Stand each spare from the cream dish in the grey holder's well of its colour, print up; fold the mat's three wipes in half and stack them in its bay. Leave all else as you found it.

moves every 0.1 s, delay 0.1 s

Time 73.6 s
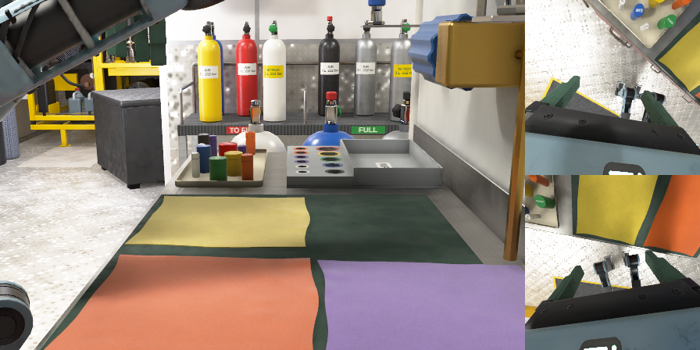C514 R459511474501600500537500407110e485480404 L429512551500600499536499407110e374493590

hold
B500501499
B501504497
B502508494
B503512492
B503516489
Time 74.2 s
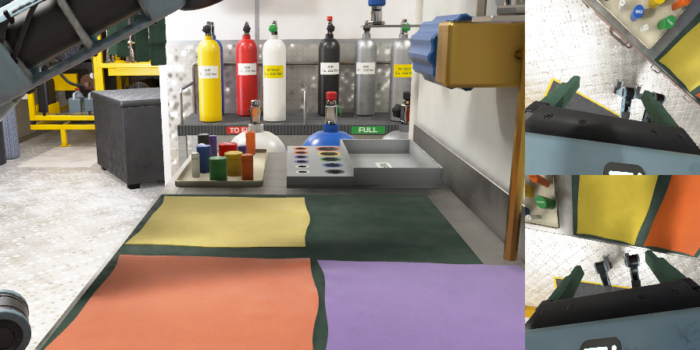C514 R459511474501600500536500407110e484480405 L430512552501600500536499407110e375493592

B504519486
B505522483
B506525481
B507528479
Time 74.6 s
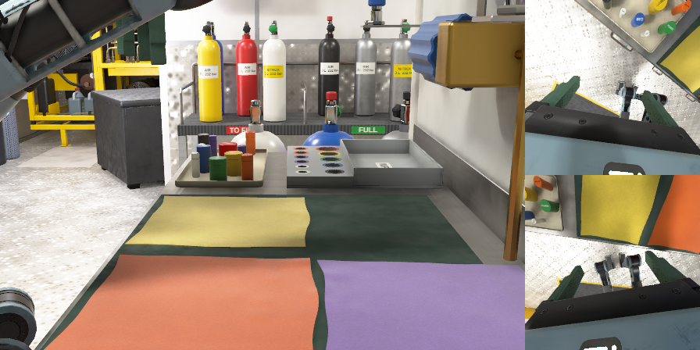C514 R459511478501600500532500405110e481480408 L433512557500600499532499405110e380493599

B507531477
B508533476
B508535475
B509536473
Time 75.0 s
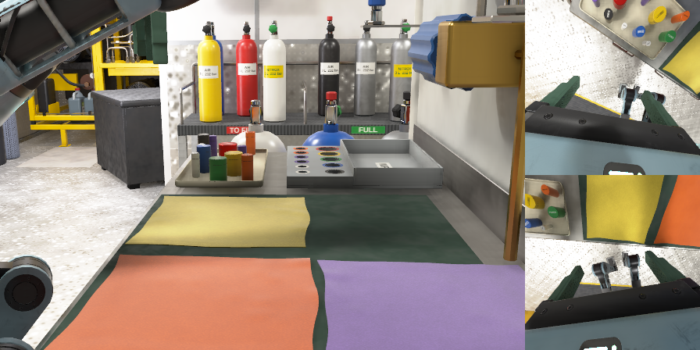C514 R460511485501600500525500403110e477480413 L439512565500600499525499403110e389493611

B509537472
B509537472
B509538472
B509538473
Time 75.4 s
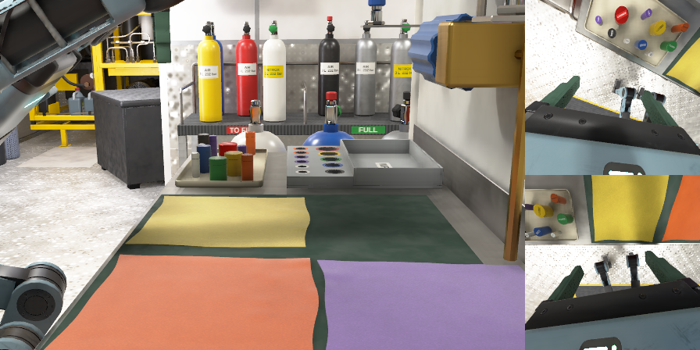C514 R461511492501600500517500401110e473480419 L448512575500600499517499401110e402493624

B509537473
B508535473
B508534474
B508533476
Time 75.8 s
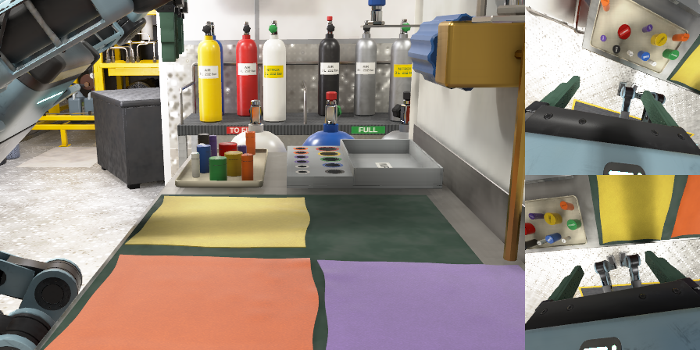C514 R463512500501600500509500400110e468480426 L457512583500600499509499400110e415493636

B507531478
B506528479
B506525481
B505522483
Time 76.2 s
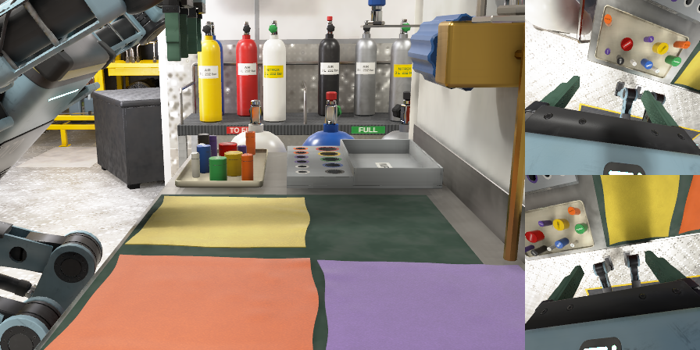C514 R465511507501600500502500400110e465480432 L465512590500600499502499400110e426493645

B504519486
B504516489
B503512491
B502508494
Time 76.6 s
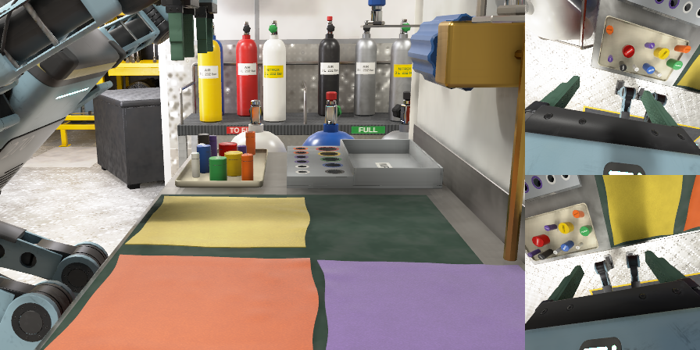C514 R467511510501600500497500400110e464480436 L470512593500600499497499400110e434493651

hold
hold
hold
hold
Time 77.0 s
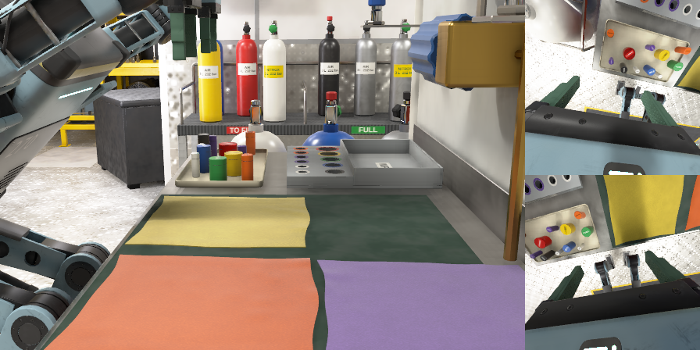C514 R467511511501600500496500400110e463480437 L471512594500600499496499400110e436493652

hold
R500500498 L501502499500499500494
R500500494 L502505498500498500489e504504499
R501501489 L503510496500496500500e507509499
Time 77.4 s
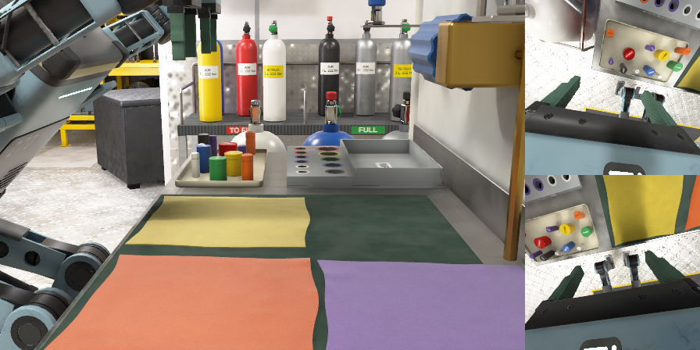C514 R467511511501600500496500400110e463480437 L471512594500600499497499400109e436493652

R501502484 L504514494500494500494e507510499
R501502477 L505519492500492500500e507509498
R501502472 L507523490500490500495
R501503467 L509528488500489500500
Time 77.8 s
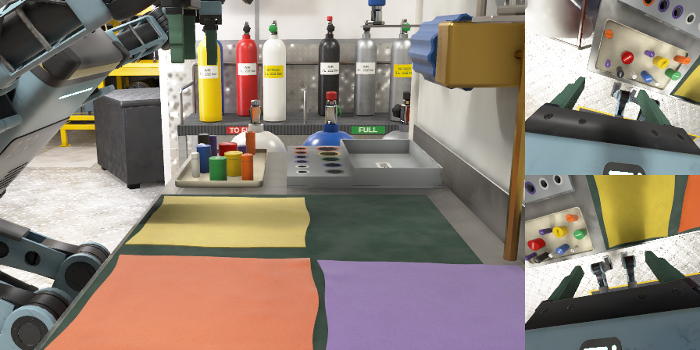C514 R468512502501600500496500400110e462482430 L474519591500600499508499400088e439497651

R501503463 L510532487500488500494
R502503462 L510533486500488500500
R502503461 L510533486500488500495
R501503461 L510534488500488500500
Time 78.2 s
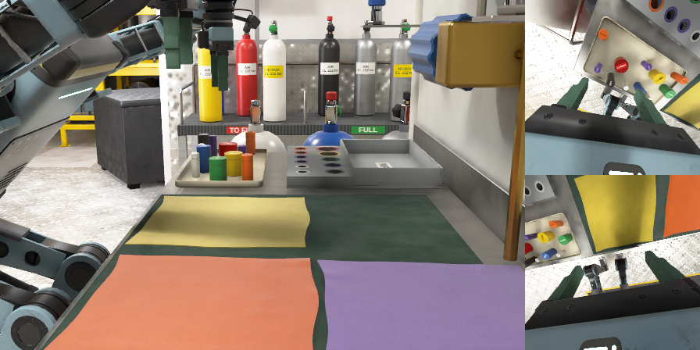C514 R468513488501600500496500400110e458487417 L477532586500600500523500403082e443501650

R501503462e482509471 L508534490500488500494e507508497
R501503466e482508474 L506531492500489499500e505507498
R501502470e484508478 L504527495500490499495e503508500
R501502476e486507482 L502523497500491500500
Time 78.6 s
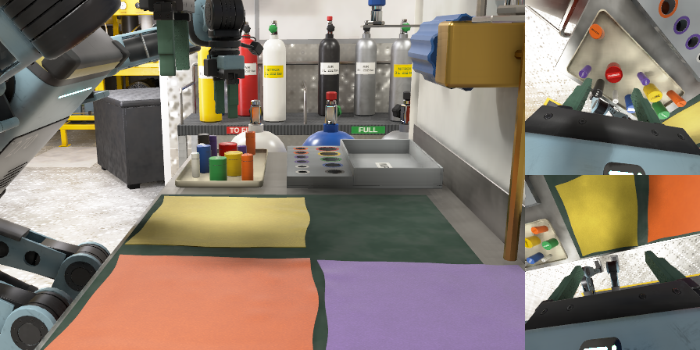C514 R469515470501600500496500400110e450491403 L481548581500600500542500409066e447505648

R501502482 L501518499500493500494
R501501487 L500512499500495500500
R501500492 L500507500500497500500
hold
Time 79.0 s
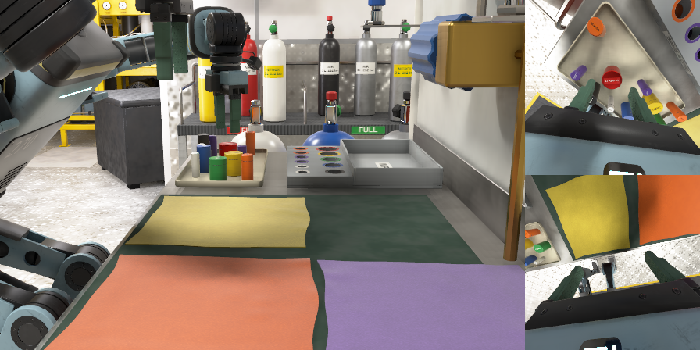C514 R469515463501600500496500400110e445494398 L481555580500600500551500414060e448508648

hold
hold
L500502500
L500504500
L500508501
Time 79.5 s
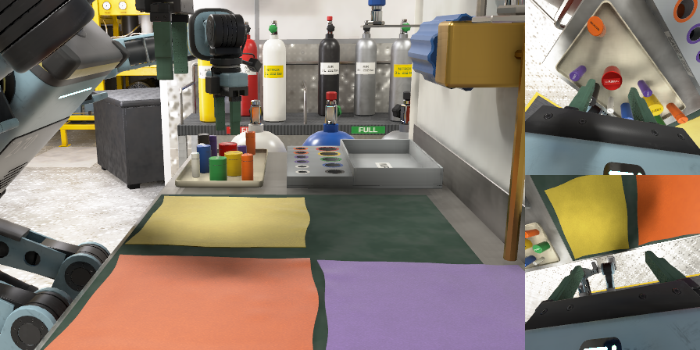C514 R469515463501600500496500400110e445494397 L481555580500600500551500414060e448508648

L500512501500499500500
L500516501
L500517501
L500516500499500500500
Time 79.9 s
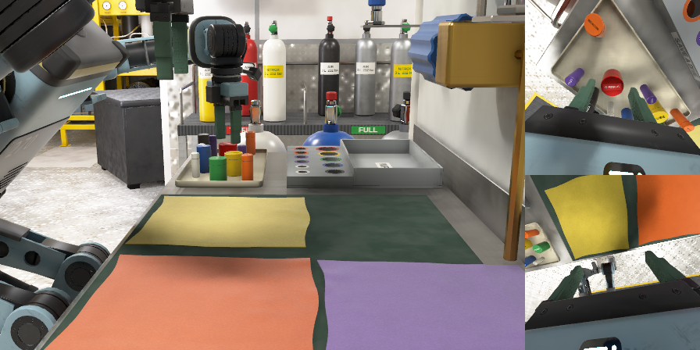C514 R469515463501600500496500400110e445494397 L481561581500600500552500414060e447510649

L500513500
L500509500
L500506500
hold
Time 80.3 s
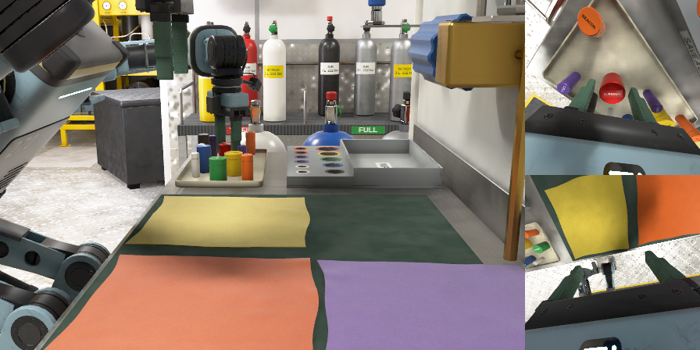C514 R469515463501600500496500400110e445494397 L481566581500600500552500414060e447513649

hold
L500500500500500500497
L500500500500500500497
L500500500500500500497
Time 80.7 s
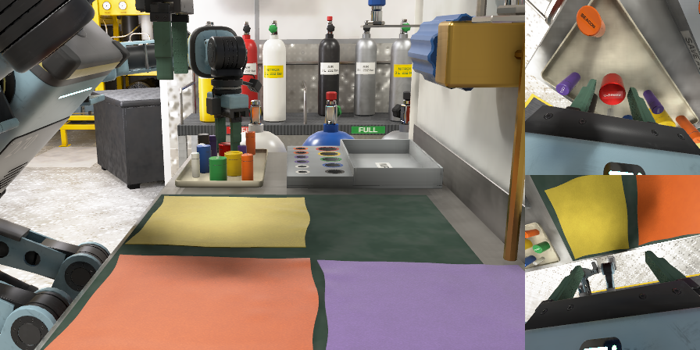C514 R469515463501600500496500400110e445494397 L481567581500600500552500414057e447513649

hold
L500500500500500500497
hold
L500500500500500500497
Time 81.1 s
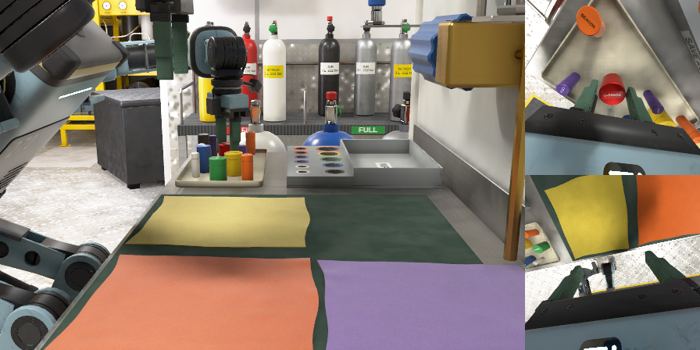C514 R469515463501600500496500400110e445494397 L481567581500600500552500414051e447513649

hold
L500500500500500500497
hold
L500500500500500500497
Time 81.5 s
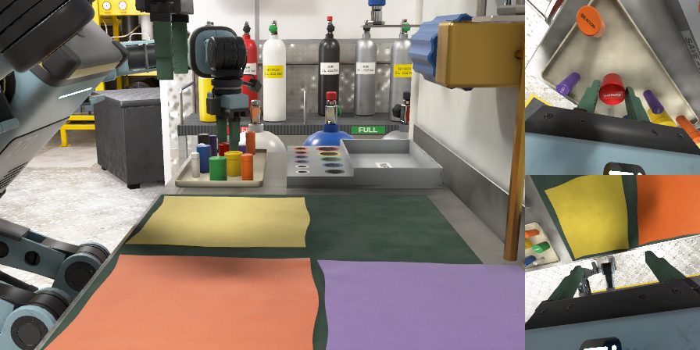C514 R469515463501600500496500400110e445494397 L481567581500600500552500414045e447513649

hold
L500500500500500500497
hold
L500500500500500500497
L500500500500500500497
L500500500500500500497
L500500500500500500497
L500500500500500500497
L500499500500500500497
L500496500500500500497
L500492500500500500497
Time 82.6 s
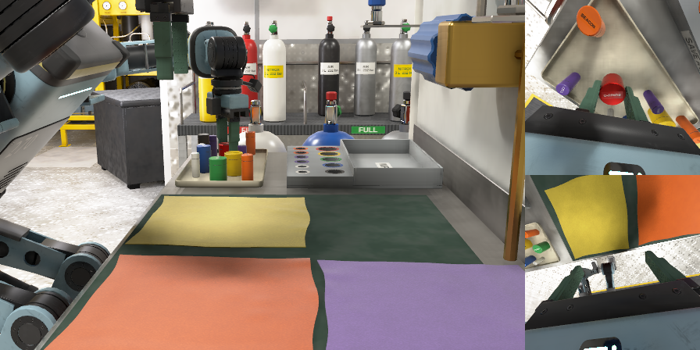C514 R469515463501600500496500400110e445494397 L481567581500600500552500414041e447513649

L500486500500500500497
L501482500500500500497e500489499
L504482500500500500497
L509485501500500500497
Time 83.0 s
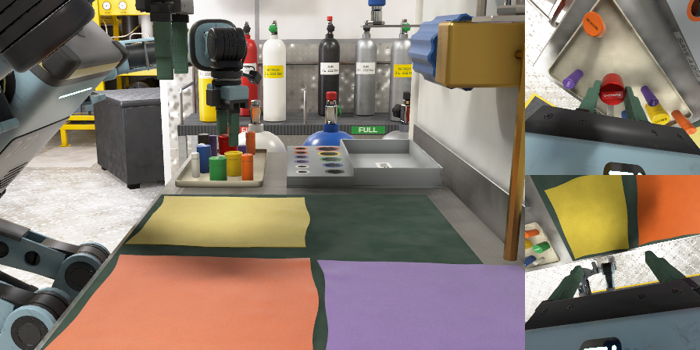C514 R469515463501600500496500400110e445494397 L481562581500600499552500414041e447511649

R500501500 L515491502500500500497
L521496503
L529498505
L535499506
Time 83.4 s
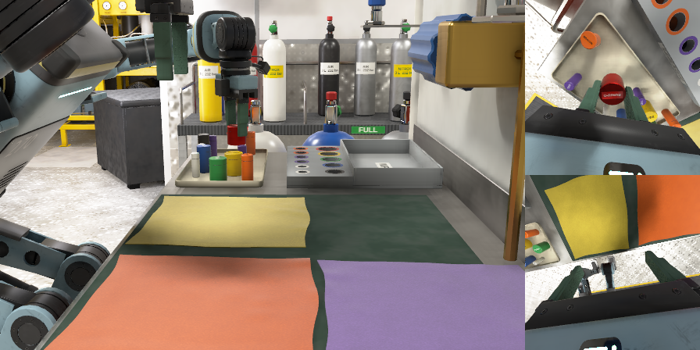C514 R469515463501600500496500400110e445494397 L488557582500600499552500414041e449509647

L538500506500500500497
L539500505500500500497e514498487
L540500506500500499497e515497485
L541499506500500499497e515498484
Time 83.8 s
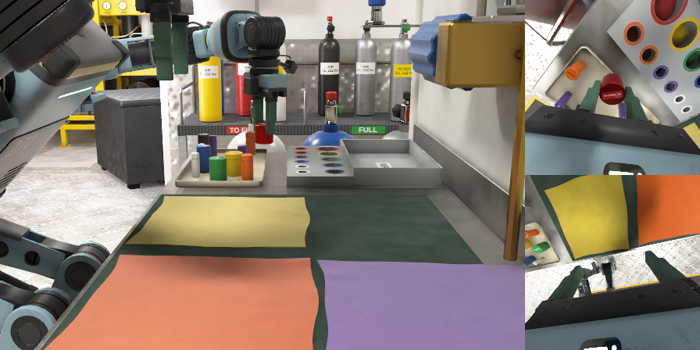C514 R469516463501600500496500400110e445494397 L504557585499600499552500414041e455509642

L540499506500500499497e516498482
L540500506500500499497
L540500506500500499497
L537500506500500500497
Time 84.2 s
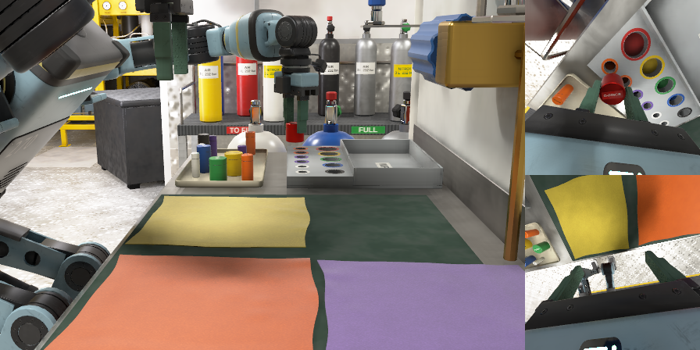C514 R469515463501600500496500400110e445494397 L519556587499600499552500414041e462508634

L532500505501500499497
L526502503501500499497
L518505502500500499497
L511507502500500499497
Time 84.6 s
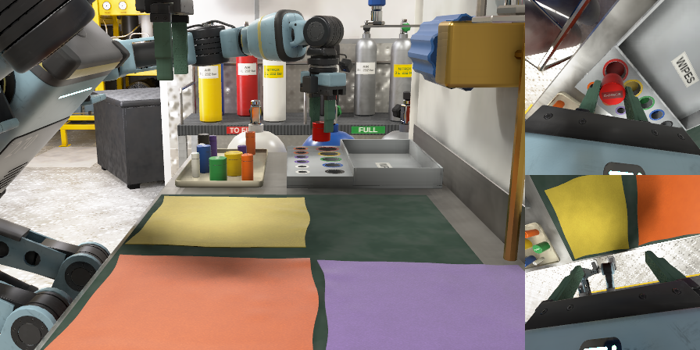C514 R469515463501600500496500400110e445494397 L534557590499600500552500414041e468509624

L506507501
L502507500500500500500
L500505500500500500497
L500501500500500500497
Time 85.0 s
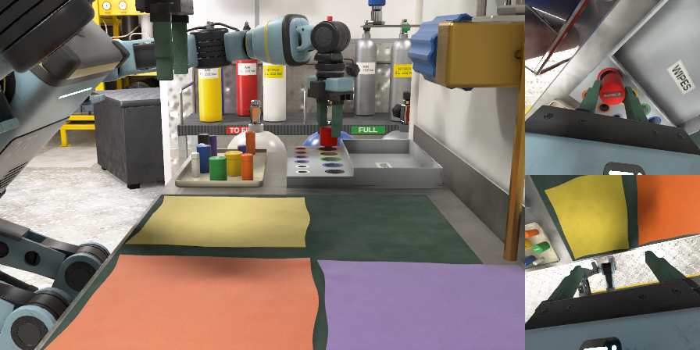C514 R469515463501600500496500400110e445494397 L539560590500600500552500414041e470511622

L500499500500500500497
L500499500500500500497
L500500500500500500497
L500500500500500500497
L500500500500500500497
L500500502500500500497
L499501503500500500497
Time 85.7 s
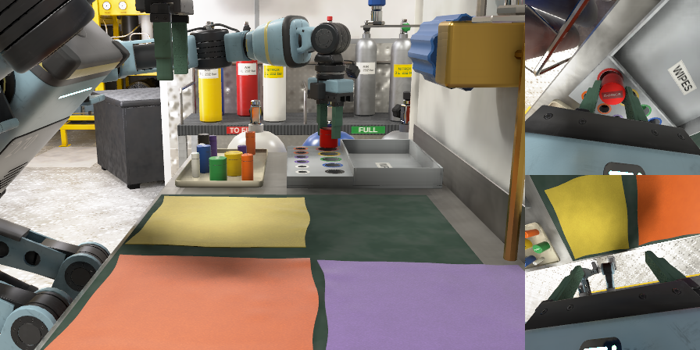C514 R469515463501600500496500400110e445494397 L539560590500600500552500414041e470511622

L499502503
L499503501
L499504500e498498502
L500506500500500500497
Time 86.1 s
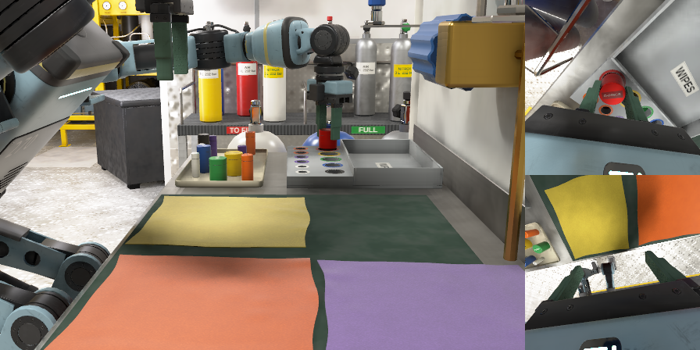C514 R469515463501600500496500400110e445494397 L538562591500600500552500414041e469511623

L500506500
L500507500500500500497
L500507500500500500497
L500507500500500500497
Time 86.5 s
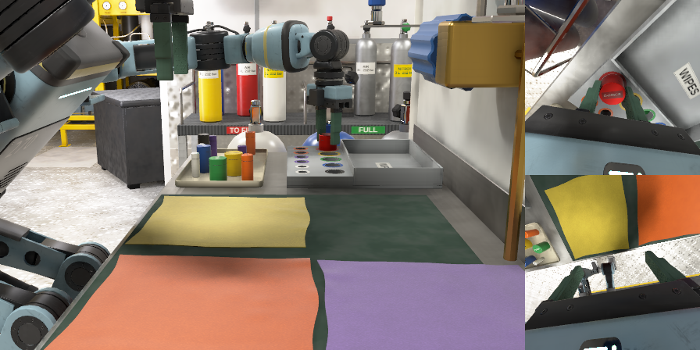C514 R469515463501600500496500400110e445494397 L538564591500600500552500414041e469512624

L500506500500500500497
L500504500500500500497
L500501500500500500497
hold
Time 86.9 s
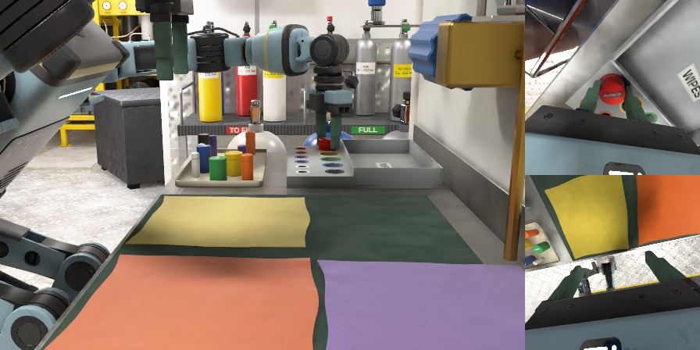C514 R469515463501600500496500400110e445494397 L538566591500600500552500414041e469513624

hold
L500500500500500500508
hold
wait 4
L500497500
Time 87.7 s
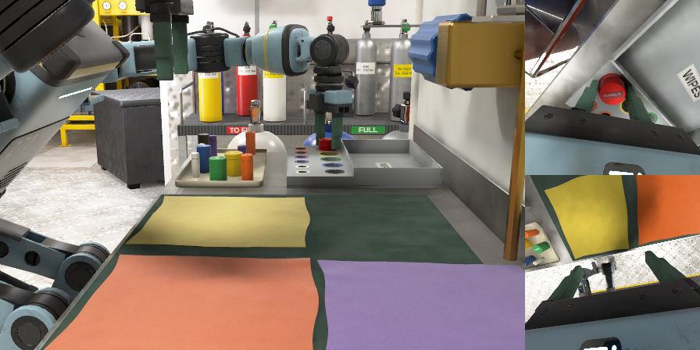C514 R469515463501600500496500400110e445494397 L538566591500600500551500414049e469513624

L500493500
L500487500
L499483499
L496483497
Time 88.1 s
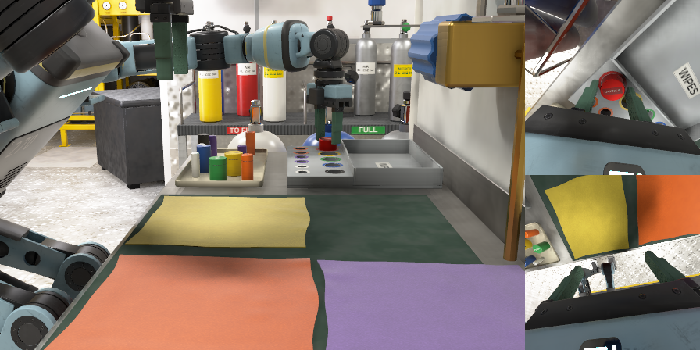C514 R469515463501600500496500400110e445494397 L538564591500600500552500414049e469512624

L493485495
L488491492
L484495488500500500503
L479498483e495497508
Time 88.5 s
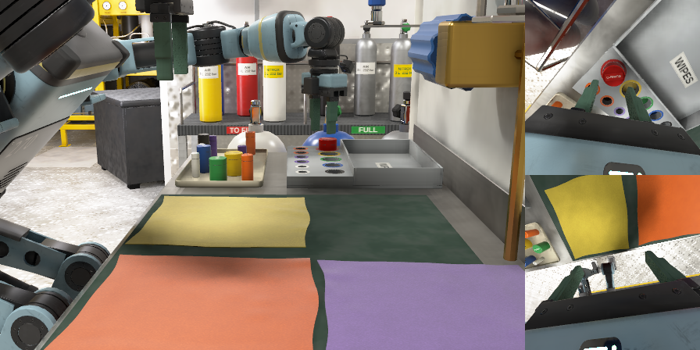C514 R469515463501600500496500400110e445494397 L534557588500600500552500414049e468509625

L474499479500500500503e495497508
L469500477e495498508
L467501475500500501500e495498507
L466501474
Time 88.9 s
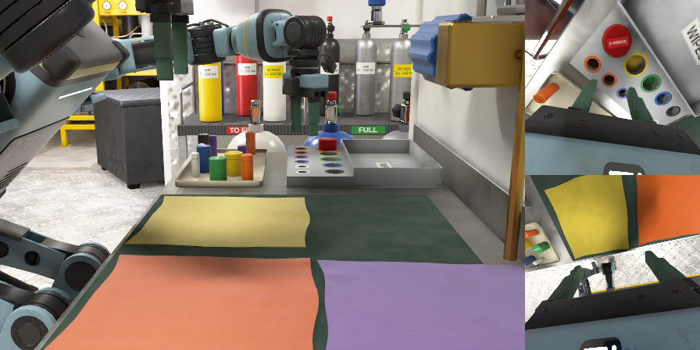C514 R469515463501600500496500400110e445494397 L522557579501600500552500414054e465508629

L466500474
L466499474
L466500474500500500503
L466501474
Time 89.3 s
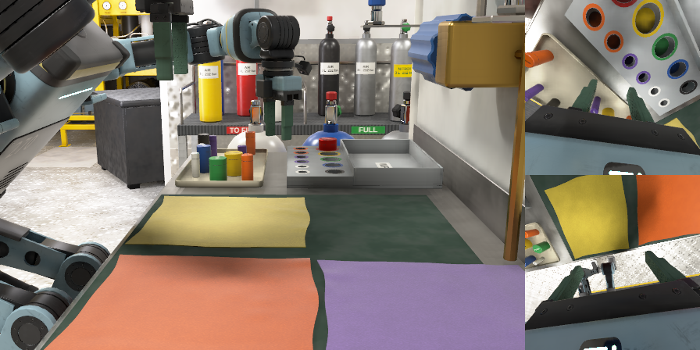C514 R469515463501600500496500400110e445494397 L509557569500600500552500414054e465508630

L467500474e504496493
L469500476500501501500e505495491
L472500479e505496491
L477502483
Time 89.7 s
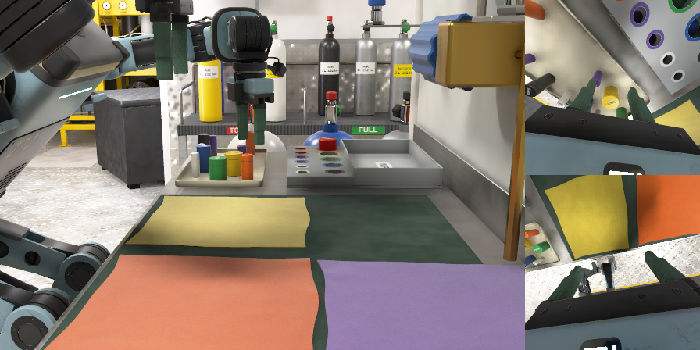C514 R469515463501600500496500400110e445494397 L495557557500600500551500414057e466507628

L483504487
L488508491
L492512494
L497514497
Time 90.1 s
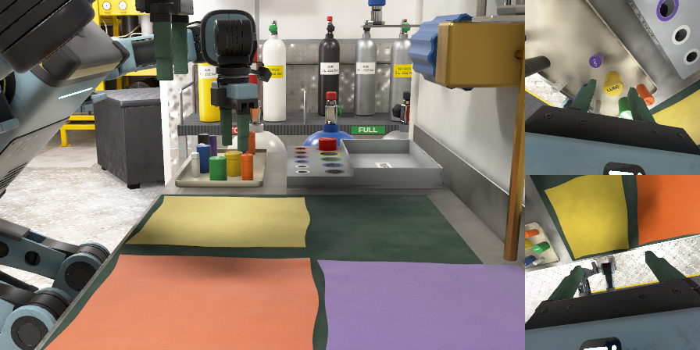C514 R469515463501600500496500400110e445494397 L486559551500600500551500414057e468507625

L499515499
L499512500
L500508500
hold
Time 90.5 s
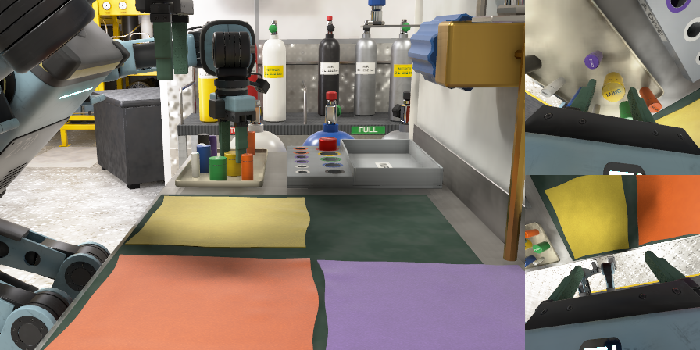C514 R469515463501600500496500400110e445494397 L486565550500600500551500414057e468510624

hold
L500500500
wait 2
L501500500
L502500499500500500497
L501500499
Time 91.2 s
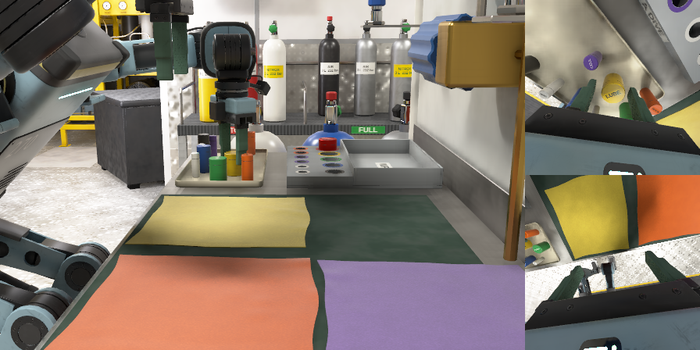C514 R469515463501600500496500400110e445494397 L486565550500600500551500414057e468510624

L500500500500500500497
hold
L500500500500500500497
hold
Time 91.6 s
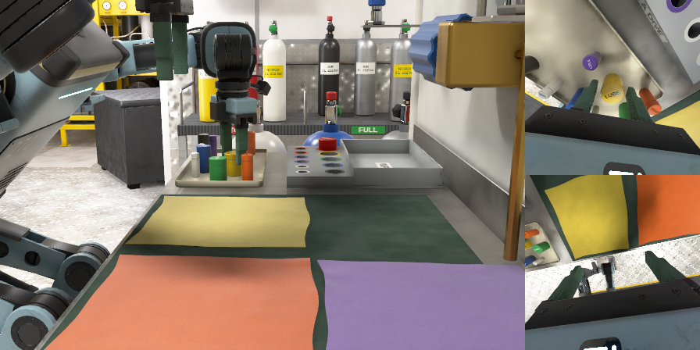C514 R469515463501600500496500400110e445494397 L486565550500600500551500414048e469511624

L500500500500500500497
hold
L500500500500500500497
hold
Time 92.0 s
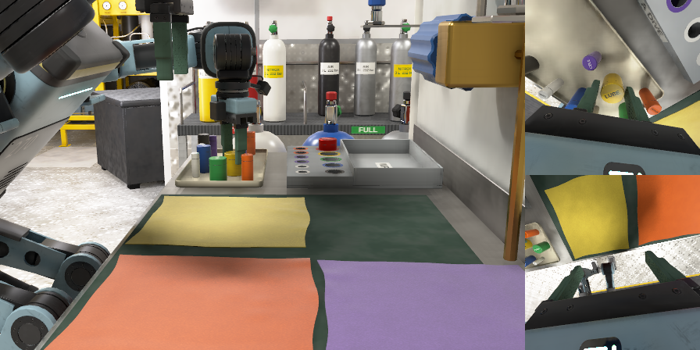C514 R469515463501600500496500400110e445494397 L486565550500600500551500414042e469511624

L500500500500499500497
hold
L500500500500500500497
hold
L500500500500500500497
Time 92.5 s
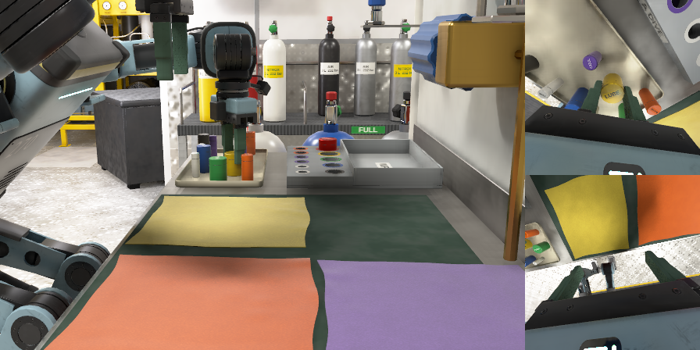C514 R469515463501600500496500400110e445494397 L486565550500600500552500414037e469511624

hold
L500500500500500500497
L500500500500500500497
L500500500500500500497
L500500500500500500497
L500500500500500500497
L500500500500500500497
L500497500500500500497
L500493500500500500497
L500487500500500500497
L500483500500500500497
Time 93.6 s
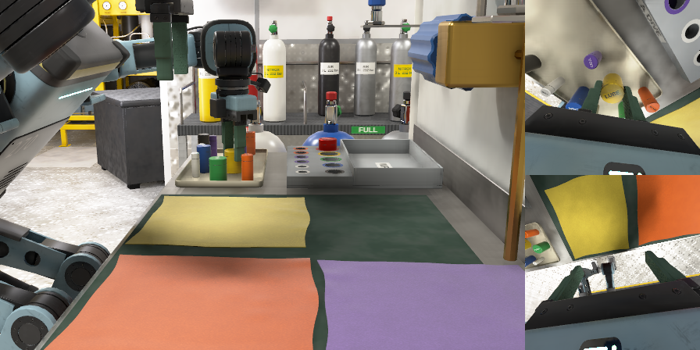C514 R469515463501600500496500400110e445494397 L486564550500600500552500414036e468510624

L502482501501500500497e499487499
L505483503500500500497
L510488505500500500497
L515494508500500500497
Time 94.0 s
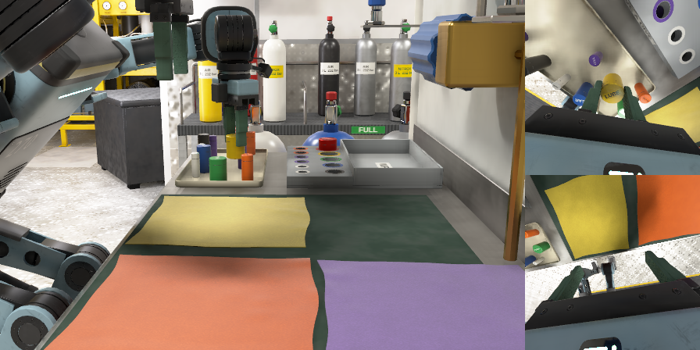C514 R469515463501600500496500400110e445494397 L488556551500600500552500414036e468505624

L521497510500500500497
L526499513500500500497
L530500515500500500497
L532500516500500500497
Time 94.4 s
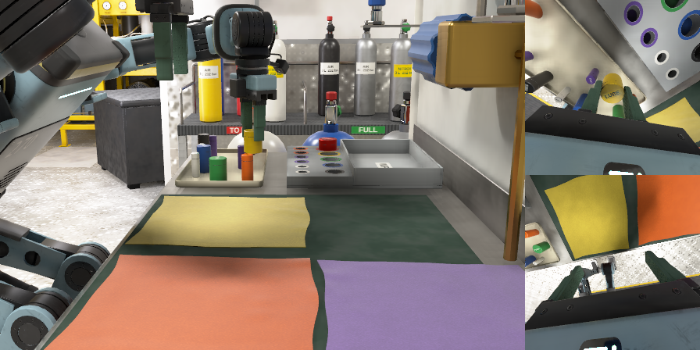C514 R469515463501600500496500400110e445494397 L496555555500600500552500414036e467506625

L533499517500500500497
L534500517500500500497e501499498
L534500517500500500497e502498496
L533499517500500499497e503500495
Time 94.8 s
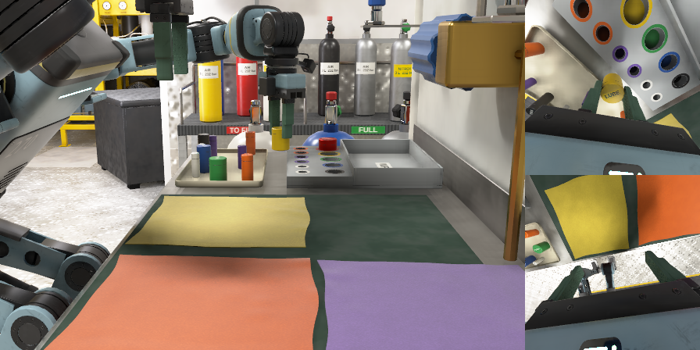C514 R469515463501600500496500400110e445494397 L511555563499600500552500414036e468507625

L533500517501500499497e504501493
L533500517e506499489
L532499516500500500497
L529499514500500499497
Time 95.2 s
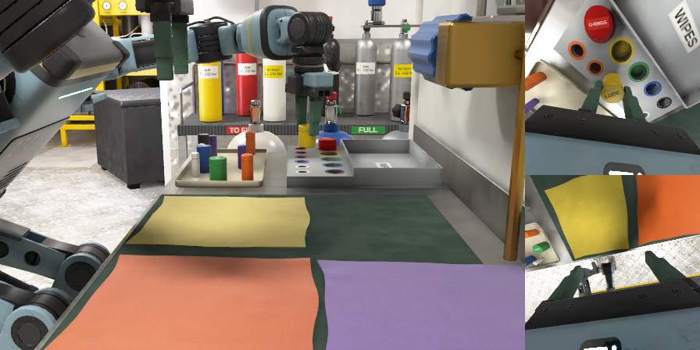C514 R469515463501600500496500400110e445494397 L527555571499600501551501414036e470507621

L523503511
L517504509
L512506506
L507508503
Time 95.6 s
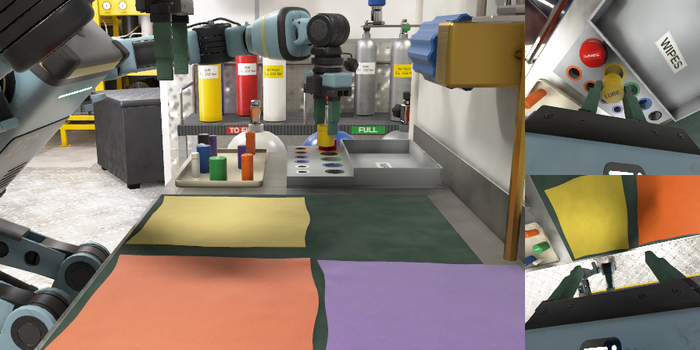C514 R469515463501600500496500400110e445494397 L536556576499600501551501414036e472508617

L503509501500500500500
L501507500
hold
hold
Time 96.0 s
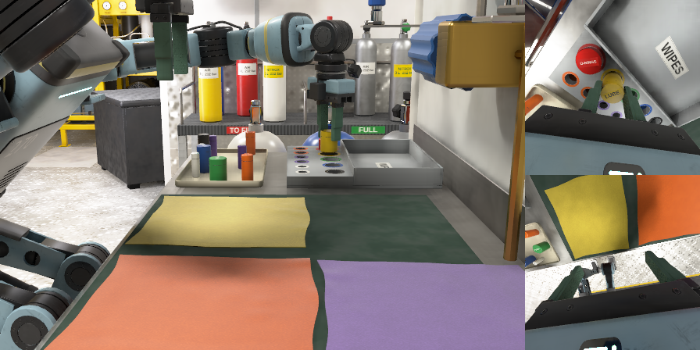C514 R469515463501600500496500400110e445494397 L537559577499600501551501414036e473509616

L500500500
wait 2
L500501500
L501502501
L501504501
L500506500
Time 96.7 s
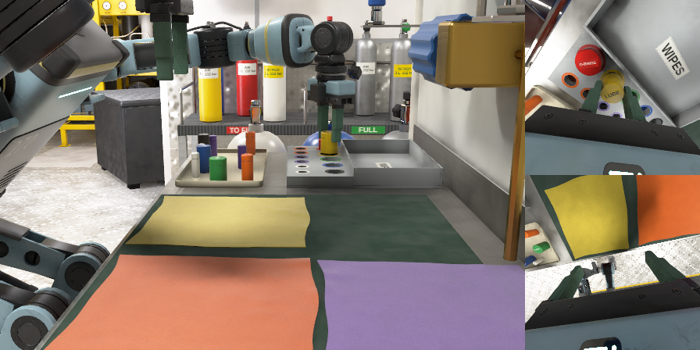C514 R469515463501600500496500400110e445494397 L538560577499600501551501414036e473510616

L500507500
L500507500
L500507500
L500507500
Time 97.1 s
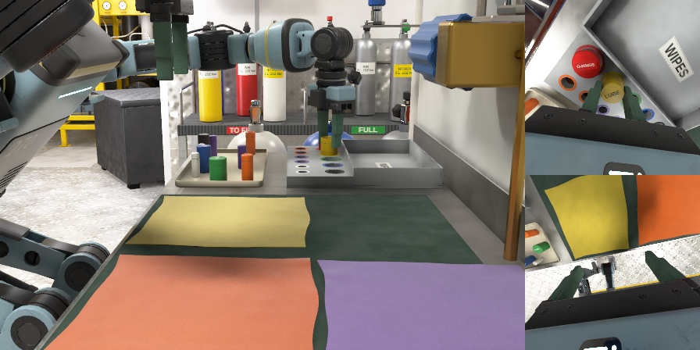C514 R469515463501600500496500400110e445494397 L538563577499600501551501414036e473511616

L500505500
L500503500
hold
hold
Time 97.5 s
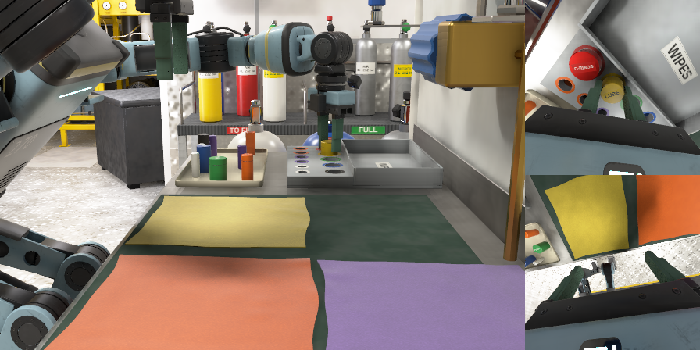C514 R469515463501600500496500400110e445494397 L538565577500600501551501414036e473512616

hold
L500500500500500500510
L500500500500500500508
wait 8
L500497500
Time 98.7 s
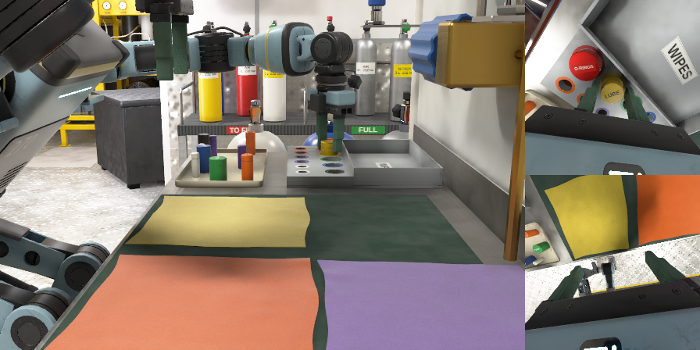C514 R469515463501600500496500400110e445494397 L538565577500600501551501414044e473512616

L500493500
L499487499
L498483499e499489500
L496483497e498487501
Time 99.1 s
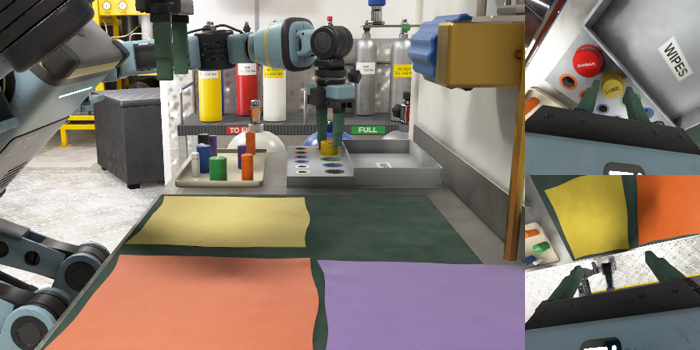C514 R469515463501600500496500400110e445494397 L537561577500600501551501414044e473511616

L493485495e498491502
L489491492
L484495489500500500503
L478498484
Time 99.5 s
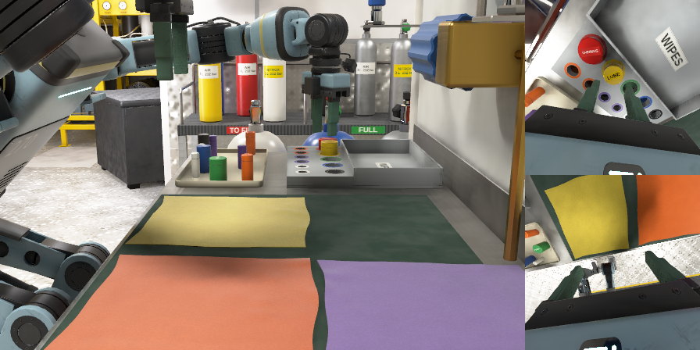C514 R469515463501600500496500400110e445494397 L534556575500600501551501414044e472507617

L473499480
L469500477
L467501475500500501504
L466501474e499496501
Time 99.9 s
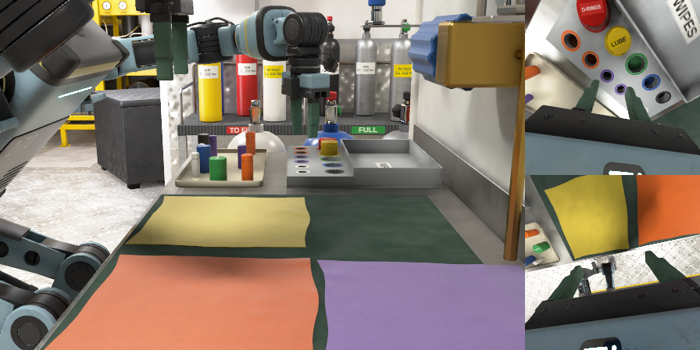C514 R469515463501600500496500400110e445494397 L523555566500600501551500414047e470507620

L465500474
L466499475
L466500475499500500500
L466500475
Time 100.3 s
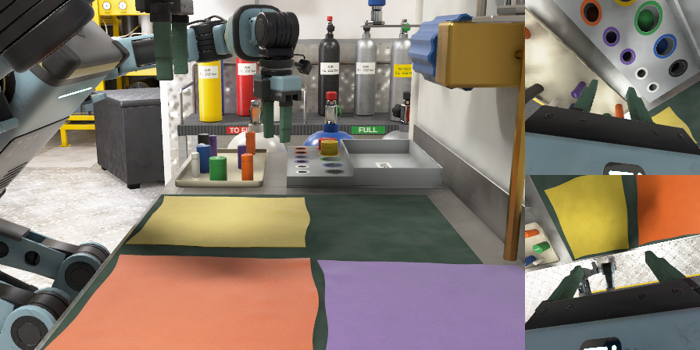C514 R469515463501600500496500400110e445494397 L508555555500600500551501414051e470506620

L466500475
L467500475e505496488
L467500475e505494487
L471500478
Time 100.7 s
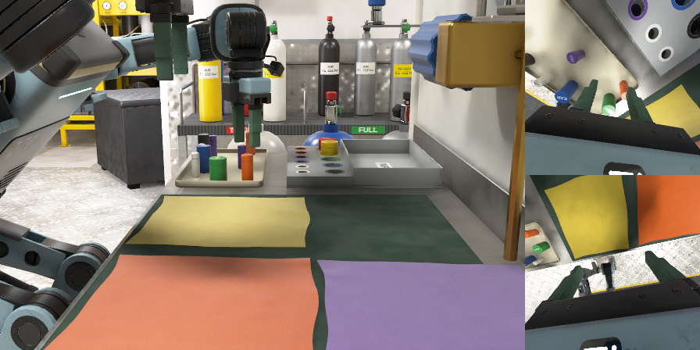C514 R469516463501600500496500400110e445494397 L492555542500600500551500414051e472505616

L475501481
L481503486
L486507490
L490511493
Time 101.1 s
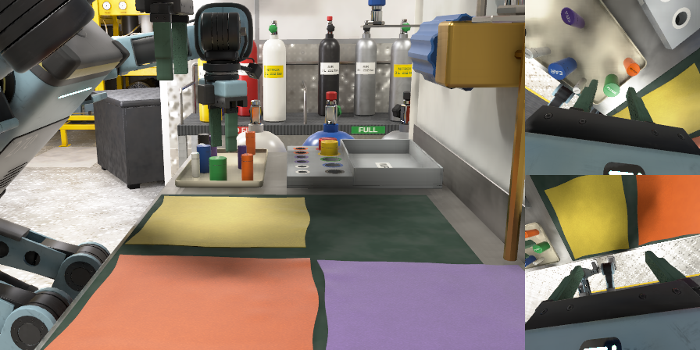C514 R469515463501600500496500400110e445494397 L482556535500600500551500414051e474504611

L494515496
L498516498
L500515499
L500511500
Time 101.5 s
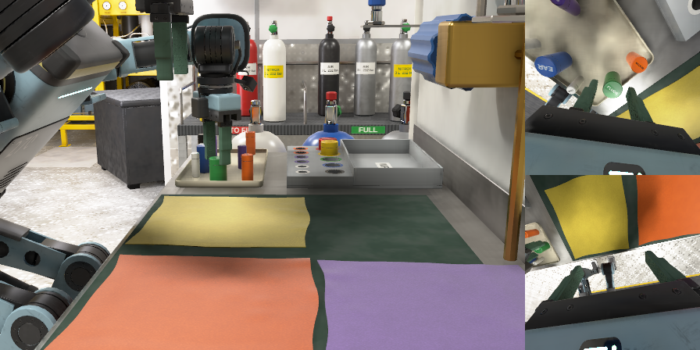C514 R469515463501600500496500400110e445494397 L479562533500600499551500414051e475507609

L500507500
L500504500
hold
hold
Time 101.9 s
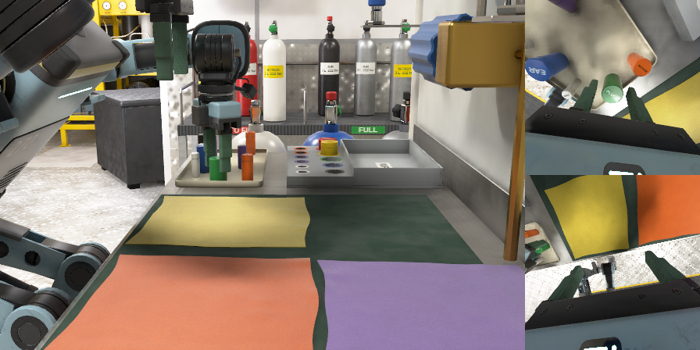C514 R469515463501600500496500400110e445494397 L479565533500600499551500414051e475509609

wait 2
L501500501500500500497
L501500501500500500497
L500500500500500500497
L500500500500500500497
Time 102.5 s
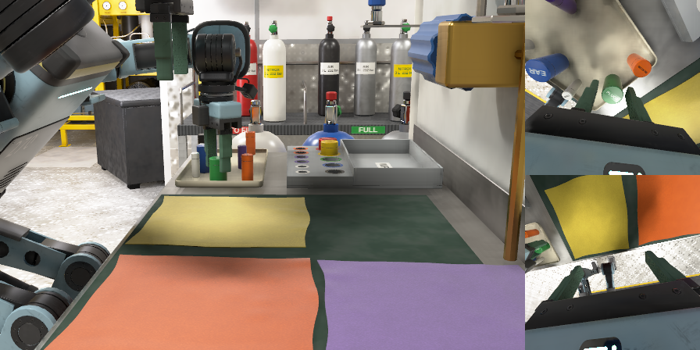C514 R469515463501600500496500400110e445494397 L480565533500600499551500414046e475510609

L500500500500500500497
L500500500500500500497
L500500500500500500497
L500500500500500500497
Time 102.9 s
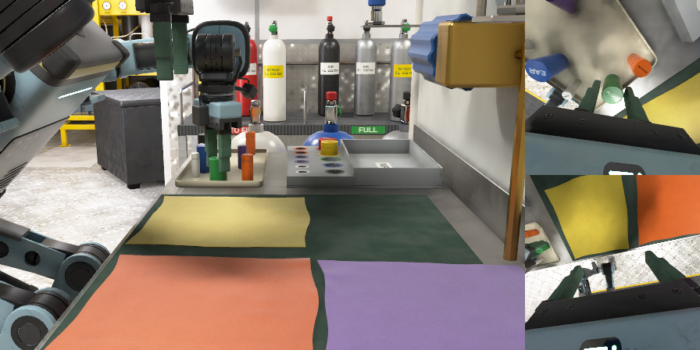C514 R469515463501600500496500400110e445494397 L480565533500600499551500414040e475510609

L500500500500500500497
L500500500500500500497
L500500500500500500497
L500500500500500500497
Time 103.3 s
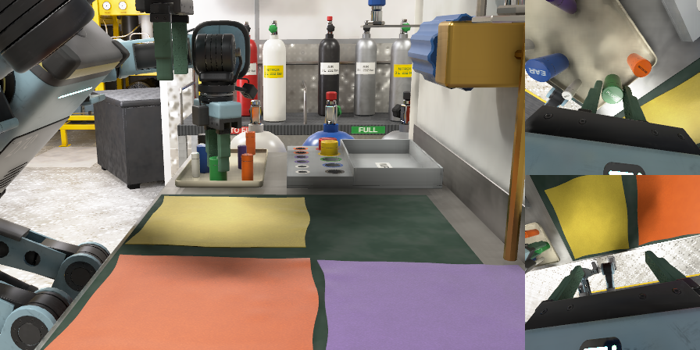C514 R469515463501600500496500400110e445494397 L480565533500600499551500414036e475510609

L500500500500500500497
L500500500500500500497
L500500500500500500497
L500500500500500500497
L500500500500500500497
L500500500500500500497
L500500500500500500497
L500500500500500500497
L500500500500500500497
L500499500500500500497
L500497500500500500497
L500493500500500500497
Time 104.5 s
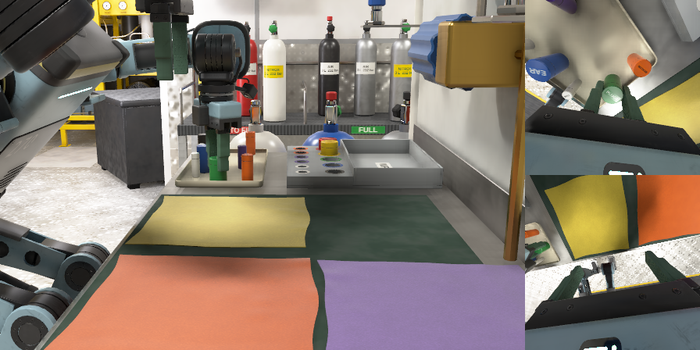C514 R469515463501600500496500400110e445494397 L480565533500600499551500414032e475510609

L500486500500500500497e499489499
L500479500500500500497
L500474500500501500497
L501473500500501500497
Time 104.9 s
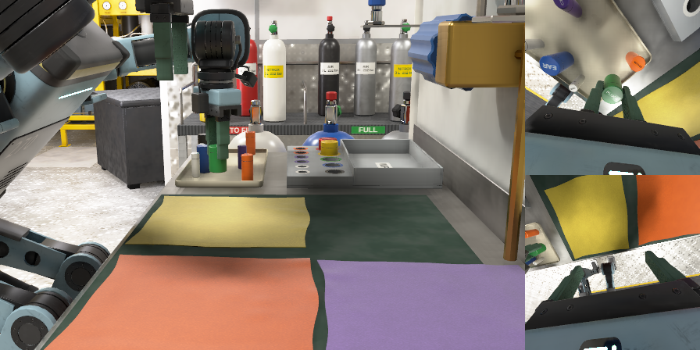C514 R469515463501600500496500400110e445494397 L480558533500600499551500414032e475506609

L504477502501500500497
L507484504500499500497
L513491507500500500497
L519495510
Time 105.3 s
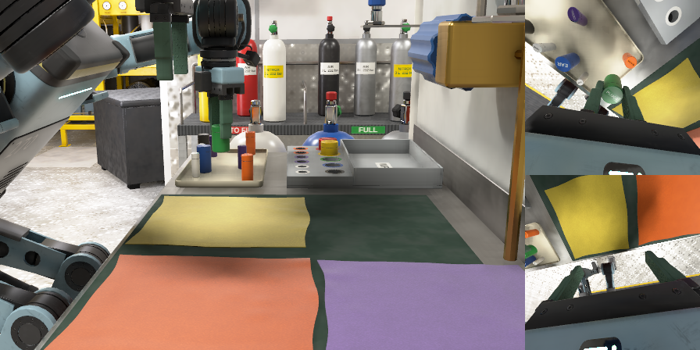C514 R469515463501600500496500400110e445494397 L482549534500600499551500414032e474501609

L525498513
L531499515500500500497e497500508
L534500517500500500497
L535500517500500500497
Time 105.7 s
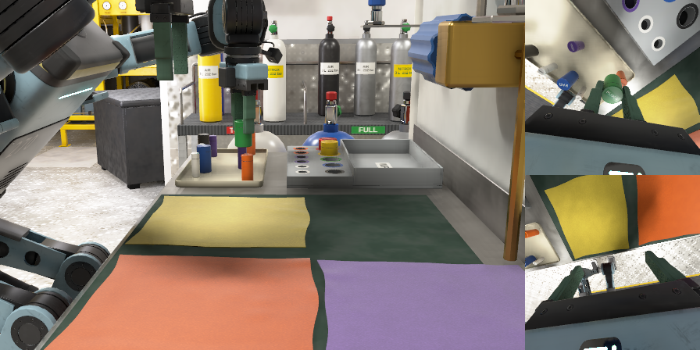C514 R469516463501600500496500400110e445494397 L494548540499600500551500414032e473502612

L536500518500500500497
L536501518500500499497
L535503518500500499497
L535505517e501502498
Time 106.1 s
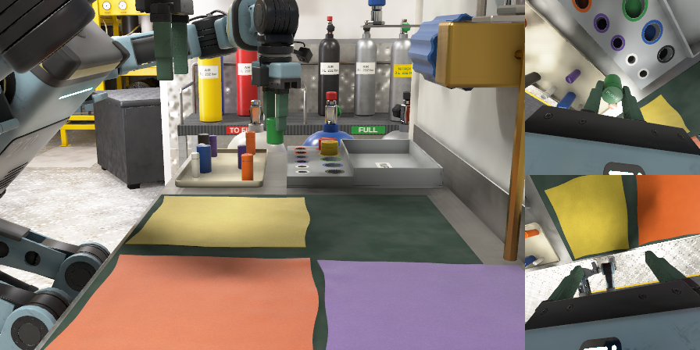C514 R469515463501600500496500400110e445494397 L509549548499600500551500414032e473503614

L535507517e502503496
L535507517e502503495
L534508517e503504493
L533507516e504504490
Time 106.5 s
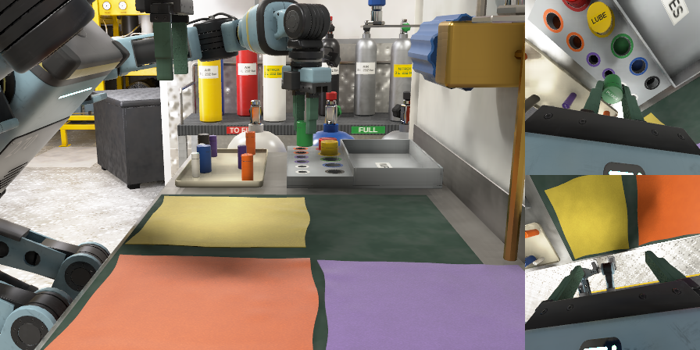C514 R469515463501600500496500400110e445494397 L523552555499600500551500414032e473505612

L527507513e504504490
L521507510e503505492
L513509507e503504494
L508510504
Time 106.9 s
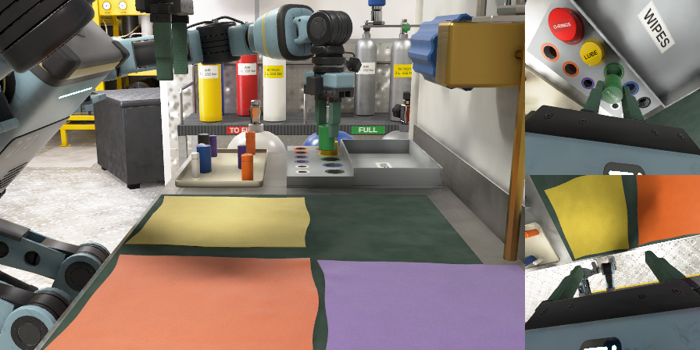C514 R469516463501600500496500400110e445494397 L535555562499600500551500414032e475507608

L504509502
L502508500
hold
hold
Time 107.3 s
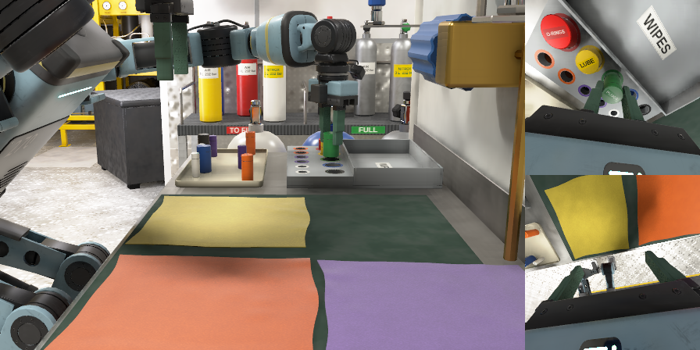C514 R469516463501600500496500400110e445494397 L537559562500600500551500414032e476509607

hold
L500501500
L500503500
L500505500
L500506500
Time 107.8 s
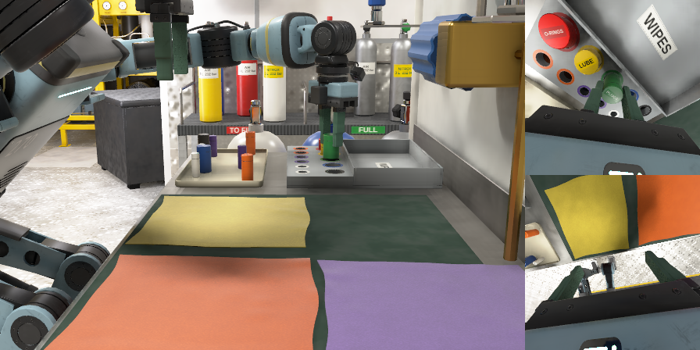C514 R469515463501600500496500400110e445494397 L537560562500600500551500414032e476509607

L500507500
L500507500
L500507500
L500507500
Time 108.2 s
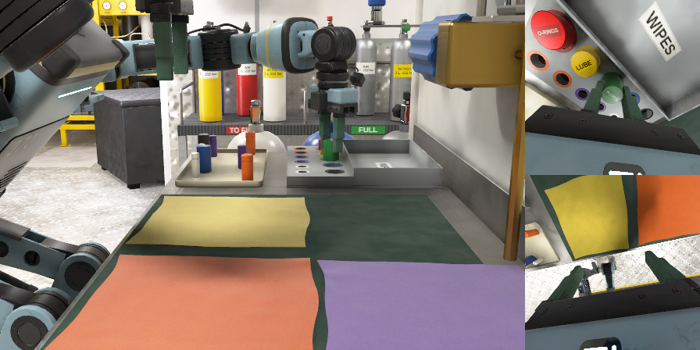C514 R469515463501600500496500400110e445494397 L537563562500600500551500414032e476511607

L500505500
L500503500
hold
hold
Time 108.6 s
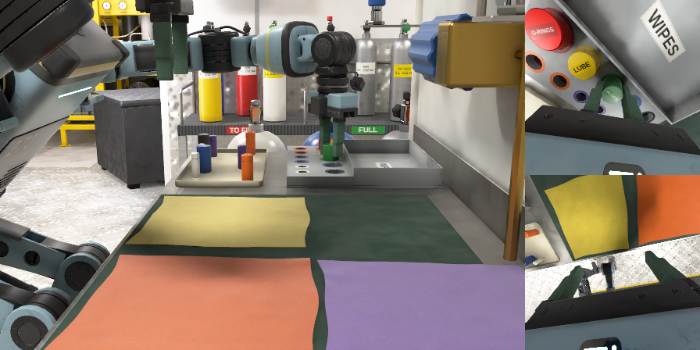C514 R469515463501600500496500400110e445494397 L537565562500600500551500414032e476512607

hold
L500500500500500500510
L500500500500500500508
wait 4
L500496500
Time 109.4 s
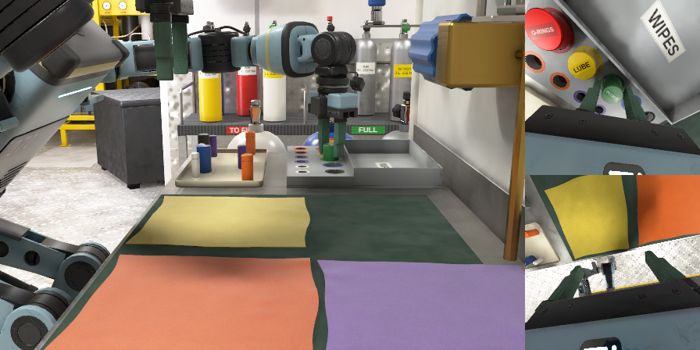C514 R469515463501600500496500400110e445494397 L537565562500600500551500414040e476512607

L500492500
L499487500
L498483500
L495483500
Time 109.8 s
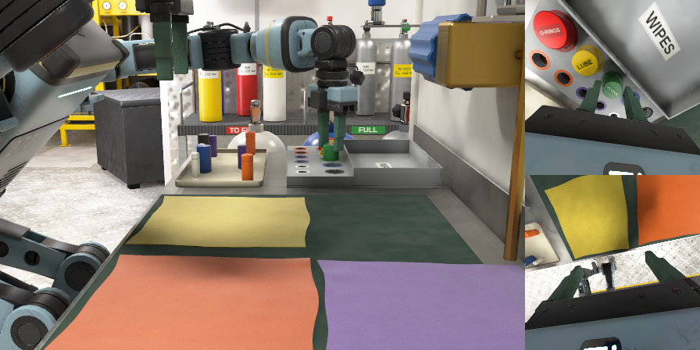C514 R469515463501600500496500400110e445494397 L537561562500600500551500414040e476511607

L490486499
L484491499e495492512
L478496498500500501503
L470498498
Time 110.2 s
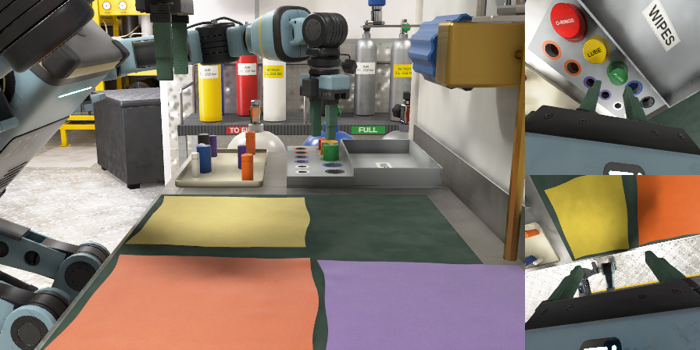C514 R469516463501600500496500400110e445494397 L533556562500600500551500414040e474507611

L463500498500500500503
L459500497
L457500496e489497521
L456500496
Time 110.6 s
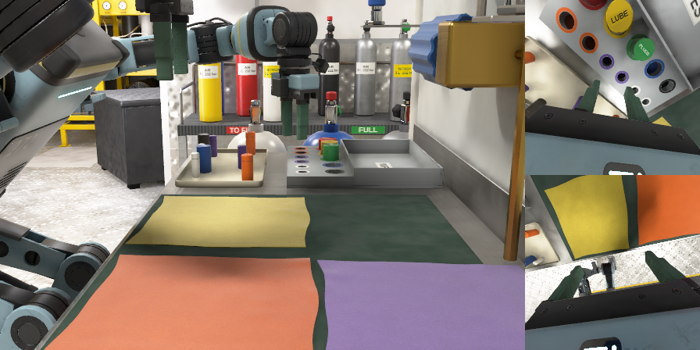C514 R469515463501600500496500400110e445494397 L515555560500600500551500414044e470507620

L456500497
L455500497
L455500497
L456500497500499501500e492498512
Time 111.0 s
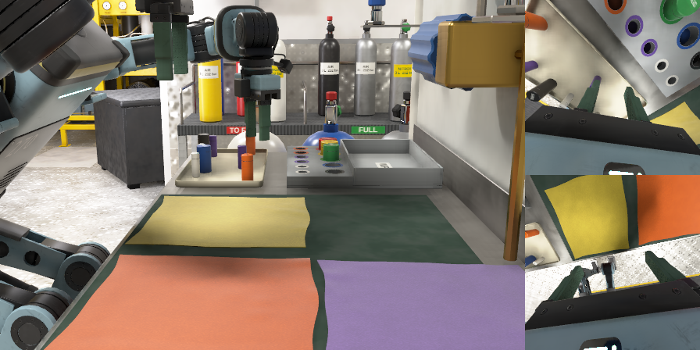C514 R469515463501600500496500400110e445494397 L496555559500600500551500414044e466507628

L458500497e493496510
L461500497e495496506
L466501497
L474503498
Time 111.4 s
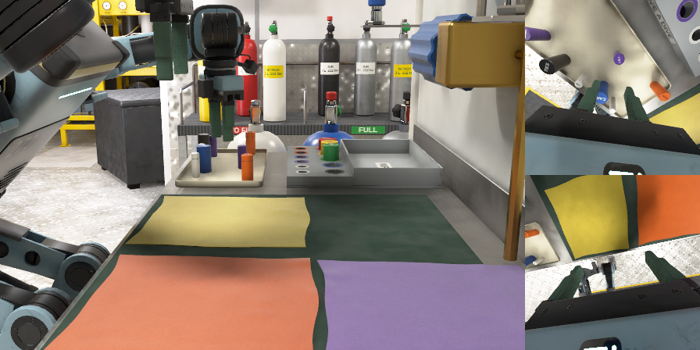C514 R469515463501600500496500400110e445494397 L478555557500600500551500414044e463506632

L481506498
L488511499
L493515499
L497517500
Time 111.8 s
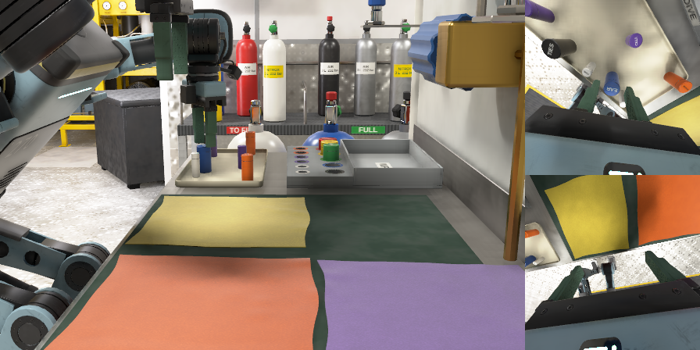C514 R469515463501600500496500400110e445494397 L471559557500600500551500414044e463507632

L499515500
L500512500
L500508500
L500504500
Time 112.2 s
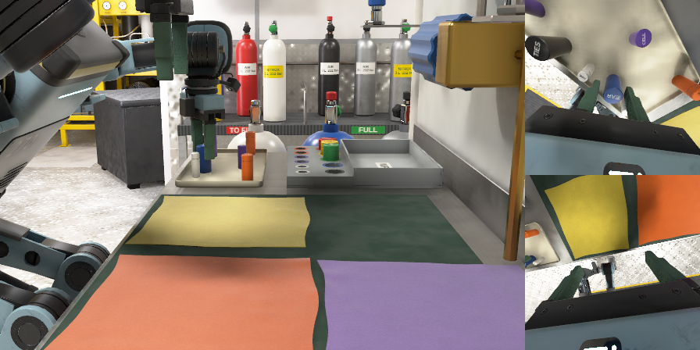C514 R469515463501600500496500400110e445494397 L470565557500600500551500414044e463510633

hold
hold
L500500499
L501500499500500500497
hold
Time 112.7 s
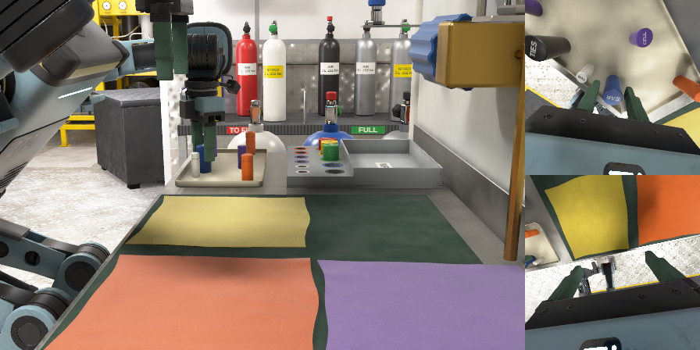C514 R469515463501600500496500400110e445494397 L470565556500600500551500414044e463511632

L500500500500500500497
hold
L500500500500500500497
hold
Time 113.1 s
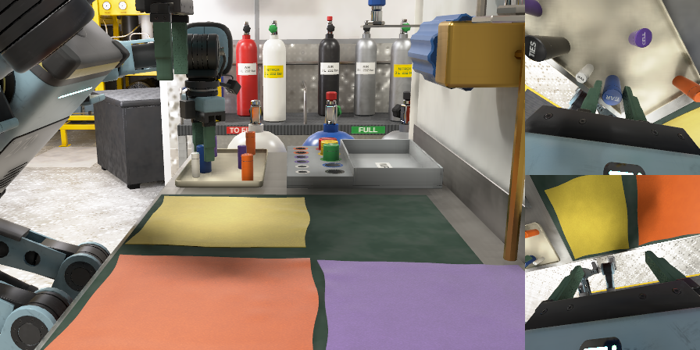C514 R469515463501600500496500400110e445494397 L470565556500600500551500414038e463511632

L500500500500500500497
hold
L500500500500500500497
hold
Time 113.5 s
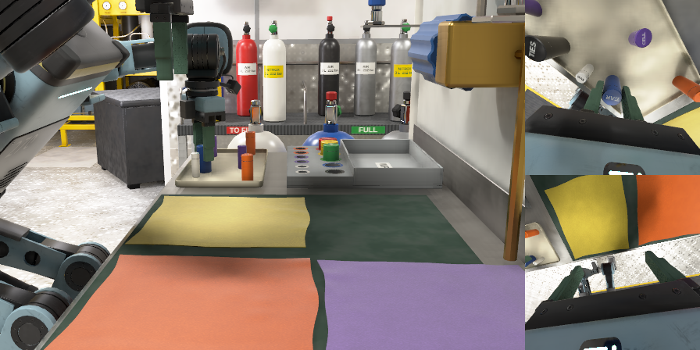C514 R469515463501600500496500400110e445494397 L470565556500600500551500414032e463511632

L500500500500500500497
hold
L500500500500500500497
L500500500500500500497
L500500500500500500497
L500500500500500500497
L500500500500500500497
L500500500500500500497
L500497500500500500497
L500493500500500500497
L500487500500500500497
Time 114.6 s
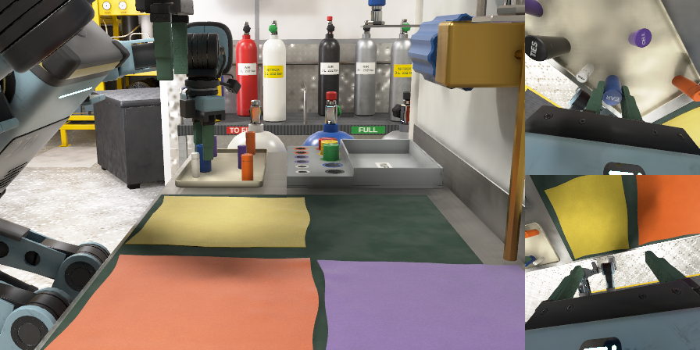C514 R469515463501600500496500400110e445494397 L470564556499600500551500414028e463511632

L501482500500500500497e499488499
L504482499500500500497e499487500
L508485499500500500497
L514491498500500500497
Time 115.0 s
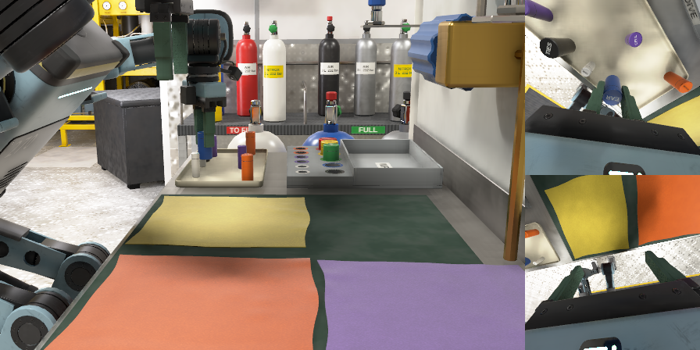C514 R469515463501600500496500400110e445494397 L472557556500600500551500414028e463506632

L520495497500500500497
L527498496
L533499496500500500497
L537500495
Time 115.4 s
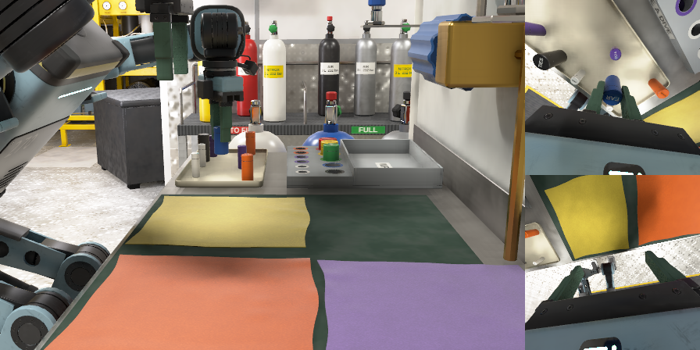C514 R469515463501600500496500400110e445494397 L480555555499600500551500414028e464506630

L539499494500500500497
L539499494500500500497e509498485
L539499495500500499497e509496483
L539499495500500499497
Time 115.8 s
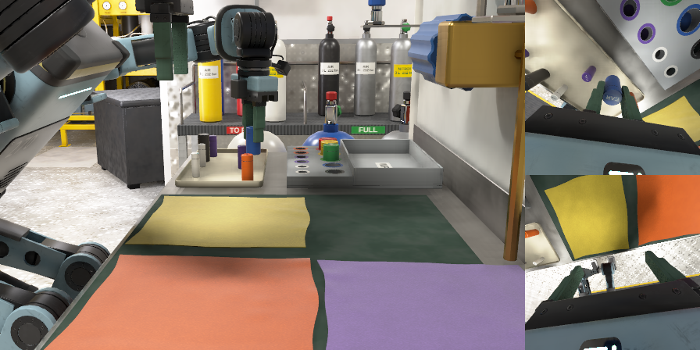C514 R469516463501600500496500400110e445494397 L499555553498600500551501414028e469506623

L539499495500500500497
L539500495500500500497
L538499495500500499497
L538499494500500499497
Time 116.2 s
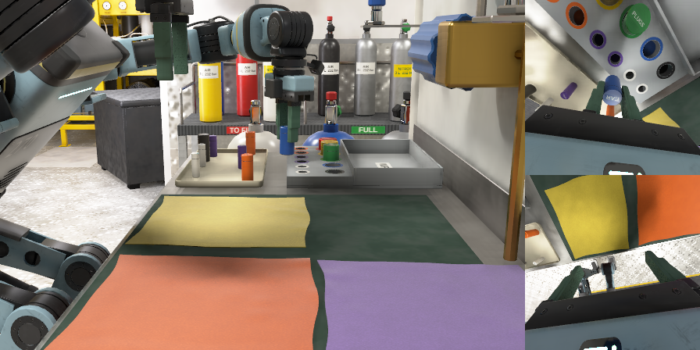C514 R469515463501600500496500400110e445494397 L516555551498600500551501414028e473507614

L538499494e509498472
L533500495500500499497e508497473
L528500496500500499497e505498477
L521504497
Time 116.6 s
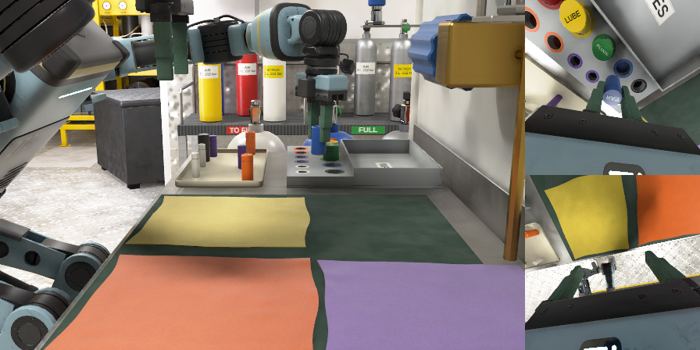C514 R469515463501600500496500400110e445494397 L529555549498600500551501414028e477506603

L514507498
L508508499
L504506500
L501505500
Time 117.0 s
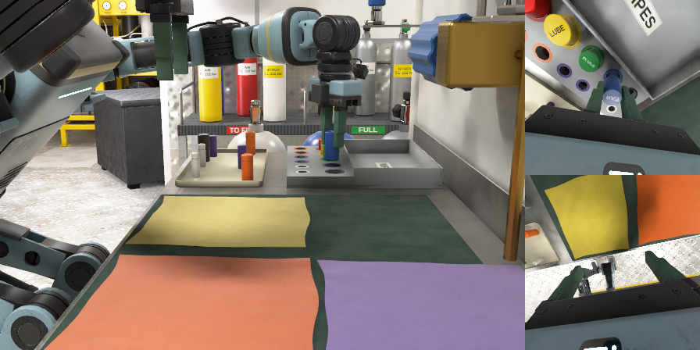C514 R469515463501600500496500400110e445494397 L536558548498600500551501414028e478508596

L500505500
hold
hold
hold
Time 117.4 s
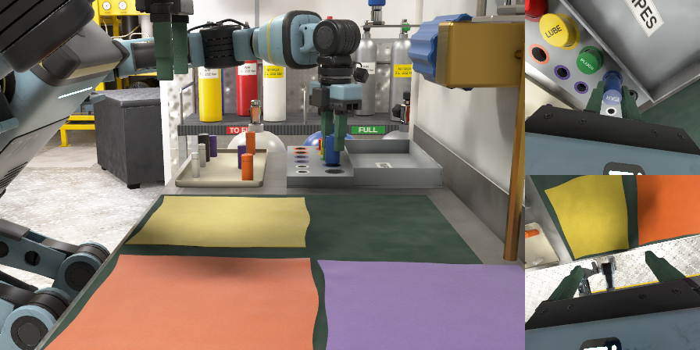C514 R469515463501600500496500400110e445494397 L536559548499600500551501414028e478509596

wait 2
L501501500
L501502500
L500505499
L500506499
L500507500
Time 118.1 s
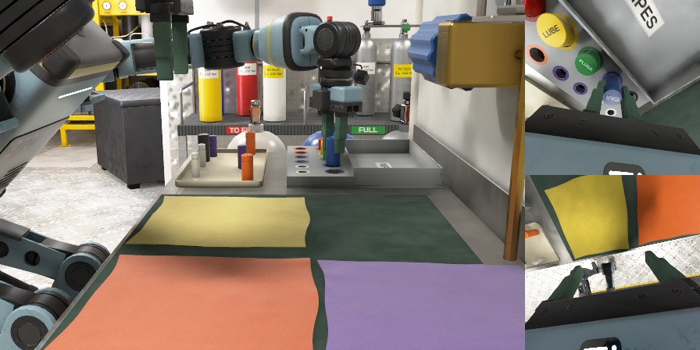C514 R469515463501600500496500400110e445494397 L537561548499600500551501414028e478509596

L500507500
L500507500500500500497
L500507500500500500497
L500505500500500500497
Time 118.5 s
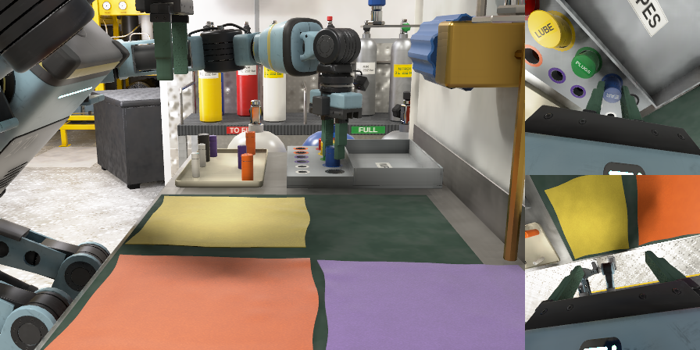C514 R469515463501600500496500400110e445494397 L537564548499600500551501414028e478511596

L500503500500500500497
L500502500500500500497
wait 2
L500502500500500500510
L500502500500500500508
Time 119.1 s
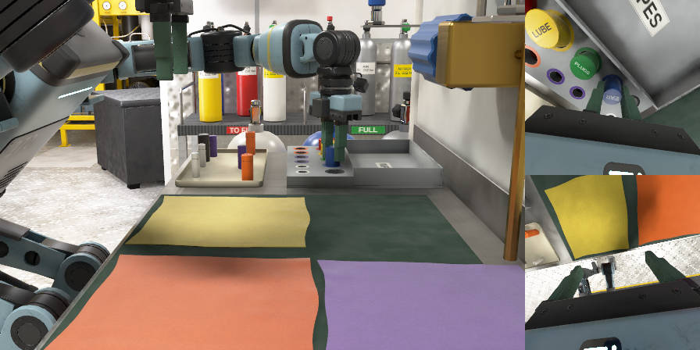C514 R469515463501600500496500400110e445494397 L537564548499600500551501414028e478512597

hold
hold
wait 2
L500497500
L500493500
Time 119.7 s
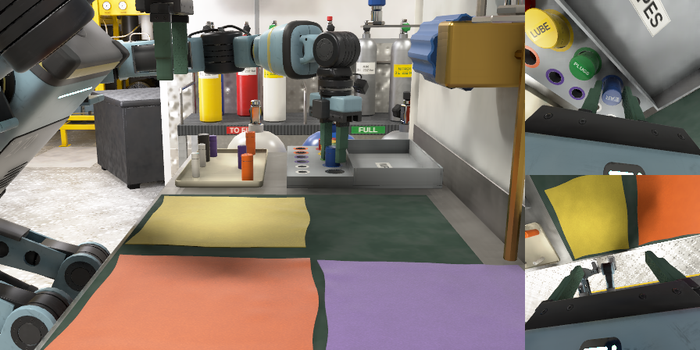C514 R469515463501600500496500400110e445494397 L537565548499600500551501414036e478512597

L500486500
L500482500
L497481501
L494483503
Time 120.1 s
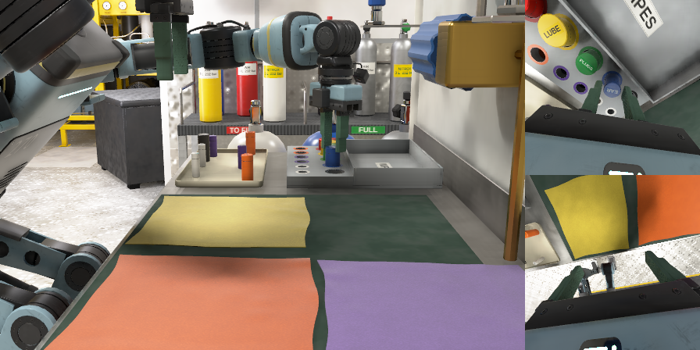C514 R469515463501600500496500400110e445494397 L537559548499600500551501414036e478509596

L489488506
L485492509500500500503e496493518
L478496512e493494526
L472499514
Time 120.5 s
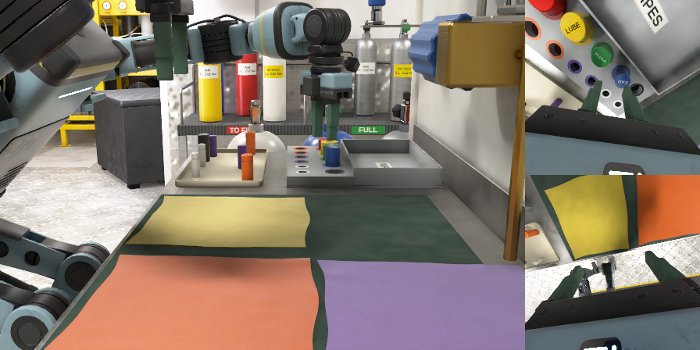C514 R469515463501600500496500400110e445494397 L531554551499600500551501414039e477506602

L467501517
L464500519
L462500520
L461500520500500501503e482499534
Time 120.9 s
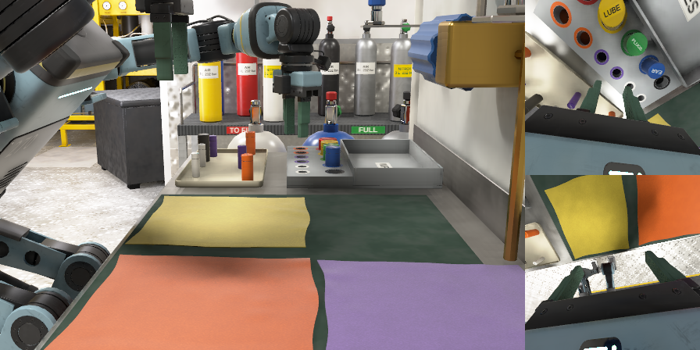C514 R469515463501600500496500400110e445494397 L516553558500600500551500414039e472506617

L461501520e481499532
L461500520e480500530
L461500520500500500500e478501530
L461500520e477500528
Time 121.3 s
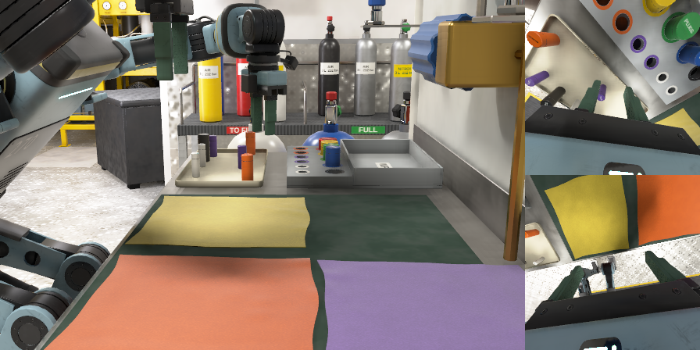C514 R469515463501600500496500400110e445494397 L501554566500600500551500414042e463506631

L462500519
L462500519
L463500519
L465500518
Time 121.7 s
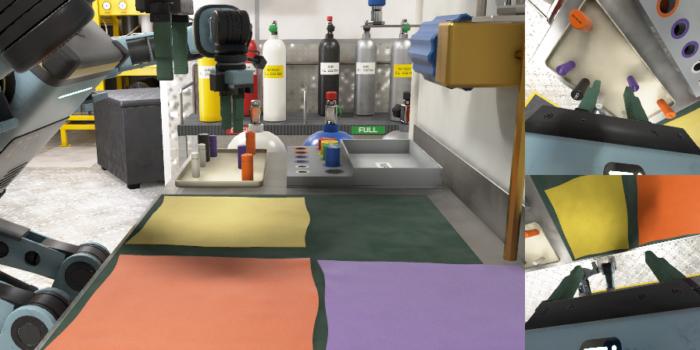C514 R469515463501600500496500400110e445494397 L482553575500600500551500414042e453507643

L470501515
L476503513
L483506509
L488510506
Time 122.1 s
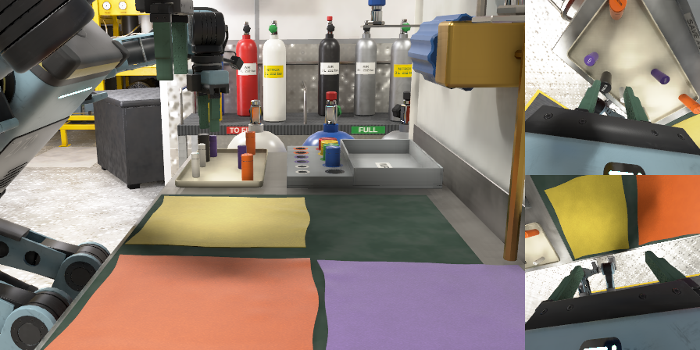C514 R469515463501600500496500400110e445494397 L470554582500600500551500414042e443509651

L493515503
L497518502
L499516501
L500512500
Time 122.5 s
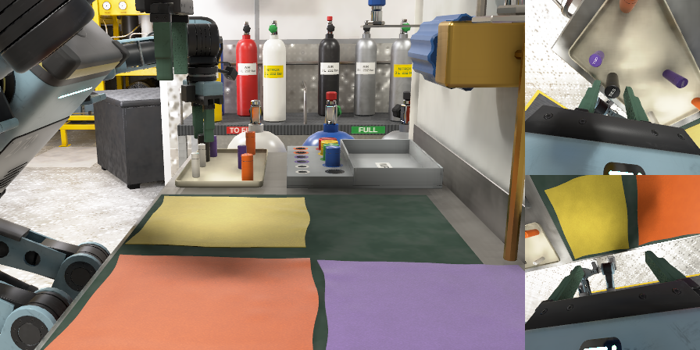C514 R469515463501600500496500400110e445494397 L468560583500600500551500414042e440511654

L500508499
L500506500e499499501
L500503500
hold
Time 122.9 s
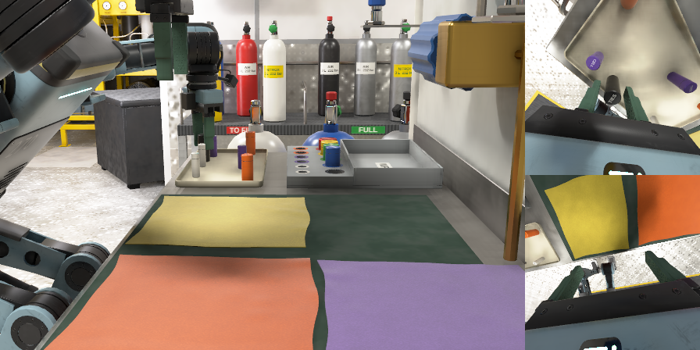C514 R469516463501600500496500400110e445494397 L468564583499600500551500414042e440513654

hold
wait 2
L500500500500500500497
L500500500500500500497
L500500500500500500497
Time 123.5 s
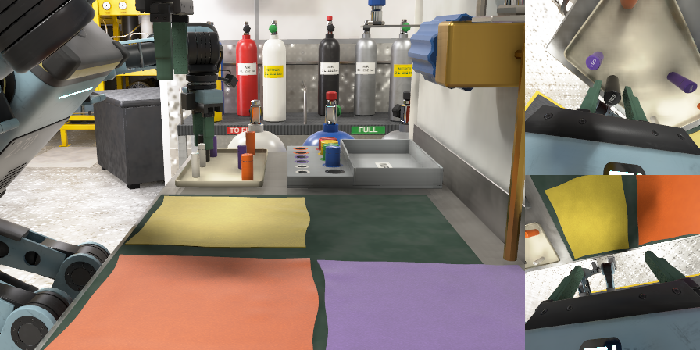C514 R469515463501600500496500400110e445494397 L467564583500600500551500414039e440512654

hold
L500500500500500500497
hold
L500500500500500500497
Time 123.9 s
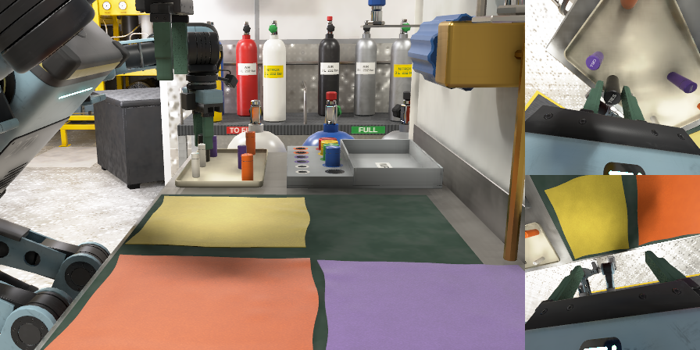C514 R469515463501600500496500400110e445494397 L467564583500600500551500414033e440512654

hold
L500500500500500500497
hold
L500500500500500500497
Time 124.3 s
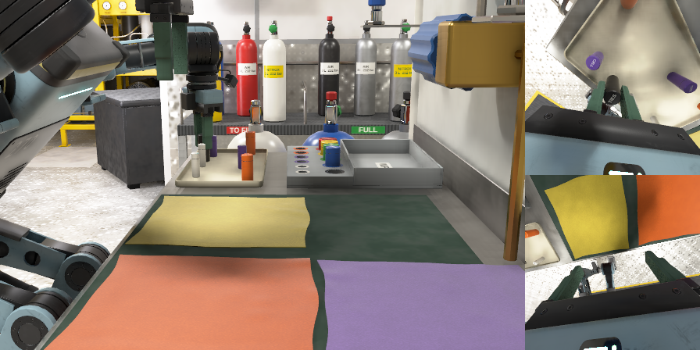C514 R469515463501600500496500400110e445494397 L467564583500600500551500414027e440512654

hold
L500500500500500500497
hold
L500500500500500500497
L500500500500500500497
L500500500500500500497
L500500500500500500497
L500500500500500500497
L500499500500500500497
L500496500500500500497
L500489500500500500497
L500483500500500500497
L500478500500500500497
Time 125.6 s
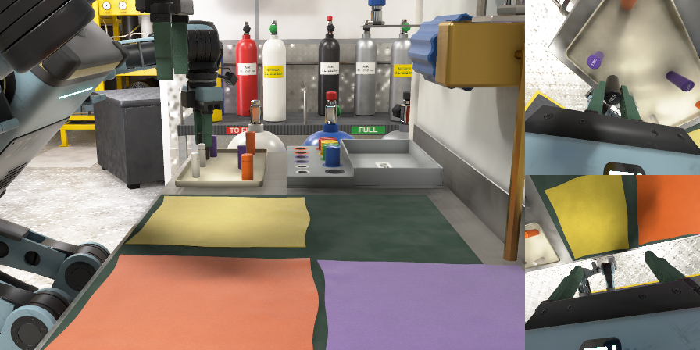C514 R469515463501600500496500400110e445494397 L467562583500600500551500414025e440512654

L500475500500500500497
L502476499500500500497
L505481496500500500497
L510488493500500501497
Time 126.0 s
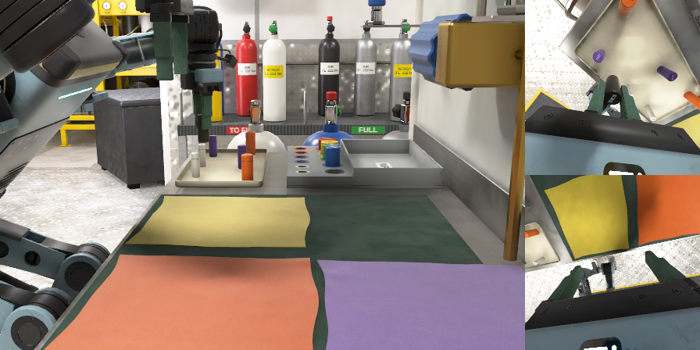C514 R469515463501600500496500400110e445494397 L468552583500600500551500414025e441508653

L515494490
L520498485e519493485
L525500481
L529500479
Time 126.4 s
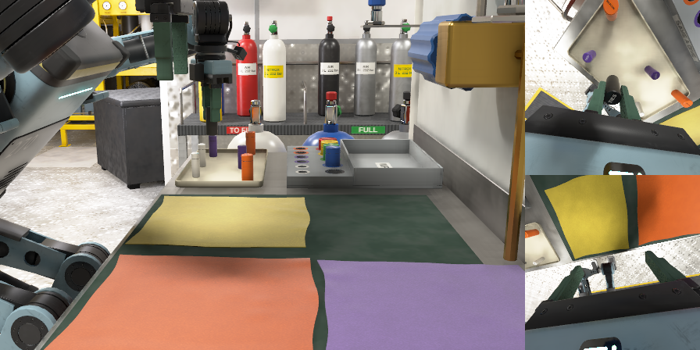C514 R469515463501600500496500400110e445494397 L473548579499600500551500414025e447505648

L531500478
L531500477
L531500477
L532500477500500499497
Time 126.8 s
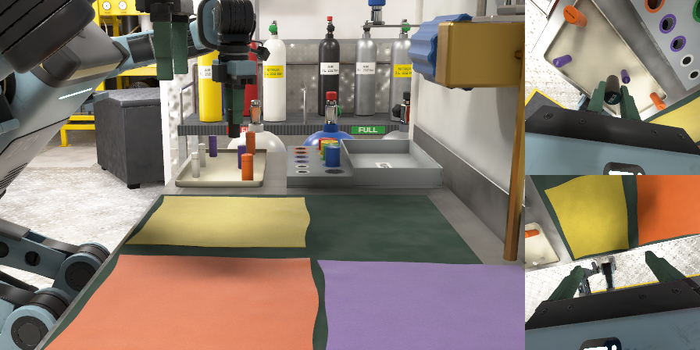C514 R469515463501600500496500400110e445494397 L487548569498600500551501414025e458504638

L532501477500500499497e519496473
L532502477500500499497
L532502477500500499497
L531504477500500500497
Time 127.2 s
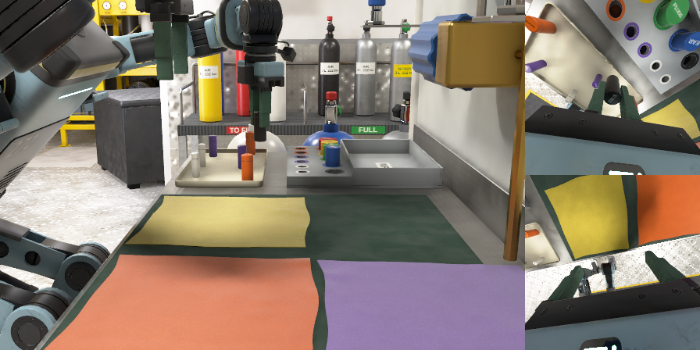C514 R469515463501600500496500400110e445494397 L502549559499600500551501414025e467503625

L531505477500500500497
L531505478500500499497
L531504477500500499497e512498466
L532504477500500499497
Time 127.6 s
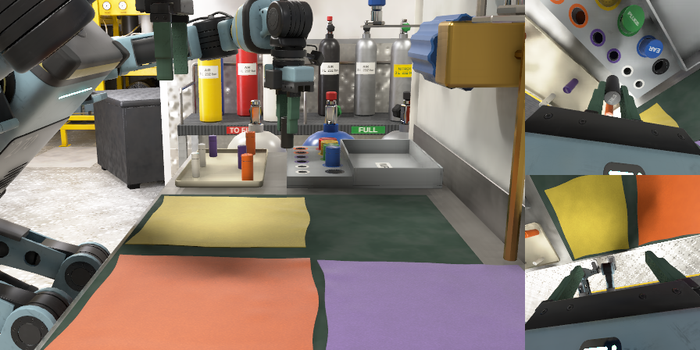C514 R469515463501600500496500400110e445494397 L515551549499600501551501414025e474505611

L532504477500501499497
L529505479499500500497
L525505482499500499497
L521505486500500499500
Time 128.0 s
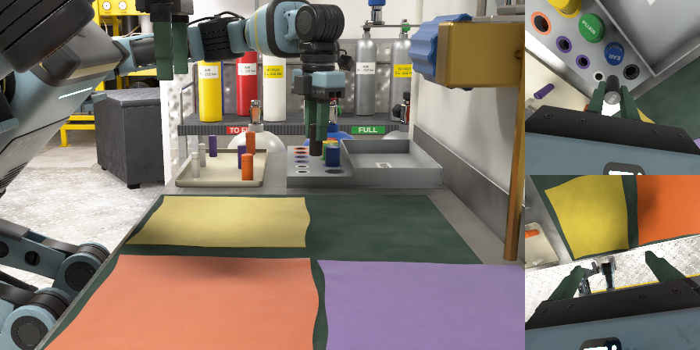C514 R469515463501600500496500400110e445494397 L529553539498600500551501414025e478505594

L515507490500500499497
L509509494500500500497
L504508497500500500497
L502506498500500499497
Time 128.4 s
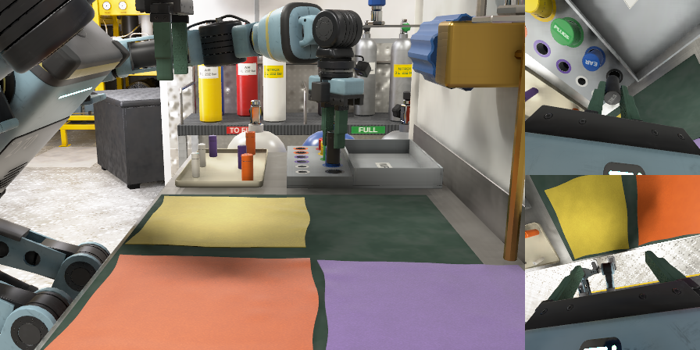C514 R469515463501600500496500400110e445494397 L535556534498600500551501414025e479507585

L501505500500500499497
L501504501500500500497
L500502500500500500497
L500500499500500500497
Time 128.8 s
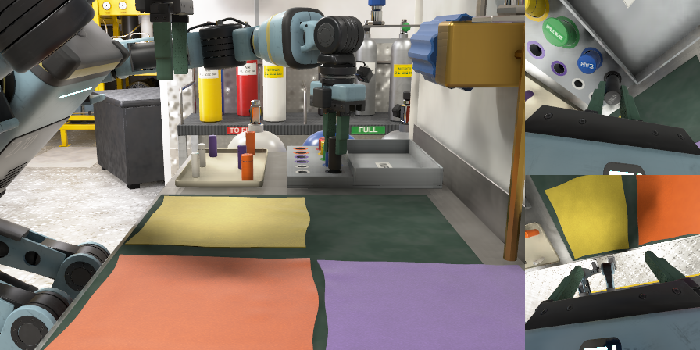C514 R469515463501600500496500400110e445494397 L536558534499600500551501414025e479508584

L500500500500500500497
L500500500500500500497
L500500500500500500497
L500500500500500500497
L500500500500500500497
L500500500500500500497
L500500501500500500497
L499501501500500500497
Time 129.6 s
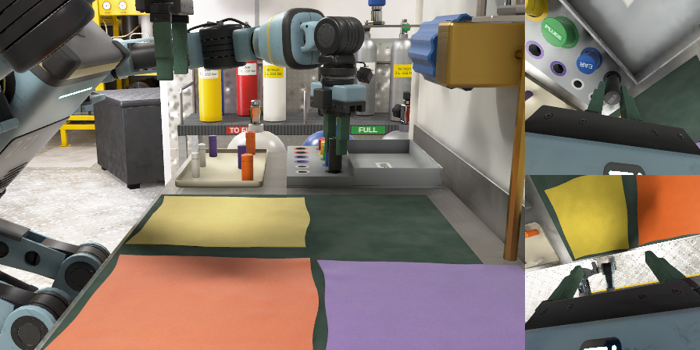C514 R469515463501600500496500400110e445494397 L536558534499600500551501414025e479509584

L499503500500500500497
L500505500
L500507500
L500507500500500500497
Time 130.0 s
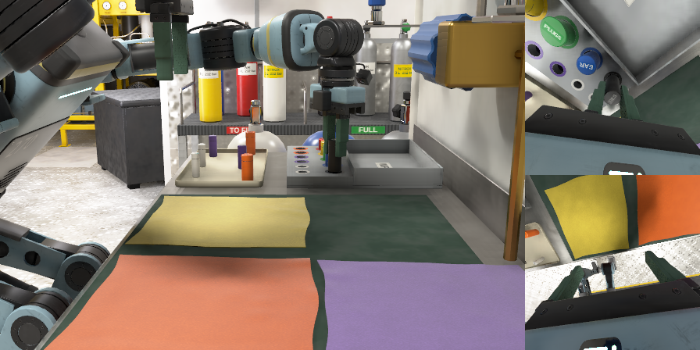C514 R469515463501600500496500400110e445494397 L536559534499600500551501414025e479509584

L500507500
L500506500500500500497
L500506500500500500497
L500504500500500500497
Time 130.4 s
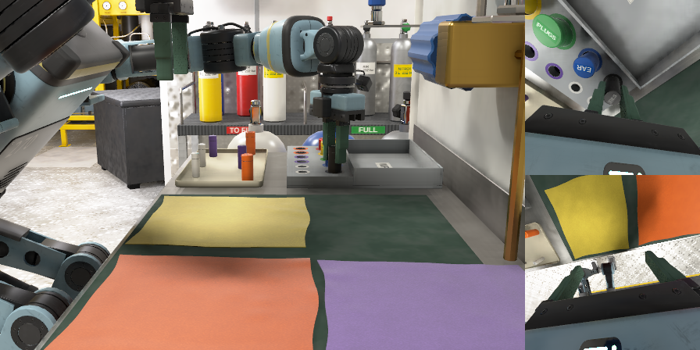C514 R469515463501600500496500400110e445494397 L536563534499600501551501414025e479511585

L500502500500500500497
L500501500500500500497
L500500500500500500497
L500500500500500500497
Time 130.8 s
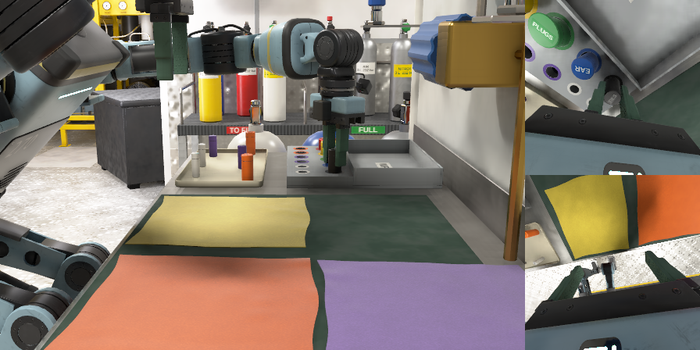C514 R469515463501600500496500400110e445494397 L536564534499600501551501414025e480512585

L500499500500500500497
L500500500500500500497
L500500500500500500497
L500500500500500500507
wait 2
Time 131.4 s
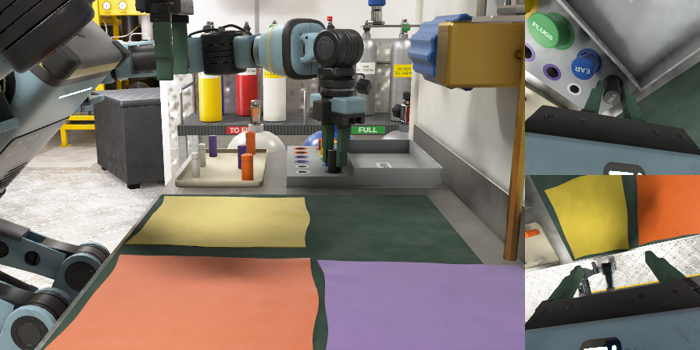C514 R469515463501600500496500400110e445494397 L536564534499600501551501414032e480512585

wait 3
L500497500
L500493500e499493500
L500486500e499489499
L499481501
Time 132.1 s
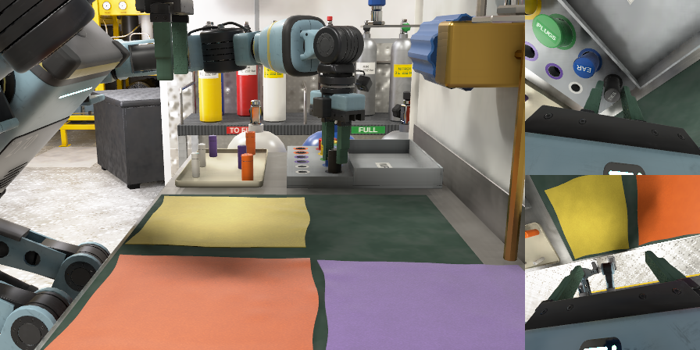C514 R469515463501600500496500400110e445494397 L536562534499600501551501414032e479510585

L498481503
L496485507
L492490512
L489494518500500500503
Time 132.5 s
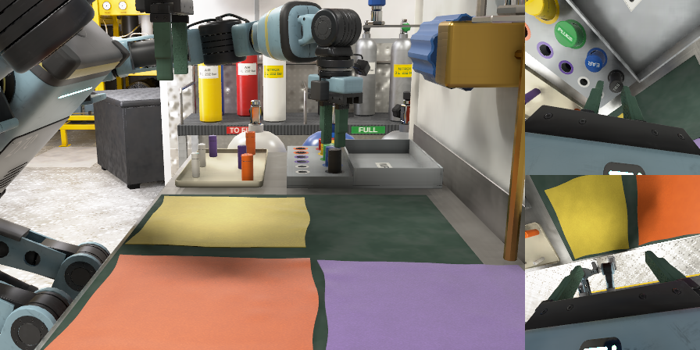C514 R469515463501600500496500400110e445494397 L534554536499600500551501414032e479506586

L485498524
L482499529500500500503
L479500534e489498544
L477500536e486499545
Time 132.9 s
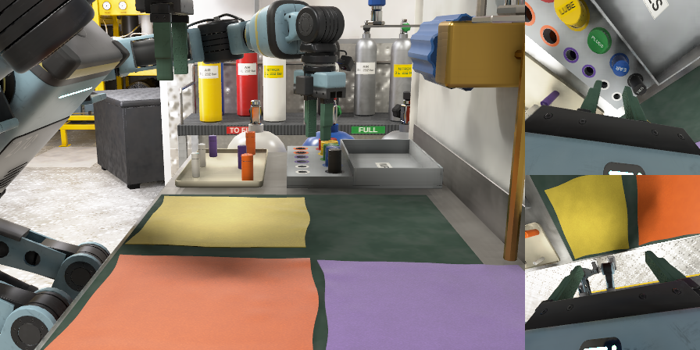C514 R469515463501600500496500400110e445494397 L529553545500600500551501414038e477506601

L476500537e484500543
L477500537500500501503e483501539
L477500538e480501539
L477500537
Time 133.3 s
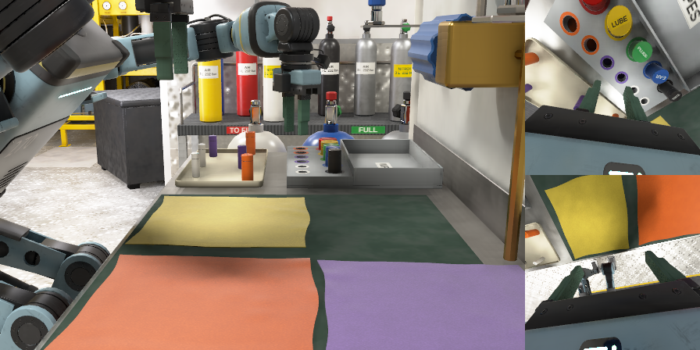C514 R469515463501600500496500400110e445494397 L517553563500600500551500414041e470506620

L477500537500500500500
L477500537
L476500538
L477500537
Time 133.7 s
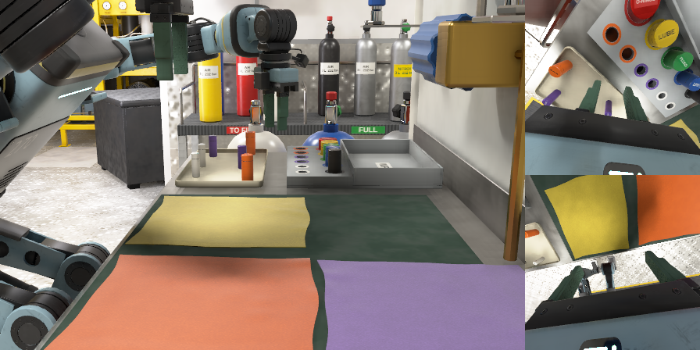C514 R469515463501600500496500400110e445494397 L508553578500600500551500414041e460507636

L478500535
L480500532e472501524
L483501526e476501519
L486503521e479501515
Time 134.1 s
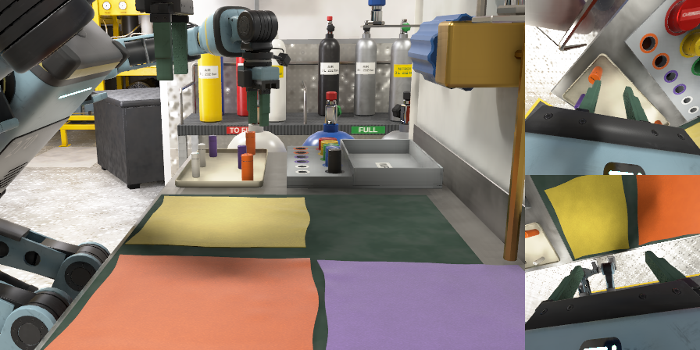C514 R469516463501600500496500400110e445494397 L497553595500600500551500414041e447509649

L491507516e485503510
L494512510
L497518505
L499519502
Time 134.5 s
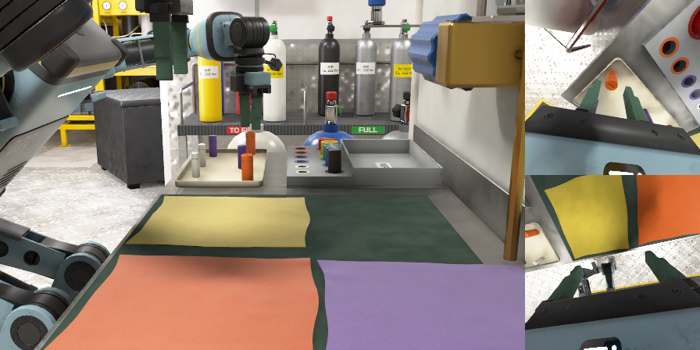C514 R469516463501600500496500400110e444494397 L493557600500600500551500414041e440510654

L500516501
L500512500
L500509500
L500507500
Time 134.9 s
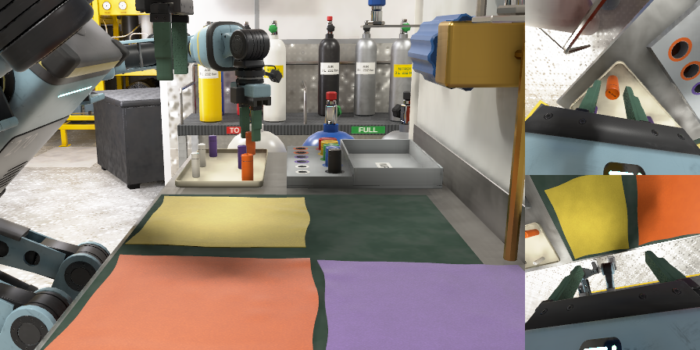C514 R469515463501600500496500400110e444494397 L493564601500600501551501414041e440513654

hold
L500501500
hold
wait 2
L500500500500500500497
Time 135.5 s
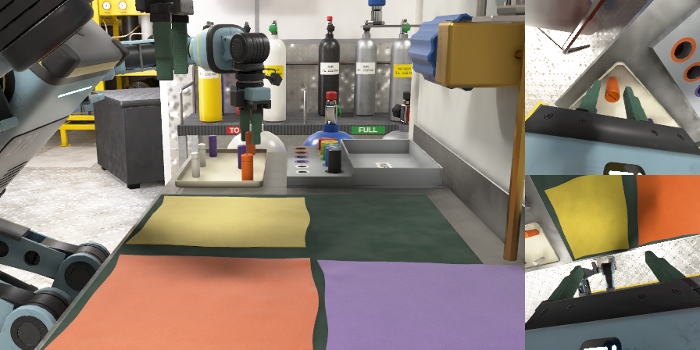C514 R469515463501600500496500400110e445494397 L493565601500600500551501414041e439513654

L500500500500500500497
L500500500500500500497
hold
L500500500500500500497
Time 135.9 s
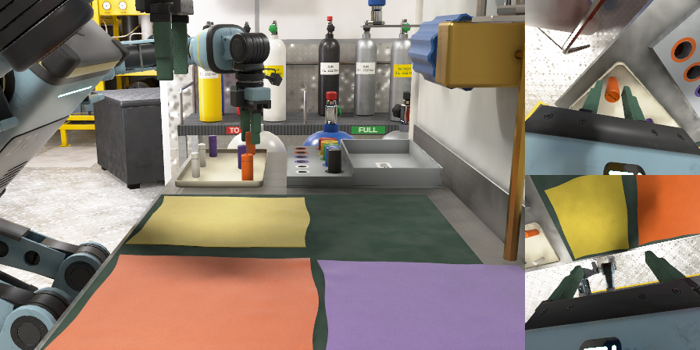C514 R469515463501600500496500400110e445494397 L493565601500600500551501414035e439513654

hold
L500500500500500500497
hold
L500500500500500500497
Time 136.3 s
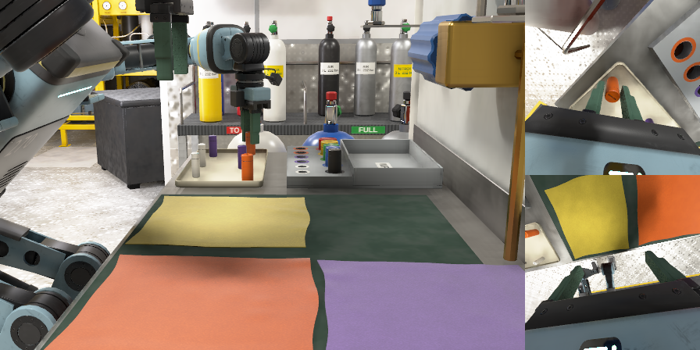C514 R469515463501600500496500400110e445494397 L493565601500600500551501414029e439513654

hold
L500500500500500500497
hold
L500500500500500500497
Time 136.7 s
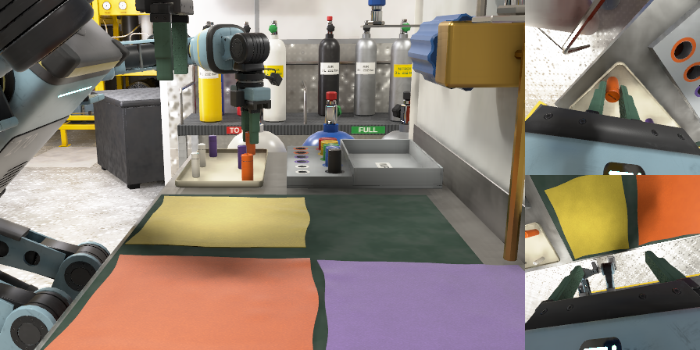C514 R469515463501600500496500400110e445494397 L493565601500600500551501414022e439513654

hold
L500500500500500500497
hold
L500500500500500500497
L500500500500500500497
L500500500500500500497
L500500500500500500497
L500500500500500500497
L500498500500500500497
L500495500500500500497
L500490500500500500497
L500484500500500500497
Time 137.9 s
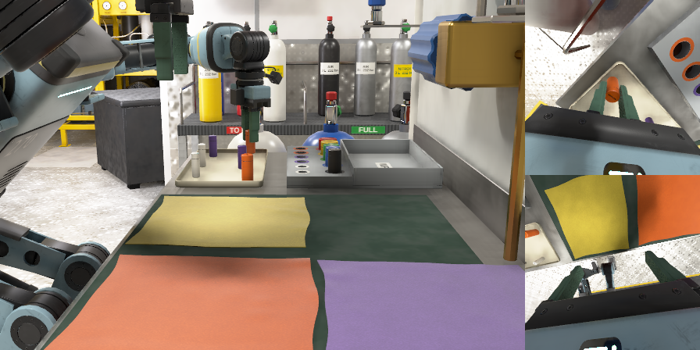C514 R469515463501600500496500400110e445494397 L493564601500600501551501414022e439513654

L502481499500500500497
L505482499
L509487497
L514492495
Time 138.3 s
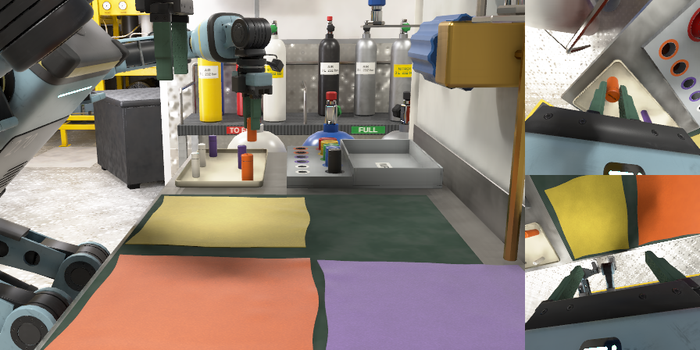C514 R469515463501600500496500400110e444494397 L494557601500600500551501414022e441511653

L521496494e516495489
L527498493e519495486
L532499491e522495482
L535499489
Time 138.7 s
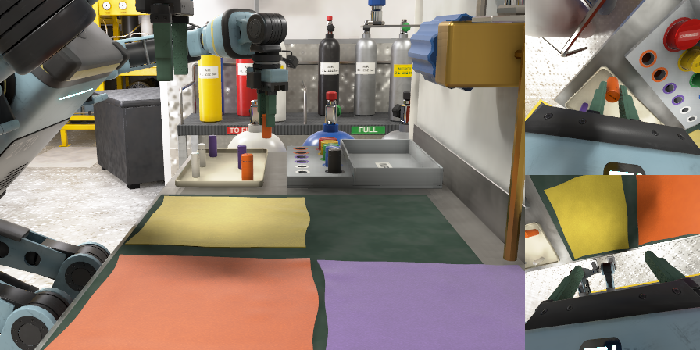C514 R469515463501600500496500400110e445494397 L505554598499600500551501414022e447509649

L534501490
L529502492
L523502493
L516505495
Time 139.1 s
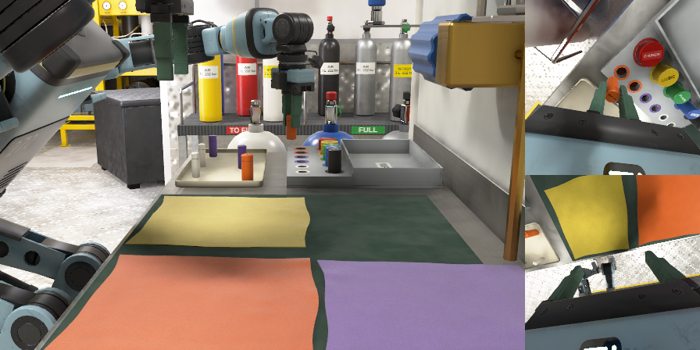C514 R469516463501600500496500400110e445494397 L517555594499600500551501414022e457508639

L510507497
L505507499
L502506499
L501506500
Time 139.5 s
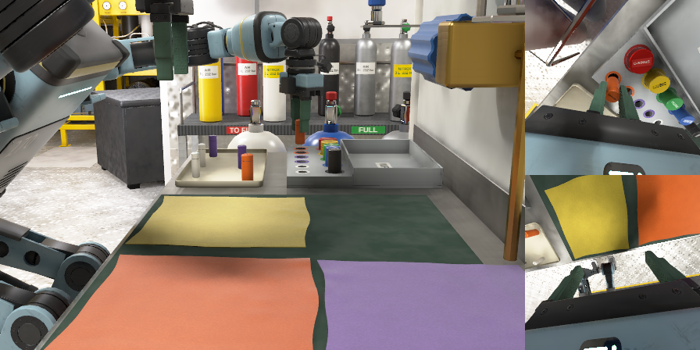C514 R469515463501600500496500400110e445494397 L522558593500600501551501414022e460509636

L500504500
L500502500499500500497
L500500500499500500497
hold
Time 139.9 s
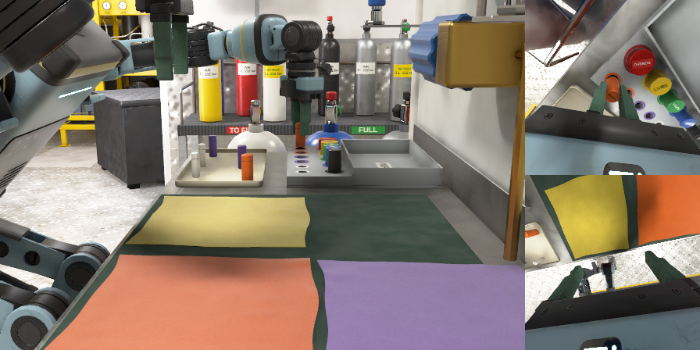C514 R469515463501600500496500400110e445494397 L523559593500600500551500414022e460510636

L500500500500500500497
L500500500500500500497
L500500500500500500497
L500500500500500500497
L500500500500500500497
L500500500500500500497
L500501499500500500497
L500504499500500500497
L500506500
L500506500
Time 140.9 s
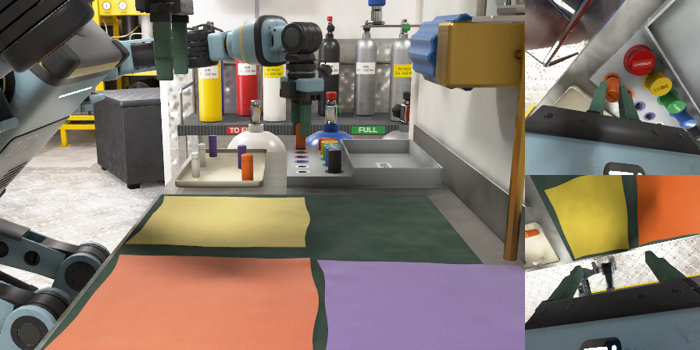C514 R469515463501600500496500400110e445494397 L523560592500600500551500414022e460511636

L500506500
L500507500
L500507500
L500506500
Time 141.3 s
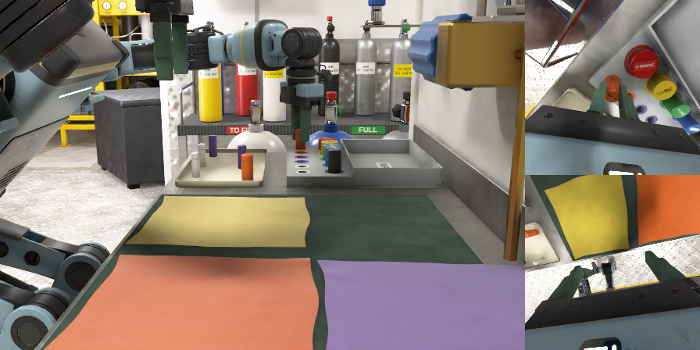C514 R469515463501600500496500400110e445494397 L523563592500600500551500414022e460512636

L500504500
L500502500
hold
L500500500500500500497
L500500500500500500497
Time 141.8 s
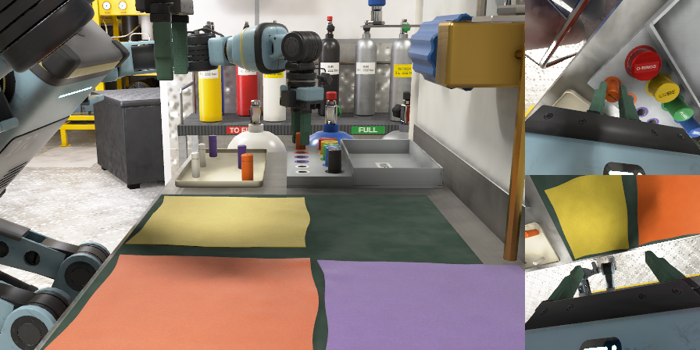C514 R469515463501600500496500400110e445494397 L523565592500600500551500414022e460513636

L500500500500500500497
L500500500500500500497
L500500500500500500497
L500500500500500500497
L500500500500500500497
L500500500500500500497
L500500500500500500497
L500500500500500500497
L500500500500500500508
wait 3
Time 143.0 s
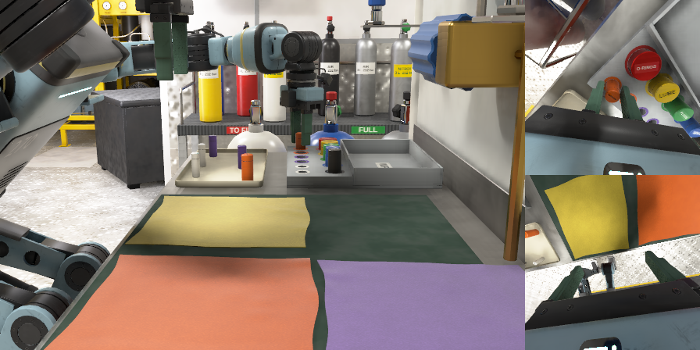C514 R469515463501600500496500400110e445494397 L523565592500600500551500414030e460513636

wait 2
L500497500e501494499
L500492500
L500486500
L499482499
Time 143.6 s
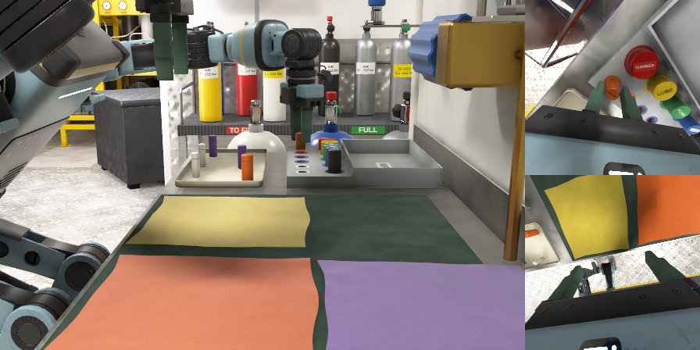C514 R469515463501600500496500400110e445494397 L523562592500600500551500414030e460511636

L497483495
L495486491501500500503
L493492485
L490496479
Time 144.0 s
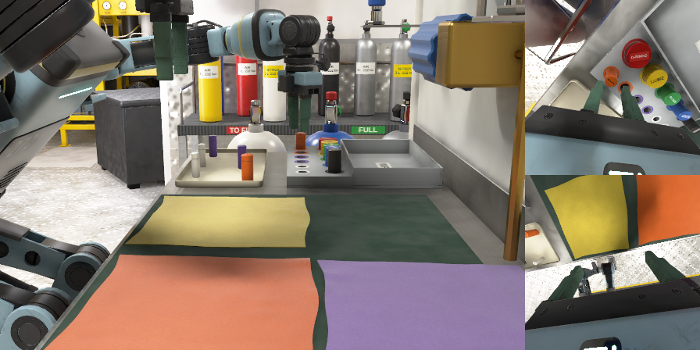C514 R469515463501600500496500400110e445494397 L521555590500600500551500414033e461509635

L486499473
L483500467500500500506
L481500463e508497489
L481500462e510495485
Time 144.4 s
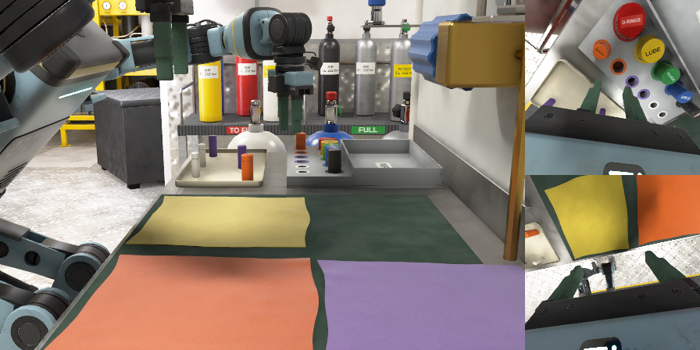C514 R469515463501600500496500400110e445494397 L516555579500600501551500414039e463508632

L480500461e511496483
L480500460e511497482
L480500460e512496479
L480500461500500501503
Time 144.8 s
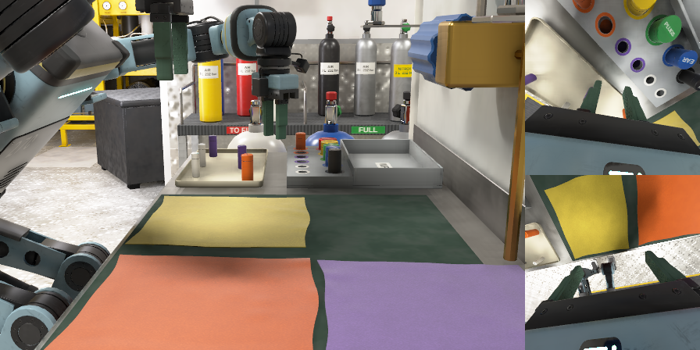C514 R469515463501600500496500400110e445494397 L506555559500600500551500414039e467507626

L481500462
L482500464
L484500468
L486501473
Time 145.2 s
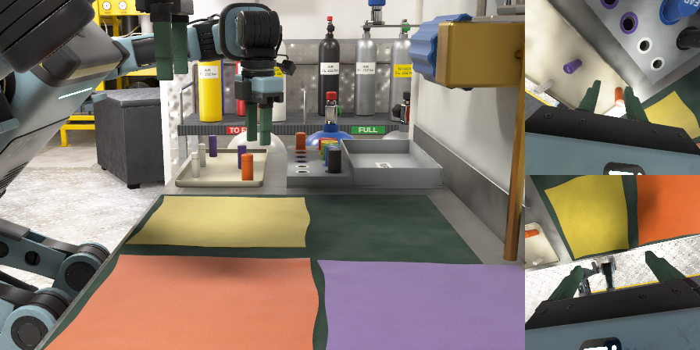C514 R469515463501600500496500400110e445494397 L498555543499600501551501414042e472505615

L490505479
L493509486
L496514492e502503495
L498517496
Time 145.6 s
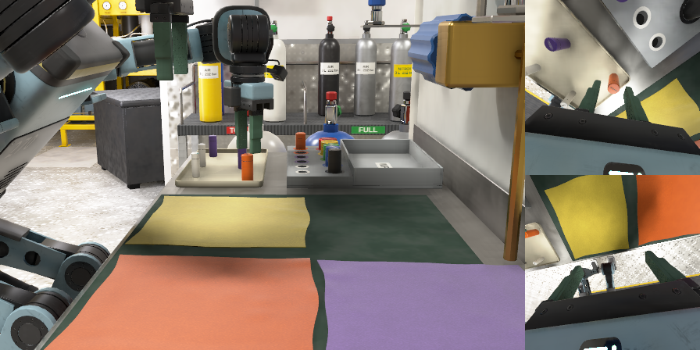C514 R469515463501600500496500400110e445494397 L494557535499600501551501414042e475506608

L499515498
L500512499
L500508500
L500507501
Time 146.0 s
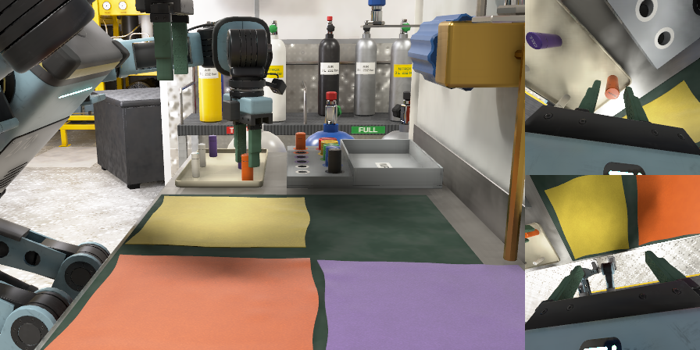C514 R469515463501600500496500400110e445494397 L494563534499600500551501414042e476509607

hold
L500501500
hold
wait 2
L500500500500500500497
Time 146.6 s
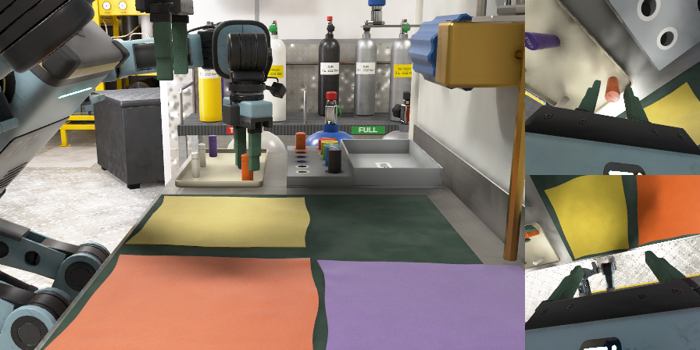C514 R469515463501600500496500400110e445494397 L494565534499600500551501414042e476510607

L500500500500500500497
L500500500500500500497
L500500500500500500497
L500500500500500500497
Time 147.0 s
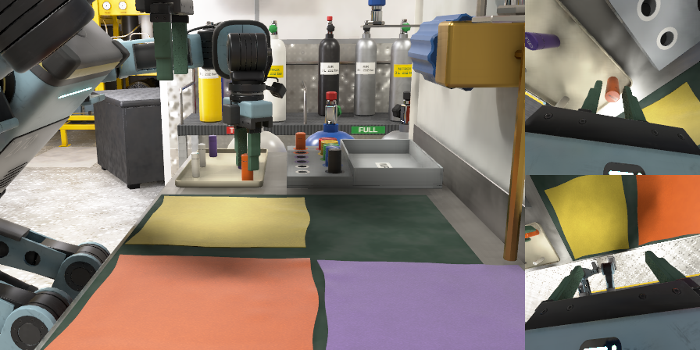C514 R469515463501600500496500400110e445494397 L494565534499600500551501414036e476510607

L500500500500500500497
L500500500500500500497
L500500500500500500497
L500500500500500500497
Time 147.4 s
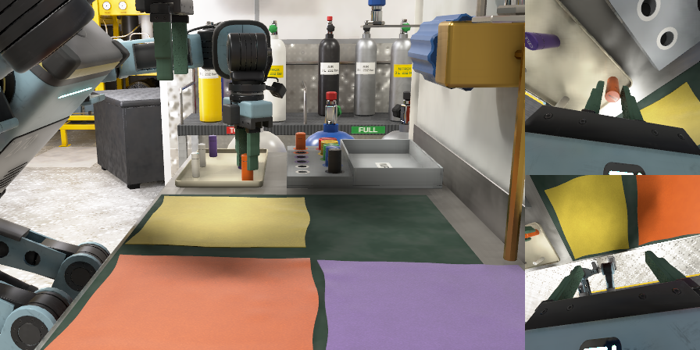C514 R469515463501600500496500400110e445494397 L494565534499600500551501414030e476510607

L500500500500500500497
L500500500500500500497
L500500500500500500497
L500500500500500500497
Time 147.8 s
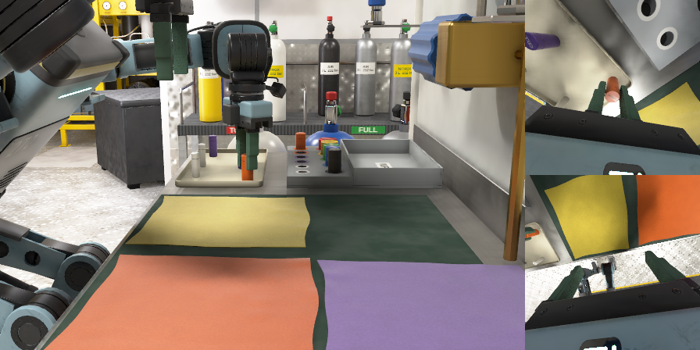C514 R469515463501600500496500400110e445494397 L494565534499600500551501414024e476510607

L500500500500500500497
L500500500500500500497
hold
L500500500500500500497
L500500500500500500497
L500500500500500500497
L500500500500500500497
L500500500500500500497
L500498500500500500497
L500495500500500500497
L500490500500500500497
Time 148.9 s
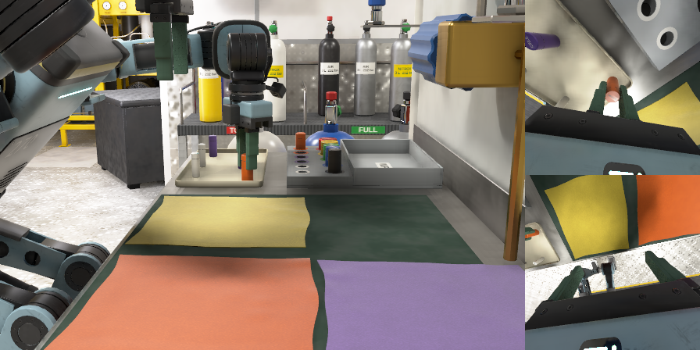C514 R469515463501600500496500400110e445494397 L494565534499600500551501414022e476510607

L500484500500500500497
L501481501500500499497
L502482504500500500497
L505487508
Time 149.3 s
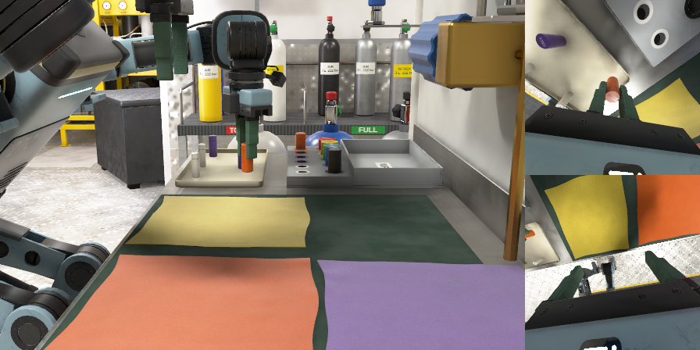C514 R469515463501600500496500400110e445494397 L494559534500600500551500414022e475507608

L508492512500500500497
L511496517
L514498524e494498515
L517499528e492498519
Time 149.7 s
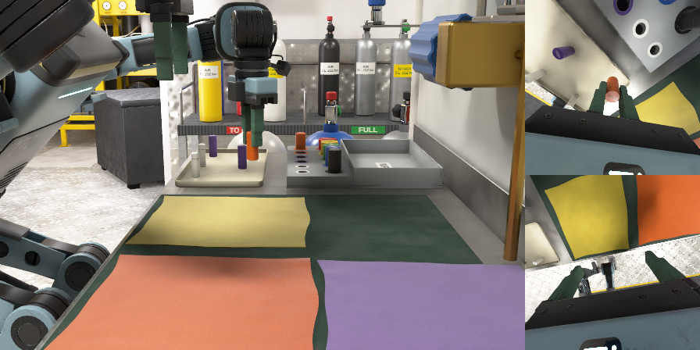C514 R469515463501600500496500400110e445494397 L497554539500600500551500414022e474505611

L519499531
L520500533
L521500533501500500497
L521500533501500500497
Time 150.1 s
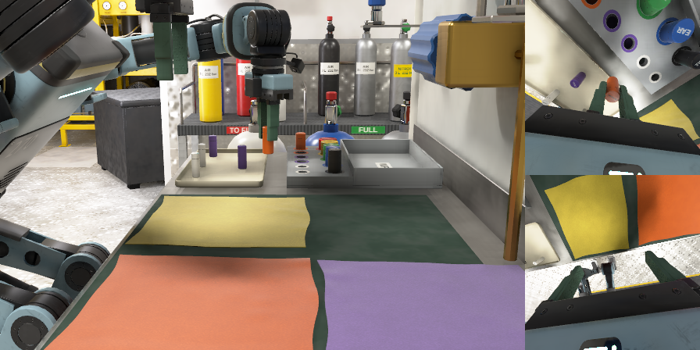C514 R469515463501600500496500400110e445494397 L505554553499600500551500414022e470506620

L520500533500500500497
L520500533e491500515
L520500531e493499511
L518500528e495501508
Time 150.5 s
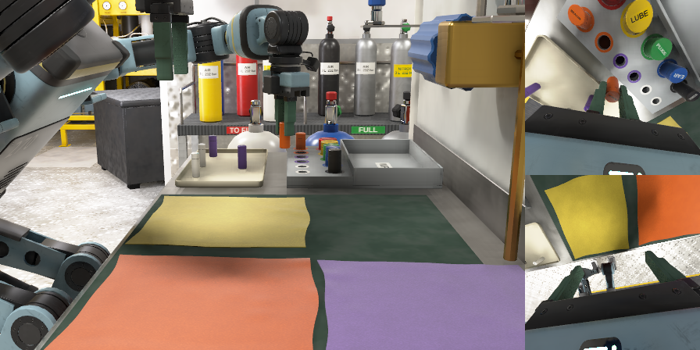C514 R469515463501600500496500400110e445494397 L514554567499600500551501414022e467507626

L515501525500500500497e496500506
L512502519500500499497e497502505
L508505513e499504503
L505508508e499502502
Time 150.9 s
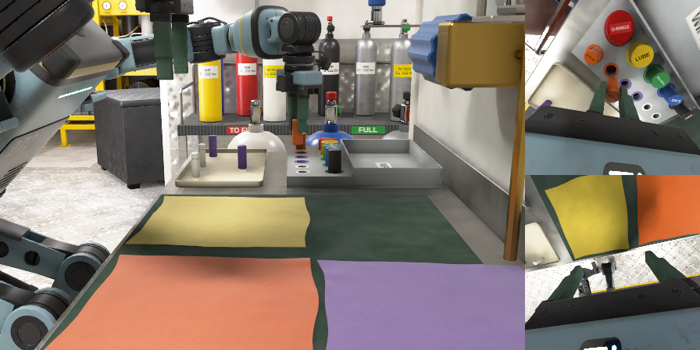C514 R469515463501600500496500400110e445494397 L520555577499600500551501414022e465507629

L503507504e501503500
L501505501e501504500
L500506500e500501500
L500503500500500500497
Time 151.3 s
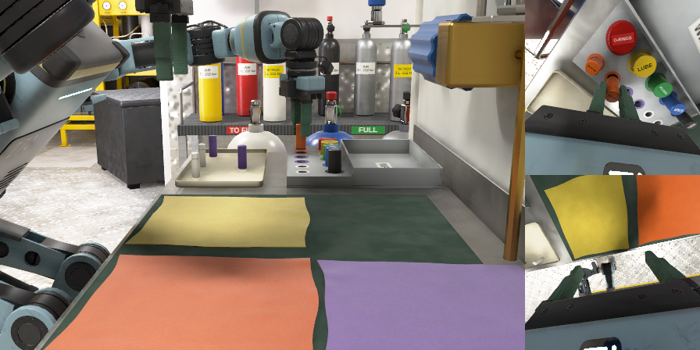C514 R469516463501600500496500400110e445494397 L522558581500600501551501414022e465509630

hold
L500501500500500500497
L500500500500500500497
hold
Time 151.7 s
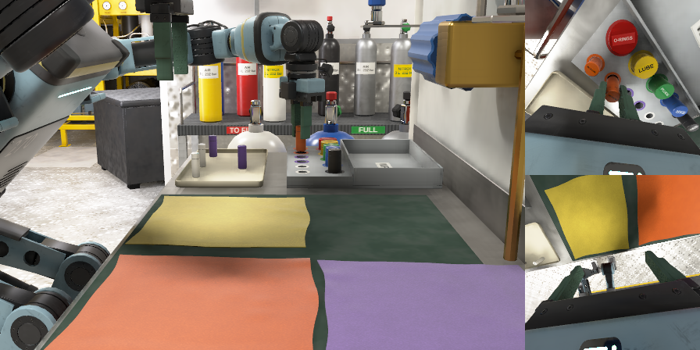C514 R469516463501600500496500400110e445494397 L522559581500600501551501414022e465509630

L500499500500500500497
hold
L500500500500500500497
L500500500500500500497
L500501500500500500497
L501502500500500500497
L501504500
L500506500500500500497
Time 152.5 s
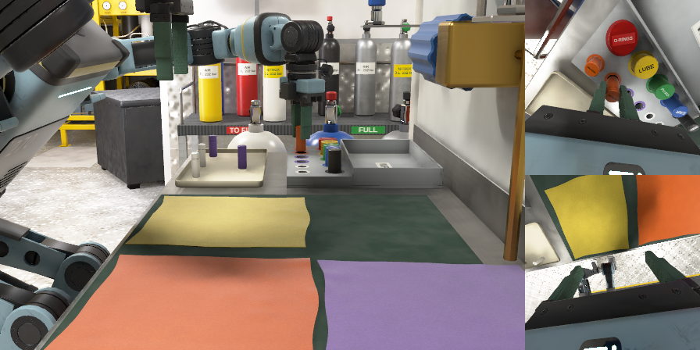C514 R469515463501600500496500400110e445494397 L522559581500600501551501414022e465509630

L500507500
L500507500500500500497
L500507500500500500497
L500507500500500500497
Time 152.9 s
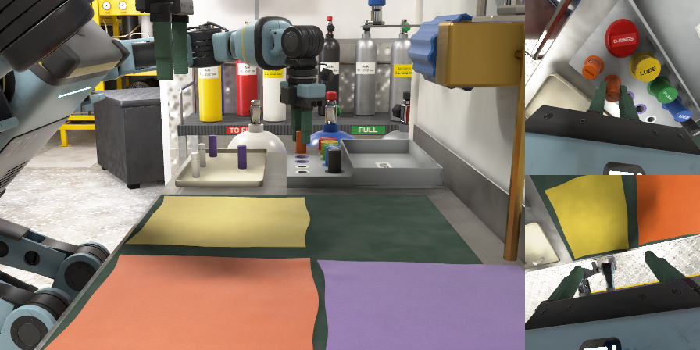C514 R469515463501600500496500400110e445494397 L522562581500600501551501414022e465510630

L500506500500500500497
L500504500500500500497
L500502500500500500497
L500500500500500500497
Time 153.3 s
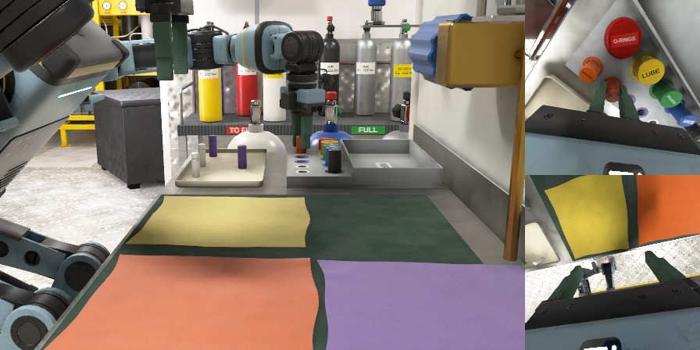C514 R469515463501600500496500400110e445494397 L522565581500600501551501414022e465511630

L500500500500500500497
L500500500500500500497
hold
hold
L500500500500500500507
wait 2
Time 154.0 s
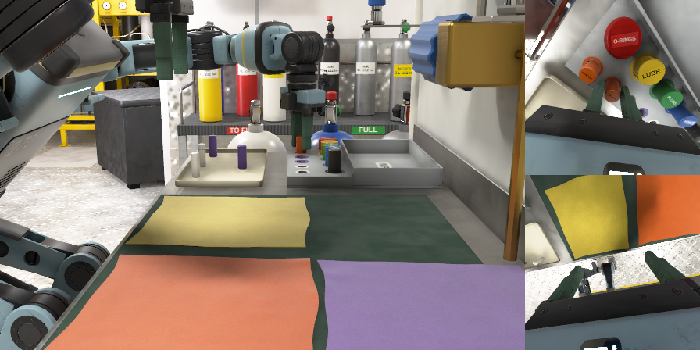C514 R469515463501600500496500400110e445494397 L522565581499600501551501414029e465512630

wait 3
L500496500
L500492500
L499486500
L498483500
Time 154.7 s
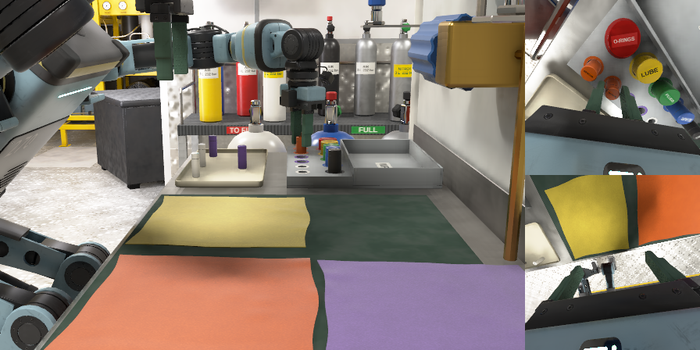C514 R469515463501600500496500400110e445494397 L522562581499600501551501414029e465511630

L495483501
L491486503500500500503
L485491505
L479495507500500500504
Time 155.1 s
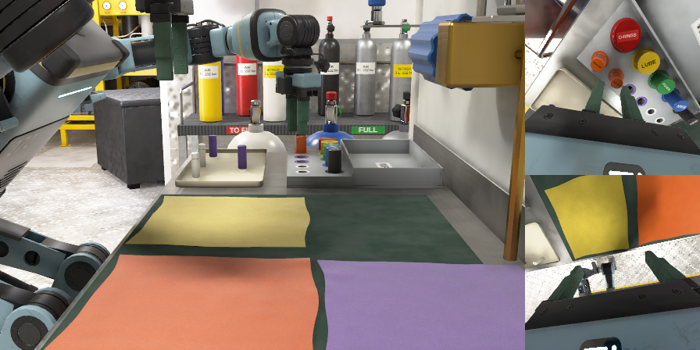C514 R469515463501600500496500400110e445494397 L519555581500600501551501414032e464508631

L472498509
L466500510500500501503e480499523
L461501511e477499524
L460500512e474501525
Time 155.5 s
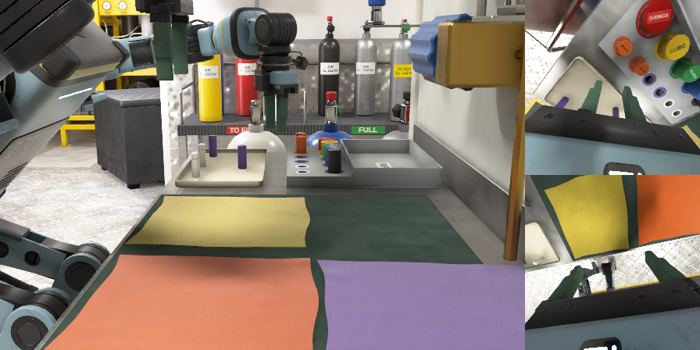C514 R469516463501600500496500400110e445494397 L506555585500600501551501414037e457508640

L458499513e472500524
L458500513
L460500512
L462501512
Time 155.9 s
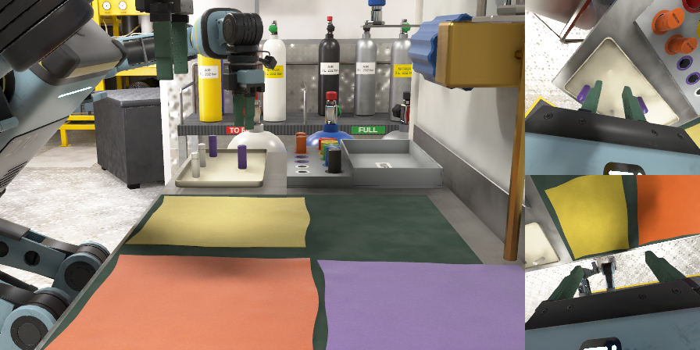C514 R469515463501600500496500400110e445494397 L488554591500600501551501414037e445508650

L467501510
L473502508499500500500
L480506506
L486510504
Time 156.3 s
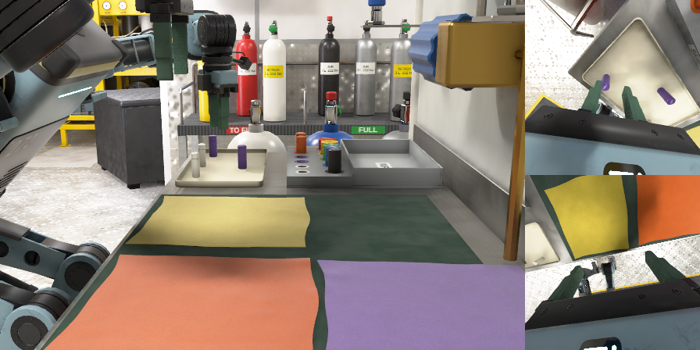C514 R469515463501600500496500400110e445494397 L476555594500600500551500414037e434510657

L493515502
L497517501
L499515501
L499512500
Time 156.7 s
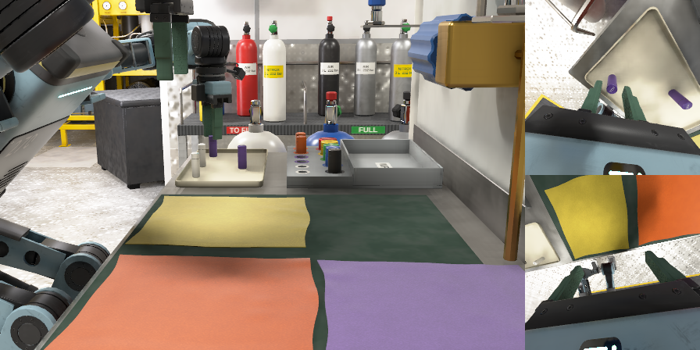C514 R469515463501600500496500400110e445494397 L472561595500600500551500414037e430513659

L500509500
L500506500
L500504500
hold
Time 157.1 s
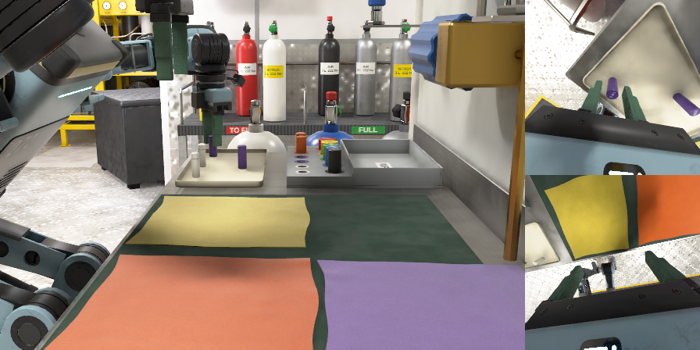C514 R469515463501600500496500400110e445494397 L471565596500600500551500414037e430514659

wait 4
L501499500500500500497
L501500500500500500497
hold
L500500500500500500497
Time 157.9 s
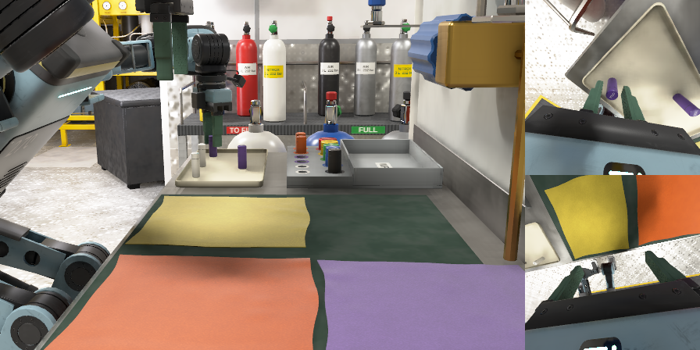C514 R469515463501600500496500400110e445494397 L472565596500600500551500414034e430514659

hold
L500500500500500500497
hold
L500500500500500500497
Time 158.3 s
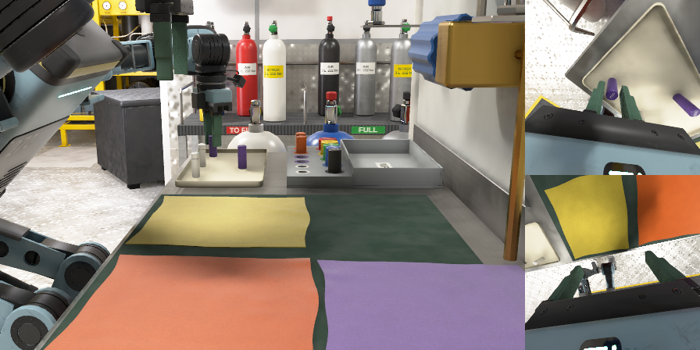C514 R469515463501600500496500400110e445494397 L472565596500600500551500414028e430514659

hold
L500500500500500500497
hold
L500500500500500500497
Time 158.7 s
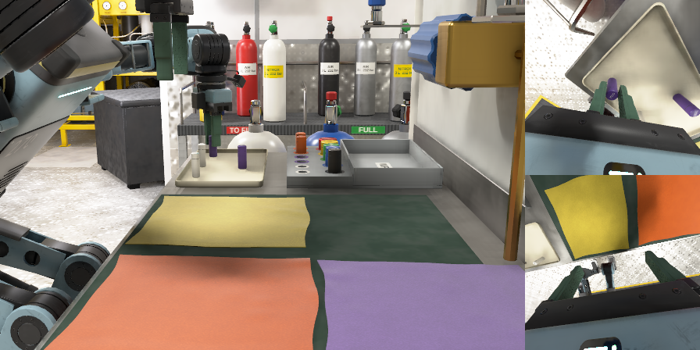C514 R469515463501600500496500400110e445494397 L472565596500600500551500414022e430514659

hold
L500500500500500500497
hold
L500500500500500500497
L500500500500500500497
L500500500500500500497
L500500500500500500497
L500500500500500500497
L500500500500500500497
L500499500500500500497
L500497500500500500497
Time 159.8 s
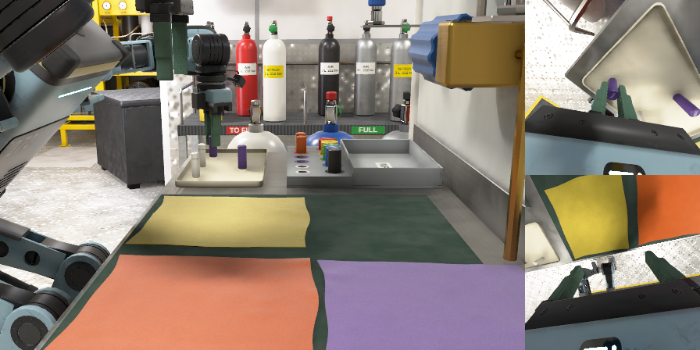C514 R469515463501600500496500400110e445494397 L472565596500600500551500414018e430514659

L500493501500500500497
L500487500500500500497
L500482500500500500497
L503481498e505490497
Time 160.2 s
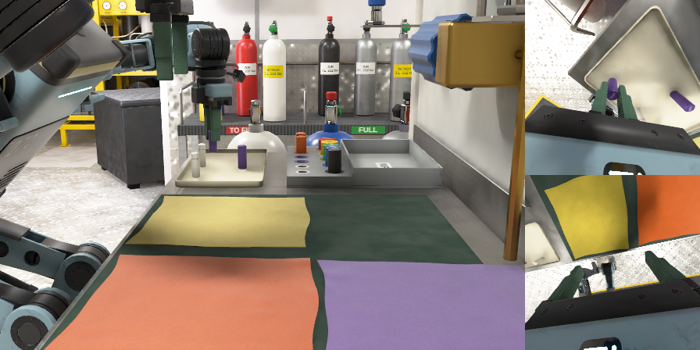C514 R469515463501600500496500400110e445494397 L472562596500600500551500414018e430514659

L506484496
L512489494
L517495492500500501497
L523498488500500501497
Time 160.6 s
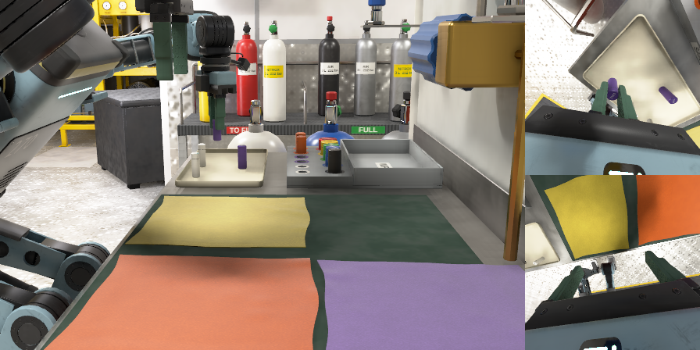C514 R469515463501600500496500400110e445494397 L474555594500600500551500414018e433510658

L528499484500500500497
L532500482500500499497
L534500482500500499497
L534500482500500500497e528495477
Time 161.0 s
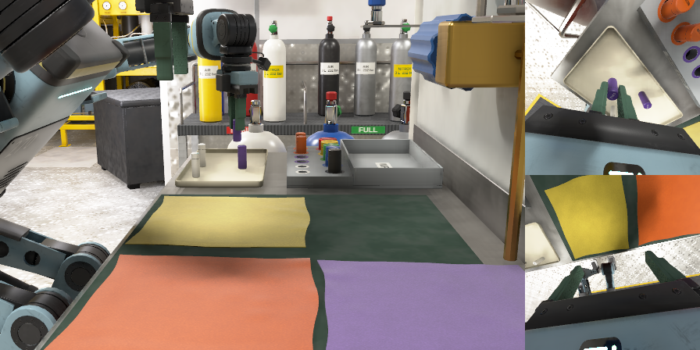C514 R469515463501600500496500400110e445494397 L488555587499600500551500414018e445509651

L534500482500500500497e526495477
L534499481500500499497e524497477
L534499481500500499497e524497474
L534500482500500500497
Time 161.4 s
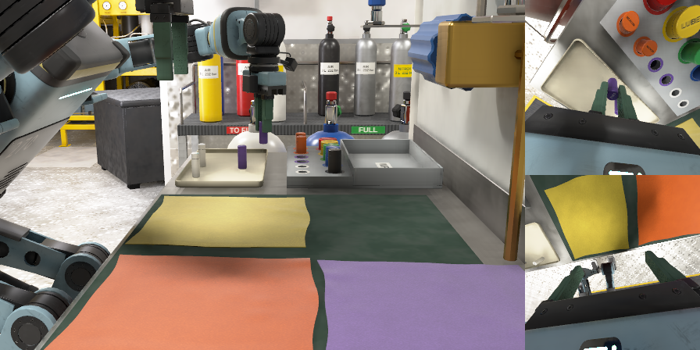C514 R469516463501600500496500400110e445494397 L501555580499600500551500414018e456508640

L533501483500500500497
L530501484500500499497
L525501486500500499497
L517503491500500499497
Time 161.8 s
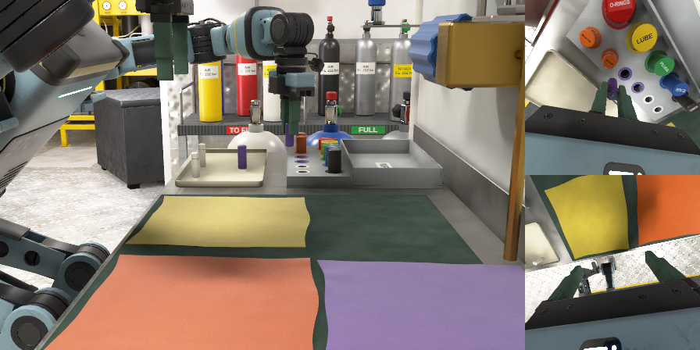C514 R469516463501600500496500400110e445494397 L516555572499600500551501414018e466507628

L511506494500500499497
L507507497500500500497
L504507498499500500497
L502506499499500499497
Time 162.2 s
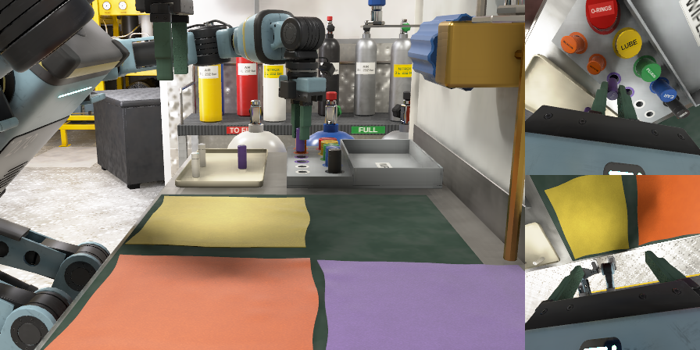C514 R469515463501600500496500400110e445494397 L522558569499600500551501414018e469509623

L500505500500500499497
L500502500500500500497
L500501500
hold
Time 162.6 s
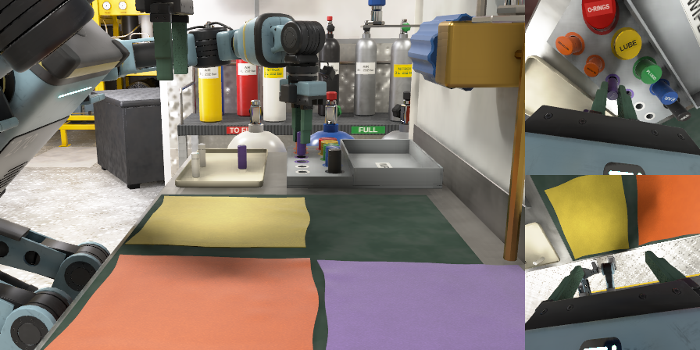C514 R469515463501600500496500400110e445494397 L522559569499600499551500414018e469510623

hold
L500499500500500500497
L500499500500500500497
L500500500500500500497
L500500500500500500497
L500500500500500500497
L500501500500500500497
L501502500500500500497
L501504500500500500497
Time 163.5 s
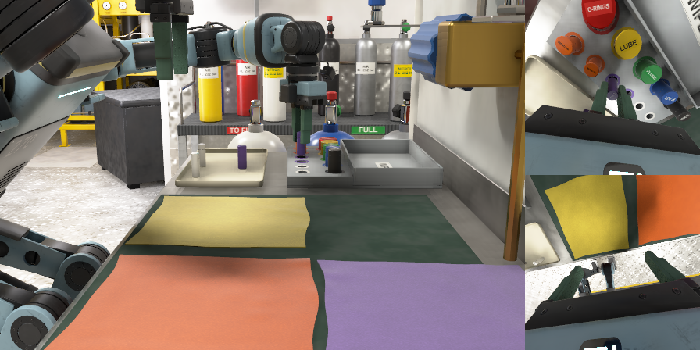C514 R469515463501600500496500400110e445494397 L522559569499600499551500414018e469510623

L500506499500500500497
L499507499500500500497
L500507500500500500497e500498500
L500507501500500500497e500500501
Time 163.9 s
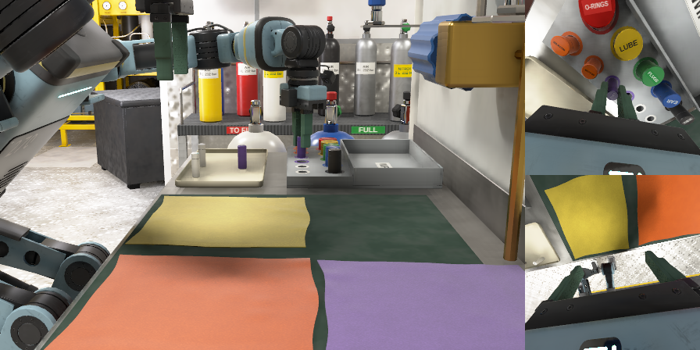C514 R469515463501600500496500400110e445494397 L522562569499600499551500414018e469511623

L500506500500500500497e500503501
L500505500e500502500
L500502500500500500497
L500501500500500500497
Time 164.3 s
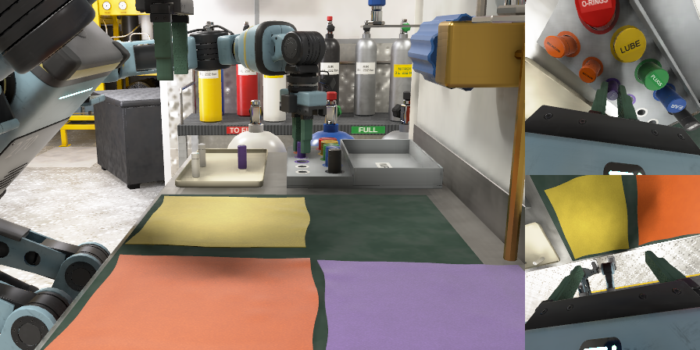C514 R469515463501600500496500400110e445494397 L522565569499600499551500414018e469511624

L500501500500500500497
L500500500500500500497
L500500500500500500497
L500500500500500500497
L500500500500500500497
L500500500500500500508
hold
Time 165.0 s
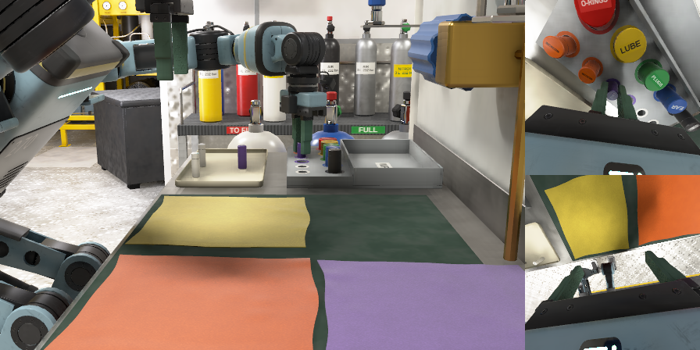C514 R469515463501600500496500400110e445494397 L522565569499600499551500414018e469511624

hold
hold
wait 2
L500497500
L500492500
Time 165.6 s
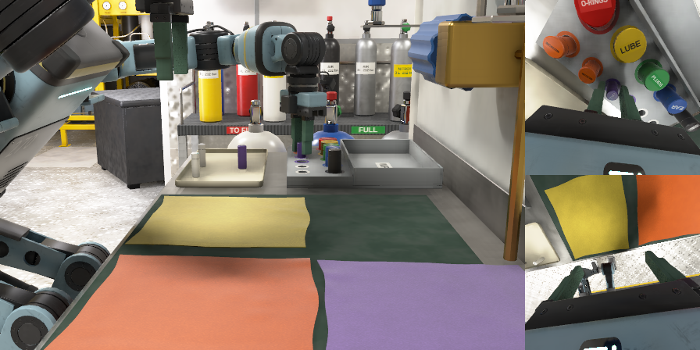C514 R469515463501600500496500400110e445494397 L522565569499600499551500414026e469511624

L500486500
L499482500
L495482499
L491485499501500500504
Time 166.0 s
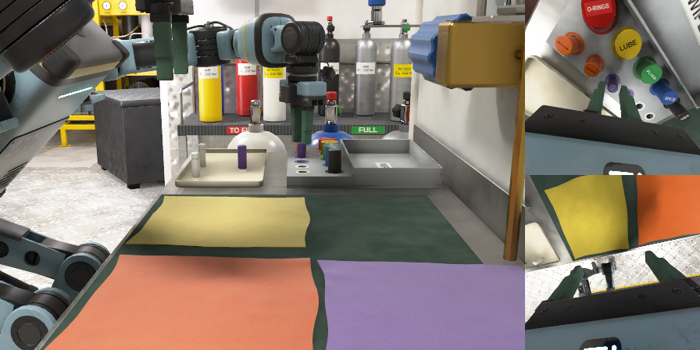C514 R469515463501600500496500400110e445494397 L521559569499600499551500414026e469509623

L486490498
L480494497500500500508
L473498496
L467500495e492497512
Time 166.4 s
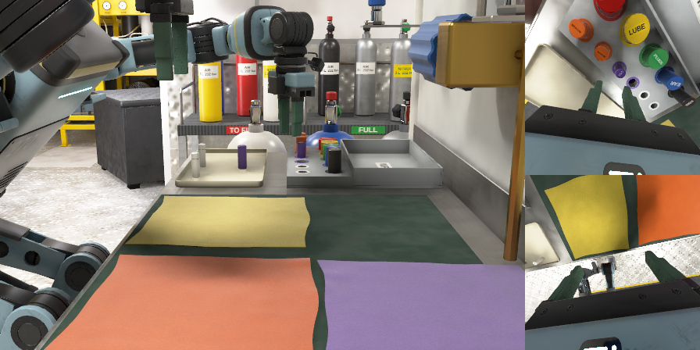C514 R469515463501600500496500400110e445494397 L516555568500600500551500414036e467507626

L463501494e491497513
L462500494e491497512
L466500495500500500500
L473502496
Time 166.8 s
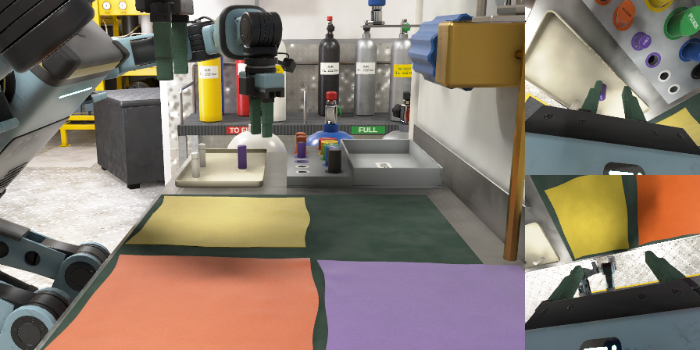C514 R469515463501600500496500400110e445494397 L500555565500600500551500414036e463506632

L480506497
L486510498
L492515499
L497517499
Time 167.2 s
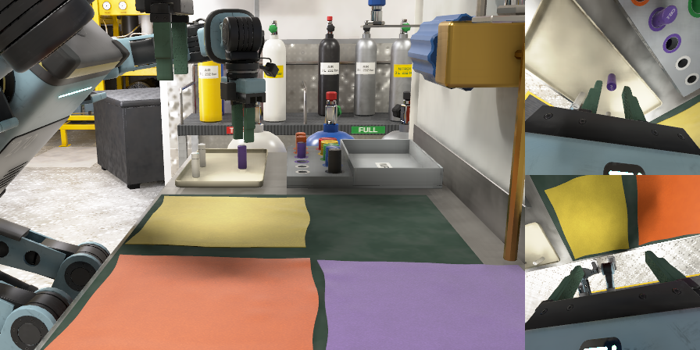C514 R469515463501600500496500400110e445494397 L490558564500600500551500414036e461507634

L499515500
L500512500
L500509500
L500507500
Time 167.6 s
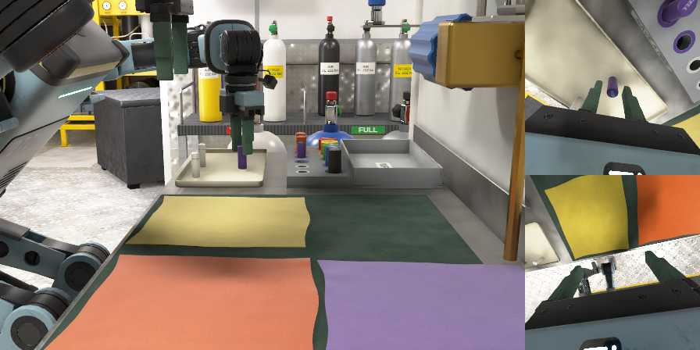C514 R469515463501600500496500400110e445494397 L490564564500600500551500414036e462511634

hold
L500501500
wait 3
L500500500500500500497
hold
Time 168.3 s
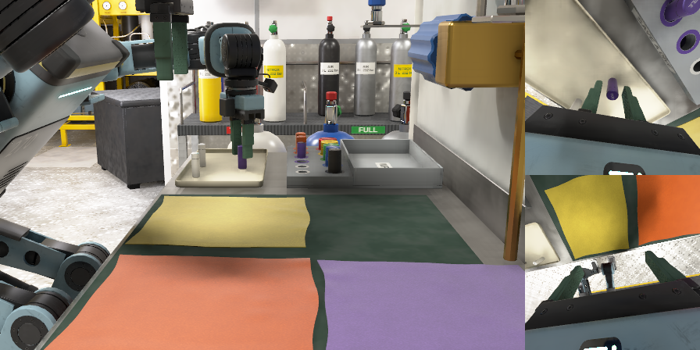C514 R469515463501600500496500400110e445494397 L490565564500600500551500414036e462512634

L500500500500500500497
L500500500500500500497
L500500500500500500497
L500500500500500500497
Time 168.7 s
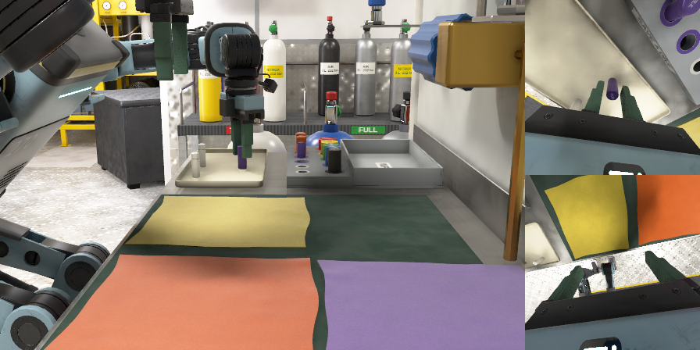C514 R469515463501600500496500400110e445494397 L490565564500600500551500414030e462512634

L500500500500500500497
L500500500500500500497
L500500500500500500497
L500500500500500500497
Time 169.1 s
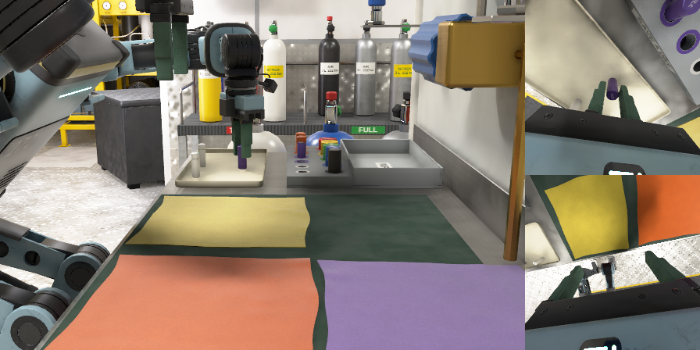C514 R469515463501600500496500400110e445494397 L490565564500600500551500414024e462512634

L500500500500500500497
L500500500500500500497
L500500500500500500497
hold
L500500500500500500497
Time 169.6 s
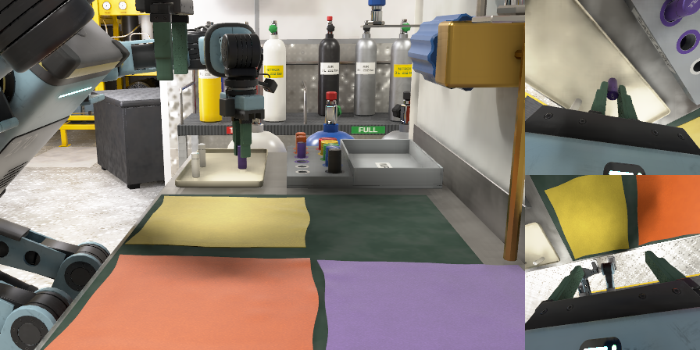C514 R469515463501600500496500400110e445494397 L490565564500600500551500414018e462512634

L500500500500500500497
L500500500500500500497
L500500500500500500497
L500500500500500500497
L500500500500500500497
L500500500500500500497
L500498500500500500497
L500495500500500500497
L500489500500500500497
L500483500501500500497
L502481499501500500497
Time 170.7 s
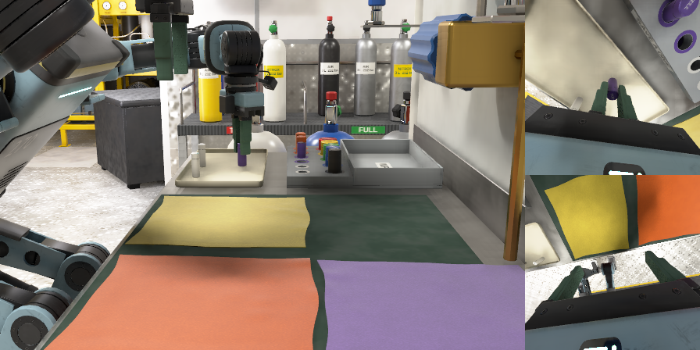C514 R469515463501600500496500400110e445494397 L490563564500600500551500414018e462511634

L505483499500500500497e501488497
L510487498500500500497
L516492497
L523496495500500500497
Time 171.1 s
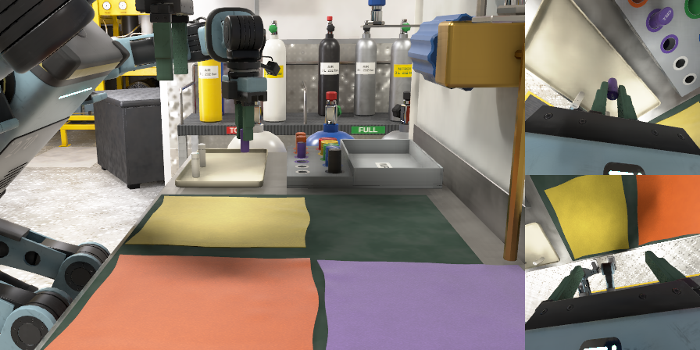C514 R469516463501600500496500400110e445494397 L492556563500600500551500414018e462506633

L529499493
L534500492
L537500492500500500500
L536499492500500500497
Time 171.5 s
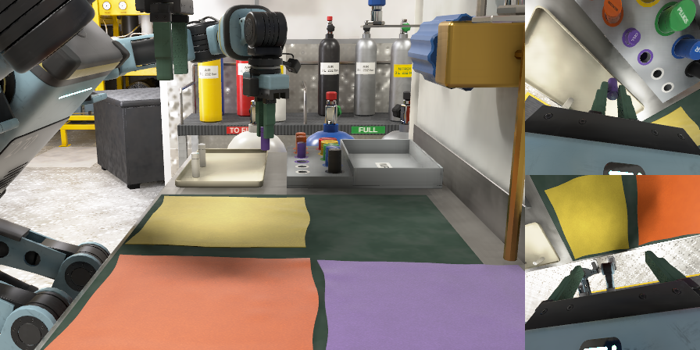C514 R469515463501600500496500400110e445494397 L504555561499600501551501414018e467507626

L531500493500500499497e510497480
L524502495500500499497
L518505496
L511508498
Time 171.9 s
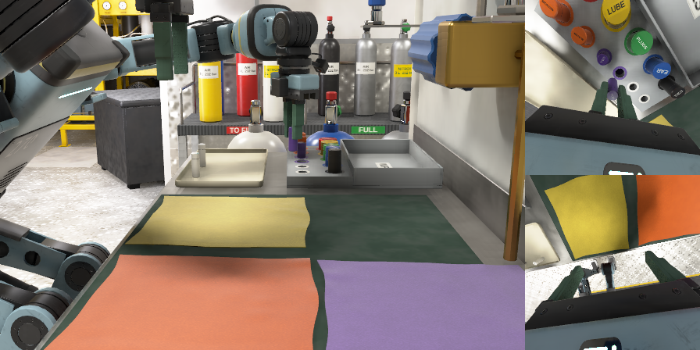C514 R469515463501600500496500400110e445494397 L518555558499600501551501414018e472506617

L506507499
L503506499
L501506500
L500504500
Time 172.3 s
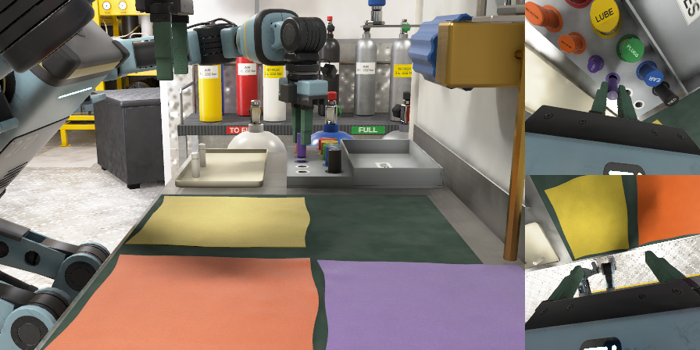C514 R469515463501600500496500400110e445494397 L521558557499600501551501414018e473508615

hold
L500500500
L500500500500500500497
L500500500500500500497
L500500500500500500497
L500500500500500500497
L500500500500500500497
L500500500500500500497
L500500500500500500497
L500500500500500500497
L500500500500500500497
L500499500500500500497
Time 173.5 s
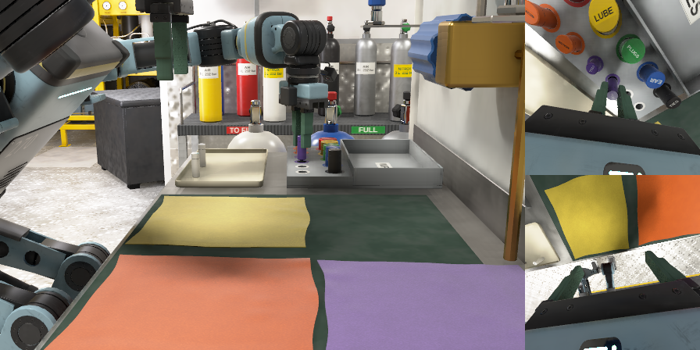C514 R469515463501600500496500400110e445494397 L521559557499600501551501414018e473509615

L500499500500500500497
L500500500499500500497
L500500500500500500497
L500501500
L500502500500500500497
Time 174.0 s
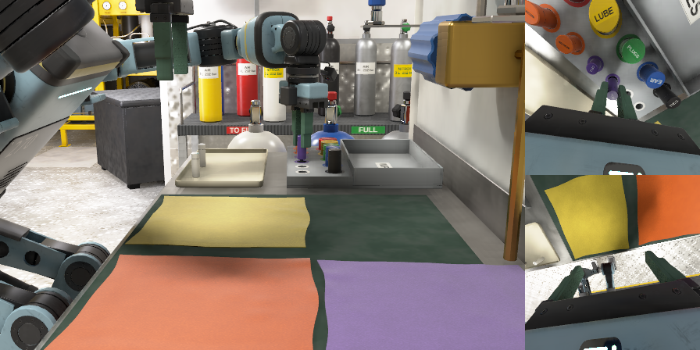C514 R469515463501600500496500400110e445494397 L521559557499600500551501414018e473509615

L500505500500500500497
L500506500
L500507500
L500507500500500500497
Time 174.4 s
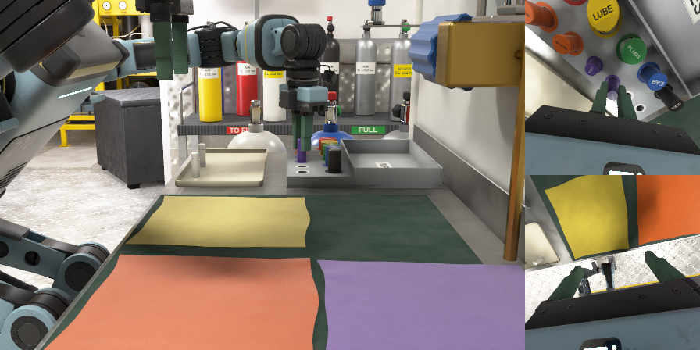C514 R469515463501600500496500400110e445494397 L521561557499600501551501414018e473510615

L500507500500500500497
L500506500500500500497
L500505500500500500497
L500503500499500500497
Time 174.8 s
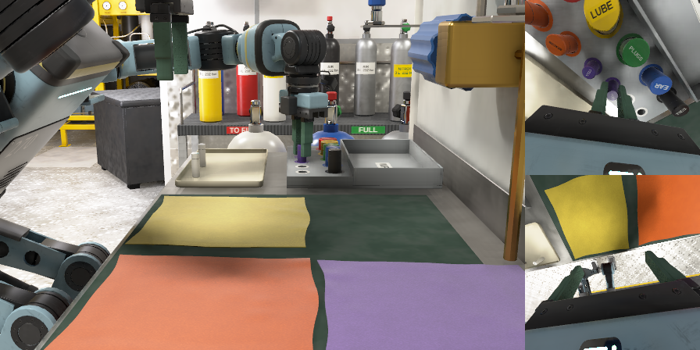C514 R469515463501600500496500400110e445494397 L521564557499600501551501414018e473511615

L500501500499500500497
L500500500500500500500
L500500499500500500497
L500500500500500500497
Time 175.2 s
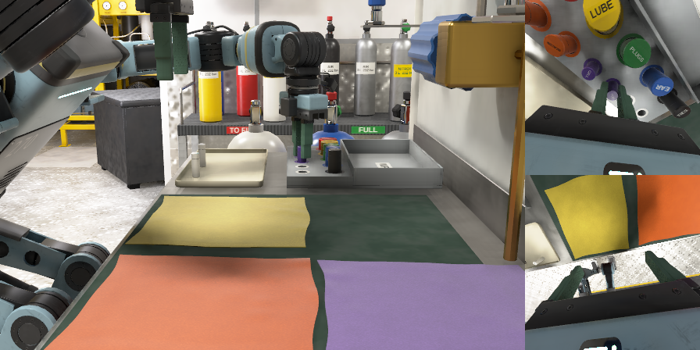C514 R469515463501600500496500400110e445494397 L521565557499600500551501414018e473512616

L500500500500500500497
L500500500500500500497
L500500500500500500508
hold
hold
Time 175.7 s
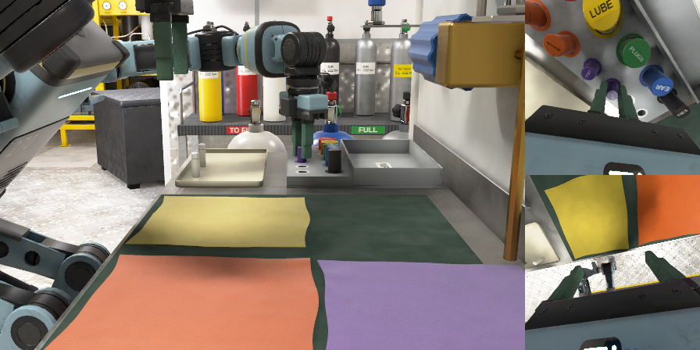C514 R469515463501600500496500400110e445494397 L521565557499600500551500414025e473512615

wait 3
L500497500
L500493500
L499487500
L498484500e499489500
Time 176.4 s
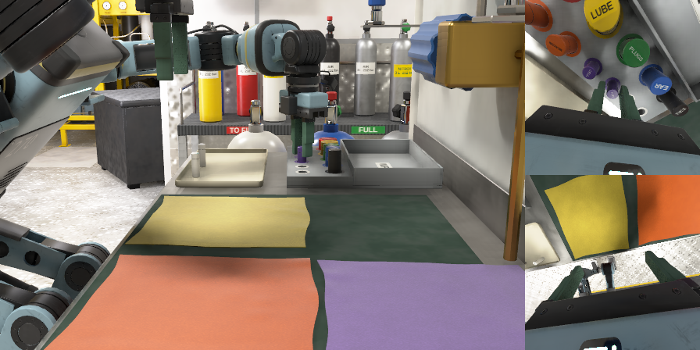C514 R469515463501600500496500400110e445494397 L521564557499600500551500414026e473511616

L494484501
L489487503500500500503
L483492504
L478497505
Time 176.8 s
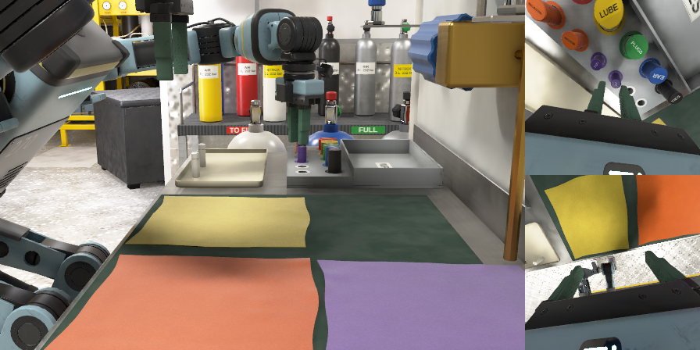C514 R469515463501600500496500400110e445494397 L519558557500600500551500414026e472507617

L471499507
L465500509501500500505
L461500510e486499523
L459500509e485498523
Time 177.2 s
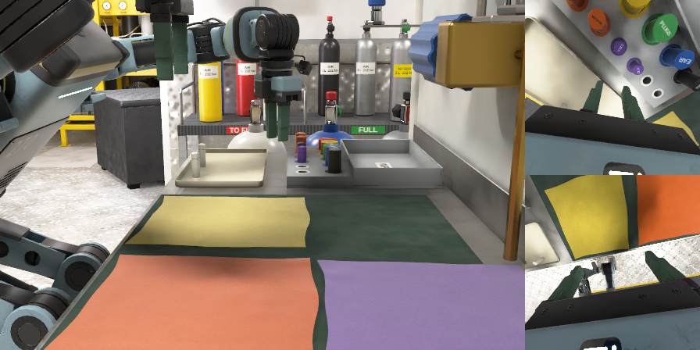C514 R469515463501600500496500400110e445494397 L506556560500600500551500414034e468507625

L458500509e484499523
L458500510e484500521
L459500510e484498519
L460501509
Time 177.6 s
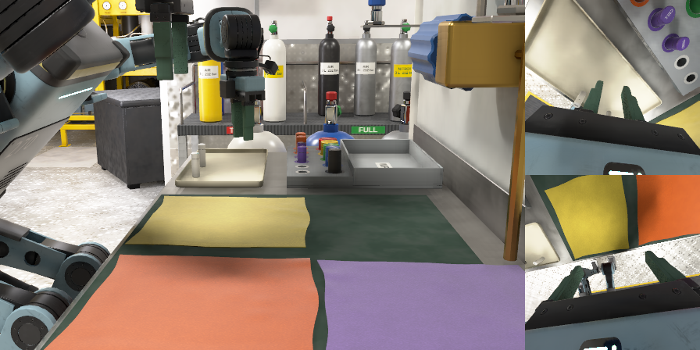C514 R469515463501600500496500400110e445494397 L488556564501600500551500414034e461507635

L465501508
L471501507
L478504505
L484508503
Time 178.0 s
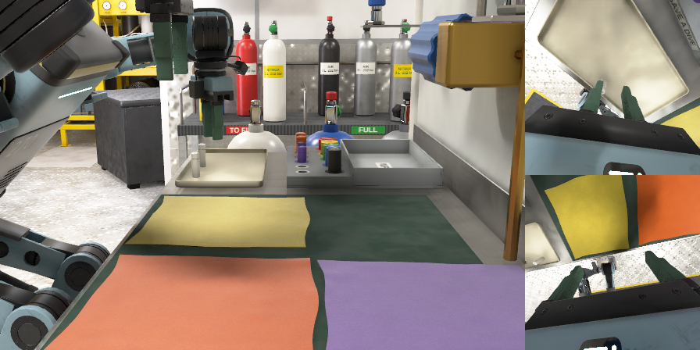C514 R469515463501600500496500400110e445494397 L473556568500600500551500414034e455507642

L490513502
L495515501
L498514500
L500511500
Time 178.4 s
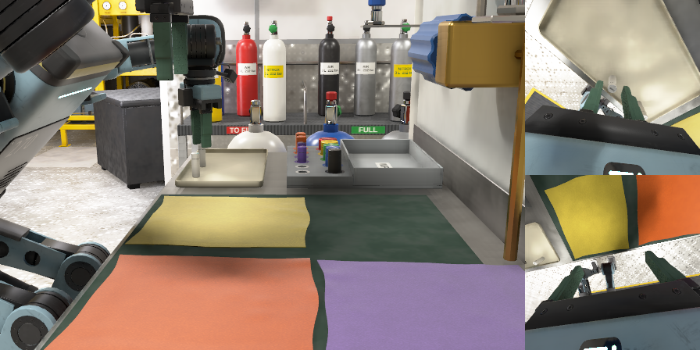C514 R469515463501600500496500400110e445494397 L468561569500600500551500414034e453510643

L500508500
L500506500
L500504500
hold
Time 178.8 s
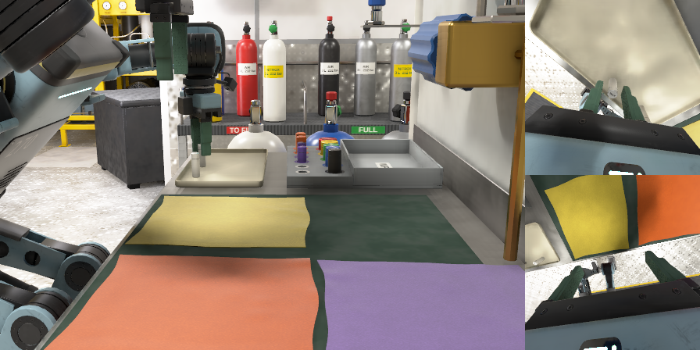C514 R469515463501600500496500400110e445494397 L468565569500600501551501414034e453512643

hold
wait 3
L500500501500499500497
hold
L500500500500500500497
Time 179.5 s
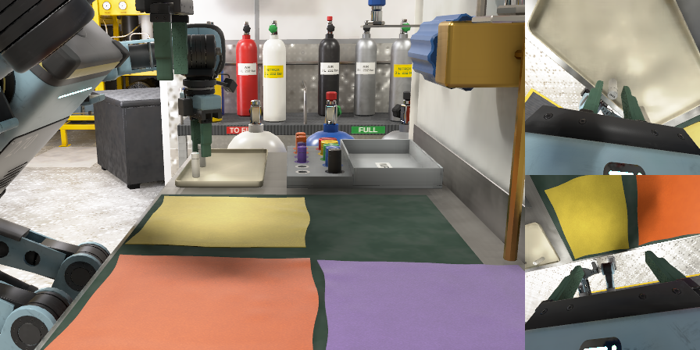C514 R469515463501600500496500400110e445494397 L468566569500600501551501414034e453512644

hold
L500500500500500500497
hold
L500500500500500500497
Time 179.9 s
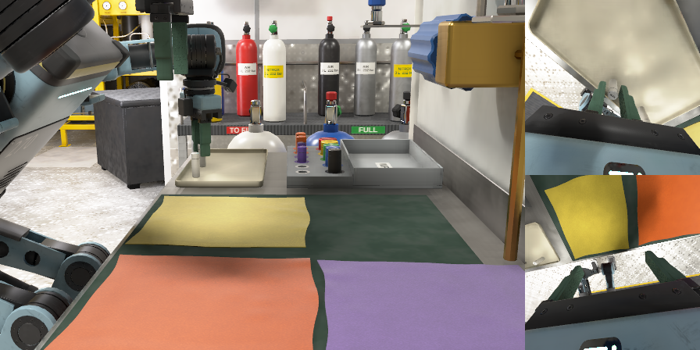C514 R469515463501600500496500400110e445494397 L468566569500600501551501414025e453512644

hold
L500500500500500500497
hold
L500500500500500500497
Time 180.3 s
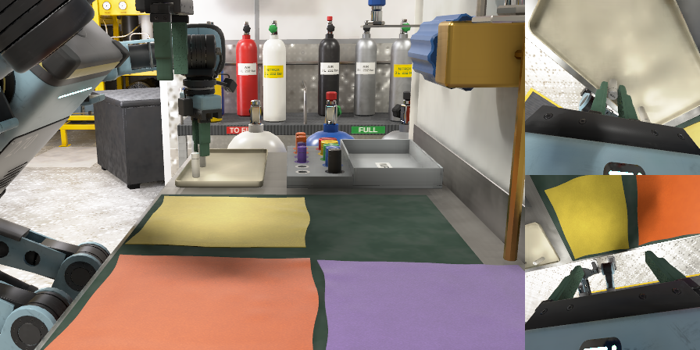C514 R469515463501600500496500400110e445494397 L468566569500600501551501414019e453512644

hold
L500500500500500500497
hold
L500500500500500500497
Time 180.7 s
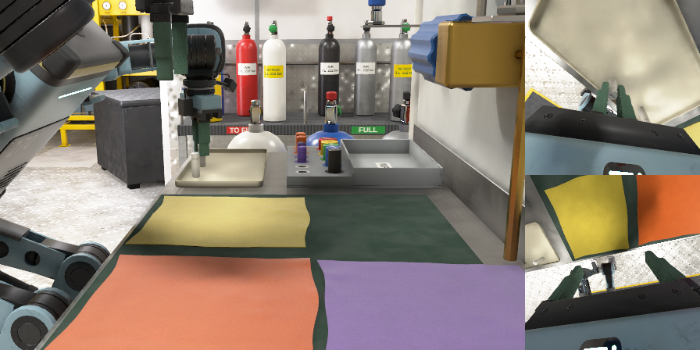C514 R469515463501600500496500400110e445494397 L468566569500600501551501414015e453512644

L500500500500500500497
L500500500500500500497
L500500500500500500497
L500500500500500500497
L500499500500500500497
L500496500500500500497
L500493500500500500497
L500487500500500500497e499490500
L501481500500500500497
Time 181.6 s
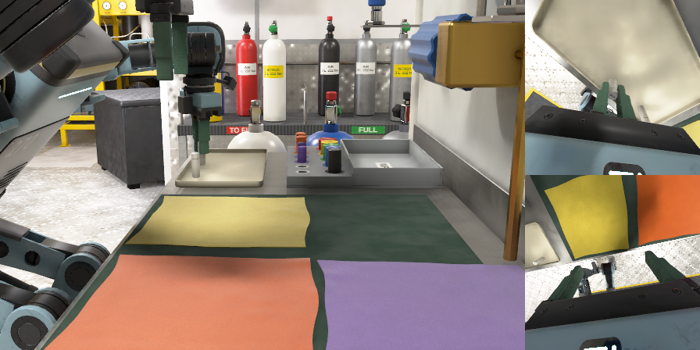C514 R469515463501600500496500400110e445494397 L468564569500600501551501414015e453511644

L503480498500500500497
L507484497500500500497
L512490495500500500497
L518494492500500500497
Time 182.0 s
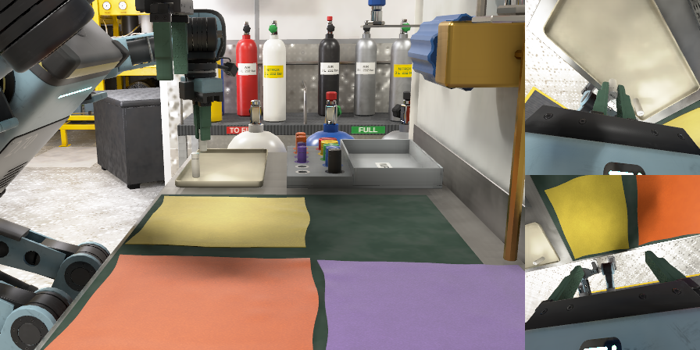C514 R469515463501600500496500400110e445494397 L469556568500600500551500414015e454507643

L524497488500500500497
L530499486500500500497
L534500485500500500497e517497479
L535501484500500500497
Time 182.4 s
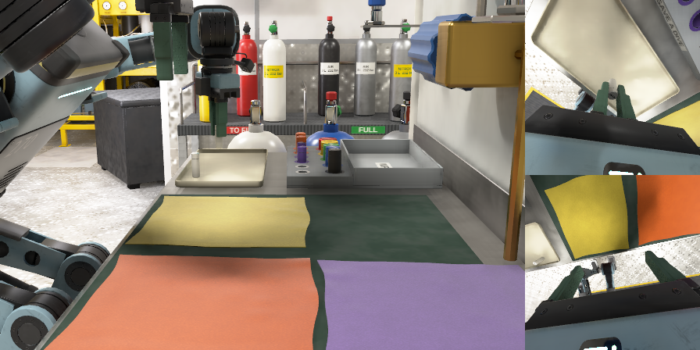C514 R469515463501600500496500400110e445494397 L478554565500600500552500414015e459506637

L536500483500500500497
L536499483500500500497
L536500483500500499497
L536500483500500499497
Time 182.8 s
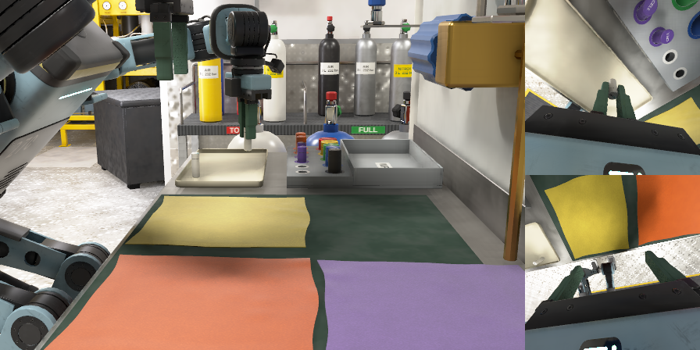C514 R469515463501600500496500400110e445494397 L495554557499600501552501414015e467506626

L536500483500500499497e513496473
L535500484500500499497
L531499485500500499497
L526501488500500500497
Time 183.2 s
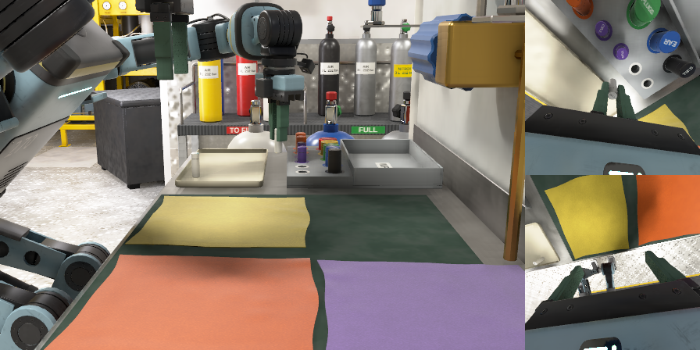C514 R469515463501600500496500400110e445494397 L509555550499600501552501414015e473505614

L520504491500500500497
L513507494500500499497
L507507497500500499497
L503506498500500499497
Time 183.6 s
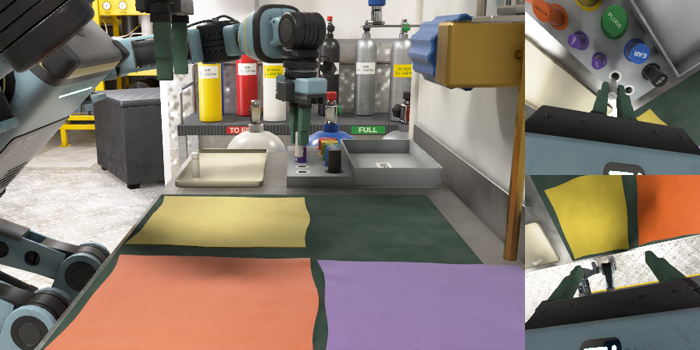C514 R469515463501600500496500400110e445494397 L519556546499600501551502414015e476507606

L501506499499500500497
L501505500499500500497
L501503500500500500497
L500501500500500500497
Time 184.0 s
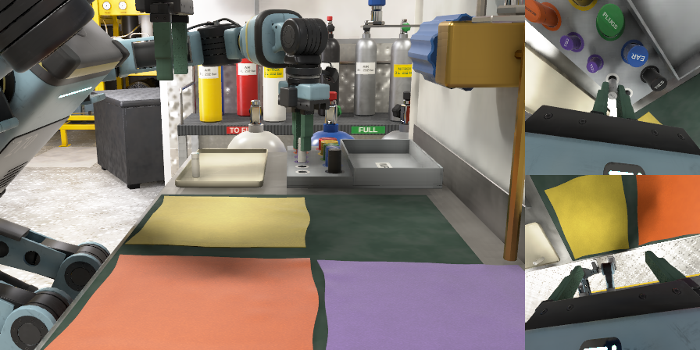C514 R469515463501600500496500400110e445494397 L521559545499600501552501414015e476508606

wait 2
L500500500500500500497
L500500500500500500497
L500500500500500500497
L500500500500500500497
L500500500500500500497
L500502500500500500497
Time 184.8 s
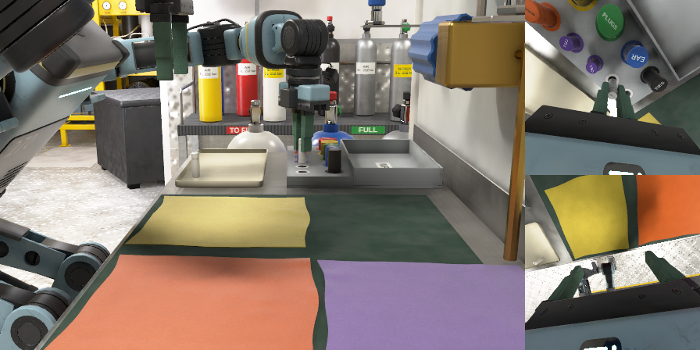C514 R469515463501600500496500400110e445494397 L521559545499600501552501414015e476508606

L500505500500500500497
L500507500500500500497
L500507500500500500497
L500507500500500500497
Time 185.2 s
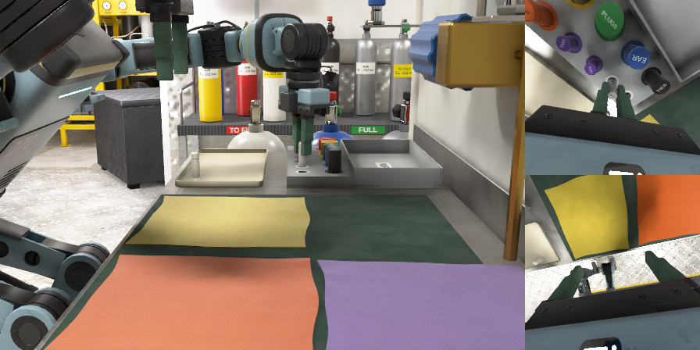C514 R469515463501600500496500400110e445494397 L521561545499600500552501414015e476509606

L500507500500500500497
L500507501500500500497
L500506500500500500497
L500504500500500500497
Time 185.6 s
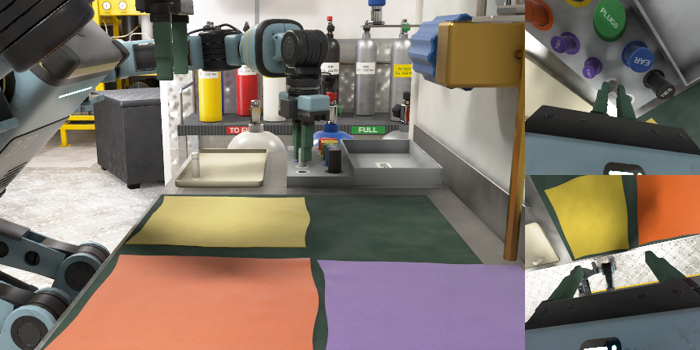C514 R469515463501600500496500400110e445494397 L521564545499600501552501414015e476511606

L500503500500500500497
L500502500500500500497
L500501500500500500497
L500500500
L500500500500500500497
L500500500500500500497
L500500500500500500497
L500500500500500500508
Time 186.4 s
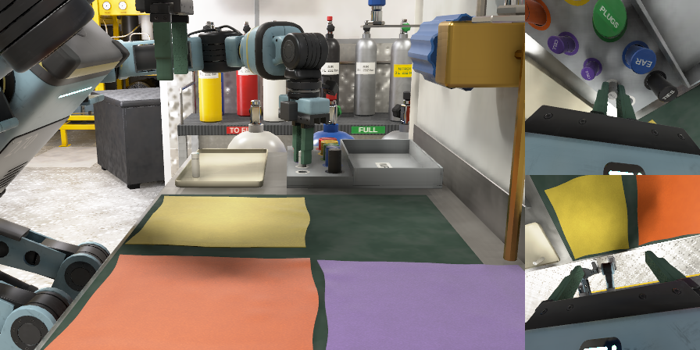C514 R469515463501600500496500400110e445494397 L521565545499600501552501414015e476512606

hold
hold
hold
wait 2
L500497500
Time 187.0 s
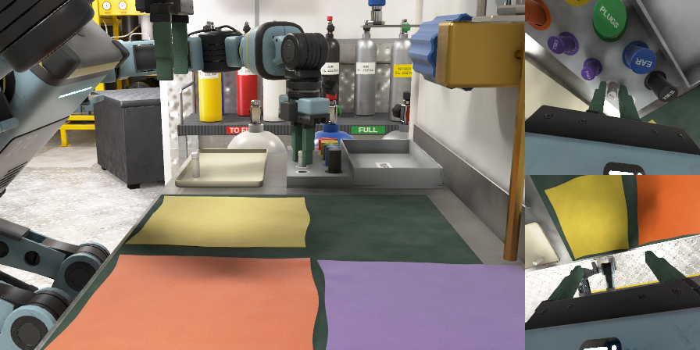C514 R469515463501600500496500400110e445494397 L521565545499600501552501414023e476512606

L500493500
L499487499e500490499
L498484500
L495484500
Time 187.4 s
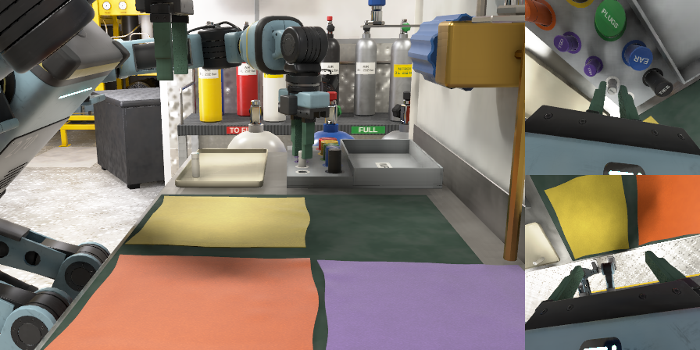C514 R469516463501600500496500400110e445494397 L521561545499600501552501414023e476510606

L490486500500500500503
L484491500
L478496501500500500503
L471499501
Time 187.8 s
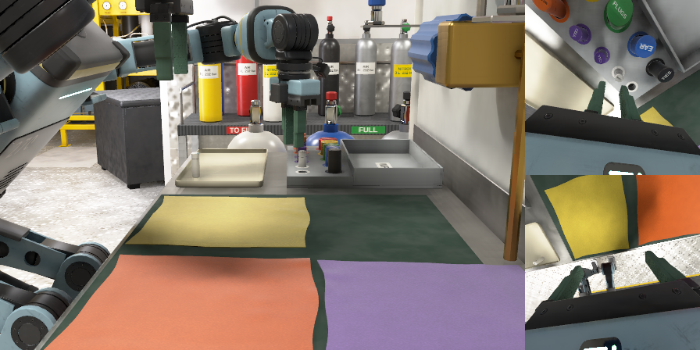C514 R469515463501600500496500400110e445494397 L515556545499600500552501414029e475507608

L465500501500500500505e494498515
L460500500e493497516
L459500500e493496515
L458500500
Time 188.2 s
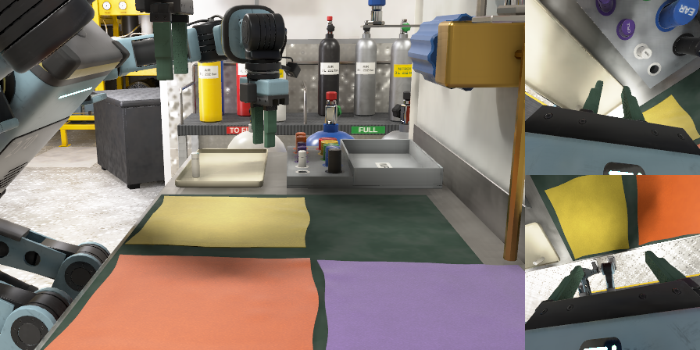C514 R469515463501600500496500400110e445494397 L499556545500600500551500414034e473506615

L457500501500501500500
L458500501
L460500500
L465501500
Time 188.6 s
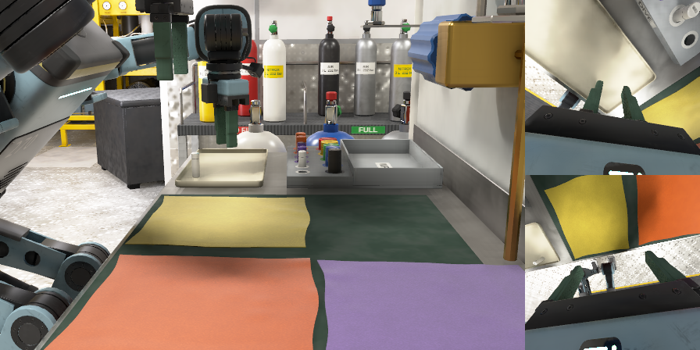C514 R469515463501600500496500400110e445494397 L481556545501600500551500414034e470505620

L471502500e498495503
L478504500e499497501
L484507500
L490513500
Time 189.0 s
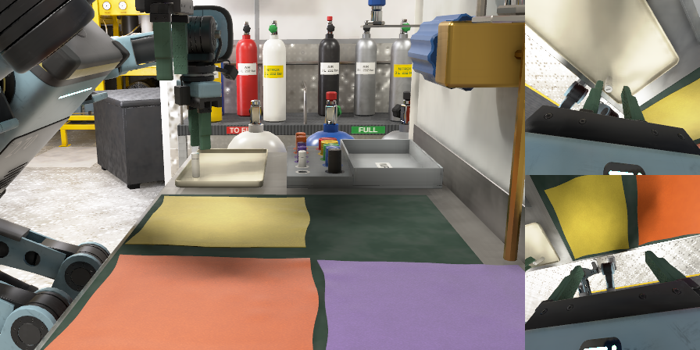C514 R469515463501600500496500400110e445494397 L469557545500600500551500414034e469504621

L495516500
L498514500
L500511500
L500509500
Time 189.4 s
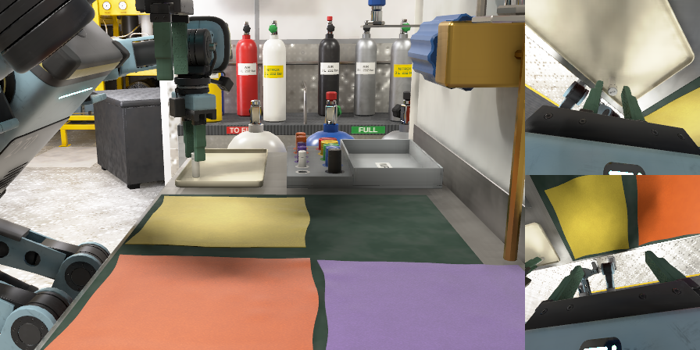C514 R469515463501600500496500400110e445494397 L467563545500600500551500414034e470507621

L500506500
L500503500
hold
hold
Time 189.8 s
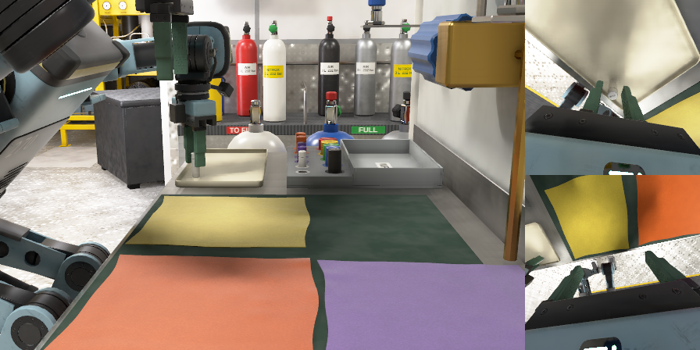C514 R469515463501600500496500400110e445494397 L467566545500600500551500414034e470509621

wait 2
L501500500
L501500501500500500497
hold
L500500500500500500497
hold
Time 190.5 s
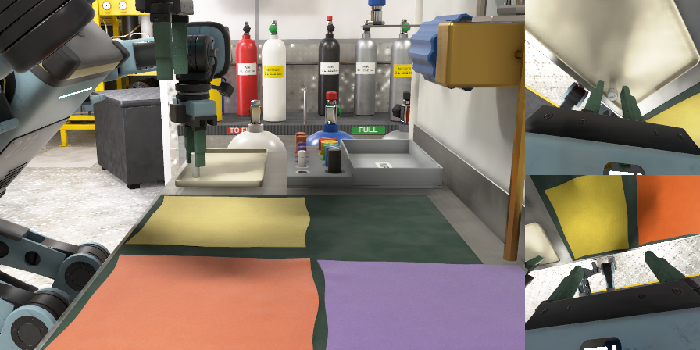C514 R469515463501600500496500400110e445494397 L467566545500600500551500414031e470509621

L500500500500500500497
hold
L500500500500500500497
hold
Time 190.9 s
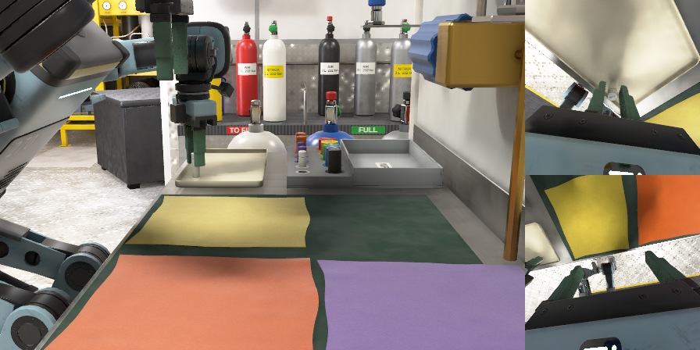C514 R469515463501600500496500400110e445494397 L467566545500600500551500414025e470509621

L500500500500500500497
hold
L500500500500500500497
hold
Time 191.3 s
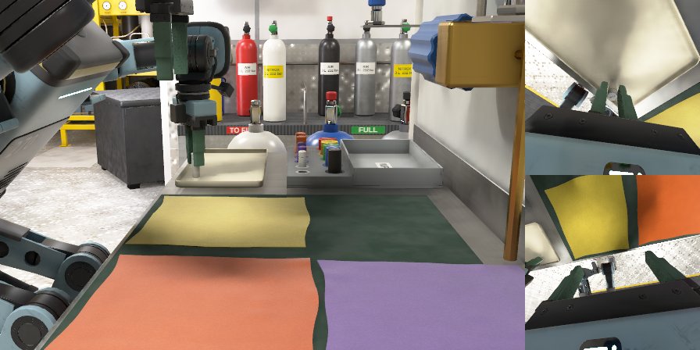C514 R469515463501600500496500400110e445494397 L467566545500600500551500414019e470509621

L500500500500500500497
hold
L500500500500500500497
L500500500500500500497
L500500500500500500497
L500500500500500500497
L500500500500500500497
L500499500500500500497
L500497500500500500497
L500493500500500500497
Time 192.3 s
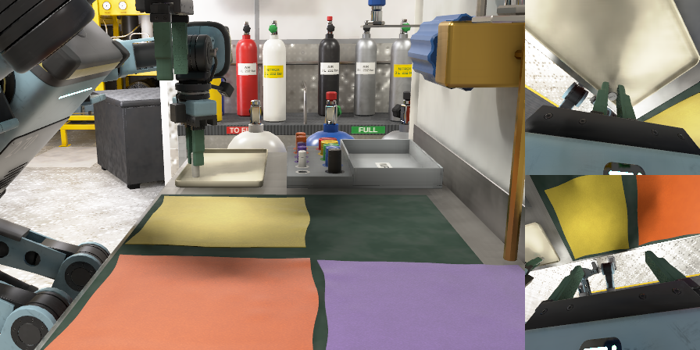C514 R469515463501600500496500400110e445494397 L467565545500600500551500414015e470509621

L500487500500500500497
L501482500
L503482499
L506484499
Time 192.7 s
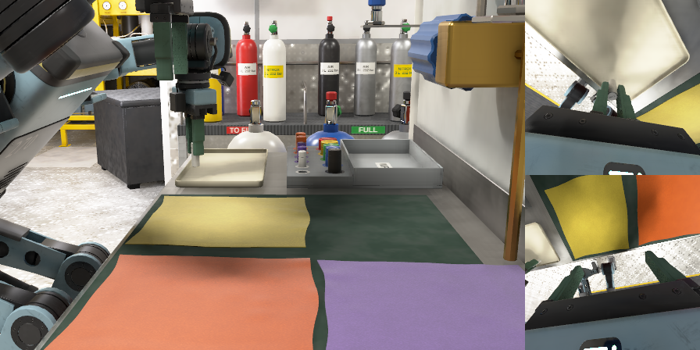C514 R469515463501600500496500400110e445494397 L467560545500600500551500414015e470507621

L512489497
L517494496e502496494
L524498494e503497493
L530499493e504499491
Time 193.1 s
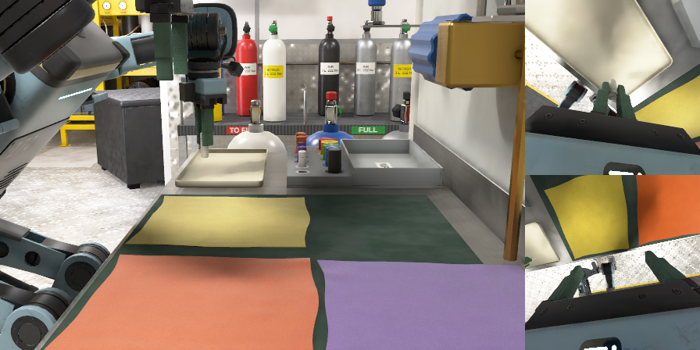C514 R469516463501600500496500400110e445494397 L474555544500600500551500414015e470504620

L534499492
L536500492500500500497
L538500492500500500497
L538500491
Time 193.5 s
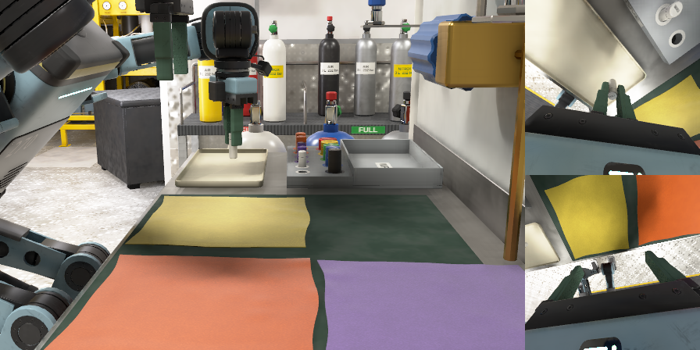C514 R469515463501600500496500400110e445494397 L489555541499600500551501414015e472504615

L537500491500500499497
L537499491500500499497e506499482
L537499491500500499497e506496479
L536499491500500499497
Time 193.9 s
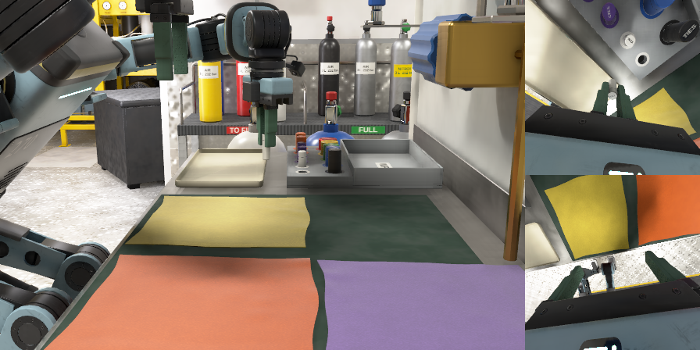C514 R469515463501600500496500400110e445494397 L505555537499600500551501414015e475505608

L531500493500500499497
L525502494500500499497
L518504496500500499497
L512506497500500500497
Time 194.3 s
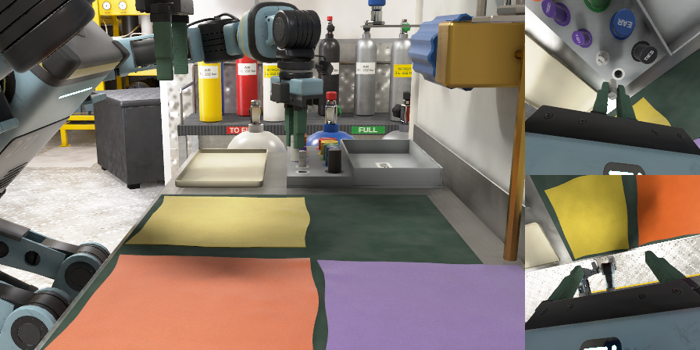C514 R469515463501600500496500400110e445494397 L518555534500600501551501414015e477506599

L507507498
L503507499500500500497
L501505500
L501504500
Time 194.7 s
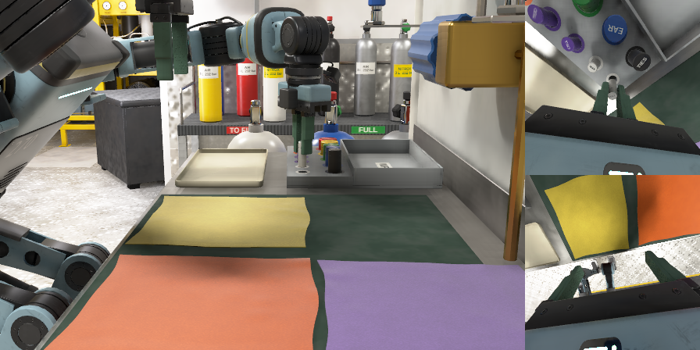C514 R469515463501600500496500400110e445494397 L520558534499600501551501414015e478507596

hold
L500501500
hold
L500500500500500500497
L500500500500500500497
L500500500500500500497
L500500500500500500497
L500500500500500500497
L500500500500500500497
L500500500500500500497
L500500500500500500497
L500500500500500500497
L500500500500500500497
L500500500500500500497
L500501500500500500497
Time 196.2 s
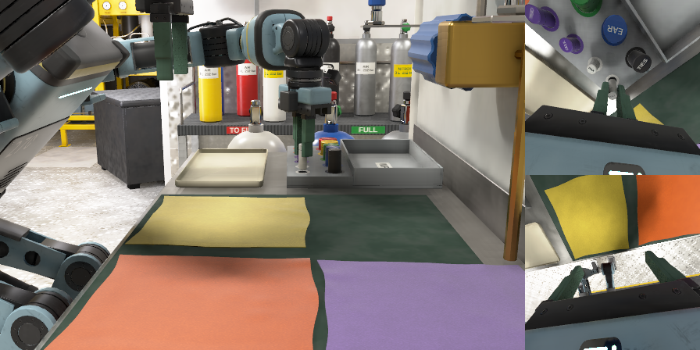C514 R469515463501600500496500400110e445494397 L521559534500600501551501414015e478508596

L500503500500500500497
L500505500
L500506500
L500507500
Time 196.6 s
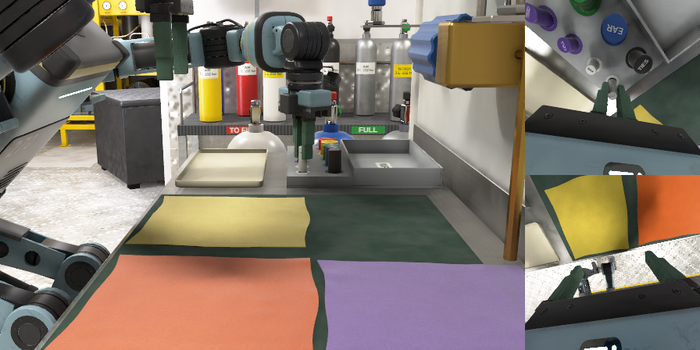C514 R469515463501600500496500400110e445494397 L521560534500600501551501414015e478509596

L500507500
L500507500
L500506500500500500497
L500505500500500500497
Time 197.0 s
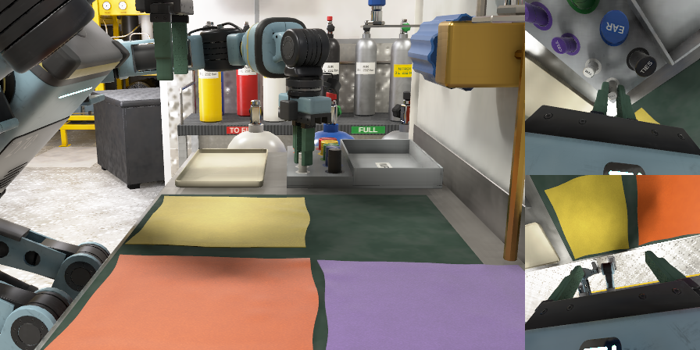C514 R469515463501600500496500400110e445494397 L521564534499600501551501414015e478510596

L500503500499500500497
L500501500499500500497
hold
hold
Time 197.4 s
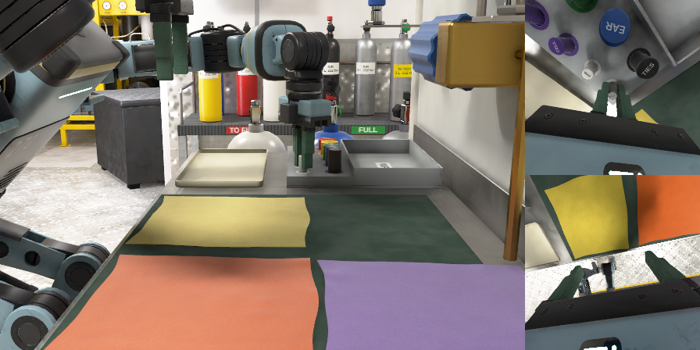C514 R469515463501600500496500400110e445494397 L521565534500600500551500414015e478511597

L500500500500500500510
L500500500500500500508
hold
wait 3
R500501500500499500494 L500499500
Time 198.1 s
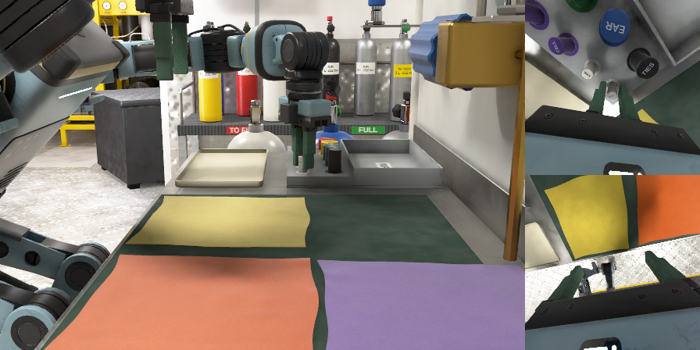C514 R469515463501600500496500400110e445494397 L521565534500600500551500414023e478511597

R501503499500497500488 L500496500
R502505499500495500500 L500492500
R503508498500494500493 L500488500e499490500
R504510498500493500500 L499485499
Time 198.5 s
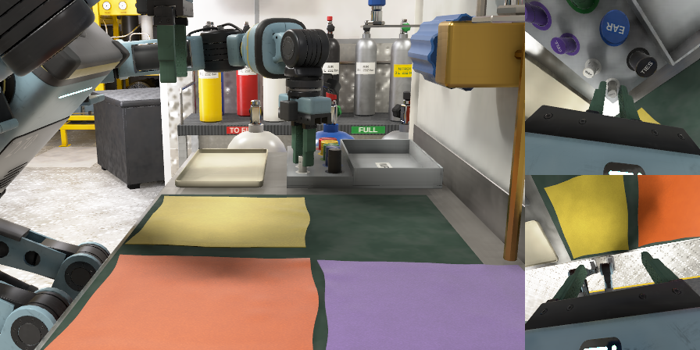C514 R470517462501600500501500400098e445495397 L521563534499600500551500414023e478510597

R504512497500491500494 L499483498
R505514497500489500500 L497485497501503500500
R505514497500488500494 L496487496501506500500
R505514498500487500500 L493491493500510500500
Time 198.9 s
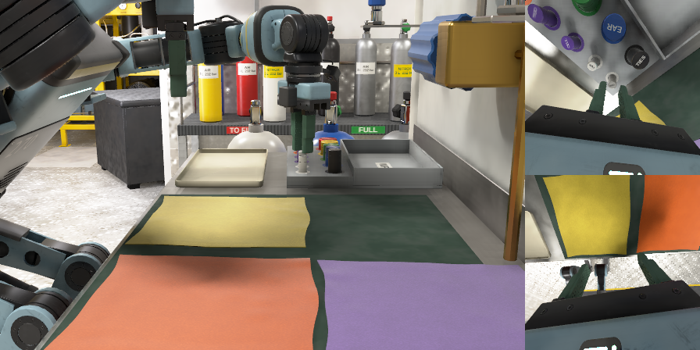C514 R472522461501600500514500401085e445499396 L520556533500600501549501413023e478506596

R505514498500487500494 L491494492500514500505
R505514497500486500500e497505496 L490497490500517500500
R505514497500486500494e494498495 L489499488500518500505
R505513497500486500500 L488501487500518500500
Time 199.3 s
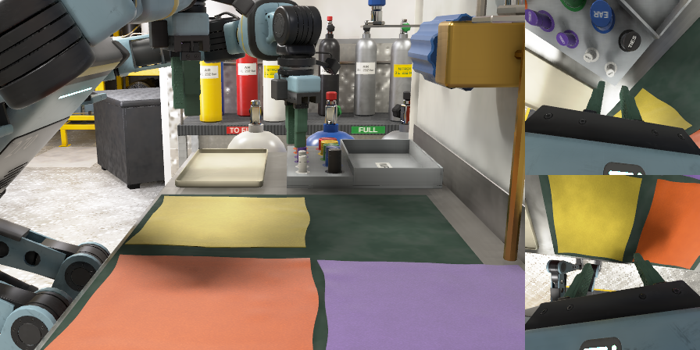C514 R474528460500600500534500406073e445503395 L516553529500600501531501405028e478505594

R505513497500486500493 L488502487500518500505
R505514497500486500500 L488503487500518500500e500499495
R505514498500487500494 L488502488500518500505e500498495
R505514497500487500500 L487502488500518500500e501501493
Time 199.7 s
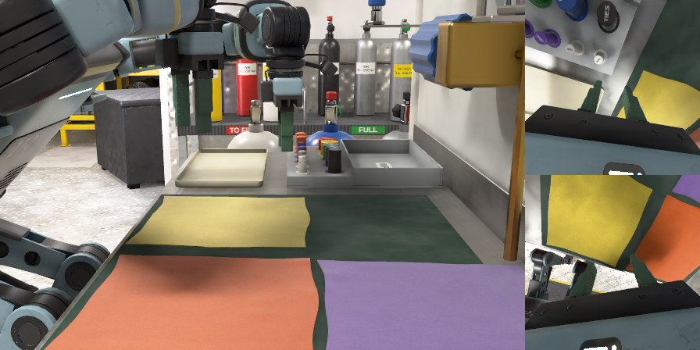C514 R476534459500600500553500415060e444505393 L511554523500600501504501400038e478505592

R505514497500486500494 L487503487500518501505e501502492
R505514497500486500500 L488502487500518501500
R504514497500486500500 L488502488500519500500
R505514497500486500500 L488502488500518500500
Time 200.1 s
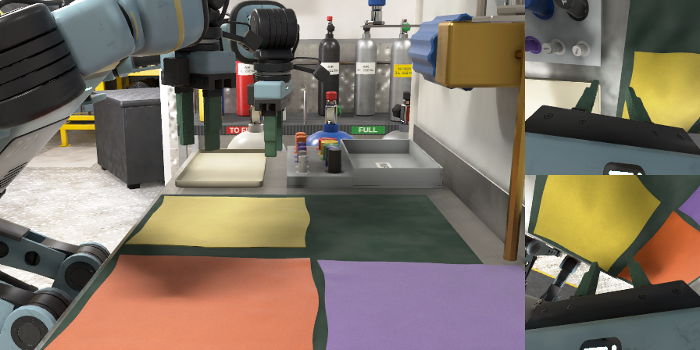C514 R478540458500600500570500428048e443508392 L506555518500600501476501403048e479506588

R505514498500486500500 L488502487500518500500
R505514498500486500500 L488502488500518500500
R504514498500486500500 L488502488500518500500
R504514498500486500500 L488502487500519500500e500499491
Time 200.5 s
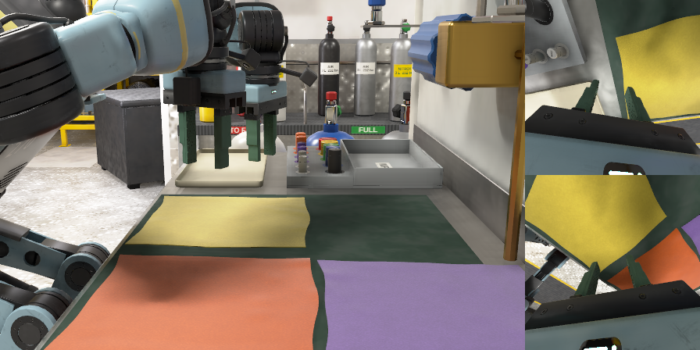C514 R480546457500600500582500443048e443512392 L501556513501600501453501412048e479507585

R504514498500486499500 L488502487500519500500e500499491
R503514498500487500500 L487502487500518500500e500501490
R502514498500487500500 L487502487499518500500e500501491
R502515498501487500500 L488503488499518500500
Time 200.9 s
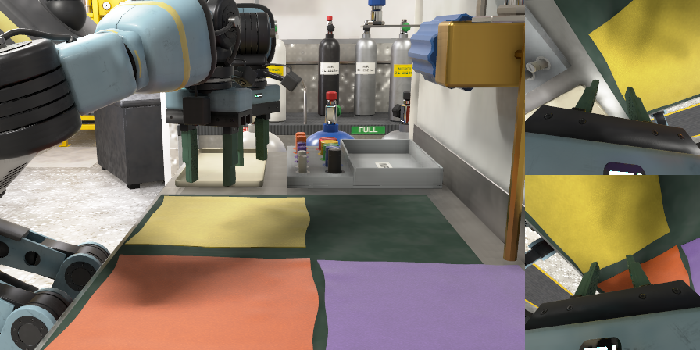C514 R482553456500600500593500464048e443515391 L495557507501600500428501431048e479507581

R502515498500487500500 L488504488500518501500
R503515499500489500500 L489505488500518501500
R502515500500491500500 L491508490500518500500
R501515499500492500500 L492512492500518500500
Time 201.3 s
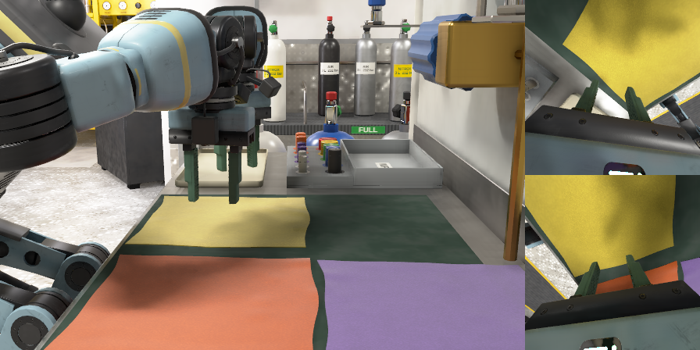C514 R483558455500600500598500481048e442518391 L490558502500600500413500450048e479508577

R501514499500493500500e497503497 L494514494500518500500
R501513499500495500500 L497515496500518500500
R500511500500497500500 L499515499500518500500
R500508500 L500513500500517500500e500504501
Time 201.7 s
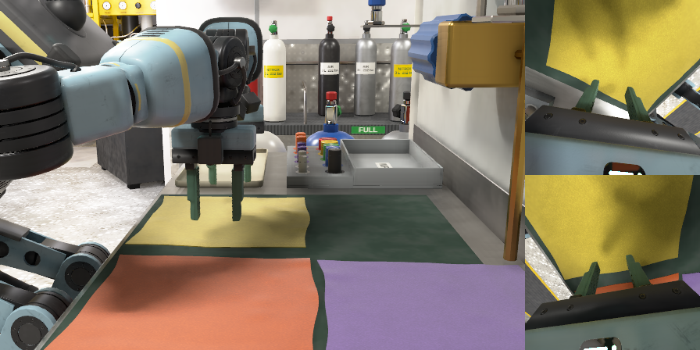C514 R483565455500600500600500492048e441520390 L487563499500600500403500476048e479512574

R500506500 L500510500500515500500
R500505500 L500507500500511500500
R500505500 L500506500500508500500
R500504500 L500505500
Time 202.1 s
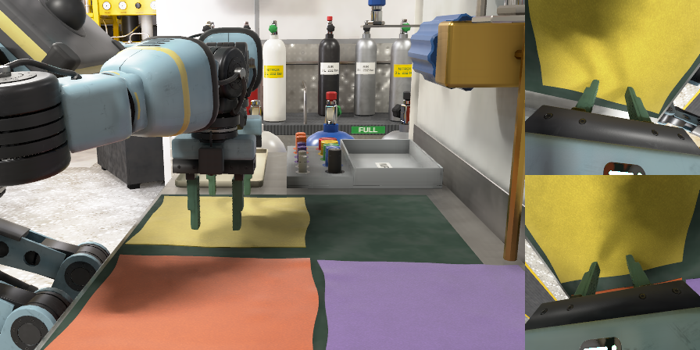C514 R483569455500600500600500494048e441522390 L487569498500600500400500502048e479514574

R500503500 L500504500
L500502500
hold
hold
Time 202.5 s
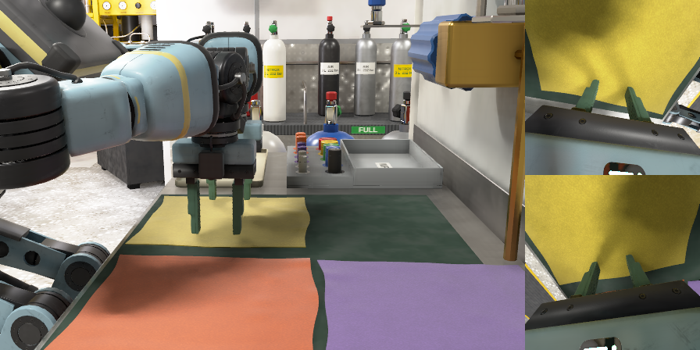C514 R484570455500600500600500494048e441522390 L487570498500600500400500505048e479515574

R501502502500499499500 L501502499500501500500
R502505503 L503504499
R502505502 L502505499
R501504501 L501505500
R500504500 L500504500
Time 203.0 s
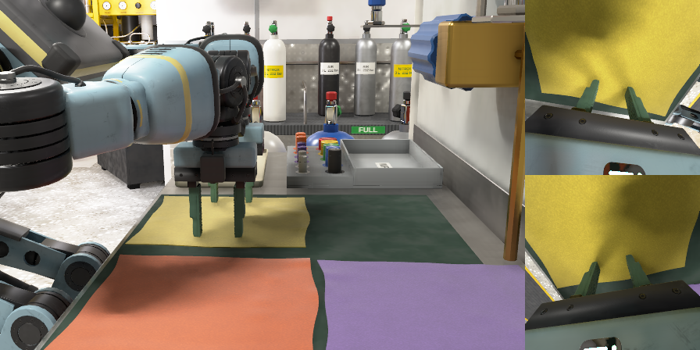C514 R484571456500600500600500495048e442523391 L488572498500600500400501506048e479516574

R500503500 L500503500
R500504500 L500504500500500501500
hold
hold
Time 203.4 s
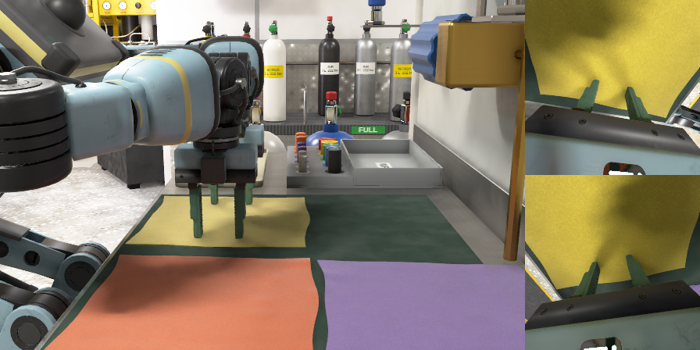C514 R484572456501600500600499495048e442523391 L488572498500600500400500506048e479517574

R500503500500500500495 L500503500500500500495
R500503500500500500490 L500503500500500500490
hold
R500503500500500500495 L500503500500500500495
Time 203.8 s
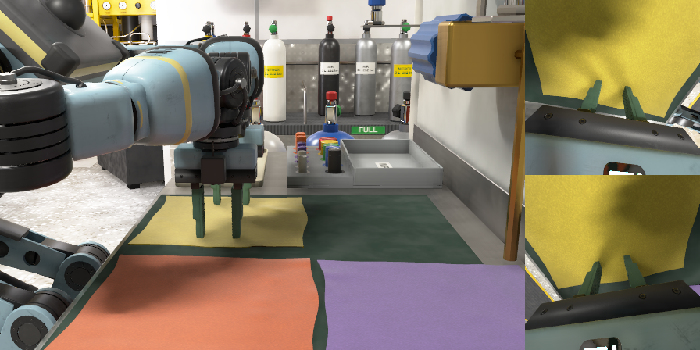C514 R484572456501600500600499495039e442523391 L488572498500600499400500506038e479517574

hold
R500503499500500500495 L500503501500500500495
hold
hold
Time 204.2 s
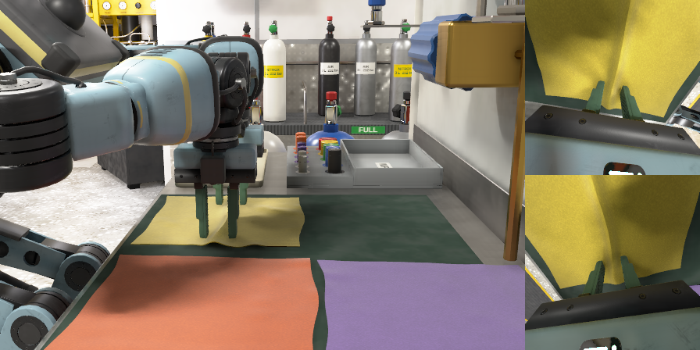C514 R484572456501600500600499495030e442523391 L488572498500600499400501507029e479517574

R500503499500501500495 L500503500500500501495
hold
hold
R501503500500500500495 L500503501501500500496
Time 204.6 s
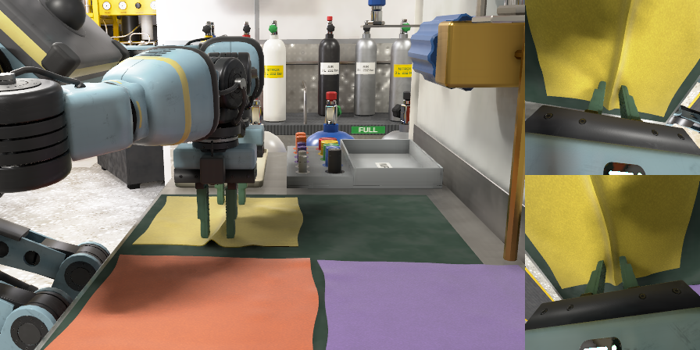C514 R484572456501600500600499494026e442523391 L488572498500600499400500507025e479517574

hold
hold
R500503499500500500495 L500503500500500500494
hold
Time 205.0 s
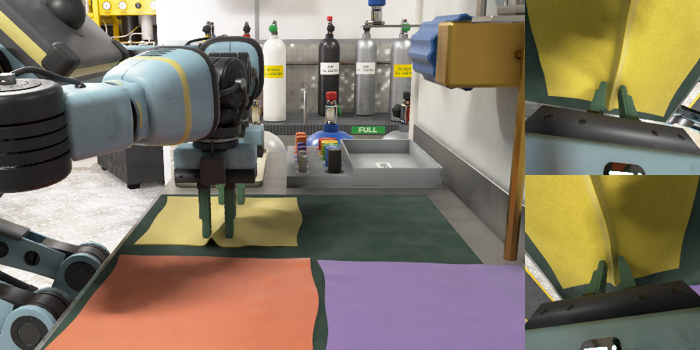C514 R484572456501600500600499494021e442523391 L488572498500600500400500507021e479517574

hold
R500503499500500500494 L500503500500500501495
hold
hold
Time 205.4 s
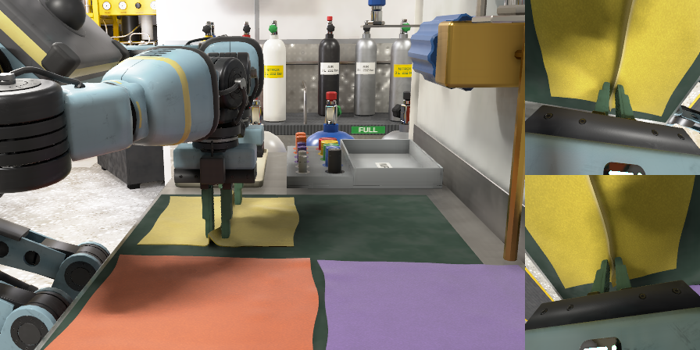C514 R484572456501600500600499494012e441523391 L488572498500600499400500507011e479517574

R501503500499500500497 L500503501500500500497
hold
R501503499500500500500
R501503499500500500495 L499503500500500500495
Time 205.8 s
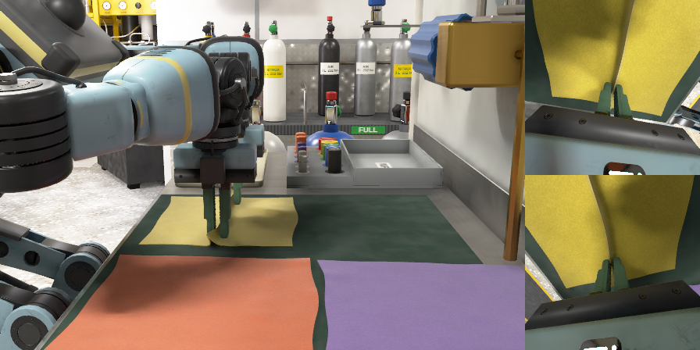C514 R484572456501600500600499494007e442523391 L488572498500600499400500507007e479517574

hold
hold
L500503500501500501500
hold
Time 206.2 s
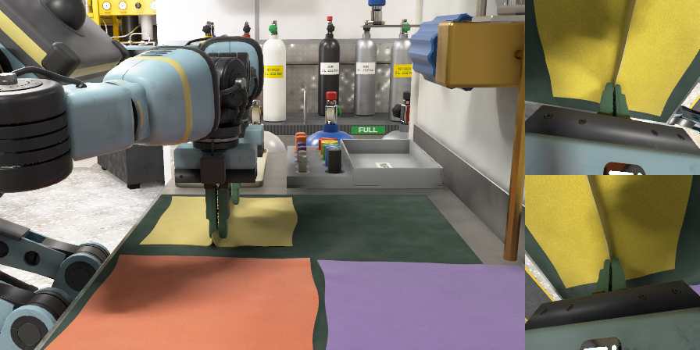C514 R484572456501600500600499494002e442523391 L488572498501600499400501507002e479517574

hold
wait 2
R500500499 L500500501
R500498499501501500500 L499498501500499500500
R500494499 L499494501
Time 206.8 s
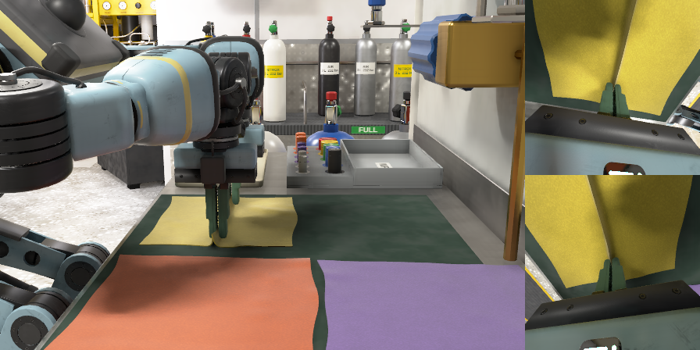C514 R484572456501600500600499494002e442523391 L488572498500600499400500507002e479517574

R500491500 L500491500
R500488500 L500488500
R500486500 L500485500
R500483500 L500483501
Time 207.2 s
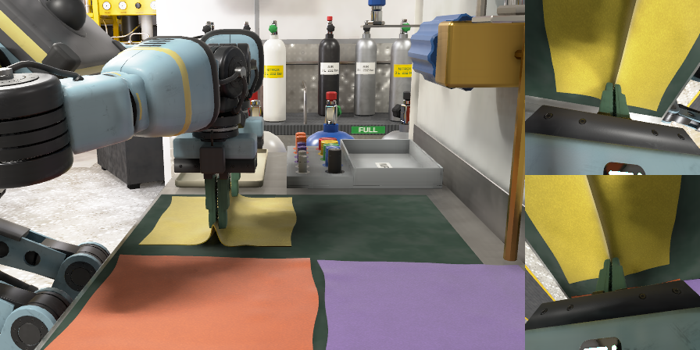C514 R484567456501600501600499494002e442522391 L488568498500600499400500506002e479515574

R500481500 L500482501e499486500
R501480499 L500481500
R500481499 L500480500
R500481500500499499500 L500481500
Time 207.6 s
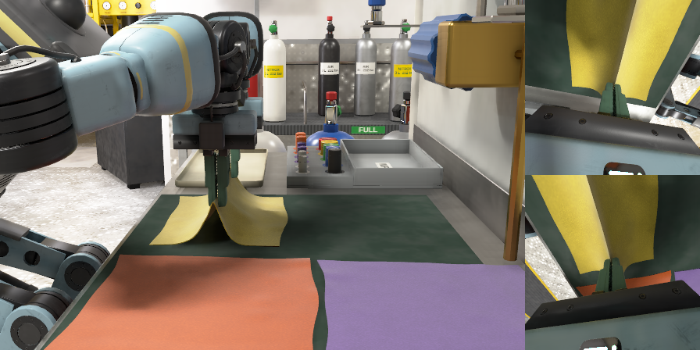C514 R484560456501600501600499494002e442519391 L488561498500600499400500506002e479510574

R500481500 L500481501501500499500
R501481500499500497500e501487501 L499481501500499497500
R501481501499500495500e499488499 L500481501500499495500
R501481502499499493500 L501482502500500493500
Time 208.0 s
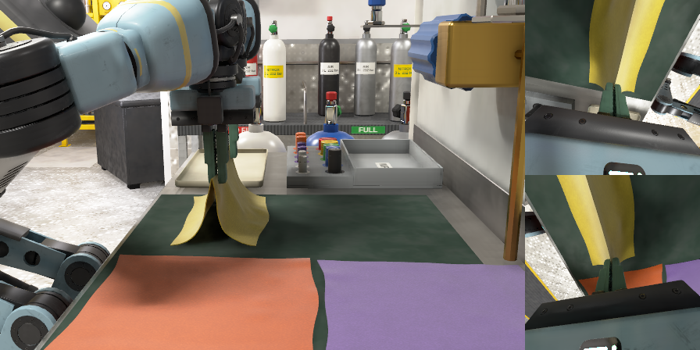C514 R484551456504600500600496494002e443515391 L488551498503600499400503505002e478505574

R502481502500499491500 L501482503500500491500
R503481504500500490500 L502481505500499490500
R503482505499500490500 L503481506500499490500
R504483507499499490500 L504483507500500490500
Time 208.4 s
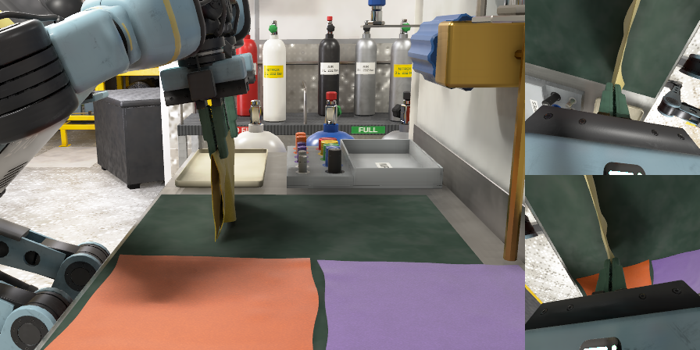C514 R485543457516599500599484495002e442511391 L488544500515599499401515504002e477499576

R505483508500499491500 L505484509499500491500e497485510
R506484509500500492500 L505484510500500492500e496484511
R506485510499500493500 L505485510500500493500
R506486509499500495500 L505487510500499495500
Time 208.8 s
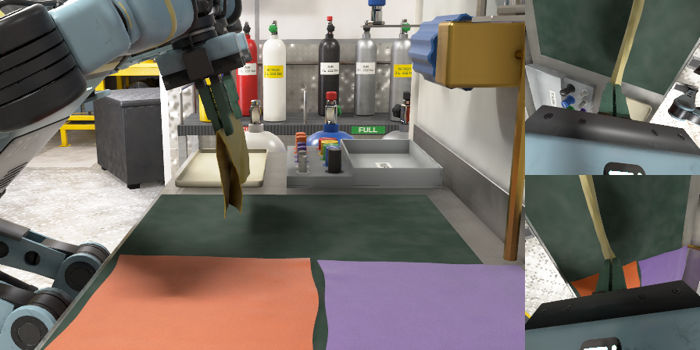C514 R488535461530595499595470496002e443508393 L490535504530595498405530504002e476493580

R505488508500500497500 L505489509500500497500
R504491507500500498500 L505490508500500498500
R503493506 L503492506
R502495504 L502495504
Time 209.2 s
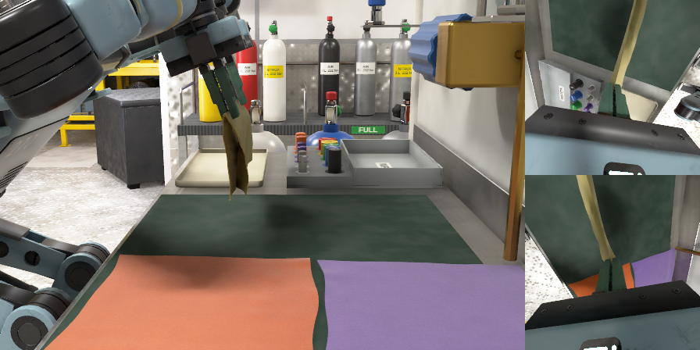C514 R489530465535594499594465496002e447505396 L492531507534594498406534504002e475490583

R502497501 L502497502
R501499500 L501499501
hold
hold
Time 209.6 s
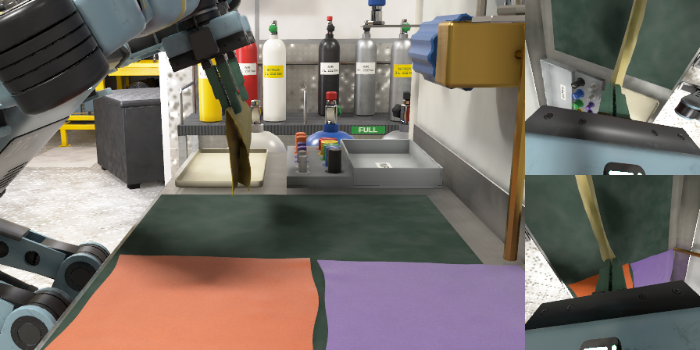C514 R490529465535594499594465496002e448504397 L493529508534594498406534504002e475489584

R500500500
hold
hold
hold
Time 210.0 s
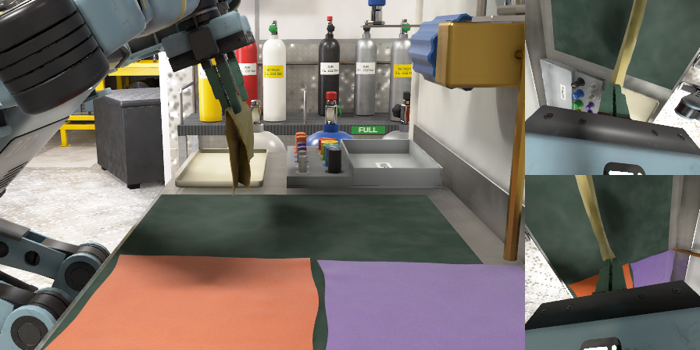C514 R490529465535594499594465496002e448504397 L493530508534594498406534504002e475489584

hold
hold
hold
hold
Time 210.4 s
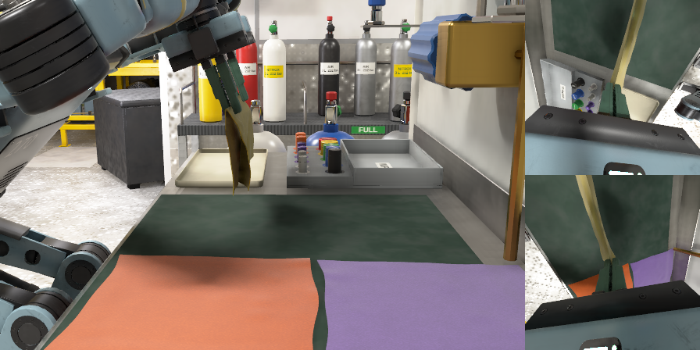C514 R490529465535594499594465496002e448504397 L493530508534594498406534504002e475489584

hold
hold
hold
hold
B501503500
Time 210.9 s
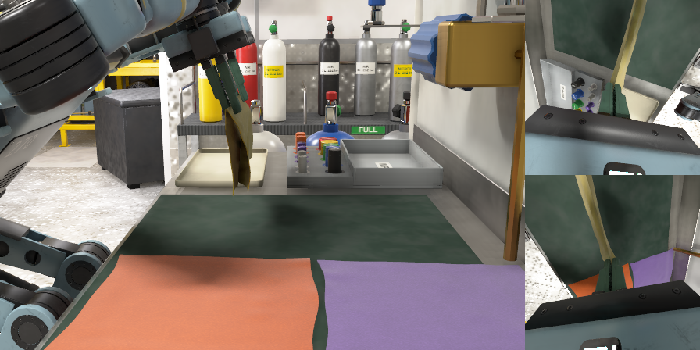C514 R490529465535594499594465496002e448504397 L493530508534594498406534504002e475489584

B502510500
B504518500
B505524501
B506528501
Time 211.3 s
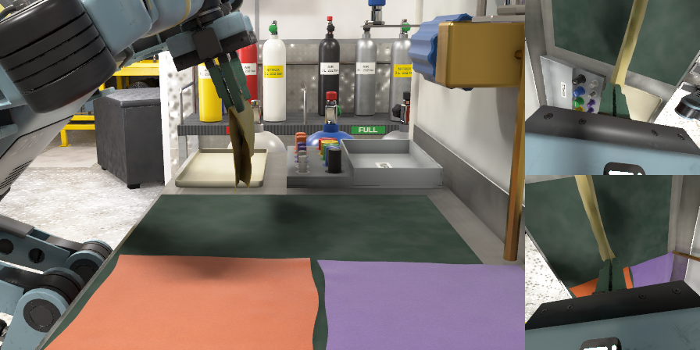C514 R491529469535594499594465496002e449504401 L494530512534594498406534504002e476489588

B506531500
B507533500
B507533501
B507531501
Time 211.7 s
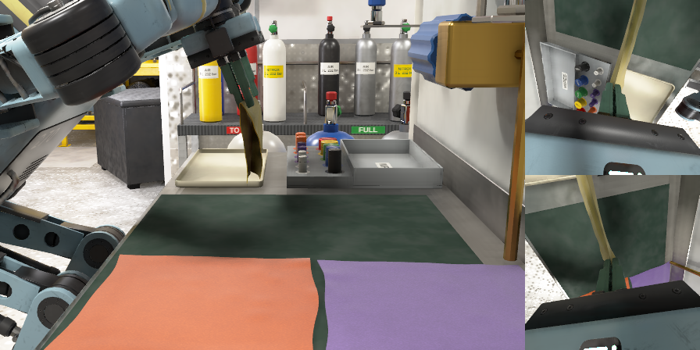C514 R495529485535594499594465496002e452504414 L498530527534594498406534504002e479489602

B506528500
B505523500
B503517500
B502510500
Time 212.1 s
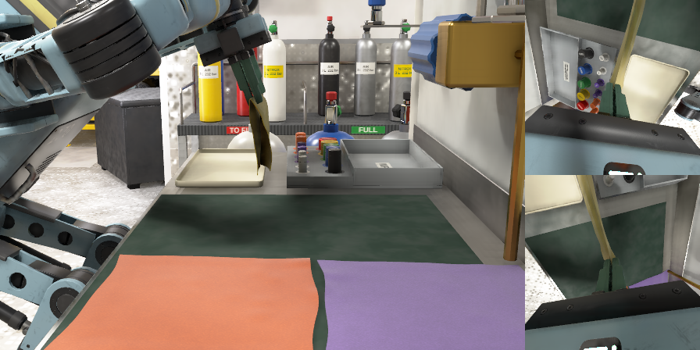C514 R498529497535594499594465497002e456504427 L501530539534594498406534503002e482489614

hold
hold
hold
hold
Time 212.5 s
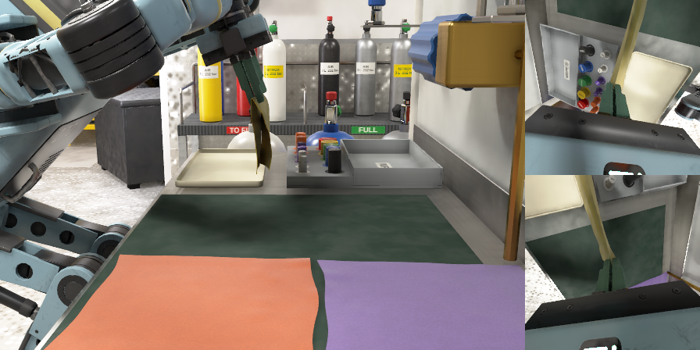C514 R498529498535594499594465497002e456504429 L501530540534594498406534503002e483489617

hold
L500500500
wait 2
R500500501 L501500501
R501500503500501499500 L502499503500500499500
R502499506500501497500 L503499506500500497500
R503498509499500496500 L503499509500500496500
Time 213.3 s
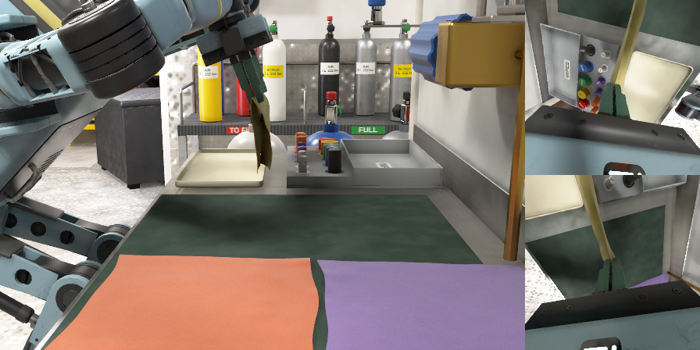C514 R499529498535594499594465496002e457504430 L501529541534594498406534503002e483489617

R505498512499500495500 L504498512500500495500
R506498515500500494500 L506498515500500494500
R507497518500500493500 L507497518500500493500
R508497521500500492500 L508497521500500492500
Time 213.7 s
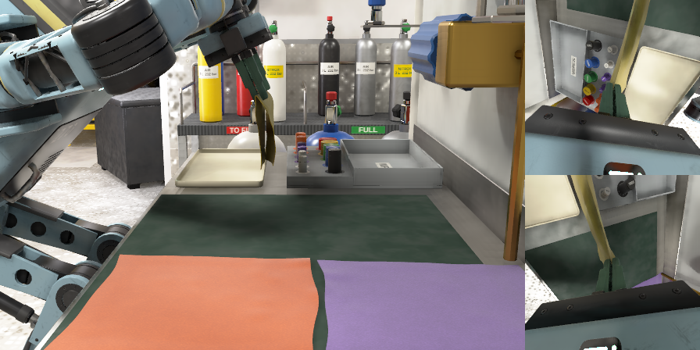C514 R500528504542591498591458496002e460504433 L503529546541591498409541503002e482489622

R509496523500500491500 L509497524500500491500
R510496525499500491500 L510496525500500491500
R511496525499500491500 L511496525500500491500e493498526
R513497525500500491500 L513496525500500491500
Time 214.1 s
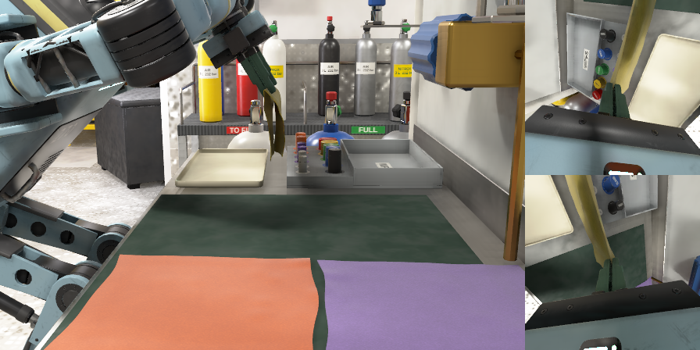C514 R504527512551586498586448496002e466502441 L507528554551586498414551503002e481489633

R515497523500500490500 L515497524500500491500
R517498522499500490500e510496518 L517498522499500491500
R519498520500500490500e508495518 L520498520499500491500
R521498518500500491500 L521498518500500491500
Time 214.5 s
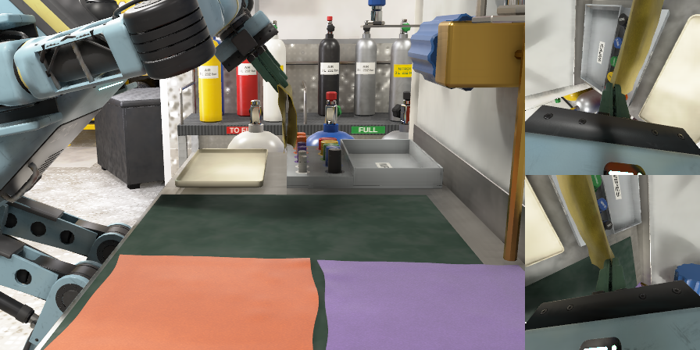C514 R511525524564576497576436497002e471500450 L514526566564577497423564503002e478490644

R523498516500499492500 L523498516500500491500e497513517
R524499514499499492500 L525498514499500491500e500519515
R525500512499500492500 L526500512499500492500
R526500511500500493500 L526500511500500493500
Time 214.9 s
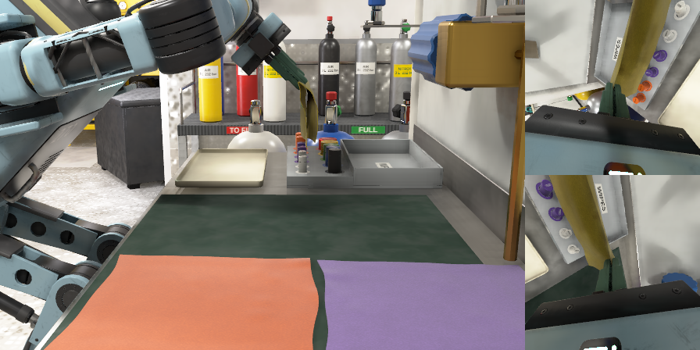C514 R519525530572569497569428497002e474500456 L522525573572569497431572503002e476495651

R526500510500500494500 L526499510500500495500
R526500509500500495500 L526500510500500496500
R526502509500500497500 L527502509500500497500
R527503508500500498500 L527503508499500497500
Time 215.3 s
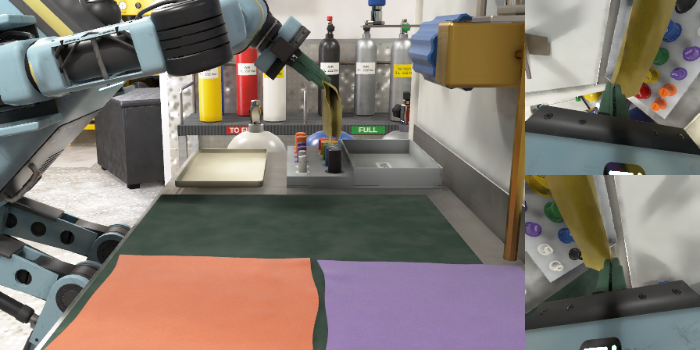C514 R532525536579561496561421498002e477502462 L535525578578562497438579503002e476499654

R527504507e503500510 L527504507
R526506506 L526505506
R526507505 L526507504
R526510503 L526510503e504504494
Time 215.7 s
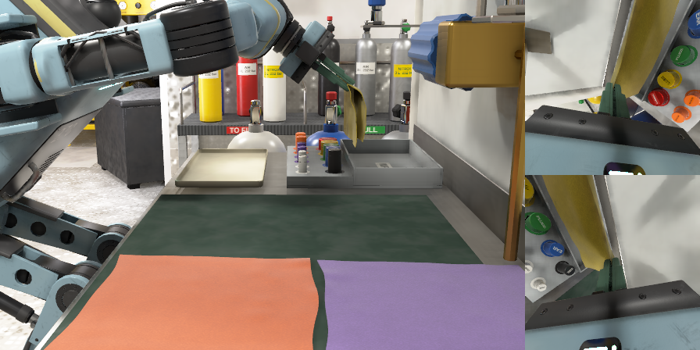C514 R544526539580560496560420498002e479503467 L547527582580560497440580502002e476502654

R526511502 L526511501
R525512501 L525511500
R524513500 L524513500
R523514499 L524513500
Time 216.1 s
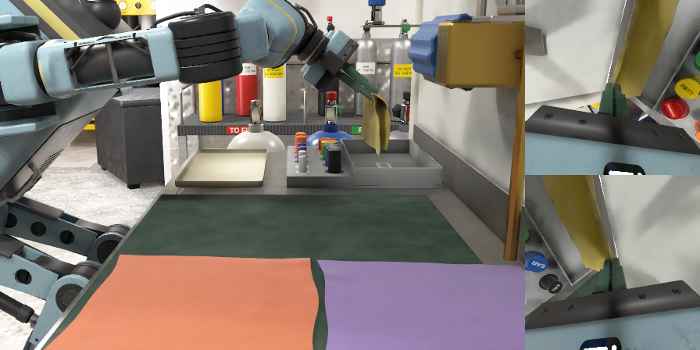C514 R555531540580560496560420498002e480506471 L558532582580560497440580502002e478505651

R521512499 L522512498
R520512499 L519512499
R517510499 L516510499
R513508500 L514508499
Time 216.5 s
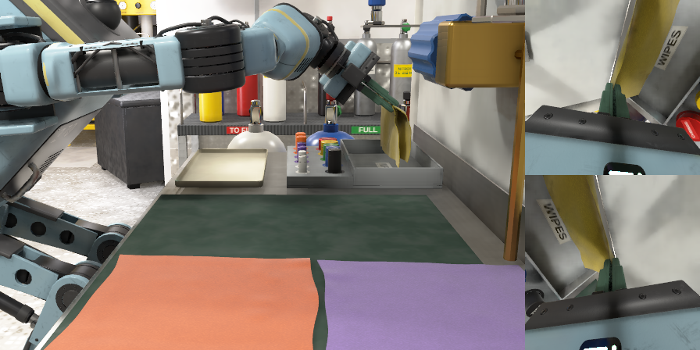C514 R564536540580560496560420498002e481510475 L567537582580560497440580502002e481509647

R511506500 L511507499
R510506499 L510506500
R509505500 L509504500e502499495
R508505500e499499502 L508504499
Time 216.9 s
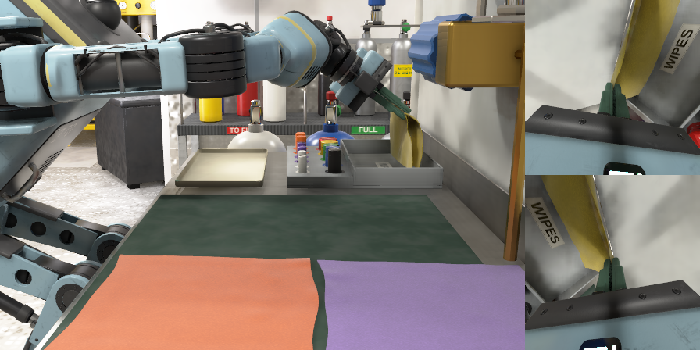C514 R571540539580560496560420498002e482512478 L573541582580560497440580503002e482511644

R505503500 L505503499
R503501499 L503502500
R502501500
L501500500
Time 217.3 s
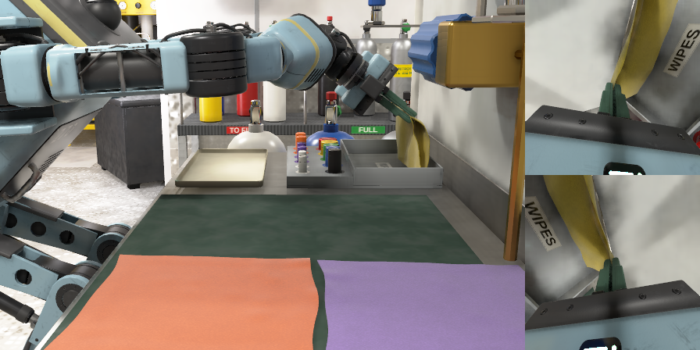C514 R573542539580560496560420498002e482512479 L576542582580560497440580502002e483511642

hold
hold
hold
hold
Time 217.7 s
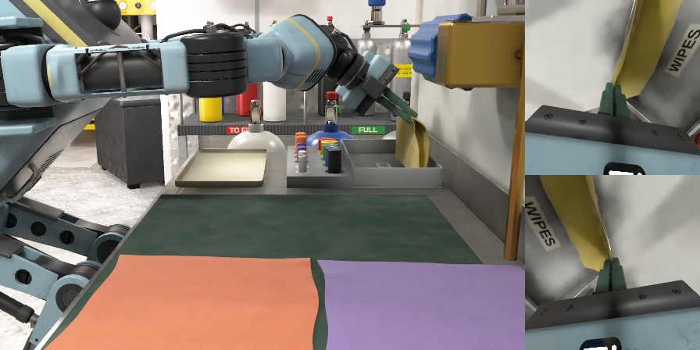C514 R573542539580560496560420498002e482512480 L576542582580560497440580502002e483511642

hold
hold
hold
hold
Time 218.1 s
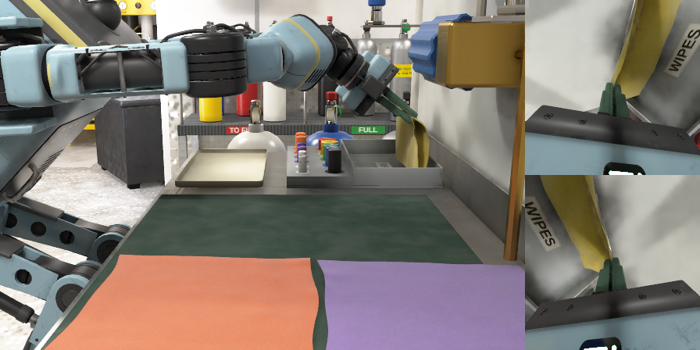C514 R573542540580560496560420498002e482512480 L576542582580560497440580502002e483511642

hold
hold
R501500500 L501500500
R502500499501500499500 L502501500
R504501499 L504502500
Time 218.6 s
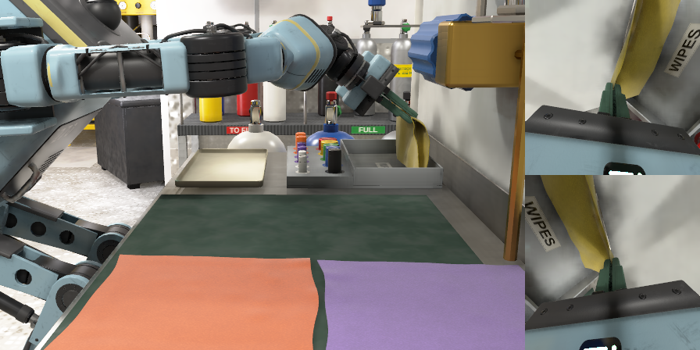C514 R573542539580560496560420498002e482512480 L576542582580560497440580502002e483511642

R506502499 L506502499
R506503500 L506502499
R505503500 L505503499
R502504500 L503504500499500500500
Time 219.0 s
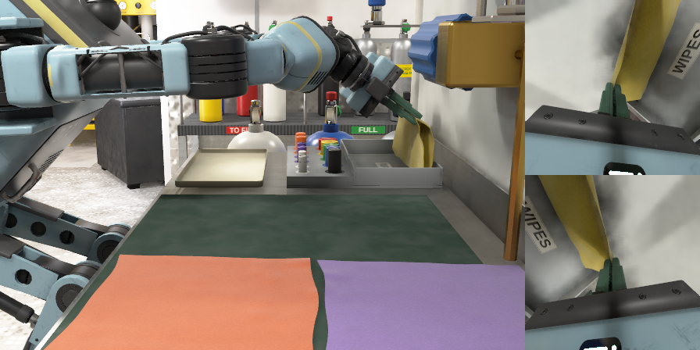C514 R576543539580559497559420497002e482513481 L578543582580560497440580503002e483511640

R500504500 L500505500
R497505500 L497505501
R495506500500500501500 L495505500500500501500
R493507500500500503500 L493506500501500503500
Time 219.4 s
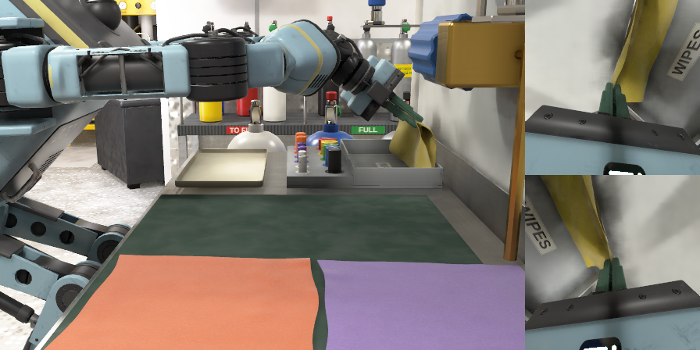C514 R576544539580559497559419497002e482514481 L579545582580560496440580502002e484512640

R491507501500500505500 L491508500501500505500
R491507501500500506500 L491508501500500506500
R491508500500500506500 L491508501500500506500
R491508500500500506500 L491507500500500506500
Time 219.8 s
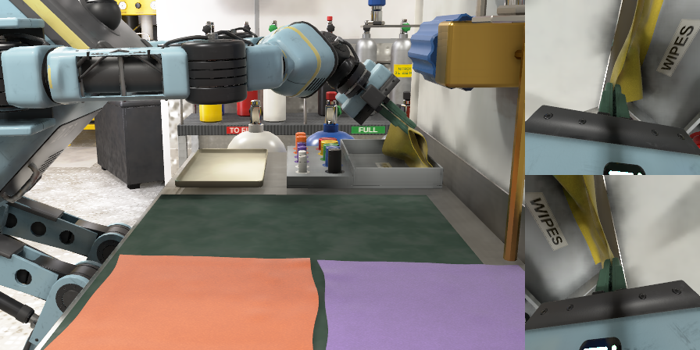C514 R572547539576564497564423497002e482515480 L575548582576565497435576502002e483513641

R491508500500500506500 L491507500500500506500
R491508501501500506500 L491508500500500506500
R491508501501500506500 L491509500500501506500
R492508500500500507500 L492508501501500507500
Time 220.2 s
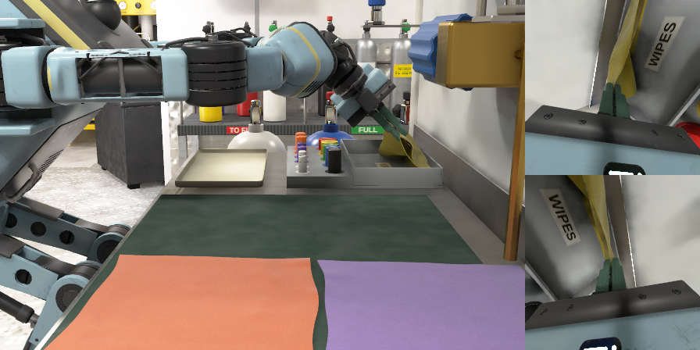C514 R568551540570571498571430497002e482516479 L571552582570572497428570502002e483513642

R492508500500500507500 L492508501501500507500
R492509500500500506500 L492508500500500506500
R492509500500500506500 L491509500500500506500
R492509501500500506500 L492509500500500506500e501498498
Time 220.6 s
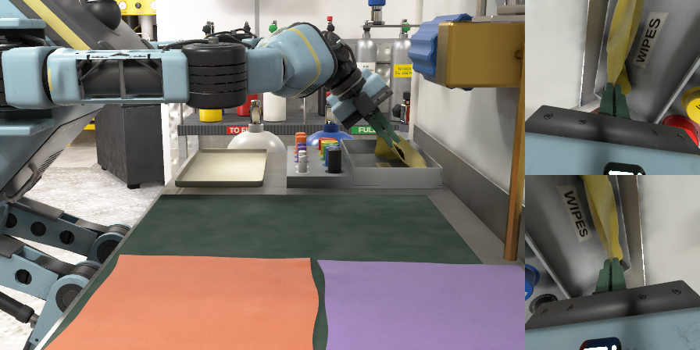C514 R565555540563577498577437496002e482516480 L568555582563578497422563503002e483514641

R492508501500500506500 L492509500501500507500
R492509500501500507500 L492509501501500507500
R492509500501500507500 L492509501500500506500
R492509500500500507500 L493509500500500506500
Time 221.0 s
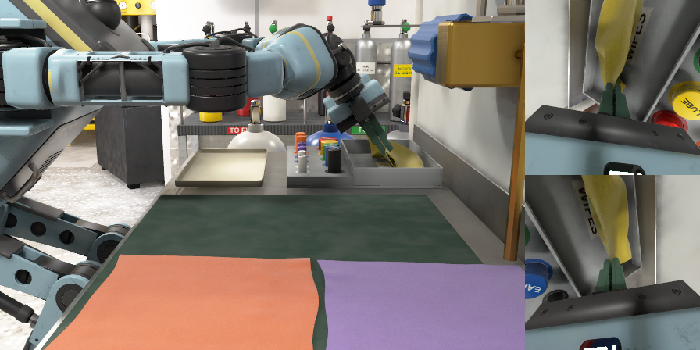C514 R561559540556583498583444496002e482518480 L564559582555584498416555503002e483513641

R493509501500500507500 L493509500500500507500
R493510501500500507500 L493510500500500507500
R493510500500500507500 L493510500500500507500
R494510500501500507500 L494510501501500507500
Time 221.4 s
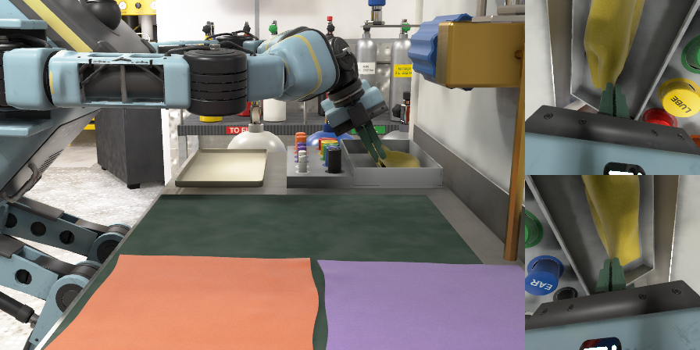C514 R558563540547588498588453496002e482519482 L561563582546589497411546503002e484515640

R494509500501500507500e500500503 L495509500501500508500
R496508500500500507500 L496508500500500507500
R497506501500500506500 L497507500500500505500
R498505501500500504500 L498505501500500504500
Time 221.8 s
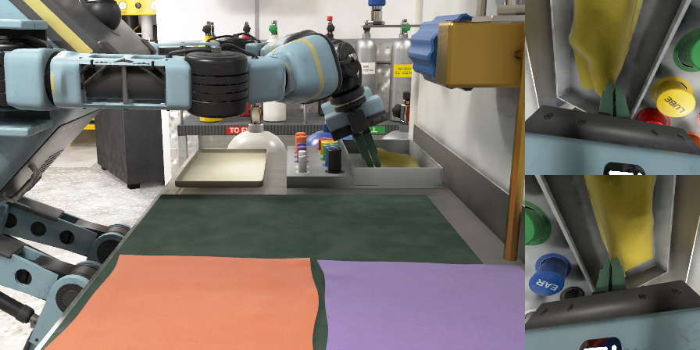C514 R556567540537593499593463496002e483520483 L558567582536593498407536504002e485516637

R499503499500500502500 L499503500
L499501500500500501500
R500501500
L500500500
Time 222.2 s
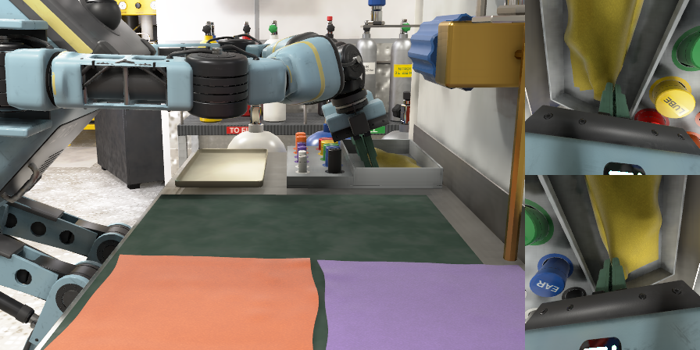C514 R555568540533594499594467496002e483520485 L558569583533595498406533504002e485517637

hold
R500500499500500500510 L500500500500500500510
hold
R501501500500500500514 L500500500501500500514
hold
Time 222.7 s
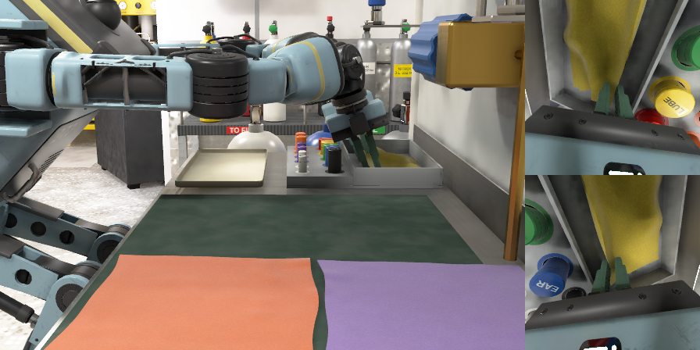C514 R555568540533594499594467496012e483520485 L558569583533595498406533504012e485517637

hold
R499498500 L499498500
R498496500 L498496500
R497493500 L498494500
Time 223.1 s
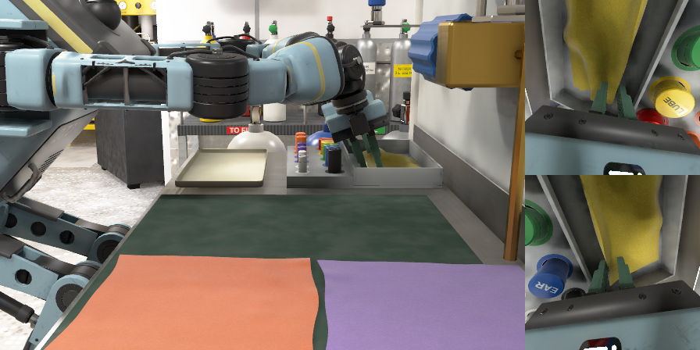C514 R555568540533594499594467496018e483520485 L558569583533595499406533504018e485517636

R497492500 L497493500
R497492500 L497492500
R497492500 L497492500
R497492500 L497491500
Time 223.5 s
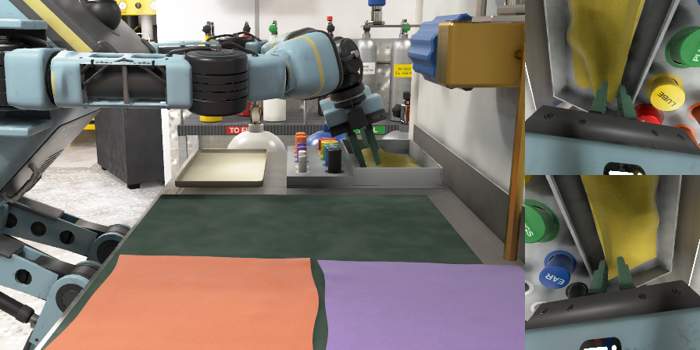C514 R554565540533594499594467496018e483519484 L556566583533595499406533504018e485515637

R496492500 L496491501
R496491501 L496491501
R496490501 L496490500e499492502
R494487501 L494487500e499490503
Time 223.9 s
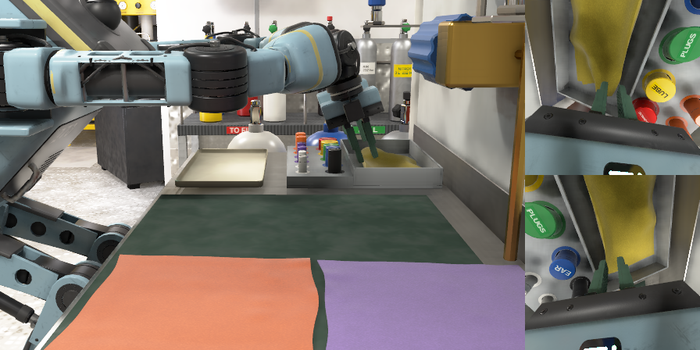C514 R552562540533594499594467496018e483517483 L555562583533594499406533504018e484513639

R493483500 L492484500e499490503
R491481499 L491482499
R489482498 L489482499
R486486496 L486486497
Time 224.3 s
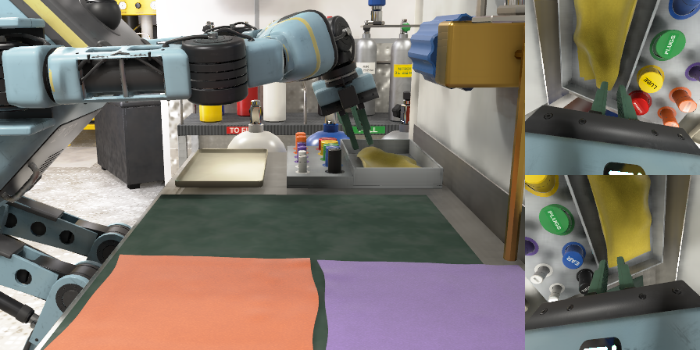C514 R549554540533594499594466496018e482514481 L552555583533594499406533504018e483509640

R484489495 L484489495
R481492492e497494482 L480492492
R477494490500500501500 L477494490
R473495487500500502500 L474495488500500502500
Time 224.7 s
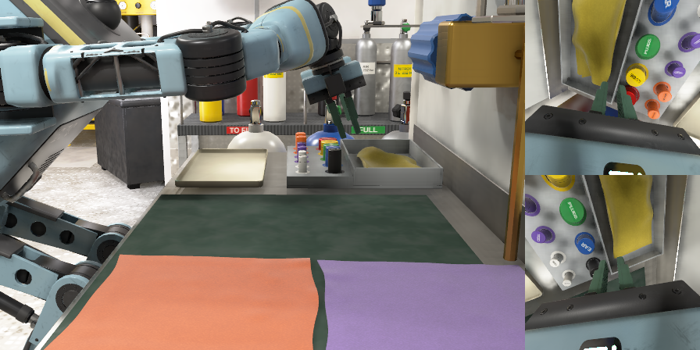C514 R542549538534594499594466496018e481511474 L545550580533594499406533504018e482507642

R471496485500500504506 L471496485501500504506
R471498482500500505500 L470498482501500505500e502493492
R472500479500500506510 L472500479500500506508
R473501476500500506500 L474501477500500506500
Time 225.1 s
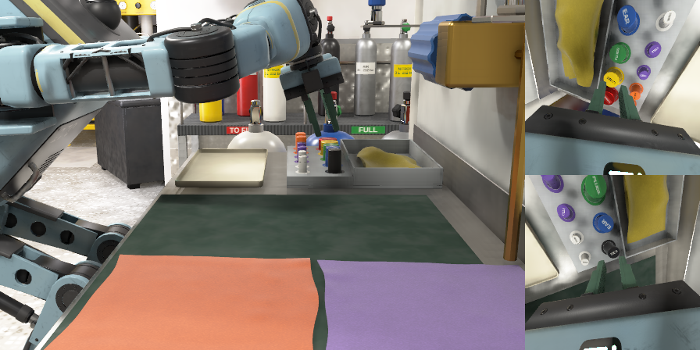C514 R531547532530595499595469496024e479511464 L534548575530596499405530504024e482505642

R474501474500500506507 L474501475500500506507
R474502474500500506500e488500473 L473502474501500505500
R474502474500500506506 L473502474501500505507
R474501474500500506500 L474501474500500506500
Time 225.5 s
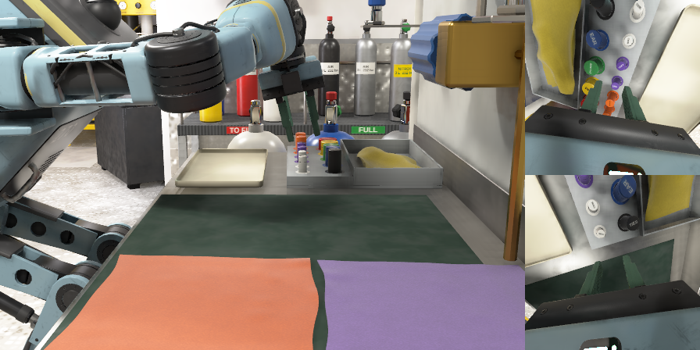C514 R518548520522598499598478496037e474513452 L521549563521598499402521504037e484504634

R474502474500500506505 L474502474500500506504
R474504474500500506500 L474504474500500505500e503499480
R474506474500500506500 L474506474500500505500
R474508474500500506500 L475508475500500505500
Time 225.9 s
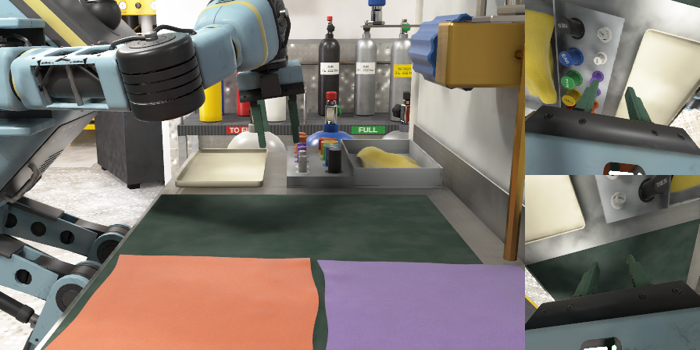C514 R506549509514599500599486496048e467514441 L509550551513599500401513504048e486504625

R475510475500500506500 L475510475500500506500
R477511477500500505500 L476511477500500505500
R478511479500500505500 L478511479500500505500
R481509481500500504500 L481510481500500504500
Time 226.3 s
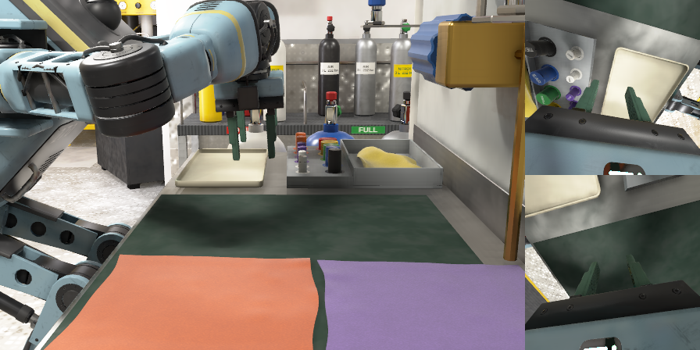C514 R495553498506600500600494496048e459517430 L498554540505600500400505504048e487507616

R484508484500500503500 L484508484500500503500
R487506487500500502500e486499488 L487507487
R490505490 L490505490e499498491
R493503493 L493503494e499497494
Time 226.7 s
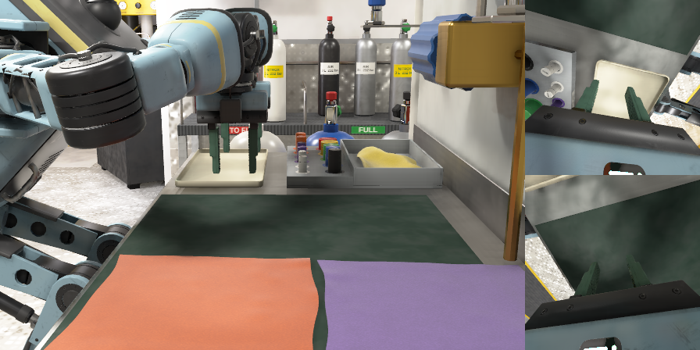C514 R488557491501600500600499496048e452519424 L491557533500600500400500504048e487509609

R496502496 L496501496
hold
hold
R500500500
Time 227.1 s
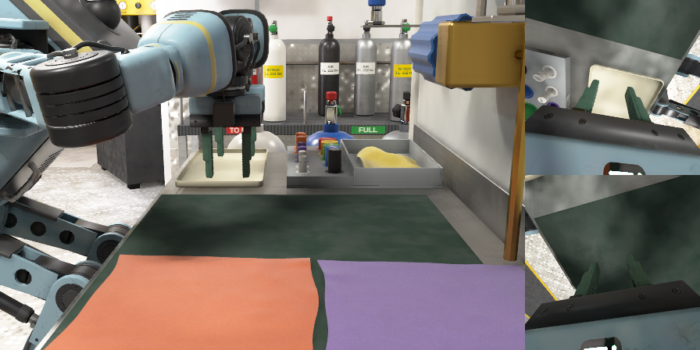C514 R486558489501600500600499496048e449518422 L489558531500600500400500504048e487509607

hold
L500500500500500501495
L501499502
L503498504500501500490
L506497507
L510495510500500500494
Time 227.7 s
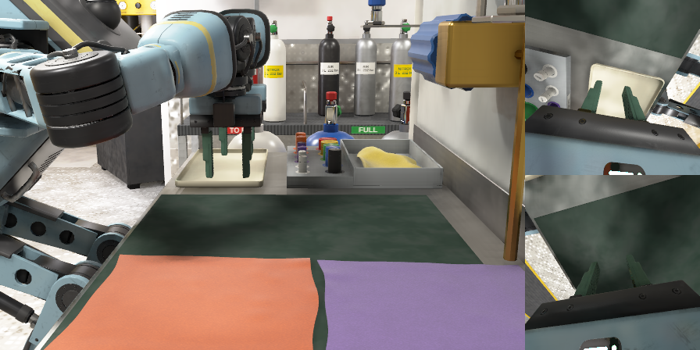C514 R486558489501600500600499496048e449518422 L490558532500600500400500504037e487509608

L513493515500500499500
L516491519500500498493
L520489522500500497500
L523489524500500496494
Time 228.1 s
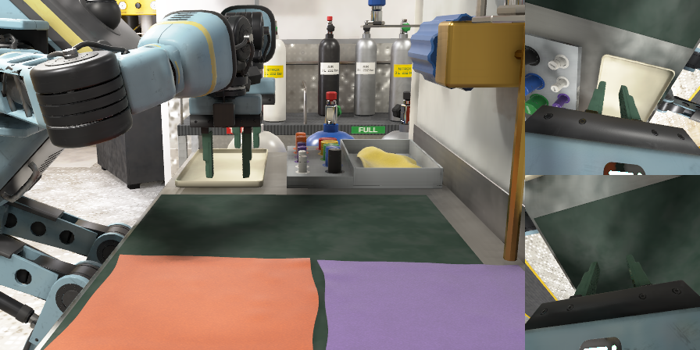C514 R486558489501600500600499496048e449518422 L495555538501600500400501505024e487507614

L526490526500500494500
L528492527500500493494
L529494527500500491500e496493526
L529497525500500490496e496495523
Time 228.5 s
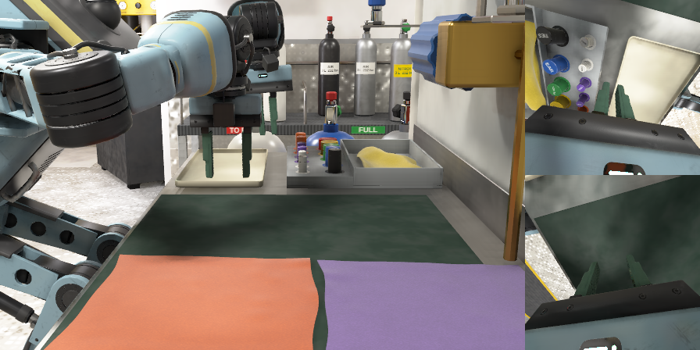C514 R486558489501600500600499496048e449518422 L506551549510600499401510505012e486505624

L531499525499500489500e495497524
L532500524499500488494
L532500524500500487500
L531501524500500488500
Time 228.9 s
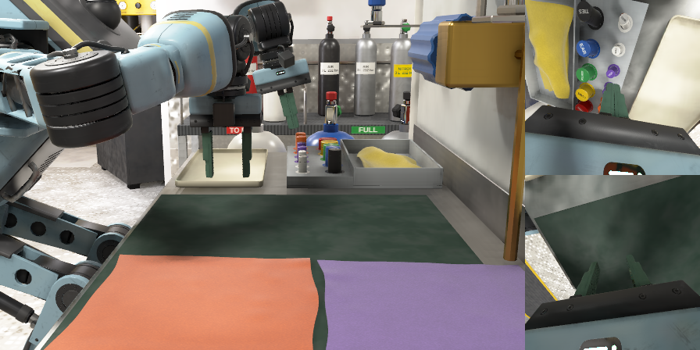C514 R486558489501600500600499496048e449518422 L518550559524597499403524504000e484504634

L532500524499500489500
L532500524499500489500
L532501524499500490500
L531502523500500491500
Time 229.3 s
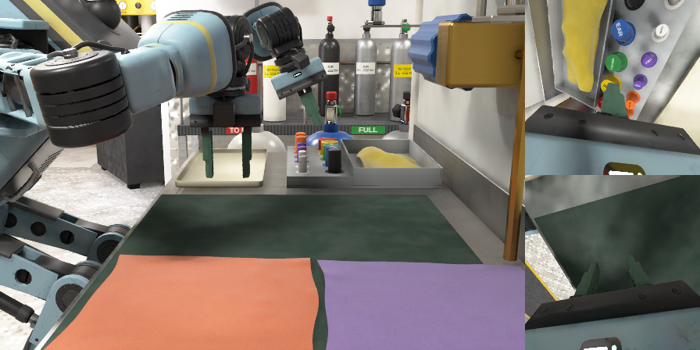C514 R486558489501600500600499496048e449518422 L533550571542591498410542504000e482506643

L532505521500500493500e496503511
L532507517499500495500
L533509515
L532513511500500499500
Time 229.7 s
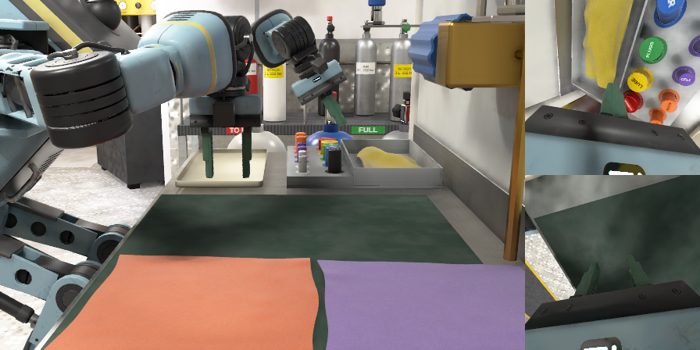C514 R486558489501600500600499496048e449519422 L547552581551586498414552504000e481508647

L530514507500500499500
L526514505
L521512503
L517510503
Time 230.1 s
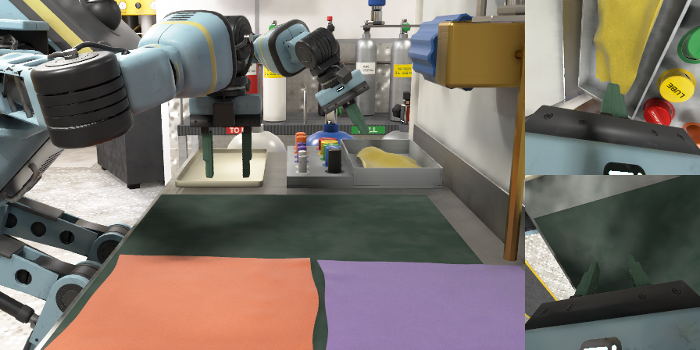C514 R486558489501600500600499496048e449518422 L559557584552585498415552504000e482512644

L513507501
L509505501
L506504501
L505503501
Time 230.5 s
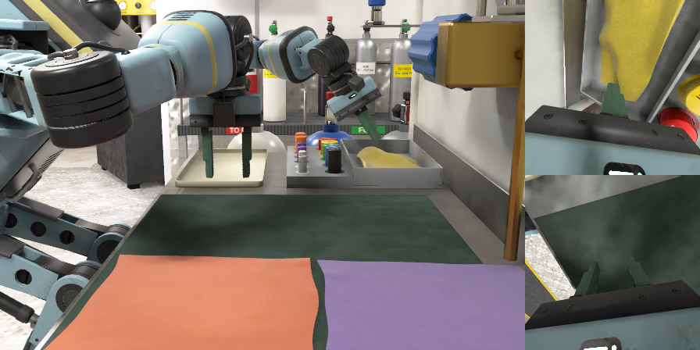C514 R486558489501600500600499496048e449518422 L566561586552585498415552504000e484515641

hold
hold
hold
hold
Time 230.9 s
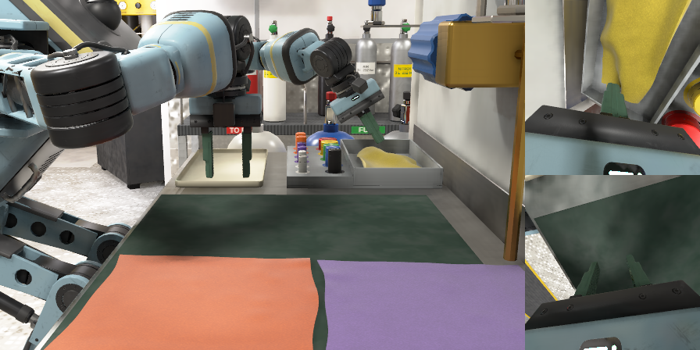C514 R486558489501600500600499496048e449518422 L568562586552585498415552504000e484515640

L499502500500499499500
L499503501
L499505501e499498502
L498505501500500501500
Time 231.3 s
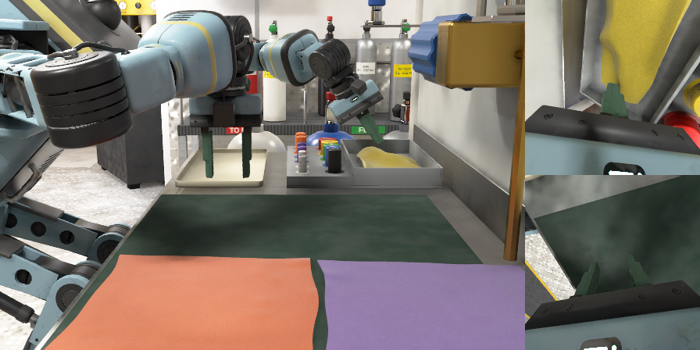C514 R486558489501600500600499496048e449518422 L567563586553585498415553503000e484516640

L497505500
L497505500500500503500
L497505500500500504500
L496504500500500504500
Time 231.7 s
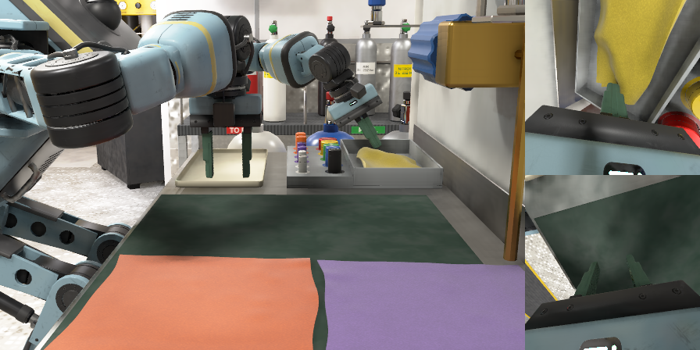C514 R486558489501600500600499496048e449518422 L566565586550586498414551503000e484516641

L496505501500500504500
L496504501500500504500
L496504500500500504500
L495504500500500503500
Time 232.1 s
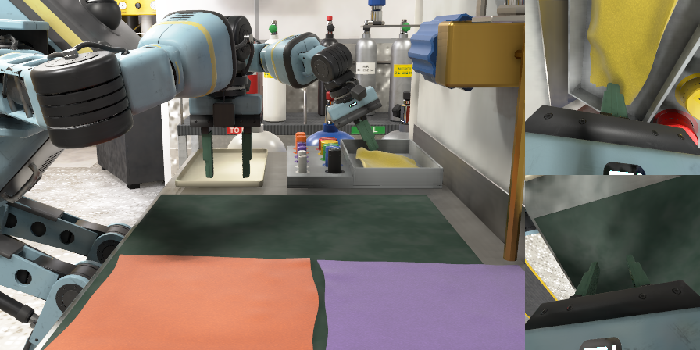C514 R486558489501600500600499496048e449518422 L565567587545589498411545503000e484516640

L495504500501500503500
L495504501501500503500
L496504500500500503500
L496504500500500503500
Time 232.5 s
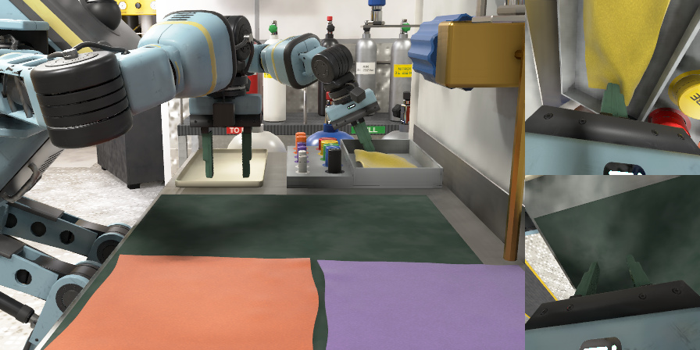C514 R486558489501600500600499496048e449518422 L562569587541591499409541504000e484516639

L495503500500500503500
L496503500500500502500
L498502501500500501500
hold
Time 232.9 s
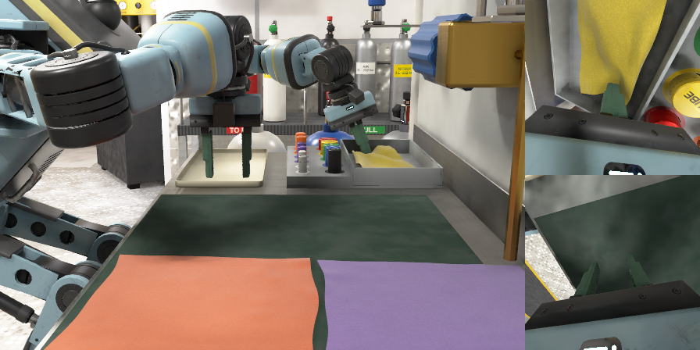C514 R486558489501600500600499496048e449518422 L561570587538592499408538504000e484517639

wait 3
L500499500
L500498499500501499500
L500495499500501497500
L501492500500500497500
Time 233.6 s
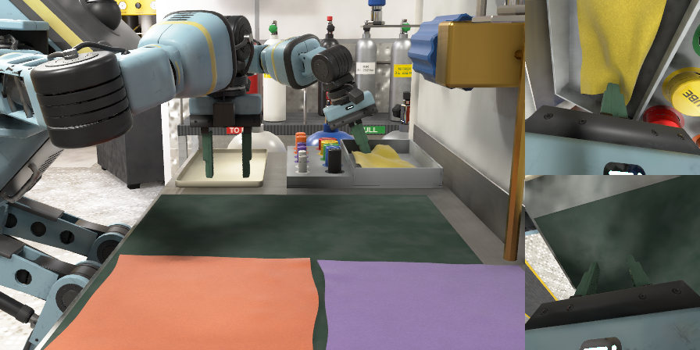C514 R486558489501600500600499496048e449518422 L561570587538592498408539504000e484517640

L501490500500500497500
L500488498500500497500
L500487498500500497500
L500487499500500497500
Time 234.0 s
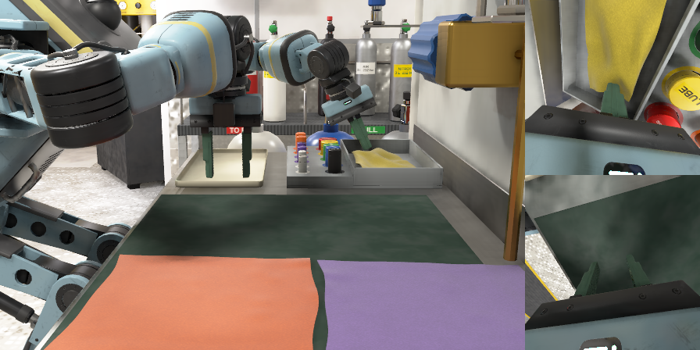C514 R486558489501600500600499496048e449518422 L561566586543590498410543504000e483515641

L500490500500500497500
L500492500499500497500
L500494500499500497500
L500496499500500497500
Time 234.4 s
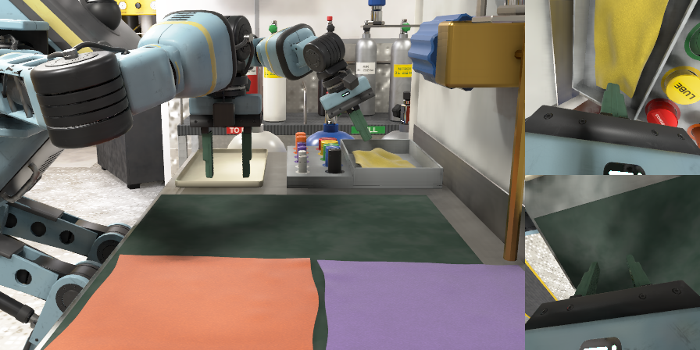C514 R486558489501600500600499496048e449518422 L561561586547588498412547504000e483514643

hold
L500500500
hold
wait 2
L498499500
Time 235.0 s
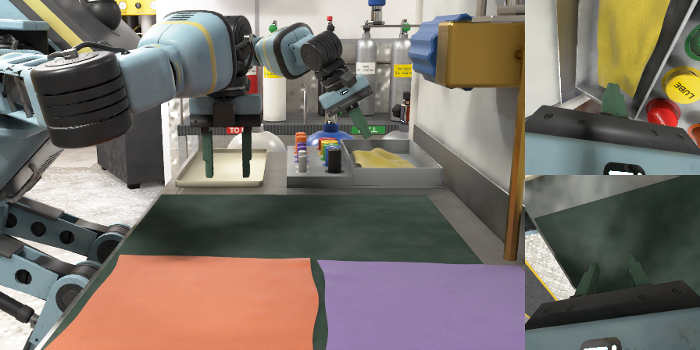C514 R486558489501600500600499496048e449518422 L561560586549587498413549504000e482513644

L496496499500500499500
L493492498e498492504
L490489498
L486486497
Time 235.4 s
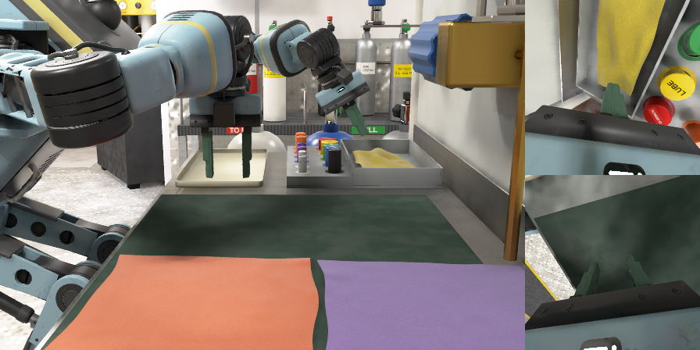C514 R486558489501600500600499496048e449518422 L558557585550586498414550504000e482512645

L482485495
L480486492
L478490489501500501512
L476494486501500503500
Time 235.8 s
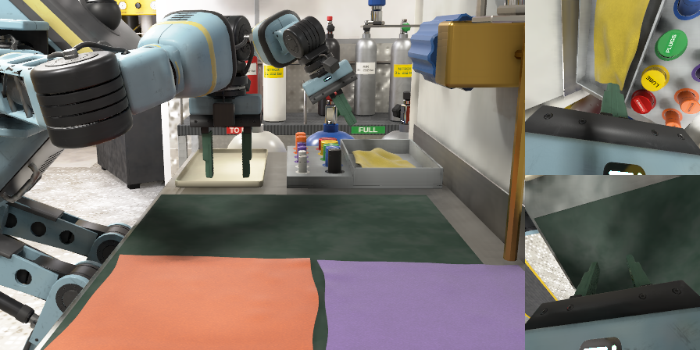C514 R486558489501600500600499496048e449518422 L552552583550586498414550504000e481509647

L474497482500500505513
L471499479500500507500
L469500478501500509508e504494487
L468500477501500509500e505492483
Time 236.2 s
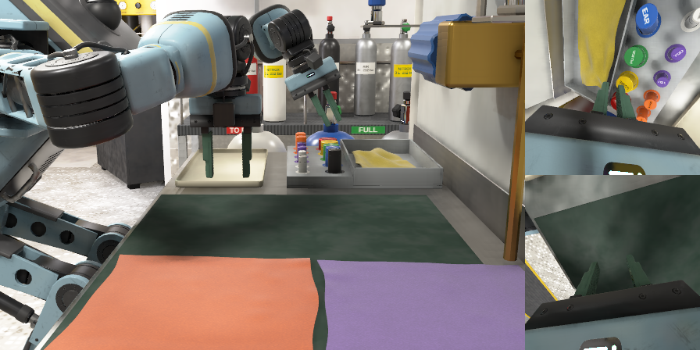C514 R486558489501600500600499496048e449518422 L538550574543590498410543504021e482507644

L467500476501500509508e505495483
L468500477500500509500e505497483
L468500477500500509508e504497484
L467500476501500509500
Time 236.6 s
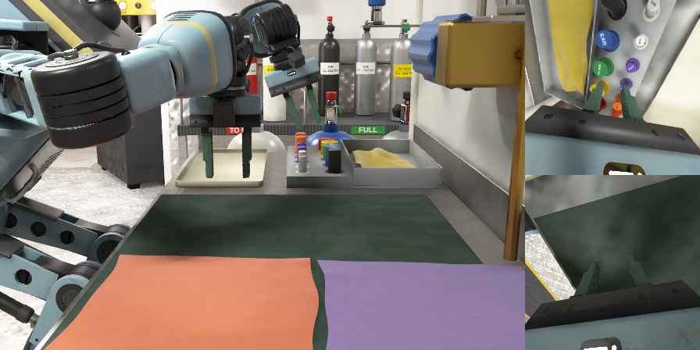C514 R486558489501600500600499496048e449519422 L526550565532595499405532504031e484504637

L467500476501500509509
L468501476500500509500
L469502476500500508500
L470505475500500508500
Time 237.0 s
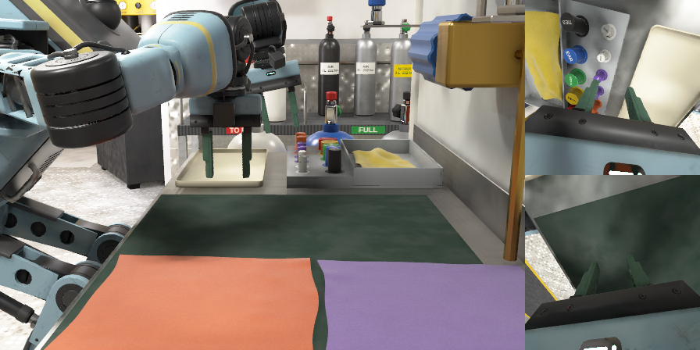C514 R486558489501600500600499496048e449518422 L510550553518598499402518504048e485504629

L471509474501500508500
L473512474501500508500e503505474
L475512475500500507500e502505475
L479510477500500505500e501506478
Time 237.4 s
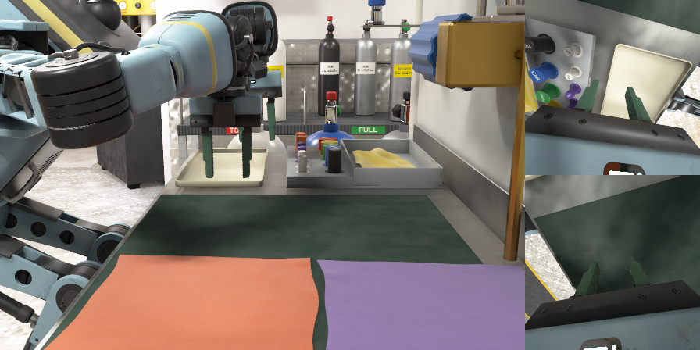C514 R486558489501600500600499496048e449519422 L498554542506600501400506505048e487506618

L481509480500500504500e500505482
L485508485500500503500
L489506488
L492504492
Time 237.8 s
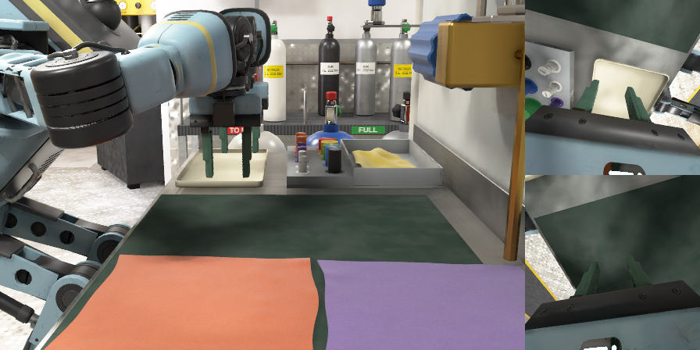C514 R486558489501600500600499496048e449518422 L490558534501600501400501505048e487508610

L495502495
L498501498
hold
hold
hold
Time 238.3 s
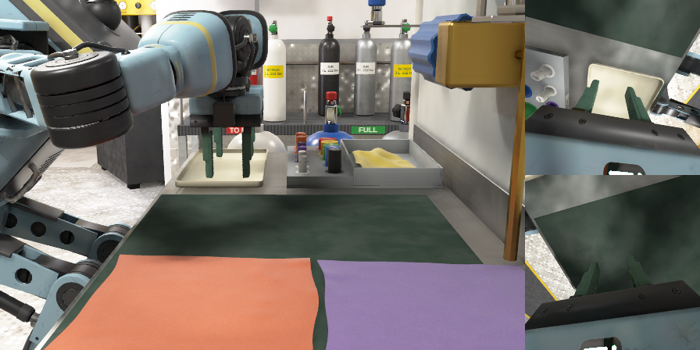C514 R486558489501600500600499496048e449519422 L488559532501600501400501505048e487509607

B500498500
B500495500
B500492500
B500489500
B500486500
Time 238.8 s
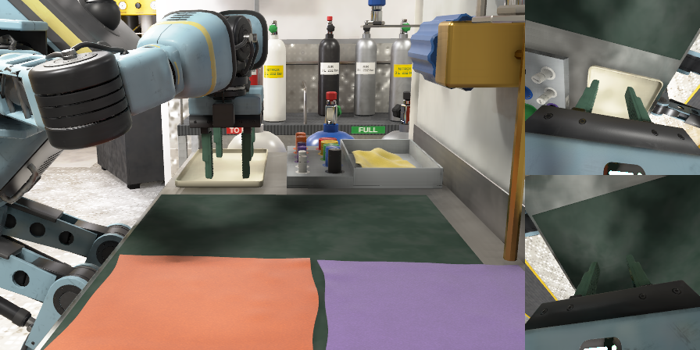C514 R486558487501600500600499496048e449519420 L488559530501600500400501505048e487509605

B500483499
B500480499
B500477500
B500475500
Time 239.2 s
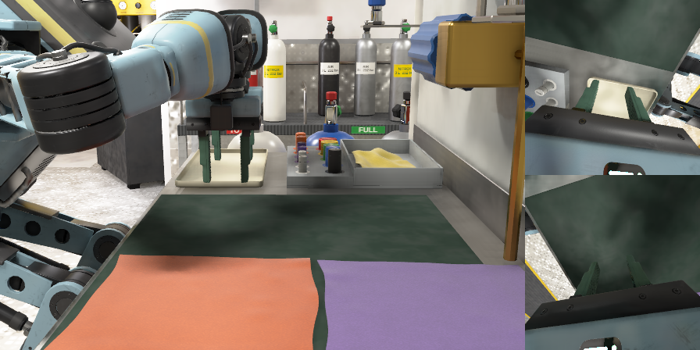C514 R486558481501600500600499496048e449519413 L488559524501600500400501505048e487509598

B500472499
B500470499
B500468500
B500467500
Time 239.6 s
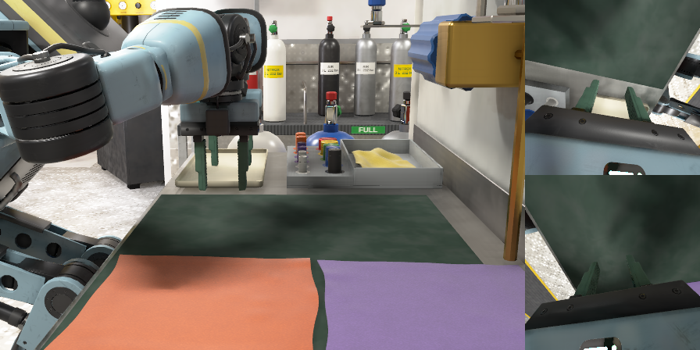C514 R485558467501600500600499496048e448519401 L487559510501600500400501505048e486509586

B499465499
B499463499
B500462499
B500462500
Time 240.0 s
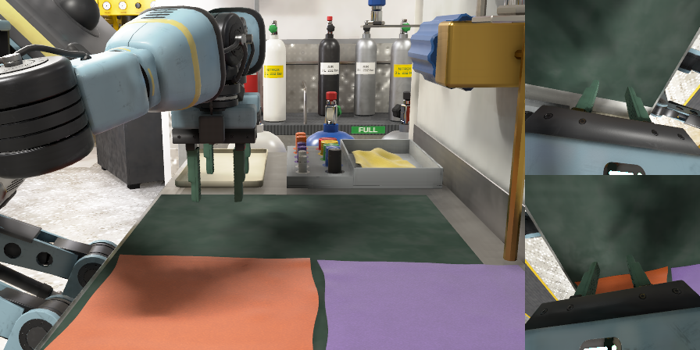C514 R484558451501600500600499495048e447519385 L486558495501600500400501505048e485509570

B500462500
B500462499
B500461499
B500461499
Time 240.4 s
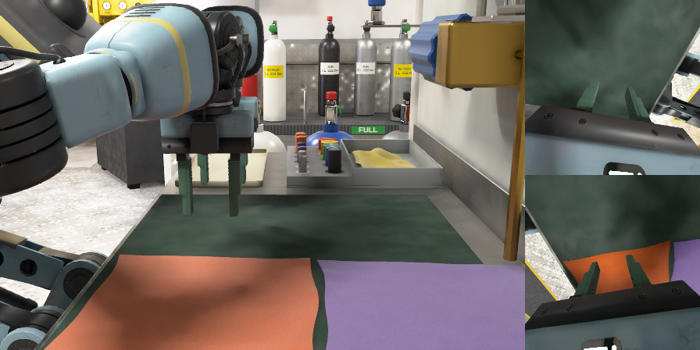C514 R483558437501600500600499495048e446519368 L486559480501600500400501505048e485509553

B500462499
B500463499
B500464500
B500465500
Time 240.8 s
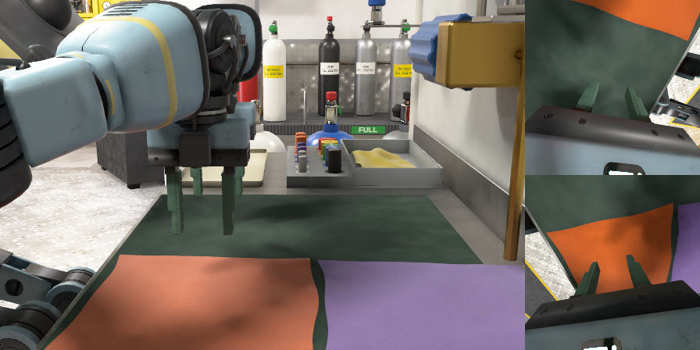C514 R482558417501600500600499495048e445519351 L485559460501600501400501506048e484509536

B500466499
B500468499
B500471500
B500473500
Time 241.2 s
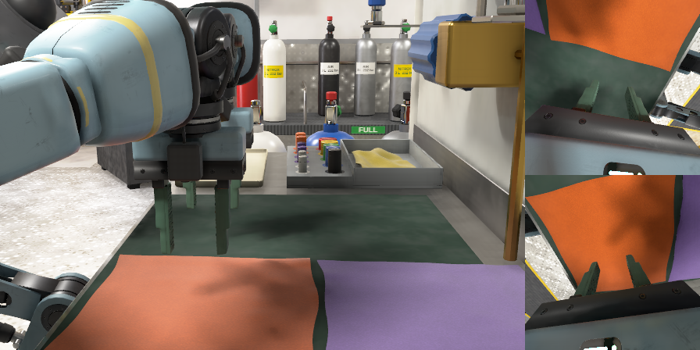C514 R482558402501600500600499495048e444519336 L484559445501600501400501506048e484509521

B500475499
B500477499
B500480500
B499484500
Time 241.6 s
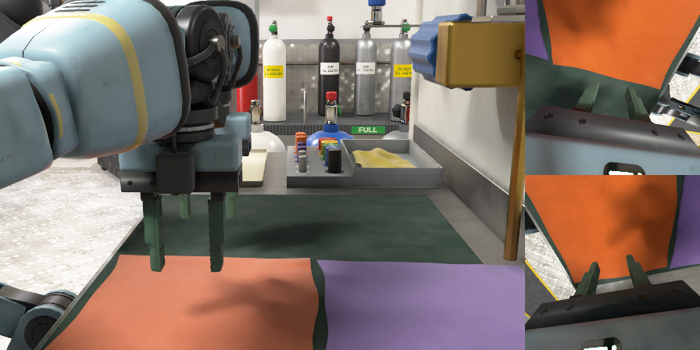C514 R481558391501600500600499495048e443519325 L484559434501600501400501506048e483509510

B499487500
B500490500
B501492500
hold
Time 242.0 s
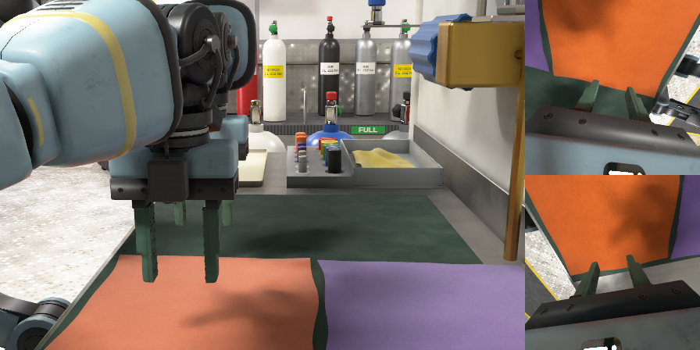C514 R480558385501600500600499495048e443519319 L483558428501600501400501506048e483509504

hold
hold
hold
hold
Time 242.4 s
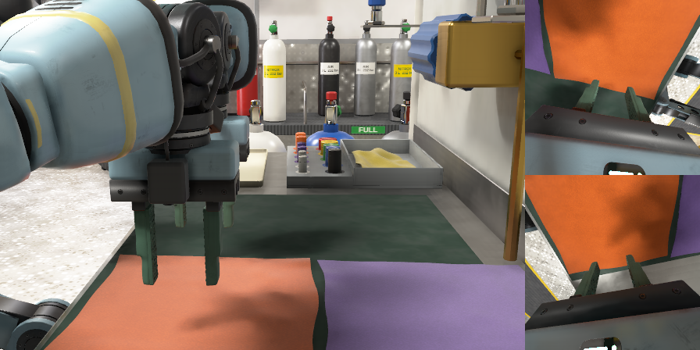C514 R481558384501600500600499495048e443519318 L483559427501600501400501506048e483509503

R500502500 L500502500
R500504500 L500504500
R500509499 L501508499
R500513499 L502512498
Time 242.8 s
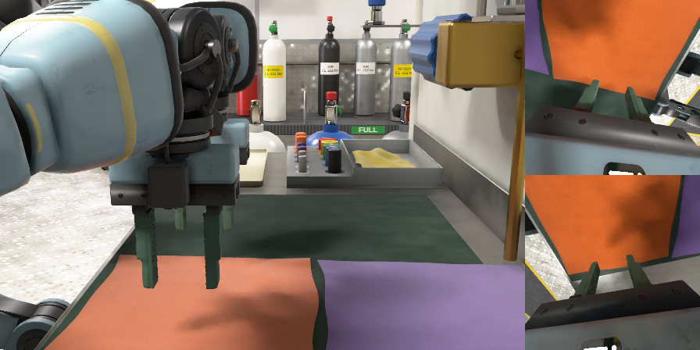C514 R481559384501600500600499495048e443519318 L483560427501600500400501506048e483510503

R500516499500500501500 L502516498
R500517499 L502517498500500501500
R501517499 L502517498
R500516499500501500500 L501516499
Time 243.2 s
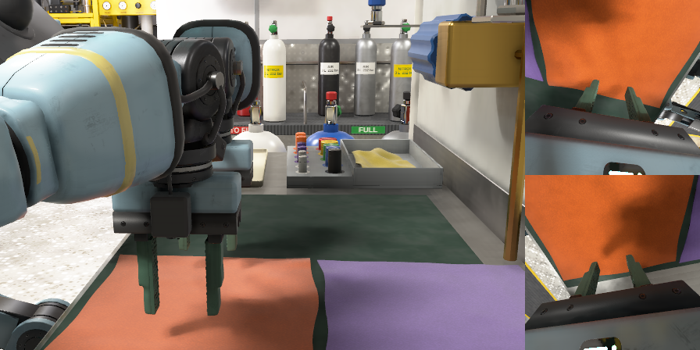C514 R481566384500600500600500495048e442522317 L484567426500600501400500506048e483513502

R500512499 L501512499
R500508500 L501508499499500500500
R500505500 L500506500
R500505500 L500504501
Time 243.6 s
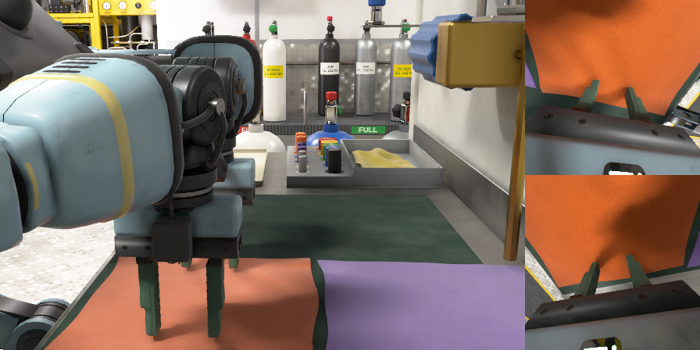C514 R481571383500600500600500494048e441524317 L485572426500600500400500506048e483517502

R500504500 L500503500
R500503500 L500503500
hold
hold
hold
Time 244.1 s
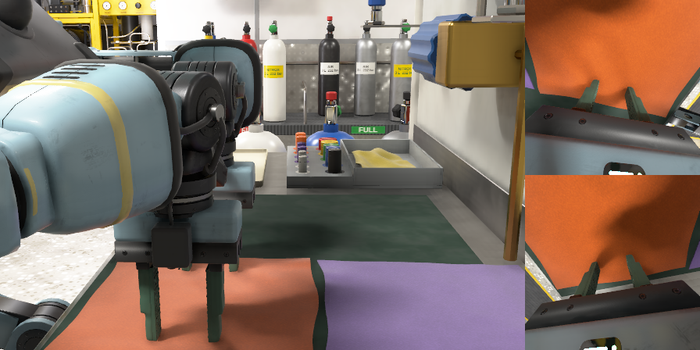C514 R481572383500600500600500494048e441525317 L485572426500600500400500506048e483517502

R500503500500500500494 L500502500500500500495
hold
hold
hold
hold
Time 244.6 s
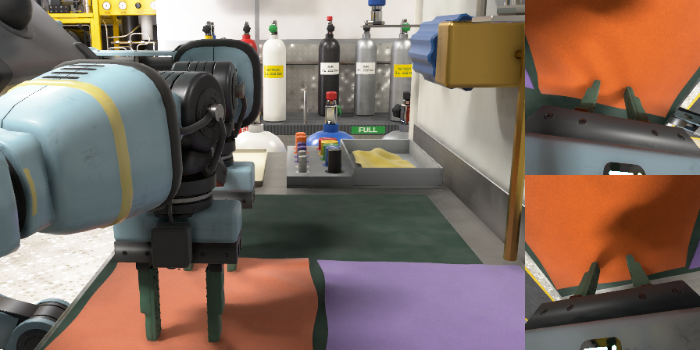C514 R481572383501600500600499494046e441525317 L485572426500600500400500506043e483517502

hold
R500502500500500501495 L500502500500500500495
hold
hold
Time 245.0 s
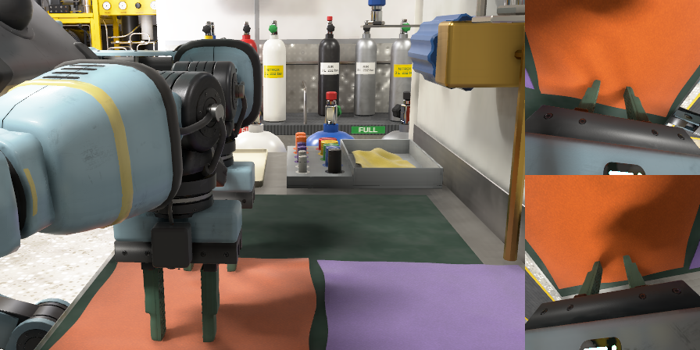C514 R481572383500600500600500494038e441525317 L485572426500600500400500506041e483517502

hold
hold
hold
hold
R500500500500500500500 L500500500
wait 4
R500502500 L500502500
R500503500500500500495 L500503500500500500495
hold
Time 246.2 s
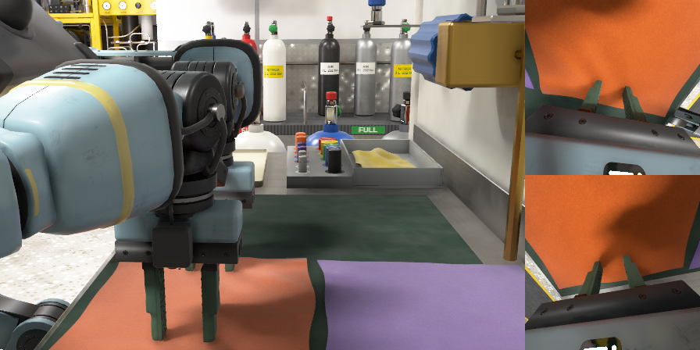C514 R481572383500600500600500494038e441525317 L485572426500600500400500506038e483517502

hold
hold
R500503500500500500495 L501503500500500500494
hold
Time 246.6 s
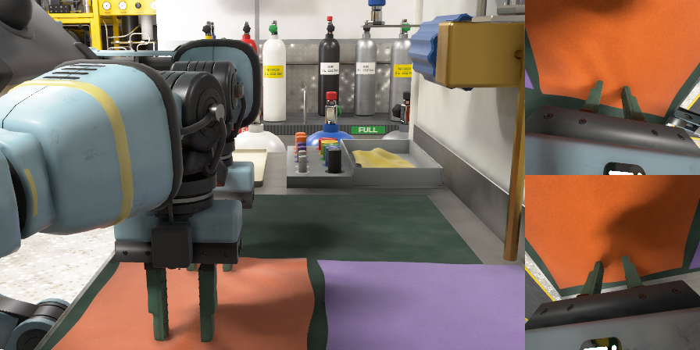C514 R481572383500600500600500494034e441525317 L484572426500600500400500506034e483518502

hold
R500503500500500501495 L501503500500500500496
hold
hold
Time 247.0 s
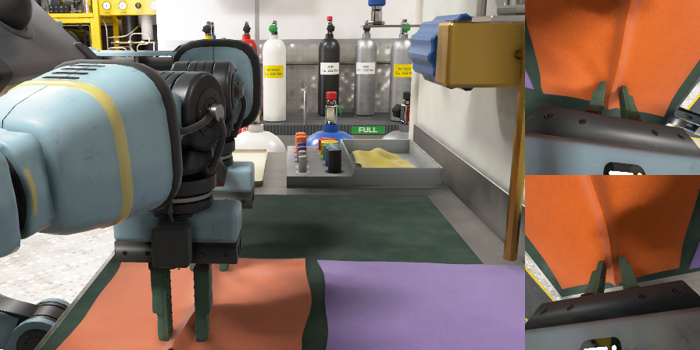C514 R481572383501600500600499494025e441525317 L484572426500600500400500506025e483518502

R500503500500500500495 L500503500500500500494
hold
hold
R500503500500500500495 L501503500500500500495
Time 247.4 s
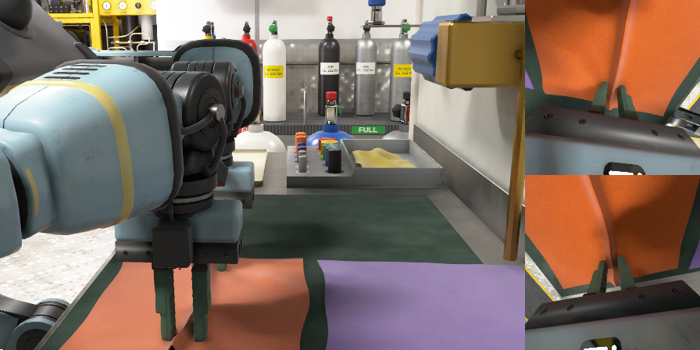C514 R481572383500600500600500494020e441525317 L484572426500600499400500506020e483518502

hold
hold
R500503499500500501495 L501503500500500500495
hold
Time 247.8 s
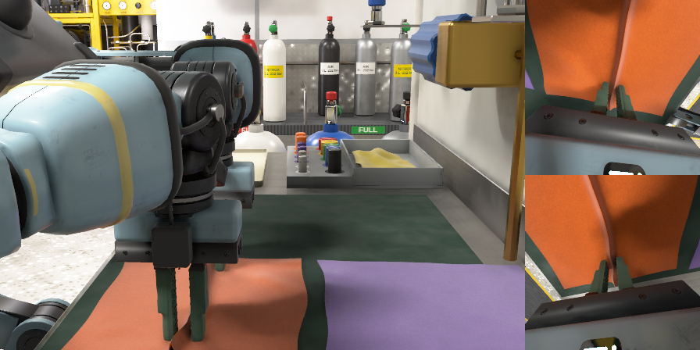C514 R481572383501600500600499493016e441525317 L484572426500600499400500506015e483518502

hold
R500503500500500500497 L500503500500499500497
R500503500500500500497
hold
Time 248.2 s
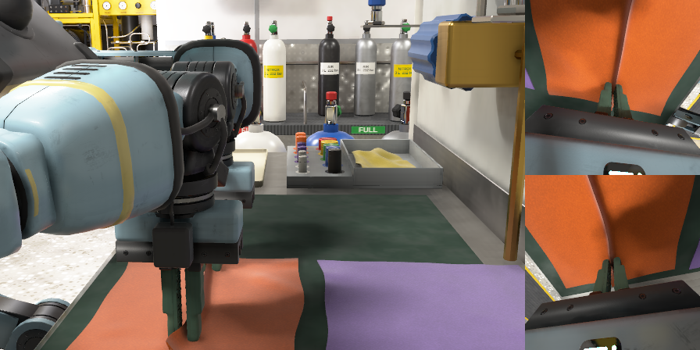C514 R481572383500600500600500494007e441525317 L485572426500600499400500506006e483518502

R500503500500500500495 L500503500500500500495
hold
hold
hold
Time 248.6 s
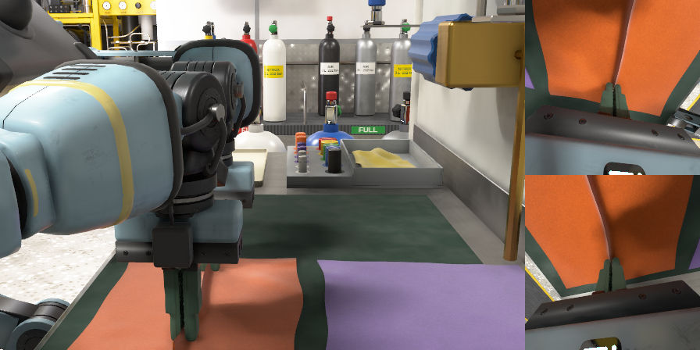C514 R481572383501600500600499494002e441525317 L485572426501600499400501505002e483518502

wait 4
R500500499500499501500 L500500501501501501500
R500498499 L500498501
R500494500 L500494500501500501500
R500490500 L500490500
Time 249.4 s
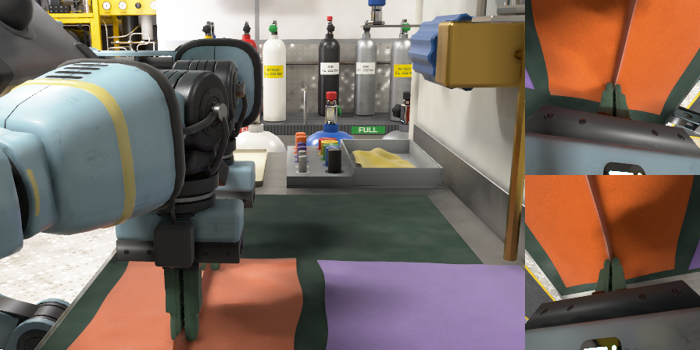C514 R481571383500600500600500494002e441525317 L485572426500600500400500506002e483517502

R500488500 L500488500
R500486500 L500486500
R500483500 L500483501
R500481500 L500481501
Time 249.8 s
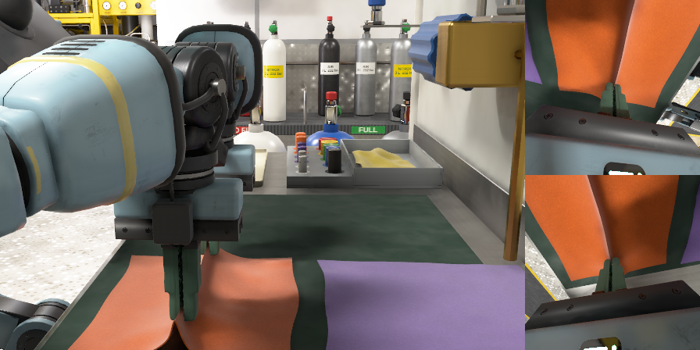C514 R481565383500600500600500494002e442523317 L485566426499600500400499506002e483515502

R500481500 L500481500
R500481499 L500481500
R500481500500499500500 L500481500e499486499
R500480500500499499500 L500481500500500499500
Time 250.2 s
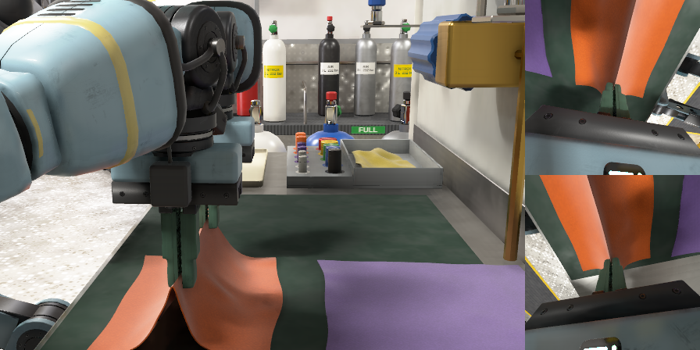C514 R481557383500600500600500494002e443520318 L484557426499600500400499506002e483511501

R501481500499499497500e501488501 L500481501500500496500
R501480501499500495500 L500481501500499494500
R501481502500500493500 L501481502500499493500
R502482503500499491500 L501482503500500492500
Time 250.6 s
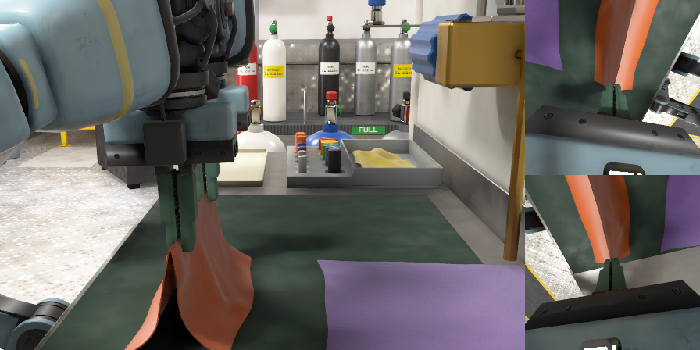C514 R481548384506600499600494495002e443515318 L485549426506600500400506505002e482504501

R503482504499499490500 L502482505500500490500
R504482505499500490500 L503482506500499489500
R505483507500500490500 L504483507500499490500
R505483508500500491500 L505484508500500491500
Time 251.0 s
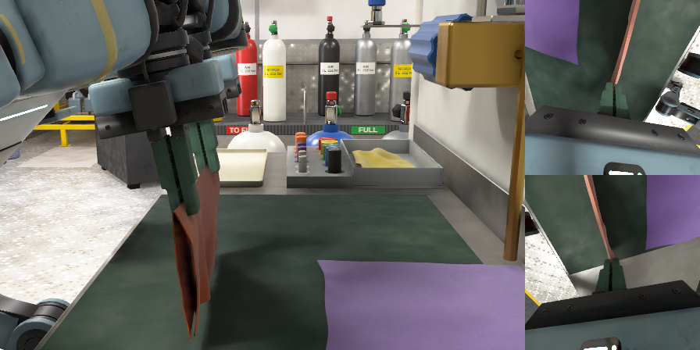C514 R483540385520598499598480496002e443512318 L486541428520598500402520504002e481498503

R506483509499500492500e504485504 L505484510500500492500
R506485510499500494500e503480504 L506485510500500494500
R505487510500500495500 L506487510500500495500
R505488509500500496500 L506488509500500496500
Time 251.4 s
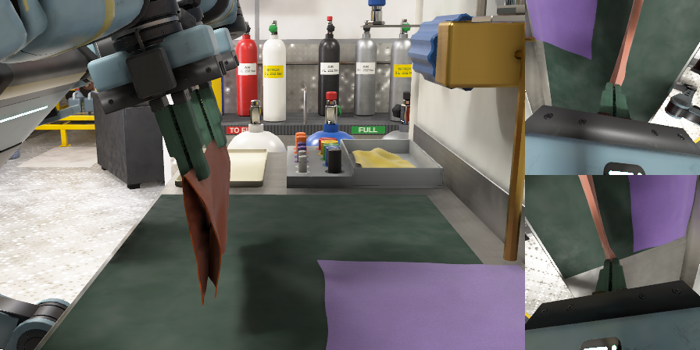C514 R485533390531595498595469497002e445506320 L488534432531595499405531504002e480493507

R505490507 L504490507
R504493505 L503493506500500499500
R502496503 L502495504
R501497502500500499500 L502497502
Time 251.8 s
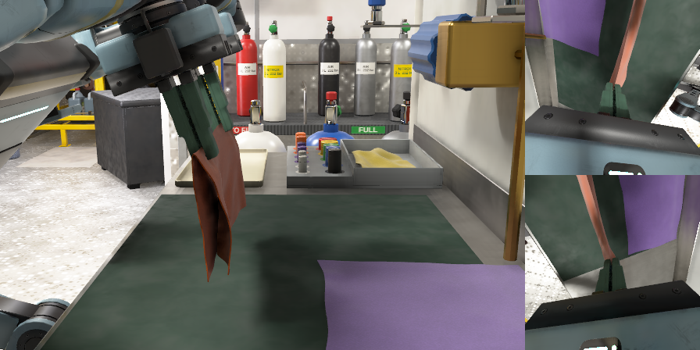C514 R487530393533594498594467497002e448503323 L490530435534594499406534504002e480491510

L501499501
hold
R500500500
hold
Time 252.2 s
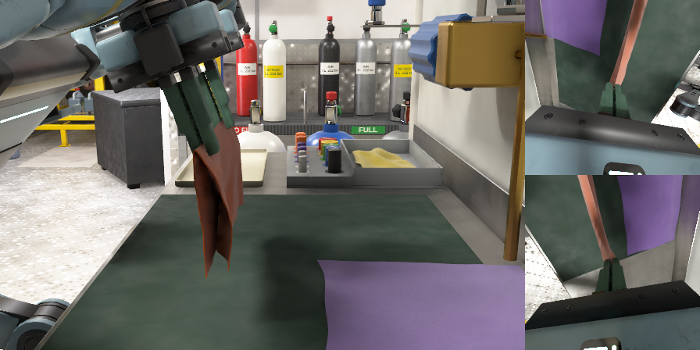C514 R487529393534594498594466497002e448503323 L490530436534594499406534504002e479491511

hold
hold
hold
hold
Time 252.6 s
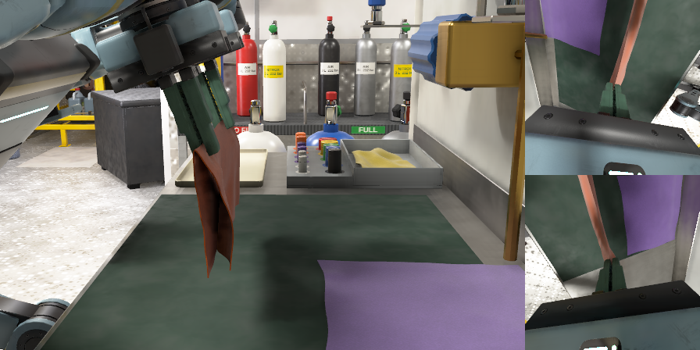C514 R487529393534594498594466497002e448503323 L490530436534594499406534504002e479491511

hold
hold
hold
hold
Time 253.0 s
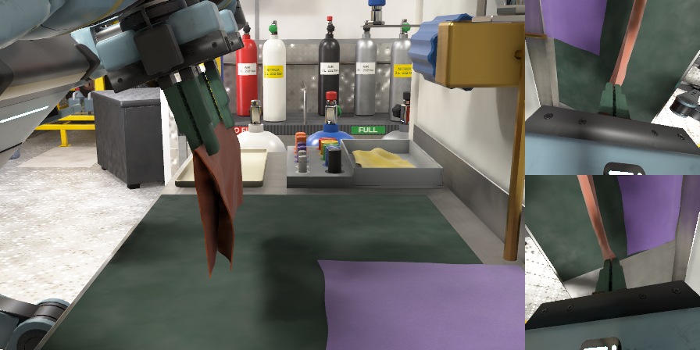C514 R487529393534594498594466497002e448503323 L490530436534594499406534504002e479491511

hold
hold
B500501500
B500503500
B500507500
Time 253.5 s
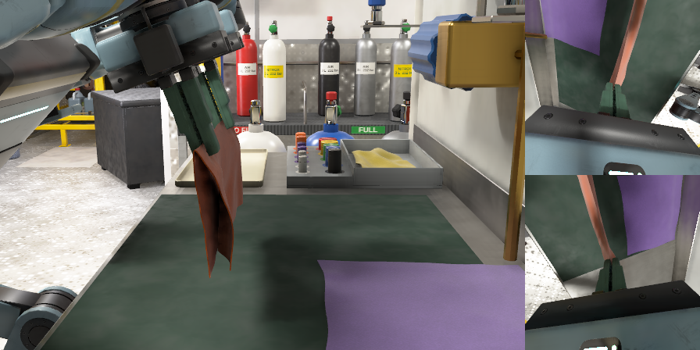C514 R487529393534594498594466497002e448503324 L490530436534594499406534504002e479491511

B500510500
B500514500
B500517500
B500519500
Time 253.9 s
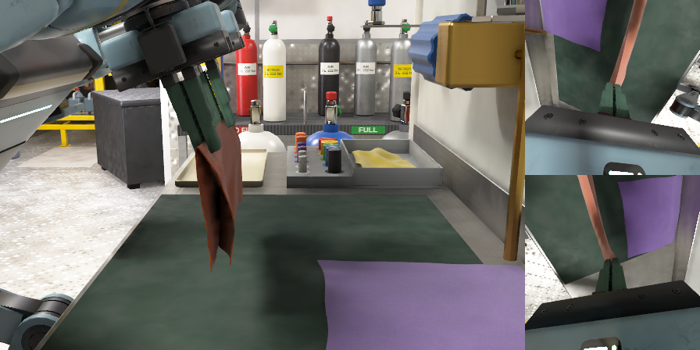C514 R487529396534594498594466497002e448503328 L490530439534594499406534504002e480491515

B500521501
B500524501
B501527500
B501530500
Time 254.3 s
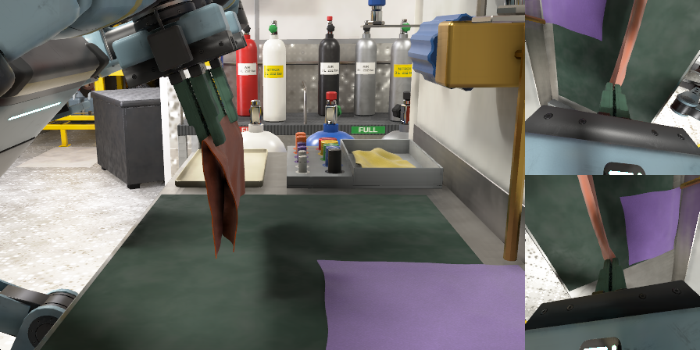C514 R488529407534594498594466497002e449503337 L491530449534594499406534504002e480491524

B500531500
B500533500
B500535500
B500536501
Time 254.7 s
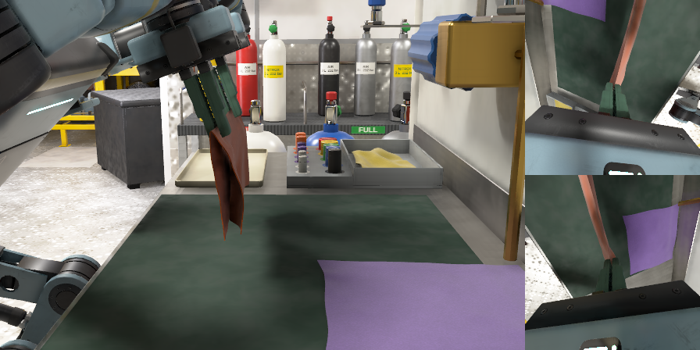C514 R488529420534594498594466497002e450503351 L491530463534594499406534504002e481491538

B500537501
B500538500
B501538500
B501539501
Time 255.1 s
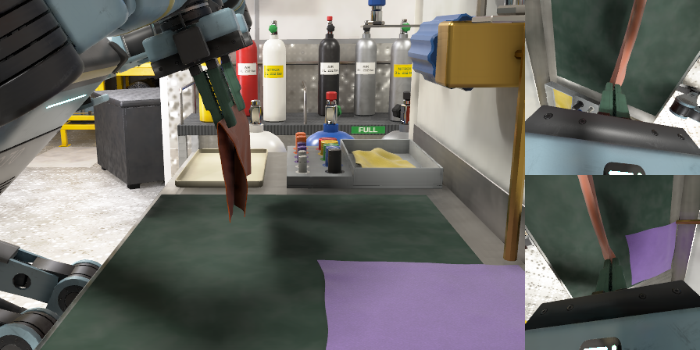C514 R489529437534594498594466497002e451503367 L492530480534594499406534504002e482491554

B500539501
B500539500
B500538500
B500538500
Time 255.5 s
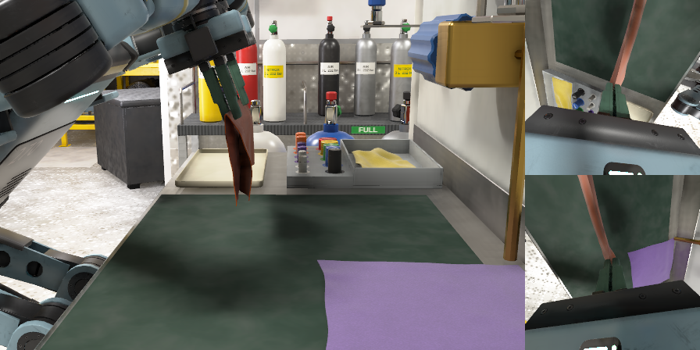C514 R490529452534594498594466497002e452503384 L493530495534594499406534504002e482491572

B500537501
B501535501
B501533500
B500532500
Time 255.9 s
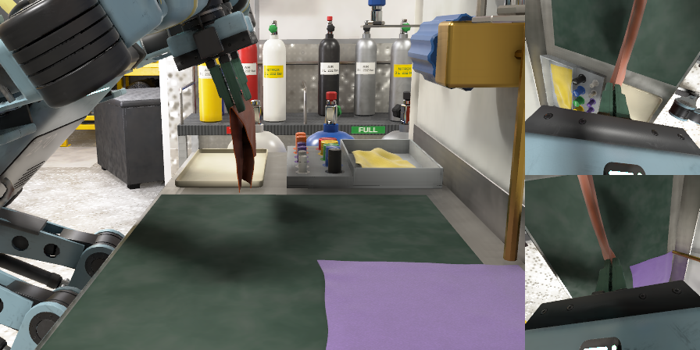C514 R491529469534594498594466497002e453503401 L494530511534594499406534504002e483491588

B500530500
B500528501
B500525501
B500523500
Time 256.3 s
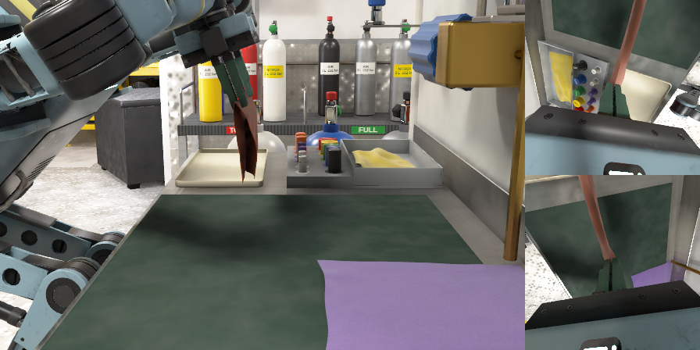C514 R492529484534594498594466497002e454503414 L495530527534594499406534504002e484491601

B500520500
B500517500
B500514500
B500511500
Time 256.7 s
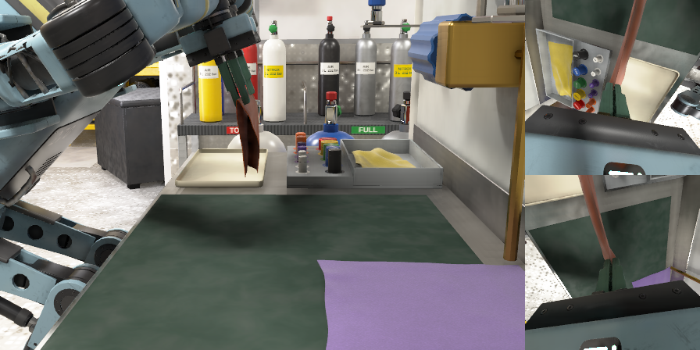C514 R493529492534594498594466497002e454503423 L495530535534594499406534503002e484491611

B500508500
B500505500
hold
hold
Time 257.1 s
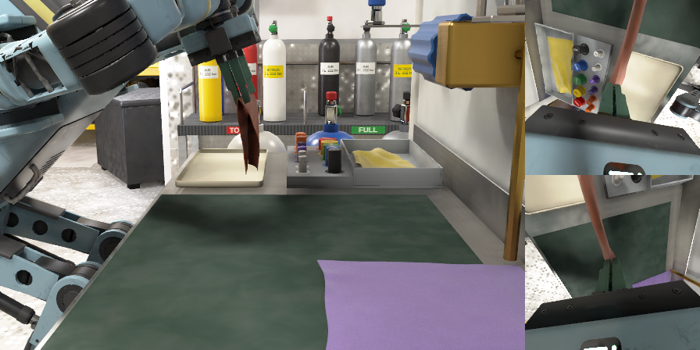C514 R493529497534594498594466497002e455503427 L496530540534594499406534503002e484491614

hold
hold
hold
R500500501 L501500502
R501499503500501499500 L501500504499501499500
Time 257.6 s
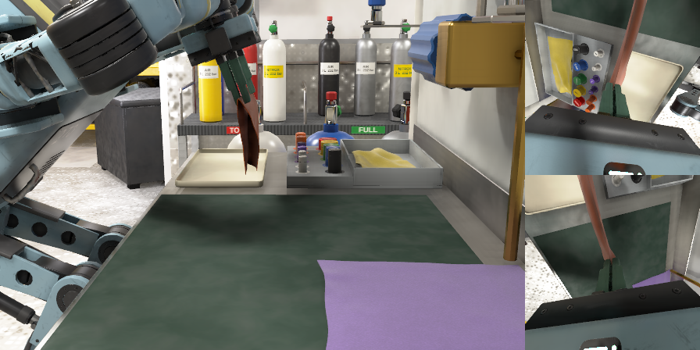C514 R493529497534594499594466497002e455503427 L496530539534594499406534503002e484491614

R503498506500501498500 L502500507499501497500
R504498508500500497500 L503499510500500496500
R505498512500500495500 L505498513500499495500
R506498515500500494500 L506497516500500495500
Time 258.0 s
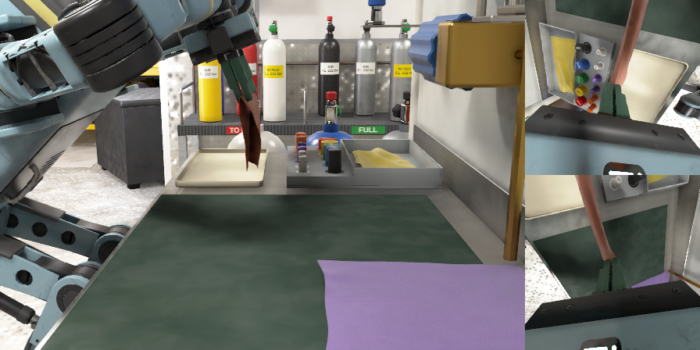C514 R494528499536593499593464497002e456502429 L496529542537593498407537504002e484491618

R507497519499500493500 L508497520500500494500
R508497522499500493500 L509497523500500493500
R509496525500500492500 L509497525500500492500
R510496526500500491500 L510496526500500491500
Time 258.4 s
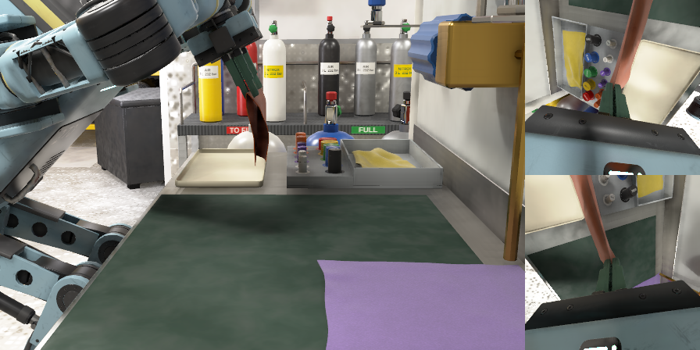C514 R497527507545589498589455497002e462501435 L500528550545589498411545504002e484491626

R512496526499500491500 L512496527500499491500
R514496525499500491500e513493522 L514496526500499491500e492499528
R516497524500500490500 L516497525500500491500
R518497522500500490500 L518497523500500491500
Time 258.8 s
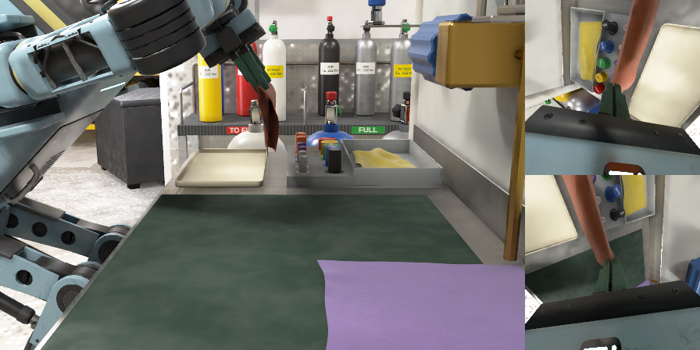C514 R502526519556583498583444497002e468498445 L505527562557582497418557503002e481491638

R521498520499500490500 L521498520500500491500
R523498518499501490500 L523498518500500491500
R525499515500500491500 L525499516500500491500
R526499513500500491500e505500511 L526499513500500491500
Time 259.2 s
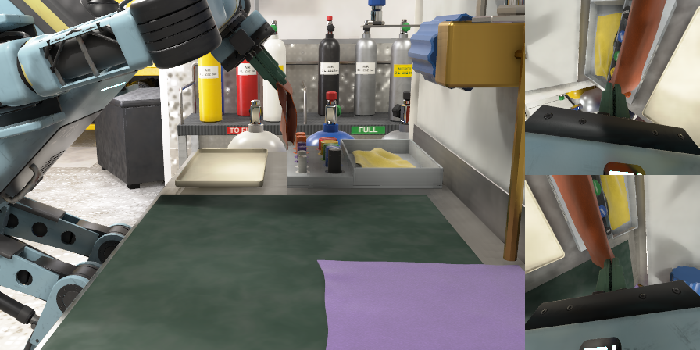C514 R511525528567574497574432497002e473498453 L513526571567574497426568503002e478493648

R527500511500500491500e504499510 L527499511500500492500
R528499510500500492500 L528499510499500492500
R528500509499500493500 L528500509499500493500e497504508
R528500508499500493500 L528500509500500494500
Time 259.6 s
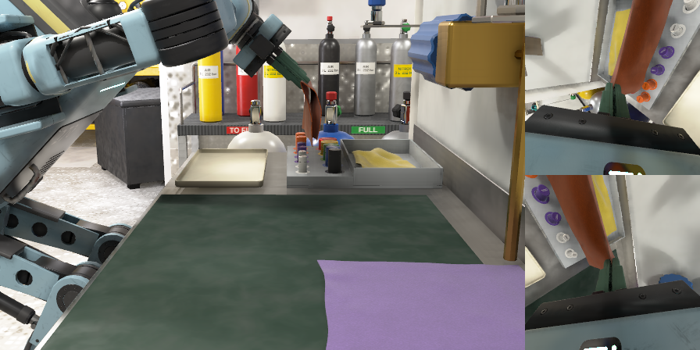C514 R521525532575566497566425497002e475498458 L523525576575566497434575503002e476497653

R528500509500500494500 L528500509500500494500
R529502508500500496500 L528501508499500495500
R529503507500500497500 L528502507
R528503506 L528503506500500498500
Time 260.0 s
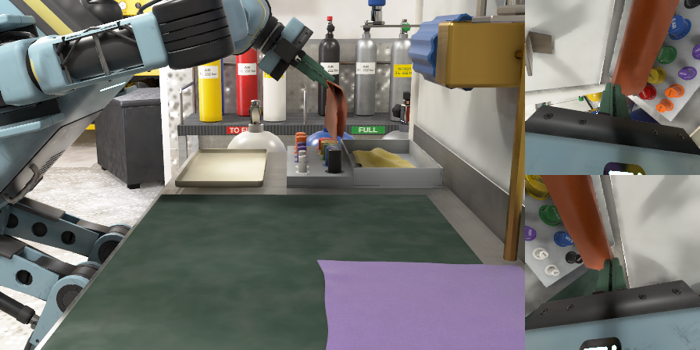C514 R534525537581559496559419498002e477500463 L537526580581559497441581503002e476499656

R529505505 L528505505
R529507504500500499500e503503509 L528506503
R528509502 L528508502
R527509501 L528509501e505503492
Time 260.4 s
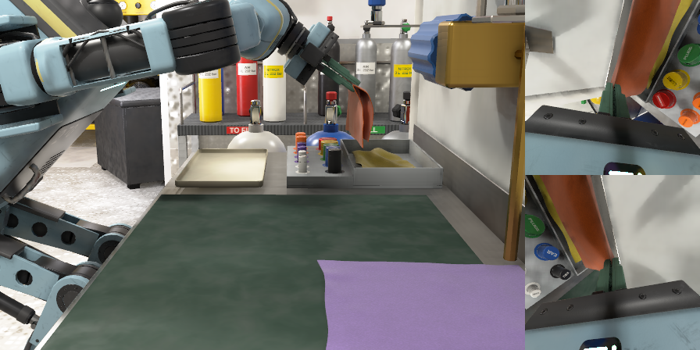C514 R547527539582558496558418498002e479502467 L549528582582557497443582503002e477503655

R528511500 L527511500
R527512500 L526511499
R526512499 L525512498
R524511498 L524510498
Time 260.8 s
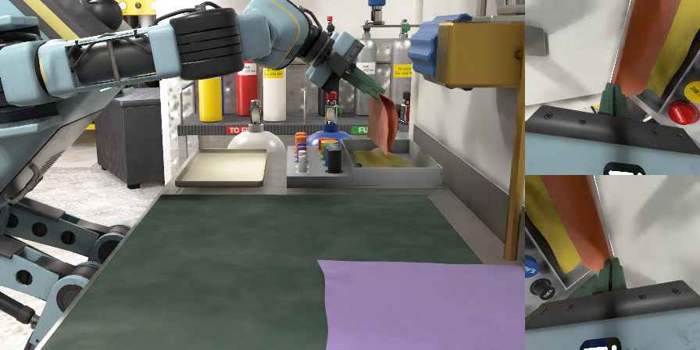C514 R559531540582558496558418498002e481505472 L561532583582558497443582503002e479505651

R521510499 L521509498
R518509499 L518508499
R514506500 L514507499
R511505499 L511505499
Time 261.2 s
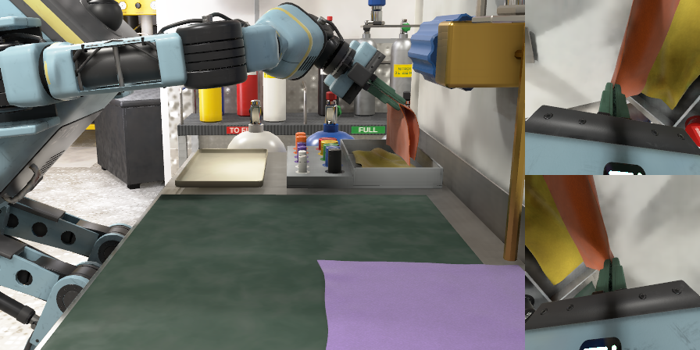C514 R567535539582558496558418498002e482509476 L570536582582558497443582503002e482508646

R509505499 L509504499
R508505500 L508503499
R508504500 L508503500
R508503500 L508504500
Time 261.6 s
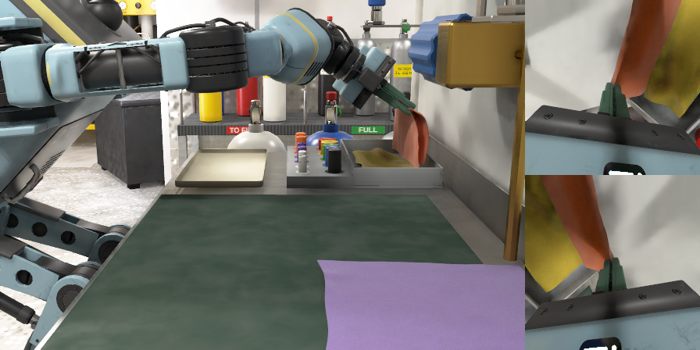C514 R572538539582558496557418498002e482510478 L575539582582557497443582503002e483509644

R506502500 L506503500499500500500
R504502500 L504501500
hold
hold
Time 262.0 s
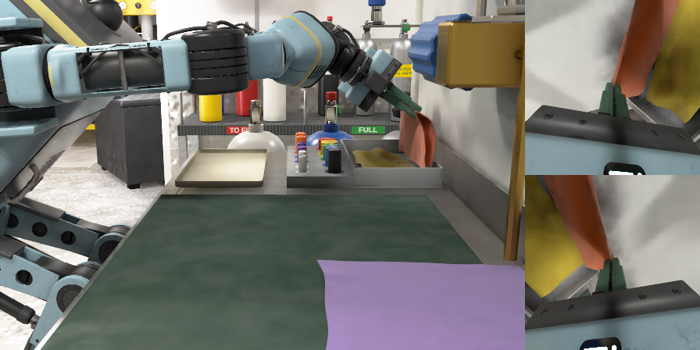C514 R575539539582557496557418498002e483511480 L578540582582558497443582502002e484510642

L500500500
hold
hold
hold
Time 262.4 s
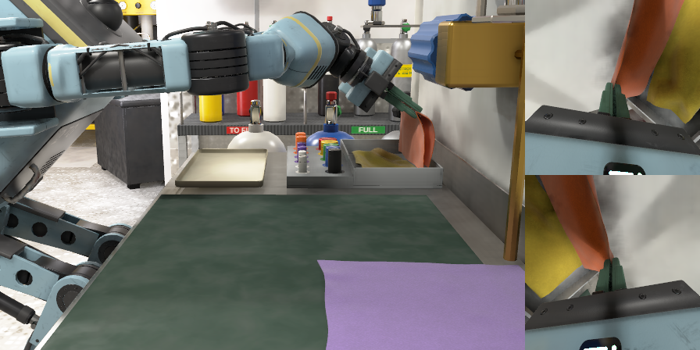C514 R575539539582557496557418498002e483511480 L578540582582557497443582502002e484510642

hold
hold
hold
hold
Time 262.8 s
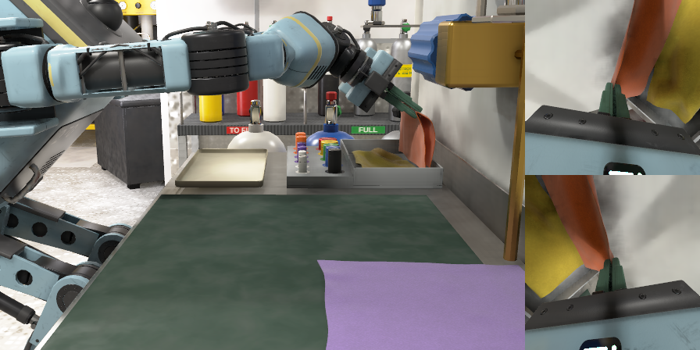C514 R575539539582557496557418498002e483511480 L578540582582557497443582502002e484510642

hold
hold
hold
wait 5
R501500500 L501501500e501497498
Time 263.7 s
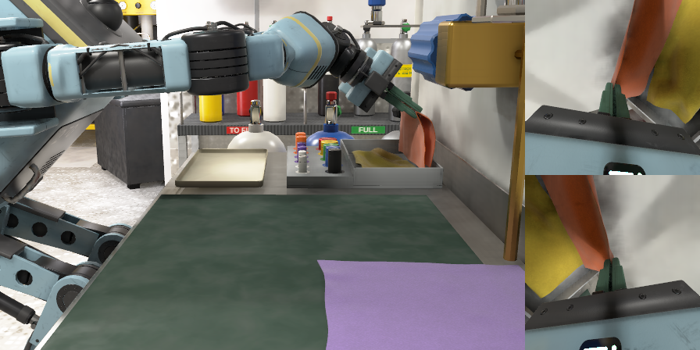C514 R575539539582557496557418498002e483511480 L578540582582557497443582502002e484510642

R502500500500499499500 L502502500
R504501500 L504502500
R506503500 L505503500
R505504501 L505503500
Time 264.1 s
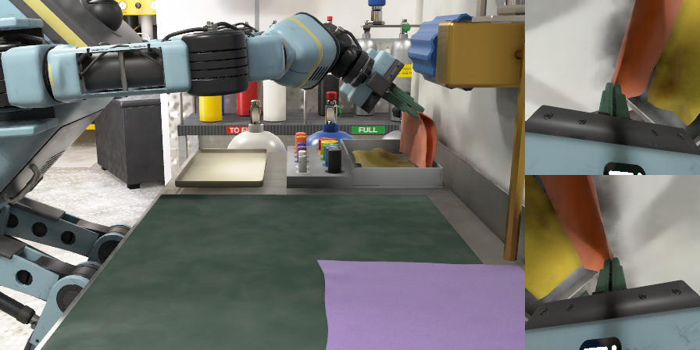C514 R577540539582557497557418498002e483512480 L579541582582557497443582502002e484510641

R503504500e500498502 L504504500
R501504499 L500504500500500499500
R498503500 L497504500
R494505500 L494504500
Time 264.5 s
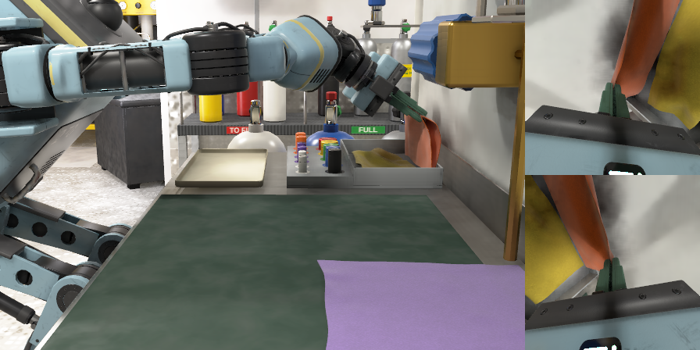C514 R578541539582557497557418498002e483512481 L580542582582557497443582502002e484511641

R491505500500500501500 L492505500
R490506501501500502500 L490506501500500502500
R490506501500500504500 L490507501500500504500
R490507500500500505500 L490507500501500505500
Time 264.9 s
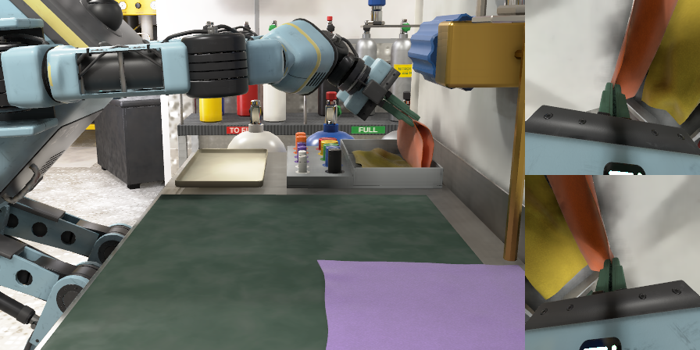C514 R574544539581559497559419498002e483513479 L576545582581558497442581502002e484512643

R490506500500500505500 L490507500501500505500
R490507500500500505500 L490506501500500505500
R490507501500500505500 L490506501500500505500
R490507501500500505500 L490507501500500506500
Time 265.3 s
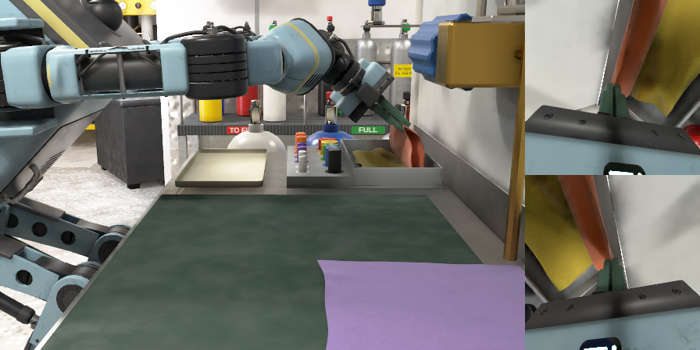C514 R569547539576565497565424498002e483513477 L572548582576564497436577503002e483512644

R490507501501500505500 L490508500500500506500
R490507500501500506500 L490508500501500506500
R490508500500500506500 L490508500501500506500
R491508501500500506500 L491508500500500506500e500497500
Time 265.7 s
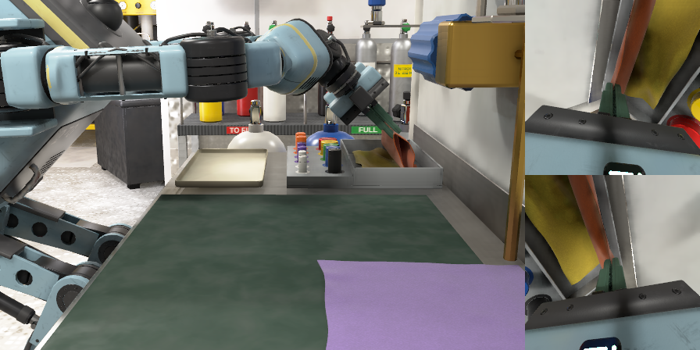C514 R565550539571571498571429497002e482514476 L568551583570571497429571503002e483512645

R492509501500500507500 L491509501500500506500
R492509500500500507500 L492509501500500506500
R491509500500500506500 L492509500500500507500
R491509500500500506500 L492509500500500507500
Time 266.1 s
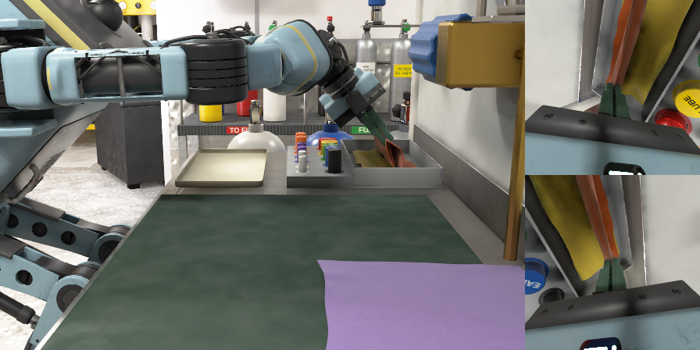C514 R561554540564577498577436497002e483515477 L564555583564577497423564503002e483512645

R492510501501500507500 L492509500501500507500
R493510501501500507500 L492510500501500507500
R493510500500500507500 L493510500500500507500
R493510500500500507500e500499503 L493510501500500507500
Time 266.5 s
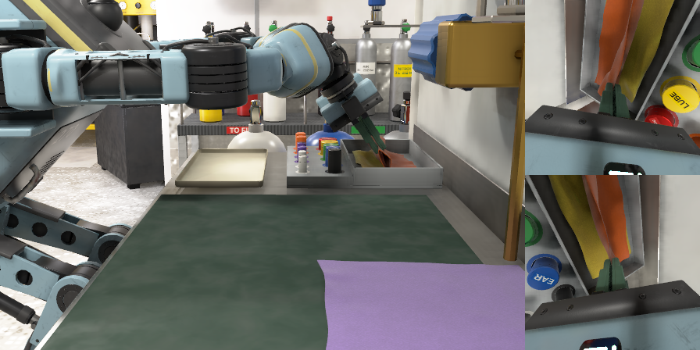C514 R558558540556583499583444497002e483516477 L560559583555583498417555504002e483512644

R493510501500500508500 L493510501500500507500
R493510501501500509500 L493510500501500508500
R493511500501500509500 L494510500501500510500
R494509500500500508500 L495509500500500509500
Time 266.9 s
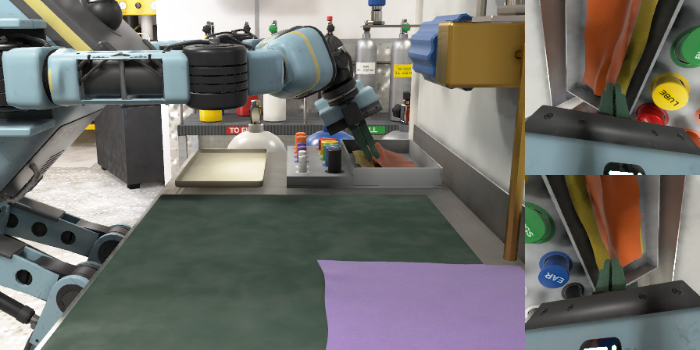C514 R555562540545589499589455497002e483517479 L557564583545589498411545504002e484514643

R495506500500500507500 L495507500500500507500
R497504500500500505500 L496505500500500505500
R499503500500500503500
L499501500500500501500
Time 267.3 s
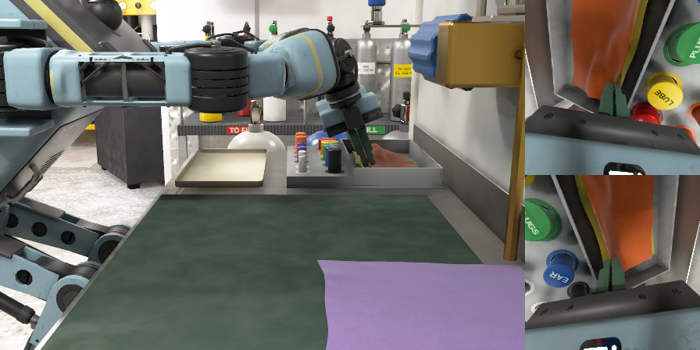C514 R553565540537593499593463497002e483518481 L556566583536593498407537504002e484515641

hold
L500500500
hold
R500500500500500500510 L500500500500500500510
hold
R499500500500501500510 L501500500501500500513
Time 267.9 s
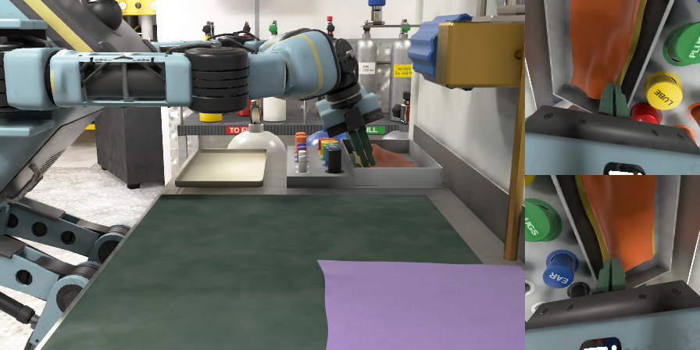C514 R553565540536593499593464497002e483518481 L555566583536593498407536504002e484515640

hold
hold
R499498500 L499498500
R499496500 L498496500
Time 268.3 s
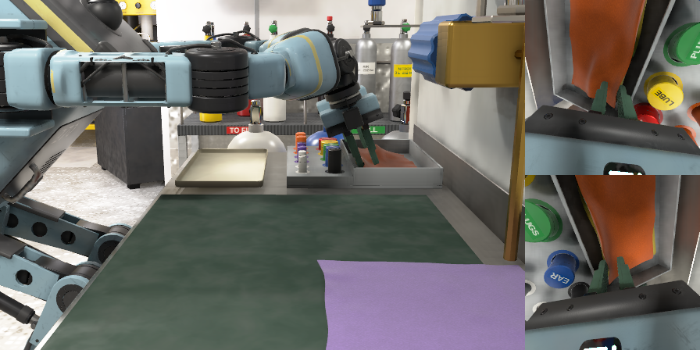C514 R553565540536593499593464496018e483518481 L556566583536593499407536504018e485515640

R498493500 L497494501
R497492500 L497492501
R496492500 L497491500
R496492500 L496492500
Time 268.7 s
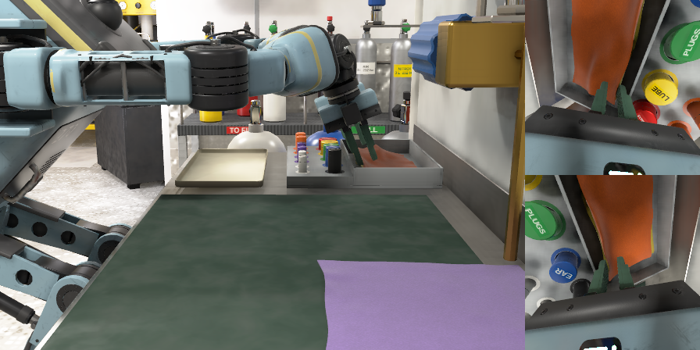C514 R552563540536593499593464496018e483517481 L555564583536593499407536504018e484514641

R496492500 L496492501
R496492500 L496492501
R496491500 L495491500e499491502
R495489501 L494489500
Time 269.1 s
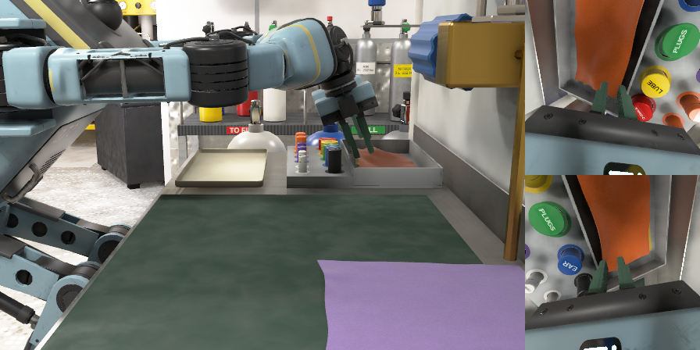C514 R550559540536593499593464496018e483515480 L553560583536593499407536504018e484512642

R492485501 L492486500
R489483500 L490484500
R487485499 L487484500
R484487498e498490490 L484487500
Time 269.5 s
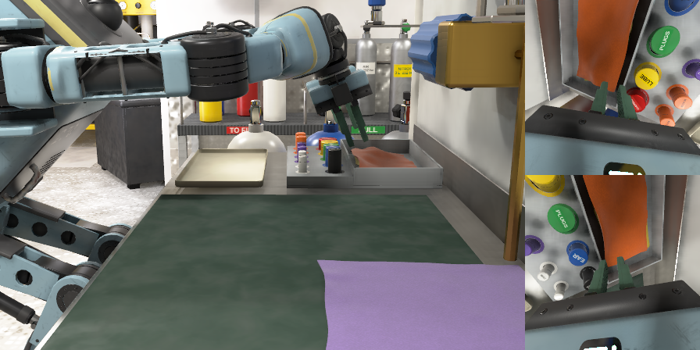C514 R547553540536593499593464496018e483512478 L549554583536593499407536504018e483508644

R479490498 L479490498
R475492497500500501500 L474492497500500501500
R470494496500500504500 L470494496500500504500
R466495494500500508511 L467496494501500508511
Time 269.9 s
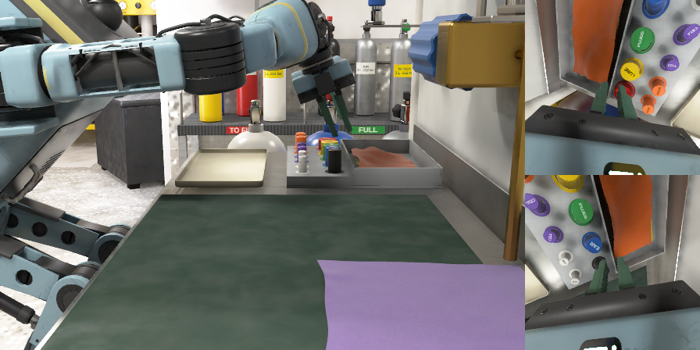C514 R538548539536593499593464496018e481510472 L540549583536593499407536504018e481506648

R465498492500500511500 L465498492501500511500e500494498
R464501490500500512513 L463500490501500512514e501494496
R464502489501500512500e496501485 L464502489501500512500e502498495
R466502489501500512506e496501486 L466502489500500511506e502500494
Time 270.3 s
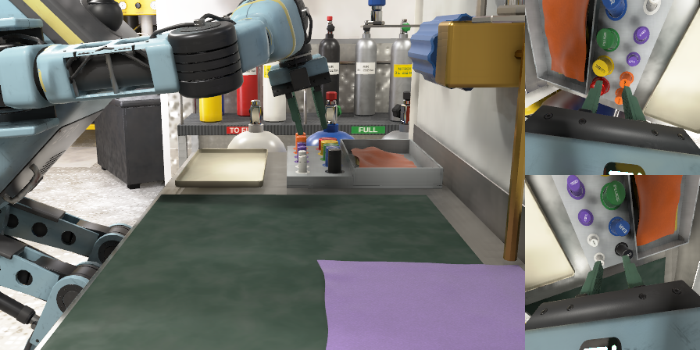C514 R522547536523597499597477496038e480510466 L525548579523597500403523504038e481504648

R469502490500500511500e496503487 L469503490500500510500
R473504492500500510504e496500488 L474504492501500509504
R478506491500500508500e496499489 L478506492501500508500
R482509490500500506500 L481509490500500507500
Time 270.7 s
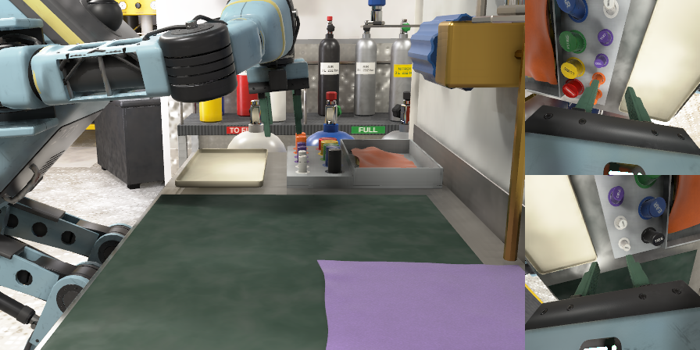C514 R509548532508600500600492496048e478510460 L512550575508600500400508504048e482504646

R485513489500500505500 L485513489500500505500
R488515489500500504500 L488515489500500503500
R491514491 L491514490
R493511493 L493511492500500501500
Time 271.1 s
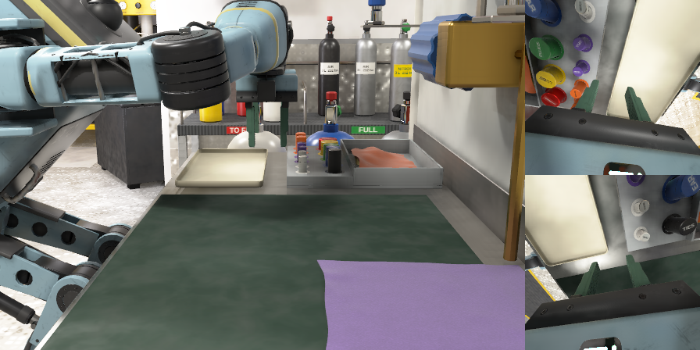C514 R502553527500600500600500496048e476513455 L505555570501600501400500504048e483507643

R495508495 L495508495
R497505496 L497505497
hold
hold
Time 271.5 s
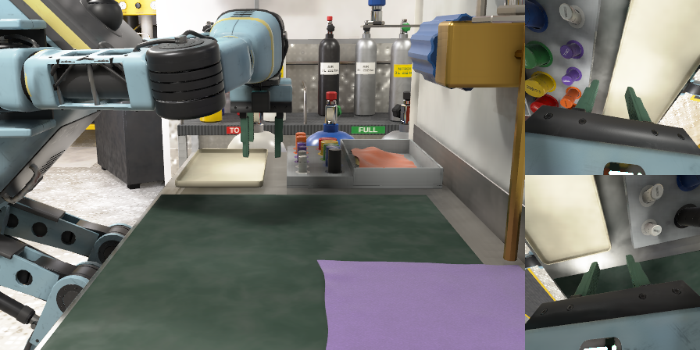C514 R500557524500600500600500496048e475515452 L502558568500600501400500504048e484509641

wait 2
B500498500
B500495500
B500493500
B500490500
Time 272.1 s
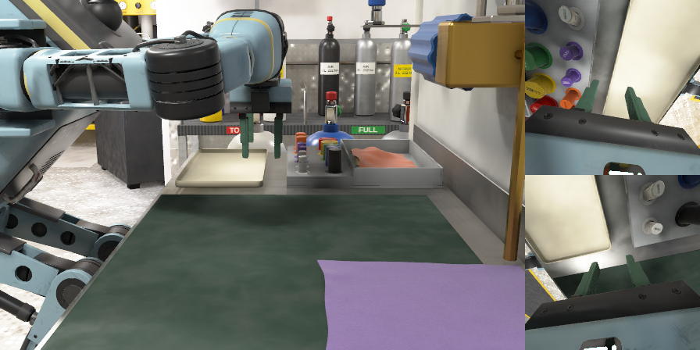C514 R500557524500600500600500496048e475515451 L502558567500600501400500504048e484509640

B501488500
B501486500
B501484500
B500481500
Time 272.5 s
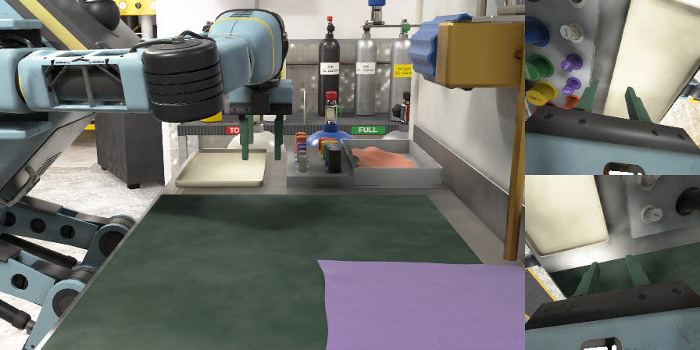C514 R500557518500600500600500496048e475515446 L502558561500600501400500504048e484509635

B500479500
B501477500
B501475500
B501473500
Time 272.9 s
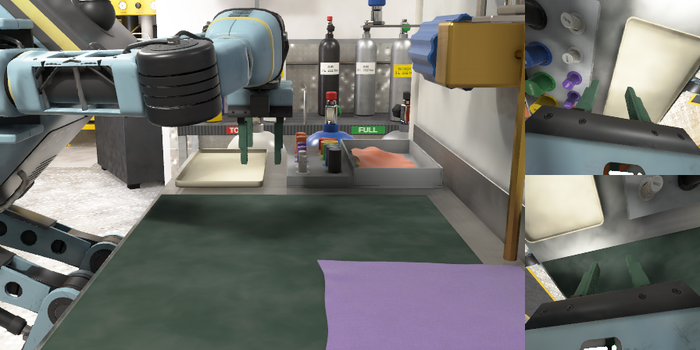C514 R499557509500600500600500496048e475515437 L502558553500600501400500504048e484509626

B501471500
B501470500
B501468500
B501467500
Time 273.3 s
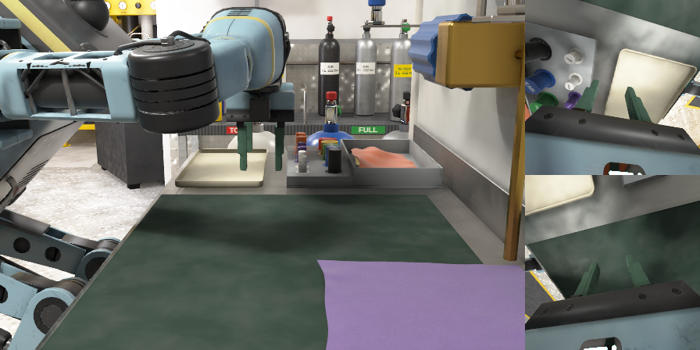C514 R499557497500600500600500496048e475515425 L502558540500600501400500504048e484509613

B501465500
B501464500
B501463500
B501463500
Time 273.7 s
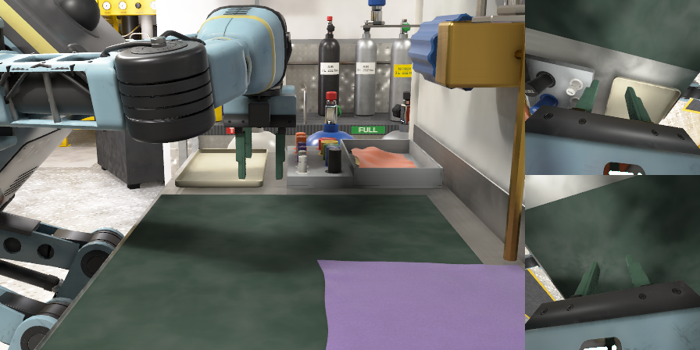C514 R499557482500600500600500496048e475515409 L502558525500600501400500504048e484509598

B501462500
B502461500
B502460500
B501460500
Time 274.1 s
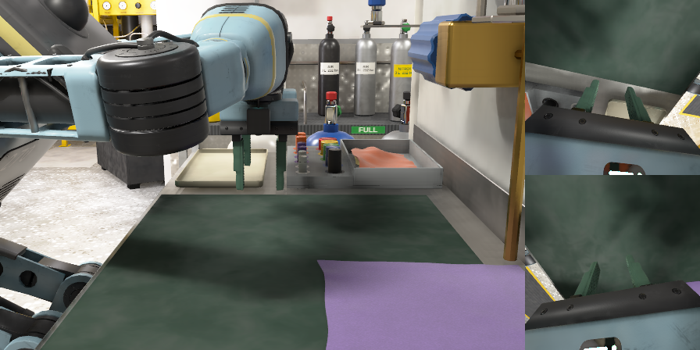C514 R499557465500600500600500496048e474515393 L502558508500600501400500504048e483509581

B501460500
B501460500
B501460500
B501461500
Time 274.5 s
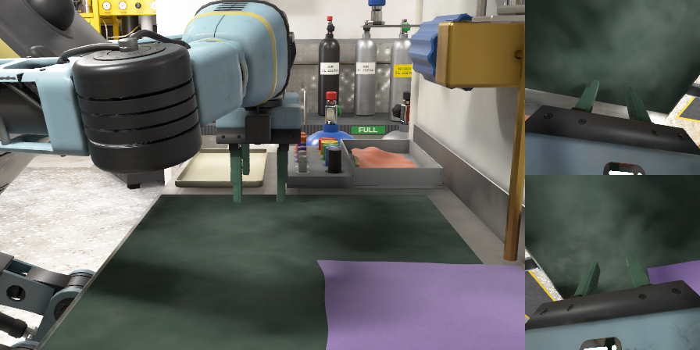C514 R499557450500600500600500496048e474515375 L502558493500600501400500504048e483509564

B502462500
B502462500
B501462500
B501463500
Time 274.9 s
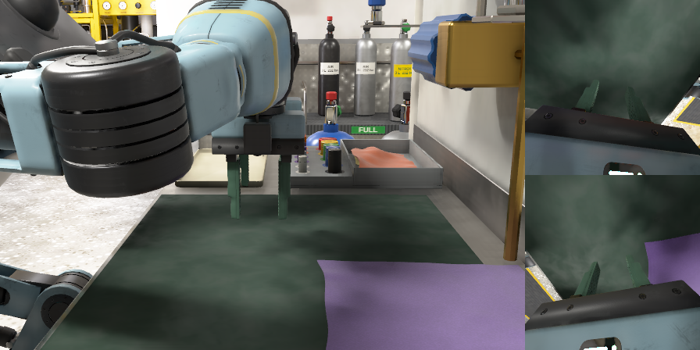C514 R499557430500600500600500496048e474515358 L502558473500600501400500504048e483509547

B501464500
B501466500
B501467500
B501468500
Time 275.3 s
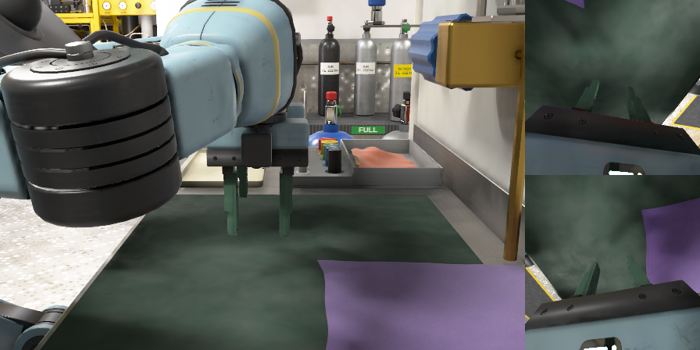C514 R499557414500600500600500496048e474515342 L501558458500600501400500504048e483509531

B501470500
B501472500
B501473500
B501475500
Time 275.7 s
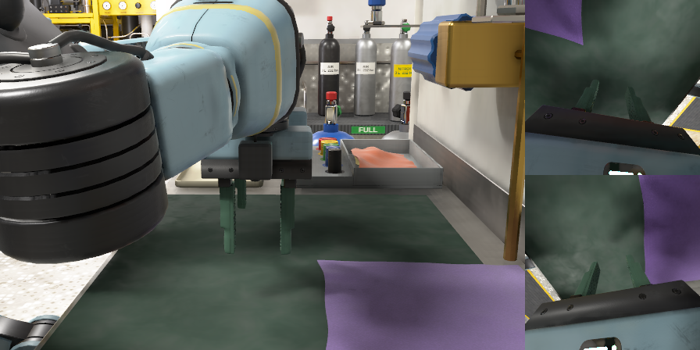C514 R498557403500600500600500496048e474515329 L501558446500600501400500504048e483509517

B501477500
B501480500
B500482500
B500484500
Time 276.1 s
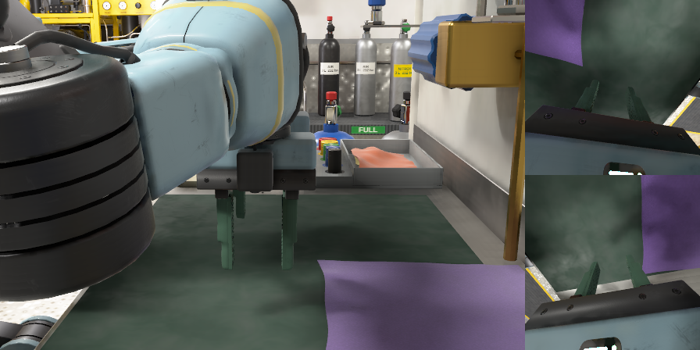C514 R498557391500600500600500496048e474515318 L501558434500600501400500504048e483509507

B500486500
B501488500
B501491500
B500493500
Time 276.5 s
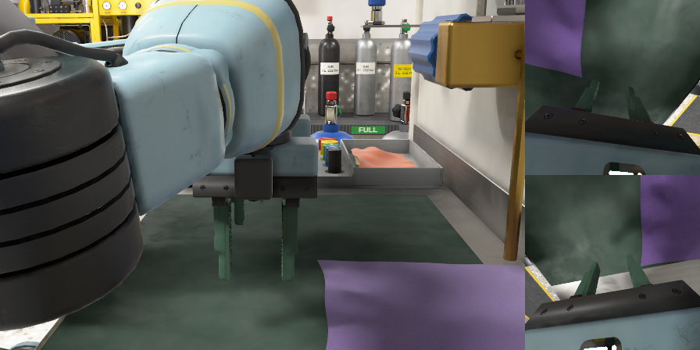C514 R498557385500600500600500496048e474515312 L501558428500600501400500504048e483509501

B500495500
hold
hold
hold
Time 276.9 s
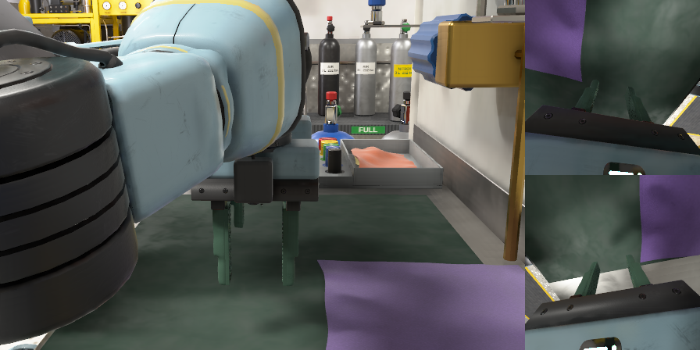C514 R498557382500600500600500496048e474515310 L501558425500600501400500504048e483509499

hold
hold
R502501500 L502500500
R503501500 L503500499
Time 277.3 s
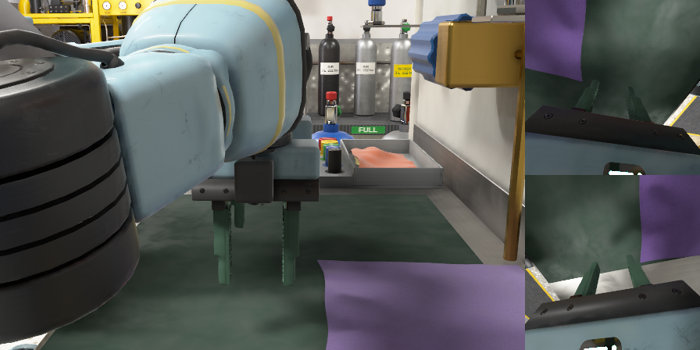C514 R498557382500600500600500496048e474515310 L501558426500600501400500504048e483509499

R506502499 L506501498
R509502499 L510502498
R513503499 L514503498
R517504498 L516503498
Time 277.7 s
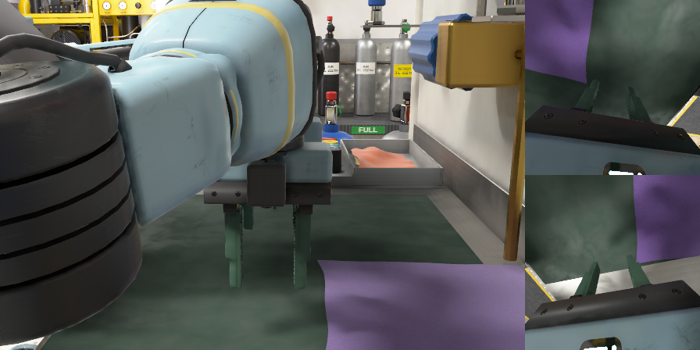C514 R501558382500600500600500496048e474516311 L504559425500600501400500504048e483509498

R520504497 L520504498499501500500
R523504497 L524504497
R525505497 L526504496
R526506496500501499500 L526505496500500499500
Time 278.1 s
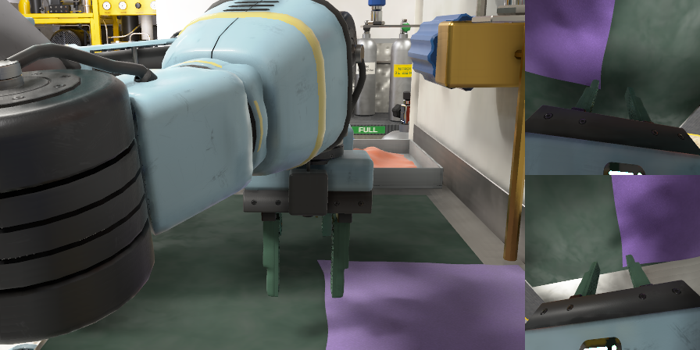C514 R509560381500600500600500496048e475517313 L513560424499600500400499505048e484511494

R526505496 L527506496e503500486
R526505496 L527505496e503499485
R526506496 L527504496
R527506496500501500500 L527506496500501500500
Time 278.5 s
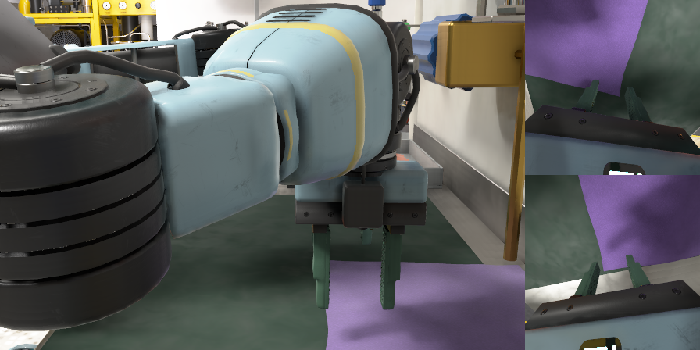C514 R522562379500600500600500495048e477518317 L526563422500600500400500505048e486511488

R526505497e505497514 L527506496
R525505497 L526505496
R522504498 L523504497
R519505498 L520504497500501499500
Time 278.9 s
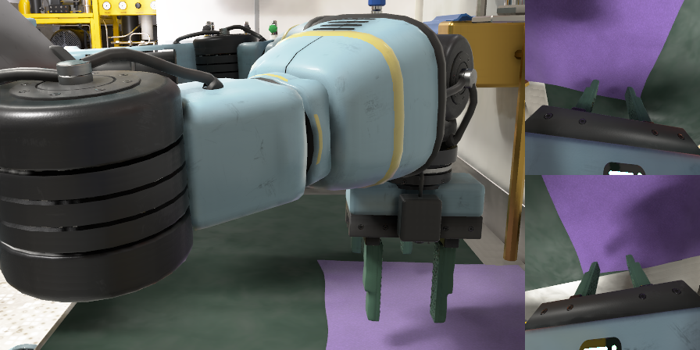C514 R532564378500600500600500494048e479517323 L536565421499600500400499506048e487513479

R516505498500501499500 L516504498
R513504499 L513504499
R509503500 L511504499
R508503500 L509503499
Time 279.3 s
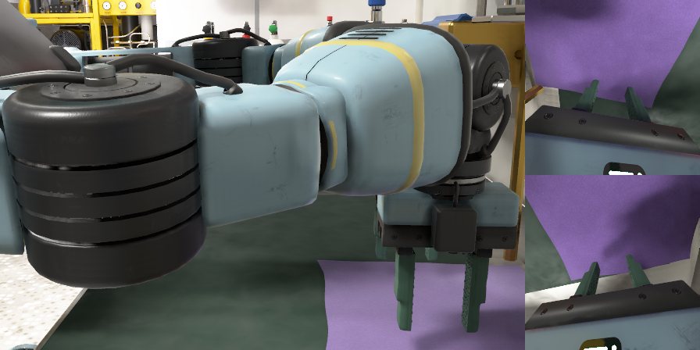C514 R539566377500600500600500493048e480518328 L543567420499600500400499507048e487514472

R508503499 L508502499
R508503499 L508503499
R507503500500501500500 L508503499
R507503500 L508503500
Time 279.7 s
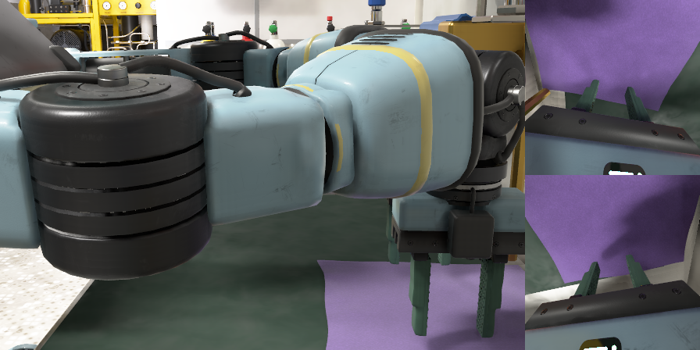C514 R543568377500600500600500493048e481518331 L547568420500600501400500507048e487515467

R506503500 L506502500
R504502500 L504501500
L502501499500501499500
hold
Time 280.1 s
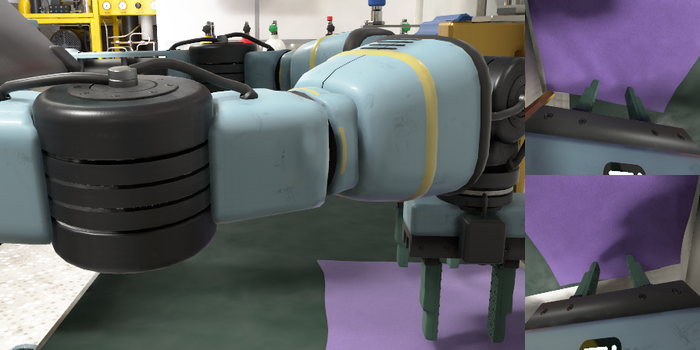C514 R546569377500600500600500492048e481519334 L550569420500600501400500507048e487516463

L500500500500500500500
hold
hold
hold
R500502499 L500501501
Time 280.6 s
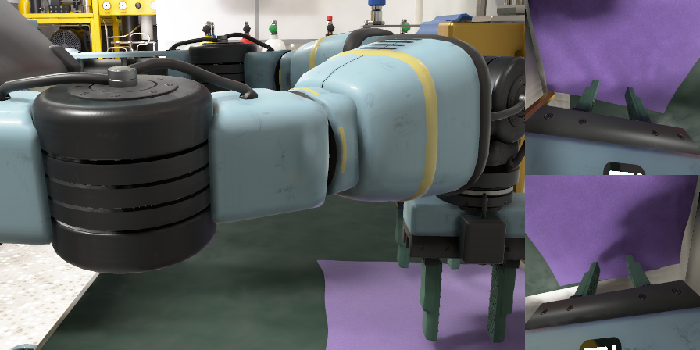C514 R546569377500600500600500492048e481519334 L550570420500600500400500508048e487516463

R499503499 L499503501
R499505500 L498505501499500500500
R499505500 L498506501
R499505500 L499505501
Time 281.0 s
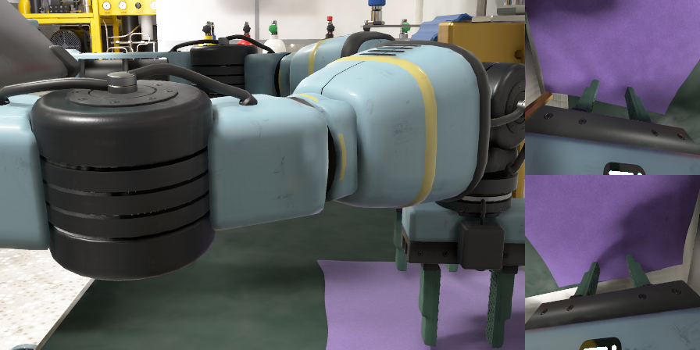C514 R545570377500600500600500492048e481519333 L549571420500600500400500508048e487516465

R499504499 L500504500
R500503499 L500504500
R500503500 L500503500
L500502500
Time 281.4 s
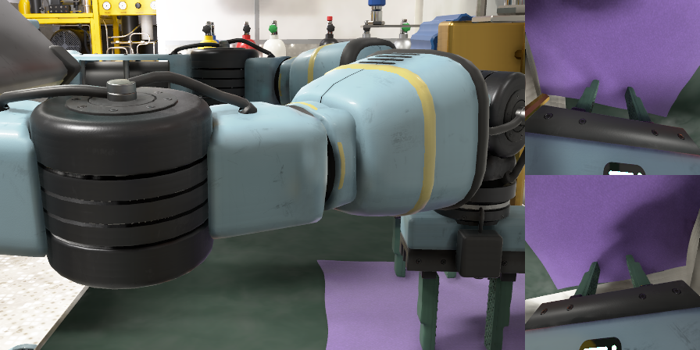C514 R545572377500600500600500492048e481520333 L549573420500600500400500508048e487517465

hold
hold
R500502500500500500495 L500502500500500500495
R500502500500500500490 L500502500500500500490
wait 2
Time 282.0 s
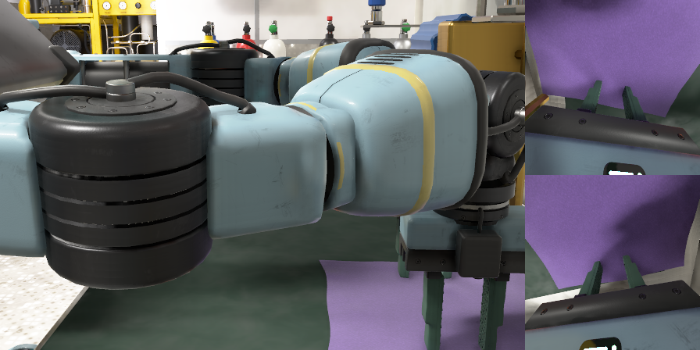C514 R545572377501600500600499492038e481521333 L549573420500600500400500508038e487518465

hold
R500502500500500501496 L501502500500500500496
hold
hold
R500502500500500500495 L500502500500500500495
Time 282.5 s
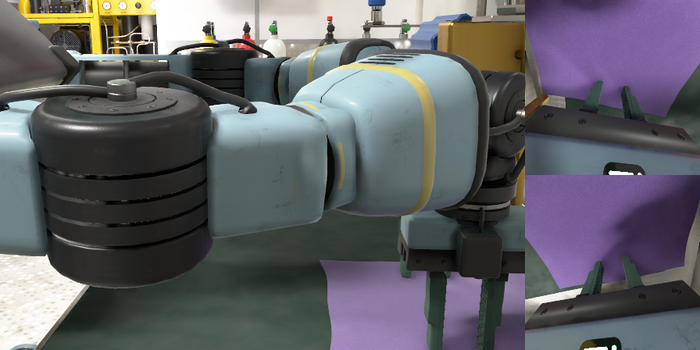C514 R545572377500600500600500492034e481521333 L549573420500600500400500508034e487518465

hold
hold
R500502500500500500495 L500502500500500500495
hold
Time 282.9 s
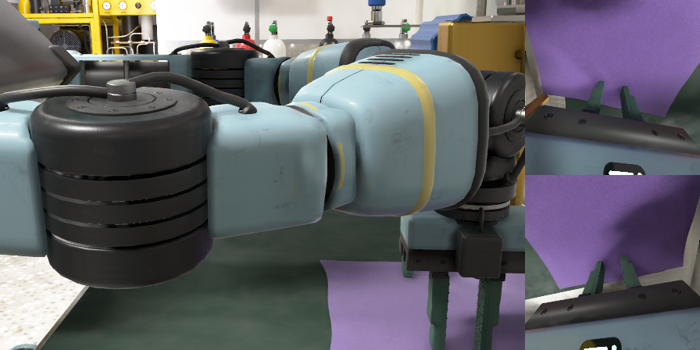C514 R545572377500600500600500492030e481521333 L549573420500600500400500508030e487518465

hold
R500502500500500500495 L501502500500500501495
hold
L500502500500500500500
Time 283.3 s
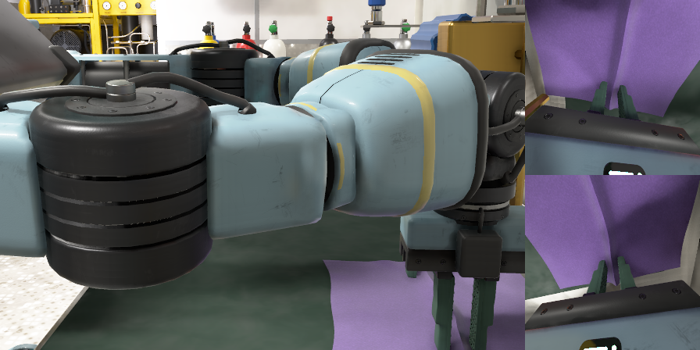C514 R545572377501600500600499492020e481521333 L549573420500600500400500508020e487518465

hold
R500502500500500501495 L500502500500500500496
hold
hold
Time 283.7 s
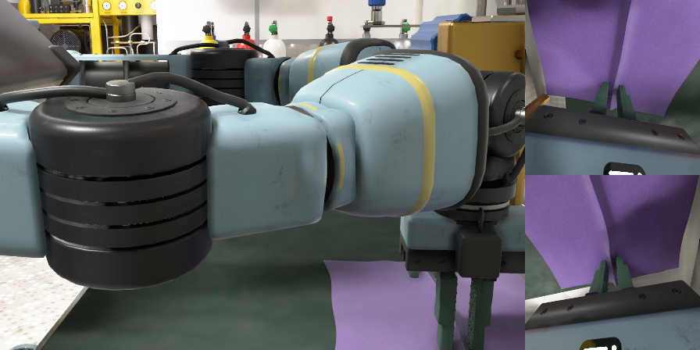C514 R545572377500600500600500492016e481521333 L549573420500600500400500508017e487518465

hold
R500502500499500500496 L500502500500500500495
hold
hold
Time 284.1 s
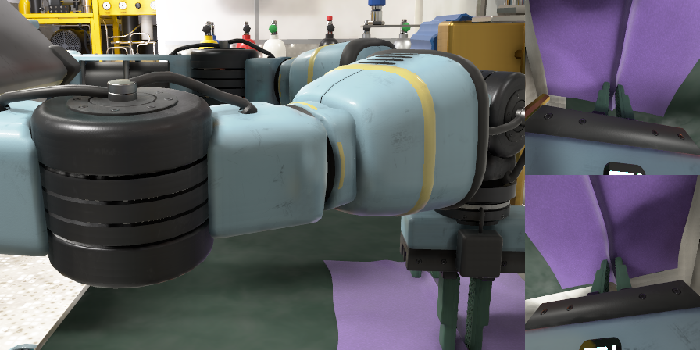C514 R545572377500600500600500492012e481521333 L549573420501600500400501508012e487518465

hold
R500502500500500500496 L499502500500500501497
L499502500500500501505
hold
hold
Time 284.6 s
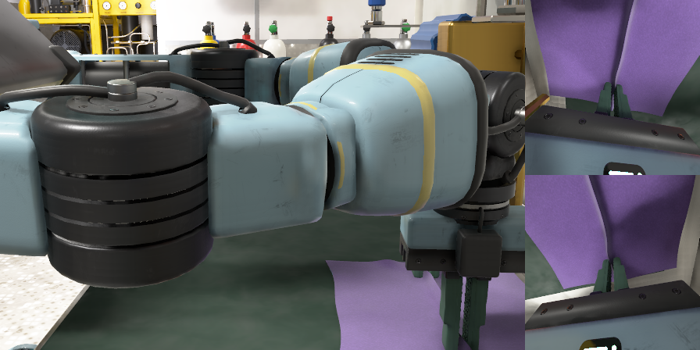C514 R545572377500600500600500492007e481520333 L549573420500600499400500508007e487518465

R500502500500500500495 L500502500500500500490
hold
hold
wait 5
R500500500 L499500500501501501500
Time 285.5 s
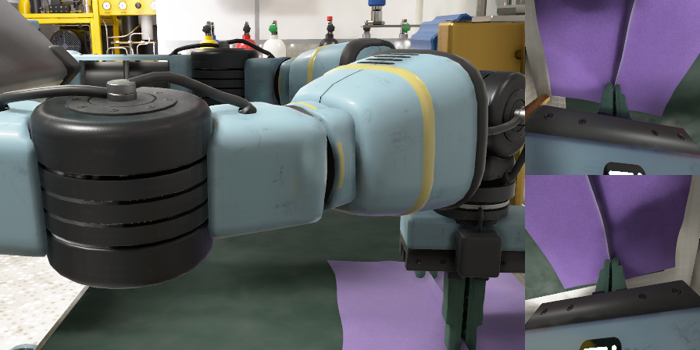C514 R545572377501600500600499492002e481521333 L549573420500600499400501507002e487518465

R500498500 L499497500
R500494500 L500493500501500499500
R500491500500500498500 L500491500500500498500e500491506
R499488500500500496500 L499489501500500496500
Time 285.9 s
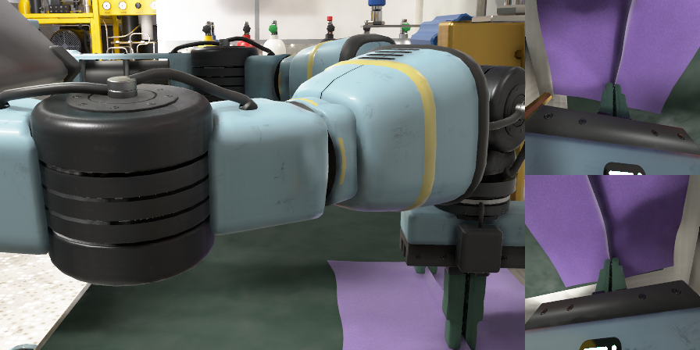C514 R545570377501600500600499492002e481520333 L549571420501600500400501508002e487517465

R499487500500500494500e498491487 L499487501500500494500
R499485500500500493500 L499485500500500493500
R499485500500499492500 L499485500499500492500
R499485500500499490500 L498485500499500491500
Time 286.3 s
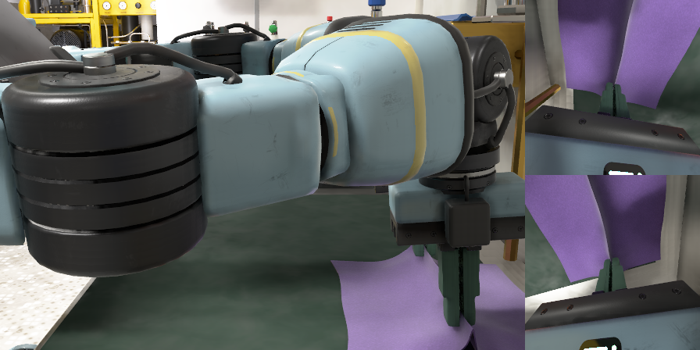C514 R545565377509600499599491492002e480517328 L549566420509600500401509508002e487512471

R498485500499500490500 L497486500500500490500
R497485500499500491500 L497485500500500490500
R497486500500500491500 L497485501499500491500
R497486500500500492500 L496486501499499493500
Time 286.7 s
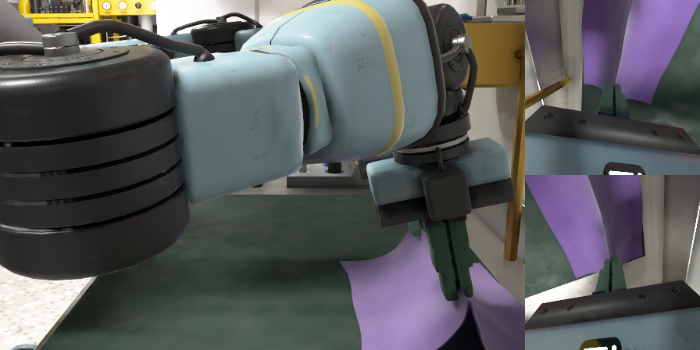C514 R544558377523597499597477493002e478514321 L548559420523597500403523508002e487509479

R497486500500499494500 L495486500500499494500
R496486500499499496500 L495486501500500495500
R496485500499500497500 L495486501500500497500
R495486500 L494486501500499499500
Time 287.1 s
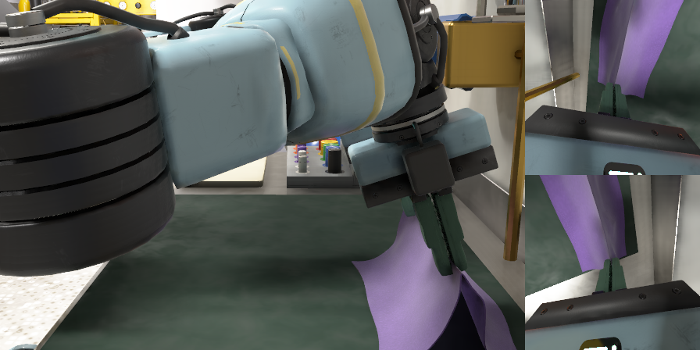C514 R542551377533594499594467494002e477512317 L545552420533594499406533507002e486506484

R494487500500499500500e498490497 L493487500500499500500
R492487500 L491488500e498489502
R491487500 L490487501500499500500
R488487500499499500500 L487486501
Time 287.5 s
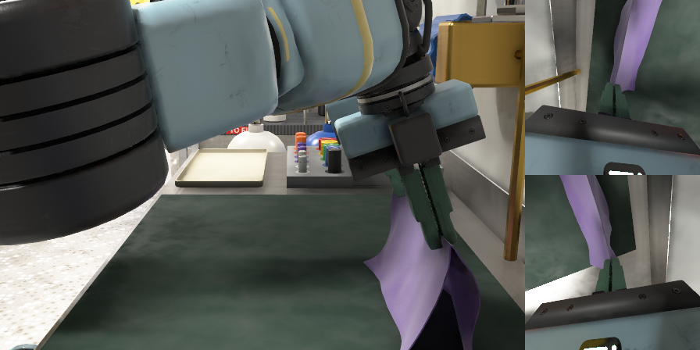C514 R539545377534594499594466495002e476508316 L542546420534594499406534506002e485502486

R486486501 L485487501
R483486501 L482487502500499500500
R481487501 L480488501
R480488500 L479488501
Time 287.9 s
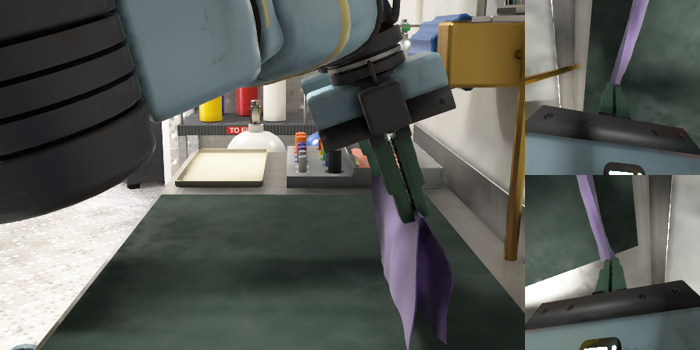C514 R532539377534594498594466496002e474505314 L535540421534594499406534505002e484498489

R480489500500499500500 L479488502
R479490501 L479490502
R478491502 L478491503
R478492502e498498497 L478492503e495492508
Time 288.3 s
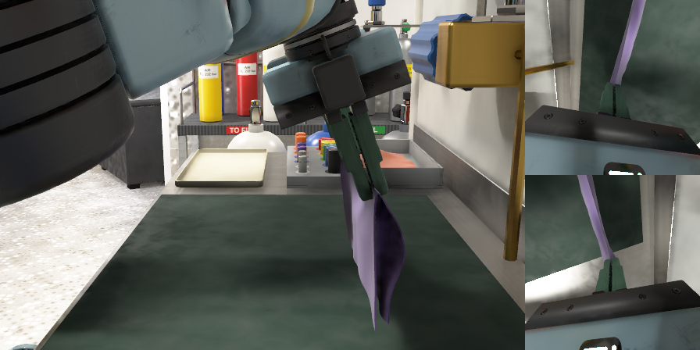C514 R523535378534594499594466497002e473503311 L526535421534594499406534505002e482496492

R478493502e496494495 L477494503e494491507
R477495502e496491496 L477495503
R477496503 L477496504
R477495503 L477495504
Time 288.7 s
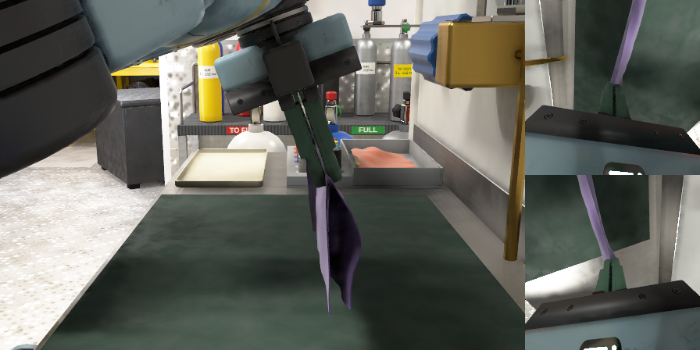C514 R513532379534594499594466497002e471501309 L516532422534594499406534505002e480492496

R477496503 L477497504
R478496503 L479496504
R480496502 L480496503
R483496502 L483497503
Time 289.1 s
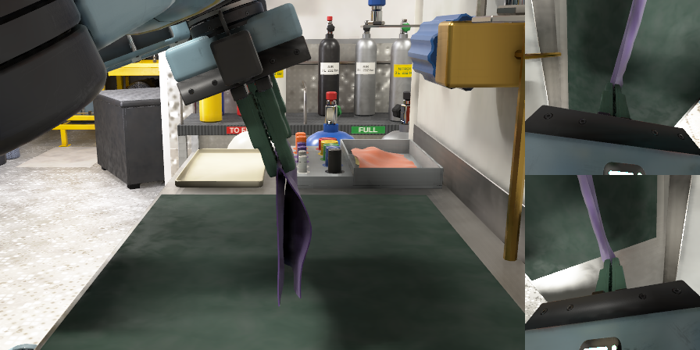C514 R504530380534594499594466497002e470499308 L507531424534594499406534505002e479491499

R485497502 L485497503
R488498501 L488498502
R491499501 L491499502
R494499501 L494499501
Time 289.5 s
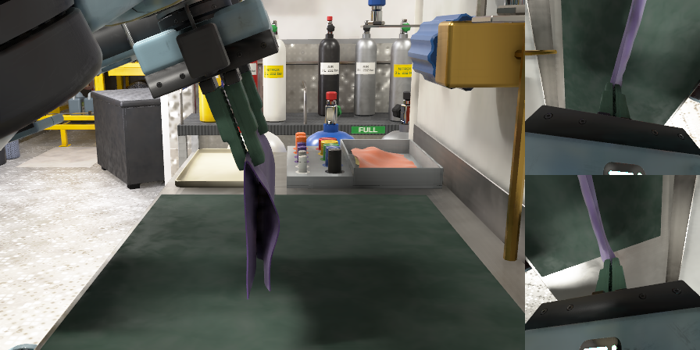C514 R498529381534594499594466497002e470498307 L500530424534594498406534505002e478490500

R496499500 L497499501
hold
hold
R501500500
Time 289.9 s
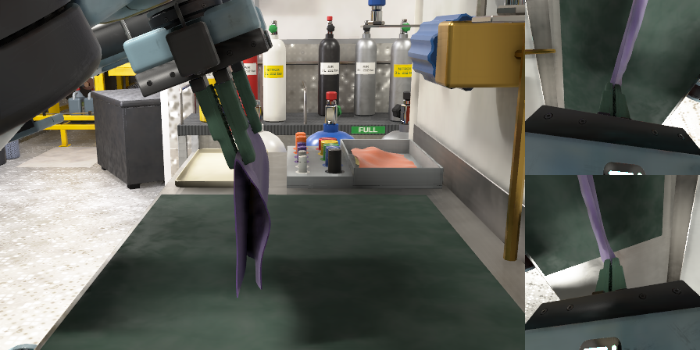C514 R496529381534594499594466497002e470498307 L498529425534594499406534504002e477489501

hold
hold
hold
hold
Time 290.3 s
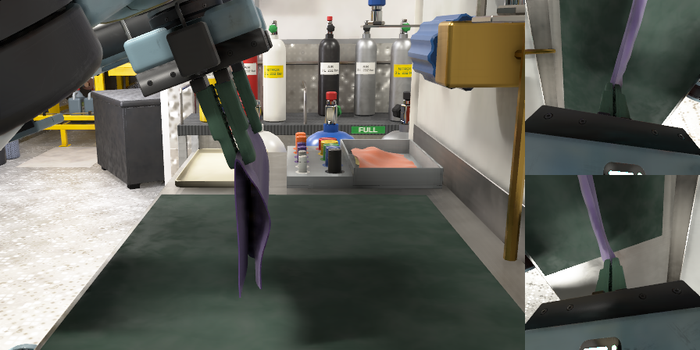C514 R496529381534594499594466497002e470498308 L498529425534594499406534504002e477489501

hold
hold
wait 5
B500502500
B500505500
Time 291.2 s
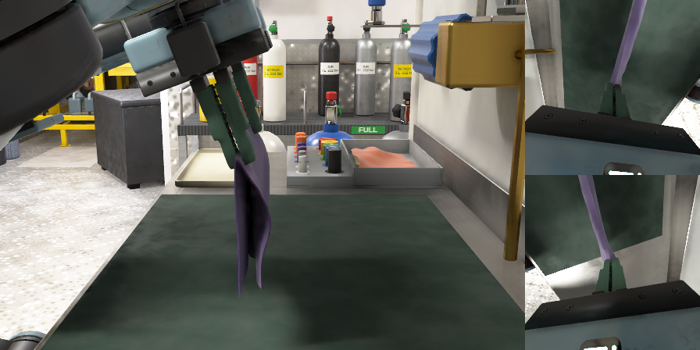C514 R496529381534594499594466497002e470498308 L498529425534594499406534504002e477489501

L500500501 B500507500
B500510500
B499512500
B499514500
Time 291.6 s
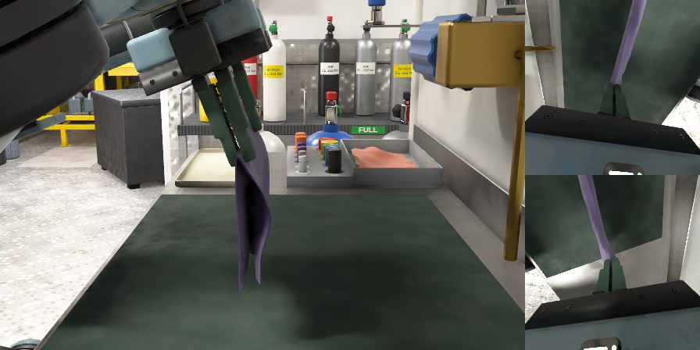C514 R496529384534594499594466497002e470498310 L498529427534594499406534504002e478489504

B499516500
B499519500
B499521500
B500523500
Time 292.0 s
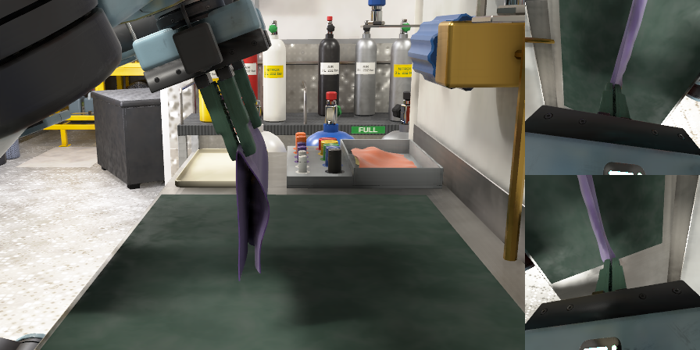C514 R496529390534594499594466497002e470498318 L498529433534594499406534504002e477489511

B500524500
B499526500
B498529500
B498531500
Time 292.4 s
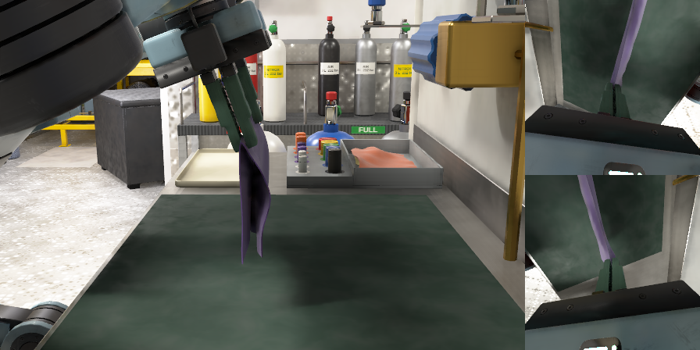C514 R496529401534594499594466497002e470498328 L498529444534594499406534504002e478489521

B499532500
B499533500
B499534500
B499536500
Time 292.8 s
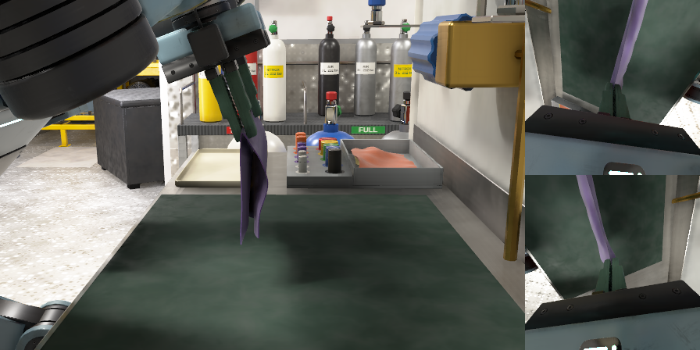C514 R496529416534594499594466497002e470498342 L498529459534594499406534504002e478489535

B499537500
B498537500
B498538500
B499539500
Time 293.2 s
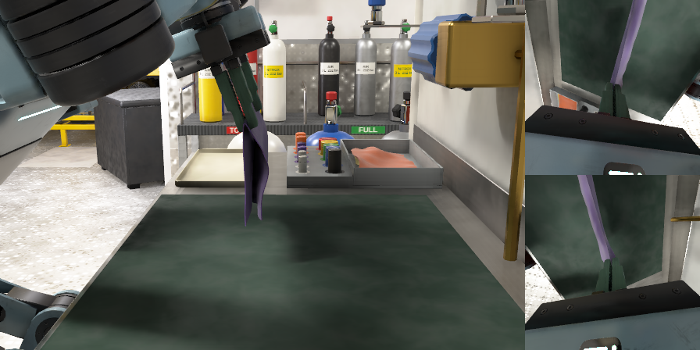C514 R496529432534594499594466497002e470498358 L498529475534594499406534504002e478489551

B499540500
B498540500
B498540500
B498540500
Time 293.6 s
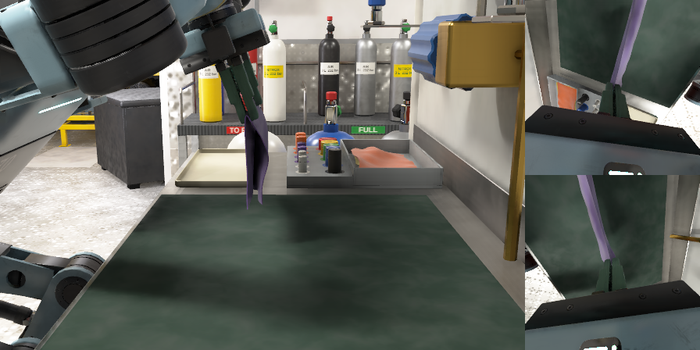C514 R496529450534594499594466497002e470498376 L498529493534594499406534504002e478489569

B499540500
B499539500
B499539500
B498538500
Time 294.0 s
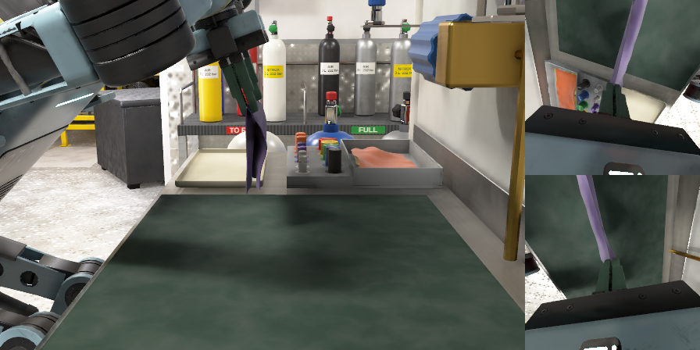C514 R496529467534594499594466497002e470498393 L499529510534594499406534504002e478489586

B498538500
B499537500
B499536500
B499534500
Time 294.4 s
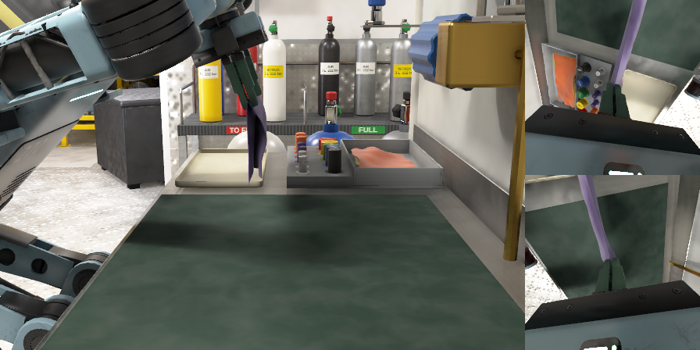C514 R496529484534594499594466497002e470498410 L498529527534594499406534504002e478489603

B499533500
B499532500
B498530500
B498528500
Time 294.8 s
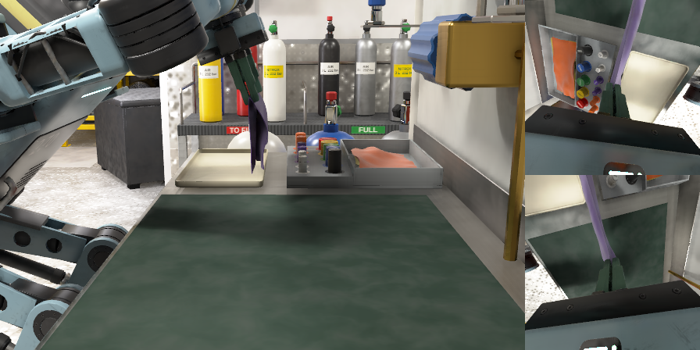C514 R496529499534594499594466497002e470498425 L499529542534594499406534504002e478489618

B499527500
B500525500
B499523500
B499520500
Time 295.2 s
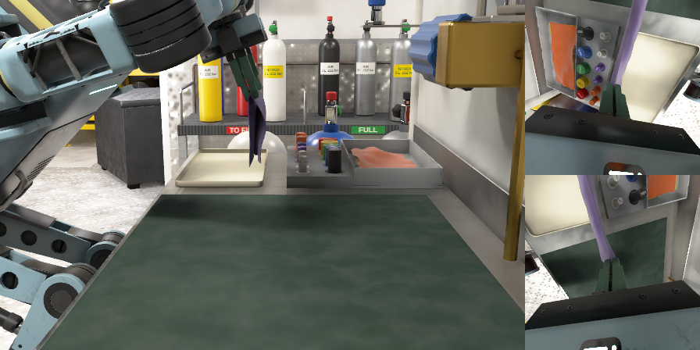C514 R496529511534594499594466497002e470498436 L499529554534594499406534504002e478489630

B499518500
B500516500
B500515500
B499512500
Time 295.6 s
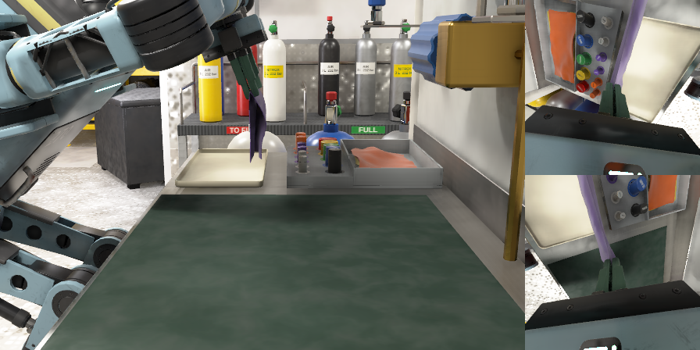C514 R496529519534594499594466497002e470498445 L499529562534594499406534504002e478489638

B499509500
B500507500
B500505500
hold
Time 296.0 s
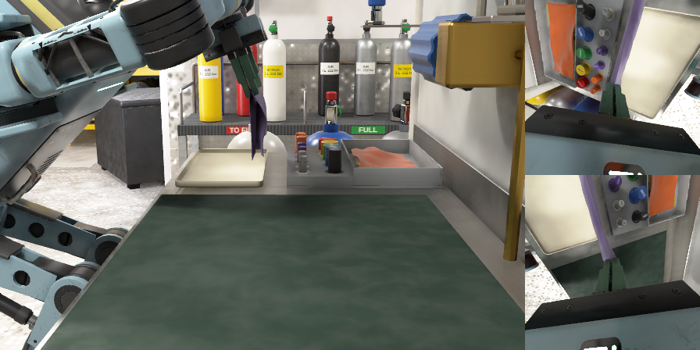C514 R496529523534594499594466497002e470498449 L499529566534594499406534504002e478489642

hold
hold
hold
hold
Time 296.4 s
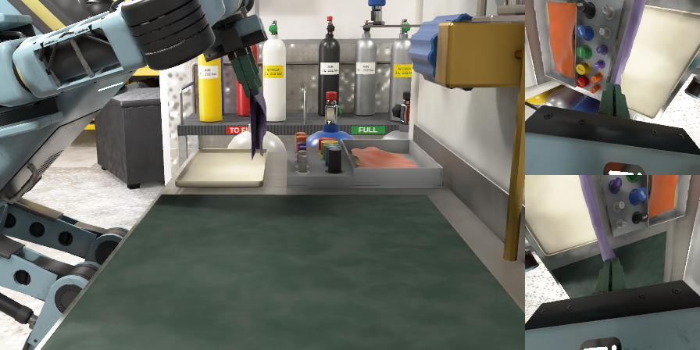C514 R496529523534594499594466497002e470498449 L499529567534594499406534504002e478489643

R500500500 L500500500
hold
hold
R501499501500500499500 L502500501500500499500
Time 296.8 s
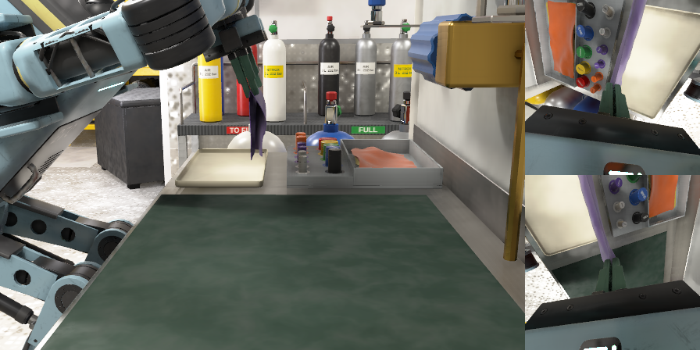C514 R496529524534594499594466497002e470498450 L499529567534594499406534504002e478489643

R502498503500501498500 L503500502500499498500
R505498505499501496500 L505499505500499496500
R507497507499500494500 L507497507500500494500
R509496509500500492500 L509496509500500492500
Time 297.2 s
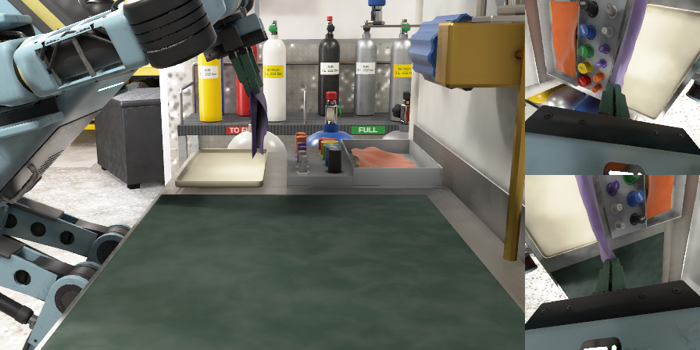C514 R497528525537593498593463496002e471497451 L500529568537593499407537504002e478489644

R512496511500500491500 L512495511499500491500
R515495513499500490500 L515495513499500490500
R518495515499500488500 L518495515500500488500
R522495515500500487500 L522495515500500487500
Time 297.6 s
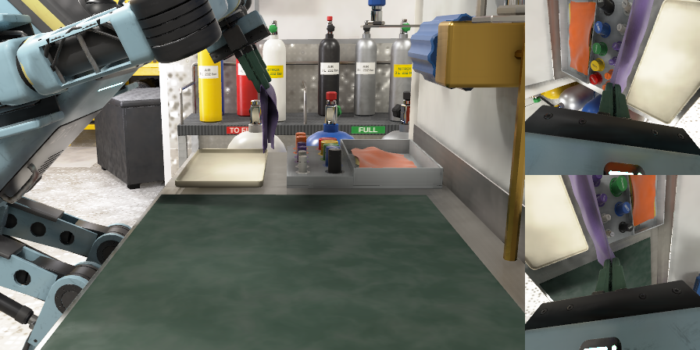C514 R501527529547588498588453496002e473495455 L504527572547588498412547503002e475490649

R524495513500500487500 L525495513499500487500
R526496511499500487500 L527497511499500487500e499516512
R527497510499500487500 L527498510500500488500e500516510
R529499507500500488500 L528498507500500488500e500512508
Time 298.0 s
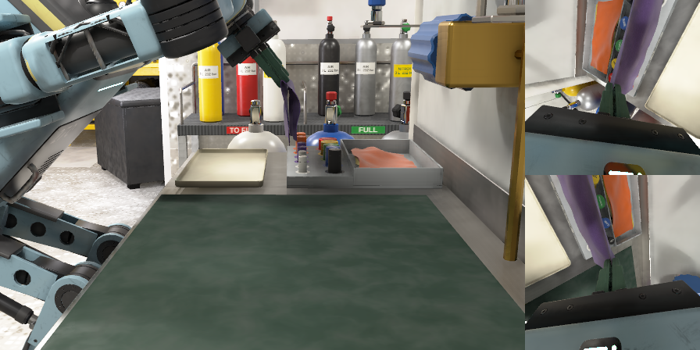C514 R512524535564577497577436497002e475495461 L515525578564577497424564503002e474494655

R529499505500500488500 L528498505499500488500e499509507
R529499504500499489500e502502504 L529499504499500489500e500505504
R529501504499500490500 L529500504500500490500
R528500503499500491500 L529500503500500491500
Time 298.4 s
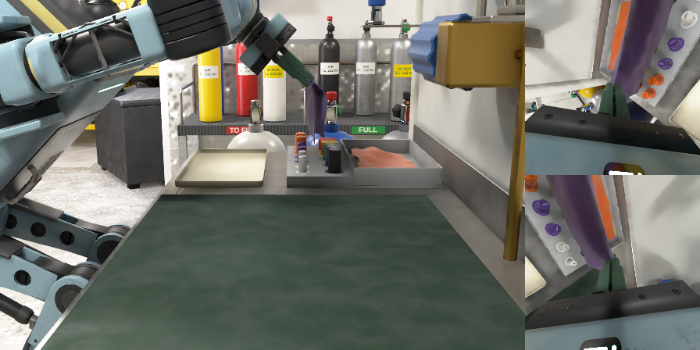C514 R525524538576564497564424497002e476496463 L528525581576565497435576502002e473498657

R528502503500500493500 L529502503499500493500
R529503503500500495500 L529502502499501495500
R529504502500500496500 L528503502500500496500
R528505501e502503505 L528505502500500498500
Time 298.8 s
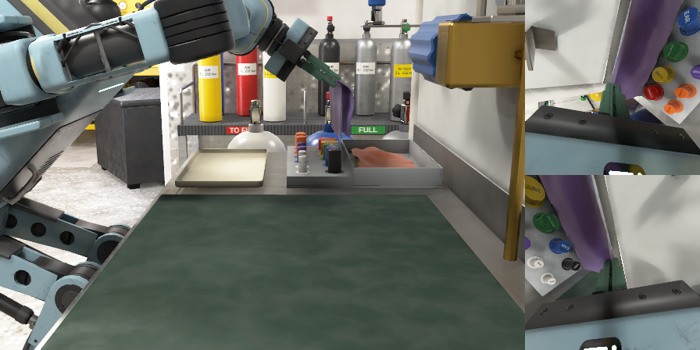C514 R536524539582557496557418498002e477498466 L539525582582557497443582502002e474501657

R528506501 L528506500
R528507501 L528507500
R527510500 L527509500
R527510500 L527510499
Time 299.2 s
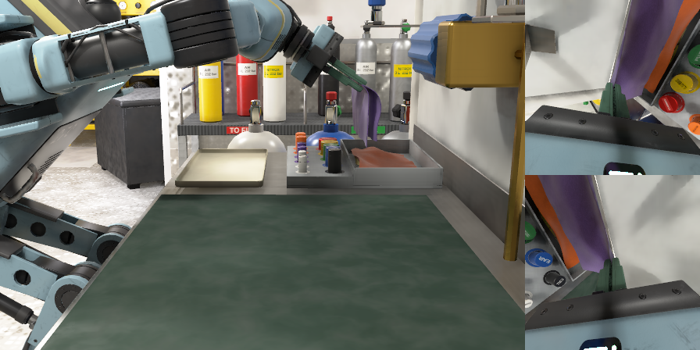C514 R550527540584555496555416498002e479501469 L553528583583555497445583503002e477504654

R526510499 L527510499
R525510498 L525511499e506504489
R524510499 L523510499e505503490
R521510499 L521508499e505504490
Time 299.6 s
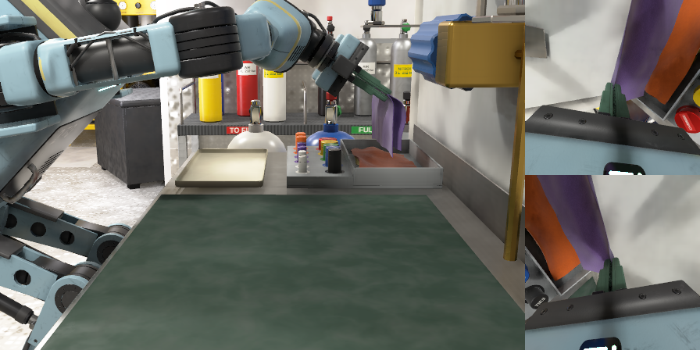C514 R560531540584555496555416498002e480505473 L563532583583555497445583503002e479507650

R517508499 L518507499
R514506500 L514506499
R512505500 L511505500499500499500
R510504500 L510504500
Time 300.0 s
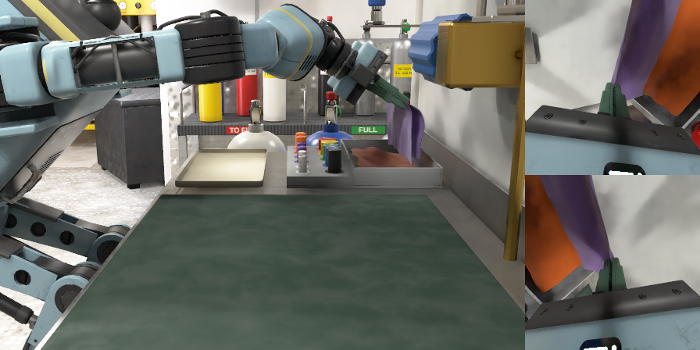C514 R569535539584555496555416498002e481507477 L572536582583555497445583503002e482509645

R508504499 L509503499
R508503499 L508503499
R508503499 L507503500
R505503501 L506503500
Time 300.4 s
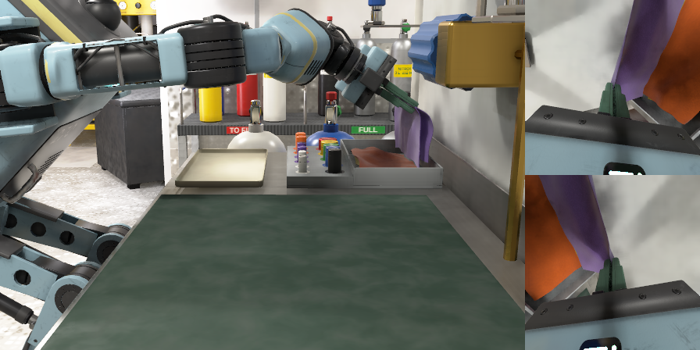C514 R573537539584555496554416498002e482509479 L576538582584555496445584502002e482510643

R503502500 L504501499
R502501500
L500500500
hold
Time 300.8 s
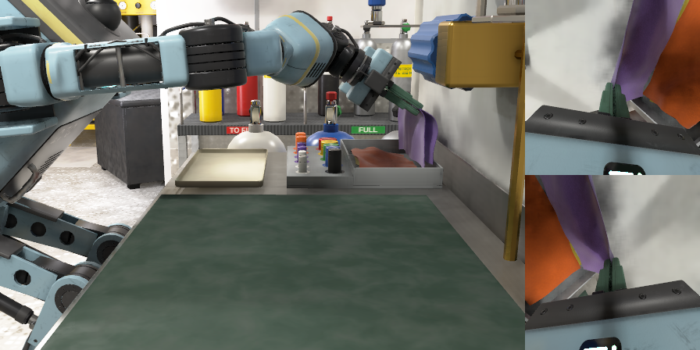C514 R576538539584554496554416498002e482510480 L578539582584555496445584502002e483511642

hold
hold
hold
hold
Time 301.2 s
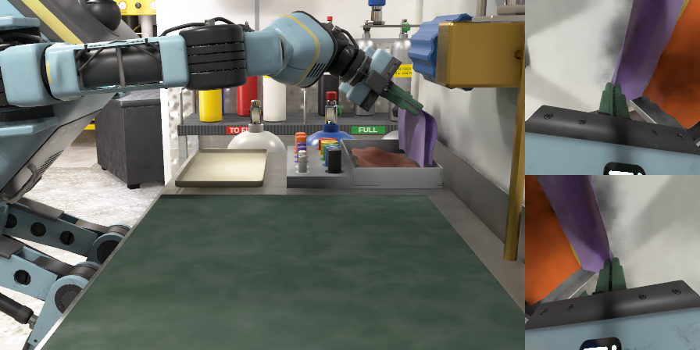C514 R576538539584554496554416498002e482510480 L578539582584555496445584502002e483511642

R501500499 L501500501
R502501499500499500500 L503502501
R503503499 L504504500
R504505499 L504505499
R503505500e500500502 L503505500
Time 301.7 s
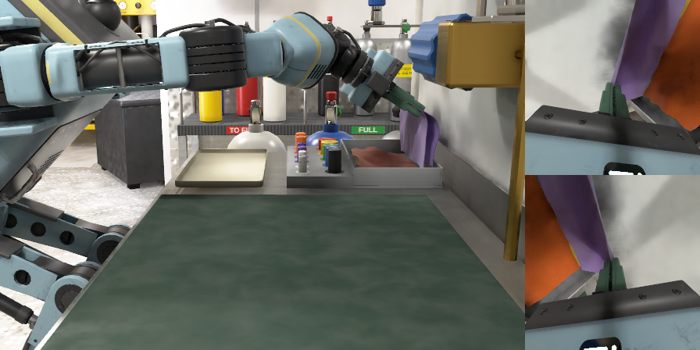C514 R577539539584555497555416498002e482510480 L580540582584555496445584502002e483511642

R501505500e500499501 L501505500
R498505500 L497505500
R494506500 L494506500
R492505500 L492506501
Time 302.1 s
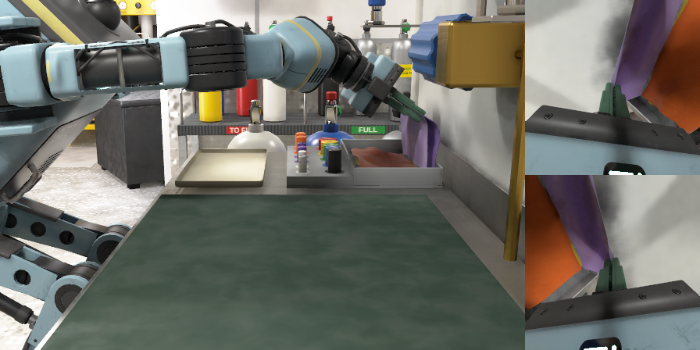C514 R577541539584555497555416498002e482511481 L579542582584555496445584502002e483512641

R490505501500500502500 L490506501500500502500
R489507501500500504500 L490506501501500504500
R490507500500500505500 L490506500501500505500
R490507500501500505500 L490506500500500505500
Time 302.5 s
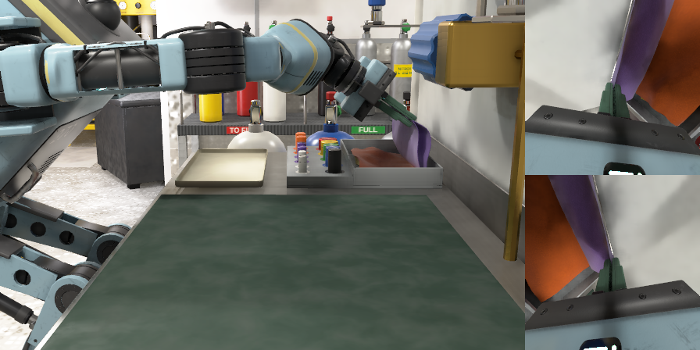C514 R572544539582558497558418498002e482511478 L575545583582558497442582503002e483513644

R490506501501500505500 L490507501500500505500
R489507501500500505500 L490507501500500505500e499496503
R489508500500500506500 L489507500500500505500
R490507500500500506500 L489507500501500506500
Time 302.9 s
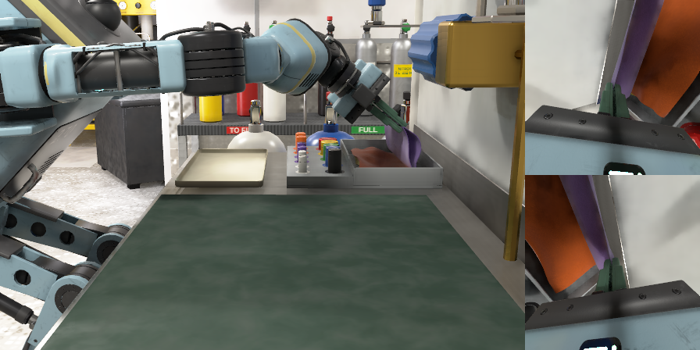C514 R568547539577564497564423498002e482512477 L571548583577564497436577503002e482512645

R491507501500500506500 L490508500501500506500
R491509501500500506500 L491508500500500506500
R491509501500500507500 L491509501500500507500
R491509500501500507500e500498500 L491509501500500507500
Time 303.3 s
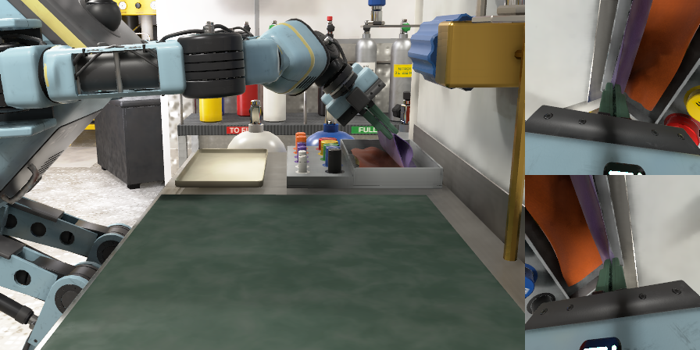C514 R564551540571571497571429498002e482512476 L566551583571570497430571503002e482512645

R491509500501500507500 L492509501500500507500
R492509500500500507500 L492510500501500507500
R492510501500500507500 L492510500501500507500
R492510501500500507500 L492510500500500508500
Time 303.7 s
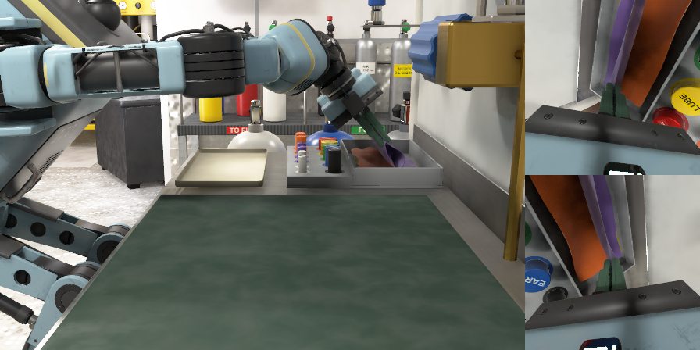C514 R560554540563578498578437497002e482512476 L563556583563577497423563504002e482513645

R492510501500500507500 L493510500500500508500
R493510500500500508500 L493510500501500508500
R493510500501500508500 L493510500501500507500
R493510500501501508500 L493510501500500508500
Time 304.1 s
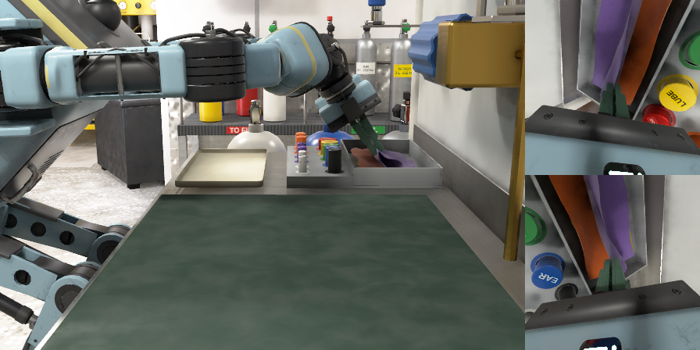C514 R557559540554584498584446497002e482514478 L559560583554584498416554504002e482514644

R493510500500500508500 L493510501500500509500
R494509500500500508500 L494508500500500508500
R495507500500500506500 L495507500500500506500
R497504500500500504500 L497505500500500504500
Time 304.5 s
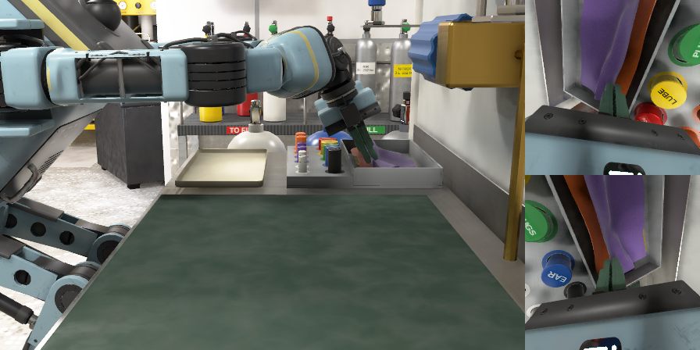C514 R554563540544590498590456496002e482516479 L557564583544590498410544504002e483515642

R498503500500500503500 L498503500
L499501500501500501500
hold
hold
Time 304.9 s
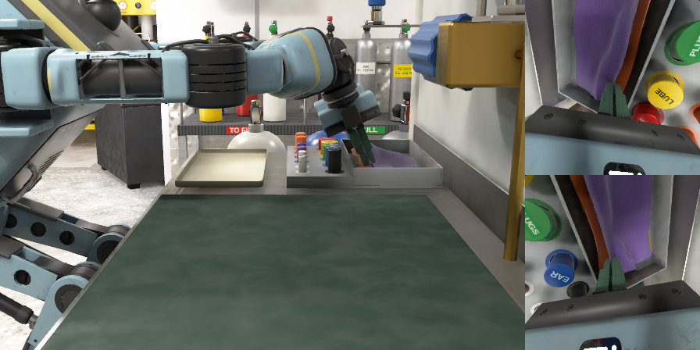C514 R553564540541591498591459496002e482516480 L556565583541591499409541504002e483515642

hold
hold
R500500501500500500510 L500500500499499500510
R501500501500500500516 L500500500499499500516
hold
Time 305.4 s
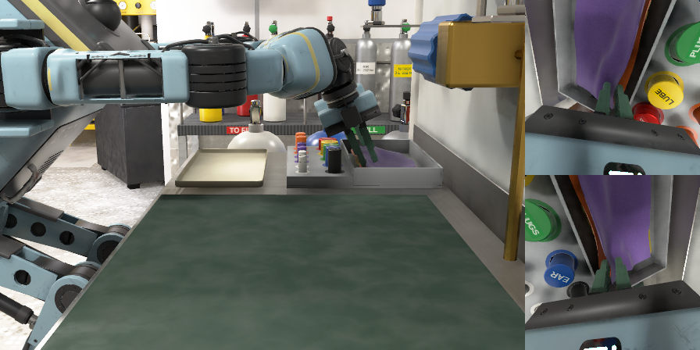C514 R553564540541591498591459496012e482516480 L556565583541591498409541504009e483515642

R500500500
R499498500 L499499500
R498496500 L497497500
R497495500 L497494500
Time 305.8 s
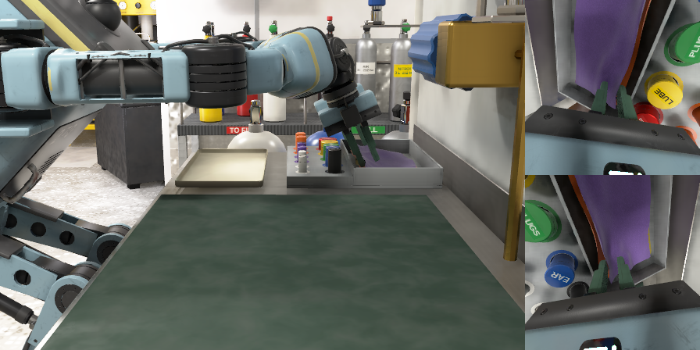C514 R553564540541591498591459496018e482516480 L556565583541591498409541503018e483515642

R496494500 L496493500e499493502
R496493500 L496494500
R496493500 L496494500
R496493500 L496493500
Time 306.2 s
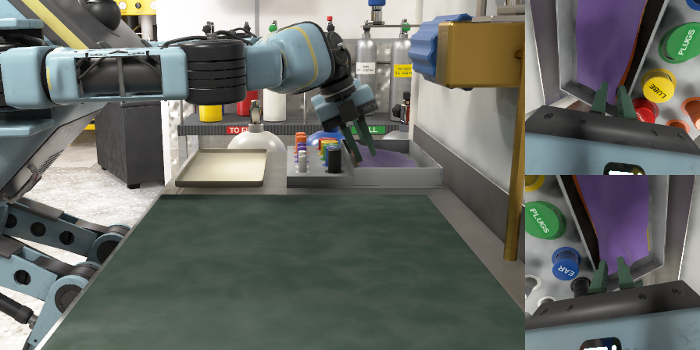C514 R552561540541591498591459496018e482515479 L554562583541591498409541503018e483513643

R496493500 L496493500
R496494500 L496494500
R496495500 L496494501
R496494500 L496494501
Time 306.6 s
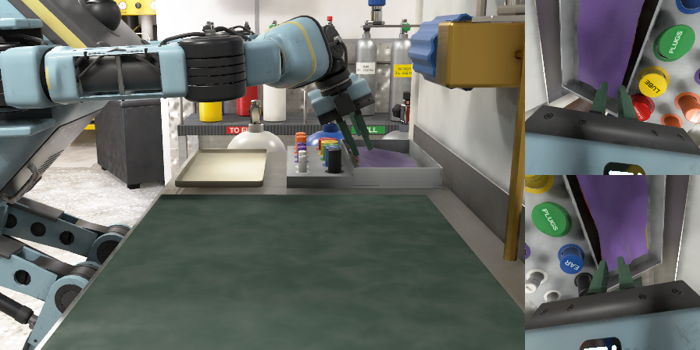C514 R550558540541591499591459496018e482514478 L552559583541591498409541503018e482512644

R495493500 L495494500
R495494501 L495494500
R495494501 L495494500
R494493500e499492497 L494493500
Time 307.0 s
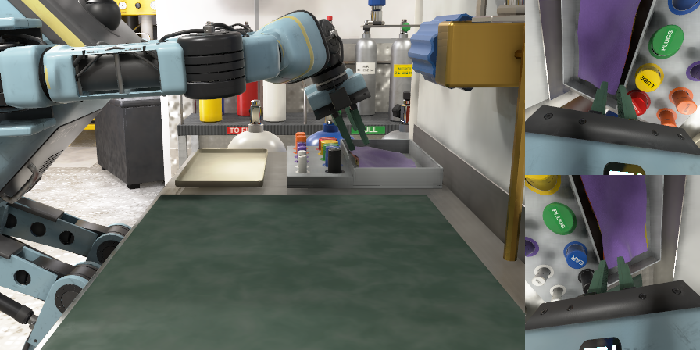C514 R547555540541591498591459496018e482512477 L550556583541591498409541503018e482511645

R492491500 L492491500
R490488501 L490488501
R487486501 L487486501
R485487499 L484487500
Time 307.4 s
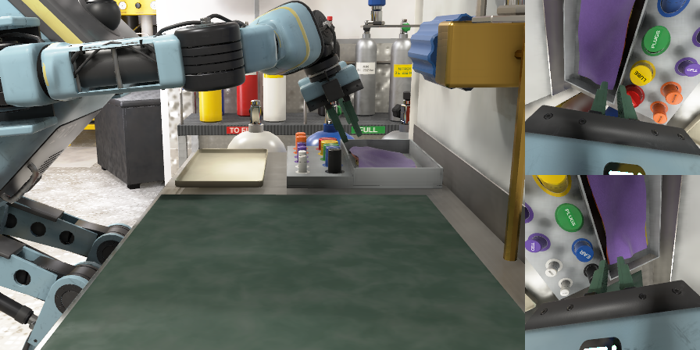C514 R544551541541591499591459496018e481509476 L546552584541591498409541503018e481509647

R482489498 L482489499500500501500
R478492498500500502500 L478493498501500502500
R474493496500500504500 L474494497501500504500e497492504
R470494495500500506500 L470494495500500506500e497490503
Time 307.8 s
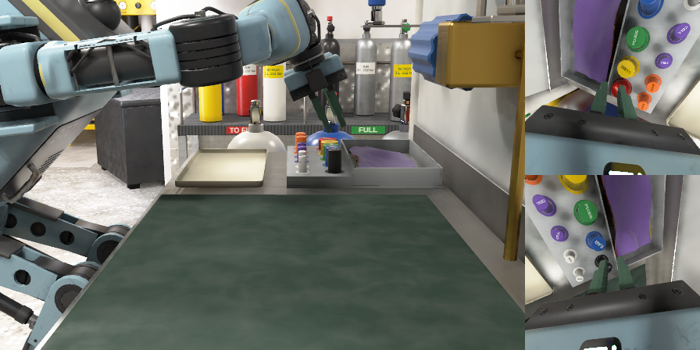C514 R535546540539592499592461496018e480507472 L537548583539592499408539503018e479506650

R467493495500500508521 L467493495500500508521
R465493496500500510500 L465493495501500510500
R464493495500500510536e497495491 L464492495501500510538
R464494493501500510500e496495488 L464494494501500510500
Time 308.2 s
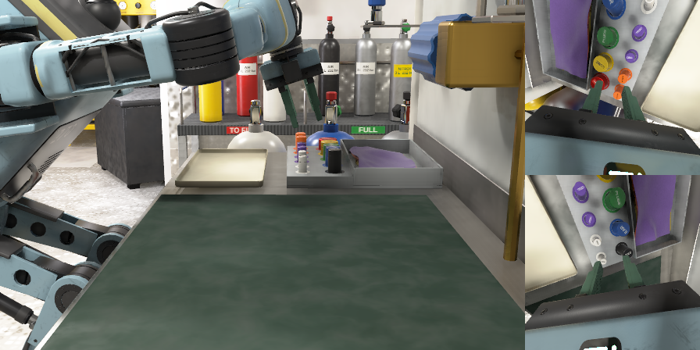C514 R520543538528596499596472496044e479506467 L523544581528596499404528503042e478503651

R463495493501500511527 L463496493500500511528
R464496492500500511500 L463497492500500511500
R464497493500500510522 L464497493501500510522
R466498493500500509500e496496489 L466497493501500509500e500495495
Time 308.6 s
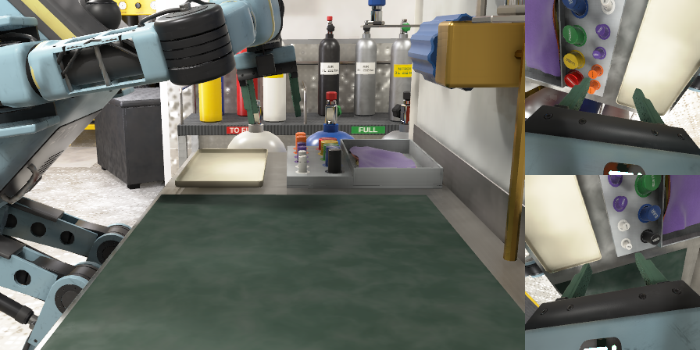C514 R506541535516599499599484496078e477504462 L509543578515599499401515503077e478502650

R468498493500500509514e493488489 L469498493501500509515e502495496
R472497494500500508500e494489490 L473498494500500507500e501497496
R476498495500500506504e496496492 L476498495500500506503e501498497
R481499496e497499493 L481499496
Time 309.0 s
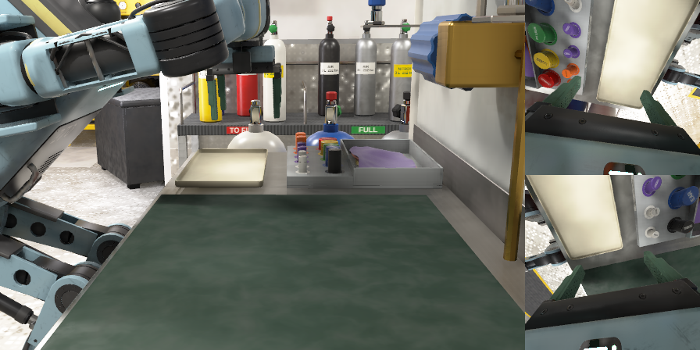C514 R492540532503600500600497496106e475501457 L495541575503600500400503503106e479500648

R486499497 L486499497
R490499498500500501500 L490499498
R494500499 L494500498
hold
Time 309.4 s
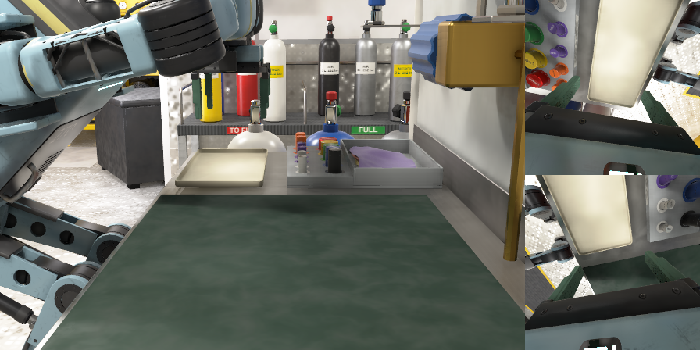C514 R485540530501600500600499496110e474501455 L488541573500600500400500503110e479499648

hold
R500500500
hold
hold
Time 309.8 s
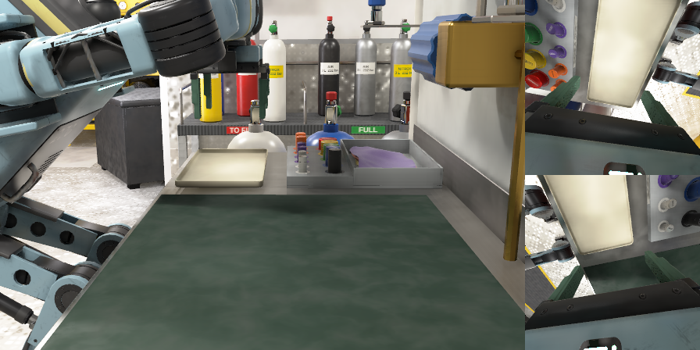C514 R485540530500600500600500496110e474501455 L488541573500600500400500503110e479499648

hold
hold
hold
hold
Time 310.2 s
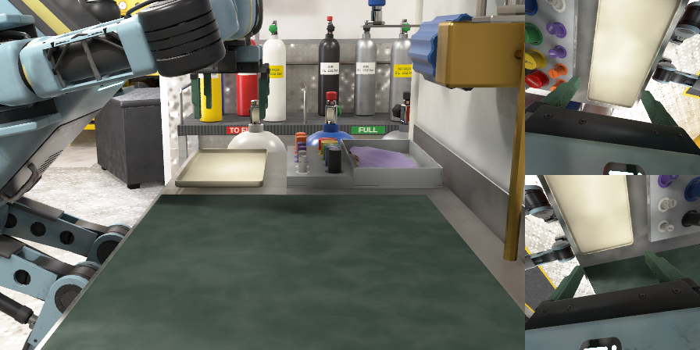C514 R485540530500600500600500496110e474501455 L488541573500600500400500503110e479499648

done
